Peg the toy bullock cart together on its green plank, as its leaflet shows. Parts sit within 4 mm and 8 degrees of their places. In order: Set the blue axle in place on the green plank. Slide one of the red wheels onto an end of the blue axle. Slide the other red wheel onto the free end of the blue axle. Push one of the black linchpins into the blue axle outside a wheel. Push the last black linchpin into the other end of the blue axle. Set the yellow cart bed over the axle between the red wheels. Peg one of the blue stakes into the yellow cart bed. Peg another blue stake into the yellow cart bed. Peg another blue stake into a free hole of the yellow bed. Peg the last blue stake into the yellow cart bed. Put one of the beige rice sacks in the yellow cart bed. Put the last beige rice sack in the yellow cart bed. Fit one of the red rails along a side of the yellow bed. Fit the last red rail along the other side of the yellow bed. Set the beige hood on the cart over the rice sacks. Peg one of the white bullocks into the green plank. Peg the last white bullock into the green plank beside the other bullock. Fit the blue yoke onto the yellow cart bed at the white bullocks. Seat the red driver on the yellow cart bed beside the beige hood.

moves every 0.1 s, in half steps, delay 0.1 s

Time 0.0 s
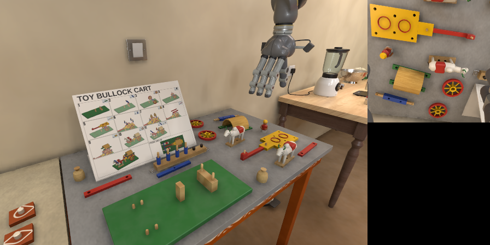C523 R585540427500600500423500436152t500408676i530590678m500590678r470590678e629422352

hold
R500496504500504500500
R500490512500512500500
R500478523500522500500
R499466537500534500500
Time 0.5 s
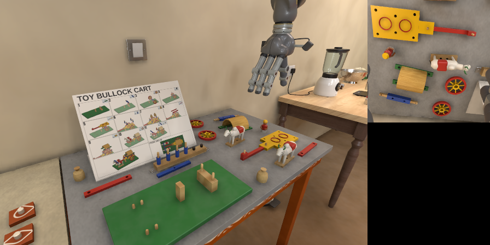C523 R585538429500600500419500441152t500408676i530590678m500590678r470590678e628422353

R497454549500548500500
R497446561500558500500
R498444563500560500500
R499448557500554500500
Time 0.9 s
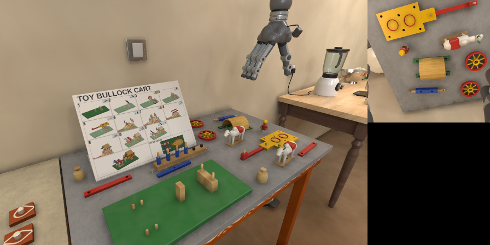C523 R585527441500600500403500477152t500408676i530590678m500590678r470590678e627424356

R498460543500540500500
R498474527500526500500
R499488513500514500500
R501496505
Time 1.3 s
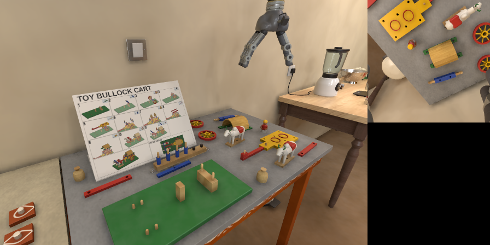C523 R585519449500600500400500504152t500408676i530590678m500590678r470590678e624427361

hold
R500500500
hold
B505500500
B518500500
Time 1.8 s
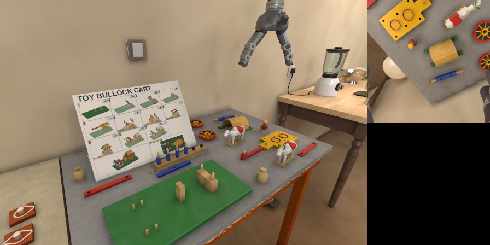C523 R585519449500600500400500505152t500408676i530590678m500590678r470590678e624427362

B533500500
B544500499
B548500499
B544500500
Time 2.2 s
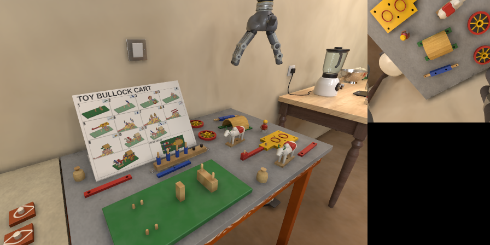C523 R577519459500600500400500505152t500408676i530590678m500590678r470590678e615427372

B532500500
B516500500
hold
hold
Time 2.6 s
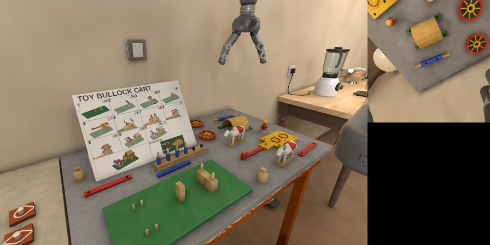C523 R567520471500600499400500505152t500408676i530590678m500590678r470590678e606427383

hold
hold
hold
R501504498e500506500
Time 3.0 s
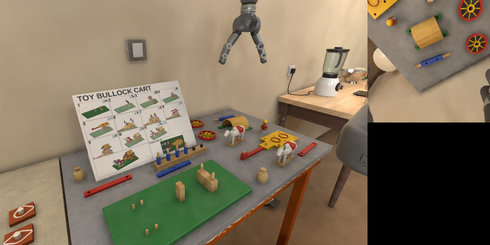C523 R567519471500600500400500505152t500408676i530590678m500590678r470590678e606427383

R500514500e500516500
R500526500e500526500
R500532500e500534500
R500540500e500540500
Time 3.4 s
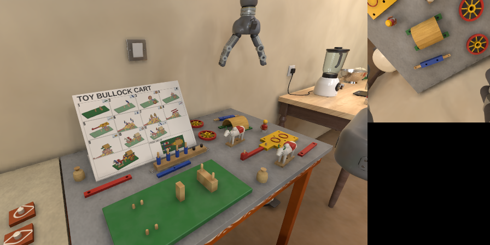C523 R568523470500600500400500505152t500408676i530590678m500590678r470590678e606430383

R500548500e499542502
R500552500e499542502
R500544500e500540500
R500538500e500540500
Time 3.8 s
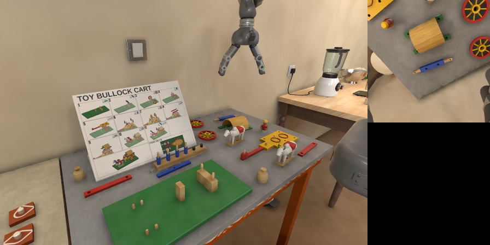C523 R568533470500600500400500505152t500408676i530590678m500590678r470590678e606440383

R500538500e500540500
R500540500e500540500
R500542500e500540500
R500540500e500540500
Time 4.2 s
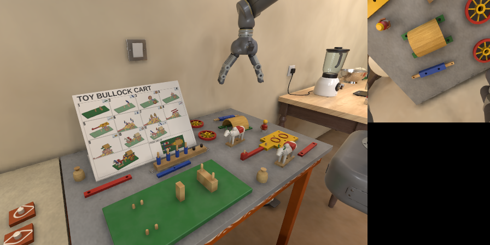C523 R568542470500600500400500505152t500408676i530590678m500590678r470590678e606449383

R500540500e500540500
R500538500e500540500
R500540500e500540500
R500538500e500540500
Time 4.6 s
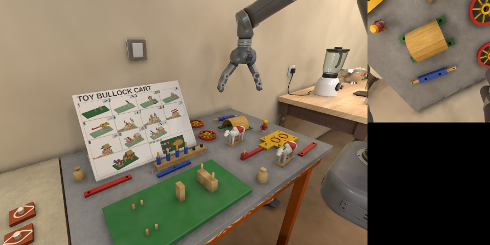C523 R568551470500600500400500505152t500408676i530590678m500590678r470590678e606458383

R500540500e500540500
R500540500e500540500
R500538500e500540500
R500540500e500540500
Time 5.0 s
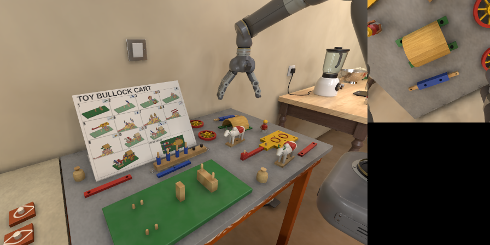C523 R567560470500600500400500505152t500408676i530590678m500590678r470590678e606467383

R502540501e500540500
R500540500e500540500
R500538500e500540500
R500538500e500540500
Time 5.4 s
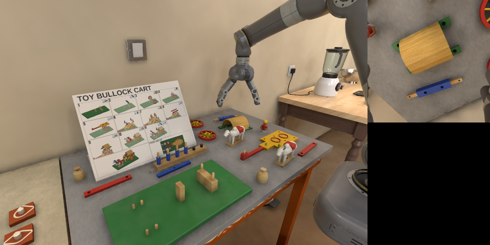C523 R568569470500600500400500505152t500408676i530590678m500590678r470590678e606476383

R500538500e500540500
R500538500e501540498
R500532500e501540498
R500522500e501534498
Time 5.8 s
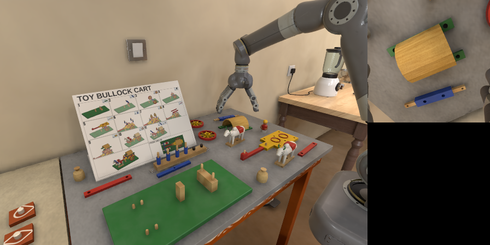C523 R568578470500600500400500505152t500408676i530590678m500590678r470590678e606485383

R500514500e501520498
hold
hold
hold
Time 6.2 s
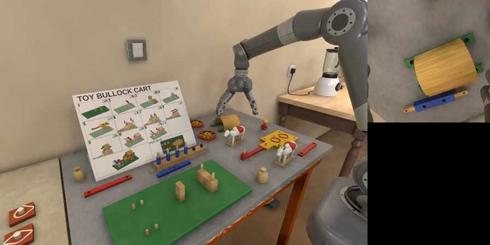C523 R567581470500600500400500505152t500408676i530590678m500590678r470590678e606490382

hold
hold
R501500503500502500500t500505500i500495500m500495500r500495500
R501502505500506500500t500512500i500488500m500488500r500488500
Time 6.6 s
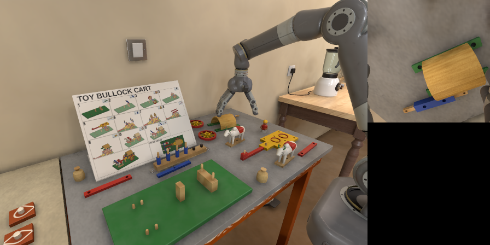C523 R568581470500600500400500505152t500408676i530590678m500590678r470590678e606489383

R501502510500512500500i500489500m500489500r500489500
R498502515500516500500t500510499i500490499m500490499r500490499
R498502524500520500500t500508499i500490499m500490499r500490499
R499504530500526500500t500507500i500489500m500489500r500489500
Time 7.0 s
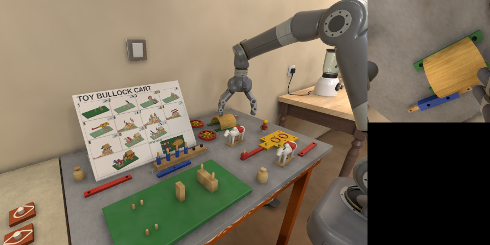C523 R568582473500600500401500514134t500420676i530577678m500577678r470577678e605491384

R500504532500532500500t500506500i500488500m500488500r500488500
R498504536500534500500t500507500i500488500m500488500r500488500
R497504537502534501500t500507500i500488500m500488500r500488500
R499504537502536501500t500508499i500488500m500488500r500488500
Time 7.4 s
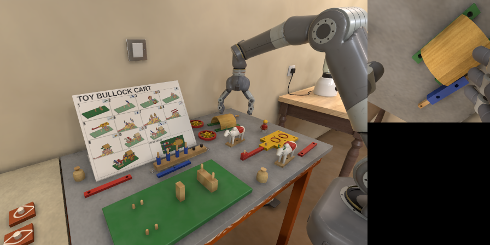C523 R567582480500600499407500536112t500428676i530563678m500563678r470563678e602495390

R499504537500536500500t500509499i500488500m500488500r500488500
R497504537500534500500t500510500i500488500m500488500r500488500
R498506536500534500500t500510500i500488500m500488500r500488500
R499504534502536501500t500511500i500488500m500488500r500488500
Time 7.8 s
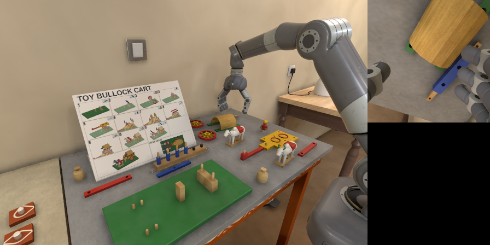C523 R567583489500600499421501561088t500437676i530549678m500549678r470549678e599500396

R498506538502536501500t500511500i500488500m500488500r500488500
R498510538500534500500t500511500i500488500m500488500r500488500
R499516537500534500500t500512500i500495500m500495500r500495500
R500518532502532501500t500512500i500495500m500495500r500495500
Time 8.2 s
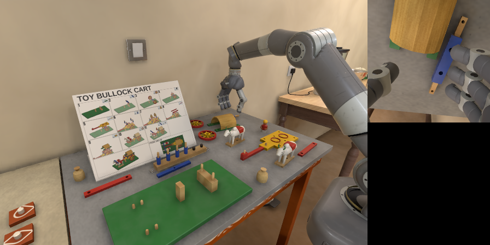C523 R567585497500600499440501580062t500449676i530534678m500534678r470534678e596507403

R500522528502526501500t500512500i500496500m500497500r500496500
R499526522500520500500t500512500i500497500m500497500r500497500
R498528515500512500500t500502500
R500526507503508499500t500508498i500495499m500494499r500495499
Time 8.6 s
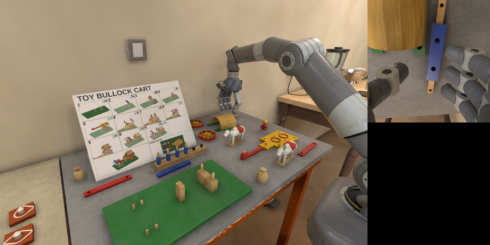C523 R567590503500600499459501591044t500462676i530529678m500530678r470529678e594513409

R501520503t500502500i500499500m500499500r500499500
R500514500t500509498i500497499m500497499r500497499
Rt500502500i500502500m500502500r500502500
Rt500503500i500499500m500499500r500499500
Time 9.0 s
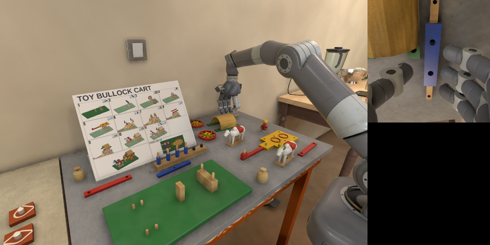C523 R567594504500600500462500593036t500467675i530527678m500527678r470527678e593514410

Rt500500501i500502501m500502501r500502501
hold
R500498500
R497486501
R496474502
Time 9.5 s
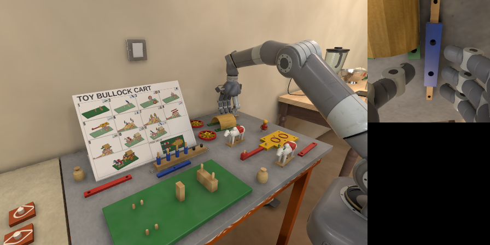C523 R567594504500600500462500592035t500469676i530528678m500528678r470528678e593514409

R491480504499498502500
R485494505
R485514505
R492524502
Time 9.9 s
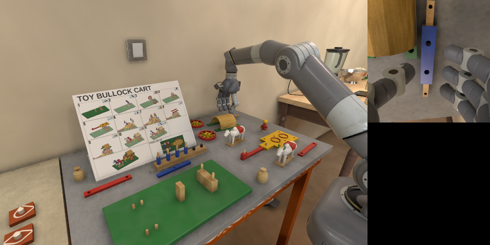C523 R564591505499600500461500592035t500469676i530528678m500528678r470528678e593515410

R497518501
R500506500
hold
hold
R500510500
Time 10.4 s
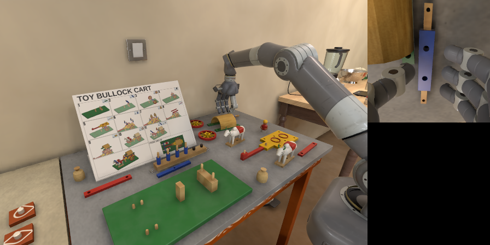C523 R564594505499600500461500592035t500469676i530528678m500528678r470528678e592517411

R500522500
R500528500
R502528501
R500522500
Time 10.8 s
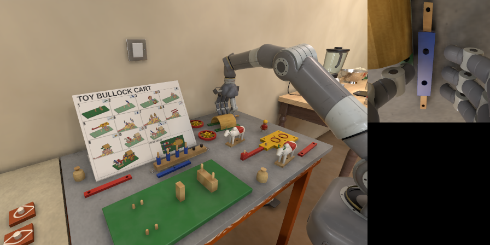C523 R564598505499600500461500592035t500469676i530528678m500528678r470528678e592517411

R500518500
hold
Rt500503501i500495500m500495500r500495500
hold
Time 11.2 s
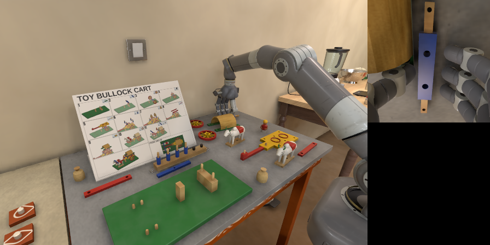C523 R564600505500600499461500592034t500470675i530528678m500528678r470528678e592518412

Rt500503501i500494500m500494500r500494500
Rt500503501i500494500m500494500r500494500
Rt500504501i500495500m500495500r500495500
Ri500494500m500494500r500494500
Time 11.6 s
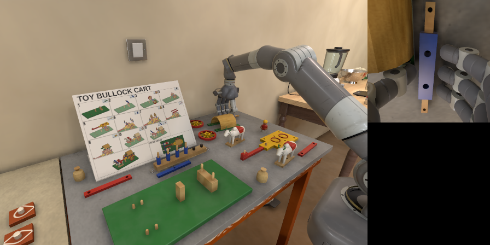C523 R564600505500600499461501592027t500472675i530522678m500522678r470522678e592518412

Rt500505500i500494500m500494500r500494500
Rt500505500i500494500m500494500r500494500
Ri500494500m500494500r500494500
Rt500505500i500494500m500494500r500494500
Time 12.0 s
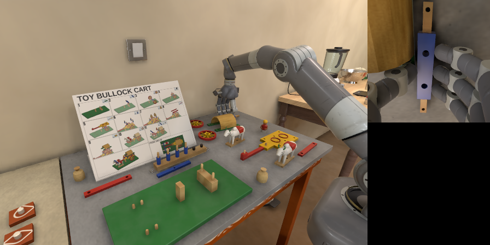C523 R564600505500600499461501592019t500472676i530515678m500515678r470515678e592518412

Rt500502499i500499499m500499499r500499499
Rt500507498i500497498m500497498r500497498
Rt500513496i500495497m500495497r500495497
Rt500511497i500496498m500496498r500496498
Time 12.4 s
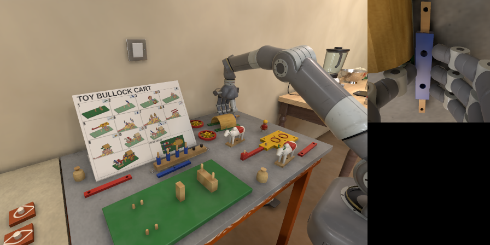C523 R564600505500600499461501592017t500472676i530512678m500512678r470512678e592518412

hold
Rt500507498i500498499m500498499r500498499
Rt500506499i500499500m500499500r500499500
hold
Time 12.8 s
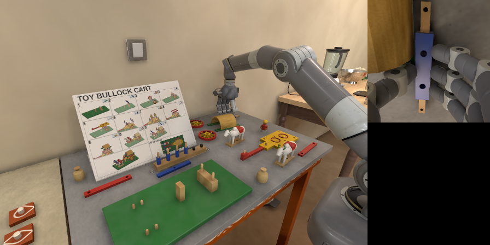C523 R564600505500600499461501592016t500472675i530512677m500512678r470512677e592518412

hold
R498504503
R499488502
R497462494503502499500
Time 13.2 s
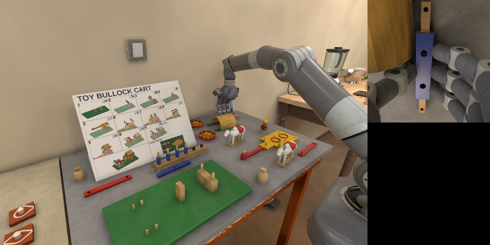C523 R564600505500600499461501592016t500473676i530513678m500513678r470513678e592518412

R493436480503506499500
R486426453502514501500t500503499i500498499m500498499r500498499
R478426422499522502500t500501501i500498500m500498500r500498500
R478446422500520500500t500502502i500496501m500496501r500496501
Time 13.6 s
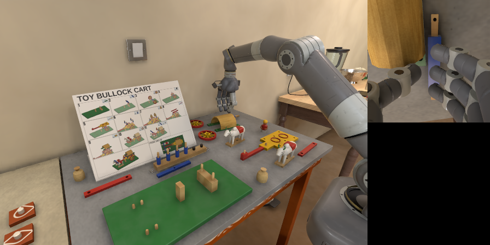C523 R561586497499600500469500595009t500478674i530511677m500511677r470511677e592511406

R489478459i500497501m500497501r500497501
R498498492498504499500t500504500i500497500m500497500r500497500
Rt500506500
Rt500506500i500499500
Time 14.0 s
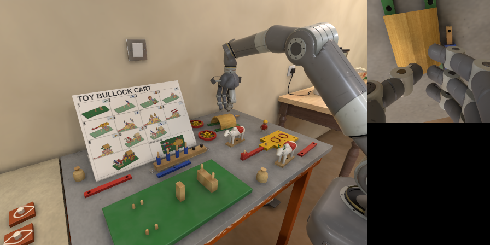C523 R559581490500600500476500597003t500480676i530507678m500507678r470507678e592503396

R500500500500500500500t500498500i500511500m500511500r500511500
Rt500488500i500515500m500515500r500515500
Rt500486500i500515500m500515500r500516500
Rt500489500i500514500m500514500r500514500
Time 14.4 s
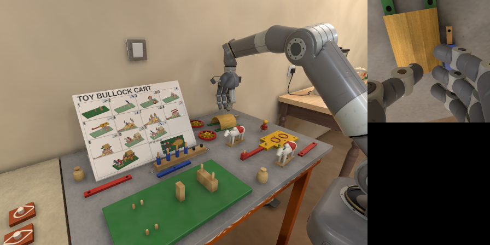C523 R559581490500600500476500597016t500478676i530517678m500517678r470517678e592503397

hold
hold
hold
hold
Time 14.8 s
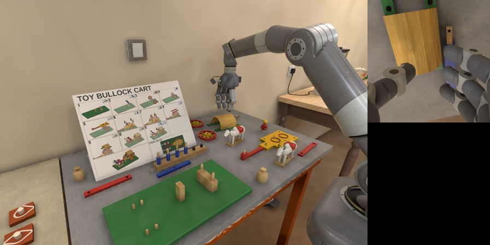C523 R559581490500600500476500597035t500470676i530528678m500528678r470528678e592503397

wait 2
R501488498
R501472498t500496500i500504500m500504500r500504500
R500450500t500488500i500512500m500512500r500512500
R500440500
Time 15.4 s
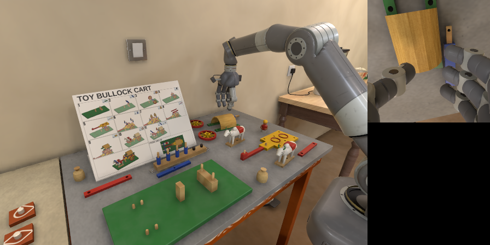C523 R559578489500600500476500597036t500469676i530529678m500529678r470529678e592503396

R500446500
R500462500
R500492500
R500512500
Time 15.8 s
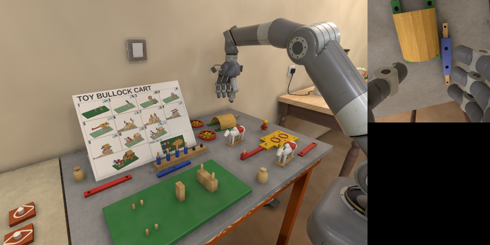C523 R559566489500600501476499597058t500458676i530540678m500540678r470540678e593502396

R500514500
hold
hold
hold
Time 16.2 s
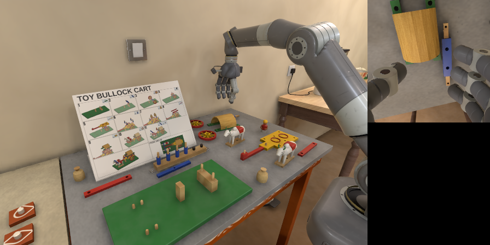C523 R559568489500600500476500597059t500458676i530540678m500540678r470540678e593503396

R505508507500498500500t500509500i500492500m500492500r500492500
R510518515500496500500t500502500i500499500m500499500r500499500
R519530527500494500500t500507499i500497500m500497500r500497500
R526542538500490500500t500506500i500495500m500495500r500495500
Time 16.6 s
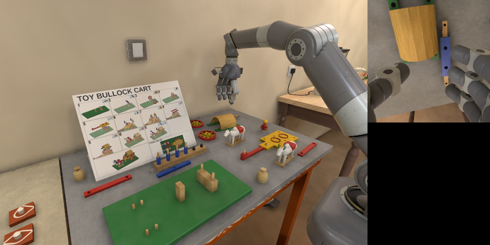C523 R561571492500600500474500597052t500462676i530537678m500537678r470537678e593503398

R534558552500488500500i500495500m500495500r500495500
R539568560500486500500t500505500i500495500m500495500r500495500
R536568553500486500500i500495500m500495500r500495500
R529562542502490501500t500506498i500497499m500497499r500497499
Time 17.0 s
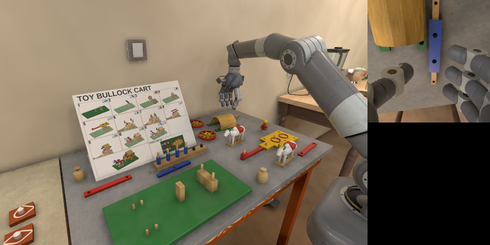C523 R569585503500600499464501593041t500468676i530532678m500532678r470532678e595511407

R515548525502494501500t500501500i500497500m500497500r500497500
R508534509t500504499
R502516501t500499501
hold
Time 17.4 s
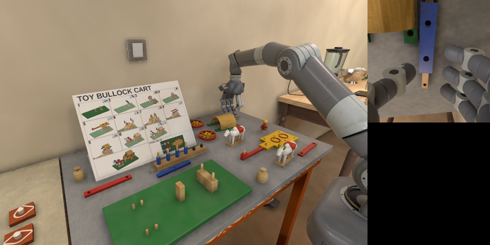C523 R572594508500600499461501592034t500471675i530529678m500529678r470529678e596517413

R500498500
Rt500499500
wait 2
R500510500
R502522501
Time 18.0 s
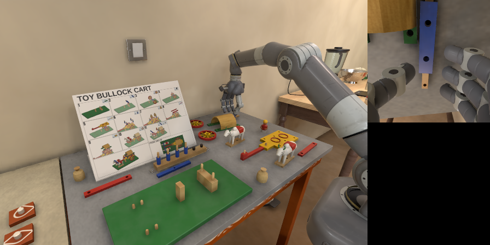C523 R572594508500600500461500592035t500469676i530528678m500528678r470528678e596516413

R501528503
R502526501
R502522501
R500514500
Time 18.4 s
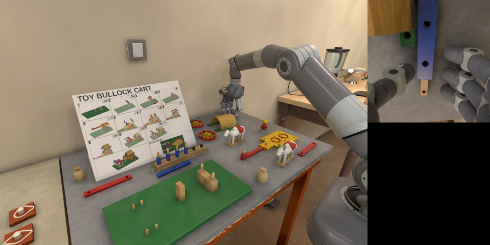C523 R572600508500600500461500592035t500469676i530528678m500528678r470528678e595517413

R500506500
hold
Rt500504500i500496500m500496500r500496500
Rt500505500i500495500m500495500r500495500
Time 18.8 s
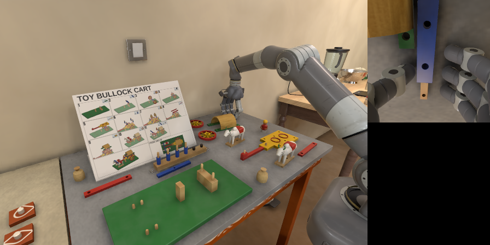C523 R572601508500600500461500592035t500469676i530528678m500528678r470528678e595518414

Ri500495500
Rt500505500i500495500m500495500r500495500
Rt500505500i500495500m500495500r500495500
Rt500505500i500495500m500495500r500495500
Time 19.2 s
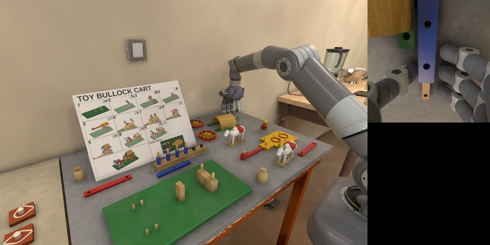C523 R572601508500600500461500592025t500474676i530522678m500522678r470522678e595518414

Rt500505500i500495500m500495500r500495500
Rt500505500i500495500m500495500r500495500
Rt500499500i500495500m500501500r500495500
Ri500500499m500501500r500495500
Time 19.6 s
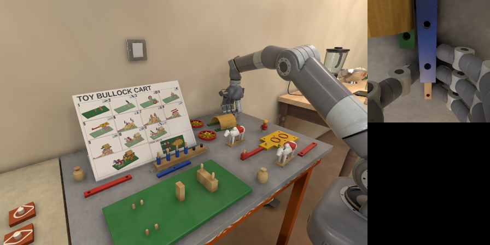C523 R572601508500600500461500592019t500477676i530517678m500519679r470517678e595518414

R500504500t500500499i500501499r500499500
Rt500507498i500497499m500495499r500499499
Rt500513496i500493498m500492498r500497498
Rt500517494i500490497m500490497r500494497
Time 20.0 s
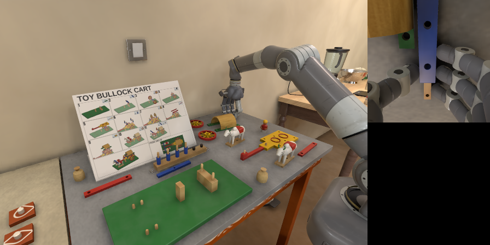C523 R572601508500600500461500592019t500477676i530517678m500519678r470515678e595517413

hold
Rt500514495r500493498
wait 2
R500490500
R500474500
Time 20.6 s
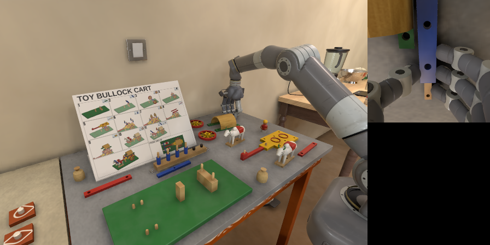C523 R572601508500600500461500592017t500478675i530516678m500518678r470515678e595517413

R499452495
R496436486500504500500
R488420461500512500500
R480414435500518500500
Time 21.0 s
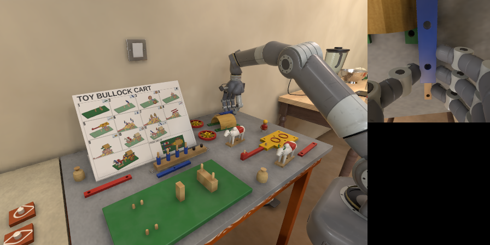C523 R572592507500600500462500593017t500478675i530516678m500518678r470515678e596515411

R472424412500522500500
R468440396498528499500
R467456386498532499500
R463468381498532499500
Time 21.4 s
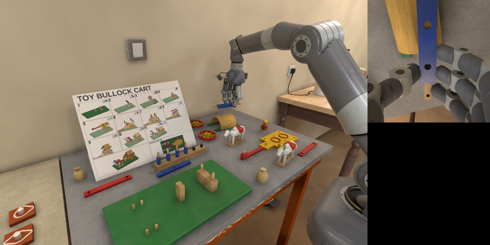C523 R566575489499600501479499598017t500478675i530516678m500518678r470515678e596499394

R464480379498532499500
R462488378498534499500
R463492377498534499500
R463496377496532500500
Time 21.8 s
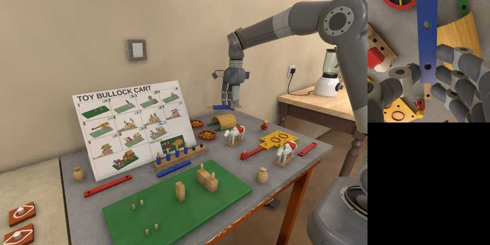C523 R557570462500600502504498600017t500478675i530516678m500518678r470515678e600487373

R462500378497532501500
R462504378498534499500
R463504377498534499500
R462506378498532499500
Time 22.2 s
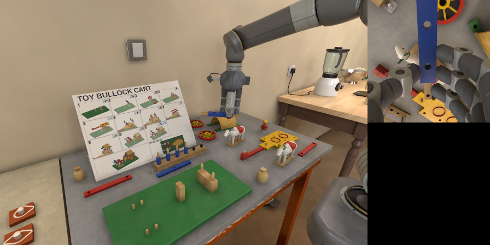C523 R549570435500600501530499595017t500478675i530516678m500518678r470515678e609481358

R464506379498532499500
R464506379497534501500
R464506379497534501500
R464506379497532501500
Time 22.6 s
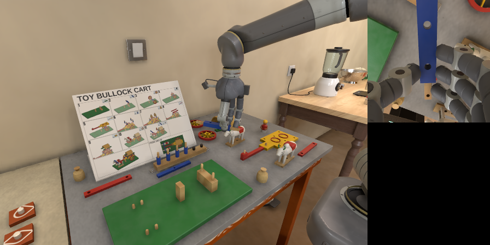C523 R540571408500600501553499585017t500478675i530516678m500518678r470515678e617479349

R464506379498532499500
R463506381500534500500
R463506381499534502500
R465508385497532501500
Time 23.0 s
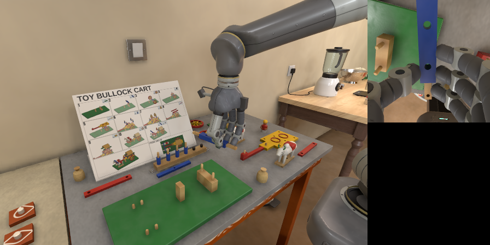C523 R531573381501600501573499568017t500478675i530516678m500518678r470515678e620478346

R472514405497526501500
R477522431497518501500
R489526463497510501500
R496526486500504500500
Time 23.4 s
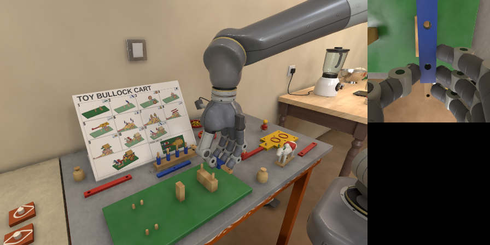C523 R525576360501600501585499552017t500478675i530516678m500518678r470515678e618479344

R500516500
hold
R502500501499500502500
R500500500
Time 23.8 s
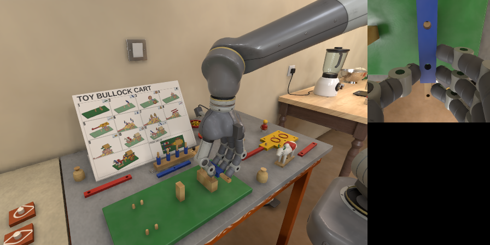C523 R524580358501600501586499550017t500478675i530516678m500518678r470515678e616479344

hold
hold
R499502502
R498506503498500499500
R495508504
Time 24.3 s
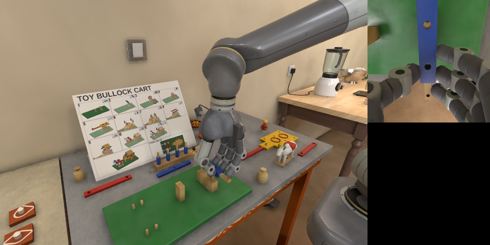C523 R524580358500600501586500550017t500478675i530516678m500518678r470515678e616479344

R496508502
R497508501
R500510500
R500512500t500513496i500492498m500490497r500493497
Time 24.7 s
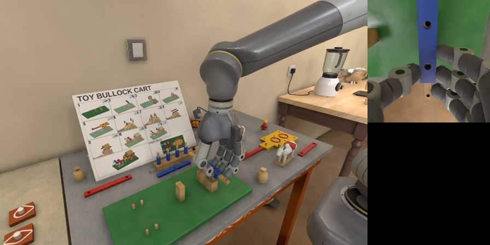C523 R523582359501600500586500550017t500478675i530516678m500518678r470515678e615479344

R500500500
hold
hold
R498498499
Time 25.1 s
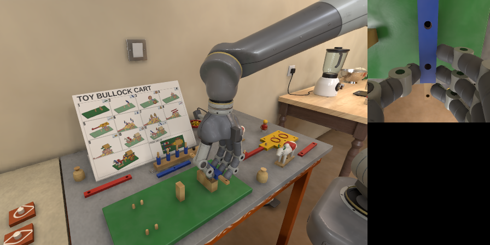C523 R524582359501600500586499550017t500478676i530517679m500518678r470514678e615479344

hold
hold
R498492499
R498486499
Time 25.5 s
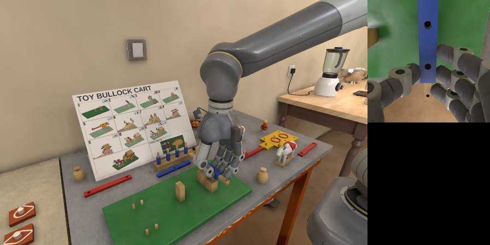C523 R523582359501600500586499550017t500478676i530517679m500518678r470514678e615479344

R500488500
hold
hold
hold
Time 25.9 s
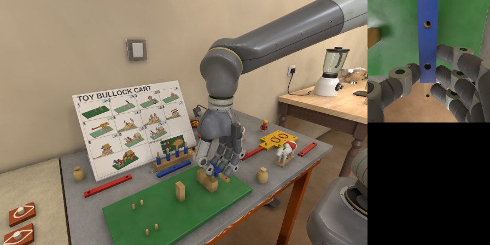C523 R523580359501600500586500550017t500478676i530517679m500518678r470514678e615479344

R500502500
R500506500
R500508500502500501500
R501510498
R501510498
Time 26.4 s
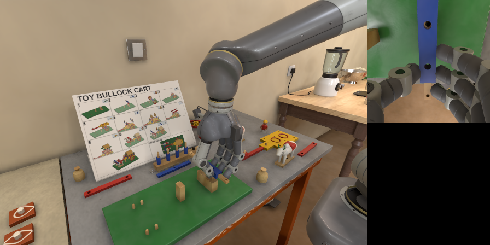C523 R523582359500600500586500550017t500478676i530517679m500518678r470514678e615479344

R500512500
R500500500
hold
Ri500491496
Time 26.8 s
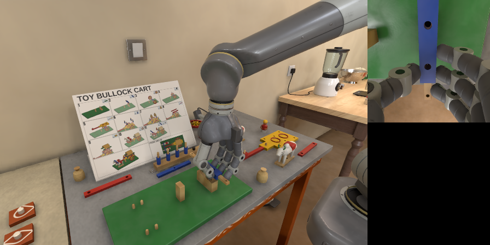C523 R523582359500600501586499550017t500478676i530517679m500518678r470514677e615479344

hold
hold
hold
hold
R498492499
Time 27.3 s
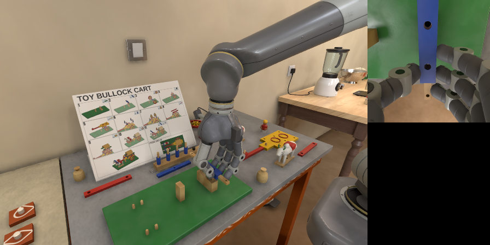C523 R523582359500600500586500550017t500478676i530517678m500518678r470514677e615479344

R500488500
R500492500
R500496500
hold
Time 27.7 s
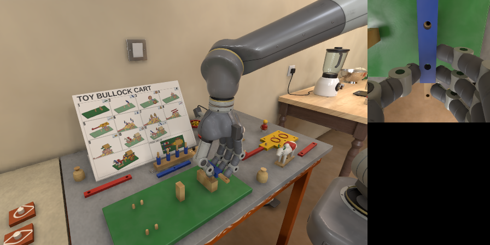C523 R523580359500600501586500550017t500478676i530516678m500518678r470514677e616479344

hold
R501502503499498502500
R501506503496498502500
R501508503495500501500
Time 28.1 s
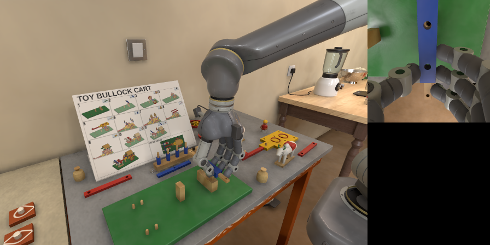C523 R523581359499600500586501551017t500478676i530516678m500518678r470514677e616479344

R499510502496500502500
R500512500
R500500500500500500500
hold
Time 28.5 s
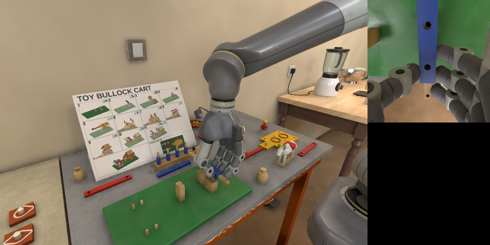C523 R524582359498600497586503551016t500478676i530516678m500518678r470514677e616479344

hold
hold
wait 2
R499494502
R499490502
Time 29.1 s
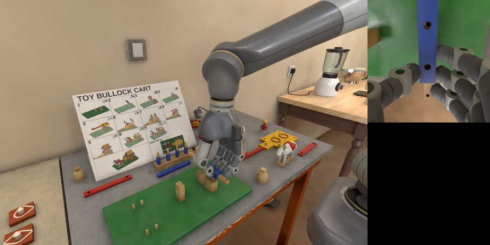C523 R523582359498600498586503551016t500478676i530516678m500518678r470514677e616479344

hold
hold
hold
R503502499
R504504498497500501500
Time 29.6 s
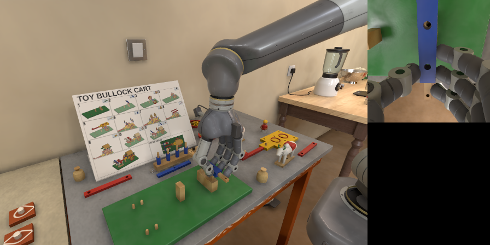C523 R523581359498600498586503551016t500478676i530516678m500518678r470514677e616479344

R502508497
R501510498
R501510498499500502500
R500500500500500500500
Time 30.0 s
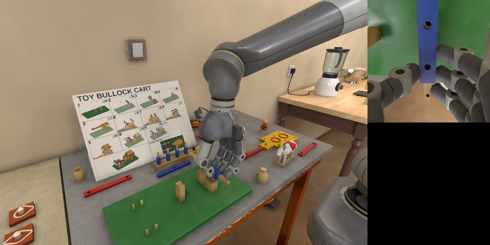C523 R524582359498600496586503551016t500478676i530516678m500518678r470514677e616479345

Rm500490496r500495498
hold
hold
hold
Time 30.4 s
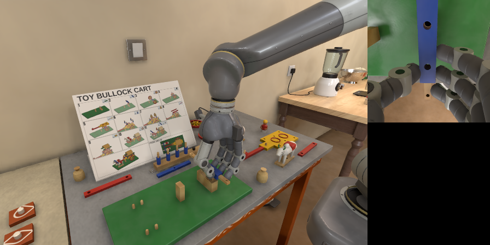C523 R524582359498600496586503551016t500478676i530516678m500518678r470514677e616479345

hold
R501492498499500502500
R501486498
R501488498
hold
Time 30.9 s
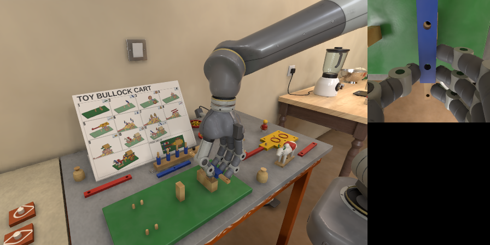C523 R524581358497600496586504551016t500478676i530516678m500518678r470514677e617479344

hold
hold
R499502502
R498504503
R498506503
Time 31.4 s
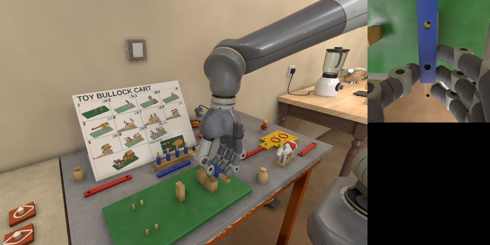C523 R524580358498600496586504551016t500478676i530516678m500518678r470514677e617479344

R498508503499500502500
R500510504
R501510503
R500500500
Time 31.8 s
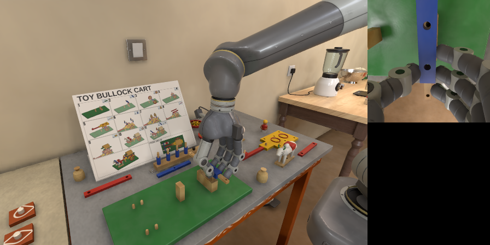C523 R523582359497600495586505551016t500478676i530516678m500518678r470514677e616479345

R499498502
hold
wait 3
R499496502
R499492502
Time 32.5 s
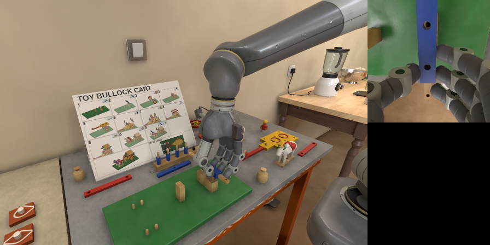C523 R523582359497600496586505551016t500478676i530516678m500518678r470514677e617479345

hold
hold
hold
R503496495
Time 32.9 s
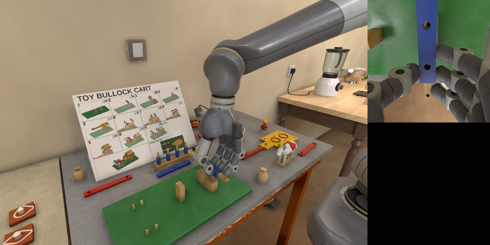C523 R523581359497600496586505551016t500478676i530516678m500518678r470514677e617479345

R505494491
R504496493
hold
hold
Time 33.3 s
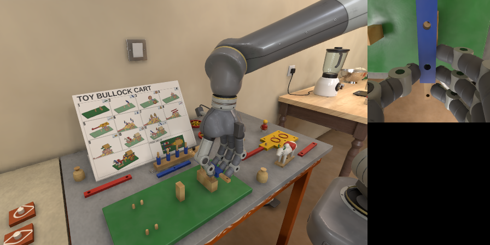C523 R524580358497600496586505551016t500478676i530516678m500518678r470514677e618479344

R500500500500502500500
R500502500
R500506500
R500508500
R500510500
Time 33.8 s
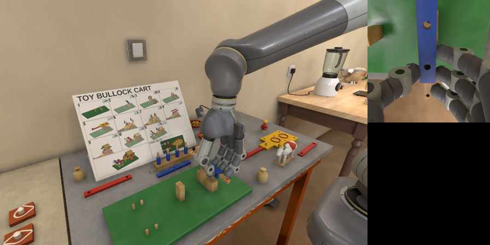C523 R524581358497600496586505550016t500478676i530516678m500518678r470514677e618479344

R500510500
R500510500
R500500500t500514495i500493498
hold
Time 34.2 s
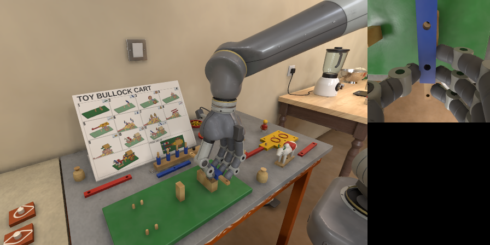C523 R524582358496600496586505550016t500478676i530516677m500518678r470514677e617479344

hold
hold
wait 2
R500496500
R500492500
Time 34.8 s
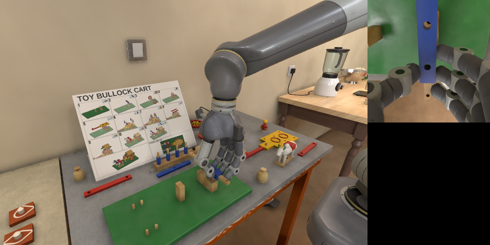C523 R524582358497600496586505550016t500478676i530516678m500518678r470514677e617479344

hold
hold
hold
R500500504501500498500
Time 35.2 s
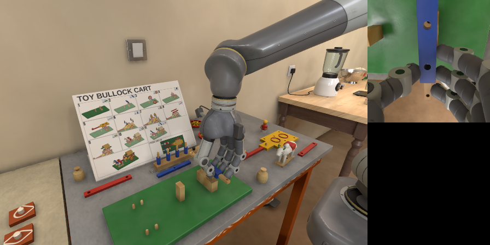C523 R524581358497600496586505550016t500478676i530516678m500518678r470514677e617479344

R500500507505498496500
hold
hold
hold
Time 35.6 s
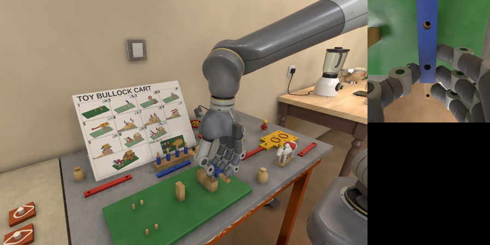C523 R524581359499600498586502551016t500478676i530516678m500518678r470514677e616479344

R500502500
R500504500
R500508500501502503500
R500510500
R501510498
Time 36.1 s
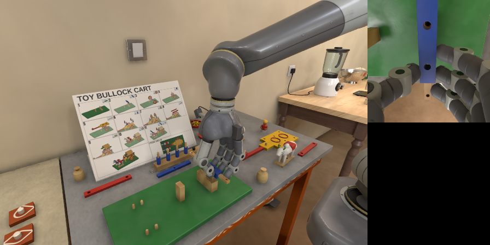C523 R524582359498600498586503550016t500478676i530516678m500518678r470514677e616479344

R500512500
R502512501
R502510501
R500510500
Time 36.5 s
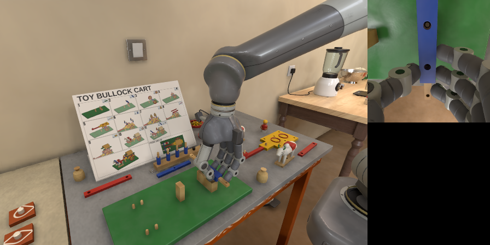C523 R524585359498600498586503550016t500478676i530516678m500518678r470514677e616479344

R500510500
R500510500
R500510500
R500510500
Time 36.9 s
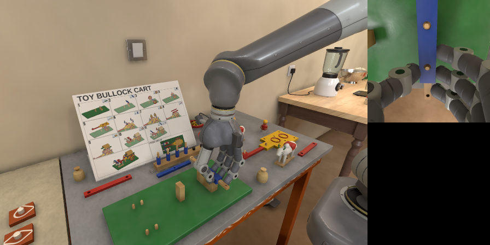C523 R524587359498600498586503550016t500478676i530516678m500518678r470514677e615479345

R500506500
R502504501
hold
R500500500
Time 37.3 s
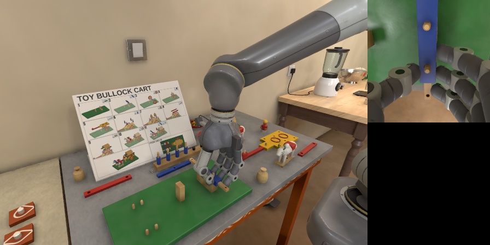C523 R524588359498600498586503550016t500478676i530516678m500518678r470514677e614479345

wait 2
Rt500507498i500496499m500495498r500498499
Rt500499500i500499500m500499500r500499500
Rt500498500i500501500m500501500r500501500
Rt500497500i500503500m500503500r500503500
Rt500497500i500504500m500504500r500504500
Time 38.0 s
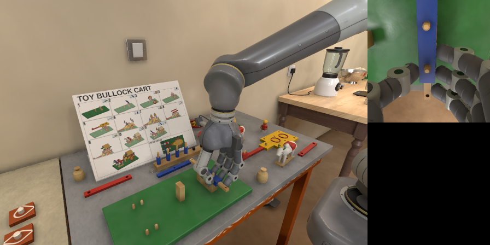C523 R524588359498600498586503550020t500475676i530517678m500519678r470515678e614479345

Rt500494500i500509500m500507500r500510500
Rt500496500
Rt500498500
Rr500503501
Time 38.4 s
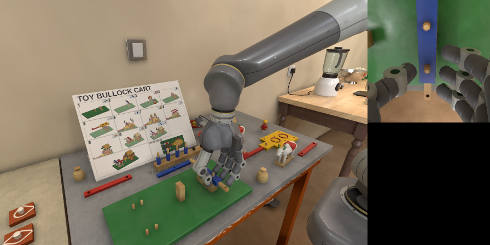C523 R524589359498600498586503550031t500471676i530525678m500525678r470524678e614479345

hold
R500492500
R500480500r500501500
R501464503
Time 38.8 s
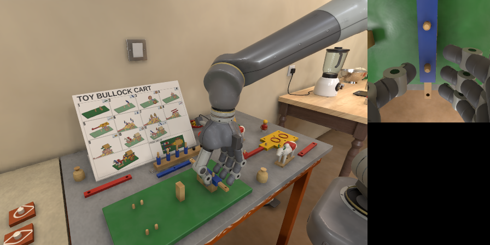C523 R524587359498600498586503550032t500471676i530527678m500526678r470526678e615479345

R499450509500498500500
R499452530502496501500
R498464559504494505500
R496482586507492508500
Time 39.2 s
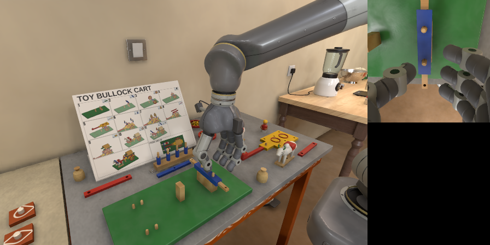C523 R524577364496600499585504552032t500471676i530527678m500526678r470527678e618479344

R495498604508490509500
R495508608508490509500
R495512601508492509500
R496510579508494507500
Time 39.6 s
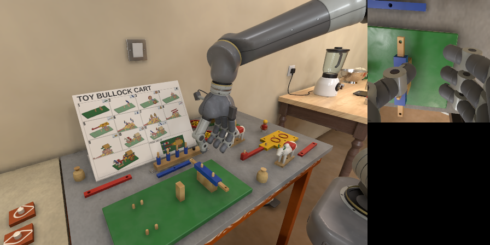C523 R523577386489599504581506558032t500471676i530527678m500526678r470527678e617479346

R499506553506494506500
R500504528
R500502512503500502500
hold
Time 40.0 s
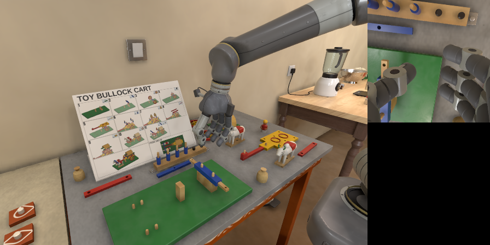C523 R522579397486599507579507561032t500471676i530527678m500526678r470527678e615479348

hold
hold
Rt500497501i500505501m500503501r500505501
Rt500483505i500522503m500519505r500522504
Rt500459505i500555502m500541505r500555502
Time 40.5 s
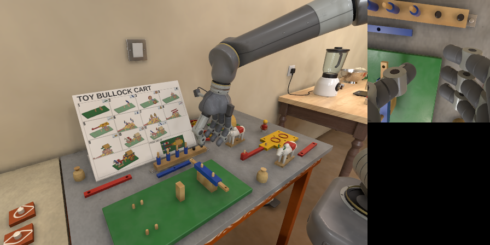C523 R522579397486599508579507561033t500470677i530527679m500527678r470528678e615479348

Rt500444500i500582485m500549501r500582485
Rt500452495i500566481m500545495r500566481
Rt500471494i500536483m500528494r500535483
Rt500486495i500516489r500516489
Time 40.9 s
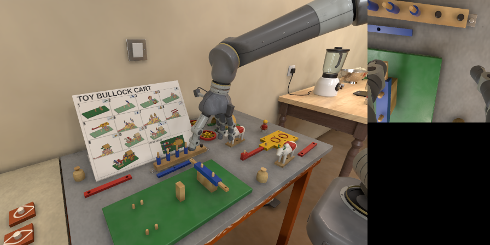C523 R522579397486599508579507561132t500421681i530604672m500576682r470604672e615479348

Ri500512490r500513490
Ri500510492
R500496507t500506499m500492500
R500492523502498501500t500511500m500488500
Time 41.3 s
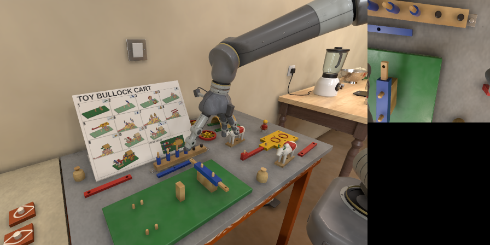C523 R522579397486599508579507561152t500408676i530622659m500590678r470623658e615479348

R498484552504494505500t500511499m500489499
R494472582507492508500t500509499m500490499
R495464604509490508500t500507499m500489499
R496460614511490509500t500507500m500488500
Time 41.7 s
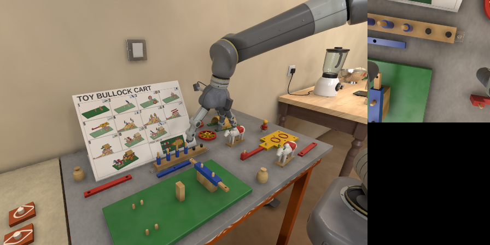C523 R522575408482598510576507565132t500421676i530625657m500576678r470624657e614479350

R495460615510490510500t500507500m500494500
R494460617512490511500t500507500m500494501
R495464620513490510500t500508499
R495466620513490510500t500499500
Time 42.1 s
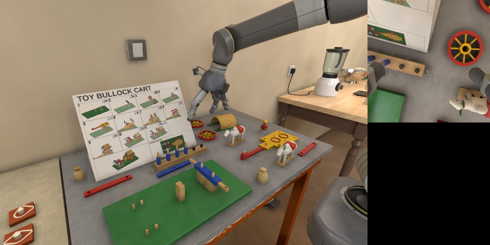C523 R521566434474595516570507571113t500428676i530625657m500565678r470624657e609481356

R494474622515490511500t500501501i500496503m500489500r500498501
R494488622515490511500t500502500i500500501m500500499r500500499
R494512617515490511500t500505500r500501499
R494542610514492508500m500505500
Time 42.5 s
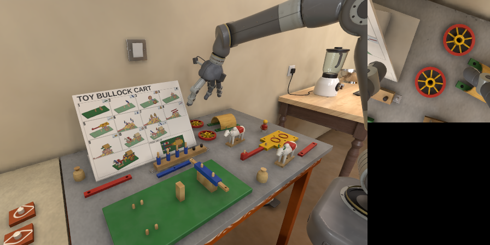C523 R520560461467592522563504578103t500431677i530622659m500558678r470623659e601485367

R496570590512494507500m500502500
R498596568509494508500
R498606543508496507500
R499602522
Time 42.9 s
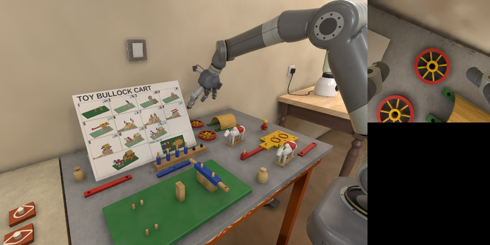C523 R519575482461588527557501582105t500434676i530624657m500563678r470625657e595492381

R498584508
R500558500
R501532498
R499512497
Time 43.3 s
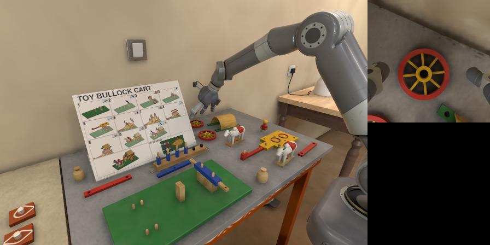C523 R519593486459587528557500582104t500434676i530624657m500562678r470625657e593496387

hold
hold
hold
R501512498
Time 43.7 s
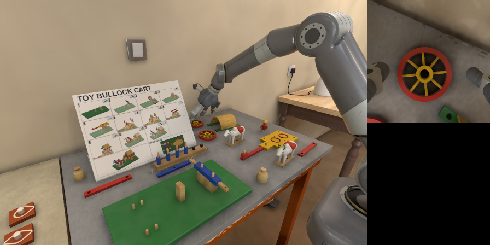C523 R519594485459587528557500582104t500434676i530624657m500562678r470625657e593496387

R500522496
R499528497
R499526497
R501522498
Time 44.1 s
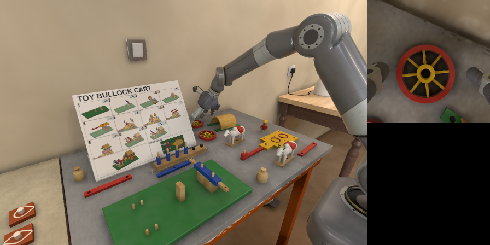C523 R519598485459587528557500582104t500434676i530624657m500562678r470625657e592497388

R500514500
R500506500
hold
R498504499
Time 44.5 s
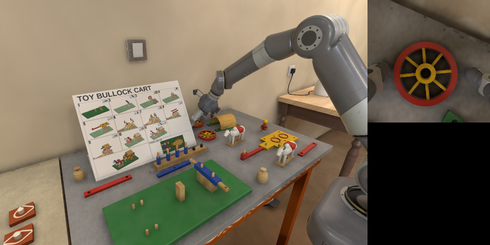C523 R519601485459587529557500582102t500436676i530624657m500562678r470625657e592498389

Rt500505499m500495500
hold
Rt500505500m500494500
Rm500494500
Rt500503500m500494500
R500504500m500494500
Rt500504500m500494501
hold
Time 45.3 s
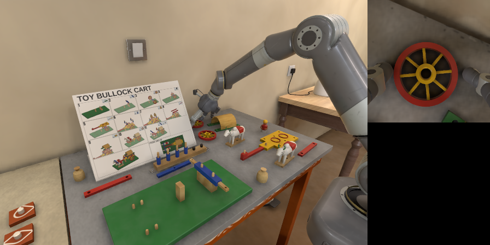C523 R519601485459587529557500582094t500439676i530624657m500557677r470625657e592498389

Rt500504500m500494500
Rm500495500
Rt500504500m500495500
Rm500495500
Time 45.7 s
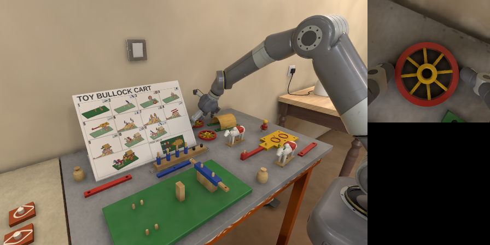C523 R519601485459587529557500582088t500442676i530624657m500553678r470625657e592498388

Rt500505500
Rt500505500m500495500
Rt500503500r500499501
Rt500508500i500495505m500486499r500495504
Rt500513500i500493506m500478498r500493506
Rt500515499i500493506m500477497r500493506
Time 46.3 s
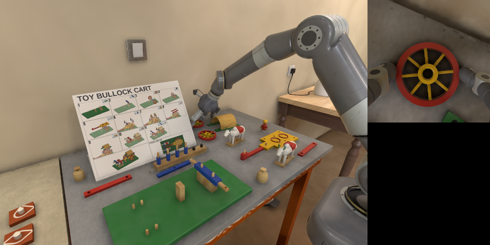C523 R519601485459587529557500582083t500444676i530623659m500550678r470622659e592498389

Rt500517499i500490508m500477497r500492506
Ri500494505r500492506
Ri500495503r500492506
Ri500497502r500492505
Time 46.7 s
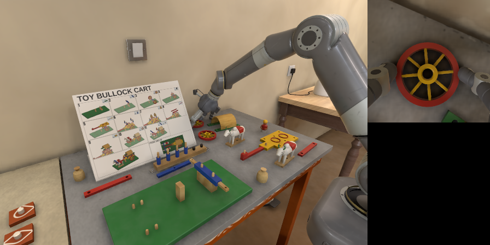C523 R519601485459587529557500582081t500445676i530611668m500550678r470614666e592498389

Ri500497502r500492505
R498502499i500495503r500492505
R498492499i500496502r500492505
R499480495500498500500
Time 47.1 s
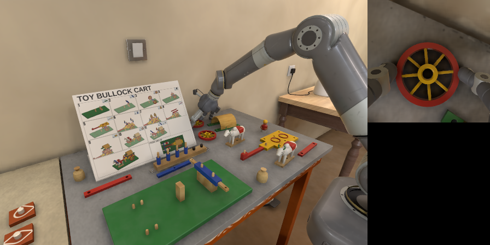C523 R519601485460587529557499582081t500445676i530606671m500550678r470611668e592498388

R503470483504492498500i500497502r500492505
R508464466507484495500i500495502r500493504
R513464438516472488500
R518466413523460484500
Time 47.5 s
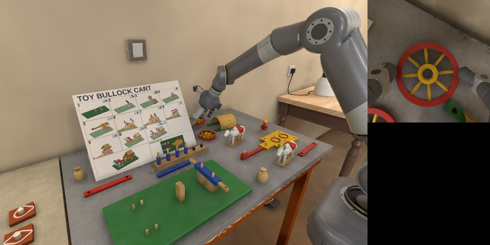C523 R520594479460587529549493587081t500445676i530601674m500550678r470601674e594494384

R520470394528452479500i500496502r500498501
R525474385528446475500
R524478380529444473500
R522480379529444473500
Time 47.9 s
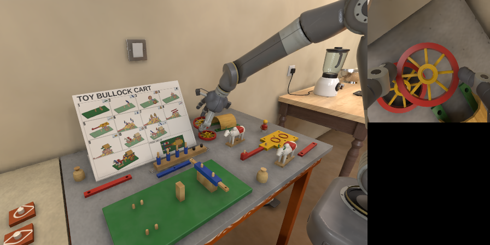C523 R524588455462586534510468594081t500445676i530597676m500550678r470598675e605484367

R521480380528444472500
R518480381528446472500
R516480380528446472500
R512480380529446473500
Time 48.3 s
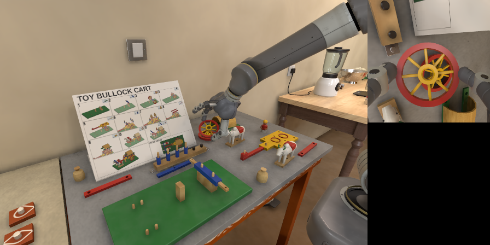C523 R529584428464585538464450578081t500445676i530596676m500550678r470598675e620479349

R508480382530446471500
R506480383529446470500
R501478383530446471500
R500478384530448471500
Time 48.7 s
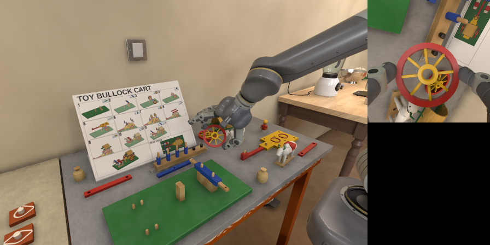C523 R530579402464583543426447542081t500445676i530596676m500550678r470598675e635478337

R500482393529454473500e537506492
R495484405527458477500e528504512
R498484408526462478500e518500520
R500486408526464478500e511500518
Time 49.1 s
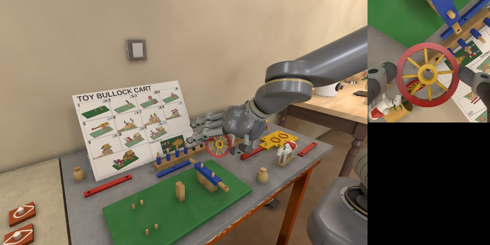C523 R530575379464579549409458500081t500445676i530596676m500550678r470598675e644480335

R501486406528464479500e502500508
R507488396535462479500
R519492384544462479500
R528504389547468486500e467494501
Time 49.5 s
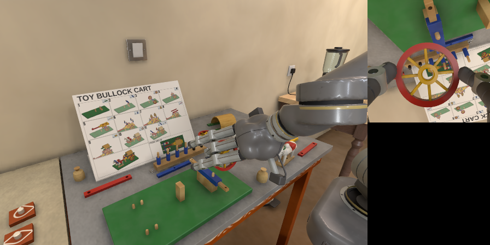C523 R531571357460571558409478465081t500445676i530596676m500550678r470598675e646480337

R532516405545476494500e442492501
R525532433537484496500
R510548462526492499500
R498562492514496499500
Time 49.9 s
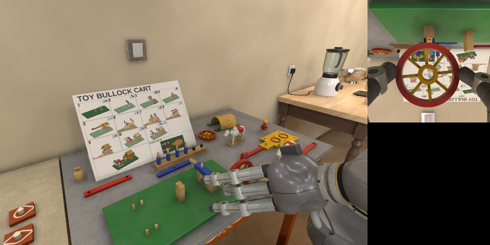C523 R536576339453553570416497446081t500445676i530596676m500550678r470598675e635478336

R490570510505498499500
R489558515
R493540512
R498520508500500500500
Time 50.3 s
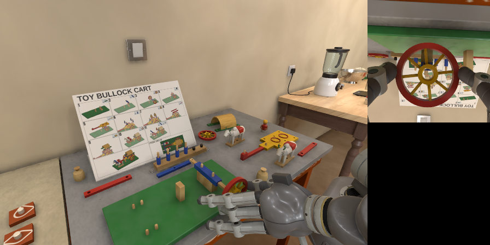C523 R534589340452550572416500445081t500445676i530596676m500550678r470598675e614479336

hold
R500500500
hold
hold
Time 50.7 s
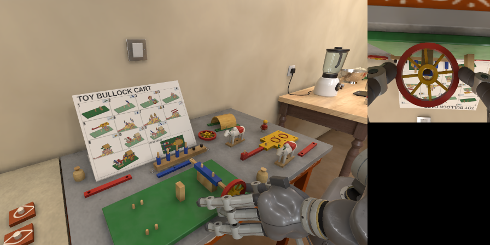C523 R534591341452550572416500445081t500445676i530596676m500550678r470598675e611480336

R499500502
R500500504500498500500
R499502506
R498502508502498501500
R496502507
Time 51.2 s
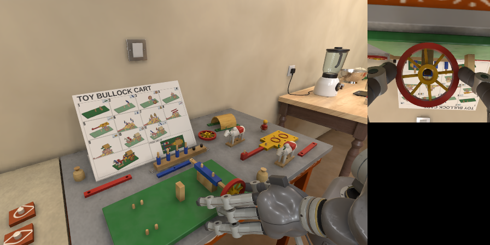C523 R534591342451550572417500444081t500445676i530596676m500550678r470598675e611480336

R497502505
R497502505
R497500505
hold
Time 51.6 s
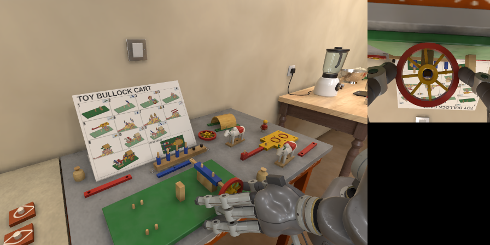C523 R533591343451549572417500444081t500445676i530596676m500550678r470598675e611480336

R498498503
R497500505
R497500505
R498500503
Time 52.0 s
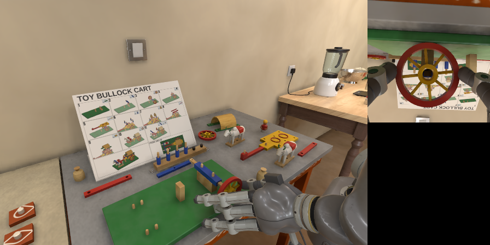C523 R533591344451549572417500444081t500445676i530596676m500550678r470598675e611480336

R498500503
R496500507
R493500508
R493498508
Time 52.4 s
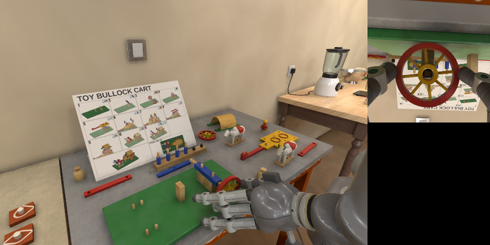C523 R532591345451549572417500444081t500445676i530596676m500550678r470598675e611480337

R495498509
R494500510
R494500510
R495500509
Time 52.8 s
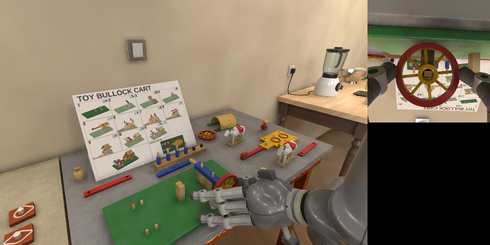C523 R530591347451549572417500444081t500445676i530596676m500550678r470598675e611480337

R495500509
R494500510
R495498509
R496498507
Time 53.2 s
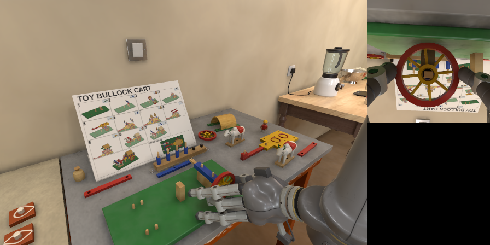C523 R529591350451549572417500444081t500445676i530596676m500550678r470598675e611480337

R495500504
R498500503
hold
hold
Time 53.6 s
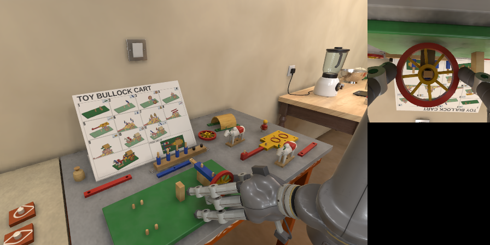C523 R528591350451549572417500444081t500445676i530596676m500550678r470598675e611480338

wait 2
R500500500t500513499i500499500m500480498r500499500
Rt500506500m500492500
Rt500499500i500501500m500501500r500501500
Rt500498500i500501500m500502500r500501500
Rt500497501m500502500
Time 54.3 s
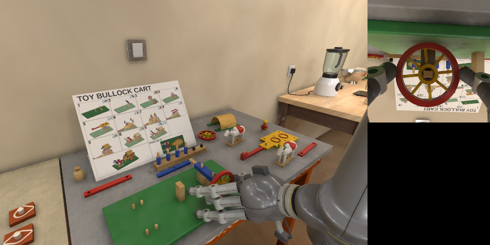C523 R528591350451549572417500444083t500445676i530595676m500551678r470598675e611480338

Rt500496501m500503500
Rt500489501i500512494m500511500r500511494
Rt500488500i500517490m500512500r500518488
Rt500490499i500516490r500518488
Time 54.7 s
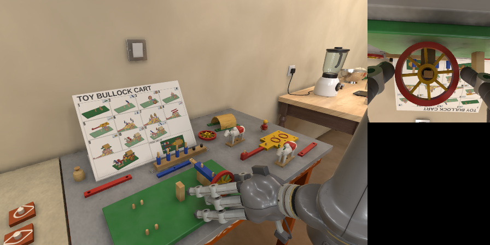C523 R528591350451549572417500444093t500440677i530599675m500556678r470601674e611480338

R504490493t500495499i500512491r500514489
R510478487t500500499i500513490r500510492
R508482491t500502499i500510492r500507494
R502494497i500507494
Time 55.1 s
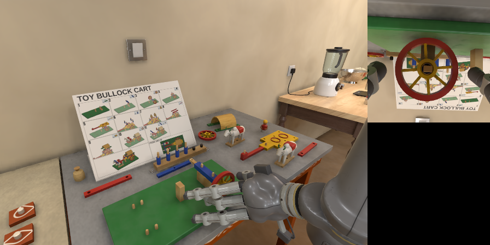C523 R529589349451549572417500444111t500430676i530617663m500565678r470620661e614479337

hold
hold
Re495502509
hold
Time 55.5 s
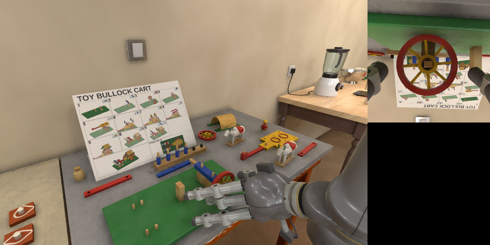C523 R530588349451549572417500444109t500433676i530624657m500565678r470624657e615479337

hold
Re492500509
hold
Re491500511
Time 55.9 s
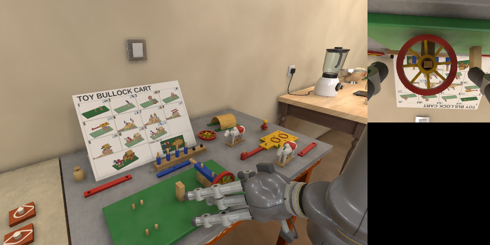C523 R530588348451549572417500444109t500433676i530624657m500565678r470624657e614479339

hold
Re491502511
Re488502516
Re487502518
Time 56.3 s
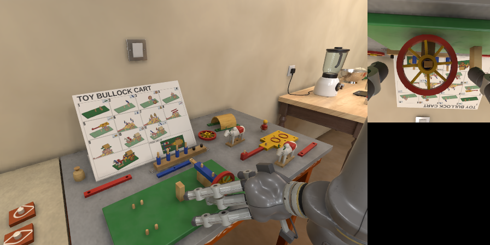C523 R530588348451549572417500444109t500433676i530624657m500565678r470624657e612479341

Re486502520
Re482504522
Re480504526
Re476506530
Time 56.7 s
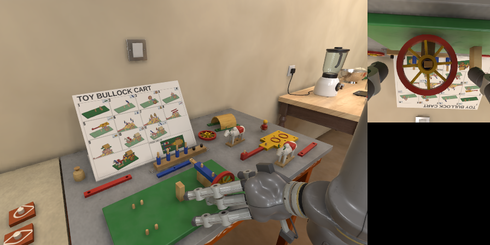C523 R530588349451549572417500444109t500433676i530624657m500565678r470624657e610480345

Re474508533
Re470510536
R503496499m500499500e477508531
R510478487t500504501i500499501m500493501r500499501e508500514
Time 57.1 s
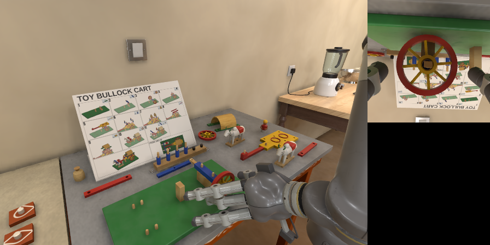C523 R530588349451549572417500444109t500433676i530624657m500565678r470624657e604482353

R513464482t500503500i500501500m500498500r500501499e522496513
R506466497497500498500t500505500i500498502m500492500r500498501e514502540
R497476517494500494500t500499500i500500499m500501500r500501499e508508562
R491478532492500493500t500499500m500502500r500501499
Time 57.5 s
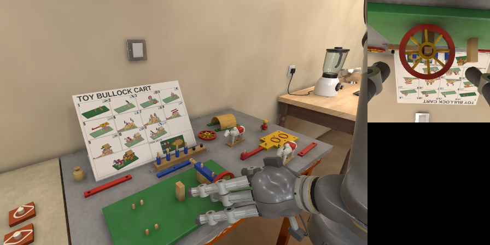C523 R531582346451551571418500443101t500436676i530625657m500561678r470624658e606482359

R483476541491500492500t500499500i500504496
R479476552487502490500i500505496
R480476558483502493500
R486476568477504496500
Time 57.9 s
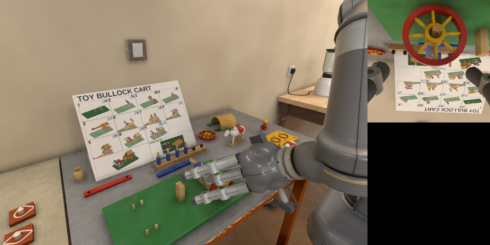C523 R528577355455560566418500443103t500435676i530621660m500562678r470625657e610487379

R495474580470508499500i500501499
R501474586464512502500
R510478587460516505500
R515478590457518507500
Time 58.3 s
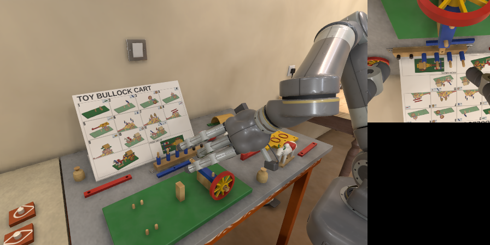C523 R527572372459575552415489449103t500435676i530625657m500562678r470625657e624500404

R523478596449524508500e586600582
R531478606443530506500e587606569
R536482609440534504500e582598550
R537484607441536503500e568586535
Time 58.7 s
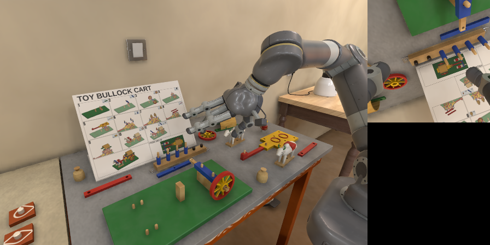C523 R532567393461588527409468474103t500435676i530625657m500562678r470625657e644522422

R535488606441536498500e549572524
R533494607440536495500e532558516
R523500608440536493500e514548515
R514510608439534490500e492542518
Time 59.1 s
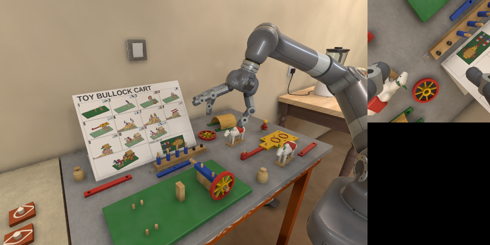C523 R541564416463593493408465517103t500435676i530625657m500562678r470625657e656540428

R498528603443530490500e474542522
R481544596449524491500e458544524
R462562582456516495500e445552526
R448578569465512500500e437566528
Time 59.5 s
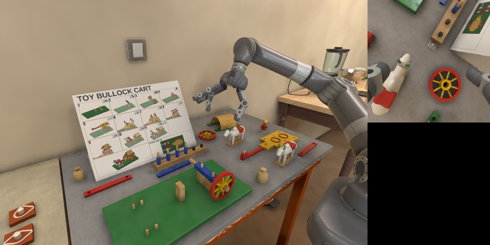C523 R541569438464584460414486549103t500435676i530625657m500562678r470625657e651550433

R449586556472508500500
R457586542478506501500
R472570525487504502500
R487550511e491536504
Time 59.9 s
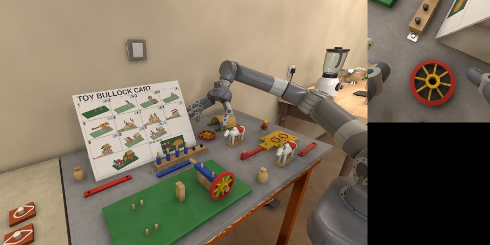C523 R531587451461572443417500556103t500435676i530625657m500562678r470625657e638563438

R496526502502502501500
hold
hold
hold
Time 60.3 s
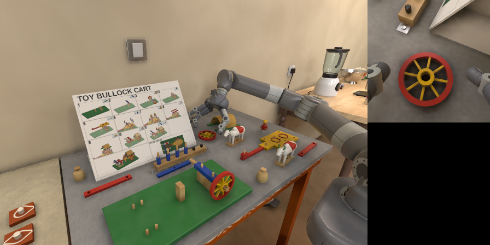C523 R529595453460571442418500557103t500435676i530625657m500562678r470625657e637568439

R498512499
R498522499
R498528499
R500528500
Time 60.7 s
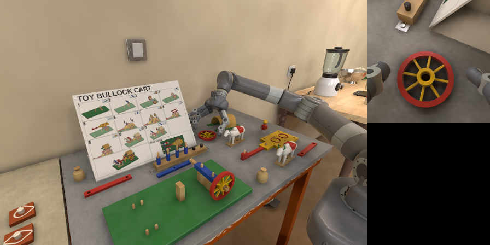C523 R529597453460571442418500557103t500435676i530625657m500562678r470625657e637569439

R500524500
R500516500
hold
R500504500
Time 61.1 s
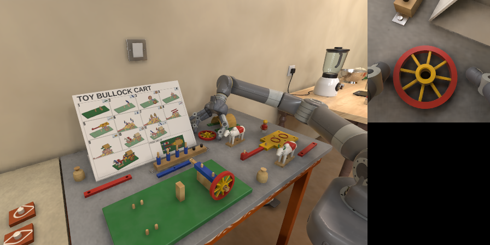C523 R529602453459571442418500557103t500435676i530625657m500562678r470625656e638572439

R500504500r500499501
Rt500505500m500496500
hold
Rm500496500
Rt500504500m500496500r500499501
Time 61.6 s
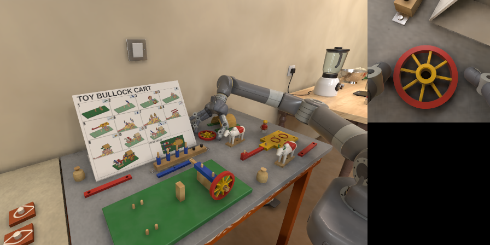C523 R529602452459571442418499557098t500438676i530625657m500559678r470626656e638572439

Rm500496500
Rt500499500m500495500
Rm500495500
Rm500495500
Rm500495500
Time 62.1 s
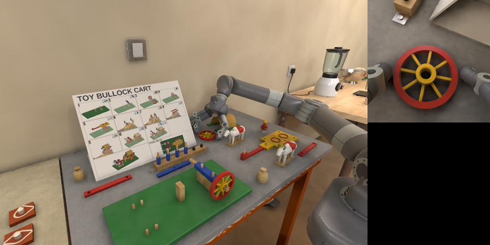C523 R529602452459571443418499557092t500438676i530625657m500554678r470625656e638572439

Rm500495500
Rm500495499
Rm500495497
Rm500495495
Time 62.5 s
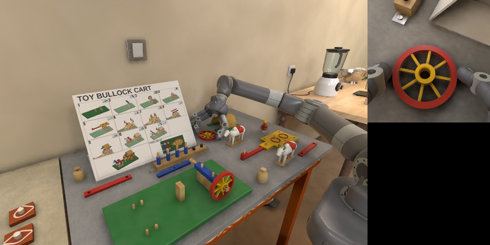C523 R529602453459571443418499557087t500438676i530625657m500548678r470625656e638572439

Rt500503500m500498499
Rt500509500i500498502m500492501r500497503
Rt500515500i500494505m500485500r500493506
Rt500518500i500493506m500479498
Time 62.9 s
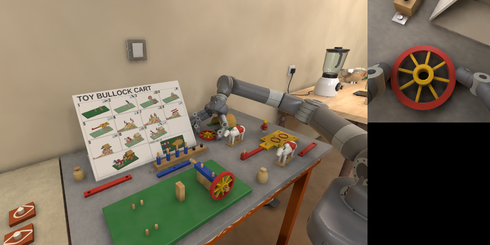C523 R529602452459571443418499557084t500438676i530625657m500546676r470625656e638572439

Rt500516500i500493506m500479497r500492506
Rt500516500i500492506m500478495r500493506
Ri500492506r500492506
Ri500492506
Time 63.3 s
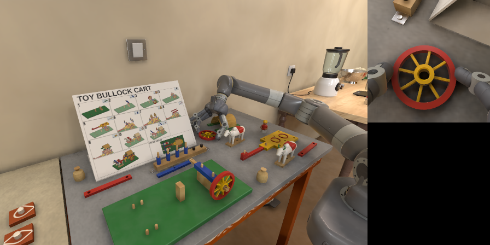C523 R529602453459571443418499557081t500440676i530616664m500545677r470623658e638572439

Ri500492505
Ri500494504r500492506
R501502498i500498501
R501490498i500497502e495492501
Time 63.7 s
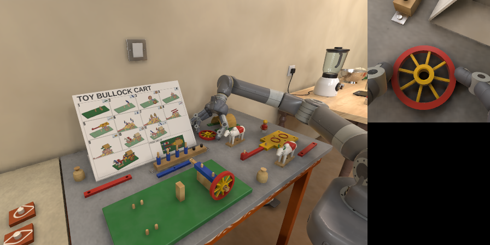C523 R529602453459571443418498557081t500440676i530606671m500545677r470622659e638572439

R501472498e492474502
R499458497r500492506e495454501
R500448500i500499500r500492505e497446501
R500442500r500492505e497444501
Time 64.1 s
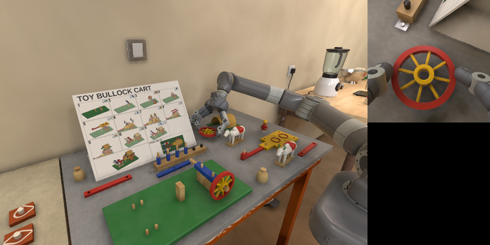C523 R529596452459571442418500557081t500440676i530604673m500545677r470614665e638566439

R500444500r500492505e497448501
R500454500i500497501r500492505e497456501
R500462500t500516499i500495502r500492504e500460500
R500462500i500495502r500492504e500462500
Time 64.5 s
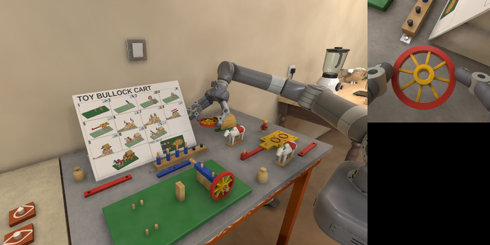C523 R529584453460571442418500557081t500440676i530602673m500545677r470604671e637555439

R500468500i500495502r500493504e503466499
R500482500e503478499
Re503492499
hold
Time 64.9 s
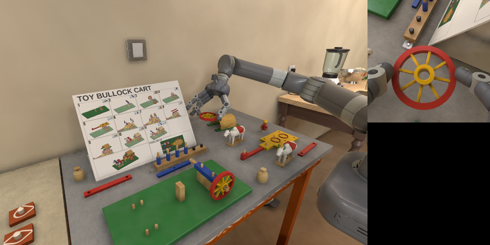C523 R529577453460571442418500557081t500441676i530596675m500545676r470596676e638548439

hold
hold
hold
R500482500
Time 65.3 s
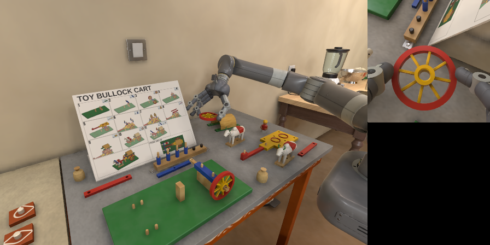C523 R529577453460571442418500557081t500441676i530596676m500545676r470595677e638548439

R501462498
R500432496499500497500
R497404494499502495500e479444497
R495388485496506491500e476436493
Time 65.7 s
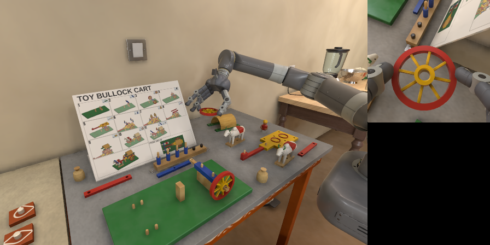C523 R529569452460571442418501557081t500441676i530595676m500545676r470595677e637542439

R495388476493510484500e471428490
R494398462492516474500
R493414445491520464500
R494440427488526456500
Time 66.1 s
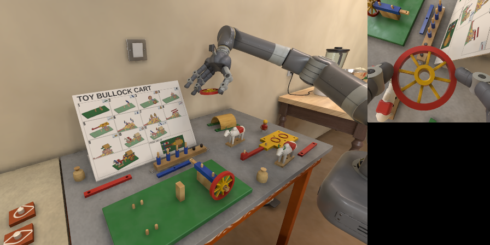C523 R528545447465573442424514564081t500441676i530595676m500545676r470595677e631526437

R495466414486532448500e480462486
R496496407488536445500
R491518407491538444500
R488534410492538442500
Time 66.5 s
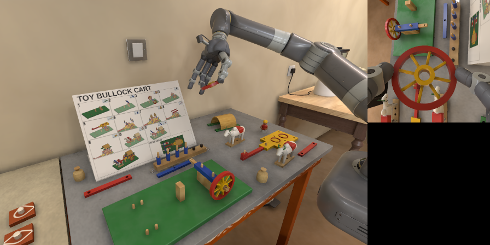C523 R527537429480579442453545576081t500441676i530595676m500545676r470595677e627516433

R482548420495538441500e460500497
R475558432496538442500e448508498
R467564441501540443500e439508494
R461564452505540443500e425506489
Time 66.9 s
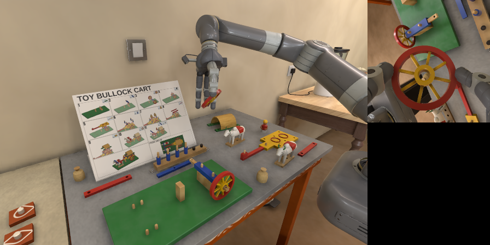C523 R523547410499581441502559581081t500441676i530595676m500545676r470595677e618515432

R454566459505540443500e415506483
R450566466510540443500e405510477
R447566472513538443500e400516470
R446566473514538444500e395520462
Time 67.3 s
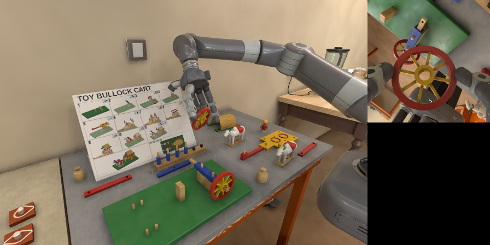C523 R514562401518580442552542574081t500441676i530595676m500545676r470595677e599517429

R449566473517536447500
R463562469517528459500
R479558469513520470500
R497556477507510483500
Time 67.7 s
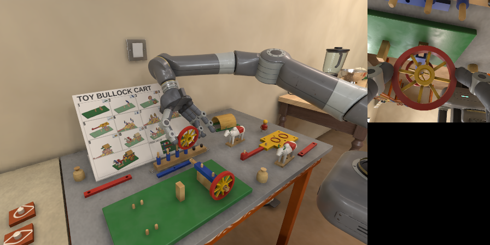C523 R503577395534575444580507559081t500441676i530595676m500545676r470595677e577522420

R507552483e505536515
R509540484
R508528491
R503514495
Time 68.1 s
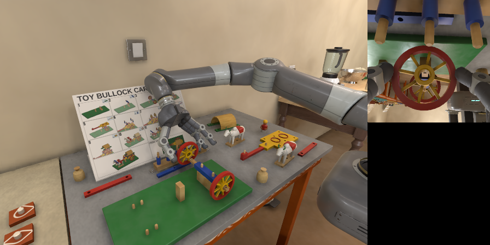C523 R504588390538574444583499556081t500441676i530595676m500545676r470595677e575529421

hold
R500500500
hold
hold
R500502500497500498500
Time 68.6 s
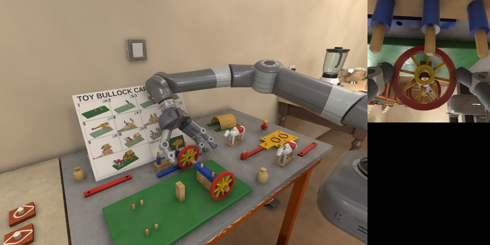C523 R504590390538574444583500556081t500441676i530595676m500545676r470595677e576530422

R503504499493500496500
R504506498492500493500
R502506497492500493500
R499500502500500500500
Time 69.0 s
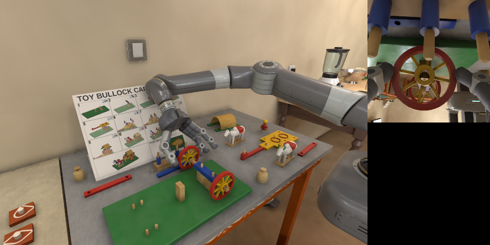C523 R505590389540571442583499556081t500441676i530595676m500545676r470595677e575531422

hold
R502496501
hold
hold
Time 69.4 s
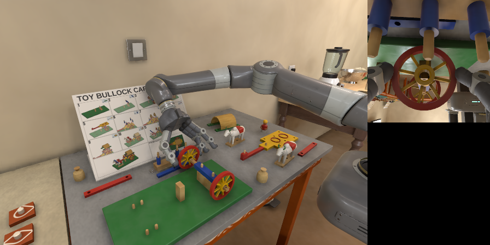C523 R504590389539572442583499556081t500441676i530595676m500545676r470595677e575531422

hold
R499500502
R497500505
hold
hold
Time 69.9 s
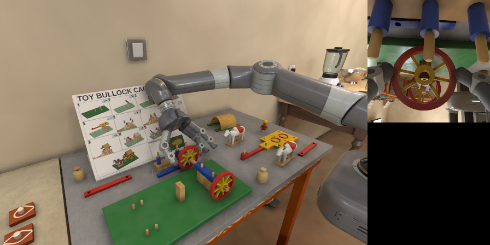C523 R504590390539572442583499556081t500441676i530595676m500545676r470595677e575531421

hold
R501500498
R502502497497500498500
R502504497495500497500
R502504497495500497500
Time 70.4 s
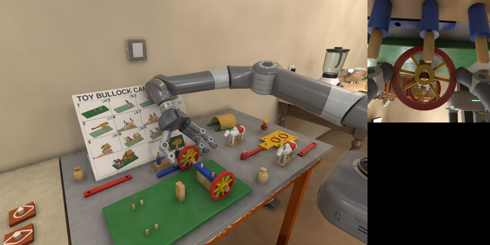C523 R504591389540571441583500556081t500441676i530595676m500545676r470595677e575531421

R500500500498500499500
R498500503498500499500
R499500502
hold
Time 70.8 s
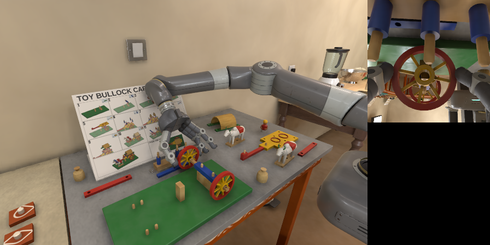C523 R504591390540570441583500556081t500441676i530595676m500545676r470595677e574531421

hold
hold
R499502502496498495500
R498504503
R498504503
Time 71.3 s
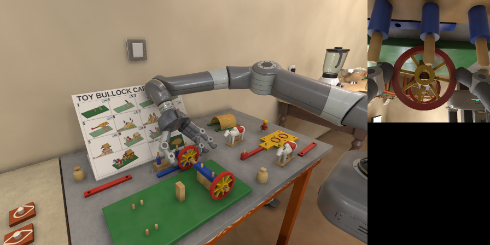C523 R504591390540570441583500556081t500441676i530595676m500545676r470595677e574531421

hold
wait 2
R501502498
R502502497495500497500
R506500494493500496500
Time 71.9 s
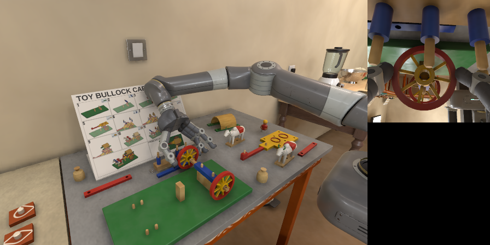C523 R504591390541570441583499556081t500441676i530595676m500545676r470595677e573531420

R506500494494500494500
R503498495
R503498495
R505498496
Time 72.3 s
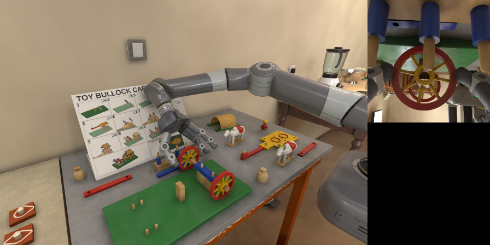C523 R505591389542567439583499556081t500441676i530595676m500545676r470595677e573532420

R504500498
R502500497
R503500495
R503498495
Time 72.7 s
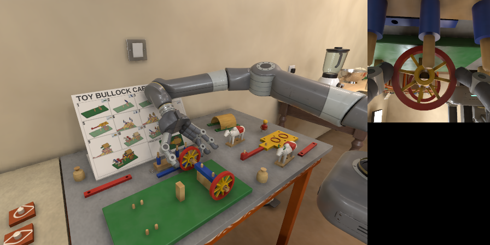C523 R505591388542567439583499556081t500441676i530595676m500545676r470595677e573532421

R503498495
R505500496
R506500494
R505500491
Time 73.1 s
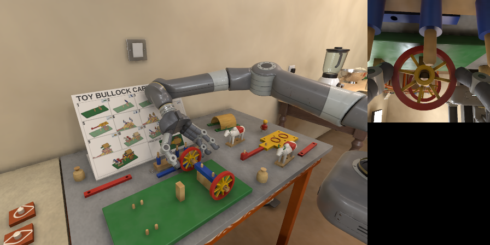C523 R506591387542567439583499556081t500441676i530595676m500545676r470595677e574532421

R506500490
R508498491
R507498492
R507500492
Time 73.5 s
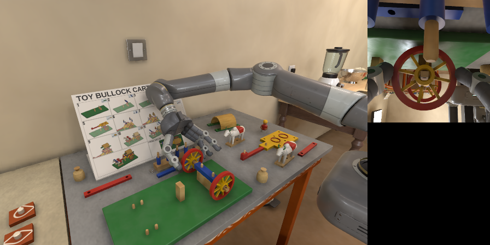C523 R507591385543567439583499556081t500441676i530595676m500545676r470595677e576532422

R506500490
R505498491
R507498492e508508507
R507500492
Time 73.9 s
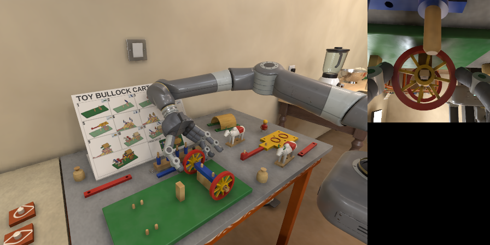C523 R509591383542567439583499556081t500441676i530595676m500545676r470595677e577532423

R506500494
hold
R501500498
hold
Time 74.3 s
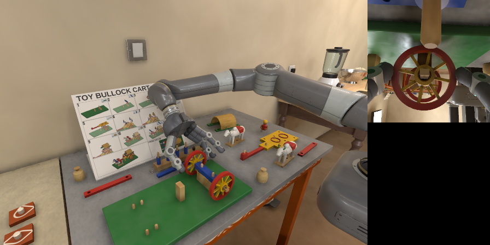C523 R510591382542567439583499556081t500441676i530595676m500545676r470595677e578533424

hold
Rt500512500m500483497
Rt500504500m500494499
Rt500499500m500501501
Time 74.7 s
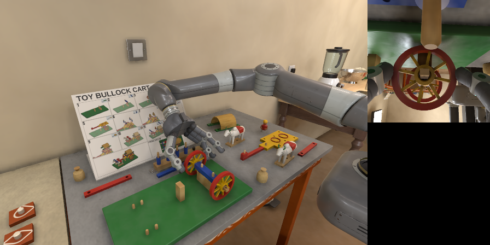C523 R510591382542567439583499556081t500441676i530595676m500545676r470595677e578533424

Rt500498500m500502502
Rt500497501m500503502
Rt500496501m500503501
Rt500487501i500514493m500518500r500515492
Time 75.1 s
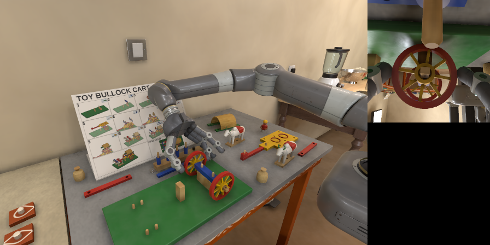C523 R510591382542567439583499556087t500438676i530595676m500549678r470595677e578533424

Rt500485500i500520489m500520500r500520488
Rt500488500i500520488r500521487
Rt500495499i500514489r500516489
R500498500t500501499i500510492r500511491
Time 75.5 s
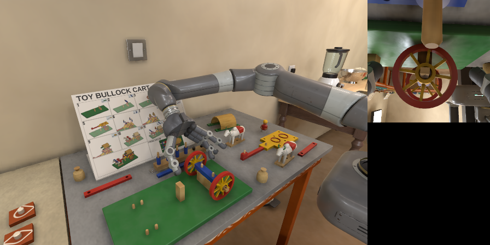C523 R510591382542567439583499556120t500424677i530615665m500568679r470615665e578533424

R498490503t500504499i500507494r500507494
R493480508t500504500i500505496
R489468515
R486458520
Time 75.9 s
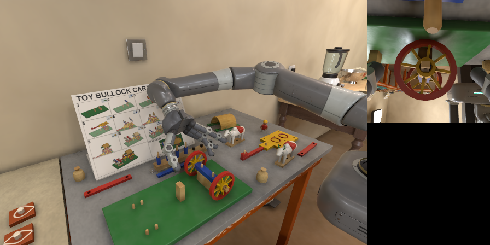C523 R509588383542567439583499556118t500427676i530624658m500569678r470624657e578531424

R490460522503502499500
R493466524507506500500t500503500m500497500
R499472534513514498500t500511500m500489500e519480504
R504474544520524498500e533480515
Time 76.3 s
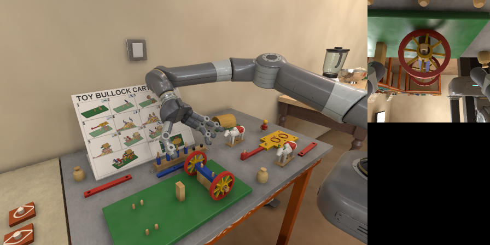C523 R507579388540569440585497553115t500429676i530625657m500568678r470624657e576525421

R509478552524532498500t500509500m500489500e548476521
R512478555526538499500t500506500m500489500e558474524
R511482557526540499500t500505500m500489500e563478523
R511490557525540501500t500506499m500488495e561484522
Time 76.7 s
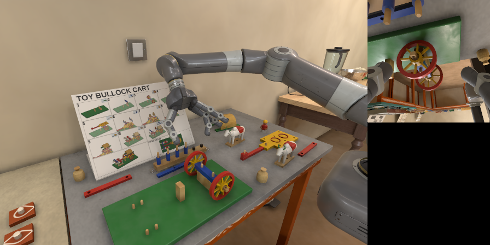C523 R508575400526579445595487527091t500439676i530625657m500553678r470624657e586520425

R511504553521538500500t500508499m500488489
R512520546518536501500t500509500m500487483
R508540537512530503500t500509499m500489487
R507554527508522502500t500512491m500490493e535532523
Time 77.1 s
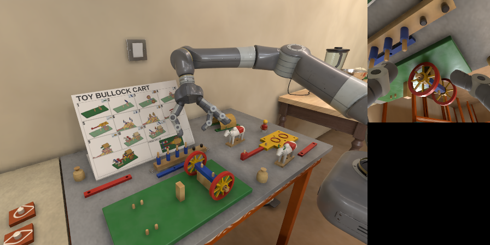C523 R511578412511587452599485497065t500447676i530625657m500536665r470624657e599518429

R504562516506512501500t500512487m500490498e522534518
R502562508504506500500t500512484m500494499e514532513
R502546501t500511489m500494499e507528508
R502530501t500508494
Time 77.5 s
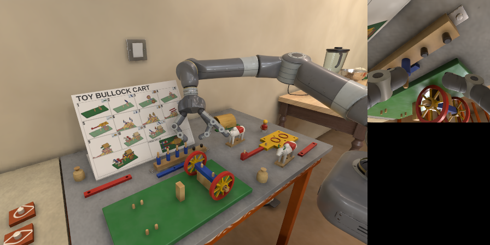C523 R511591415507589455598486487040t500463662i530625657m500526660r470624657e604525433

R500514500t500506498m500497500
Rt500505500
Rt500505501
hold
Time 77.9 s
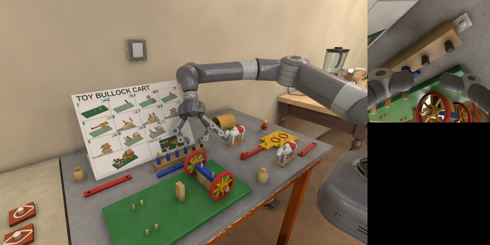C523 R511594415507589455598486488029t500470657i530625657m500523660r470624657e605527434

R502502501
R502514501501502503500t500501499i500499501m500496498r500499501
R502528501t500503498i500495505m500492497r500494505
R501528498t500500499i500500499m500499500r500500499
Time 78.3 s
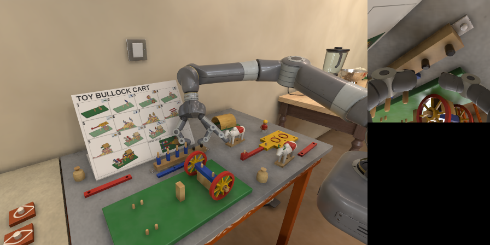C523 R512596415505589455598487487024t500474658i530624657m500521659r470624658e605528434

R499522497t500501501i500501499m500503502r500502498
R501512498i500504496m500505502r500504497
Rt500501501
Rm500501500
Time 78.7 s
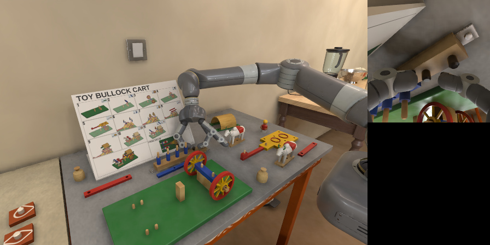C523 R512600415505589455598487487024t500475658i530621660m500522660r470625656e606531435

Rt500505500i500503497m500495500
Rt500506500
Rm500495500
Rt500504500m500495500
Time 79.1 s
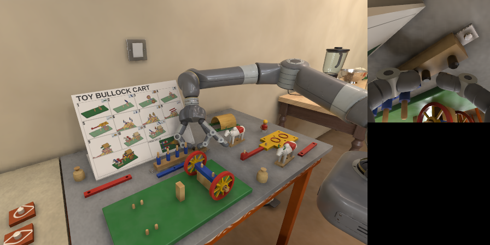C523 R512600415505589455598487487016t500479658i530621661m500518660r470625657e606531435

Rt500503500m500495500
Rt500503500m500495500
Rt500504500m500495500
Rt500504500m500495500
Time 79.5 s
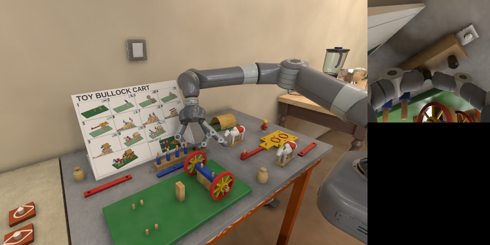C523 R512600415505589455598487487008t500482658i530621661m500513660r470625657e606531435

Rt500500499m500498499
Rt500502497i500502498m500495496r500497502
Ri500499500r500495504
Rt500504498i500498501m500495497r500495504
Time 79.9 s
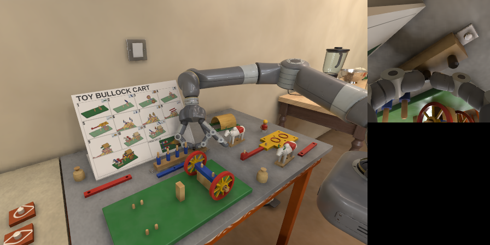C523 R512600415505589455598487487005t500483658i530620661m500511659r470623659e606531435

R500500500i500499501r500492506
Rt500505498i500500499m500494498r500492506
Ri500500499r500492506
Rt500505498i500498501m500493497r500492505
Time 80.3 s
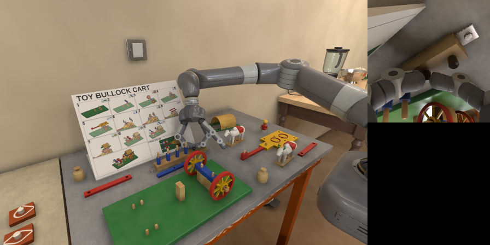C523 R512600415505589455598487487004t500483658i530615665m500511659r470614665e606531435

R500496500t500506497i500492505m500492496r500492505
R500490500m500491496r500492505
R500478500t500507496i500492505r500492505
R500468500i500492505r500492505e499486497
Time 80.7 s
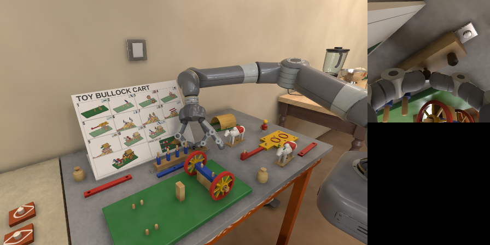C523 R512598415505589455598487487004t500483658i530608669m500511660r470605671e606530435

R500452496500498500500i500492505r500493504e496480495
R499438490503492499500i500492504e491464488
R495434472503480499500
R490440453501466498500
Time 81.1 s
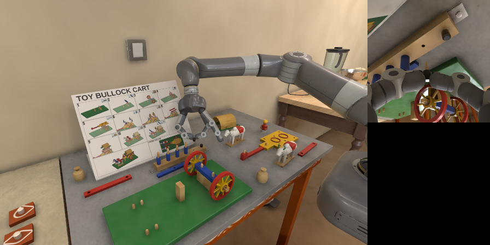C523 R512586413507590456599487491004t500483658i530598675m500511660r470598675e605524433

R488458433499452497500i500497501r500499500
R485474418498442496500e425470459
R486488413496440495500e419480456
R487496419492444493500r500498501e421482452
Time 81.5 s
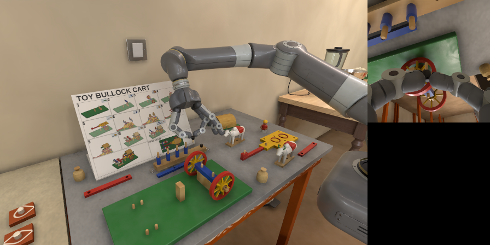C523 R509578397525589462595486529004t500483658i530595676m500511660r470596676e593515426

R492506430492454493500e435494460
R495516449493466496500
R501524470495482497500
R504524486
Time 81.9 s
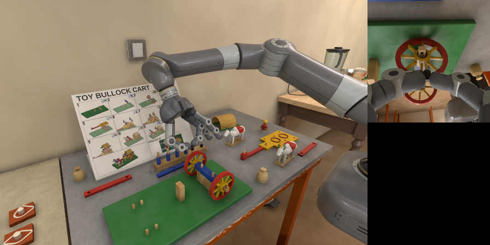C523 R507580384540586468580485558004t500483658i530595676m500511660r470594677e578513417

R503516495
R502504501500500500500
hold
R500500500
R500502500499500502500
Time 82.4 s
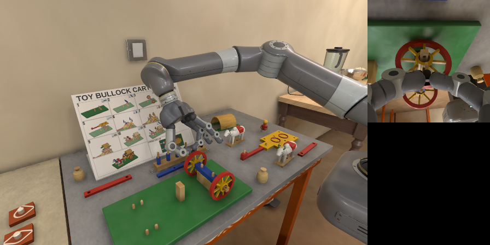C523 R508583383541585468579485559004t500483658i530595676m500511660r470594677e577515417

R499504502496500502500
R501506503492502502500
R499508502492502502500
R499508502494502503500
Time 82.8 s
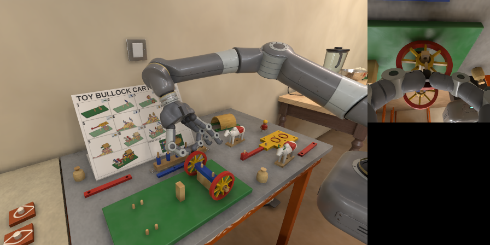C523 R508584383539585465580488559004t500483658i530595676m500511660r470594677e578516419

R499508502
R502510501
R500510500
R500510500
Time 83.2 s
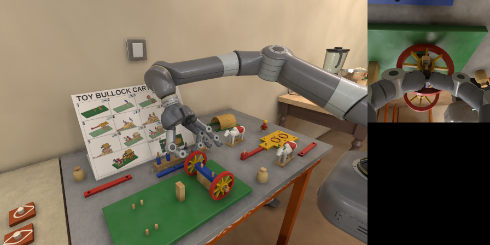C523 R508586383538584462580490559004t500483658i530595676m500511660r470594677e579519420

R500510500
R500508500e500512504
R500506500
R500506500
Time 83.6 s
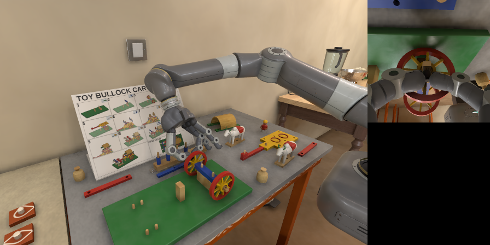C523 R508588383538584462580490559004t500483658i530595676m500511660r470594677e579520421

hold
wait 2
Rt500503498m500495497
Rt500500499m500499500
Rt500498500m500502500
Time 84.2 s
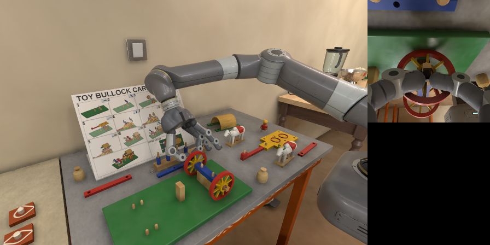C523 R508589383538584462580490559004t500483658i530595676m500511660r470594677e579521421

Rt500497500m500503500
Rt500496500m500505500
Rt500494500i500508496m500508500r500509496
Rt500496500i500519490m500507500r500517491
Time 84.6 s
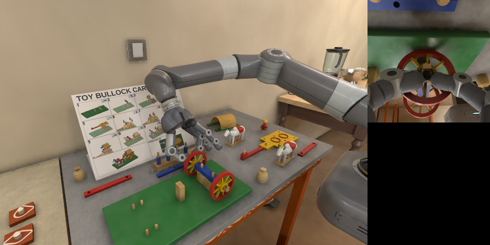C523 R508589383538584462580490559009t500481658i530595676m500514660r470594677e579521421

Ri500520488r500517490
Ri500518488r500515490
Ri500513490r500513490
R498492503r500512491
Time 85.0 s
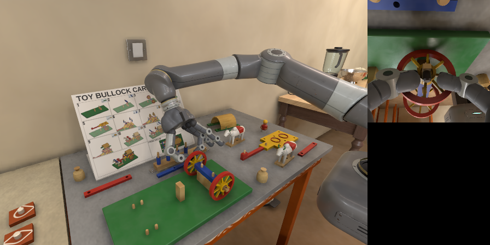C523 R508589383538584462580490559019t500477658i530615665m500520660r470612667e579521421

R493478508i500505496r500508493
R489462512
R483452518i500501499r500502498
R483454520497490505500
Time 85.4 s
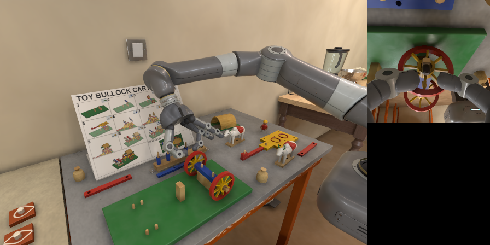C523 R506584385538584462580490559020t500477658i530624657m500520660r470623658e578518419

R489466523493476517500
R496478528489464526500e517490507
R501486531488452532500e528496516
R502494529489446535500e531494518
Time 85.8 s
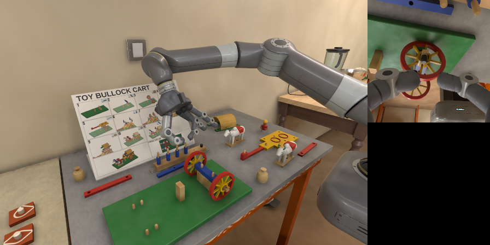C523 R503576390534587464569503572020t500477658i530624657m500520660r470624657e579513417

R503494527490448533500e532492516
R503496523493456528500e529494514
R503498515496470519500e519500511
R500498507498484511500
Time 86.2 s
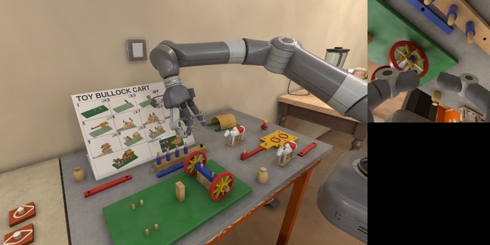C523 R504575396524592469533522592020t500477658i530624657m500520660r470624657e585512421

R499500502
hold
hold
hold
B496500500
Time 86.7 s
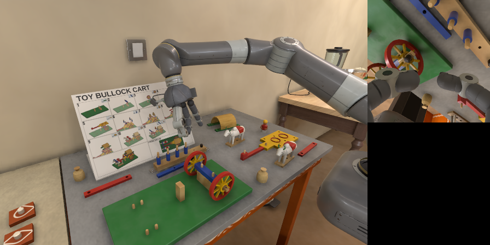C523 R504575397522593470525524594020t500477658i530624657m500520660r470624657e587512422

B484500500
B469500500
B457500501
B452500501
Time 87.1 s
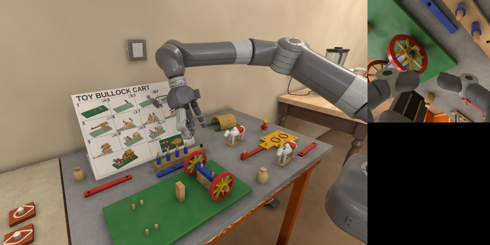C523 R508575392523593470526524593020t500477658i530624657m500520660r470624657e592512416

B454500501
B463500500
B477500500
hold
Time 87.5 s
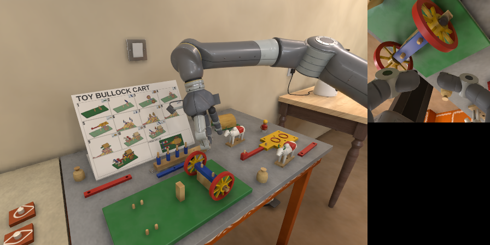C523 R521575377522593470526524594020t500477658i530624657m500520660r470624657e604512401

R498502503
hold
hold
hold
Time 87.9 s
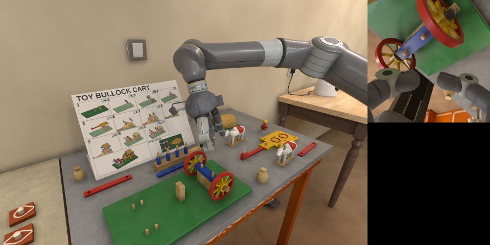C523 R522575375522593470526524594020t500477658i530624657m500520660r470624657e605512400

hold
R500500504500492504500t500498500m500502500
R501502510498482511500
R501502519496468519500
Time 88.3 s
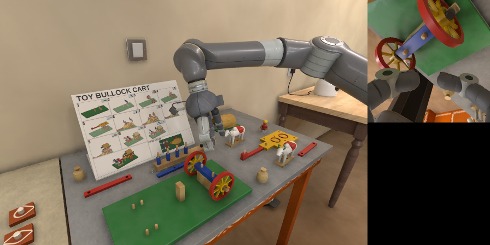C523 R522575376522593470523525594020t500477658i530624657m500521660r470624657e606512400

R498504527497454526500
R499504530499446530500e528506516
R500504532499442530500e531508518
R500506532502440529500e530506515
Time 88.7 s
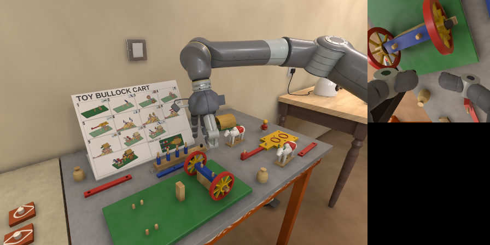C523 R522576381514596475486527595024t500475658i530624657m500522660r470624657e611512403

R498506531505442528500e533504515
R498506531505442528500e533506515
R499506534506440526500e533506515
R500506532508440526500e531508514
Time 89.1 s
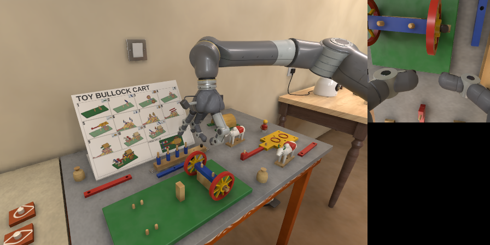C523 R521577389503598481440517578024t500475658i530624657m500522660r470624657e618513406

R500504532509440524500e534508513
R500506532512442523500e532508512
R500506532515442522500e535506511
R500506532515440522500e533508510
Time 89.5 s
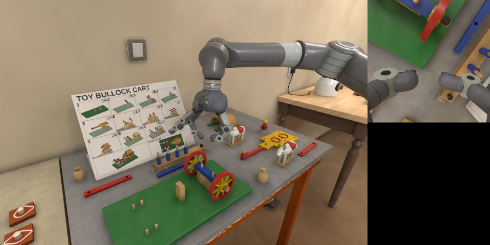C523 R521579396492599487409498542024t500475658i530624657m500522660r470624657e625515409

R500506532516440521500e533510510
R500506532518442520500e533510510
R498506531521442519500e532510509
R500506532522442518500e530512508
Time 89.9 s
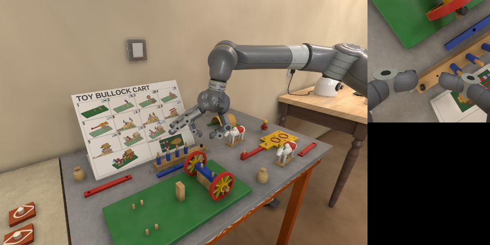C523 R520580404480598493402480494024t500475658i530624657m500522660r470624657e633517411

R500506532523442516500e533510507
R500506532526442515500e533512507
R498508531528442516500e533514507
R498512531529444514500e531514506
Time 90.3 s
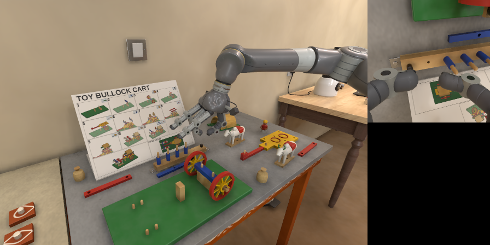C523 R520581411470595499419474447024t500475658i530624657m500522660r470624657e640520413

R500518532530446513500e531516506
R500530528528452512500e525524508
R499540522523462509500e523530509
R499540513515476506500
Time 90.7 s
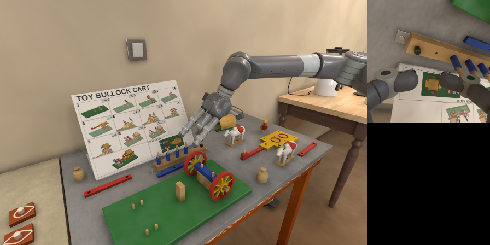C523 R520586418460591505451483414024t500475658i530624657m500522660r470624657e646524414

R501534505
R502518501502498501500
hold
hold
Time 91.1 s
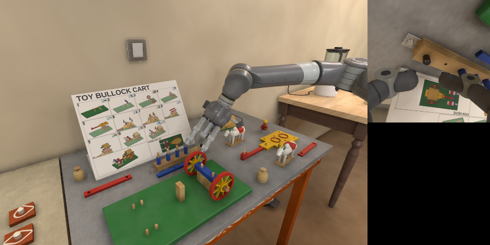C523 R520593420457590507462488408024t500475658i530624657m500522660r470624657e648528415

hold
hold
R498516499
R497532498
R498532499
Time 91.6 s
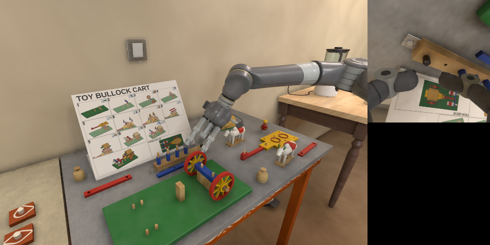C523 R520594420457590507461488408024t500475658i530624657m500522660r470624657e648529415

R500522500e502518504
R500512500
hold
hold
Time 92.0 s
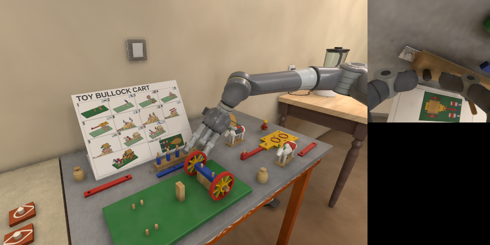C523 R519600420457590506461488409024t500475658i530624657m500522660r470624657e648532416

Rt500505500m500496500
Rt500506500m500495500
Rm500495500
Rt500504500m500495500
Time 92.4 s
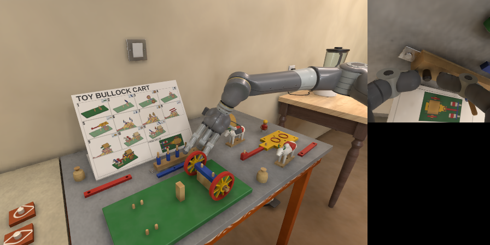C523 R519600419457590507461488408016t500479658i530624657m500519660r470624657e648532416

Rt500503500m500495500
Rt500503500m500495500
Rt500504500m500495500
Rt500504500m500495500
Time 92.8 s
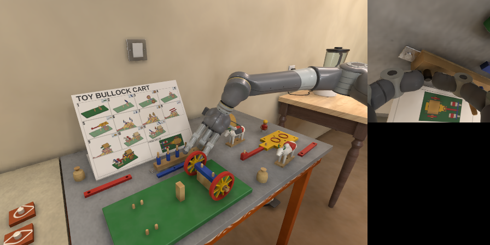C523 R519600419457590507461488409007t500482658i530624657m500513660r470624657e648532416

Rt500500499m500499499
Rt500501498i500498502m500496497r500498502
Rt500502497i500494505m500495496r500494505
Rt500503498i500493506m500495498r500493506
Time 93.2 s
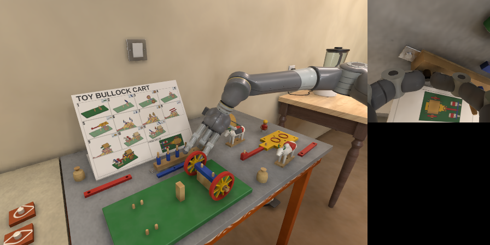C523 R519600420457590507461488408005t500483658i530624658m500512660r470624658e648532416

Ri500493506m500495498r500492506
Rt500504499i500492506m500494498r500492506
Rt500505498m500493497r500492506
Rr500492505
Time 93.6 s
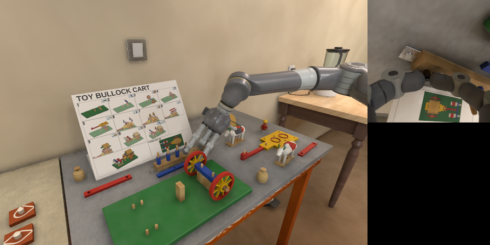C523 R519600419457590507461488408005t500483658i530614666m500511660r470614665e648532416

R500496500t500506497i500494504m500491496r500492505
R500490500i500492505m500491495r500492505
R500482500t500507497i500492505m500490495r500492505
R500472500i500493504r500492504
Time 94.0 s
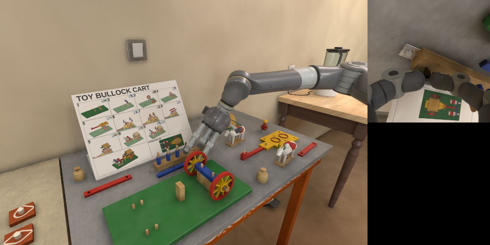C523 R519598420457590507461488408004t500483658i530607671m500511660r470605671e648531416

R500458500t500507496i500494503r500494503
R501442498500502500500r500495502e501474494
R501420494i500496502r500496502e499462490
R502402485500502500500i500496502e499448486
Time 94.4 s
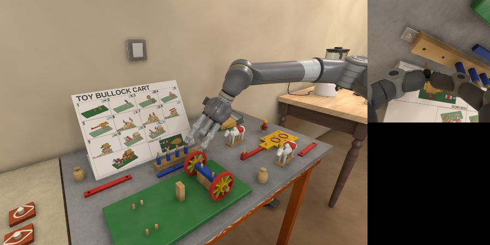C523 R519587419457590507461488409004t500484658i530600674m500511660r470597675e648526415

R504392470500506500500e498438480
R508394454498510499500e498434476
R512410431499514497500i500497501e499438474
R516432410501518498500e499442474
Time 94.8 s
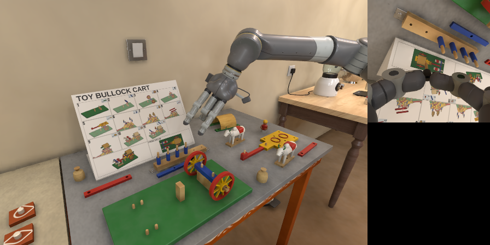C523 R521564411457590509455488411004t500484659i530597676m500511660r470595676e648513410

R517462394500522500500e496448475
R521488385500524500500e489456475
R520510382500524500500e480464479
R520524382500524500500e467470481
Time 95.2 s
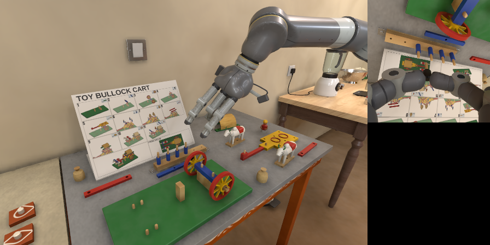C523 R525557387459590518440489421004t500484659i530594676m500511660r470595676e647502405

R519534384500524500500e456472479
R517542387499522502500e444474477
R516554393499522502500e434480478
R513564406501520503500e424488476
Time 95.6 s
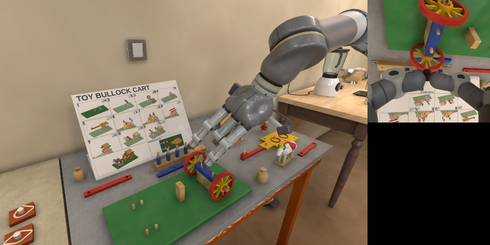C523 R528565361462589526427488433004t500484658i530594676m500511660r470595676e638495400

R504566433501514503500e431500483
R499564462499508502500e446512494
R499552486
R498534496498500499500
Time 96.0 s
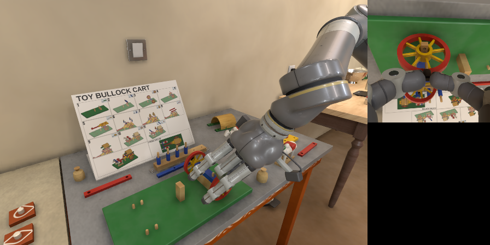C523 R529580349464588530420488441004t500484658i530594676m500511660r470595676e622494396

R497516501
hold
hold
hold
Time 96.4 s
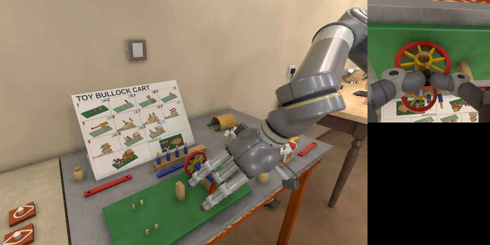C523 R529583349464588530421488441004t500484658i530594676m500511660r470595676e620495396

hold
R502504501500500496500
R501508503500500493500
R499510502
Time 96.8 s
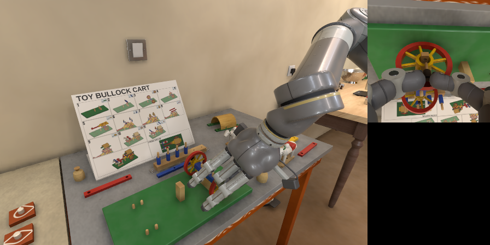C523 R529584349466589530420489441004t500484658i530594676m500511660r470595676e620495396

R500510500500500496500
R500510500
R500510500
R502510501
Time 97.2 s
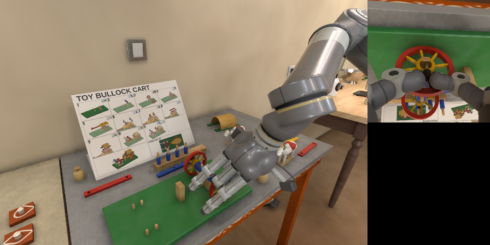C523 R529586349468590530420492441004t500484658i530594676m500511660r470595676e618496396

R502512501
R499514502
R499498502
hold
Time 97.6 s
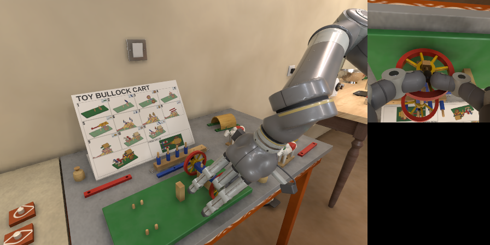C523 R529587349468590530420492440004t500484658i530594676m500512660r470595676e617496396

R500496500
hold
hold
hold
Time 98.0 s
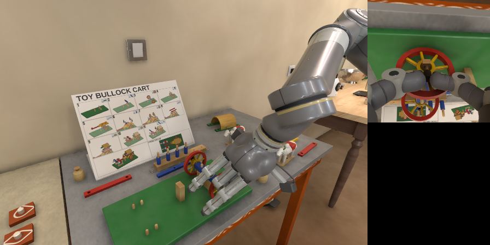C523 R529587349468590530420491441004t500484658i530594676m500512660r470595676e617496396

R499502502
R501504503499500502500
R501506503
R499508502
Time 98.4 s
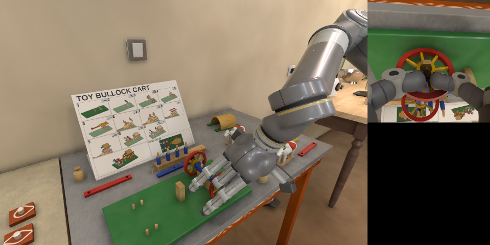C523 R529587349468590529420491441004t500484658i530594676m500512660r470595676e618496396

R500508500
R500506500
hold
R500502500
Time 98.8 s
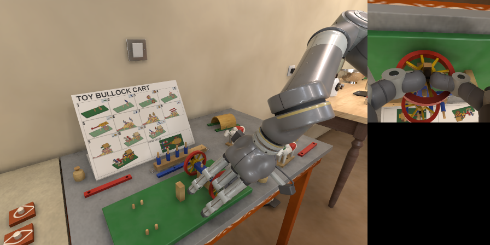C523 R529589349467590529420491441004t500484658i530594676m500511660r470595676e617497396

hold
hold
Rt500505498m500492496
Rt500502499m500497498
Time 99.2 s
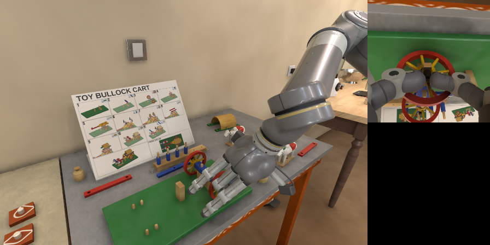C523 R529589349467590529420491441004t500484658i530594676m500511660r470595676e617497396

Rt500499500m500501500
Rt500498500m500502500
Rt500496500m500504500
Rt500495500m500505500
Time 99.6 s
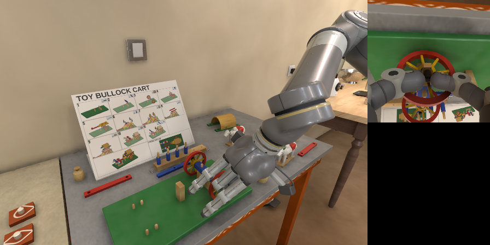C523 R529589349468590529420491441006t500483658i530594676m500513660r470595676e617497396

Rt500494500i500514493m500508500r500514493
Rt500496500i500520489m500506500r500519489
Rt500498500i500523485r500519489
Ri500515489m500501500r500515489
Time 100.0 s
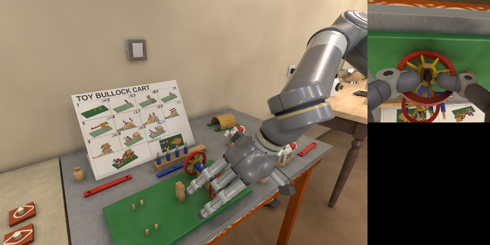C523 R529589349468590529420491441019t500477658i530609669m500520660r470609669e617497396

R501498498i500511491r500512491
R505488496i500507495r500505495
R508472493i500505496r500505496
R513454489r500505496
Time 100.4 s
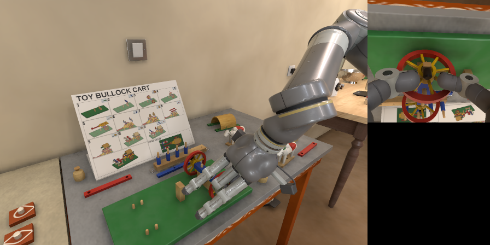C523 R530587349468590529420491441020t500477658i530624658m500521660r470619662e618496396

R519444490e527478493
R533450507499500497500r500504496e545488506
R545464531496500495500e566498518
R559484562492502493500e591514530
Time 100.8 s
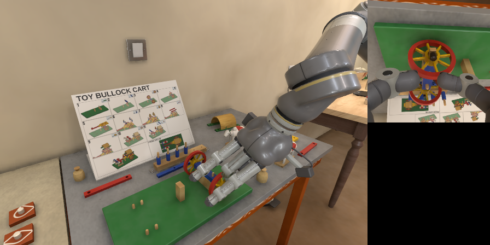C523 R536576349468590529420491440020t500477658i530625657m500521660r470624658e625492395

R571500585492502491500e612528535
R575512597491500488500e619536530
R574518599491502488500e616536519
R573522598491502488500e611534509
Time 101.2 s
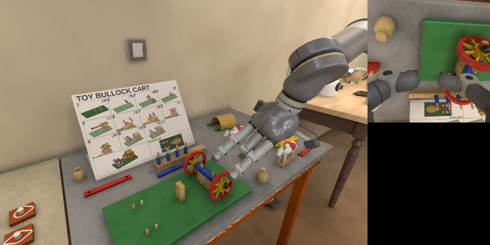C523 R551576367475594522420492441020t500477658i530625657m500521660r470625657e649498402

R572524600493502489500t500497500m500503500e604532500
R572524600493502489500t500488501m500512500e596526491
R572522600491502488500t500487500m500513500e585520485
R572522600491502488500e574514480
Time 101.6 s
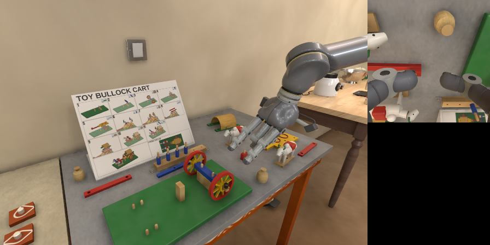C523 R568581389482597515419494442032t500472658i530625657m500527660r470625657e674505402

R572522600493500489500e563512479
R573522598493502489500e550510481
R573522598493502489500e541506482
R572522600493502489500e527502486
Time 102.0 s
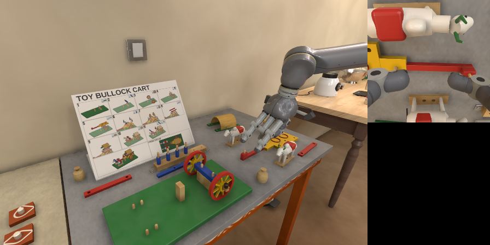C523 R585586411490599508418496443046t500464658i530625657m500534660r470625657e689509398

R571522597493502489500e515500490
R564526588493502489500e506502497
R557530577494502490500e502504501
R535530551e497508505
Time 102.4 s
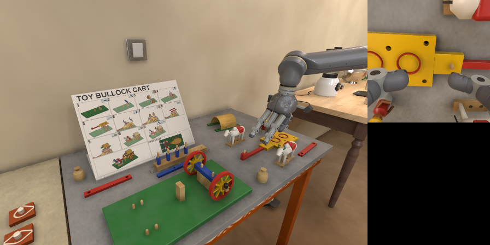C523 R601592431497600501418498443047t500464658i530625657m500534660r470625657e694511395

R515528522500500496500e496510507
R503518506
hold
hold
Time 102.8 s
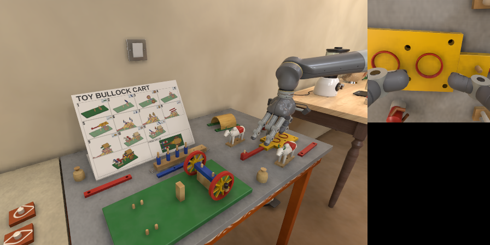C523 R604597436500600500418499443047t500464658i530625657m500534660r470625657e694513397

hold
hold
R498502499
R498506499
R500510500
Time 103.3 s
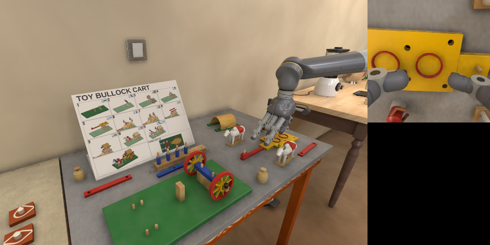C523 R604597436500600500418500443047t500464658i530625657m500534660r470625657e694513397

R501510498
R499508497
R499510497
R500510500
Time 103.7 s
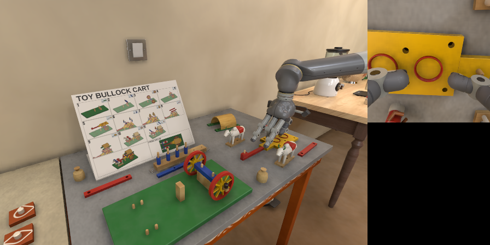C523 R604599435500600500418500443047t500464658i530625657m500534660r470625657e694513397

R500510500
R500510500
R500510500
R500510500
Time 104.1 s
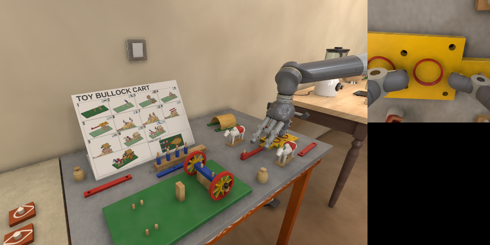C523 R604602435500600500418500443047t500464658i530625657m500534660r470625657e694515398

R498510499
R498508499
R500498500
hold
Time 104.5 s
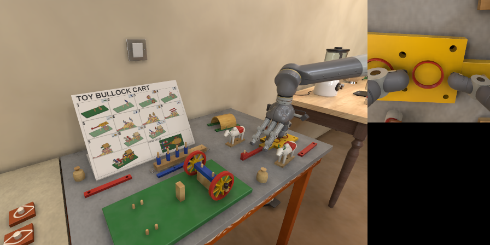C523 R604603435500600500417500444046t500464657i530625657m500534660r470625657e693515398

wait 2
R500500500
hold
Rt500504500m500495500
hold
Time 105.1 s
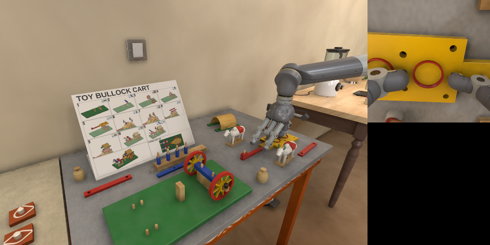C523 R604603435500600500418500443046t500464658i530625657m500534660r470625657e693515398

Rm500495500
Rt500506500m500495500
Rm500495500
Rt500505500m500495500
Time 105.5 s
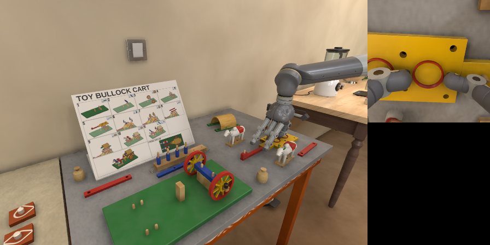C523 R604603435500600500418500443037t500468658i530625657m500528660r470625657e694515398

Rm500495500
Rt500502498i500498502m500493497r500498502
Rt500507496i500493506m500486493r500494505
R500502500t500511494m500480489r500493506
R500502500i500492506m500481490r500492506
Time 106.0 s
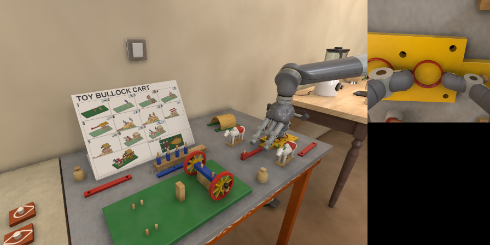C523 R604603435500600500418500443032t500470658i530623659m500526661r470623659e693515398

Rt500513495i500492506m500479490r500492506
Ri500492506r500492506
Ri500492505r500492505
Rt500513494i500492505r500492505
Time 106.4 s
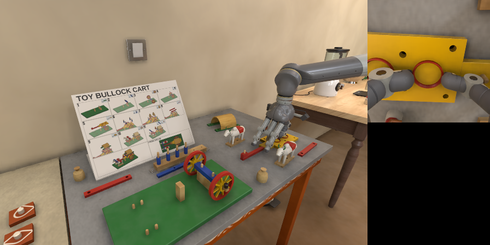C523 R604603435500600500418500443032t500470658i530613666m500526661r470613666e693515398

Ri500492505r500492505
Ri500492505r500492505
Ri500492505r500492505
Ri500494503r500493504
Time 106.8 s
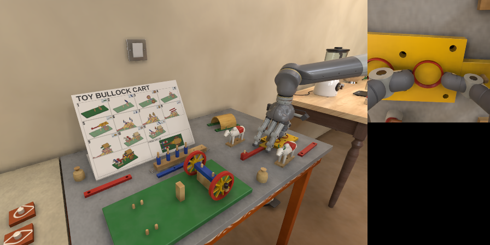C523 R604603435500600500418500443032t500470658i530603672m500526661r470604672e693515398

R500500500
R500498500
R500494500i500498501m500479489r500499500
R500488500
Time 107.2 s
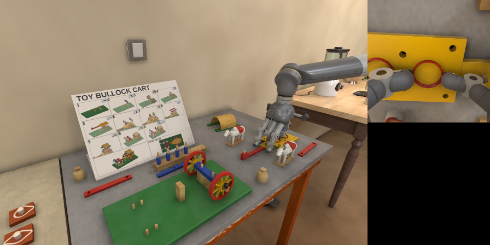C523 R604603435500600500418500443032t500470658i530598675m500525661r470598675e693515398

R499478497i500498501r500499500
R496468495r500498501
R487458490
R472448477e483476497
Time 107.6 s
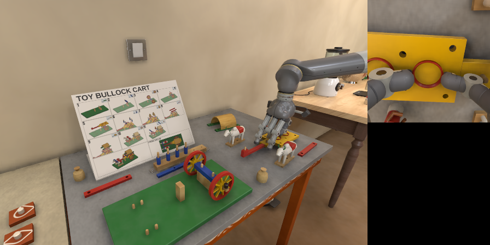C523 R604598435500600500418500443032t500470658i530596676m500525661r470596676e693512396

R453442461e473476503
R435446448e458474508
R424454440e449476512
R421462433e443482515
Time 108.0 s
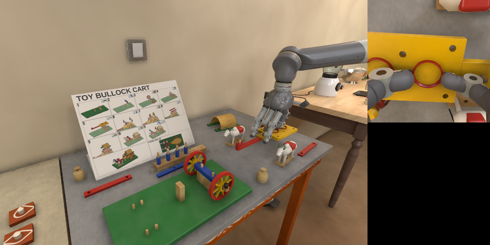C523 R594586427500600500417500444032t500470658i530596676m500525661r470595677e687506397

R419468432e437484517
R418474434e432488518
R416478433e428490516
R416480430499502502500e425492514
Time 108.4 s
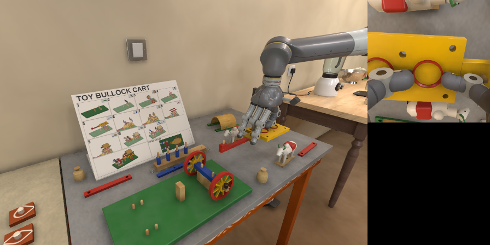C523 R575579412500600501417500444032t500470658i530596676m500525661r470595677e673502401

R416480430e421492512
R416480433e417492507
R416480433e416492502
R417480431e413494498
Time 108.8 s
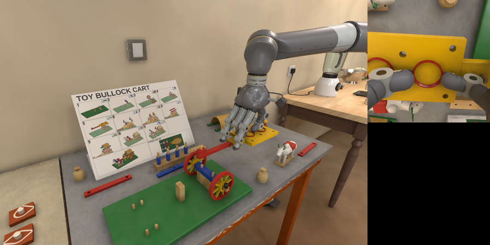C523 R556574397500600500417500444032t500470658i530596676m500525661r470595677e654500403

R417482431e412496493
R417486431e410498487
R416488430e408500483
R416492430e408502479
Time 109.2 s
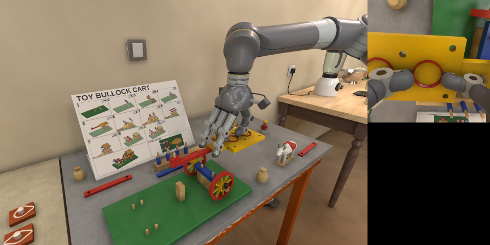C523 R537571382500600500417500444032t500470658i530596676m500525661r470595677e633498401

R416502433e409508477
R422514436e412516477
R434526446e428522481
R455540462
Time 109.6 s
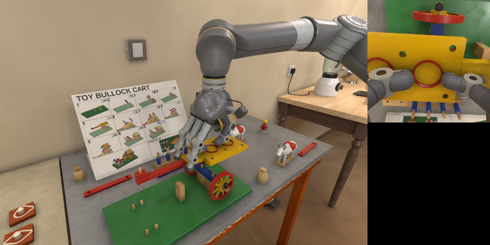C523 R518571367500600500417501444032t500470658i530596676m500525661r470595677e612500396

R474544480
R490538494
R500524500
R502508501
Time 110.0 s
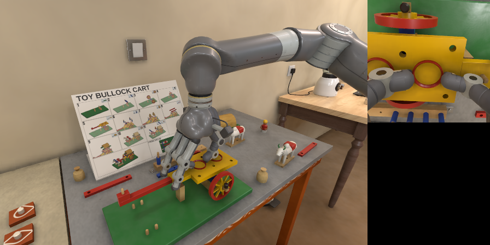C523 R511580361500600500417500444032t500470658i530596676m500525661r470595677e603505395

hold
hold
R502502501
R501504503
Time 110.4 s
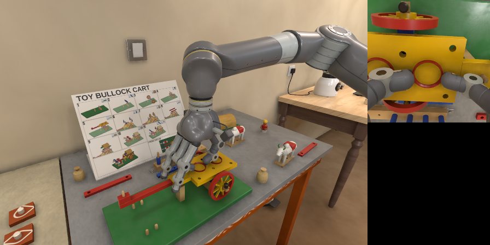C523 R511581361499600500417500444032t500470658i530596676m500525661r470595677e604505395

R501506503498502499500
R501506503
R499508502
R500508500
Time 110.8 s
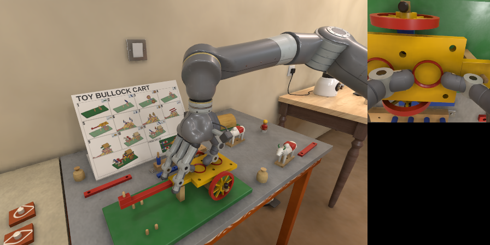C523 R511583362500600499416500445032t500470658i530596676m500525661r470595677e604506396

R500508500
R500510500
R500508500
R500506500
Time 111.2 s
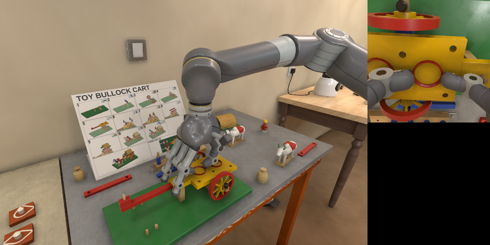C523 R511585362500600499417500445032t500470658i530596676m500525661r470595677e603507396

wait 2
R500502500t500510495i500499500m500483491
Rt500504498m500493497
Rt500499500i500501500m500501500
Rt500498500i500501500m500502500
Rt500496500m500504500
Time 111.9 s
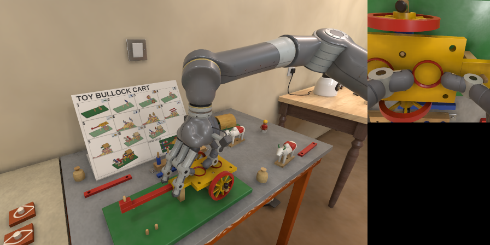C523 R511586362500600500416500445032t500470658i530596676m500525661r470595677e603507396

Rt500495500m500505500
Rt500494500i500513493m500508500r500514493
Rt500496500i500517490r500517491
R500498500t500497501i500516490m500504500r500517490
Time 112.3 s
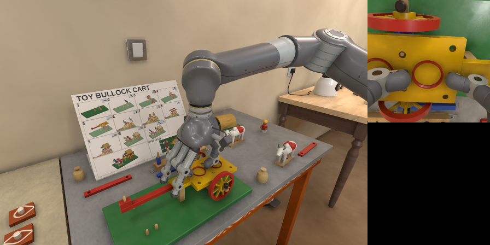C523 R511586362500600499416500445044t500465658i530602673m500532661r470602674e603507396

R500486500t500498501i500513491r500512491e500500500
R500472500500498500500t500499500i500513490m500500499r500510492
R499458506500496500500t500500499i500510492r500511491
R495448513500494500500
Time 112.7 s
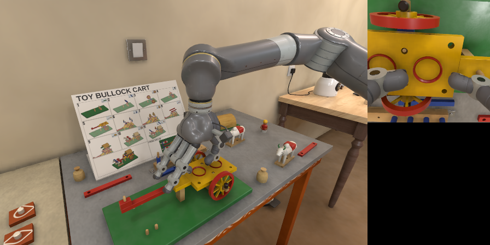C523 R511582362500600499417500444048t500463658i530621661m500534660r470618663e604507396

R493458519500492500500t500501500
R492474521500490500500r500502498
R495490513498492499500i500501499
R498496503
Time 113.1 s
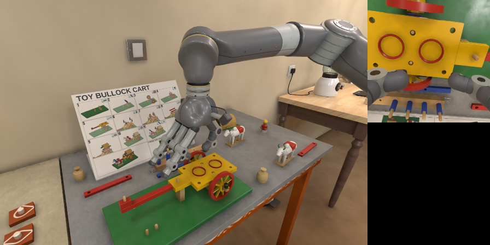C523 R510574366500600499421499439047t500464658i530624658m500534660r470624657e605502394

hold
hold
Ri500502498
Rt500495506m500505506
Rt500479517m500522516
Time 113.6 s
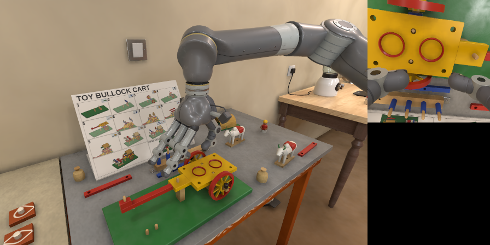C523 R510574366500600499421499438047t500464658i530623658m500534660r470625657e605502394

Rt500461519m500542518
Rt500455512m500546511
Rt500467504m500529503
Rm500516499
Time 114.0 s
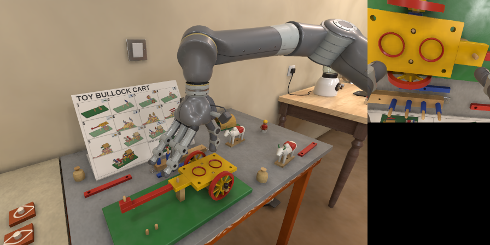C523 R510574366500600499421499438134t500423678i530623659m500581679r470625657e605502394

Rt500490498
Rt500494498
hold
Rt500502499i500502498m500496500
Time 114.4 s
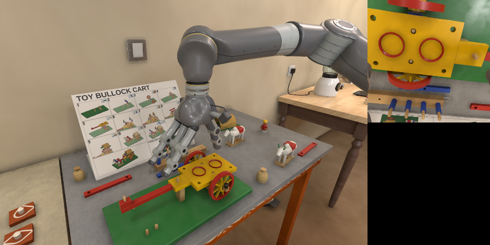C523 R510574366500600499421499438152t500409676i530623659m500590678r470625657e605502394

R499500502t500511500m500488500
R497500505500498500500t500512500m500488500e498506503
R497500510500494500500t500511500m500489500e498508503
R495500513500492500500t500508500m500489500
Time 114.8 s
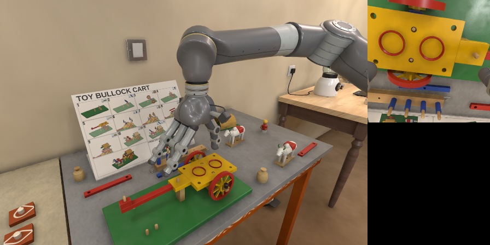C523 R509574367500600499422499437135t500419676i530622659m500578678r470625657e604502394

R494500518500492500500t500507500m500489500
R491500523500488500500t500506500m500489500
R488500528499486502500t500506499m500489499
R486500531499484502500t500507499m500489499
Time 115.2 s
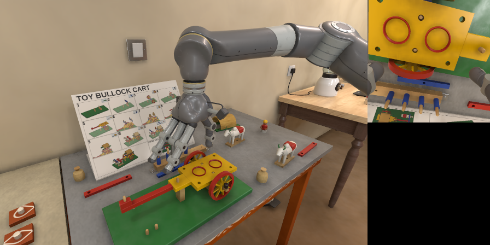C523 R507574371500600498428499431114t500427677i530622659m500565678r470625657e604503394

R486500536500480500500t500508499m500488500
R483498541499478502500t500508500m500487501
R481498545499476502500t500509500m500487501e489514503
R481500549499474502500t500509500m500488500
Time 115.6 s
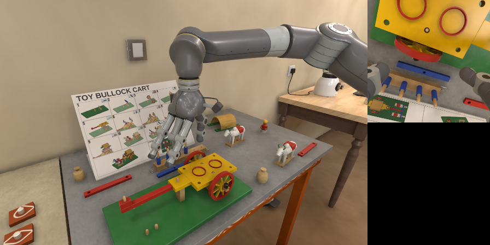C523 R504573380499600497440497420092t500435676i530622659m500551678r470625657e603504394

R479500548499474502500t500510500m500488500
R480500546499476502500t500509500m500488500
R481504545499476502500t500509500m500488500
R481506545501476503500t500511500m500487500
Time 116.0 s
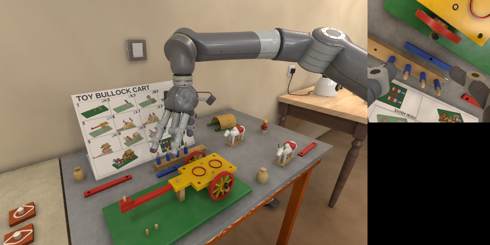C523 R500573390499600495457495410067t500446676i530622659m500536678r470625657e599507393

R482508543501478503500t500512500m500494500
R485510538500482500500t500512500m500494500
R486514531500484500500t500512500e485520498
R489516523501486503500t500512500e488520505
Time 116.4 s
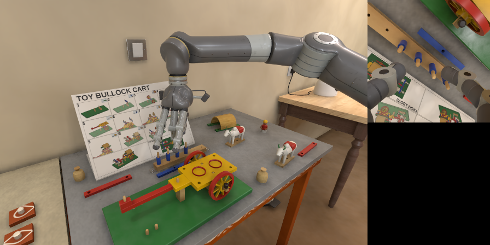C523 R496576400499600494473494404045t500458676i530622659m500527678r470625657e595510392

R493518519501490503500t500512500
R495520516502494501500t500502500i500502498m500496499
R497522510500496500500t500506498i500499500m500488496r500496504
R498518503500498500500t500502500i500503497m500499500r500501500
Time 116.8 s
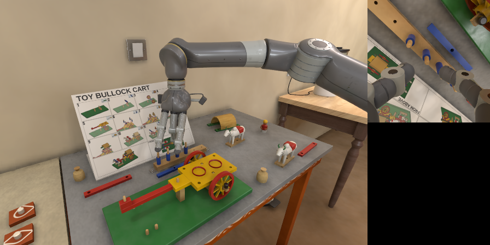C523 R494580404499600494480494402032t500468676i530622660m500523678r470625657e593514393

R500512500t500507498i500502498m500494498r500497502
R500508500t500501501i500506495m500507502r500501499
Rt500502500m500505501r500502498
R500502500t500501501
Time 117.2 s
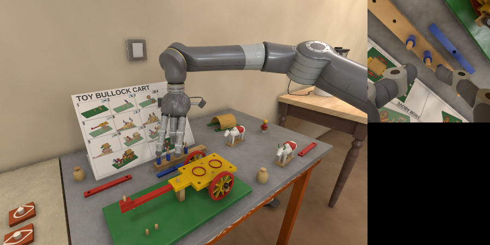C523 R494583404499600494481494402025t500472675i530621660m500520677r470620661e593515393

hold
Rr500504496
R500502500
R500516500
R501534498
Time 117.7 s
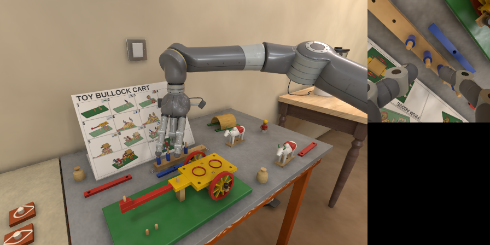C523 R494583404499600494480494402027t500473676i530624657m500524678r470622659e593515394

R501546498r500504496
R500546500e504528514
R502534501
R502522501
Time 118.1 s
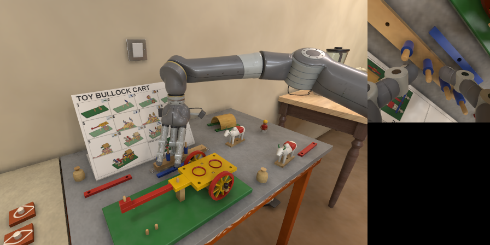C523 R494593403499600494480494402027t500473676i530624657m500524678r470622659e593520396

R501510498
hold
hold
Rt500503500m500497500r500503497
Rt500505500m500496500
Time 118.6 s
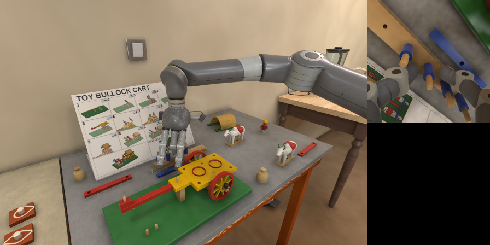C523 R494595403499600494480494402027t500473676i530624657m500524678r470622659e593521397

Rt500505500m500496500
Rt500505500m500496500r500503497
Rt500505500m500496500
Rt500505500m500496500
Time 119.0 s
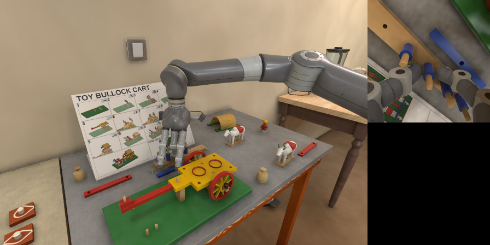C523 R494595403499600494480494402017t500479676i530624657m500519678r470621660e593521397

Rt500505500m500496500
Rt500505500m500495500
Rt500502499m500496499
Rt500505497i500497502m500491496r500501499
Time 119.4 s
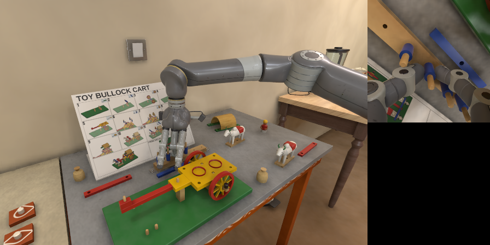C523 R494595403499600494480494402011t500483676i530624657m500517679r470621661e593521397

Rt500508496i500493506m500487494r500496503
Ri500490508r500493505
Rt500508497i500492506m500488495r500493505
Ri500494504r500496503
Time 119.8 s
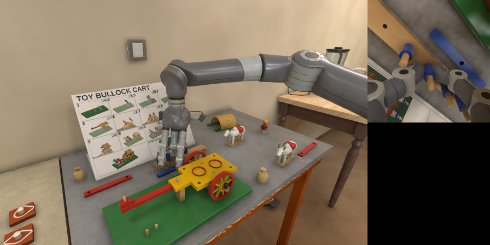C523 R494595403499600494480494402009t500483675i530613666m500515677r470611668e593521397

Ri500498502
R500498500
R500488500i500502499r500500499
R500474500i500499500
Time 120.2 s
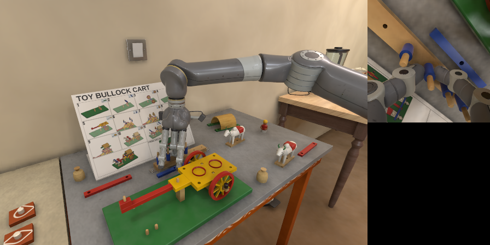C523 R494595403499600494480494402009t500483675i530608670m500515677r470609670e593521396

R501450498i500497501
R504430498500502500500
R518414489500508500500i500495503r500505497e518456492
R534410481500516500500i500493504e537450501
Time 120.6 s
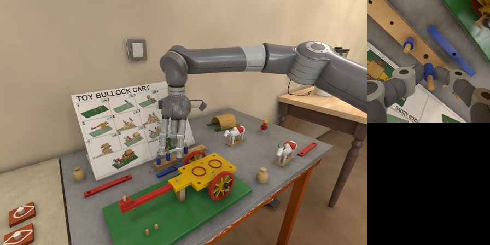C523 R495582403499600495479494402008t500483675i530605671m500515677r470602674e593515394

R557428466500526500500e563448511
R578452450499534502500e585454524
R590480441497540501500e599466529
R596500438496544500500e597478528
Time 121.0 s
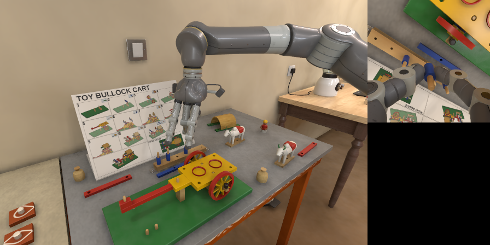C523 R509568394496600496458494409008t500483675i530599675m500515677r470608671e608505397

R585516445496540500500e583490525
R566522458497530501500e561500519
R538528474497518498500
R515530490
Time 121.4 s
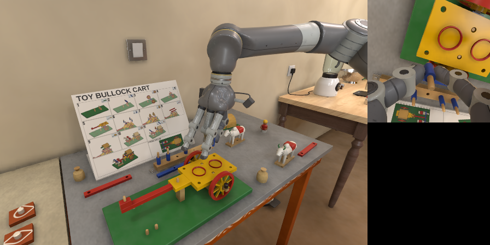C523 R525572383493600496436493424008t500484675i530599675m500515677r470608670e626501402

R503522499498502499500
R500508500
hold
hold
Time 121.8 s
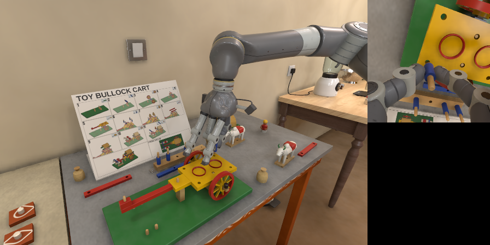C523 R526576382494600495434492425007t500484675i530599675m500515677r470608670e628503403

hold
R500502500
R499506502
R501508503
R501510503
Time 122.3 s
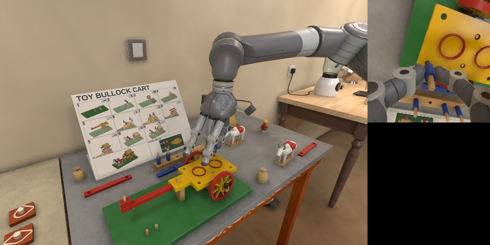C523 R526576382494600495434492425007t500484675i530599675m500514677r470608670e627503403

R499510502500502500500
R500510500
R500510500
R500510500
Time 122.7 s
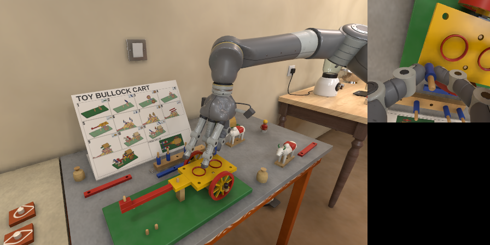C523 R526579382494600495433492426007t500484675i530599675m500514677r470608670e627504404

R500508500
R500506500
hold
hold
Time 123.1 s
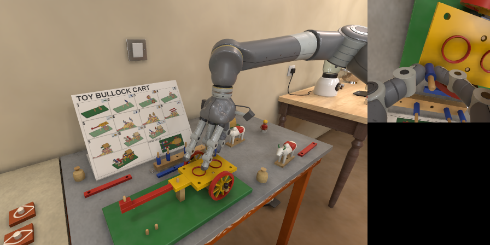C523 R526580382494600495433492426006t500484675i530599675m500514677r470608670e627505404

R501500498
hold
R500500500t500506498i500499500m500491497
Rt500502499m500496499
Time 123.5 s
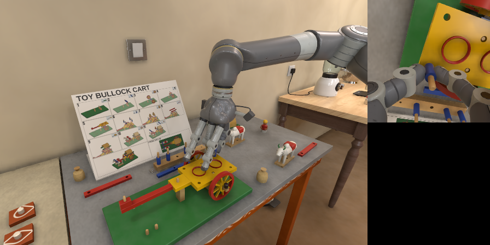C523 R526581382494600495433492426006t500484675i530598675m500514677r470608670e627505404

Rt500499500i500501500m500501500
Rt500498500i500501500m500502500
Rt500497500m500503500
Rt500496500m500504500
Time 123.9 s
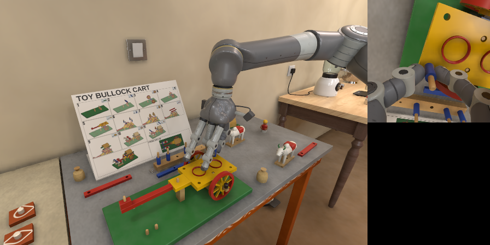C523 R526581382494600495433492426010t500482675i530599675m500516677r470608670e627505404

Rt500494500i500510494m500505500r500507495
Ri500518488
Ri500519487m500503501r500506495
Rt500498501i500515489r500506495
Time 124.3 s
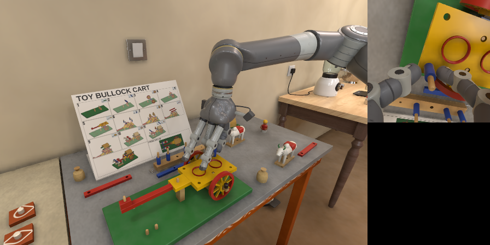C523 R526581382494600495433492426020t500477675i530610668m500521677r470613667e627505404

Ri500510492
R500488500i500506495m500501500r500508494
R500474500t500498500i500504497m500502500r500506495e500492496
R500458500t500498500r500505496e502486492
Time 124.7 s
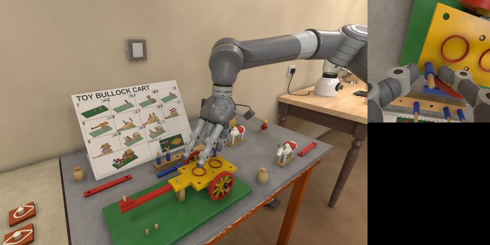C523 R526579382494600495433492426023t500476676i530623658m500522678r470616665e627505404

R499446502t500498500m500502500r500505496e501476487
R493452508500502500500r500506495e495478485
R485472517499504497500e485488489
R466496538499510497500r500505496e469502494
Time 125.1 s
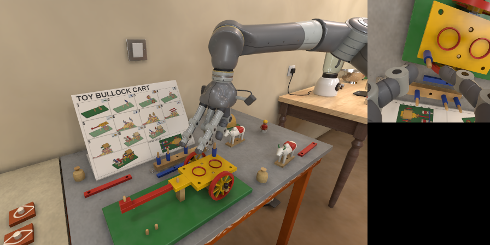C523 R525569384494600495433492426027t500474676i530625657m500524678r470620661e627501402

R446516557501516498500r500505496e451518497
R434530570501520498500e438528496
R430536577501522498500e431534492
R434540573501520498500e432538490
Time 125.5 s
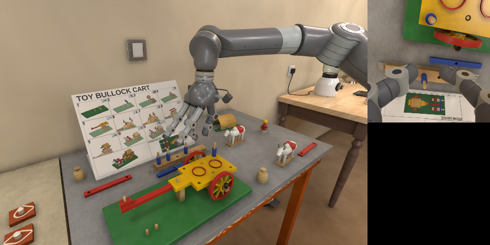C523 R513572397496600495424494436027t500474676i530625657m500524678r470623658e617504401

R443542562503516499500r500502498e440540493
R462540541504510500500
R484534519503506502500
R496518507
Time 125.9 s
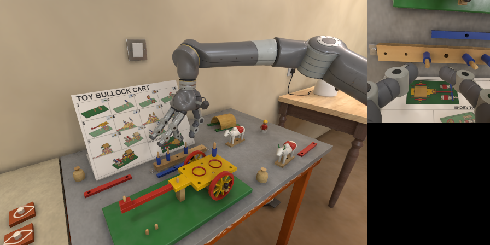C523 R503581409497600496417495444027t500474676i530625657m500524678r470623659e603512399

hold
R500502500r500503497
hold
hold
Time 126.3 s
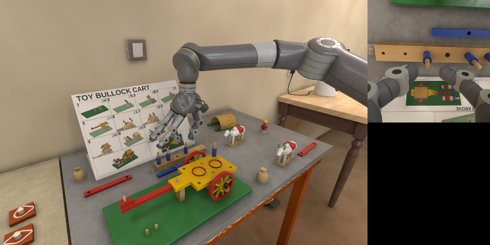C523 R503583409496600497417495445027t500474676i530625657m500524678r470623659e603513399

R500514500
R500534500
R500546500
R501546498
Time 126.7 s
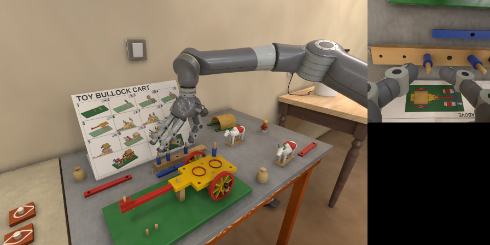C523 R503588409496600497417495445027t500474676i530625657m500524678r470622659e603515400

R501536498e497524510
R500524500
R500512500
hold
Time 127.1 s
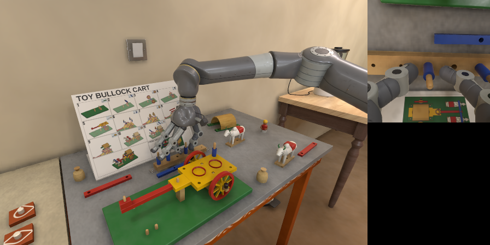C523 R503595409496600497417495445027t500474676i530625657m500524678r470622659e604519402

hold
Rt500506500m500495500r500502498
hold
Rm500495500
Rt500506500m500494500r500503497
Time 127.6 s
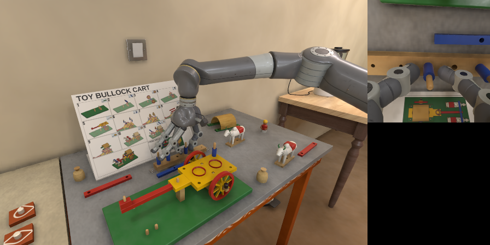C523 R503595409496600497417495445021t500477676i530625657m500521678r470622660e604519402

Rt500506500m500495500
R500500500t500506500m500494500
Rt500502499m500497499
Rt500504498i500498501m500492497r500502498
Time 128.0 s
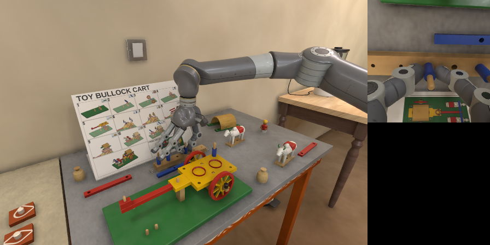C523 R503595409496600497417495445012t500482676i530625657m500517679r470621660e604519402

Rt500507496i500494505m500487494r500498502
Rt500508496i500493506m500486494r500494505
Rt500509496i500492506m500486494r500492506
Rt500509497i500492506r500492506
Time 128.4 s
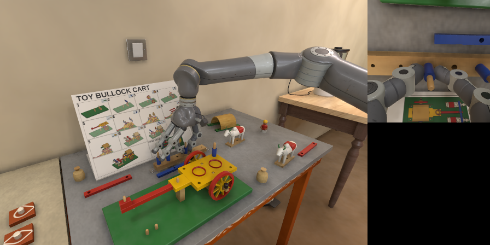C523 R503595409496600497417495445010t500483676i530620661m500516678r470618663e604519402

Ri500492506r500494504
Ri500492505r500494504
Ri500492505r500495503
R500496500i500492505r500494503
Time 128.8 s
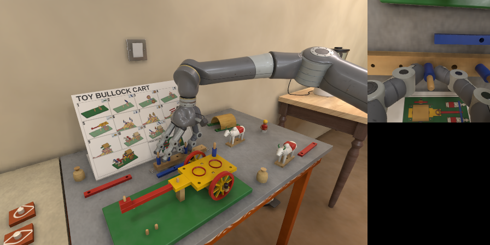C523 R503595409496600497417495445009t500483676i530610668m500516678r470609669e604519402

R500484500i500492505r500495503
R501468498i500493504r500495503
R502448497i500496502r500495503
R510432487500498500500
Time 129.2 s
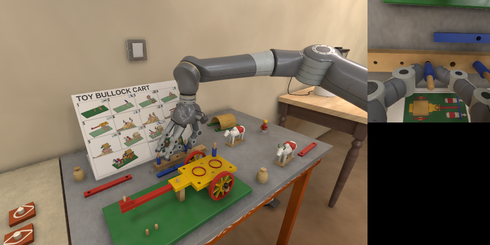C523 R503592409496600497417495445009t500483676i530601674m500516678r470603673e604517401

R525416468500494500500i500499500r500498501e526454492
R543412451500490500500e544448496
R556420435499488502500i500498501e556444495
R563432423497488501500i500497501r500499500e563448495
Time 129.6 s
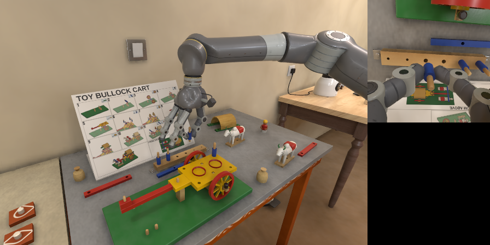C523 R508574402495600497420495441009t500483676i530598675m500516678r470600675e610507399

R569444417498486499500e563456495
R571456414498486499500e562462497
R572470412498486499500i500499500r500498501e561472498
R568490419498486499500e552486502
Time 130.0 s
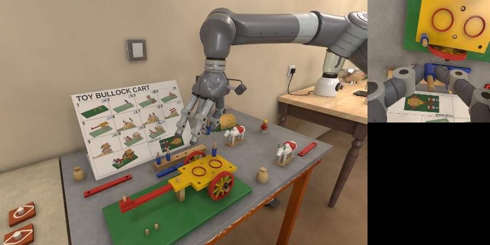C523 R522561384494600497426493433009t500483676i530595676m500516678r470598675e625496398

R555520433498488499500e538502510
R540544451498492499500e523516516
R524562470498494499500e510528519
R514562485e502530520
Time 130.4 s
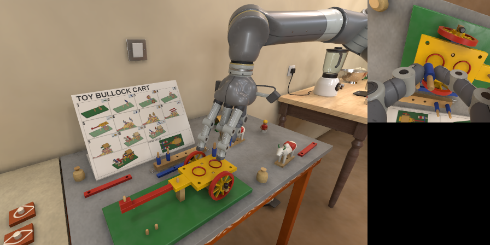C523 R535564369494600497432493427009t500483676i530594676m500516678r470597676e633496400

R506548494
R501530498
R500514500
hold
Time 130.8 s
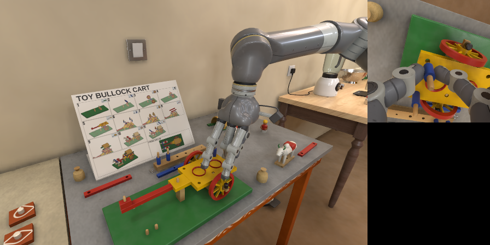C523 R536575367494600496433493426009t500483676i530594676m500516678r470596676e633500403

hold
R500500500
R500504500
R500506500498500499500
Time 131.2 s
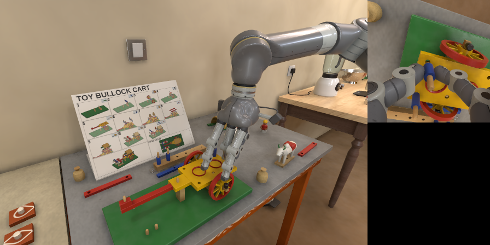C523 R536576367494600496433493426009t500483676i530594676m500516678r470596676e633501403

R500508500
R499510502
R500510500
R500510500
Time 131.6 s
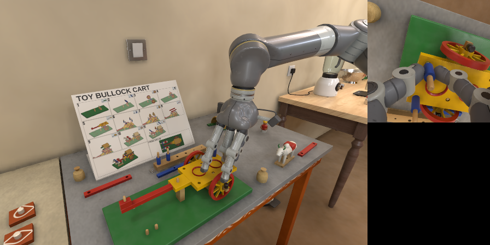C523 R536578367495600495433493426009t500483676i530594676m500516678r470596676e633502403

R500510500
R500508500
R500506500
R500504500
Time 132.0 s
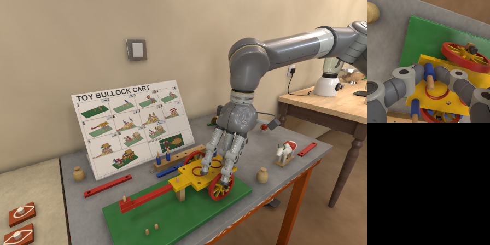C523 R536580367495600495433493426009t500483676i530594676m500516678r470596676e632502404

R500502500
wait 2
Rt500505498m500492497r500499500
Rt500501500m500498500r500499500
Rt500499500m500501500r500501500
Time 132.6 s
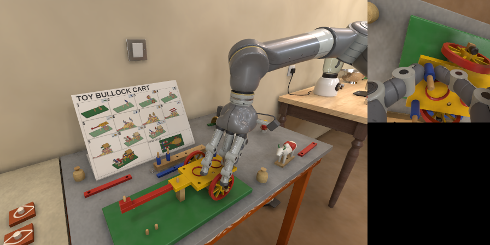C523 R536580367495600495433493426010t500483676i530594676m500516678r470596676e632503404

Rt500497500m500502500r500501500
Rt500496499m500503499
Rt500494500i500506497m500505500r500505497
Ri500518491m500504500r500515491
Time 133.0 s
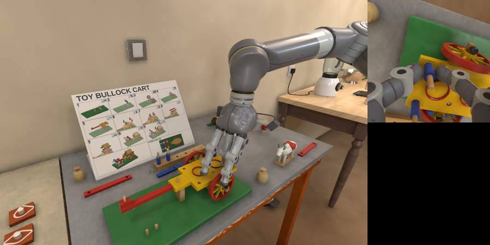C523 R536580367495600495433493426016t500480676i530594676m500519678r470597676e632503404

Ri500520489r500517490
Ri500516490r500516489
Ri500513490r500514489
R500494500i500510492r500510492
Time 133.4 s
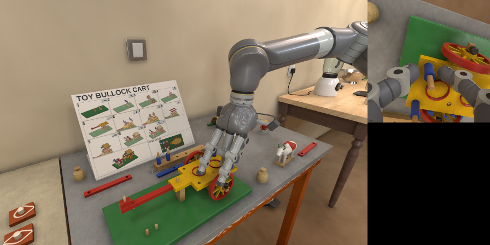C523 R536580367495600495433493426023t500476676i530615665m500522678r470615665e632503404

R500480500i500508494r500507494
R500460500t500498500m500502500r500504497e504486493
R499442502e505478487
R492436507500496500500t500498500i500501499e498472483
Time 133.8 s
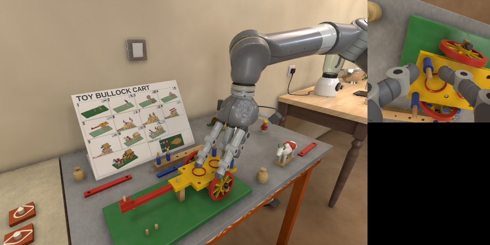C523 R536574367494600495433493426025t500475676i530624658m500523678r470625657e633501403

R472448516501490498500e480478483
R445470531501484498500e453490485
R416492549501476498500e430506485
R400508560501470498500e411518483
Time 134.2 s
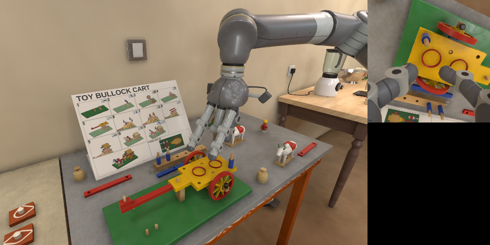C523 R527564372496600495441493420027t500473676i530623658m500524678r470625657e628497400

R393520565503468499500e403528480
R393526565502468501500e402536478
R398530561502470501500e402542473
R404536558503472502500e403546467
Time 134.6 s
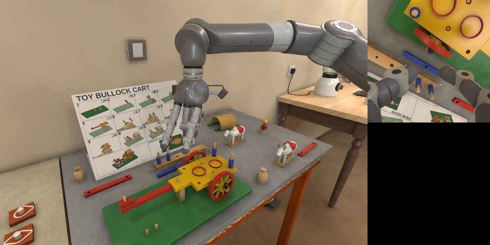C523 R504569387498600493462493408027t500473676i530623658m500524678r470625657e607503395

R414548552503474502500e412552465
R429554542503480502500e426554468
R457552526503488502500
R482540511
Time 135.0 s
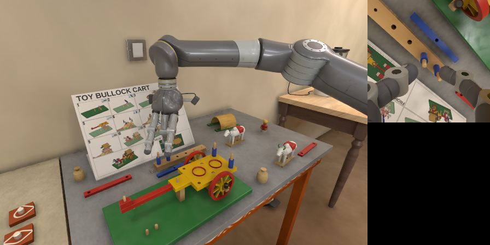C523 R487579397500600493479494402027t500473676i530623658m500524678r470625657e586514387

R497520505
hold
hold
R500500500
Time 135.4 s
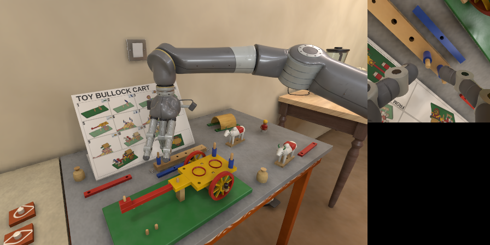C523 R486583398499600495480495402027t500473676i530623658m500524678r470625657e584517387

R500504500
R500520500
R500538500
R500548500
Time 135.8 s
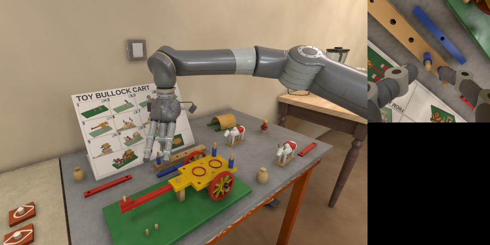C523 R486586398499600495480495402027t500473676i530623658m500524678r470625657e584518388

R501546498
R500532500
R500520500
hold
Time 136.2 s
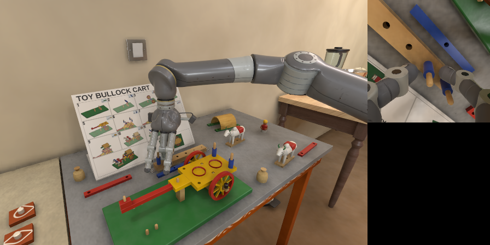C523 R486595398499600495480495402027t500473676i530623658m500524678r470625657e584522390

hold
Rt500501500m500499500
Rt500505500m500495500
R500500500
Rt500505500m500494500
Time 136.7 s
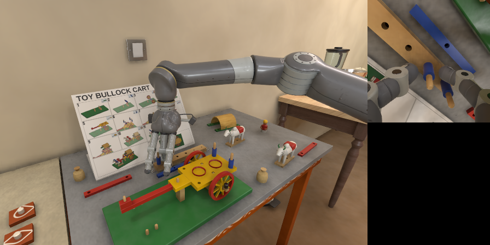C523 R486595398499600495480495402025t500474676i530623658m500523678r470625657e585522390

Rt500505500m500494500
Rt500505500m500494500
Rt500505500m500494500
Rt500501499m500498499
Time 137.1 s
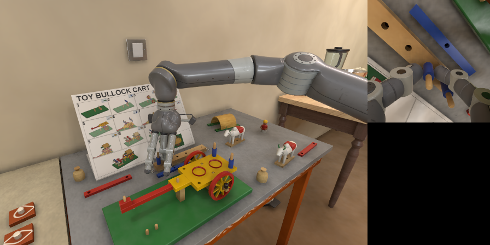C523 R486595398499600495480495402013t500480676i530623658m500516679r470625657e585522390

Rt500503498i500500499m500494497r500499501
Rt500507497i500496503m500489495r500495504
Rt500509497i500493506m500486494r500491508
Ri500493506m500487495
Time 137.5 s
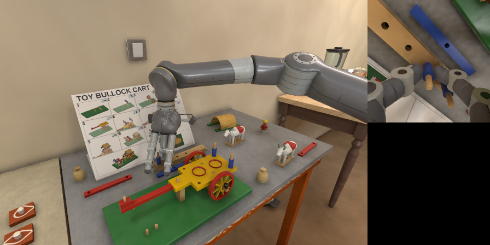C523 R486595398499600495480495402010t500481676i530620661m500515678r470623658e585522390

Ri500494504r500492506
Ri500495504r500492506
Ri500495503r500492506
Ri500494504r500492505
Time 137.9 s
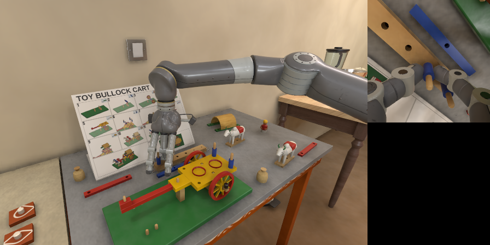C523 R486595398499600495480495402009t500482675i530611668m500515678r470613667e585522390

R500492500i500495503r500496503e501504503
R500480500i500495503
R501464498r500498501
R502444497500498500500i500497501r500500499
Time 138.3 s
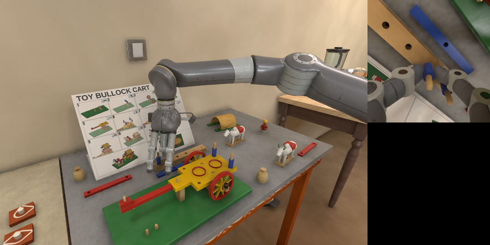C523 R486593398499600495480495402009t500482675i530605672m500515678r470607671e585522390

R508432486500492500500
R515428470500486500500i500497501
R528434444500474500500i500495502e528456500
R538448418500464500500e537458508
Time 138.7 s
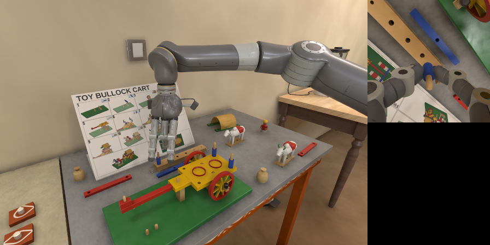C523 R488579394499600495486495401009t500482675i530601673m500515678r470602674e587514388

R545468406500458500500i500495502e539462509
R547480403499456502500e537466508
R541494417497462501500e526480506
R531508439498472499500e513494505
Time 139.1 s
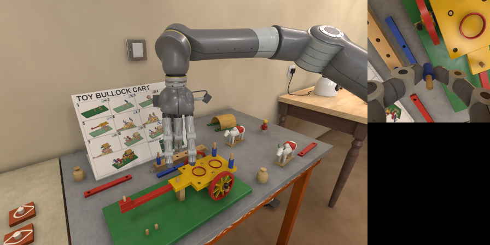C523 R497571374499600495517496402009t500482675i530596676m500515678r470602674e595505390

R517520463498484499500e503506506
R506524485498492499500
R502520497
hold
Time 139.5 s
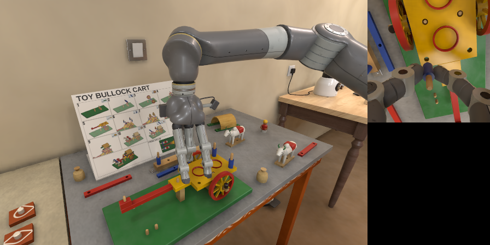C523 R501574365500600495532496405009t500482675i530595676m500515678r470602674e597505391

hold
hold
hold
R499502502
R499506502
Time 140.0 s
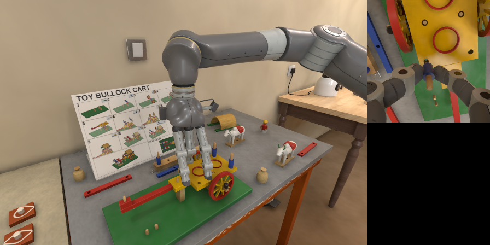C523 R501575365500600495532495405009t500482675i530595676m500515678r470602674e597505391

R499508502
R499508502498500499500
R500510500
R500510500
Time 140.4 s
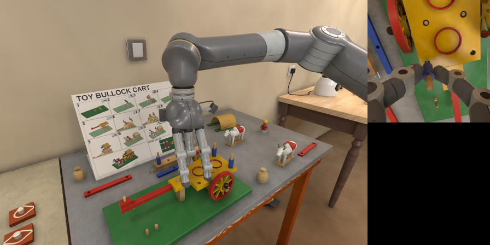C523 R501577366500600494532494405009t500482675i530595676m500515678r470602674e597506391

R500510500
R502510501
R502510501
R500506500
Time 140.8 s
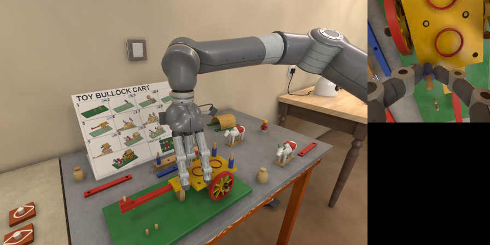C523 R501579366500600494532494405009t500482675i530595676m500515678r470602674e597507392

R500504500
hold
hold
Rm500488495r500506497
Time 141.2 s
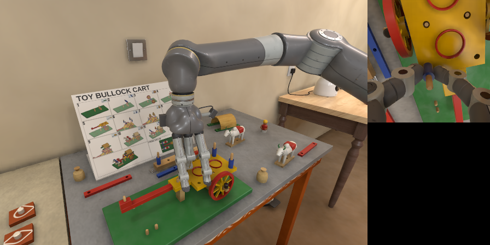C523 R501581366501600494531494405009t500482675i530595676m500515678r470602674e597508392

Rt500504499m500494498r500503498
Rt500499500m500501500r500499500
Rt500498500m500502500r500496502
Rt500497500m500503500r500499501
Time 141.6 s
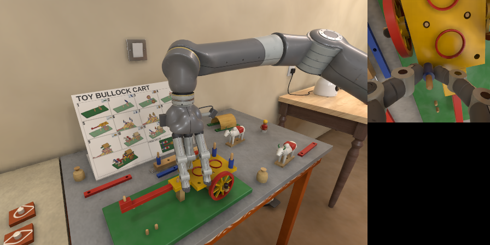C523 R501580366500600494531494405010t500481676i530595676m500515678r470604673e597508392

Rt500496500m500503500
Rt500495500i500510495m500505500r500507496
Rt500497500i500519489r500511493
Rt500498500i500520488m500503500r500516489
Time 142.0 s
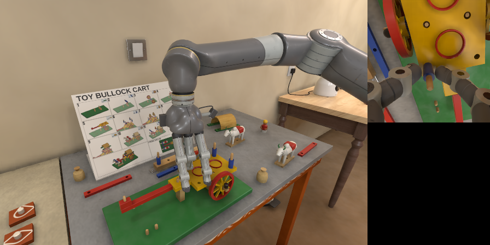C523 R501580366500600494531494405018t500477676i530597675m500519678r470604673e597508392

Ri500518488r500511492
Ri500511492r500506495
R500490500i500508494r500508493
R500476500m500501500
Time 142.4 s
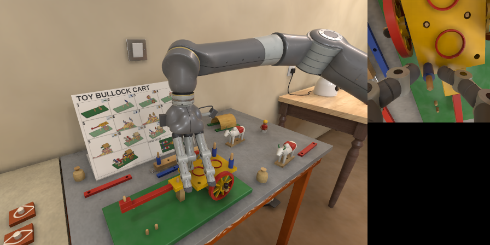C523 R501580366500600494532494405023t500476676i530620661m500522678r470618663e597508392

R500458500t500498500i500503498m500502500e501482491
R500440500m500502500e501476487
R493438508501504498500t500498500e498474480
R484452519501506498500r500501499e487484479
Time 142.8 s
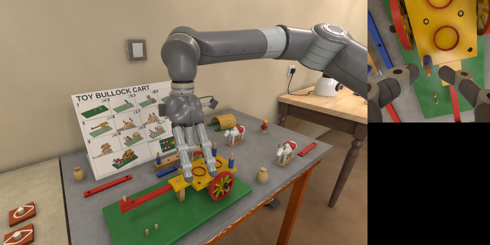C523 R501571366500600494532494405025t500475676i530624658m500524678r470624658e597504390

R463478539501510498500i500502498
R446502561500516500500
R434522573500520500500
R431536578503522499500e434552471
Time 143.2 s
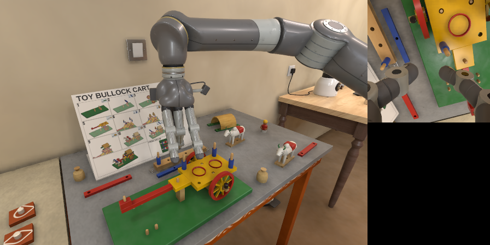C523 R493565374501600494523494403027t500474676i530623659m500524678r470625657e591503385

R436550569503520499500
R448564558502516501500
R465560540503510502500
R483548520
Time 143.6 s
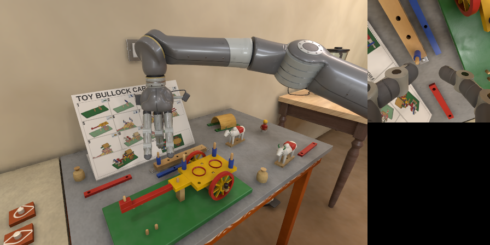C523 R480576390501600493509493401027t500474676i530623659m500524678r470625657e576516378

R493530508
R499512502
R500502500
hold
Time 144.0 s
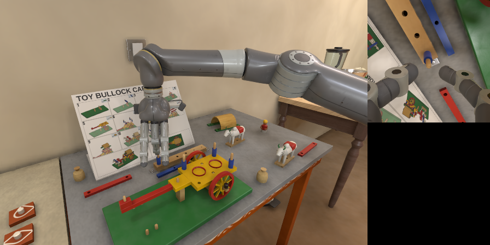C523 R477583393501600495507495400027t500474676i530623659m500524678r470625657e574520378

R500500500500502500500
hold
hold
R501518498
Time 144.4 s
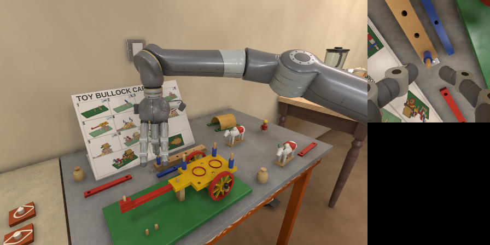C523 R477583393500600495506495400027t500474676i530623659m500524678r470625657e574520378

R501538498
R500548500
R500544500e504524516
R500534500
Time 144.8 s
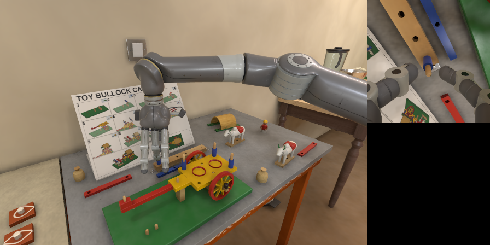C523 R477590392501600495506495400027t500474676i530623659m500524678r470625657e575523380

R500522500
hold
R502502501
hold
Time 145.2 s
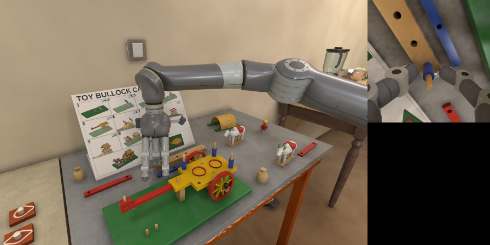C523 R477595392500600495506495400027t500474676i530623659m500524678r470625657e575526382

hold
Rt500504500i500502498m500495500
Rt500505500
Rt500505500m500495500
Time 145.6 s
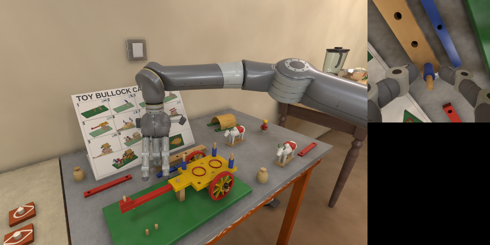C523 R478595392500600495506495400024t500475676i530622659m500522678r470625657e575526382

Rt500505500m500494500
Rt500505500m500494500
Rt500505500m500494500
Rt500501500m500499500
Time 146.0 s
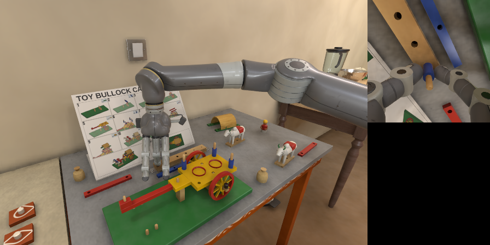C523 R478595392500600495506495400012t500480676i530622660m500516679r470625657e575526382

Rt500503498i500502498m500494497r500498502
Rt500506497i500498501m500489495r500493506
Rt500508497i500494505m500486494
Rt500508497i500493506r500492506
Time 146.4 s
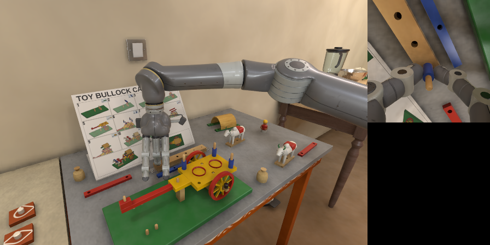C523 R478595392500600495506495400010t500481675i530618663m500515678r470621660e575526382

Rt500508497i500494504r500492506
Ri500495504r500492506
Ri500495503r500492505
Ri500494504r500492505
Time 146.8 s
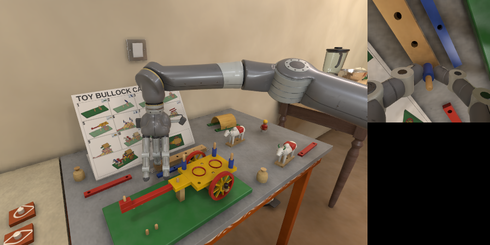C523 R478595392500600495506495400010t500481675i530611668m500515678r470612667e575526382

R500496500r500492505
R500486500i500495503r500492505
R500474500r500492505
R502454497
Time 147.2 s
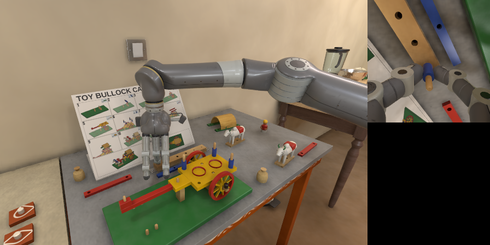C523 R478593392500600495506495400010t500481675i530604672m500515678r470602673e575525382

R507436492500504500500
R521420475500514500500i500498501r500499500e524452502
R537412457500524500500e542440515
R552416438500534500500e557434521
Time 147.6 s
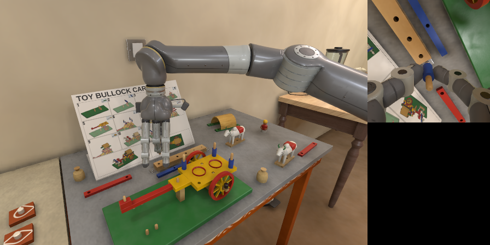C523 R481578388500600495499495400010t500481675i530602673m500515678r470597676e578517381

R562428425500542500500i500498501r500498500e564434521
R566440418500544500500e565442519
R571450414498546499500e560450516
R572466412498548499500e556460514
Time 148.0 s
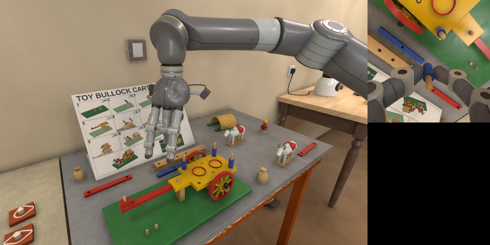C523 R494563371497600497467496406010t500481675i530601674m500515678r470595676e592503386

R571484414498546499500e548472514
R558510427498538499500e535490516
R543536446497530498500
R526558467497518498500
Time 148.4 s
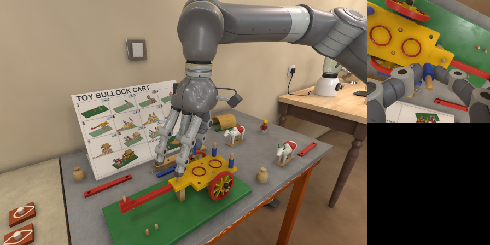C523 R508562354495600498439496421010t500481675i530600674m500515678r470595676e603496389

R516566481497510501500
R508554491
R502534497498500499500e495522513
R500518500
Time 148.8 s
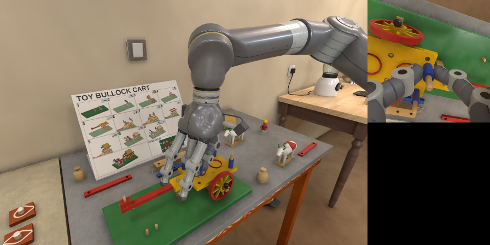C523 R511574350495600498433495426010t500481675i530600674m500515678r470595676e604500392

hold
hold
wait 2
R500502500
R500506500
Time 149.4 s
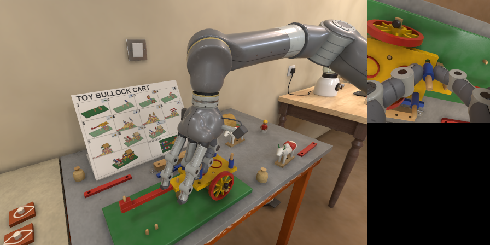C523 R511576350496600497433495426010t500481675i530600674m500515678r470595676e603502393

R500508500
R500510500497500501500
R501510498
R500510500500500500500
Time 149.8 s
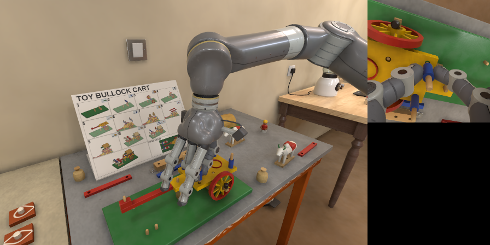C523 R511577350496600496434494426010t500481675i530600674m500515678r470595676e603503394

R500508500
R500508500
R500508500
R500506500
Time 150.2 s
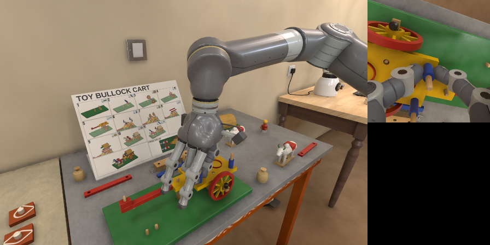C523 R511580350496600496433495426010t500481675i530600674m500515678r470595676e603504394

hold
hold
R500500500
hold
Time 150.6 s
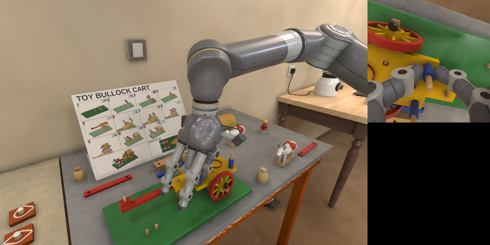C523 R511580350496600496433494426010t500481675i530600674m500515678r470595676e603504394

Rt500506498i500499500m500491497r500499501
Rt500502499m500497499r500499500
Rt500499500i500501500m500501500r500500499
Rt500498500i500501500m500502500r500501500
Rt500496500m500503500r500501500
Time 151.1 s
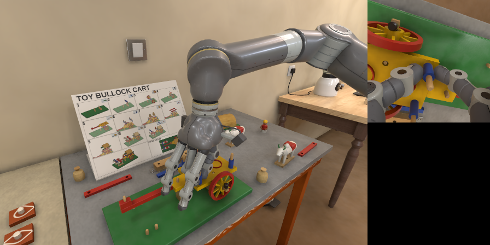C523 R511581350496600496433494426012t500480675i530601674m500516678r470594676e603504394

Rt500495500m500504500
Ri500511493m500505500r500514493
Rt500498500i500513491r500520489
Ri500514491r500519488
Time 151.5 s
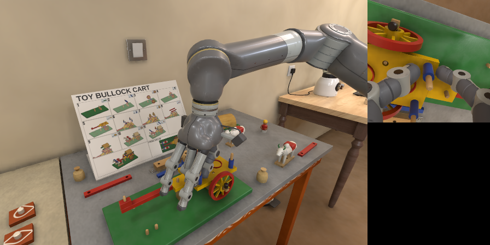C523 R511580350496600496434494426021t500476676i530605672m500521678r470603673e603504394

Ri500514490r500514490
R500498500i500511491r500510492
R500486500i500507494r500507494
R500470500t500496500i500505496m500504500r500503497
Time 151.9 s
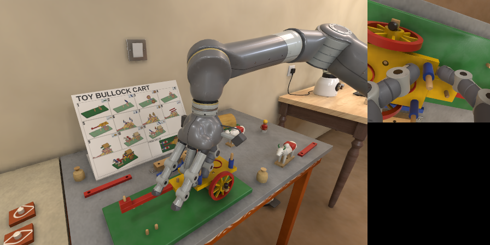C523 R511580350496600496434494426023t500476676i530620661m500522678r470622660e603504394

R502448501r500504496e506480490
R504432500m500504500r500503497e510474487
R515432506500498500500t500498500r500505496
R530444515500494500500
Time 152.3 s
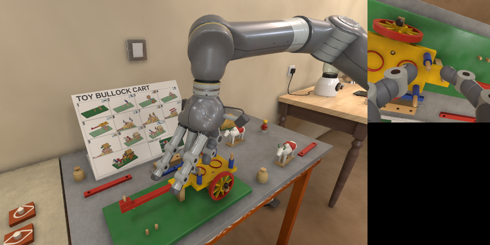C523 R511568350495600496434494425030t500472676i530624657m500526678r470620661e605500392

R558468527498488499500
R581492540498484499500e580494533
R594512545498482499500e592508540
R600528547498480499500e600516539
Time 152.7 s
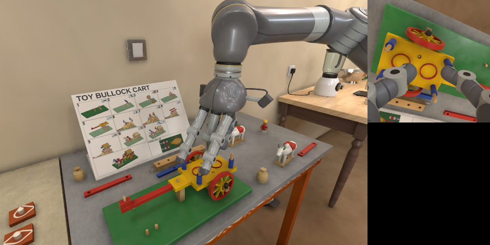C523 R526562357495600495442493419031t500472676i530625657m500527678r470623659e618495395

R602538548498478499500e602520536
R600544547498480499500e603524530
R598550546498482499500e600528523
R592554544498482499500e597532517
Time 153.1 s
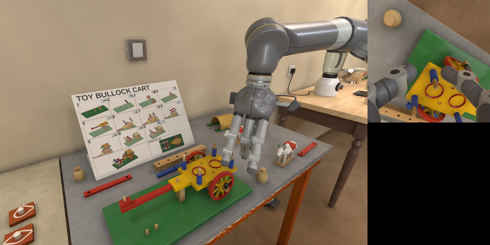C523 R548571367495600493455492411031t500472676i530625657m500527678r470623659e642500403

R578558536499484497500e579530511
R560562528499488497500e559530509
R535552516499494497500e532524509
R515536506
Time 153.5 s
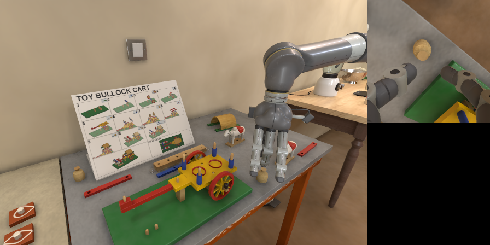C523 R564584374496600492465491407031t500472676i530625657m500527678r470623659e661507406

R503520502
R500506500500500500500
hold
hold
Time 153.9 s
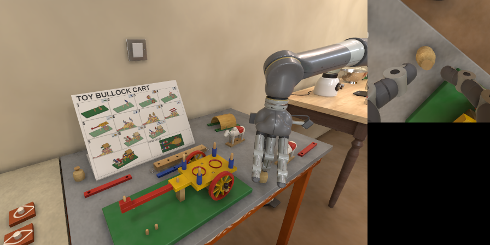C523 R565588375497600492466491406031t500472676i530625657m500527678r470623659e662509407

R498510499
R500520500
R500524500
R501524498
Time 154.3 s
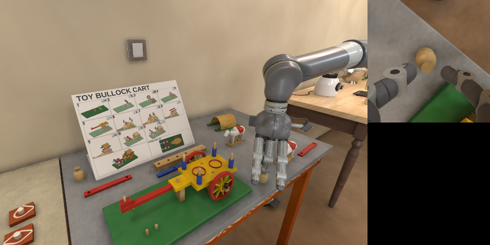C523 R565591375497600491466491407031t500472676i530625657m500527678r470623659e662510408

R501520498
R500512500
R500506500
R500502500
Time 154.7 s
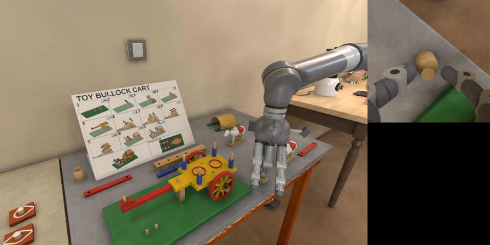C523 R565594374497600492466491407031t500472676i530625657m500527678r470623659e661512409

hold
Rt500504500m500495500
Rm500494500
Rt500505500
Rt500504500m500494500
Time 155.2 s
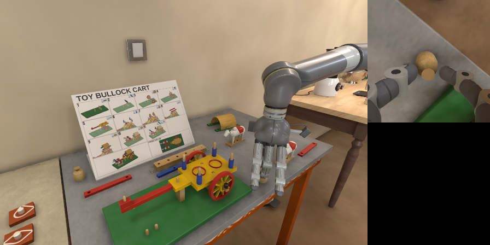C523 R565594374497600492466491407026t500474676i530625657m500523678r470623659e661512409

Rt500504500m500494500
Rt500504500m500494500
Rt500504500m500494499
Rt500504500m500494499
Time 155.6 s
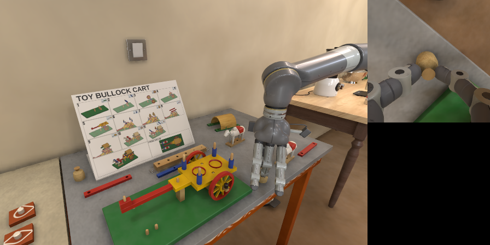C523 R565594375497600492466491407015t500478676i530625657m500517678r470623659e661512409

Rt500505500m500499499
Rt500502499i500499501m500496498r500501499
Rt500504498i500496503m500491497r500499501
Rt500506497i500493506m500486495r500495504
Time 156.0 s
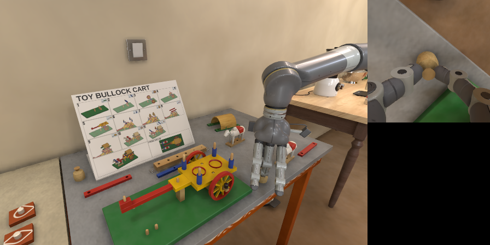C523 R565594375497600492466491407012t500480676i530625657m500516678r470623659e661512409

Ri500493506r500491507
Rt500507497i500492506r500491507
Ri500492506r500492506
Rt500507498i500492506r500492505
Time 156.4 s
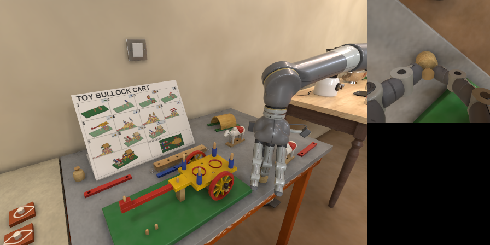C523 R565594374497600492466491407011t500480675i530617664m500515678r470615665e661512409

Ri500492505r500492505
R500498500i500492505r500493504
R500486500i500493504r500492504
R500472500i500493504e503492495
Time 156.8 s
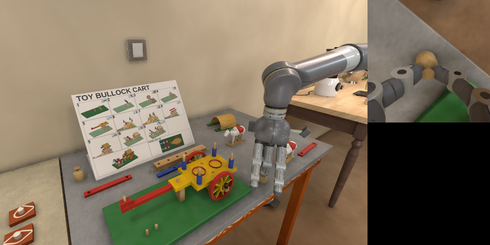C523 R565594374497600492466491407011t500481675i530607671m500515678r470606671e661512409

R498454499i500494503r500494503e502486492
R494438499i500495502r500494503e501474487
R484416495500504500500i500496502e492460482
R472398493501510498500i500496502e478450478
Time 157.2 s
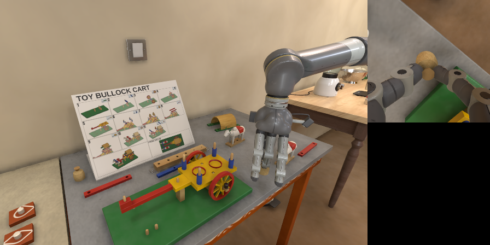C523 R565584374497600492466491406011t500481676i530599674m500515678r470598675e662508407

R450398487501518498500e452450479
R426412480500526500500
R403436476500532500500
R392458472500538500500e395472478
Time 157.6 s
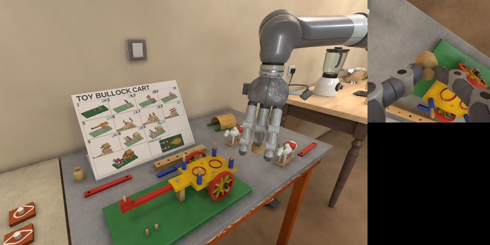C523 R554563372496600493453491412011t500481676i530596676m500515678r470595676e652497402

R384478469500540500500e389488480
R383496471501540503500e388498479
R386516473501538503500e395510481
R398534476500534504500e408522483
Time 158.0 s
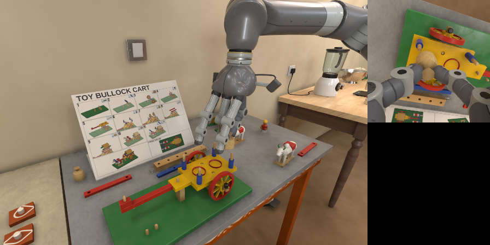C523 R529557366494600494429492430011t500481675i530595676m500515678r470595676e627493397

R428552481500526504500e436530495
R459560490501516503500e462532506
R481550496
R493538500
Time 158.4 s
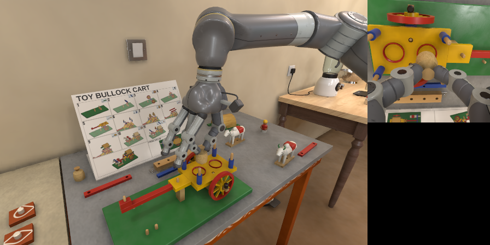C523 R512566362493600496417492445011t500481676i530595676m500515678r470595676e611498395

R500520500
R502506501499500502500
hold
hold
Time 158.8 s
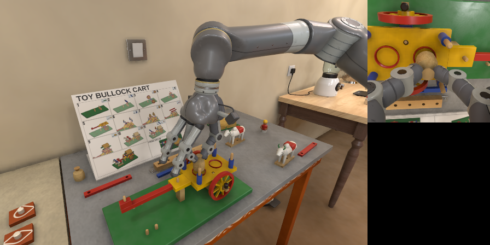C523 R511571362492600496417491446011t500481676i530595676m500515678r470595676e611501396

R500502500
R500504500
R502508501
R502510501
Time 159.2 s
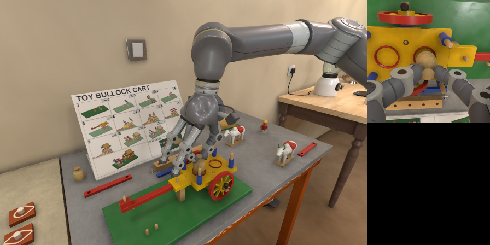C523 R511572362492600495417491446011t500481676i530595676m500515678r470595676e611501396

R502510501
R500508500
R500506500
R500504500
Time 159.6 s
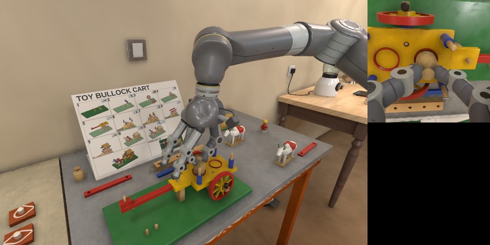C523 R512574362492600495417491446011t500481676i530595676m500515678r470595676e611502397

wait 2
Rt500504499m500493497
Rt500501500m500499500
Rt500499500m500501500
Rt500497500m500503500
Rt500495500m500504500
Rt500492500i500507497m500509499r500507497
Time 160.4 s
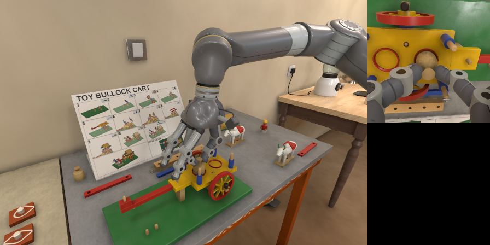C523 R512574362492600495417491446014t500479676i530595676m500517679r470595676e611502397

Rt500491500i500517490r500517491
Rt500494500i500521487m500505500r500522486
Rt500499500i500519487r500519487
Rt500502500i500513490
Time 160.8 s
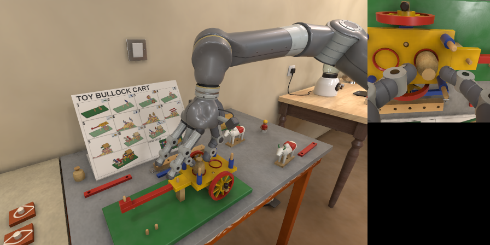C523 R512575362492600495417491446030t500471676i530613666m500525678r470613666e611502397

R500494500i500508493r500508494
R500482500r500504496
R501462498e504486493
R500440500503500499500i500502499r500504497e502474485
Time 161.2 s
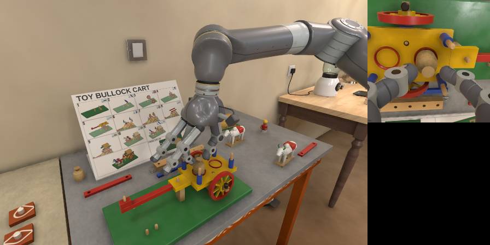C523 R512572362492600495417491446028t500473676i530623658m500525678r470621660e611501396

R500422500503500495500r500503497e495460469
R499408497505500491500r500504496e488450454
R498412499506500490500r500502498e484452449
R498434499505500491500r500501499
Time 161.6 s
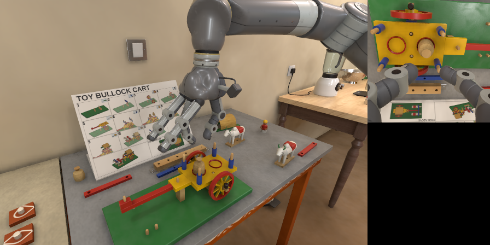C523 R511554362496600498416495445028t500473676i530625657m500525678r470624657e610493390

R500466500504502493500
R500496500
R499510502501500498500
R499508502
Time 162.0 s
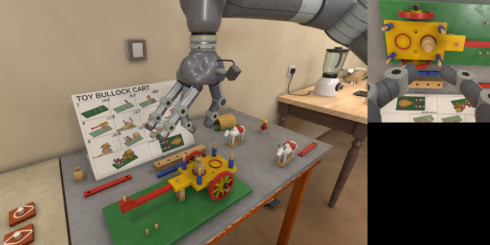C523 R512548362500600500416500446028t500473676i530625657m500525678r470624657e608488384

hold
hold
hold
B500500502
B500500507
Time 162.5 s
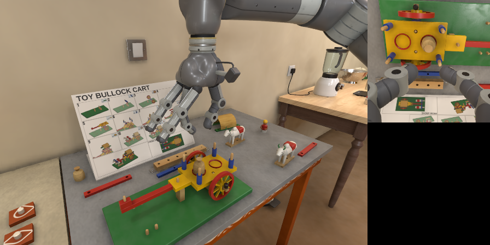C523 R511548362500600500416500446028t500473676i530625657m500525678r470624657e607488384

B500500516
B500500526
R499500497 B500500535
B500500542
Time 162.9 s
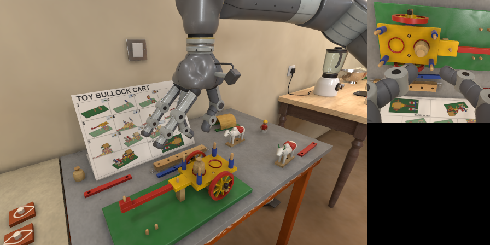C523 R509548355500600500419500442028t500473676i530625657m500525678r470624657e604488382

B500500549
R501500498 B500500556
B500500562
B500500567
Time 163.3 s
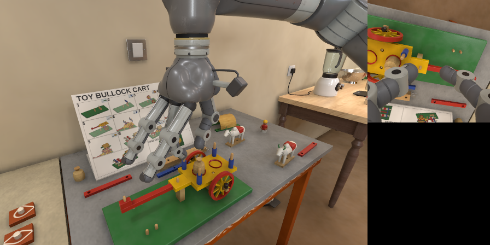C523 R504548332500600500428500430028t500473676i530625657m500525678r470624657e593488373

B500500572
B500500575
B500500577
R501500498 B500500579
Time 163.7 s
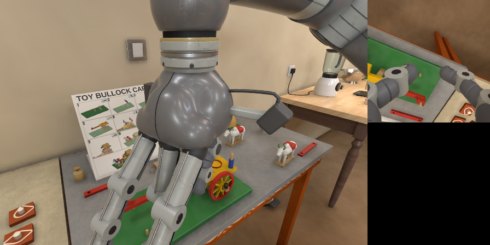C523 R503549298500600500445500416028t500473676i530625657m500525678r470624657e581488357

B500500579
R500500500500498500500 B500500578
B500500576
B500500574
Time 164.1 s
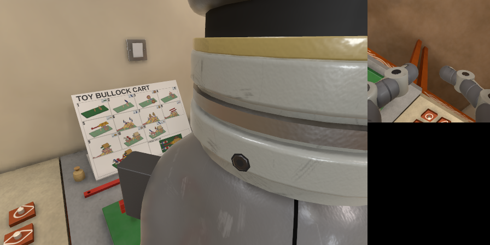C523 R510549260500600500468500405028t500473676i530625657m500525678r470624657e571488337

B500500570
B500500565
B500500559
B500500553
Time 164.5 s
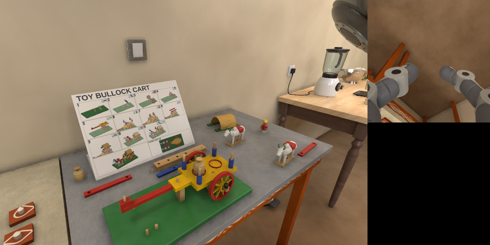C523 R524549230500600500490500401028t500473676i530625657m500525678r470624657e567488318

B500500546
R499498502 B500500538
B500500530
R499500502 B500500521
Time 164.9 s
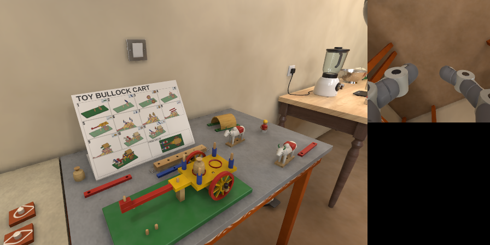C523 R537548211500600500504500400028t500473676i530625657m500525678r470624657e567488305

R499500502 B500500512
R498500503498502499500 B501500503
B507500491
B517500476
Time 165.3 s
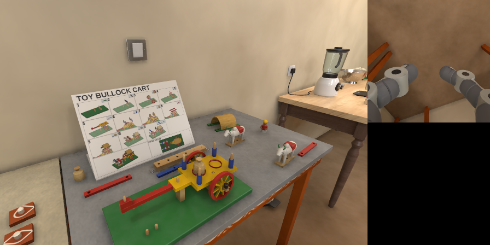C523 R541548207500600500508500400028t500473676i530625657m500525678r470624657e567488302

R495502501 B528499461
B537498448
B543498440
R497500501 B547497435
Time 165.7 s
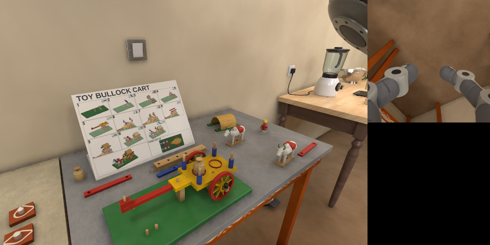C523 R519548219499600500497500400028t500473676i530625657m500525678r470624657e555488310

B550497431
R498500503 B551497432
B549497434
B544497440
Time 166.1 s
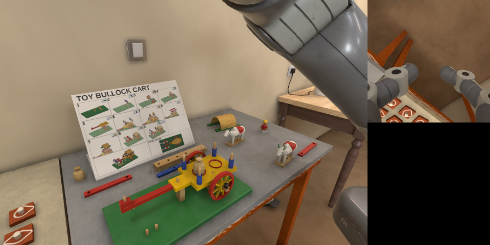C523 R481549247500600500476500403028t500473676i530625657m500525678r470624657e536488329

B537498450
B528499463
B518499476
R505498496502500501500 B508499488
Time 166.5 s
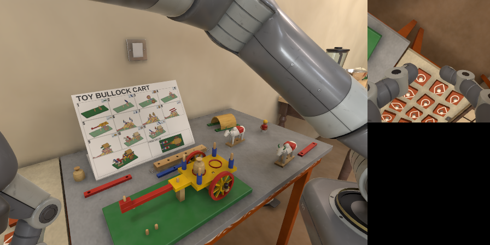C523 R456549274500600499461499408028t500473676i530625657m500525678r470624657e524488346

hold
hold
R500500500
hold
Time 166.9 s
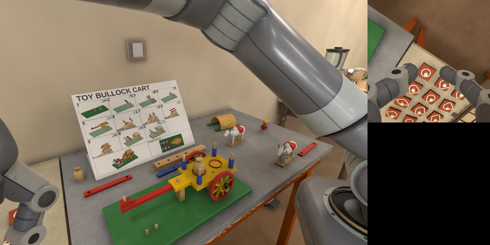C523 R454548277500600500459500409028t500473676i530625657m500525678r470624657e523488348

hold
R497502510500506500500t500498501m500502500 B500500500
R490508524500512500500
R482514543500520500500t500498500m500501500
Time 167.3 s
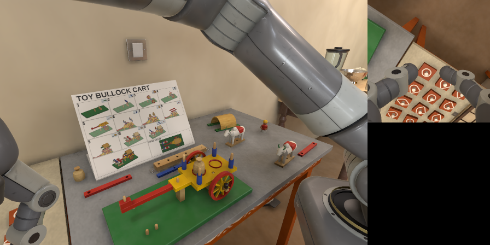C523 R454549278500600500457500410029t500473676i530625657m500525678r470624657e523488348

R475520559501528503500
R465526579501538503500e507514539
R458532596501548503500e505520542
R453536605501552503500e506520541
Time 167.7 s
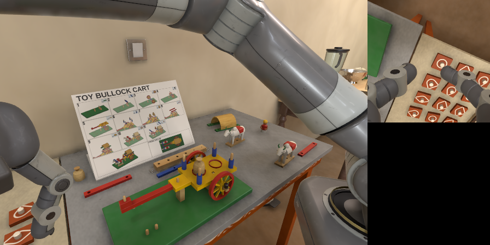C523 R448553291499600501439500421032t500471676i530625657m500527678r470624657e524490354

R455534606501552503500e506522538
R457534607501552503500
R454536607501552503500
R454534607500552504500
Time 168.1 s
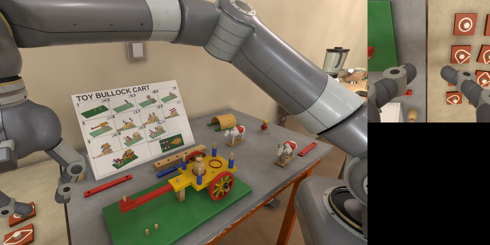C523 R438561315498600502412499452032t500471676i530625657m500527678r470624657e526495363

R455536606500552504500e497532529
R454536607500552504500e492536525
R454536607500552504500e489534519
R455534606501552505500e486536515
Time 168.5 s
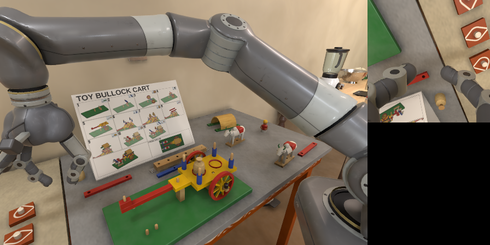C523 R428569339496600502400496492032t500471676i530625657m500526678r470624657e524502369

R455534606501552505500
R453536605500552504500
R455536601499550506500
R461536586501542505500
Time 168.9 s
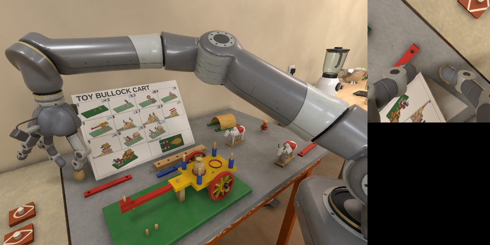C523 R418577363495600504406494533032t500471676i530625657m500526678r470624657e520510370

R469536570501534505500
R480534539500520504500
R493528517501508503500e495522509
R498514503
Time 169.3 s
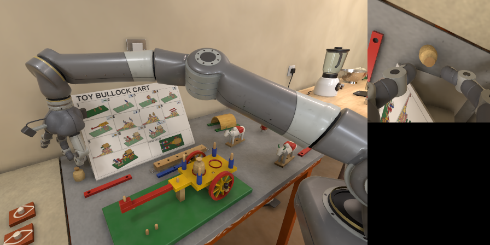C523 R412585379493600504418492557032t500471676i530625657m500526678r470624657e515519369

hold
hold
hold
hold
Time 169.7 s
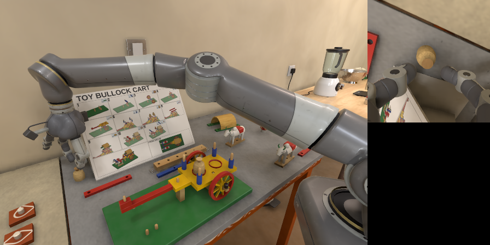C523 R411587379493600505418491557032t500471676i530625657m500526678r470624657e515520370

R498510499
R498522499
R498528499
R498524499
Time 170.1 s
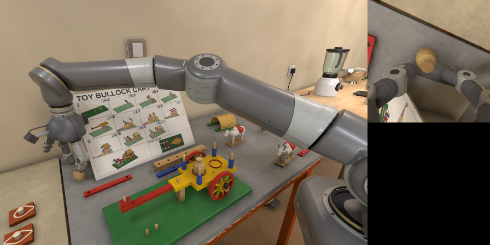C523 R411591379493600505418491557032t500471676i530625657m500526678r470624657e515521370

R498520499
R501514498
R501506498
R500500500
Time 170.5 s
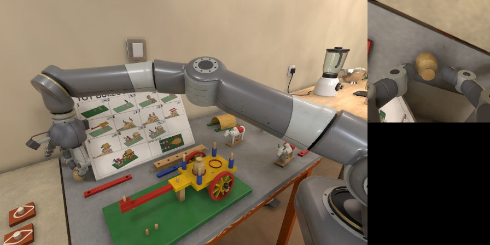C523 R411594379493600505418491557032t500471676i530625657m500526678r470624657e515523371

Rt500504500m500495500
Rt500505500m500494500
Rm500494500
Rt500505500m500494500
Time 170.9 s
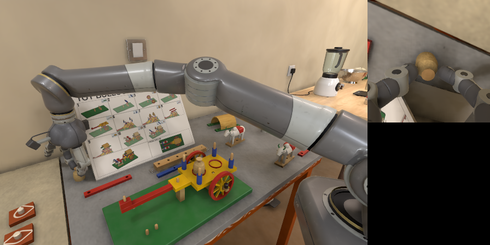C523 R411594379493600505418491557024t500474676i530625657m500522678r470624657e515523371

Rt500505500m500494500
Rt500505500m500494500
Rt500505500m500494499
Rt500505500m500499499
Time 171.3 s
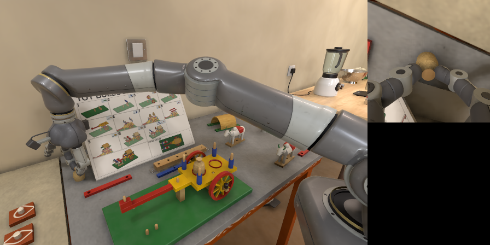C523 R411594379493600505418491557013t500479676i530625657m500516679r470624657e515523371

Rt500501500m500497499
Rt500503498i500498502m500492497r500498502
Rt500505497i500494505m500487495r500493506
Rt500507497i500493506m500486495r500493506
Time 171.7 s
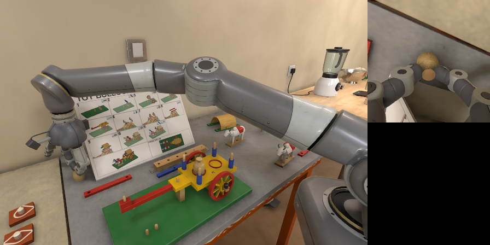C523 R411594379493600505418491557012t500480676i530624658m500516678r470624658e515523371

Ri500493506r500492506
Ri500492506r500492506
Ri500492506r500492506
Ri500492506r500492505
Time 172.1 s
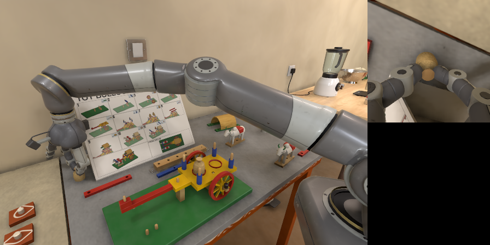C523 R411594379493600505418491557011t500480675i530614666m500515678r470614665e515523371

Ri500492505r500492505
R500498500i500494504r500492505
R500488500i500497501r500492505
R501474498i500497502r500492504
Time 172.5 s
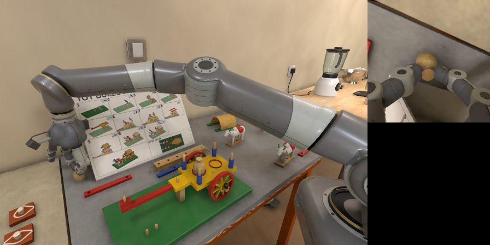C523 R411594379493600505418491557011t500480675i530606671m500515678r470604672e515523371

R503454495
R506438490501502498500i500495503r500496502e501474487
R518428473499506497500i500498501r500496501e513464494
R530430453498510499500
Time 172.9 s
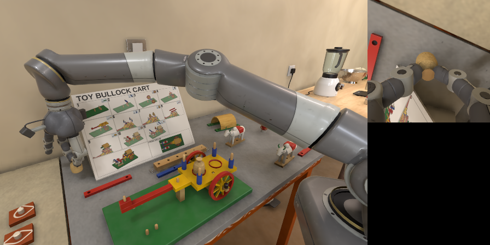C523 R412583377493600505419492558011t500480675i530602674m500515678r470597675e515519369

R544444433498514499500i500499500r500498501
R555462421498518499500
R570472432498528496500e551454523
R584472454498536496500i500497501e561456531
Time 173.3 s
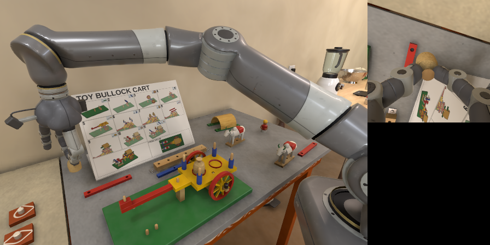C523 R423572362494600505427492568011t500480675i530600674m500515678r470595676e523507371

R600468484497546498500e577454538
R609464508495554497500i500496501e590454541
R611462528495556497500i500496501e595456536
R610464538498556496500e599458529
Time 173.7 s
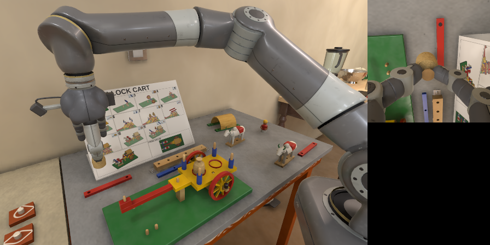C523 R445564359496600505457494590011t500480675i530596675m500515678r470595676e540496379

R610468541498554496500e598462522
R611470539498554496500e601464517
R613476536499554497500e603468509
R615482530499552497500e605472503
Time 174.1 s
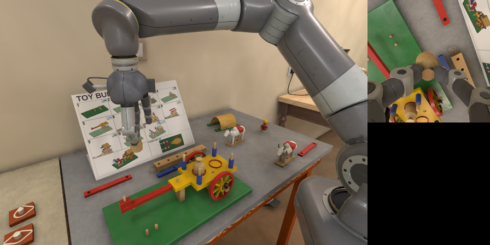C523 R470557368499600506498494600011t500480675i530594676m500515678r470595676e564487385

R617488522500552496500e607476500
R619496514500550496500e607480495
R621504508500546496500e608488489
R619512502502544497500e607496488
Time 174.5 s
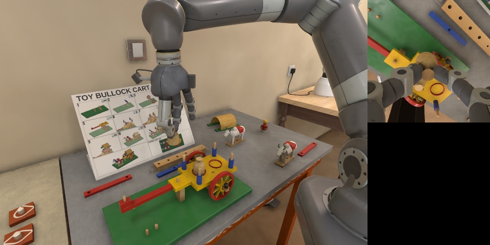C523 R497555371502600506536493593011t500480675i530594676m500515678r470595676e589482385

R614524499502542497500e601506489
R605536499499538497500e593514491
R577548499499528497500e564518498
R547554499501518498500e534518506
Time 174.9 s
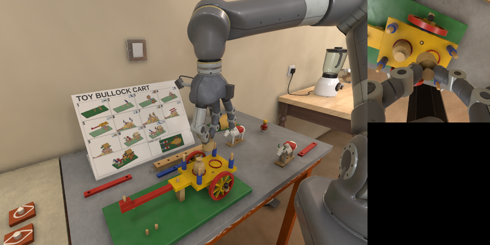C523 R521562371505600506562492578011t500480675i530594676m500515678r470595676e613483382

R521548500
R506534501
R500516500
R500504500
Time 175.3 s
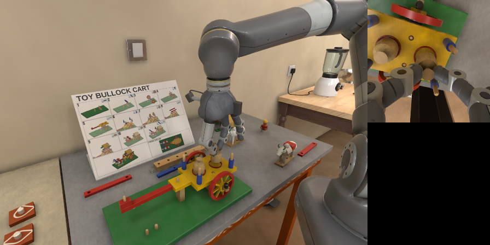C523 R525571371506600507566491574011t500480675i530594676m500515678r470595676e617486384

hold
R500500500
hold
R498504499501502498500
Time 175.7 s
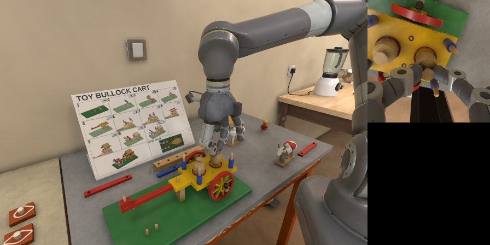C523 R525571371506600507566491575011t500480675i530594676m500515678r470595676e617486384

R500508500
R500510500
R500510500
R498508499
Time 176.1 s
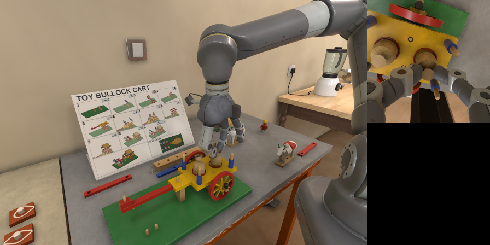C523 R525573371507600507567490574011t500480675i530594676m500515678r470595676e616486384

R498506499
hold
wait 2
Rt500504499m500493498
Rt500501500m500499500
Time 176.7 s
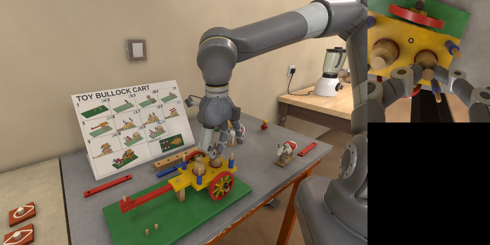C523 R525574371507600507567490574011t500480675i530594676m500515678r470595676e615487384

Rt500499500m500501500
Rt500497500m500503500
Rt500496500m500504500
Rt500492500i500507497m500509499r500507497
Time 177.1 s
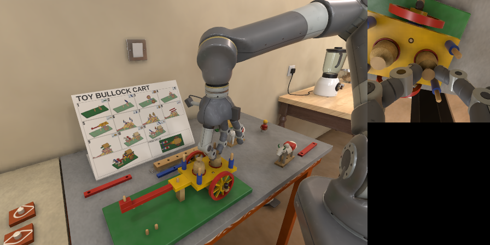C523 R525574371506600507567490574014t500479676i530594676m500517679r470595676e615487384

Rt500494500i500515492m500507499r500517491
Rt500497500i500522488r500520488
Ri500519488r500520486
Ri500515489r500513490
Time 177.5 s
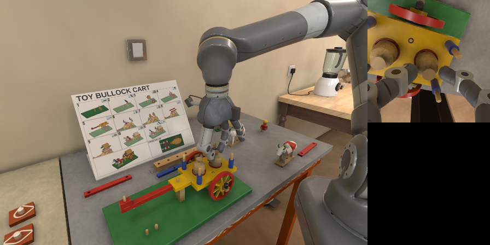C523 R525574371506600507567490574028t500473676i530608669m500524678r470609669e615487384

R500496500i500509493r500510492
R500484500i500506495
R500468500
R500454500i500501499
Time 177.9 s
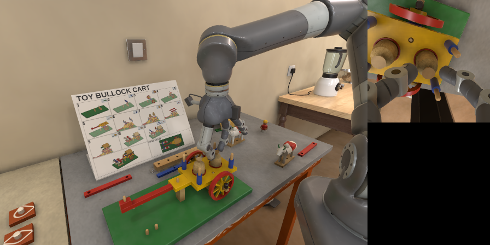C523 R525573371506600507567490574028t500473676i530624658m500525678r470623658e616486384

R500450500r500501499e505490487
R500460500
R500476500
R500488500
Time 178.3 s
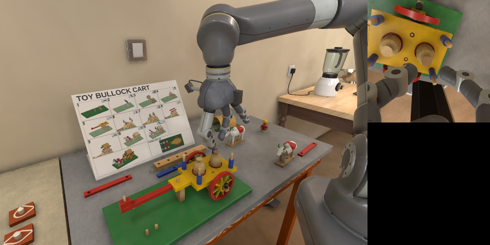C523 R525563371506600507567491574028t500473676i530624657m500525678r470624657e618484381

hold
hold
hold
Rt500492503m500508503
Rt500475507m500528506
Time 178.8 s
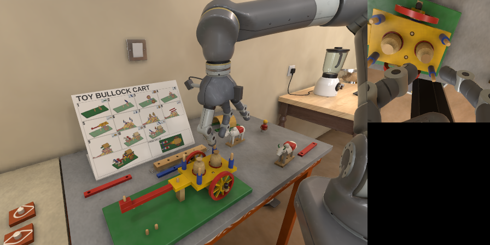C523 R525561371506600507567490574028t500473676i530624657m500525678r470625657e618483380

Rt500451505m500550504
Rt500446499m500553498
Rt500456494m500540494
Rt500475493
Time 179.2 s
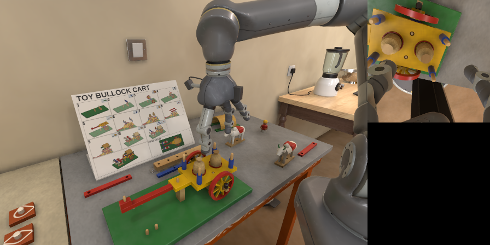C523 R525561371506600507567490574113t500433683i530624657m500570684r470625657e618483380

Rt500487495
hold
R498500499t500500499m500498500
R490496497498496499500t500510500m500489500
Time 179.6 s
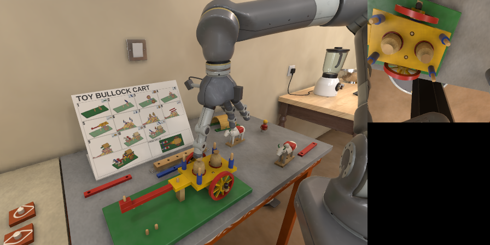C523 R525561371506600507567490574152t500409676i530624657m500590678r470625657e618483380

R479492492499492497500t500511500
R454492483501482498500t500510499m500490499
R430494473501474498500t500508499m500490499
R415500467499468497500t500507499m500490499
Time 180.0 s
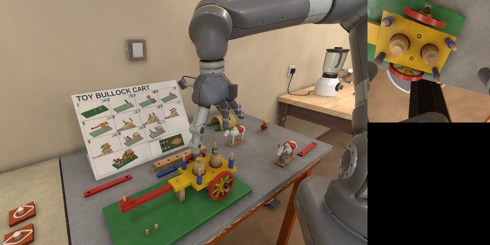C523 R519560369507599507561490579135t500419677i530624657m500578679r470625657e611481381

R408504463498464496500t500506500m500489500e397476486
R407506465499464497500t500507500m500488500e401460459
R411508467501466498500t500507500m500487500e409456442
R414510469499468497500t500508500m500488500e413478459
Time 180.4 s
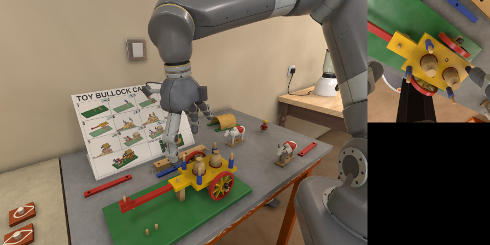C523 R499561361509599509538489592114t500427676i530624657m500565678r470625657e588475377

R415512471498470499500t500508500m500488500e414506489
R416516474498470499500t500508499m500488497e413524503
R413522475501468498500t500509500m500488493e407532504
R408526472499468497500t500510500m500488487e402538498
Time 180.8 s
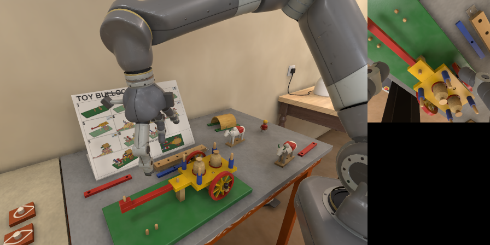C523 R480563355510599510514488598091t500435676i530624657m500550677r470625657e567474372

R401532471499466497500t500510500m500487485e398544492
R398536473500466496500t500510500m500489489e395552485
R397540475500466496500t500509498m500490495e394556475
R397544475500466496500t500512491m500492499e397560466
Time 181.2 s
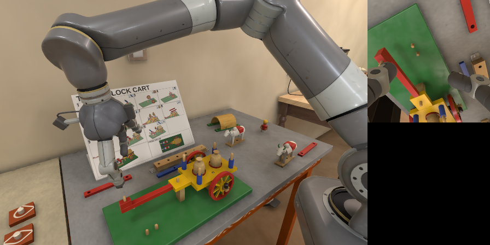C523 R459570349511599513488489599063t500446676i530624657m500533661r470625657e543484370

R398548480501466494500t500512487e401564456
R398550489505464491500t500512484e401568443
R411548502506466490500t500511489e412568440
R431544515509470489500t500508494
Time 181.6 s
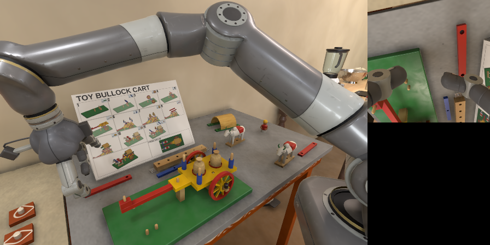C523 R436580345514598517461490592040t500461664i530624657m500525660r470625657e520499359

R457538535513476486500t500507499
R482532552515484486500t500505500
R498538559515488486500t500495502m500498499
R506546557514490487500t500503500m500500499
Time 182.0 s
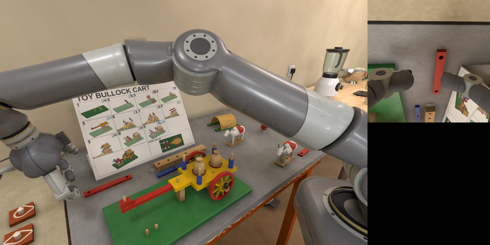C523 R425588352521594527444489582031t500470658i530624657m500525660r470625657e507510348

R505550540510494490500
R501542519m500501500
R500526504
R502510501
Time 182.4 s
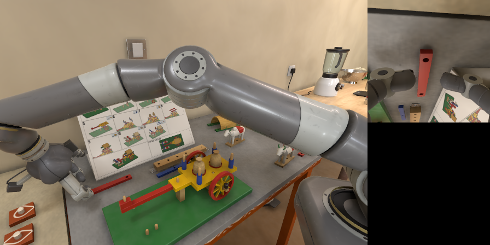C523 R426598361527590535439488578029t500472658i530624657m500525660r470625657e504517347

hold
hold
hold
R500514500
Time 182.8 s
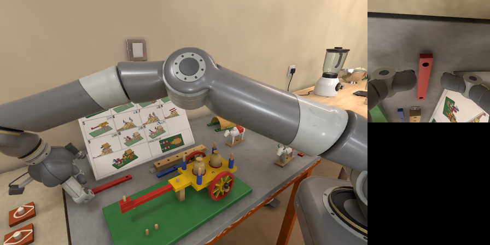C523 R426599361527590535439488578028t500473658i530624657m500525660r470625657e504517347

R502526501e498514511
R502528501e498516511
R500518500e499512506
R500510500e499504502
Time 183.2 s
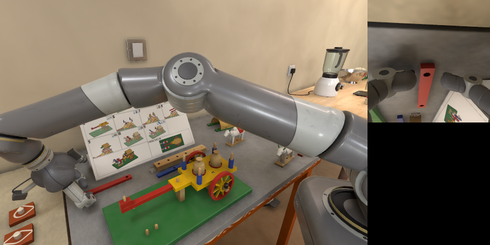C523 R427604361527590535439488578028t500473658i530624657m500525660r470625657e504520349

hold
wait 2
Rt500503500m500496500
hold
Rt500504500m500496500
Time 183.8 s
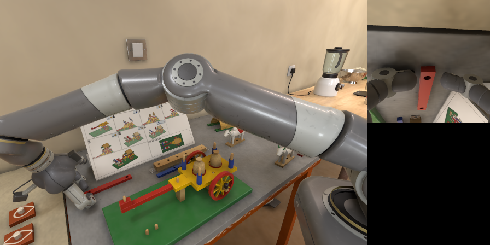C523 R427605361527590535439488578027t500474658i530624657m500524660r470625657e503520349

Rt500504500m500496500
Rm500496500
Rt500503500m500496500
Rt500503500m500496500
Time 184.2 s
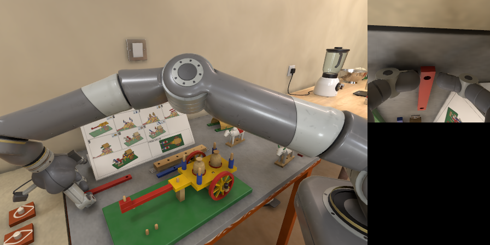C523 R427605361527590535439488578018t500478658i530624657m500519660r470625657e503520349

Rt500504500m500496500
Rt500504500m500496501
Rt500501500m500500501
Rt500502498i500498501m500496497r500498502
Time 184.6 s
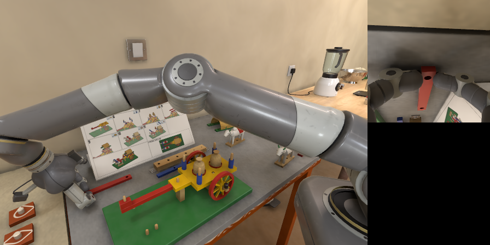C523 R427605361527590535439488578011t500481658i530624657m500515660r470625657e503520349

Ri500495504m500495497r500495505
Rt500503498i500494505m500494497r500493506
Rr500496503
Rt500504498i500493505m500493497r500497503
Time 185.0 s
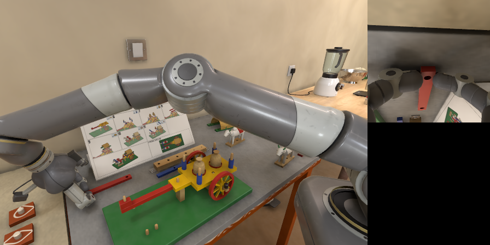C523 R427605361527590535439488578011t500481658i530619661m500515660r470618663e503520349

Rt500505498i500492506m500492497r500498502
Ri500492506r500497502
R500494500i500492505m500491496r500495504
R500484500t500506497i500492505m500490495r500496503
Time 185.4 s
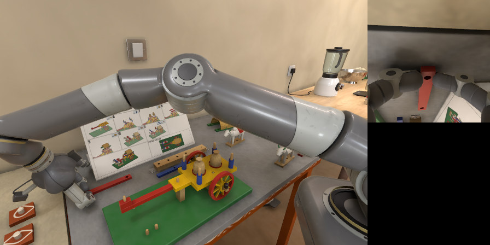C523 R427605361527590535439488578010t500481658i530611667m500515660r470612667e503520349

R502470492t500507496i500492505m500489494
R506458478t500506497i500492505m500491495r500498501
R510446459i500492504
R516434437
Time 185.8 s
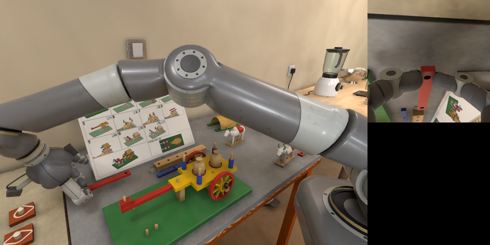C523 R427597358527590535439488578010t500481658i530602673m500515660r470609670e505516348

R525430433i500496502r500496502e517452482
R541436450i500497501m500490495r500495503e528448500
R560444480t500508496m500488494r500495503e544438521
R584448503498502499500t500509496m500486493r500495503e563426539
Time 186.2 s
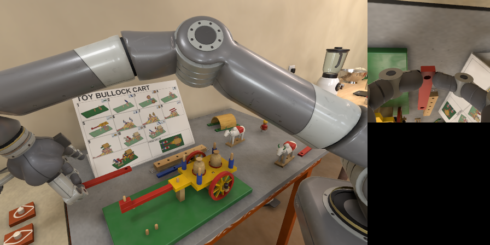C523 R434583345526590535439487578010t500481658i530596676m500514660r470605672e509505345

R600454523t500510495m500485492e579424551
R606462541t500511494m500483490e587430553
R606470548499504497500t500512493m500482489e591436546
R607472551t500513493m500481489e595440536
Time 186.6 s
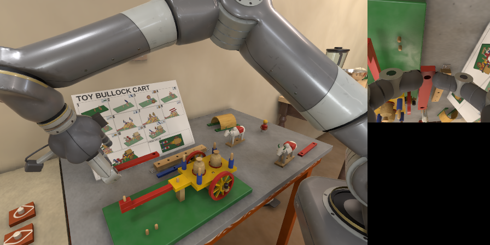C523 R456573351526590535439487579010t500481659i530595676m500514660r470601674e527488355

R607474546e598442527
R611474537e601444513
R611472520498502496500e601444497
R607472502e597446480
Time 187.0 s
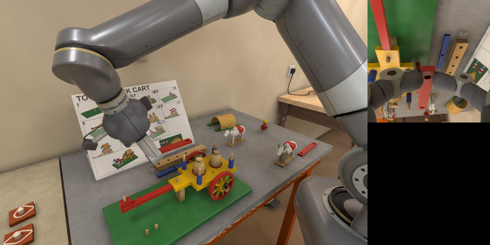C523 R481568359527590535440487579010t500481659i530595676m500515661r470601674e549474360

R600478487e591450467
R592484470e579458456
R581492459e567464453
R564512465499504497500e543480470
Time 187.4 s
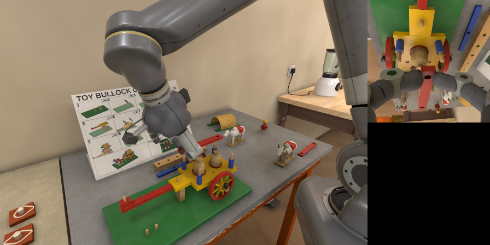C523 R502563354527590534440488579010t500481659i530595676m500515661r470601674e570463353

R544530477e517494494
R520534489e498504511
R506528497498500499500t500511494i500499500m500482489
R500516500t500510494m500483490r500499500
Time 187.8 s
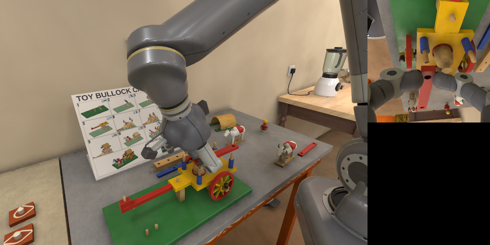C523 R510569350528590534441488580010t500481659i530595676m500515661r470601674e575460349

R500506500t500507496i500499501m500488493
Rt500506496m500490494r500499500
Rr500497501
Rt500506497
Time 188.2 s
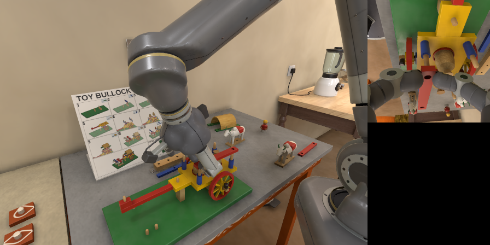C523 R510571350528590533441489580010t500481659i530594677m500515661r470599675e574461351

R500502500r500496501
R498506499
R498508499
R498510499
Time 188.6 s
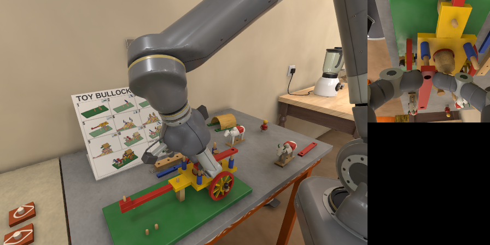C523 R510571350528590533441489580010t500481659i530594677m500515661r470594676e574461351

R500510500
R500510500
R500510500
R500510500
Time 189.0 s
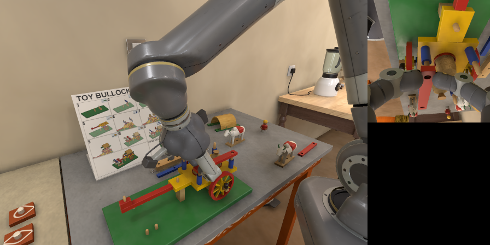C523 R510574350528590533441489580010t500481659i530594677m500515661r470594676e572462352

R500510500
R500510500
R500510500
R500510500
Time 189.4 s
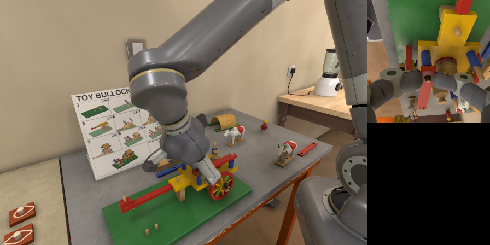C523 R510576350528590533441489580010t500481659i530594677m500515661r470594676e571463353

R500508500
R500504500
R500502500
hold
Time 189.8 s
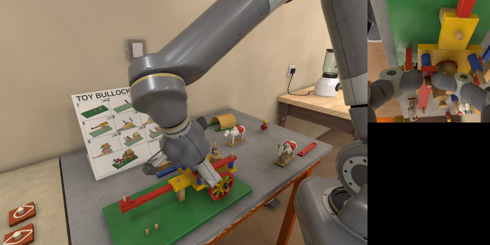C523 R510578350528590533441489580010t500481659i530594677m500515661r470594676e570464354

hold
Rt500505498i500501500m500492496
Rt500502499i500501500m500497499
Rt500499500i500499500m500501500
Rt500498500i500499500m500502500
Rt500496500m500504500
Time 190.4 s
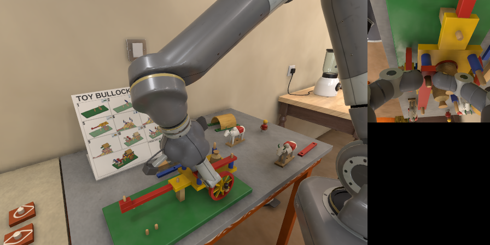C523 R510578350528590533441489580011t500481659i530593677m500515661r470594676e570464354

Rt500495500m500505500
Rt500494500i500515492m500508500r500514493
Rt500496499i500520489r500520489
Ri500520488m500504499
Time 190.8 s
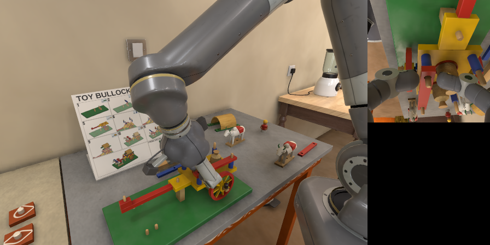C523 R510578350528590533441489580022t500475659i530601674m500521661r470601673e570464354

Ri500517488r500515490
R500498500i500512491r500511491
R500484500i500509493r500509493
R502468501t500499500m500501500r500506495e520490486
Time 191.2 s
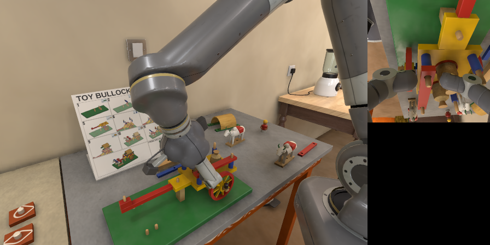C523 R510577350528590533441489580026t500474658i530621660m500524660r470620661e570464354

R508452507501506503500e535482476
R513444514501512505500e549478468
R520458525502518508500e552490491
R525476540501522510500e552500510
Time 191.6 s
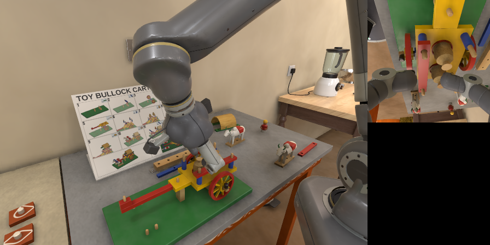C523 R512566352527591532447486583028t500473658i530624657m500525660r470624657e578460349

R528484547500526512500
R531488558499532513500
R534498577500540516500
R534506596501546519500
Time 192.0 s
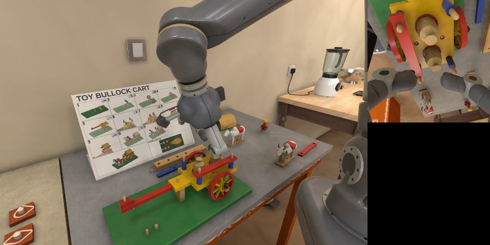C523 R518563364524593526469482593028t500473658i530624657m500525660r470624657e591460352

R537512607500552521500
R538518614500556521500
R540522618498556520500e548524533
R543524617499558518500e545526533
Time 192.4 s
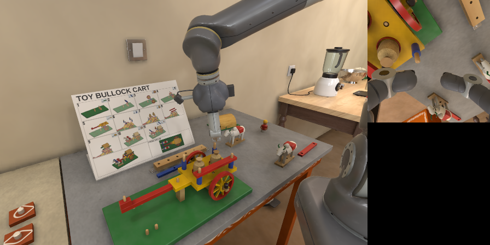C523 R527567388518597516512481597028t500473658i530624657m500525660r470624657e604464358

R549524614500560516500e538524527
R555526608501562514500e535522523
R564526597502564513500e535520516
R570528582503564511500e526508499
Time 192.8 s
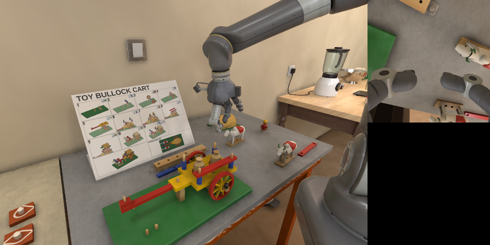C523 R539573412512599508558487580028t500473658i530624657m500525660r470624657e613470365

R577526563503562506500e495478465
R584524547504562505500e469460445
R595522532505562503500e462456438
R608524521503564502500e462462441
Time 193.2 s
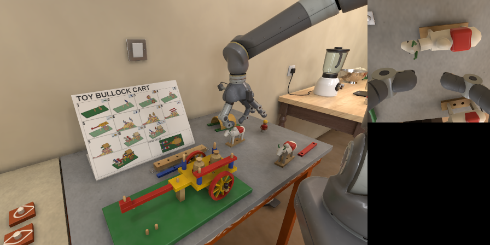C523 R557579425509599504590490543028t500473658i530624657m500525660r470624657e614467360

R614524506503564502500e465468445
R620524493502564501500e464474451
R621524483501562498500e465480461
R620524480501558498500e472486472
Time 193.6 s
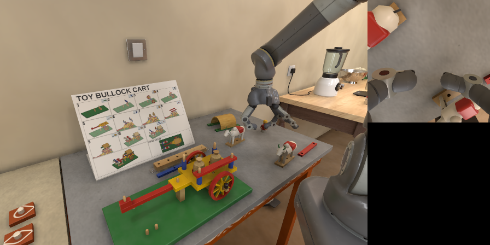C523 R584584425509600500599491493028t500473658i530624657m500525660r470624657e606460349

R620522477501558498500e479490485
R620522477499558497500e487496499
R619524482498558496500e494504515
R617526485496558495500e502512529
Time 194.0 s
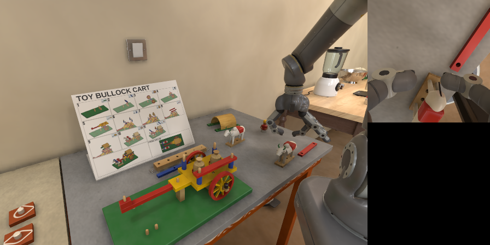C523 R610590420508600496586491450028t500473658i530624657m500525660r470624657e601458345

R601526494496552495500e510516538
R578528501496542495500
R545530506498526496500
R520530505499512497500
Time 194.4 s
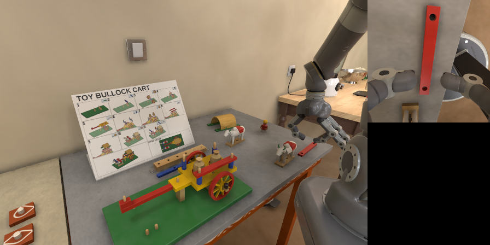C523 R630596419508599490562487423028t500473658i530624657m500525660r470624657e604462353

R505518503
hold
hold
R499514497
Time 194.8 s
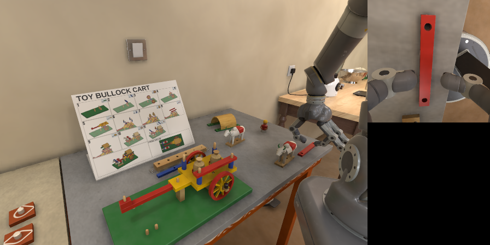C523 R632599419508599490560487421028t500473658i530624657m500525660r470624657e605464357

R499526497
R499528497499500502500
R498520499
R500510500
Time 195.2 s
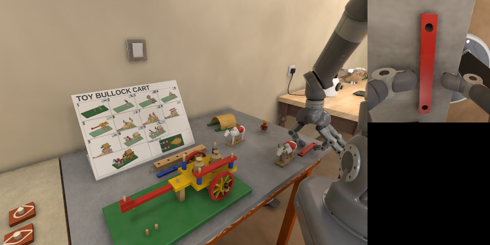C523 R632604419508599489560487421028t500473658i530624657m500525660r470624657e606465359

hold
hold
Rt500505500m500495500
R500500500
Rt500505500m500495500
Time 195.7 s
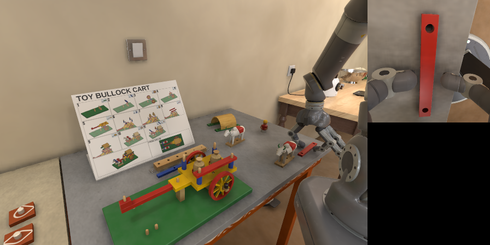C523 R632605419508599489560487421026t500474658i530624657m500524660r470624657e606465360

Rt500503500m500495500
Rt500503500m500495500
Rm500495500
Rt500503500m500495500
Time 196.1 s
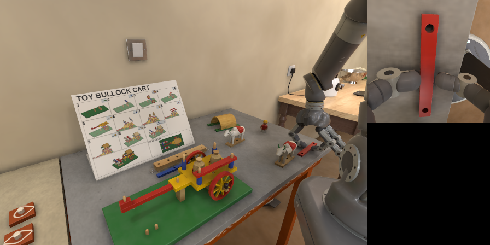C523 R632605419508599489560487421015t500479658i530624657m500517660r470624657e606466360

Rt500504500m500495500
Rt500501500m500499500
Rt500502498i500499501m500495497r500498502
Rt500505496i500495504m500490494r500493506
Rt500507495i500492507m500486492
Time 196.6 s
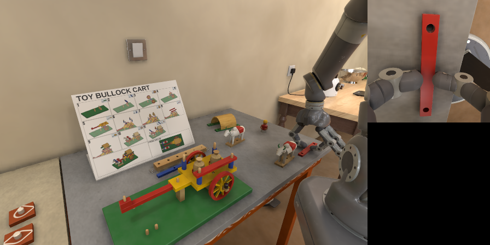C523 R632605419508599489560487421010t500481658i530624657m500515661r470624657e606465360

Ri500492506m500487492r500492506
Rt500509496i500492506m500486492r500492506
Ri500492506r500492506
Ri500492505r500492505
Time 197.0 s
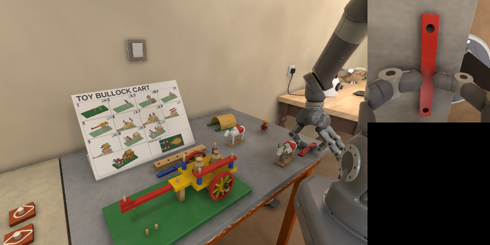C523 R632605419508599489560487421010t500480658i530615665m500514660r470615665e606465360

Ri500492505r500492505
R500494500i500493504r500492505
R500482500i500492504r500492505
R498464499500498500500i500493504r500493504
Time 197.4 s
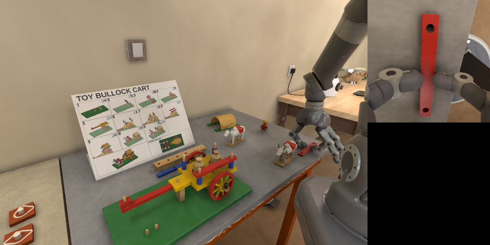C523 R632604419508599489560487421010t500481658i530606671m500514660r470605671e606465360

R495448497500496500500i500494503
R483432493499488502500i500494503
R466416487498476503500
R448414479499460506500r500498501
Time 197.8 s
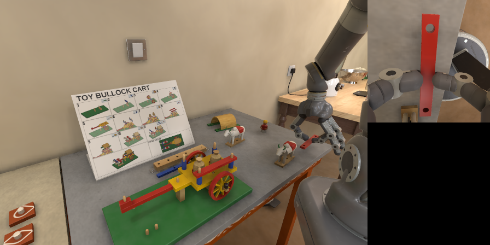C523 R630593418508599490564487424010t500481658i530598675m500514660r470599675e603461352

R427422471500446507500
R415438467499438509500
R413452466498436508500
R413466466498436508500
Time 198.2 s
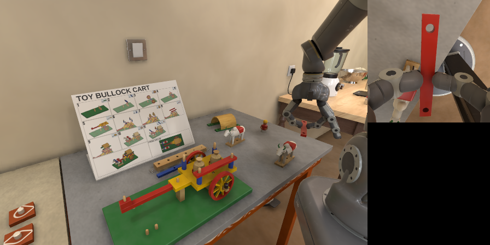C523 R615576412506600493588491454010t500481658i530595676m500514660r470598676e595455334

R412474465498436508500
R412480465500434507500
R412484465500434507500
R412488465500436507500
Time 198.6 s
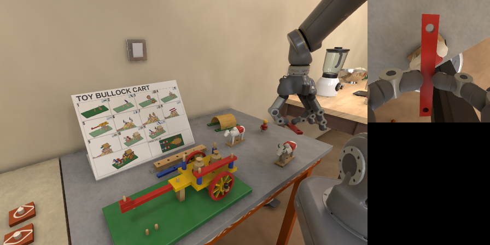C523 R595569405505600497600496502010t500481658i530595676m500514660r470597676e589453321

R413492466500436507500e483502458
R413494466501434505500
R412496465501436505500
R412496465501436505500
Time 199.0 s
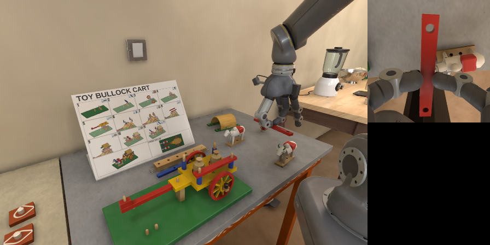C523 R575567398502600500586498551010t500481658i530595676m500514660r470597676e585454310

R413496466502436504500
R413496466504436505500
R413496466505436503500
R413496466505436503500
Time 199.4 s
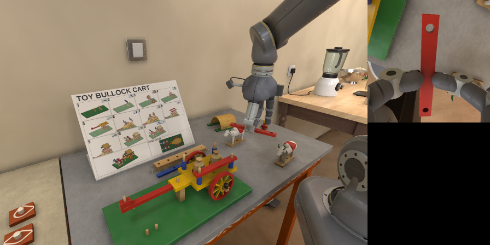C523 R556566390499600503550498587010t500481658i530595676m500514660r470597676e586454304

R411496467503436502500
R412496468504436500500
R412498468506434501500
R413498466506436501500
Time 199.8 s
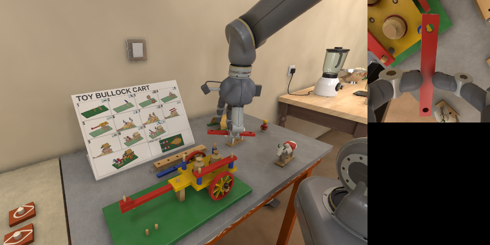C523 R536565383498600506502494600010t500481658i530595676m500514660r470597676e587454304

R417496468506440501500
R428502472504448500500
R446512478504460500500
R466522487503476502500
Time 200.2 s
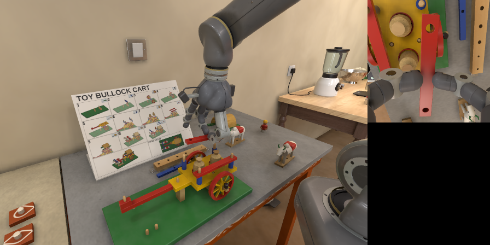C523 R518565376495600509456490589010t500481658i530595676m500514660r470597676e586454309

R485526494502490501500
R498520499
R501510503499500502500
hold
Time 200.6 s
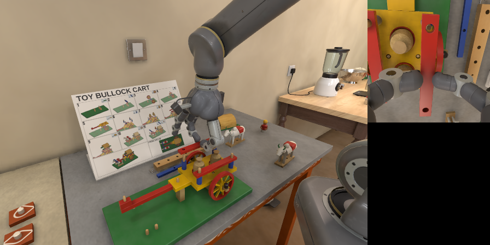C523 R513570374494599510446489583010t500481658i530595676m500514660r470597676e585453313

hold
hold
R500500500498500499500
R500504500496500495500
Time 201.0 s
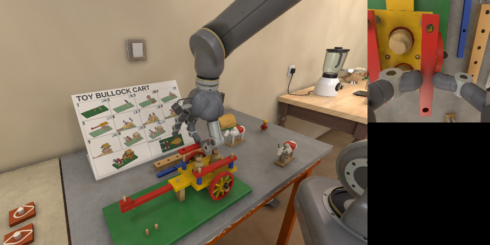C523 R513570374494599509446489583010t500481658i530595676m500514660r470597676e585453314

R499508502496500495500
R499510502496500495500
R502510501
R500512500
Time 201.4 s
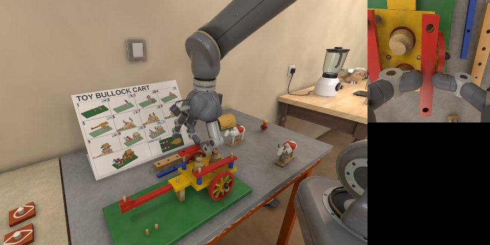C523 R513572374497600506446494584010t500481658i530595676m500514660r470597676e583454318

R501510498
R501510498
R500510500
R499512502
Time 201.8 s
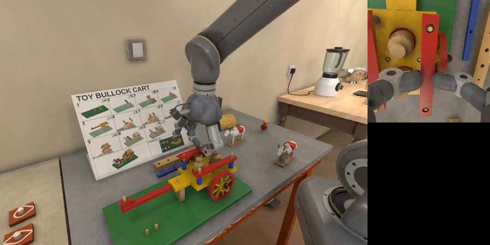C523 R513575374497600506446494584010t500481658i530595676m500514660r470597676e582454320

R500512500
R500510500
R500508500
R500506500
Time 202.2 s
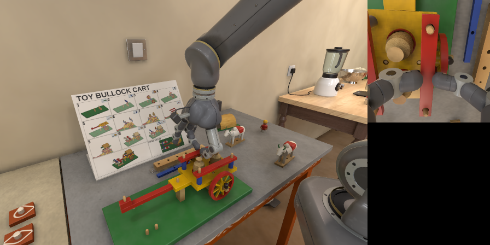C523 R513577374497600506446494584010t500481658i530595676m500514660r470597676e582454321

hold
hold
R500500500t500506496m500489494
Rt500502499m500496498
Rt500499500m500501500
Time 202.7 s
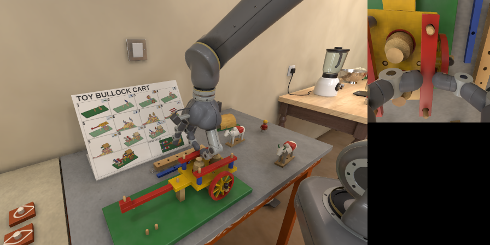C523 R513578374497600506446493584010t500481658i530595676m500514660r470597676e582454322

Rt500498500m500502500
Rt500496500m500504500
Rt500494500i500505497m500507500r500505497
Ri500517491m500508500r500515491
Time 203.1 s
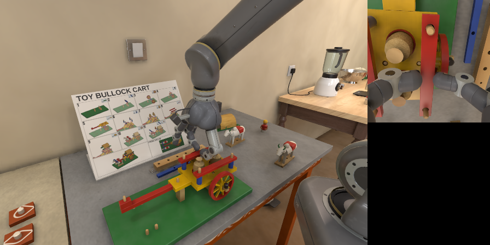C523 R513578374497600506446493584013t500479658i530595676m500516660r470597676e582454322

Ri500520488r500516490
Ri500516490m500503500r500516489
Ri500512491r500514490
R500498500i500510492r500511492
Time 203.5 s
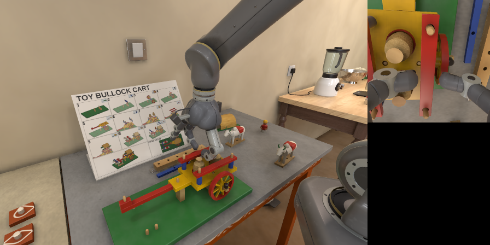C523 R513578374497600506446493584025t500475658i530614666m500523660r470613666e582454322

R500486500i500507494r500507495
R502472501i500504496
R506460510i500502498
R510456527498502499500r500501499
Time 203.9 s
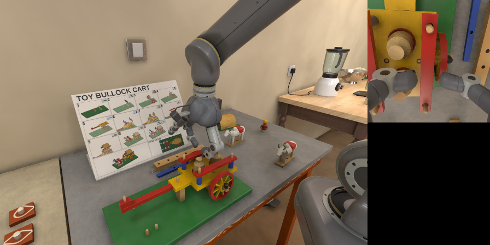C523 R513575374497600506446493584026t500474658i530623658m500523660r470624658e583454320

R520466558i500501499
R531480585498502499500
R537492603498504499500r500502498
R541502609498506499500
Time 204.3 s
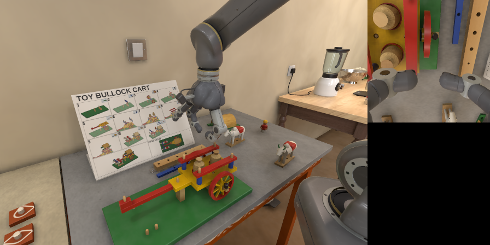C523 R518567386497600505447494584026t500474658i530624657m500523660r470623658e583454321

R541508609e497510572
R541512609500504500500
R542512610
R541512609501504498500t500496500m500504500
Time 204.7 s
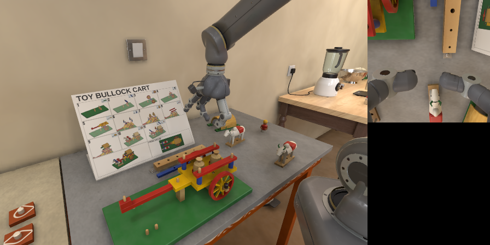C523 R527568411498600503450496586026t500474658i530624657m500523660r470623659e582456337

R540510611501504498500t500488501m500512502
R540510611500504500500t500486508m500520514
R541512609500504500500t500474518m500520516e509534577
R541512609503504499500t500474516m500524513e510538578
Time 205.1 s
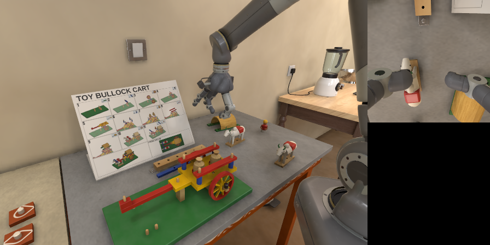C523 R537571435498600502452497588045t500466660i530624657m500534665r470623659e583462355

R541512609503504499500t500476510m500521506
R541512609500504500500t500485503m500515502
R539516608500504500500
R538524605501504498500
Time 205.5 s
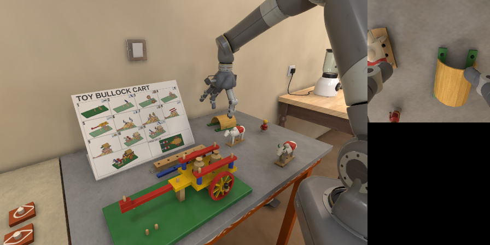C523 R546573460499600501455498589101t500436677i530624657m500561678r470623659e584472373

R533534591503504499500
R525542572
R517540542503502499500
R504534516
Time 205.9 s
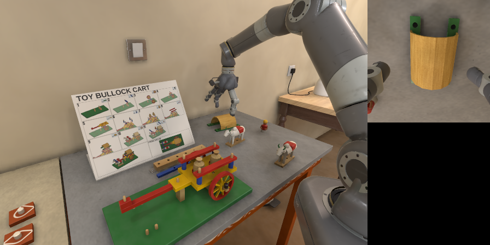C523 R554581480499600501457499590105t500435676i530624657m500563678r470623659e584486389

R496518502
R498504499
hold
hold
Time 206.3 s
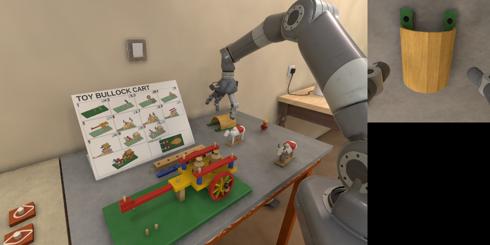C523 R555586482500600501458498591105t500435676i530624657m500563678r470623659e584489391

R498512499
R497528498500498500500e507510508
R498544499
R501552498
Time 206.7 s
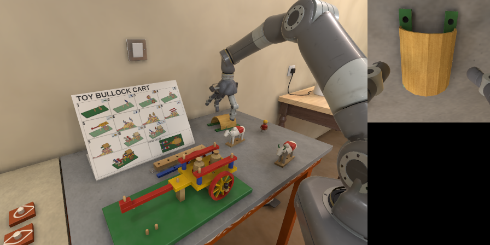C523 R555588482500600502457498590105t500435676i530624657m500563678r470623659e584490392

R499546497
R500534500
R500522500
R500514500
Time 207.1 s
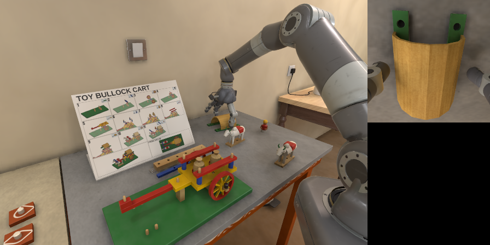C523 R555598482500600502457498590105t500435676i530624657m500563678r470623659e585493394

R500506500
hold
hold
Rt500505500m500496500r500502498
Rt500506500m500495500
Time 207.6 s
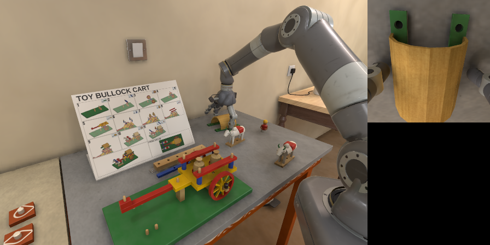C523 R554600482500600502457498590105t500435676i530624657m500563678r470623659e584494395

hold
Rm500495500
Rt500501500m500495500
Rt500501500m500495500
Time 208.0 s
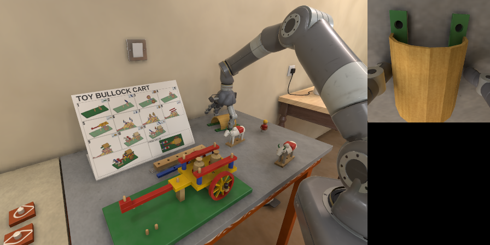C523 R555600482500600502457498590094t500440676i530624657m500557678r470622660e584494395

Rt500502500m500495500
Rt500504500m500495500
Rm500495500
Rt500501500m500497500
Rt500506500i500496504m500489499r500500499
Rt500512500i500493506m500480498r500496503
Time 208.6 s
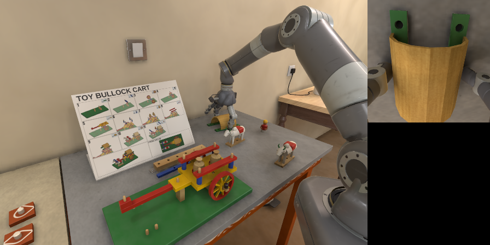C523 R555600482500600502457498590088t500441676i530624657m500553678r470622660e584494395

Rt500514499i500493506m500478497r500493506
Rt500516499i500492506m500477497r500494505
Rt500516499i500492506r500495503
Ri500492506r500495503
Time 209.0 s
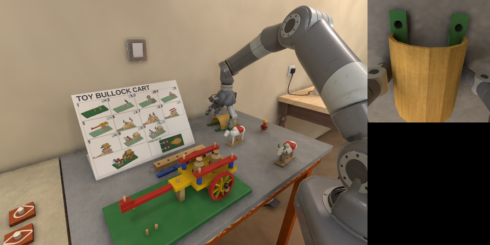C523 R555600482500600502457498590085t500442676i530617663m500550678r470614666e584494395

Ri500492505r500497502
R500498500i500492505
R500488500i500492505
R499474497i500492505
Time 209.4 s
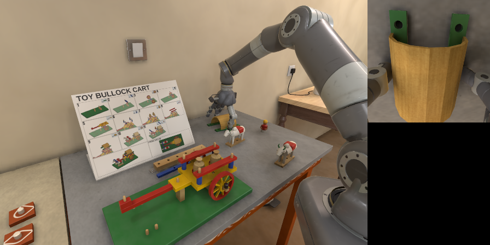C523 R555600482500600502457498590085t500442676i530607670m500551678r470605672e584494395

R499458490
R494444478
R484436452500498500500
R475434423
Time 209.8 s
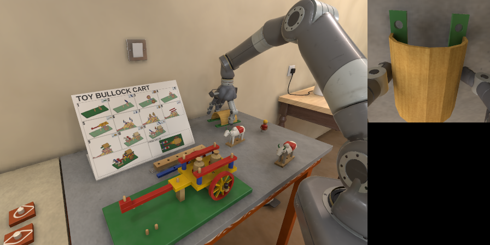C523 R554592480499600502457498590085t500442676i530600675m500551678r470605672e584489391

R472440405498498499500
R470450397497496501500e505436424
R466458392497496501500e506442422
R467464390498496499500
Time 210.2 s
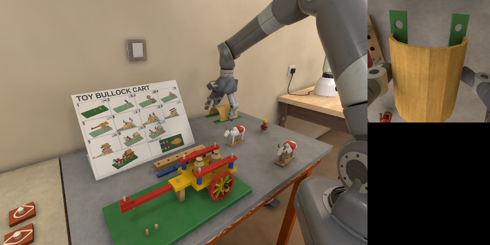C523 R548579460499600502455497589085t500442676i530599675m500551678r470606672e585473374

R465470389498496499500
R463472388497496501500
R466474388497496501500
R466474388498496499500
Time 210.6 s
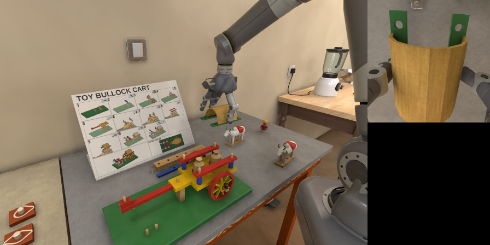C523 R540571436499600503453497588085t500442676i530599675m500551678r470606672e584462355

R466474388497496498500
R464474387496496500500
R464474387497496501500
R466474388498496499500
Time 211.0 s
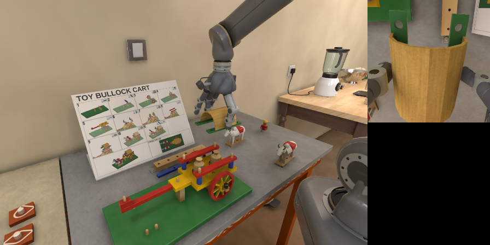C523 R532566411499600503450497587085t500442676i530599675m500551678r470606672e583456335

R466474388498496499500
R465476389497496501500
R466482388497496501500
R466492392e506502434
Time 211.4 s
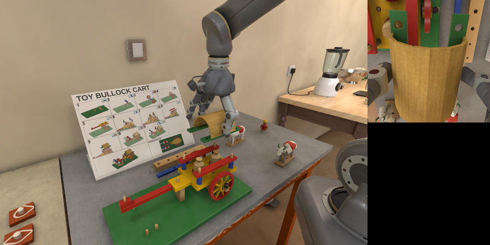C523 R524560386499600503447497585085t500442676i530599675m500551678r470606672e585453315

R473510415496498500500
R482526443
R489532471497498501500
R496530491
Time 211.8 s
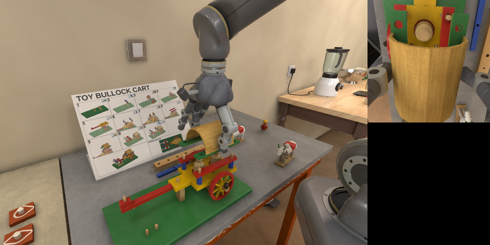C523 R518562368499600502446498584085t500442676i530599675m500551678r470606672e586454305

R499516497
R500504500
hold
hold
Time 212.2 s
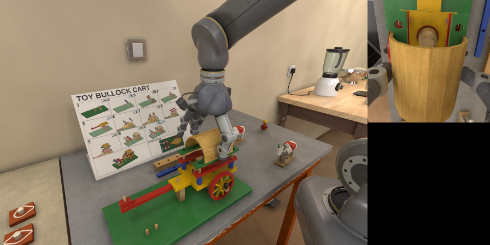C523 R518566366499600502445498584085t500442676i530599675m500551678r470606672e586454307

R500500500
R500504500
R500506500
R500508500
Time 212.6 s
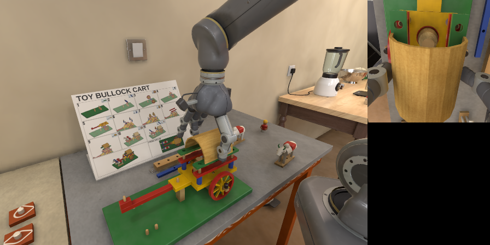C523 R518566366499600502445498584085t500442676i530599675m500551678r470606672e586454307

R500510500
R500510500
R500510500
R500512500
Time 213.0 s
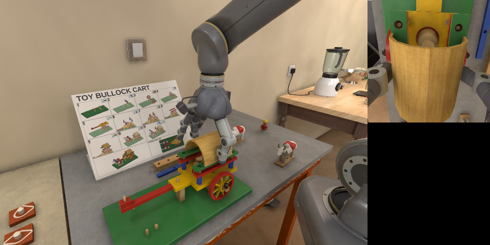C523 R518569366499600502445498584085t500442676i530599675m500551678r470606672e585454309

R500512500
R500508500
R500504500
hold
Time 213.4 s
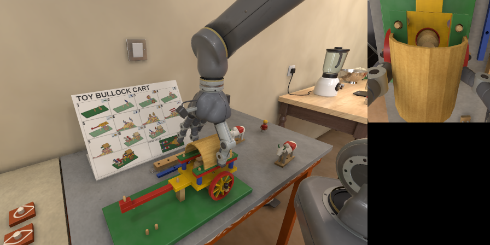C523 R518571366499600501445498584085t500442676i530599675m500551678r470606672e585453310

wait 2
R500500500t500508500m500488499r500501499
Rt500501500m500499500r500501500
Rt500498500m500501500r500501500
Rt500497500m500502500
Rt500496500m500503500
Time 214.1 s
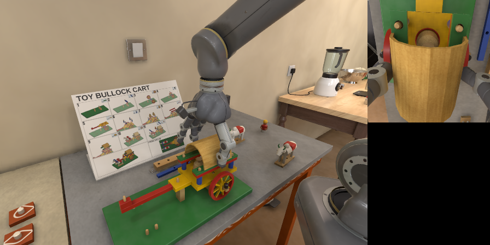C523 R518571366499600502445498584088t500441676i530599675m500552678r470605672e585453310

Rt500492500i500507496m500510500r500505497
Rt500492500i500514491m500512500r500512491
Rt500495500i500515491m500509500r500510493
Ri500514490r500509493
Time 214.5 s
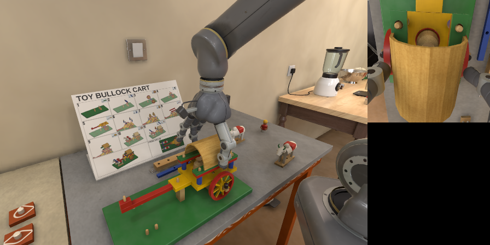C523 R518571366499600502445498584102t500435676i530605672m500561678r470610669e585453310

Ri500512490r500510492
Ri500509492r500506495
Ri500507494
R500492500r500504496
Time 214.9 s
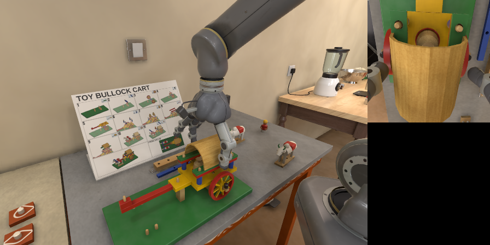C523 R518571366499600502445498584108t500433676i530621660m500564678r470620661e585453310

R500478500
R500458500
R501436498r500505496
R504430500500504500500t500509500m500492500r500504496
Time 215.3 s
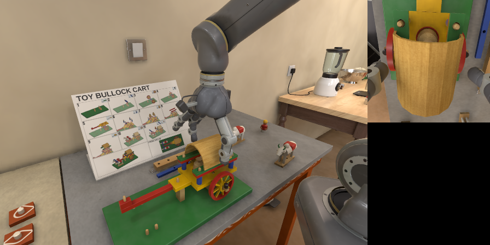C523 R518566366499600502445498584108t500433676i530625657m500565678r470621661e586454307

R511442504498510499500t500512500m500489500
R522462510493524496500m500489500
R537480519490542494500t500507500m500488500e491500499
R552496526488554493500t500504500m500488495e487500506
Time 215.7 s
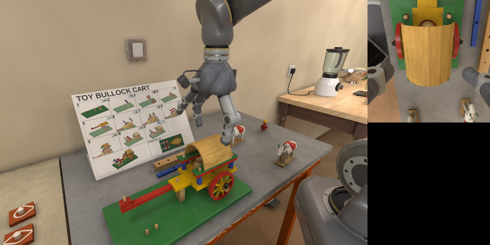C523 R520553367499600500454500589089t500442676i530625657m500555678r470624657e588454301

R558510527487560490500t500505500m500488491
R558520527488562489500t500506500m500487484
R559524530489562487500t500510493m500490486
R561524526490562485500t500511489m500497493
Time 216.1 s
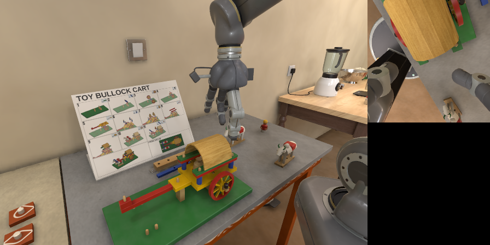C523 R533554373503599490498510599068t500447676i530625657m500539669r470625657e586454304

R560522528490560485500t500512485m500499497
R558522527491560483500t500510491m500499499
R558524527491560479500t500505501i500496503m500493497r500497503
R560524528491560479500t500498500i500500501m500500499r500501500
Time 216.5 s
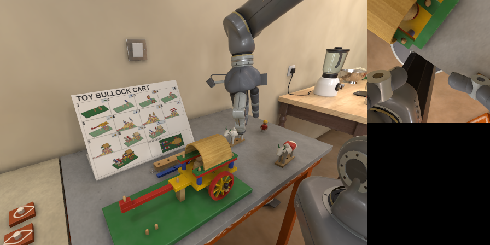C523 R547560378507598479546515587048t500462663i530625657m500534661r470625657e585453313

R560524528494560478500t500500495m500501500
R561524526495558476500t500501494r500501499
R558522527494558474500t500500501i500499501m500496499r500498501
R560522528495558472500t500498502i500501499m500501500r500501499
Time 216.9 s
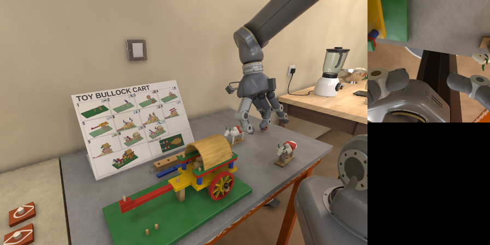C523 R560565384511594469583509555045t500464659i530624658m500533660r470624658e586454325

R558524527496556470500t500499500m500499500
R558524527496556470500t500501497m500502501
R560524528496556467500r500504496e518516561
R561524526497554466500e519518562
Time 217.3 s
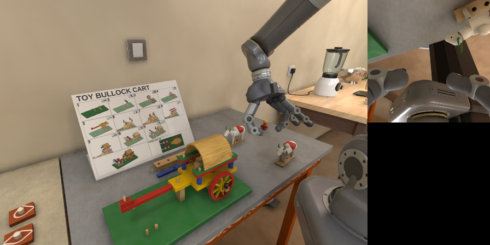C523 R574570390515590459599489513046t500463659i530624657m500532660r470622659e588456338

R558524527500554465500m500501500
R558524527501552463500r500504496
R559524525499552462500
R555526525500548465500
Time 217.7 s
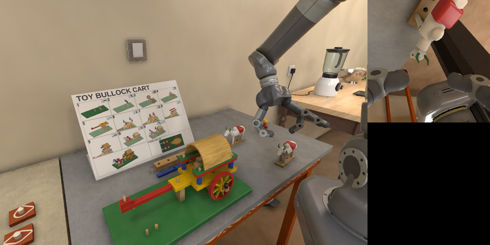C523 R588575396519584449588463471046t500464658i530625657m500533660r470622660e592460352

R547530523500540468500
R533530515501528475500
R517530507501514487500
R506522501
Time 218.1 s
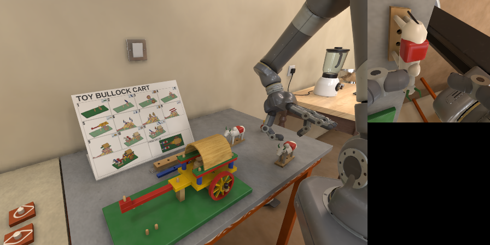C523 R598582400521579442564444447046t500464658i530625657m500533660r470622660e594466363

R502510501501498498500
hold
R498498499500500500500
hold
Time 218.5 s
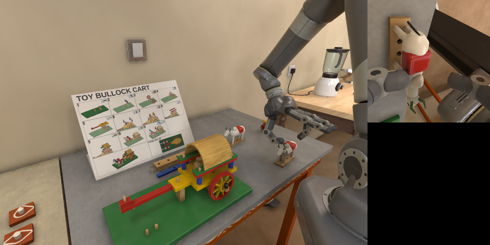C523 R599585400522578442562443446046t500464658i530625657m500533660r470622660e594467365

R500500500
R500508500
R500520500e508506509
R500528500
R500534500
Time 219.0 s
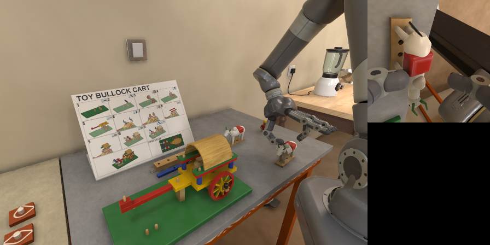C523 R599587400522578442562443446046t500464658i530625657m500533660r470622660e594468367

R498530499
R501520498
R501512498
hold
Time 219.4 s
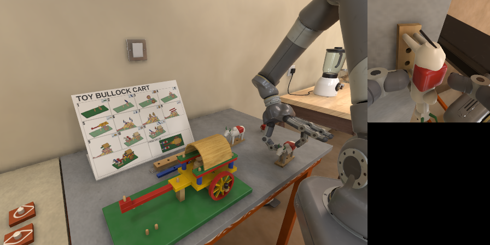C523 R599593400522578442562443446046t500464658i530625657m500533660r470622660e595470370

hold
Rt500503500m500496500r500503497
Rt500504500m500495500
Rm500495500
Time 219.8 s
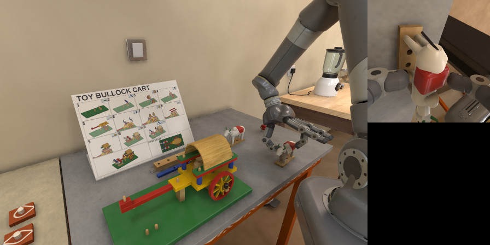C523 R599594400522578442562443446043t500465658i530625657m500532660r470621660e595470371

Rt500506500m500495500
Rm500495500
Rt500505500m500495500
Rm500495500
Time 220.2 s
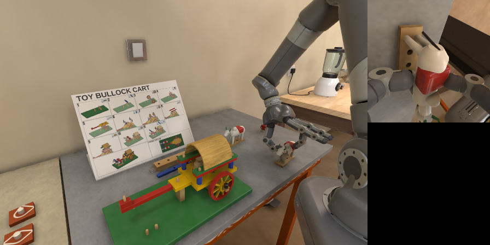C523 R599594400522578442562443446032t500470658i530625657m500526660r470621660e595470370

Rt500499500m500499500
Rt500502498i500497503m500494497r500502498
Rt500506496i500494505m500489494r500498501
Rt500509496i500493506m500486493r500495504
Rt500508496i500492506r500493505
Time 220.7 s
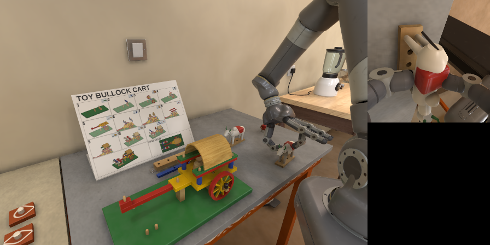C523 R599594400522578442562443446028t500471658i530622659m500523659r470619662e595470370

Rt500510496i500492506m500486494r500495504
Ri500492506m500486495r500497502
Ri500492505
R500498500i500492505r500500499
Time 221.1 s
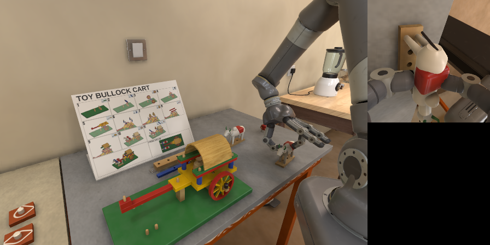C523 R599594400522578442562443446026t500472657i530613666m500522659r470608670e595470370

R500488500i500492505r500501499
R498474499i500492505
R486462492502500501500i500492504
R469452482i500493504
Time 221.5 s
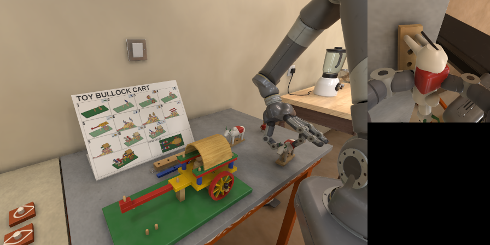C523 R599591400522578442562443446026t500472658i530603672m500522659r470603673e594469369

R448436470503500502500
R432422463505502503500i500496502
R424416456506502501500
R419416456503502502500
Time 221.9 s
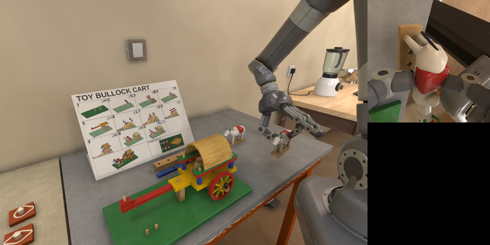C523 R588577394520581445562446444026t500472658i530597676m500522659r470603673e590462355

R418418455503502502500
R416422453503502502500
R412426453503502502500
R404434454502504504500
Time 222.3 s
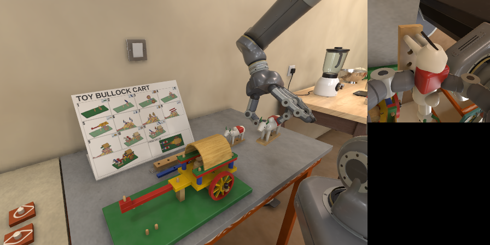C523 R570559384519584449562449440026t500472658i530595677m500522659r470603673e586456337

R400444453501504503500
R396452451501504503500
R391464453501504503500
R388474454501504503500
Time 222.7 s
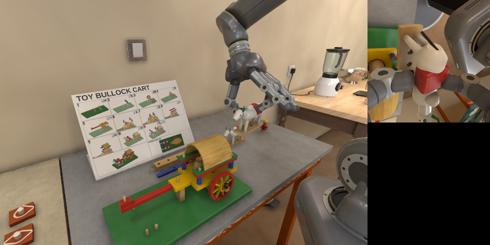C523 R547546374517586451562452437026t500472658i530595677m500522659r470603673e584454328

R384484456501504503500
R382494457501504503500e479508536
R382504457499504502500
R382510459499506502500
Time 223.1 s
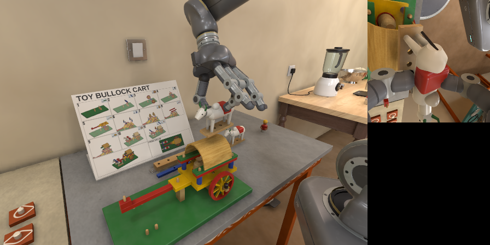C523 R522542364515586452560453435026t500472658i530595677m500522659r470603673e580455332

R382516459498506503500
R387522460
R408524467498504503500
R428524477496504502500
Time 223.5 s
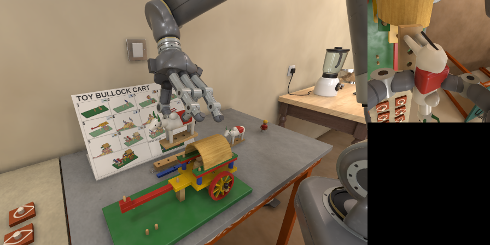C523 R496545355514586451558452434026t500472658i530595677m500522659r470603673e570460344

R438524480496504502500
R438536480495504501500e448522514
R434558478493502500500e430528505
R438582480491502499500e424536511
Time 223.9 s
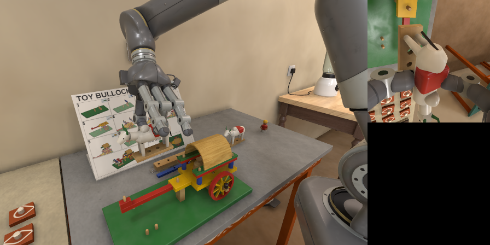C523 R481551350513584448557450435026t500472658i530595677m500522659r470603673e559465350

R451606485491502499500e429544519
R468612491493502500500e440544520
R484600495495502501500e455534518
R496578500e469524510
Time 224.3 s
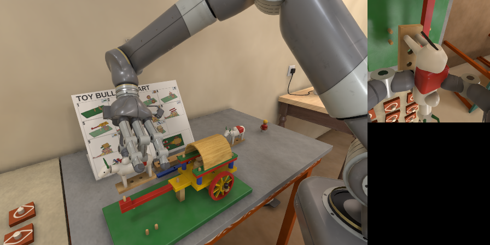C523 R470572346515580442556444438026t500472658i530595676m500522659r470603673e543474354

R499554502e479514497
R499532502e484506491
R499512502502500501500
R501504503
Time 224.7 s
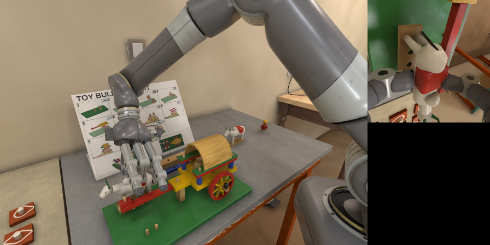C523 R469584345514579441556444439026t500472658i530595676m500522659r470603673e538478355

hold
hold
R503500499
R503504499e497500494
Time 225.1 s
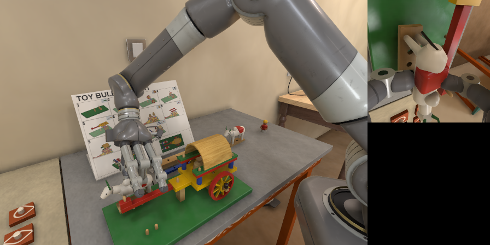C523 R469585346514580441556444438026t500472658i530595676m500522659r470603673e537478354

R501508498e493500489
R501510498e492502491
R502510501e491502492
R502510501e491502492
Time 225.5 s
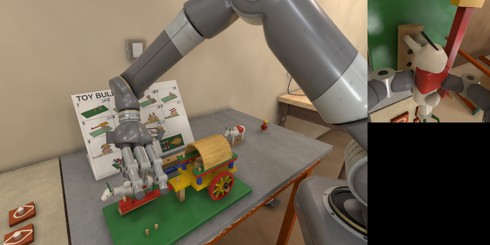C523 R469586345514580441556444438026t500472658i530595676m500522659r470603673e536478353

R500510500e492502491
R500510500e492504491
R500510500e492504491
R500508500e492502491
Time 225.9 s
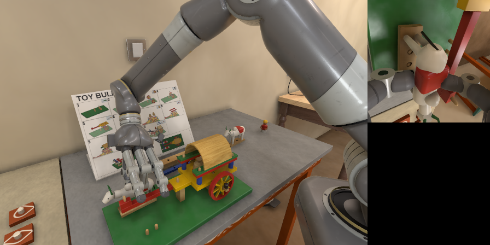C523 R470589346514580441556444438026t500472658i530595676m500522660r470603673e534479351

R500504500e492500493
Re498500496
hold
hold
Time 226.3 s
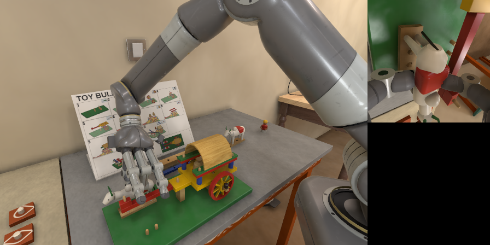C523 R470590346514579441556444438026t500472657i530595676m500522659r470603673e533479349

hold
Rt500505498m500492497r500503498
Rt500501500m500499500r500501500
R501504498t500499500m500501500
Rt500497500m500502500
Rt500496500m500503500
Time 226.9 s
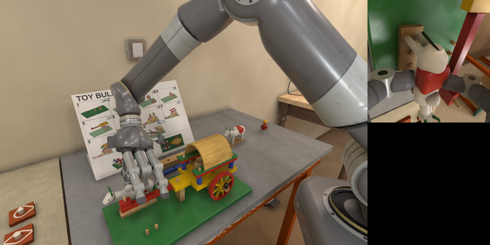C523 R470590346514580441556444438029t500471657i530595676m500524660r470603673e533479349

Rt500493500i500507497m500507500r500505497
R500500500t500493500i500517491m500508500r500513491
Rt500497500i500517490m500505500
Ri500516490r500507495
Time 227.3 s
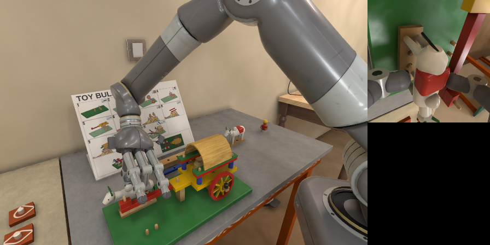C523 R470590345514580441556444438043t500465657i530605671m500531660r470611668e533479349

Rt500501500i500513490r500511491
Rt500501501i500511491r500509492
Ri500505496r500509492
R500492500i500503497r500505496
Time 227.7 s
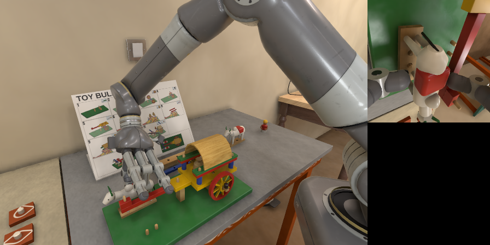C523 R470590345514580441556444438043t500465658i530618663m500532660r470618662e533479349

R500478500i500505496
R500458500t500499500i500504496m500502500r500505496
R502432501499500502500
R508410507500496504500i500502498
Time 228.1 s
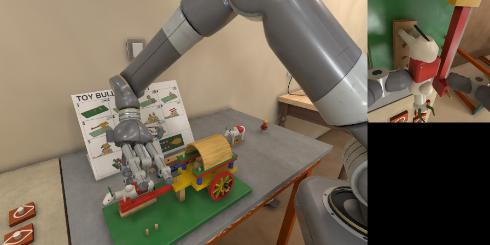C523 R470583345514580441556445438044t500465658i530623658m500533660r470623658e535477348

R518398517503488511500r500502498
R530400529505476519500
R542410543509464528500
R552430553510456534500
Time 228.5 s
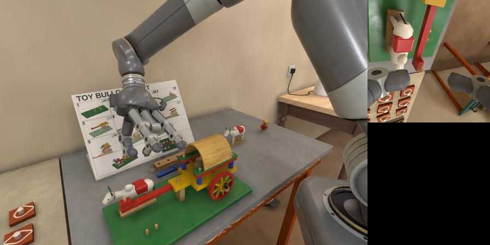C523 R475561351511583446570455445045t500465658i530624657m500534660r470623659e545469344

R559454557512450535500
R561474563517446535500
R561488563518444533500
R562496561517444531500
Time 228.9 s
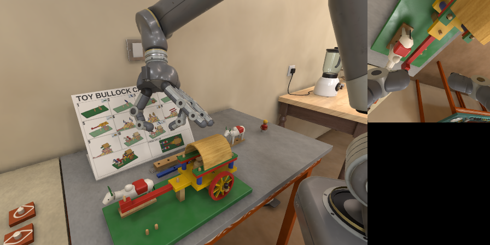C523 R488552364505591459595483474045t500465658i530624657m500534660r470623659e560461339

R562504564518444529500
R562510564521444528500
R562514561523442525500
R562518561522442522500
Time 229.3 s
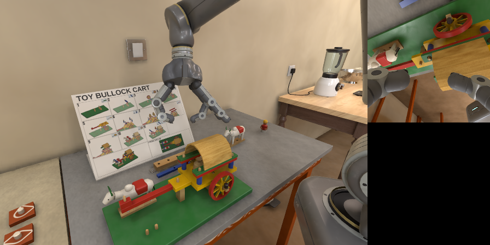C523 R501554378498596474598507517045t500465658i530624657m500534660r470623659e571457334

R562522561523442520500
R562524561527442518500
R562526561528442516500
R561528563527440513500
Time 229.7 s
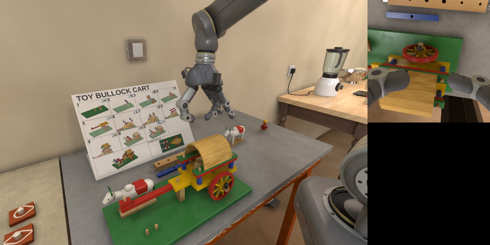C523 R515559392491599489578514561045t500465658i530624657m500534660r470623659e579455329

R561528563529440510500
R562528561530442508500
R560528560531442506500
R560530560532442505500
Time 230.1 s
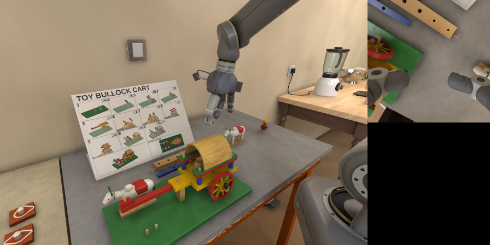C523 R529565406484599505540502592045t500465658i530624657m500534660r470623659e583454326

R560530560533444503500
R559528557532448500500
R555524553530452496500
R549524551530456496500
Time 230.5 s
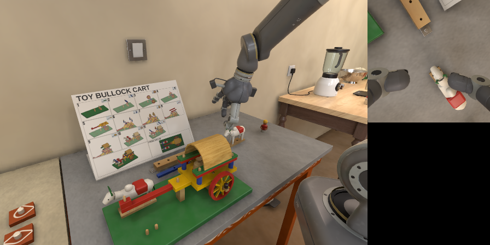C523 R542572420478595520498479598045t500465658i530624657m500534660r470623659e586454326

R546524548528460495500
R542520543526462494500
R540520539526464494500
R540524539525466493500e511504529
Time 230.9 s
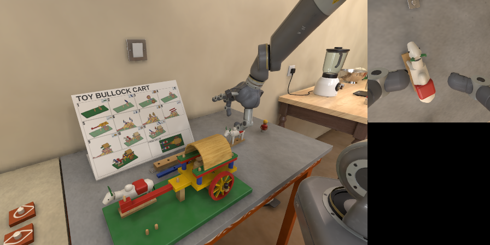C523 R552577430473591532467460586046t500465658i530624657m500534660r470623659e586454330

R536528537523468492500e517506535
R534534533520472493500e518508541
R524536523515482495500
R509524508
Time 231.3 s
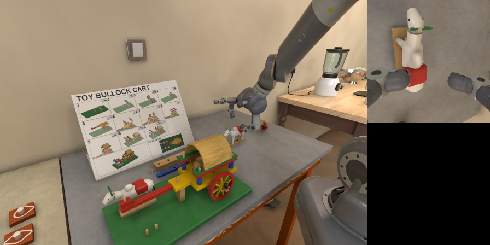C523 R560583438470587539449451570046t500465658i530624657m500534660r470623659e588456337

R498508499503498499500
hold
hold
R500500500
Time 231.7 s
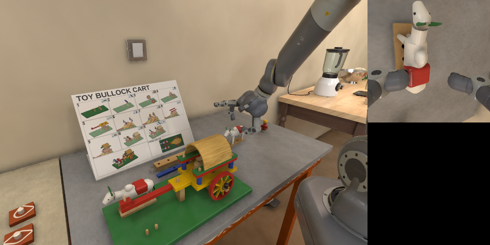C523 R560585438470587540447450569046t500465658i530624657m500534660r470623659e589456340

R500508500
R500520500
R500530500
R500534500
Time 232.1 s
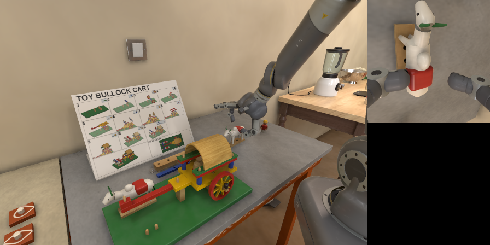C523 R560588438470587540447450569046t500465658i530624657m500534660r470623659e589457342

R500530500
R500520500
R498510499
R500504500
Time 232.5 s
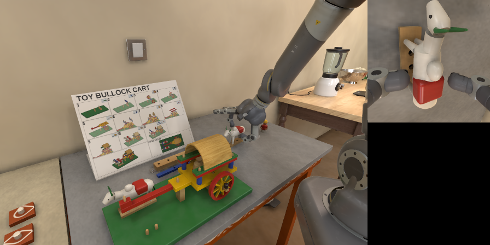C523 R560594438470587540447450569046t500465658i530624657m500534660r470623659e590458347

hold
hold
Rt500502500m500496500r500502498
Rt500503500m500495500
Rt500504500m500495500
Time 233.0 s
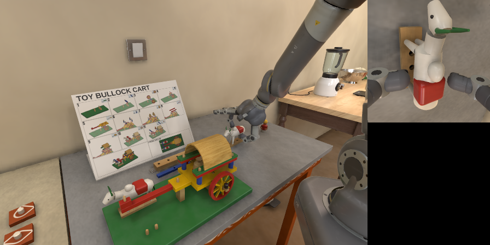C523 R560594438470587540447450569043t500465658i530624657m500532660r470622659e590459348

Rt500506500m500495500
Rm500495500
Rt500504500m500495500
Rt500503500m500495500
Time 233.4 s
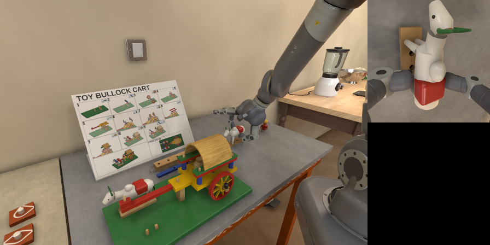C523 R560594438470587540447450569032t500470658i530624657m500526660r470622659e590459348

Rt500499500m500499500
Rt500502498i500497502m500495497r500501499
Rt500506496i500493506m500489494r500497502
Rt500509495i500492506m500486493r500493505
Rt500508496i500492506r500492506
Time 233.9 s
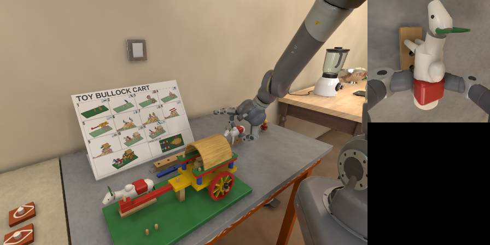C523 R560594438470587540447450569028t500471658i530622659m500523659r470620661e590459348

Rt500509497i500492506m500486495r500495504
Ri500492505r500498501
Rt500510497i500492505
R500498500t500510496i500492505m500486494r500499500
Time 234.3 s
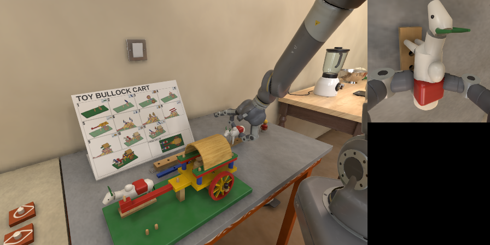C523 R560594438470587540447450569027t500472657i530612667m500522659r470609670e590459348

R500488500i500492504r500495503
R498474499i500492504r500493504
R495454493i500493504r500493504
R487440486
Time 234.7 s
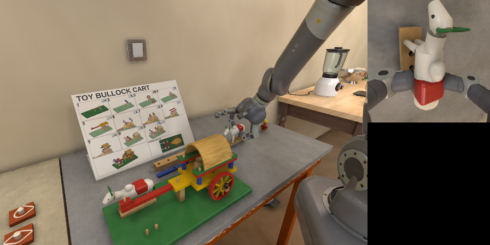C523 R559591438470587540447450569027t500472658i530602672m500523659r470605672e590458345

R465428473498502499500i500496503r500496502
R442422460497502498500i500496502
R421428452495502497500
R408440451491500495500r500498501
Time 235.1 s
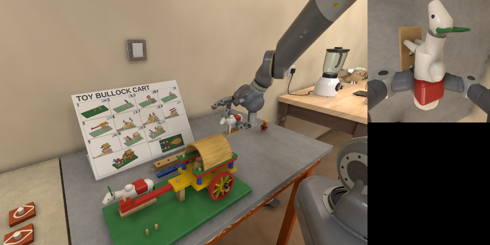C523 R552576432471587539448451569027t500472658i530597675m500523659r470599675e587454329

R398450452491500495500
R393456454492502493500
R393460449492502493500
R394466448491500495500
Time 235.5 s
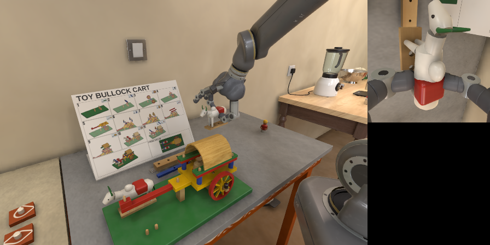C523 R530564422475590535447457573027t500472658i530595676m500523659r470598675e586453320

R398468441492500498500
R402468434495500497500
R413470422497500498500
R422474411497502501500
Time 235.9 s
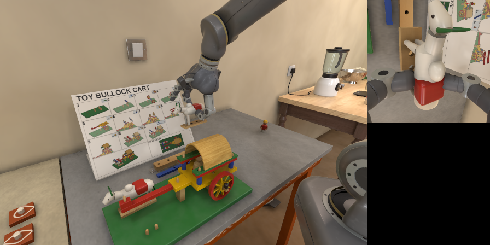C523 R507556408479593531446463575027t500472658i530595676m500523659r470598675e584454321

R435476400
R448478394503500502500
R462486386505500503500
R474492381504500505500e523502441
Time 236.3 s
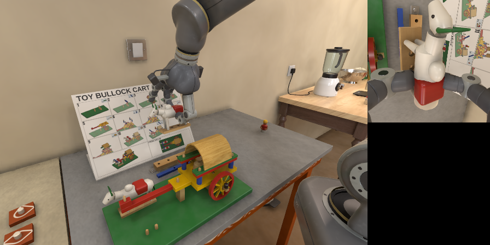C523 R492551387479592531447462576027t500472658i530595676m500523659r470598675e585453315

R482498381506502506500
R489506380508502507500
R490518378506500506500
R491530384506500506500
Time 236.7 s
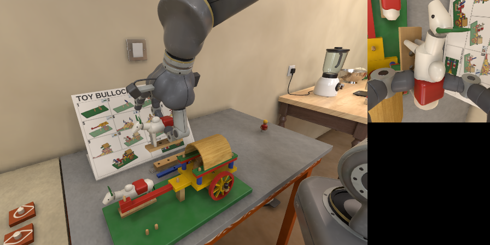C523 R487550360475589537450455574027t500472658i530595676m500523659r470598675e591454301

R488550393506500506500e496500500
R485566406505500503500e472494528
R485566438
R490560466
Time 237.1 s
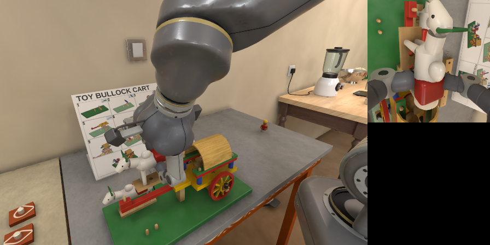C523 R484561336472586542451449571027t500472658i530595676m500523659r470598675e590454300

R492556477499500502500
R491558479
R492562486e428512597
R495562493
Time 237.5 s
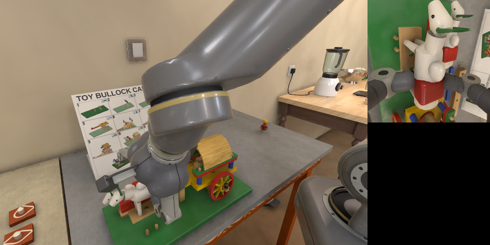C523 R482574330472586543452449571027t500472658i530595676m500523659r470598675e577454319

R499550495
R500532500
R500514500
hold
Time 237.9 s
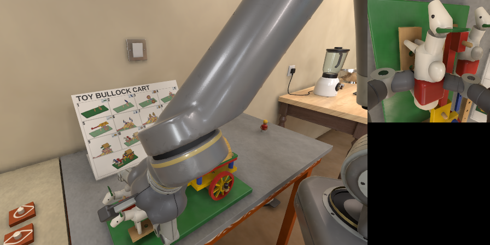C523 R481585329472586543452449571027t500472658i530595676m500523659r470598675e565457330

hold
hold
hold
R502500501
R501502503499500502500
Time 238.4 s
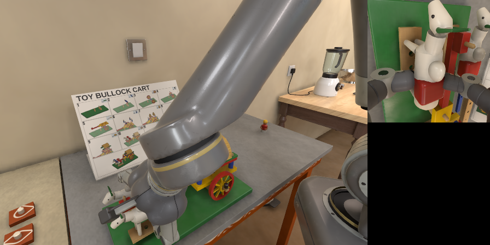C523 R481586328472586543452449571027t500472658i530595676m500523659r470598675e565458330

R501506503501500503500
R501508503
R499510502
R500510500
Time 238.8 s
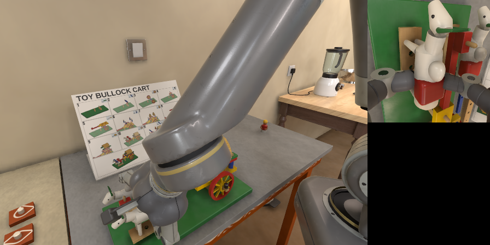C523 R481587329471586543453448571027t500472658i530595676m500523659r470598675e564458331

R500510500
R502510501
R502508501
R500506500
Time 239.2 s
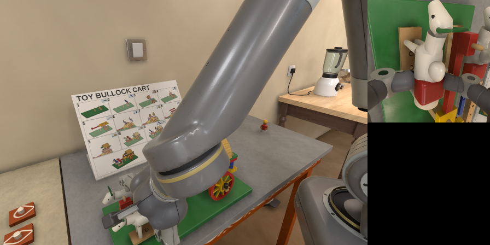C523 R481589329471586543452448571027t500472658i530595676m500523659r470598675e562459332

R500504500
R500502500
hold
hold
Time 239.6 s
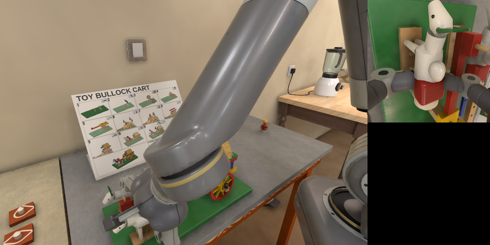C523 R481590329471585543453448571027t500472658i530595676m500523660r470597676e561459333

Rt500506498m500490496r500499500
Rt500501499m500497499r500499500
Rt500499500m500501500r500501500
Rt500497500m500502500r500501500
Rt500496500m500503500
Rt500495500i500504498m500506500r500503498
Rt500495500i500515492m500507500r500514492
Rt500497500i500520489m500505500r500520487
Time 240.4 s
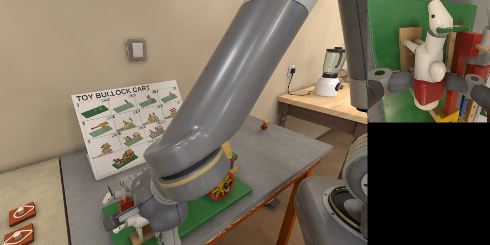C523 R481590329471586543453448571037t500468658i530596675m500528660r470599675e561459333

Rt500499500i500520488r500519487
Ri500515490
R500496500i500510492r500508493
R500482500r500505496
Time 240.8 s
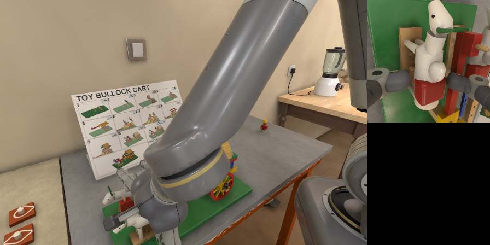C523 R481590329471586543453448571042t500466657i530620661m500532660r470620661e561459333

R500466500i500504496
R501446503r500502498
R497436512499496495500
R488442525496486486500
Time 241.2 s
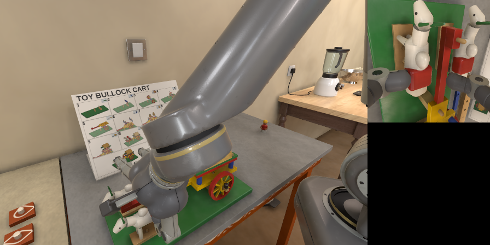C523 R481581330471586543452448571042t500466657i530621660m500532660r470624658e569456327

R477456540493476480500i500503497
R462470554489468475500e491506551
R450480566488464472500i500503497
R442490575487460471500i500503497
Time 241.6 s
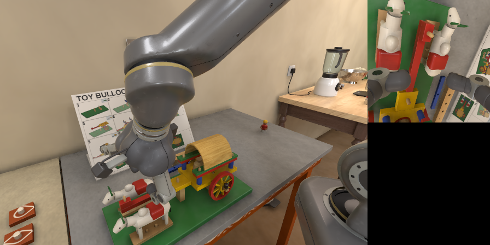C523 R475572339478592532431462562042t500466657i530620662m500532660r470624657e574455327

R441498577487456474500
R448506578487452474500t500496502i500503497m500506504
R462512582488448477500t500492510i500506494m500514517
R482514582488444481500t500480518i500507494m500521518e478554586
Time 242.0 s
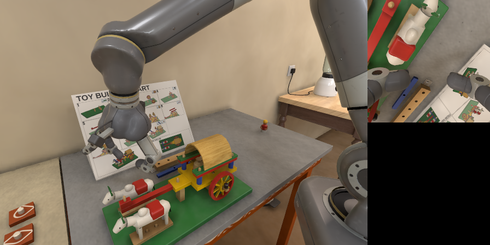C523 R464572356490598515408485535047t500465659i530618663m500535662r470624657e563465354

R514514580488440484500t500472516m500519511e505542575
R544516576487440486500t500469509i500504497m500525503e525530561
R569520572486440487500t500471503i500503497m500527501e545524554
R586526566484442488500t500478500m500524501
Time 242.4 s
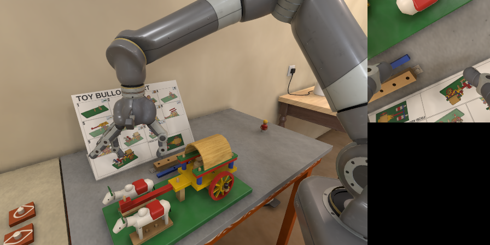C523 R469576374498600502400498491107t500433678i530623658m500563678r470624657e563475371

R590538564479444488500t500486499m500517499
R581548559479450488500t500491499m500509499
R558558548482460492500t500494499
R532562532485472494500t500495499e501548547
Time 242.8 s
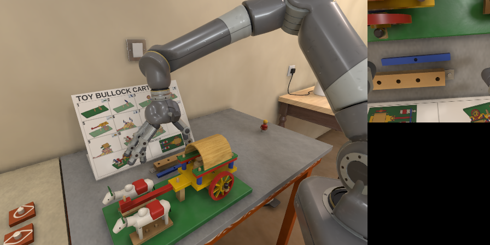C523 R488585387508599487413501452146t500415676i530625657m500585678r470624657e574481382

R513552517493486496500t500498499e492538534
R503538506499496497500t500499500
R501518498
hold
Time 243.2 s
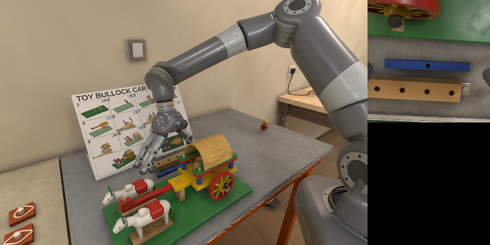C523 R491595390512598483418500443150t500412676i530625657m500586678r470624657e574489390

hold
hold
R500516500
R502532501498500499500
R502532501
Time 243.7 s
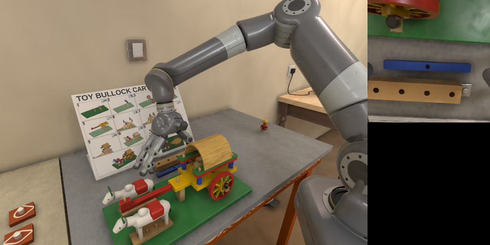C523 R491597390512598483418500443150t500412676i530625657m500586678r470624657e573490390

R500522500
R500512500
R500504500
hold
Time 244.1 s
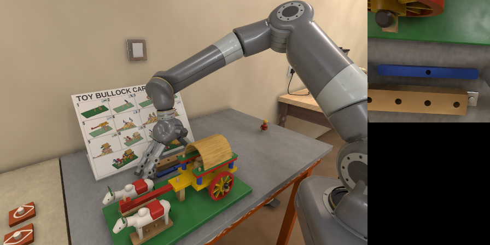C523 R492602390512598483418500443151t500412676i530625657m500586678r470624657e572492392

Rt500506500m500494500
hold
Rm500494500
Rt500504500m500494500
Rt500504501m500493501
Rm500493501
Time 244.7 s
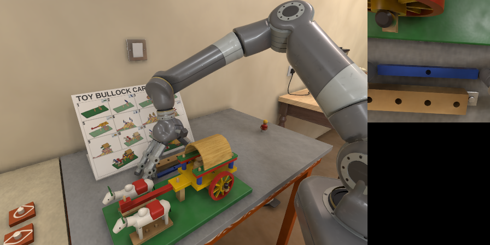C523 R492602390512598483418500443140t500416675i530625657m500580677r470624657e572492392

Rt500504501m500493501
Rt500505500m500493501
Rt500501500m500497501
Rt500504501i500496503m500492502r500497503
Ri500493506r500493506
Rt500505502i500493506m500491502r500493506
Ri500492506r500492506
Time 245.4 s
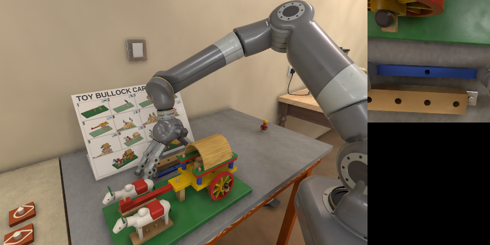C523 R491602390512598483418500443135t500418676i530622659m500577678r470622659e572492392

Ri500492506r500492506
Ri500492506r500492506
R497502498i500492505r500492505
R488504493
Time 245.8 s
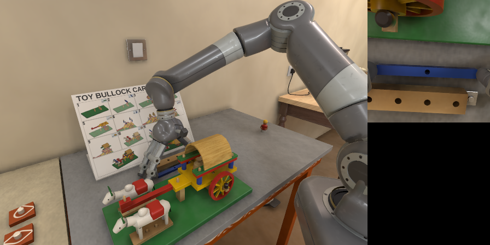C523 R491602390512598483418500443135t500418676i530612667m500576678r470612667e572492392

R477504484
R462504473i500498501r500498501
R451504465
R446504462e455518497
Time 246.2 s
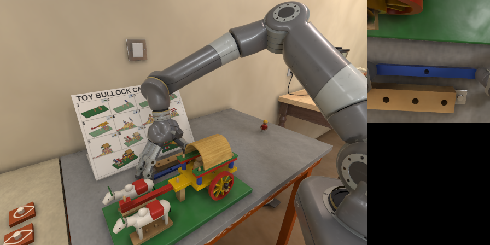C523 R487601387512598483418500443134t500417676i530606670m500575678r470606670e568493391

R444504461e454520496
R444504461e452516491
R445504459e451516488
R445504459e451516488
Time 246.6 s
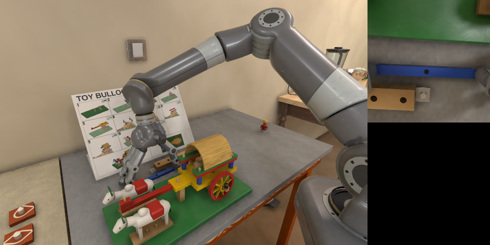C523 R475601379512598483418500443134t500417676i530606670m500575678r470606670e558496390

R444504461e451516485
R444504461e452518484
R447504460e452520484
R446504462
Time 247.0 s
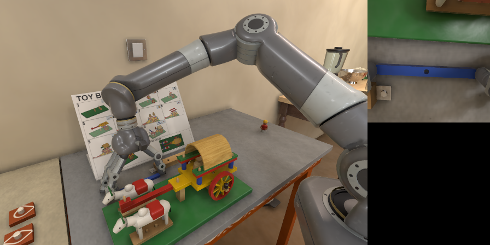C523 R462601371512598483418500443134t500417676i530606670m500575678r470606670e547500387

R446504462
R444504461
R447504460
R450504462
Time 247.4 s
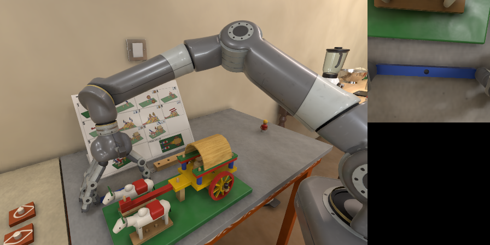C523 R450601363512598483418500443134t500417676i530606670m500575678r470606670e536504382

R458504469
R469504477
R482504487
hold
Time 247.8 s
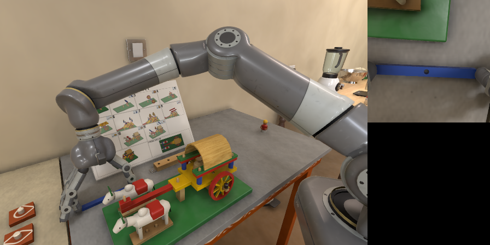C523 R441601356512598483418500443134t500417676i530606670m500575678r470606670e528507377

hold
hold
R500500500
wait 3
Rt500504501m500496501
Rt500501500m500499500
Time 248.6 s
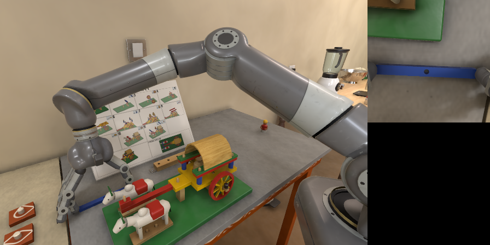C523 R440601356512598483418500443134t500417676i530606670m500575678r470606670e527508376

Rt500499500m500501500
Rt500497500m500502500
Rt500496500m500504500
Rt500494500i500503498m500508500r500503498
Rt500493500i500511493m500511500r500511493
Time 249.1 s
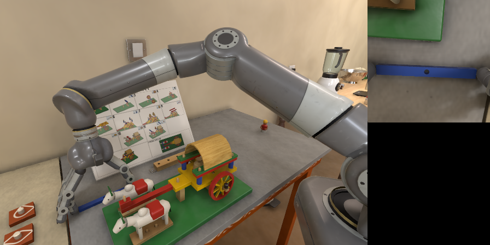C523 R440601356512598483418500443140t500415676i530606670m500578678r470606670e527508376

Rt500496500i500514490r500513491
Ri500513490r500512491
Ri500509493r500509493
R500498500r500506495
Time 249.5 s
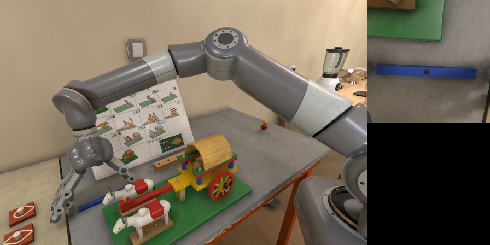C523 R440602356512598483418500443152t500409675i530618662m500589678r470618662e527508376

R500490500i500503498r500504497
R501478498t500507500i500502499m500493500r500502498
R499464497t500512500m500487500
R498452499503506499500t500512500m500488500
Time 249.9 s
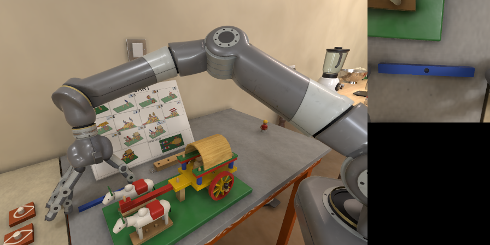C523 R440599356512598483418500443152t500410676i530625657m500587678r470624657e527506376

R497446498504516500500t500510500m500489500
R496446495507526500500t500507500m500488500
R494452494510536499500t500506500m500488500
R492462493512544500500t500506500m500488500e506474482
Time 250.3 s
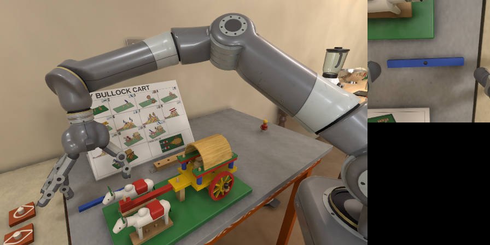C523 R440588355510598485412502453124t500424676i530623658m500571678r470624657e529500372

R491472492512546500500t500507500m500488500e505480484
R491478492512546500500t500508499m500488500e502480480
R491484492512548503500t500508499m500488500e502478480
R491486492511548504500t500509500m500488497e504478481
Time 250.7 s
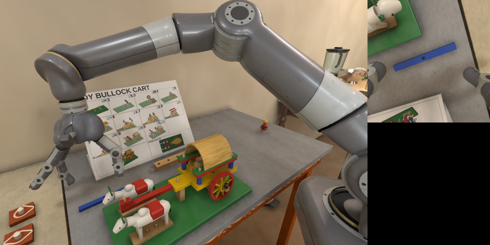C523 R438581354506599491401505487102t500431676i530623658m500556678r470625657e530494368

R490490494510548503500t500509500m500488492e503482483
R491494492510548503500t500510500m500488486e501484482
R492496491509546505500t500510500m500488485e503484483
R492500493509548508500t500510500m500489490e505486484
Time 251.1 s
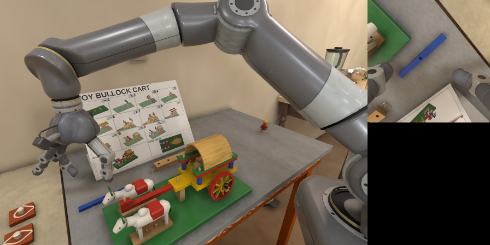C523 R435579352502600498403502526076t500441676i530623658m500540670r470625657e530490364

R492506493509548508500t500511495m500490495
R491514492507546508500t500512490m500491499
R491522492506546510500t500512486m500495500
R492536493505544507500t500512486m500496500
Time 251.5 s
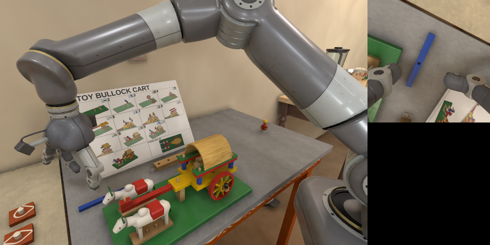C523 R433580351497600505420494559049t500454672i530623658m500527660r470625657e531487360

R492548493505536507500t500510490
R494556494503528506500t500508495
R497556498501516505500t500506499e486518508
R498550499501508503500t500505501e489518512
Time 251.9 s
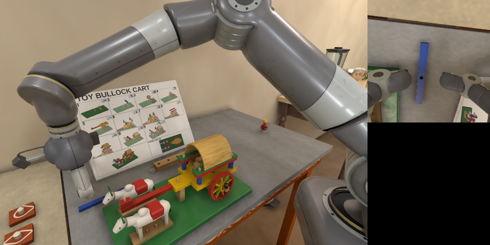C523 R431590350494599510441488580032t500468657i530623658m500524660r470625657e528489358

R500538500t500503501
R500522500t500504500i500499500m500497499r500497503
R502508501t500500499i500501499m500499500r500500501
Rt500502499i500501499m500497499r500498502
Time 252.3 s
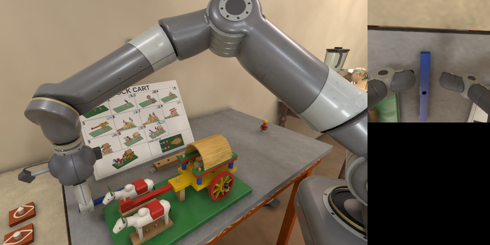C523 R431599350493599511444487582027t500472658i530623659m500523660r470624657e525492359

Rt500502500i500505496m500501500r500501499
hold
R500504500i500503497r500504496
R500518500
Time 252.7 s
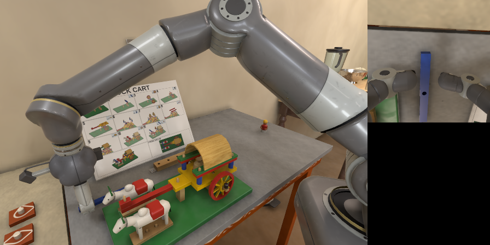C523 R431599350493599511444487582024t500474658i530624658m500522660r470621660e526492359

R498528499
R498526499r500503497
R500518500
hold
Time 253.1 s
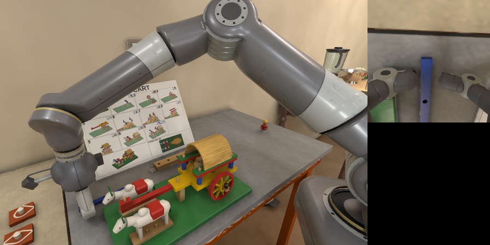C523 R431604350493599510444487582024t500475658i530624657m500523660r470621660e524494360

R500502500r500503497
Rt500502500m500498500r500504496
Rt500505500m500495500
hold
Rt500504500m500495500
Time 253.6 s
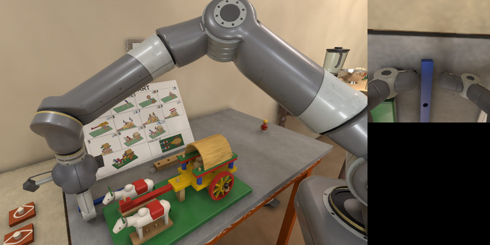C523 R431605350493599511444487582021t500476658i530625657m500521660r470620661e524494360

Rt500503500m500495500
Rt500503500m500495500
Rt500503500m500495500
Rt500504500m500495500
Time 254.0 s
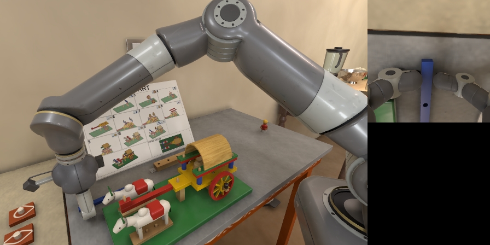C523 R431605350493599511444487582011t500480658i530625657m500515660r470620661e524494360

Rt500504500m500495501
Rt500500499m500499499
Rt500502498i500497503m500495497r500503497
Rt500504497i500494505m500494496r500501499
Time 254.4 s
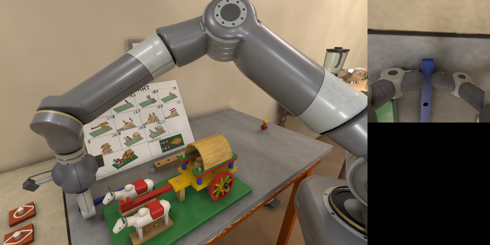C523 R431605350493599511444487582006t500482659i530625657m500512661r470620661e524494360

Ri500494505m500493497r500501499
Rt500505498r500501500
Ri500494504m500492496r500500499
R500500500t500506498i500493505m500491496r500499500
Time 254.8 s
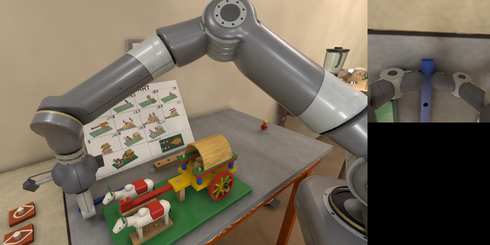C523 R431605350493599511444487582006t500482658i530619662m500512660r470618663e524494360

R500490500t500506497i500493505m500490495r500496503
R500476500i500494504r500493505
R501456498502498501500t500507496i500495503m500489494r500492505
R504438498500496500500i500496503m500488493r500493504e521476496
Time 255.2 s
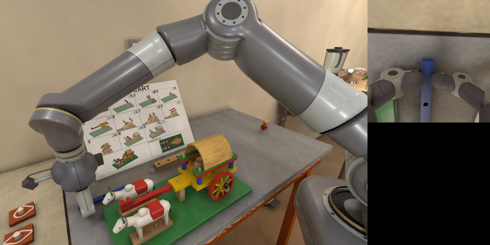C523 R431602350493599511444487582006t500482658i530611667m500512661r470614665e524493360

R511416493498488499500t500508496i500496503m500487493r500494503e532466497
R522400490499478497500e542454492
R537402475499462497500t500509495i500496502m500486492r500496503e551450492
R550418466498446496500e558452496
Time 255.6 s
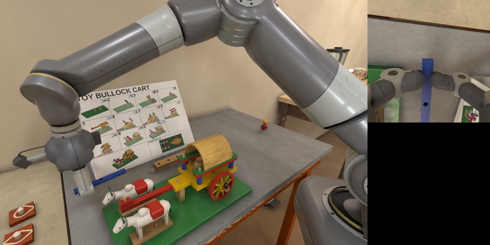C523 R434585348492599510436487576006t500482659i530606671m500512661r470606670e532485358

R558442464499438495500t500510494i500496502m500484490r500496503e557460501
R562464462499436495500i500496502r500495503e554468506
R563482460498434496500t500511494i500495502m500483490r500495502e552474510
R564494461498432496500e549480512
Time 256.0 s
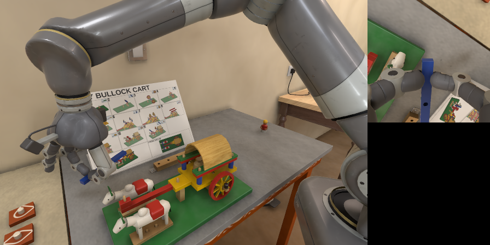C523 R446571340490599505409489539006t500482659i530602673m500512661r470602673e545475358

R564500461498432499500t500511493i500496502m500482488r500496502e548484514
R564502458498434499500e547486515
R563502460498434499500i500497502r500497502e543490518
R560502461497434501500e541496521
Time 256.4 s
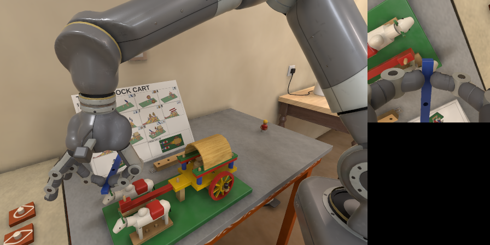C523 R460570330490599499401490488006t500483659i530597675m500512661r470597675e556471360

R551508467497446501500e534502522
R540518475499460502500e520506521
R522526485500476500500e504508516
R508528493498490499500e493508512
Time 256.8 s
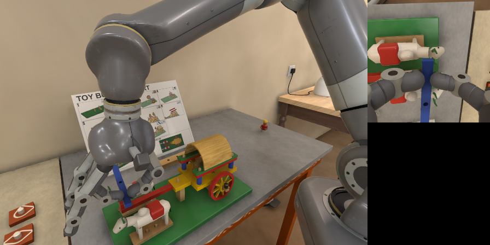C523 R471572323489599494415488449006t500483659i530595676m500512661r470595676e564470364

R503520499
hold
hold
hold
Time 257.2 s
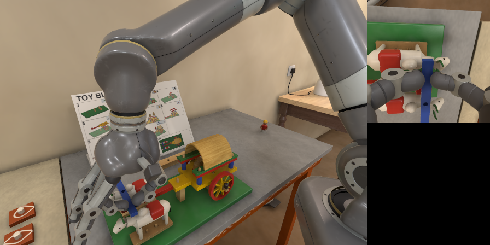C523 R472576322490599493417488445006t500483659i530595676m500512661r470595676e563471366

hold
R500500500502500497500
R498502499506500494500
R498506499507500492500
R499506497507500492500
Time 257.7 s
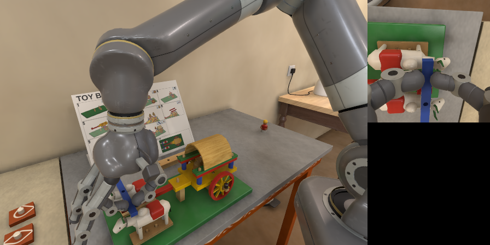C523 R472576322492600495417491445006t500483659i530595676m500512661r470595676e561471364

R500508500
R500508500501500498500
R502510501
R500510500
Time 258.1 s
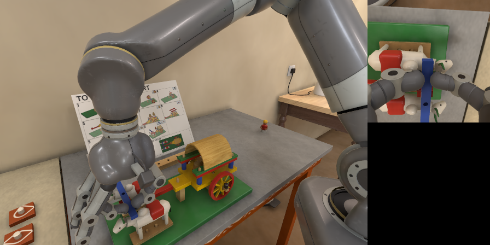C523 R472578322496600498417496445006t500483659i530595676m500512661r470595676e558472363

R502508497
R502508497
R502508497
R501506498
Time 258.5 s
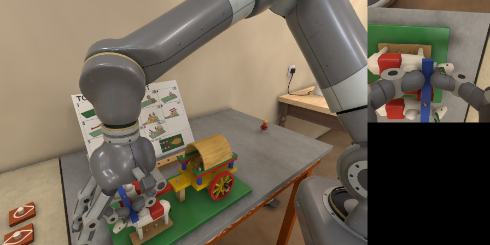C523 R473580321496600498417496445006t500483659i530595676m500512661r470595676e557472363

R502504501
hold
hold
Rt500510494i500499500m500484490r500499500
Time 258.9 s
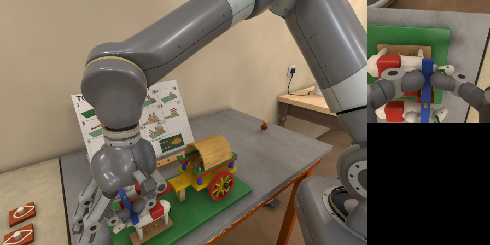C523 R473581321496600498417496445006t500483659i530595676m500512660r470595676e556472363

Rt500504498m500493497
Rt500499500i500501500m500501500r500501500
Rt500498500i500501500m500502500r500501500
Rt500496500m500504500
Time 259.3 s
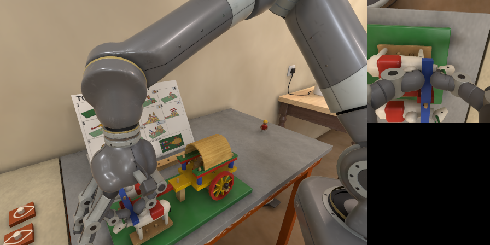C523 R473581321496600498417496445006t500482659i530595676m500512661r470596676e557472363

Rt500494500i500505497m500507500r500505497
Ri500516491m500508500r500516491
Rt500496500i500522487r500520488
Rt500497500i500519488r500516490
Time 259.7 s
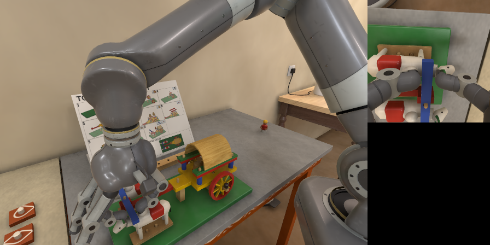C523 R473581321496600498417496445018t500477658i530605671m500519661r470605671e556472363

Rt500498499i500513490r500514490
Ri500507494r500510492
R500488500t500501500i500505496r500507494
R500472500t500501500i500505496
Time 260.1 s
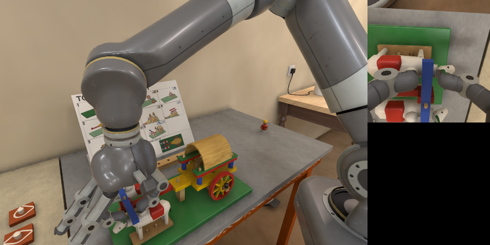C523 R473581321496600498417496445022t500475657i530620661m500521661r470622659e556472363

R502452508500502500500
R503436518500504500500r500501499e533484491
R508434546501512498500e541484496
R514442575500520496500i500502498
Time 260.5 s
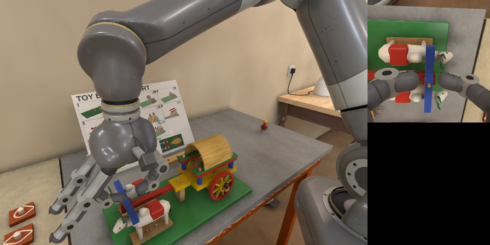C523 R473569324496600498415495447022t500476658i530623659m500521661r470624657e562469362

R522458598500526496500
R531474610502528497500
R541488612502528497500i500503497e553494508
R550498610502526497500
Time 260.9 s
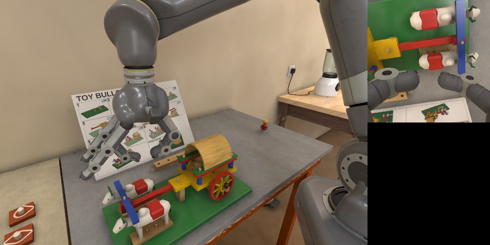C523 R479561347497600499406497465022t500476658i530623659m500521661r470624657e574466361

R559506606501524498500
R564512602501522498500
R568514597501520498500e553500505
R570516598501520498500e552504507
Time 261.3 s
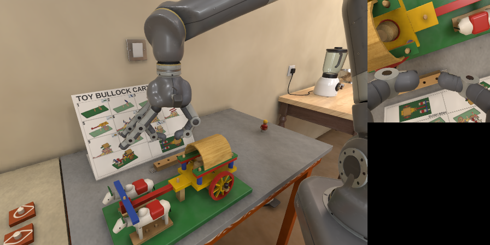C523 R493562370498600500402498482022t500476658i530623659m500521661r470624657e587465362

R574518596501520498500e549504503
R573520593501520498500e545506503
R574522592501520498500e542506504
R574522592501520498500t500498500m500502499e539508504
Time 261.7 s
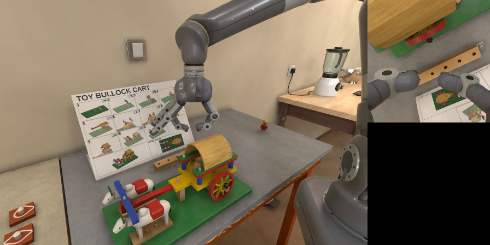C523 R510567391498600500400498498022t500476658i530623659m500521661r470624657e599466363

R577520591501518498500t500492500m500508499e538510506
R578520589501518498500e537512508
R579522587503520499500m500506500e535512507
R581522584503520499500e534514508
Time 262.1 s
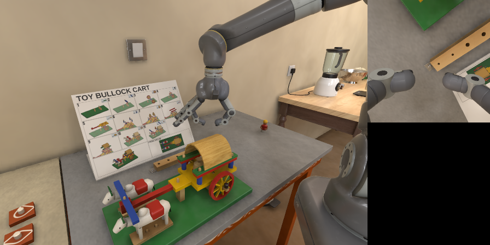C523 R527571411499600500401499513034t500470658i530623659m500528660r470624657e608469365

R583520583503518499500e529512505
R586520582502518501500e507496492
R588520579502518501500e483482481
R588516576502518501500e473482482
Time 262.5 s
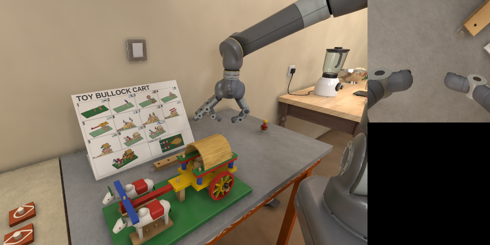C523 R547576430498600500404498527037t500468657i530623659m500529660r470624657e614471366

R591514574502520501500e474488489
R598514571502520501500e477492496
R601514565503518502500e479496500
R602512559503518502500e482500503
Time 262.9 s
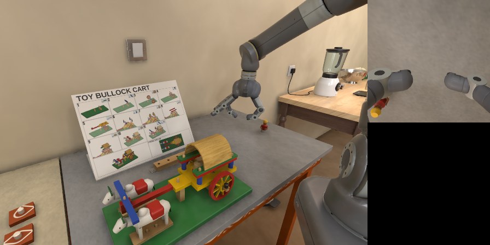C523 R568580446496600501409496541037t500468657i530623659m500529660r470624657e609468364

R606512557503520502500e489504512
R606514557503520502500e502512520
R595516548502516501500e509518524
R579518539502514501500e516520523
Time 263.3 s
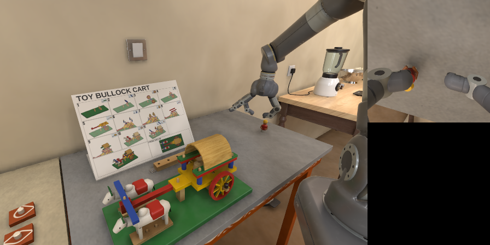C523 R592583458495600503416494554038t500468657i530623659m500529660r470624657e607470367

R550518525
R525518512503504499500
R507512504
hold
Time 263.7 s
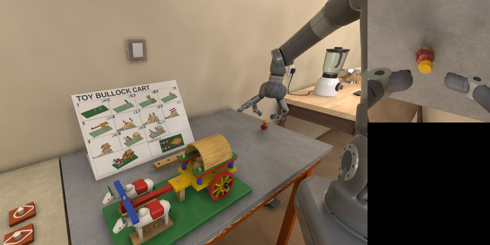C523 R602587463494600504419493559038t500468657i530623659m500529660r470624657e611474372

R498500499500500500500
hold
hold
R500508500
R499520497
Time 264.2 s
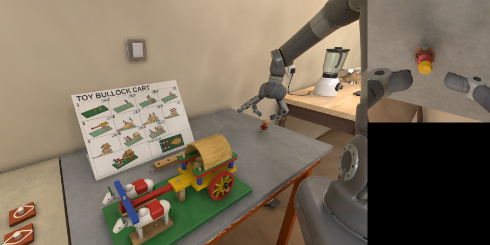C523 R601587463494600504419493559038t500468657i530623659m500529660r470624657e611474372

R499538497
R498548499
R498546499
R500534500
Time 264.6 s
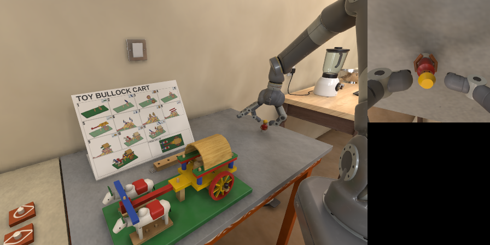C523 R601596463494600504419493559038t500468657i530623659m500529660r470624657e611476375

R500522500
R500514500
R500508500
hold
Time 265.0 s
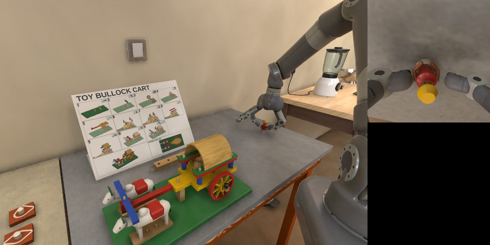C523 R601601463494600504419493558038t500468657i530623659m500529660r470624657e612478377

hold
Rt500507500i500502498m500495500
hold
hold
Rm500495500
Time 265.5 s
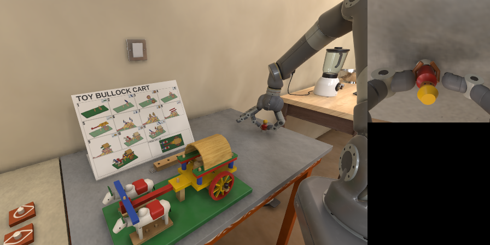C523 R601601463494600504419493559029t500473657i530622660m500526660r470624657e612478377

Rm500495500
Rt500502500m500495500
Rt500503500m500495500
Rt500499500m500499500
Rt500502498i500501499m500495497r500496503
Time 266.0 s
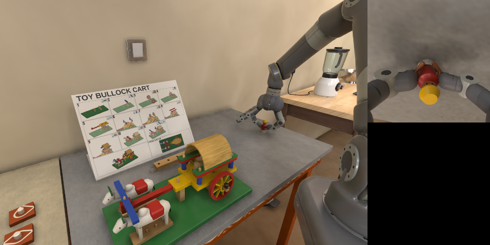C523 R601601463494600504419493559022t500476658i530622660m500521660r470624657e612478377

Rt500504497i500497503m500491495r500493506
Rt500506497i500493506m500490495r500492506
Rt500507498i500492506m500489496r500492506
Rt500507498i500492506r500492506
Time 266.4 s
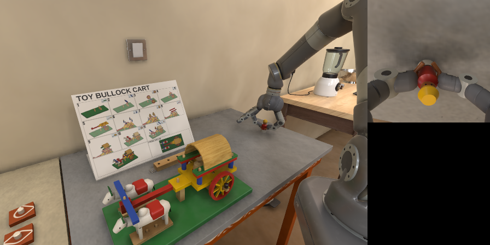C523 R601601463494600504419493559020t500476657i530618663m500519659r470619662e612478377

Ri500493505r500492505
Rt500507497i500493504r500492505
R501494498i500495503r500492505
R501484498i500496503m500489495r500492505
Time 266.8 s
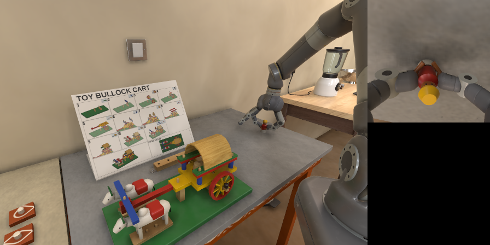C523 R601601463494600504419493559019t500476657i530609670m500519660r470609669e612478377

R494470494i500494503r500492505
R480456483500502500500i500496502r500491504
R461446468498504499500i500500499
R436442451498506499500i500498501r500495502
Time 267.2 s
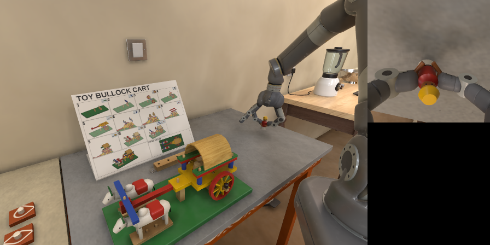C523 R599595461494600505420492559019t500476657i530602674m500519660r470599674e610475373

R419442441500506500500i500496502
R409442438500506500500
R408444440498506499500
R407444441498508499500i500497501
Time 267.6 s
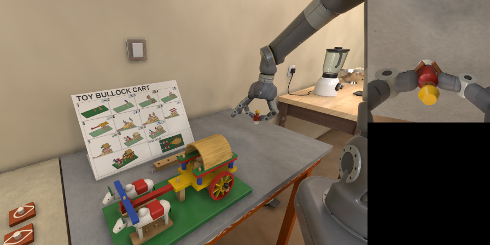C523 R582582449495600505423492563019t500476657i530599675m500519660r470594676e601465360

R407442441498508499500
R409442438497506501500
R412444437497506501500i500498501
R413442435497506501500
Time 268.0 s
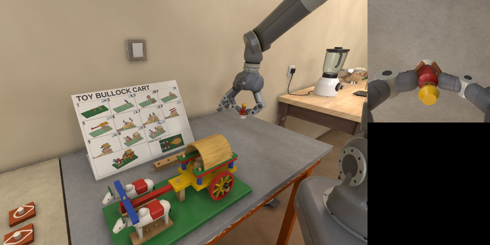C523 R562569436496600505426493567019t500477657i530596676m500519660r470594676e592458347

R415442432497506501500
R419442428498508499500
R424442424500508500500
R427444418499506502500
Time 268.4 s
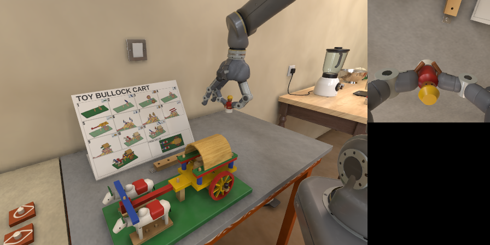C523 R542556421496600505430494571019t500477657i530595676m500519660r470594676e586455333

R430446413497506501500
R432450410498506499500
R434456406498506499500e491498439
R439462402497508501500
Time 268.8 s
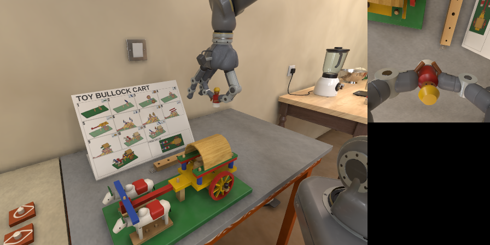C523 R526544401497600506434494575019t500477657i530595676m500519660r470594676e584453318

R441472399497508501500
R440482393497506501500
R441498394498508499500
R444520398498508499500e499504467
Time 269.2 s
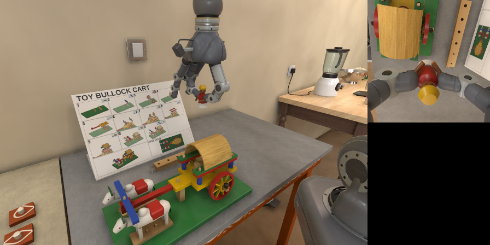C523 R513537378497600506438494579019t500477657i530595676m500519660r470594676e583454305

R448544407499506502500
R452572423499506502500
R461594443
R473604466497502501500
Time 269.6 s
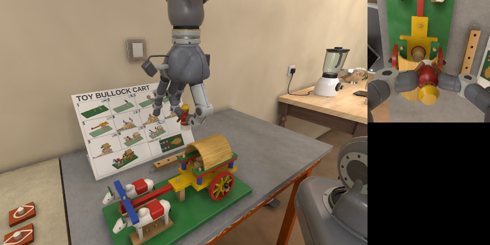C523 R500547358498600506443494582019t500477657i530595676m500519660r470594676e582454302

R484602479499502502500
R492588491
R494568494
R497550498
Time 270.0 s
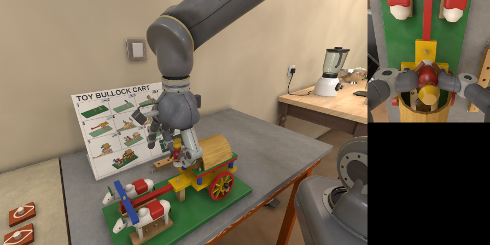C523 R496569352499600506444495583019t500477657i530595676m500519660r470594676e580454321

R499534502
R501516503499500502500
hold
R500500500
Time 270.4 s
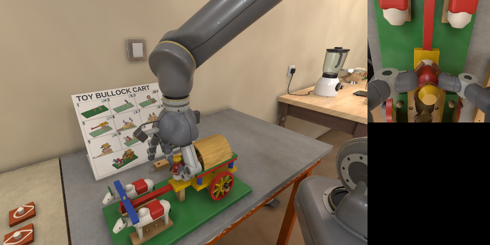C523 R496576352498600505444495583019t500477657i530595676m500519660r470594676e579455329

hold
hold
R500504500
R500508500499500502500
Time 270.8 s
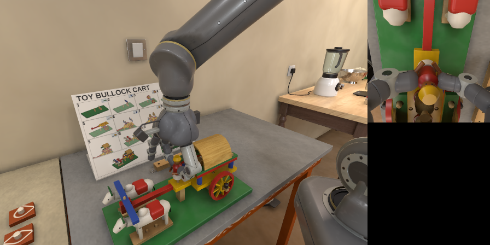C523 R496577352498600505444494583019t500477657i530595676m500519660r470594676e579455329

R500510500
R502510501
R500510500e500504516
R500510500e499504518
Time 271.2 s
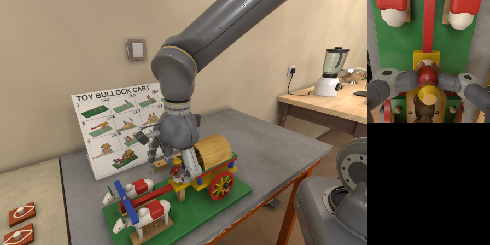C523 R496579352497600505444494583019t500477657i530595676m500519660r470594676e578455331

R502510501
R500510500
R500508500
R500506500
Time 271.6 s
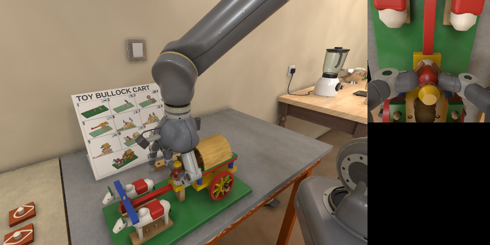C523 R496581352497600505444495583019t500477657i530595676m500519659r470594676e578456334

hold
hold
R500500500
hold
hold
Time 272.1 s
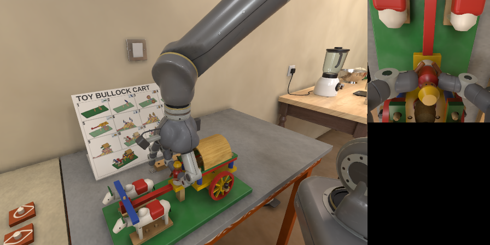C523 R496581352497600505444494583020t500476657i530595676m500519660r470594676e578456334

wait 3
Rt500503499m500494498
Rt500500499m500499500
Rt500498500m500501500
Rt500497500m500502500
Rt500496500m500504500
Rt500494501i500509496m500507500r500509496
Rt500496500i500517491m500507500r500519490
Ri500521487m500504500r500520489
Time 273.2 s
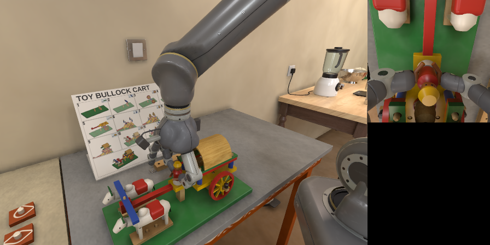C523 R496581352497600505444494583030t500471657i530599675m500525660r470599674e578456335

Rt500499500i500518487m500502500r500516489
Ri500512491r500512491
R500492500i500509493r500509492
R500478500
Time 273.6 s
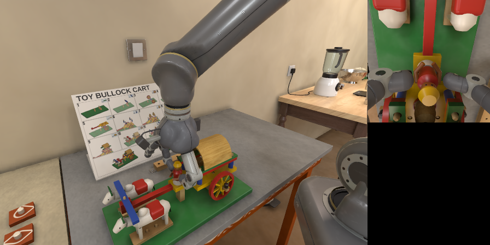C523 R496581352497600505444495583035t500469657i530620661m500528660r470620661e578456335

R502454501r500502498
R501428503i500501499r500505496
R500410500r500505496
R500404500
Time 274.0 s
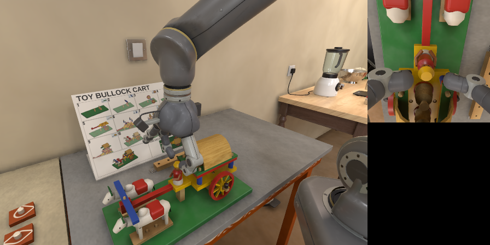C523 R496569352497600505444494583035t500469657i530624658m500528660r470623659e580454322

R500414500i500502498
R500438500i500502498r500501499
R500464500
hold
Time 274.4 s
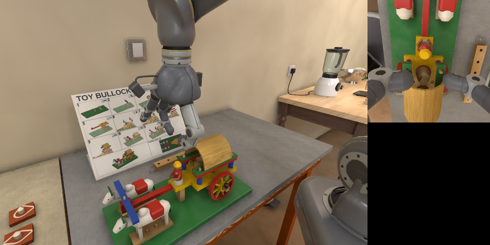C523 R496552352497600505444494583035t500469657i530623659m500528660r470623658e582454304

Ri500503497
R502500501
hold
hold
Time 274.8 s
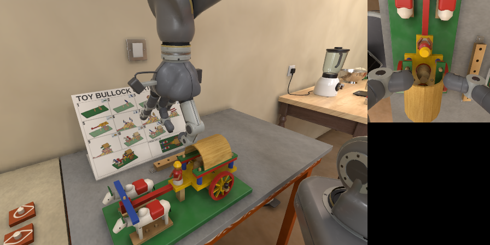C523 R496551352497600505444494583035t500469657i530623659m500528660r470623658e582454304

hold
hold
hold
hold
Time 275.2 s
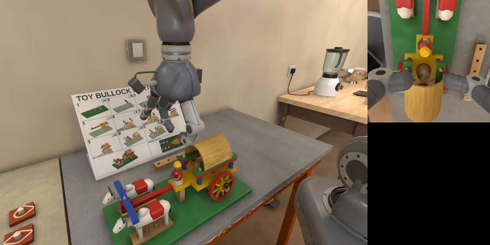C523 R496551352497600505444494583035t500469657i530623659m500528660r470623658e582454304

hold
hold
hold
hold
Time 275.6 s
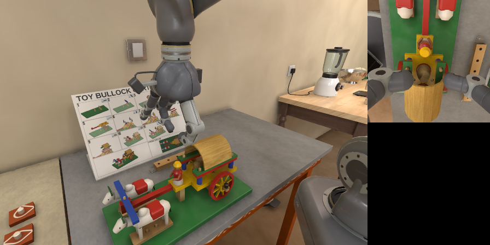C523 R496551352497600505444494583035t500469657i530623659m500528660r470623658e582454304

done
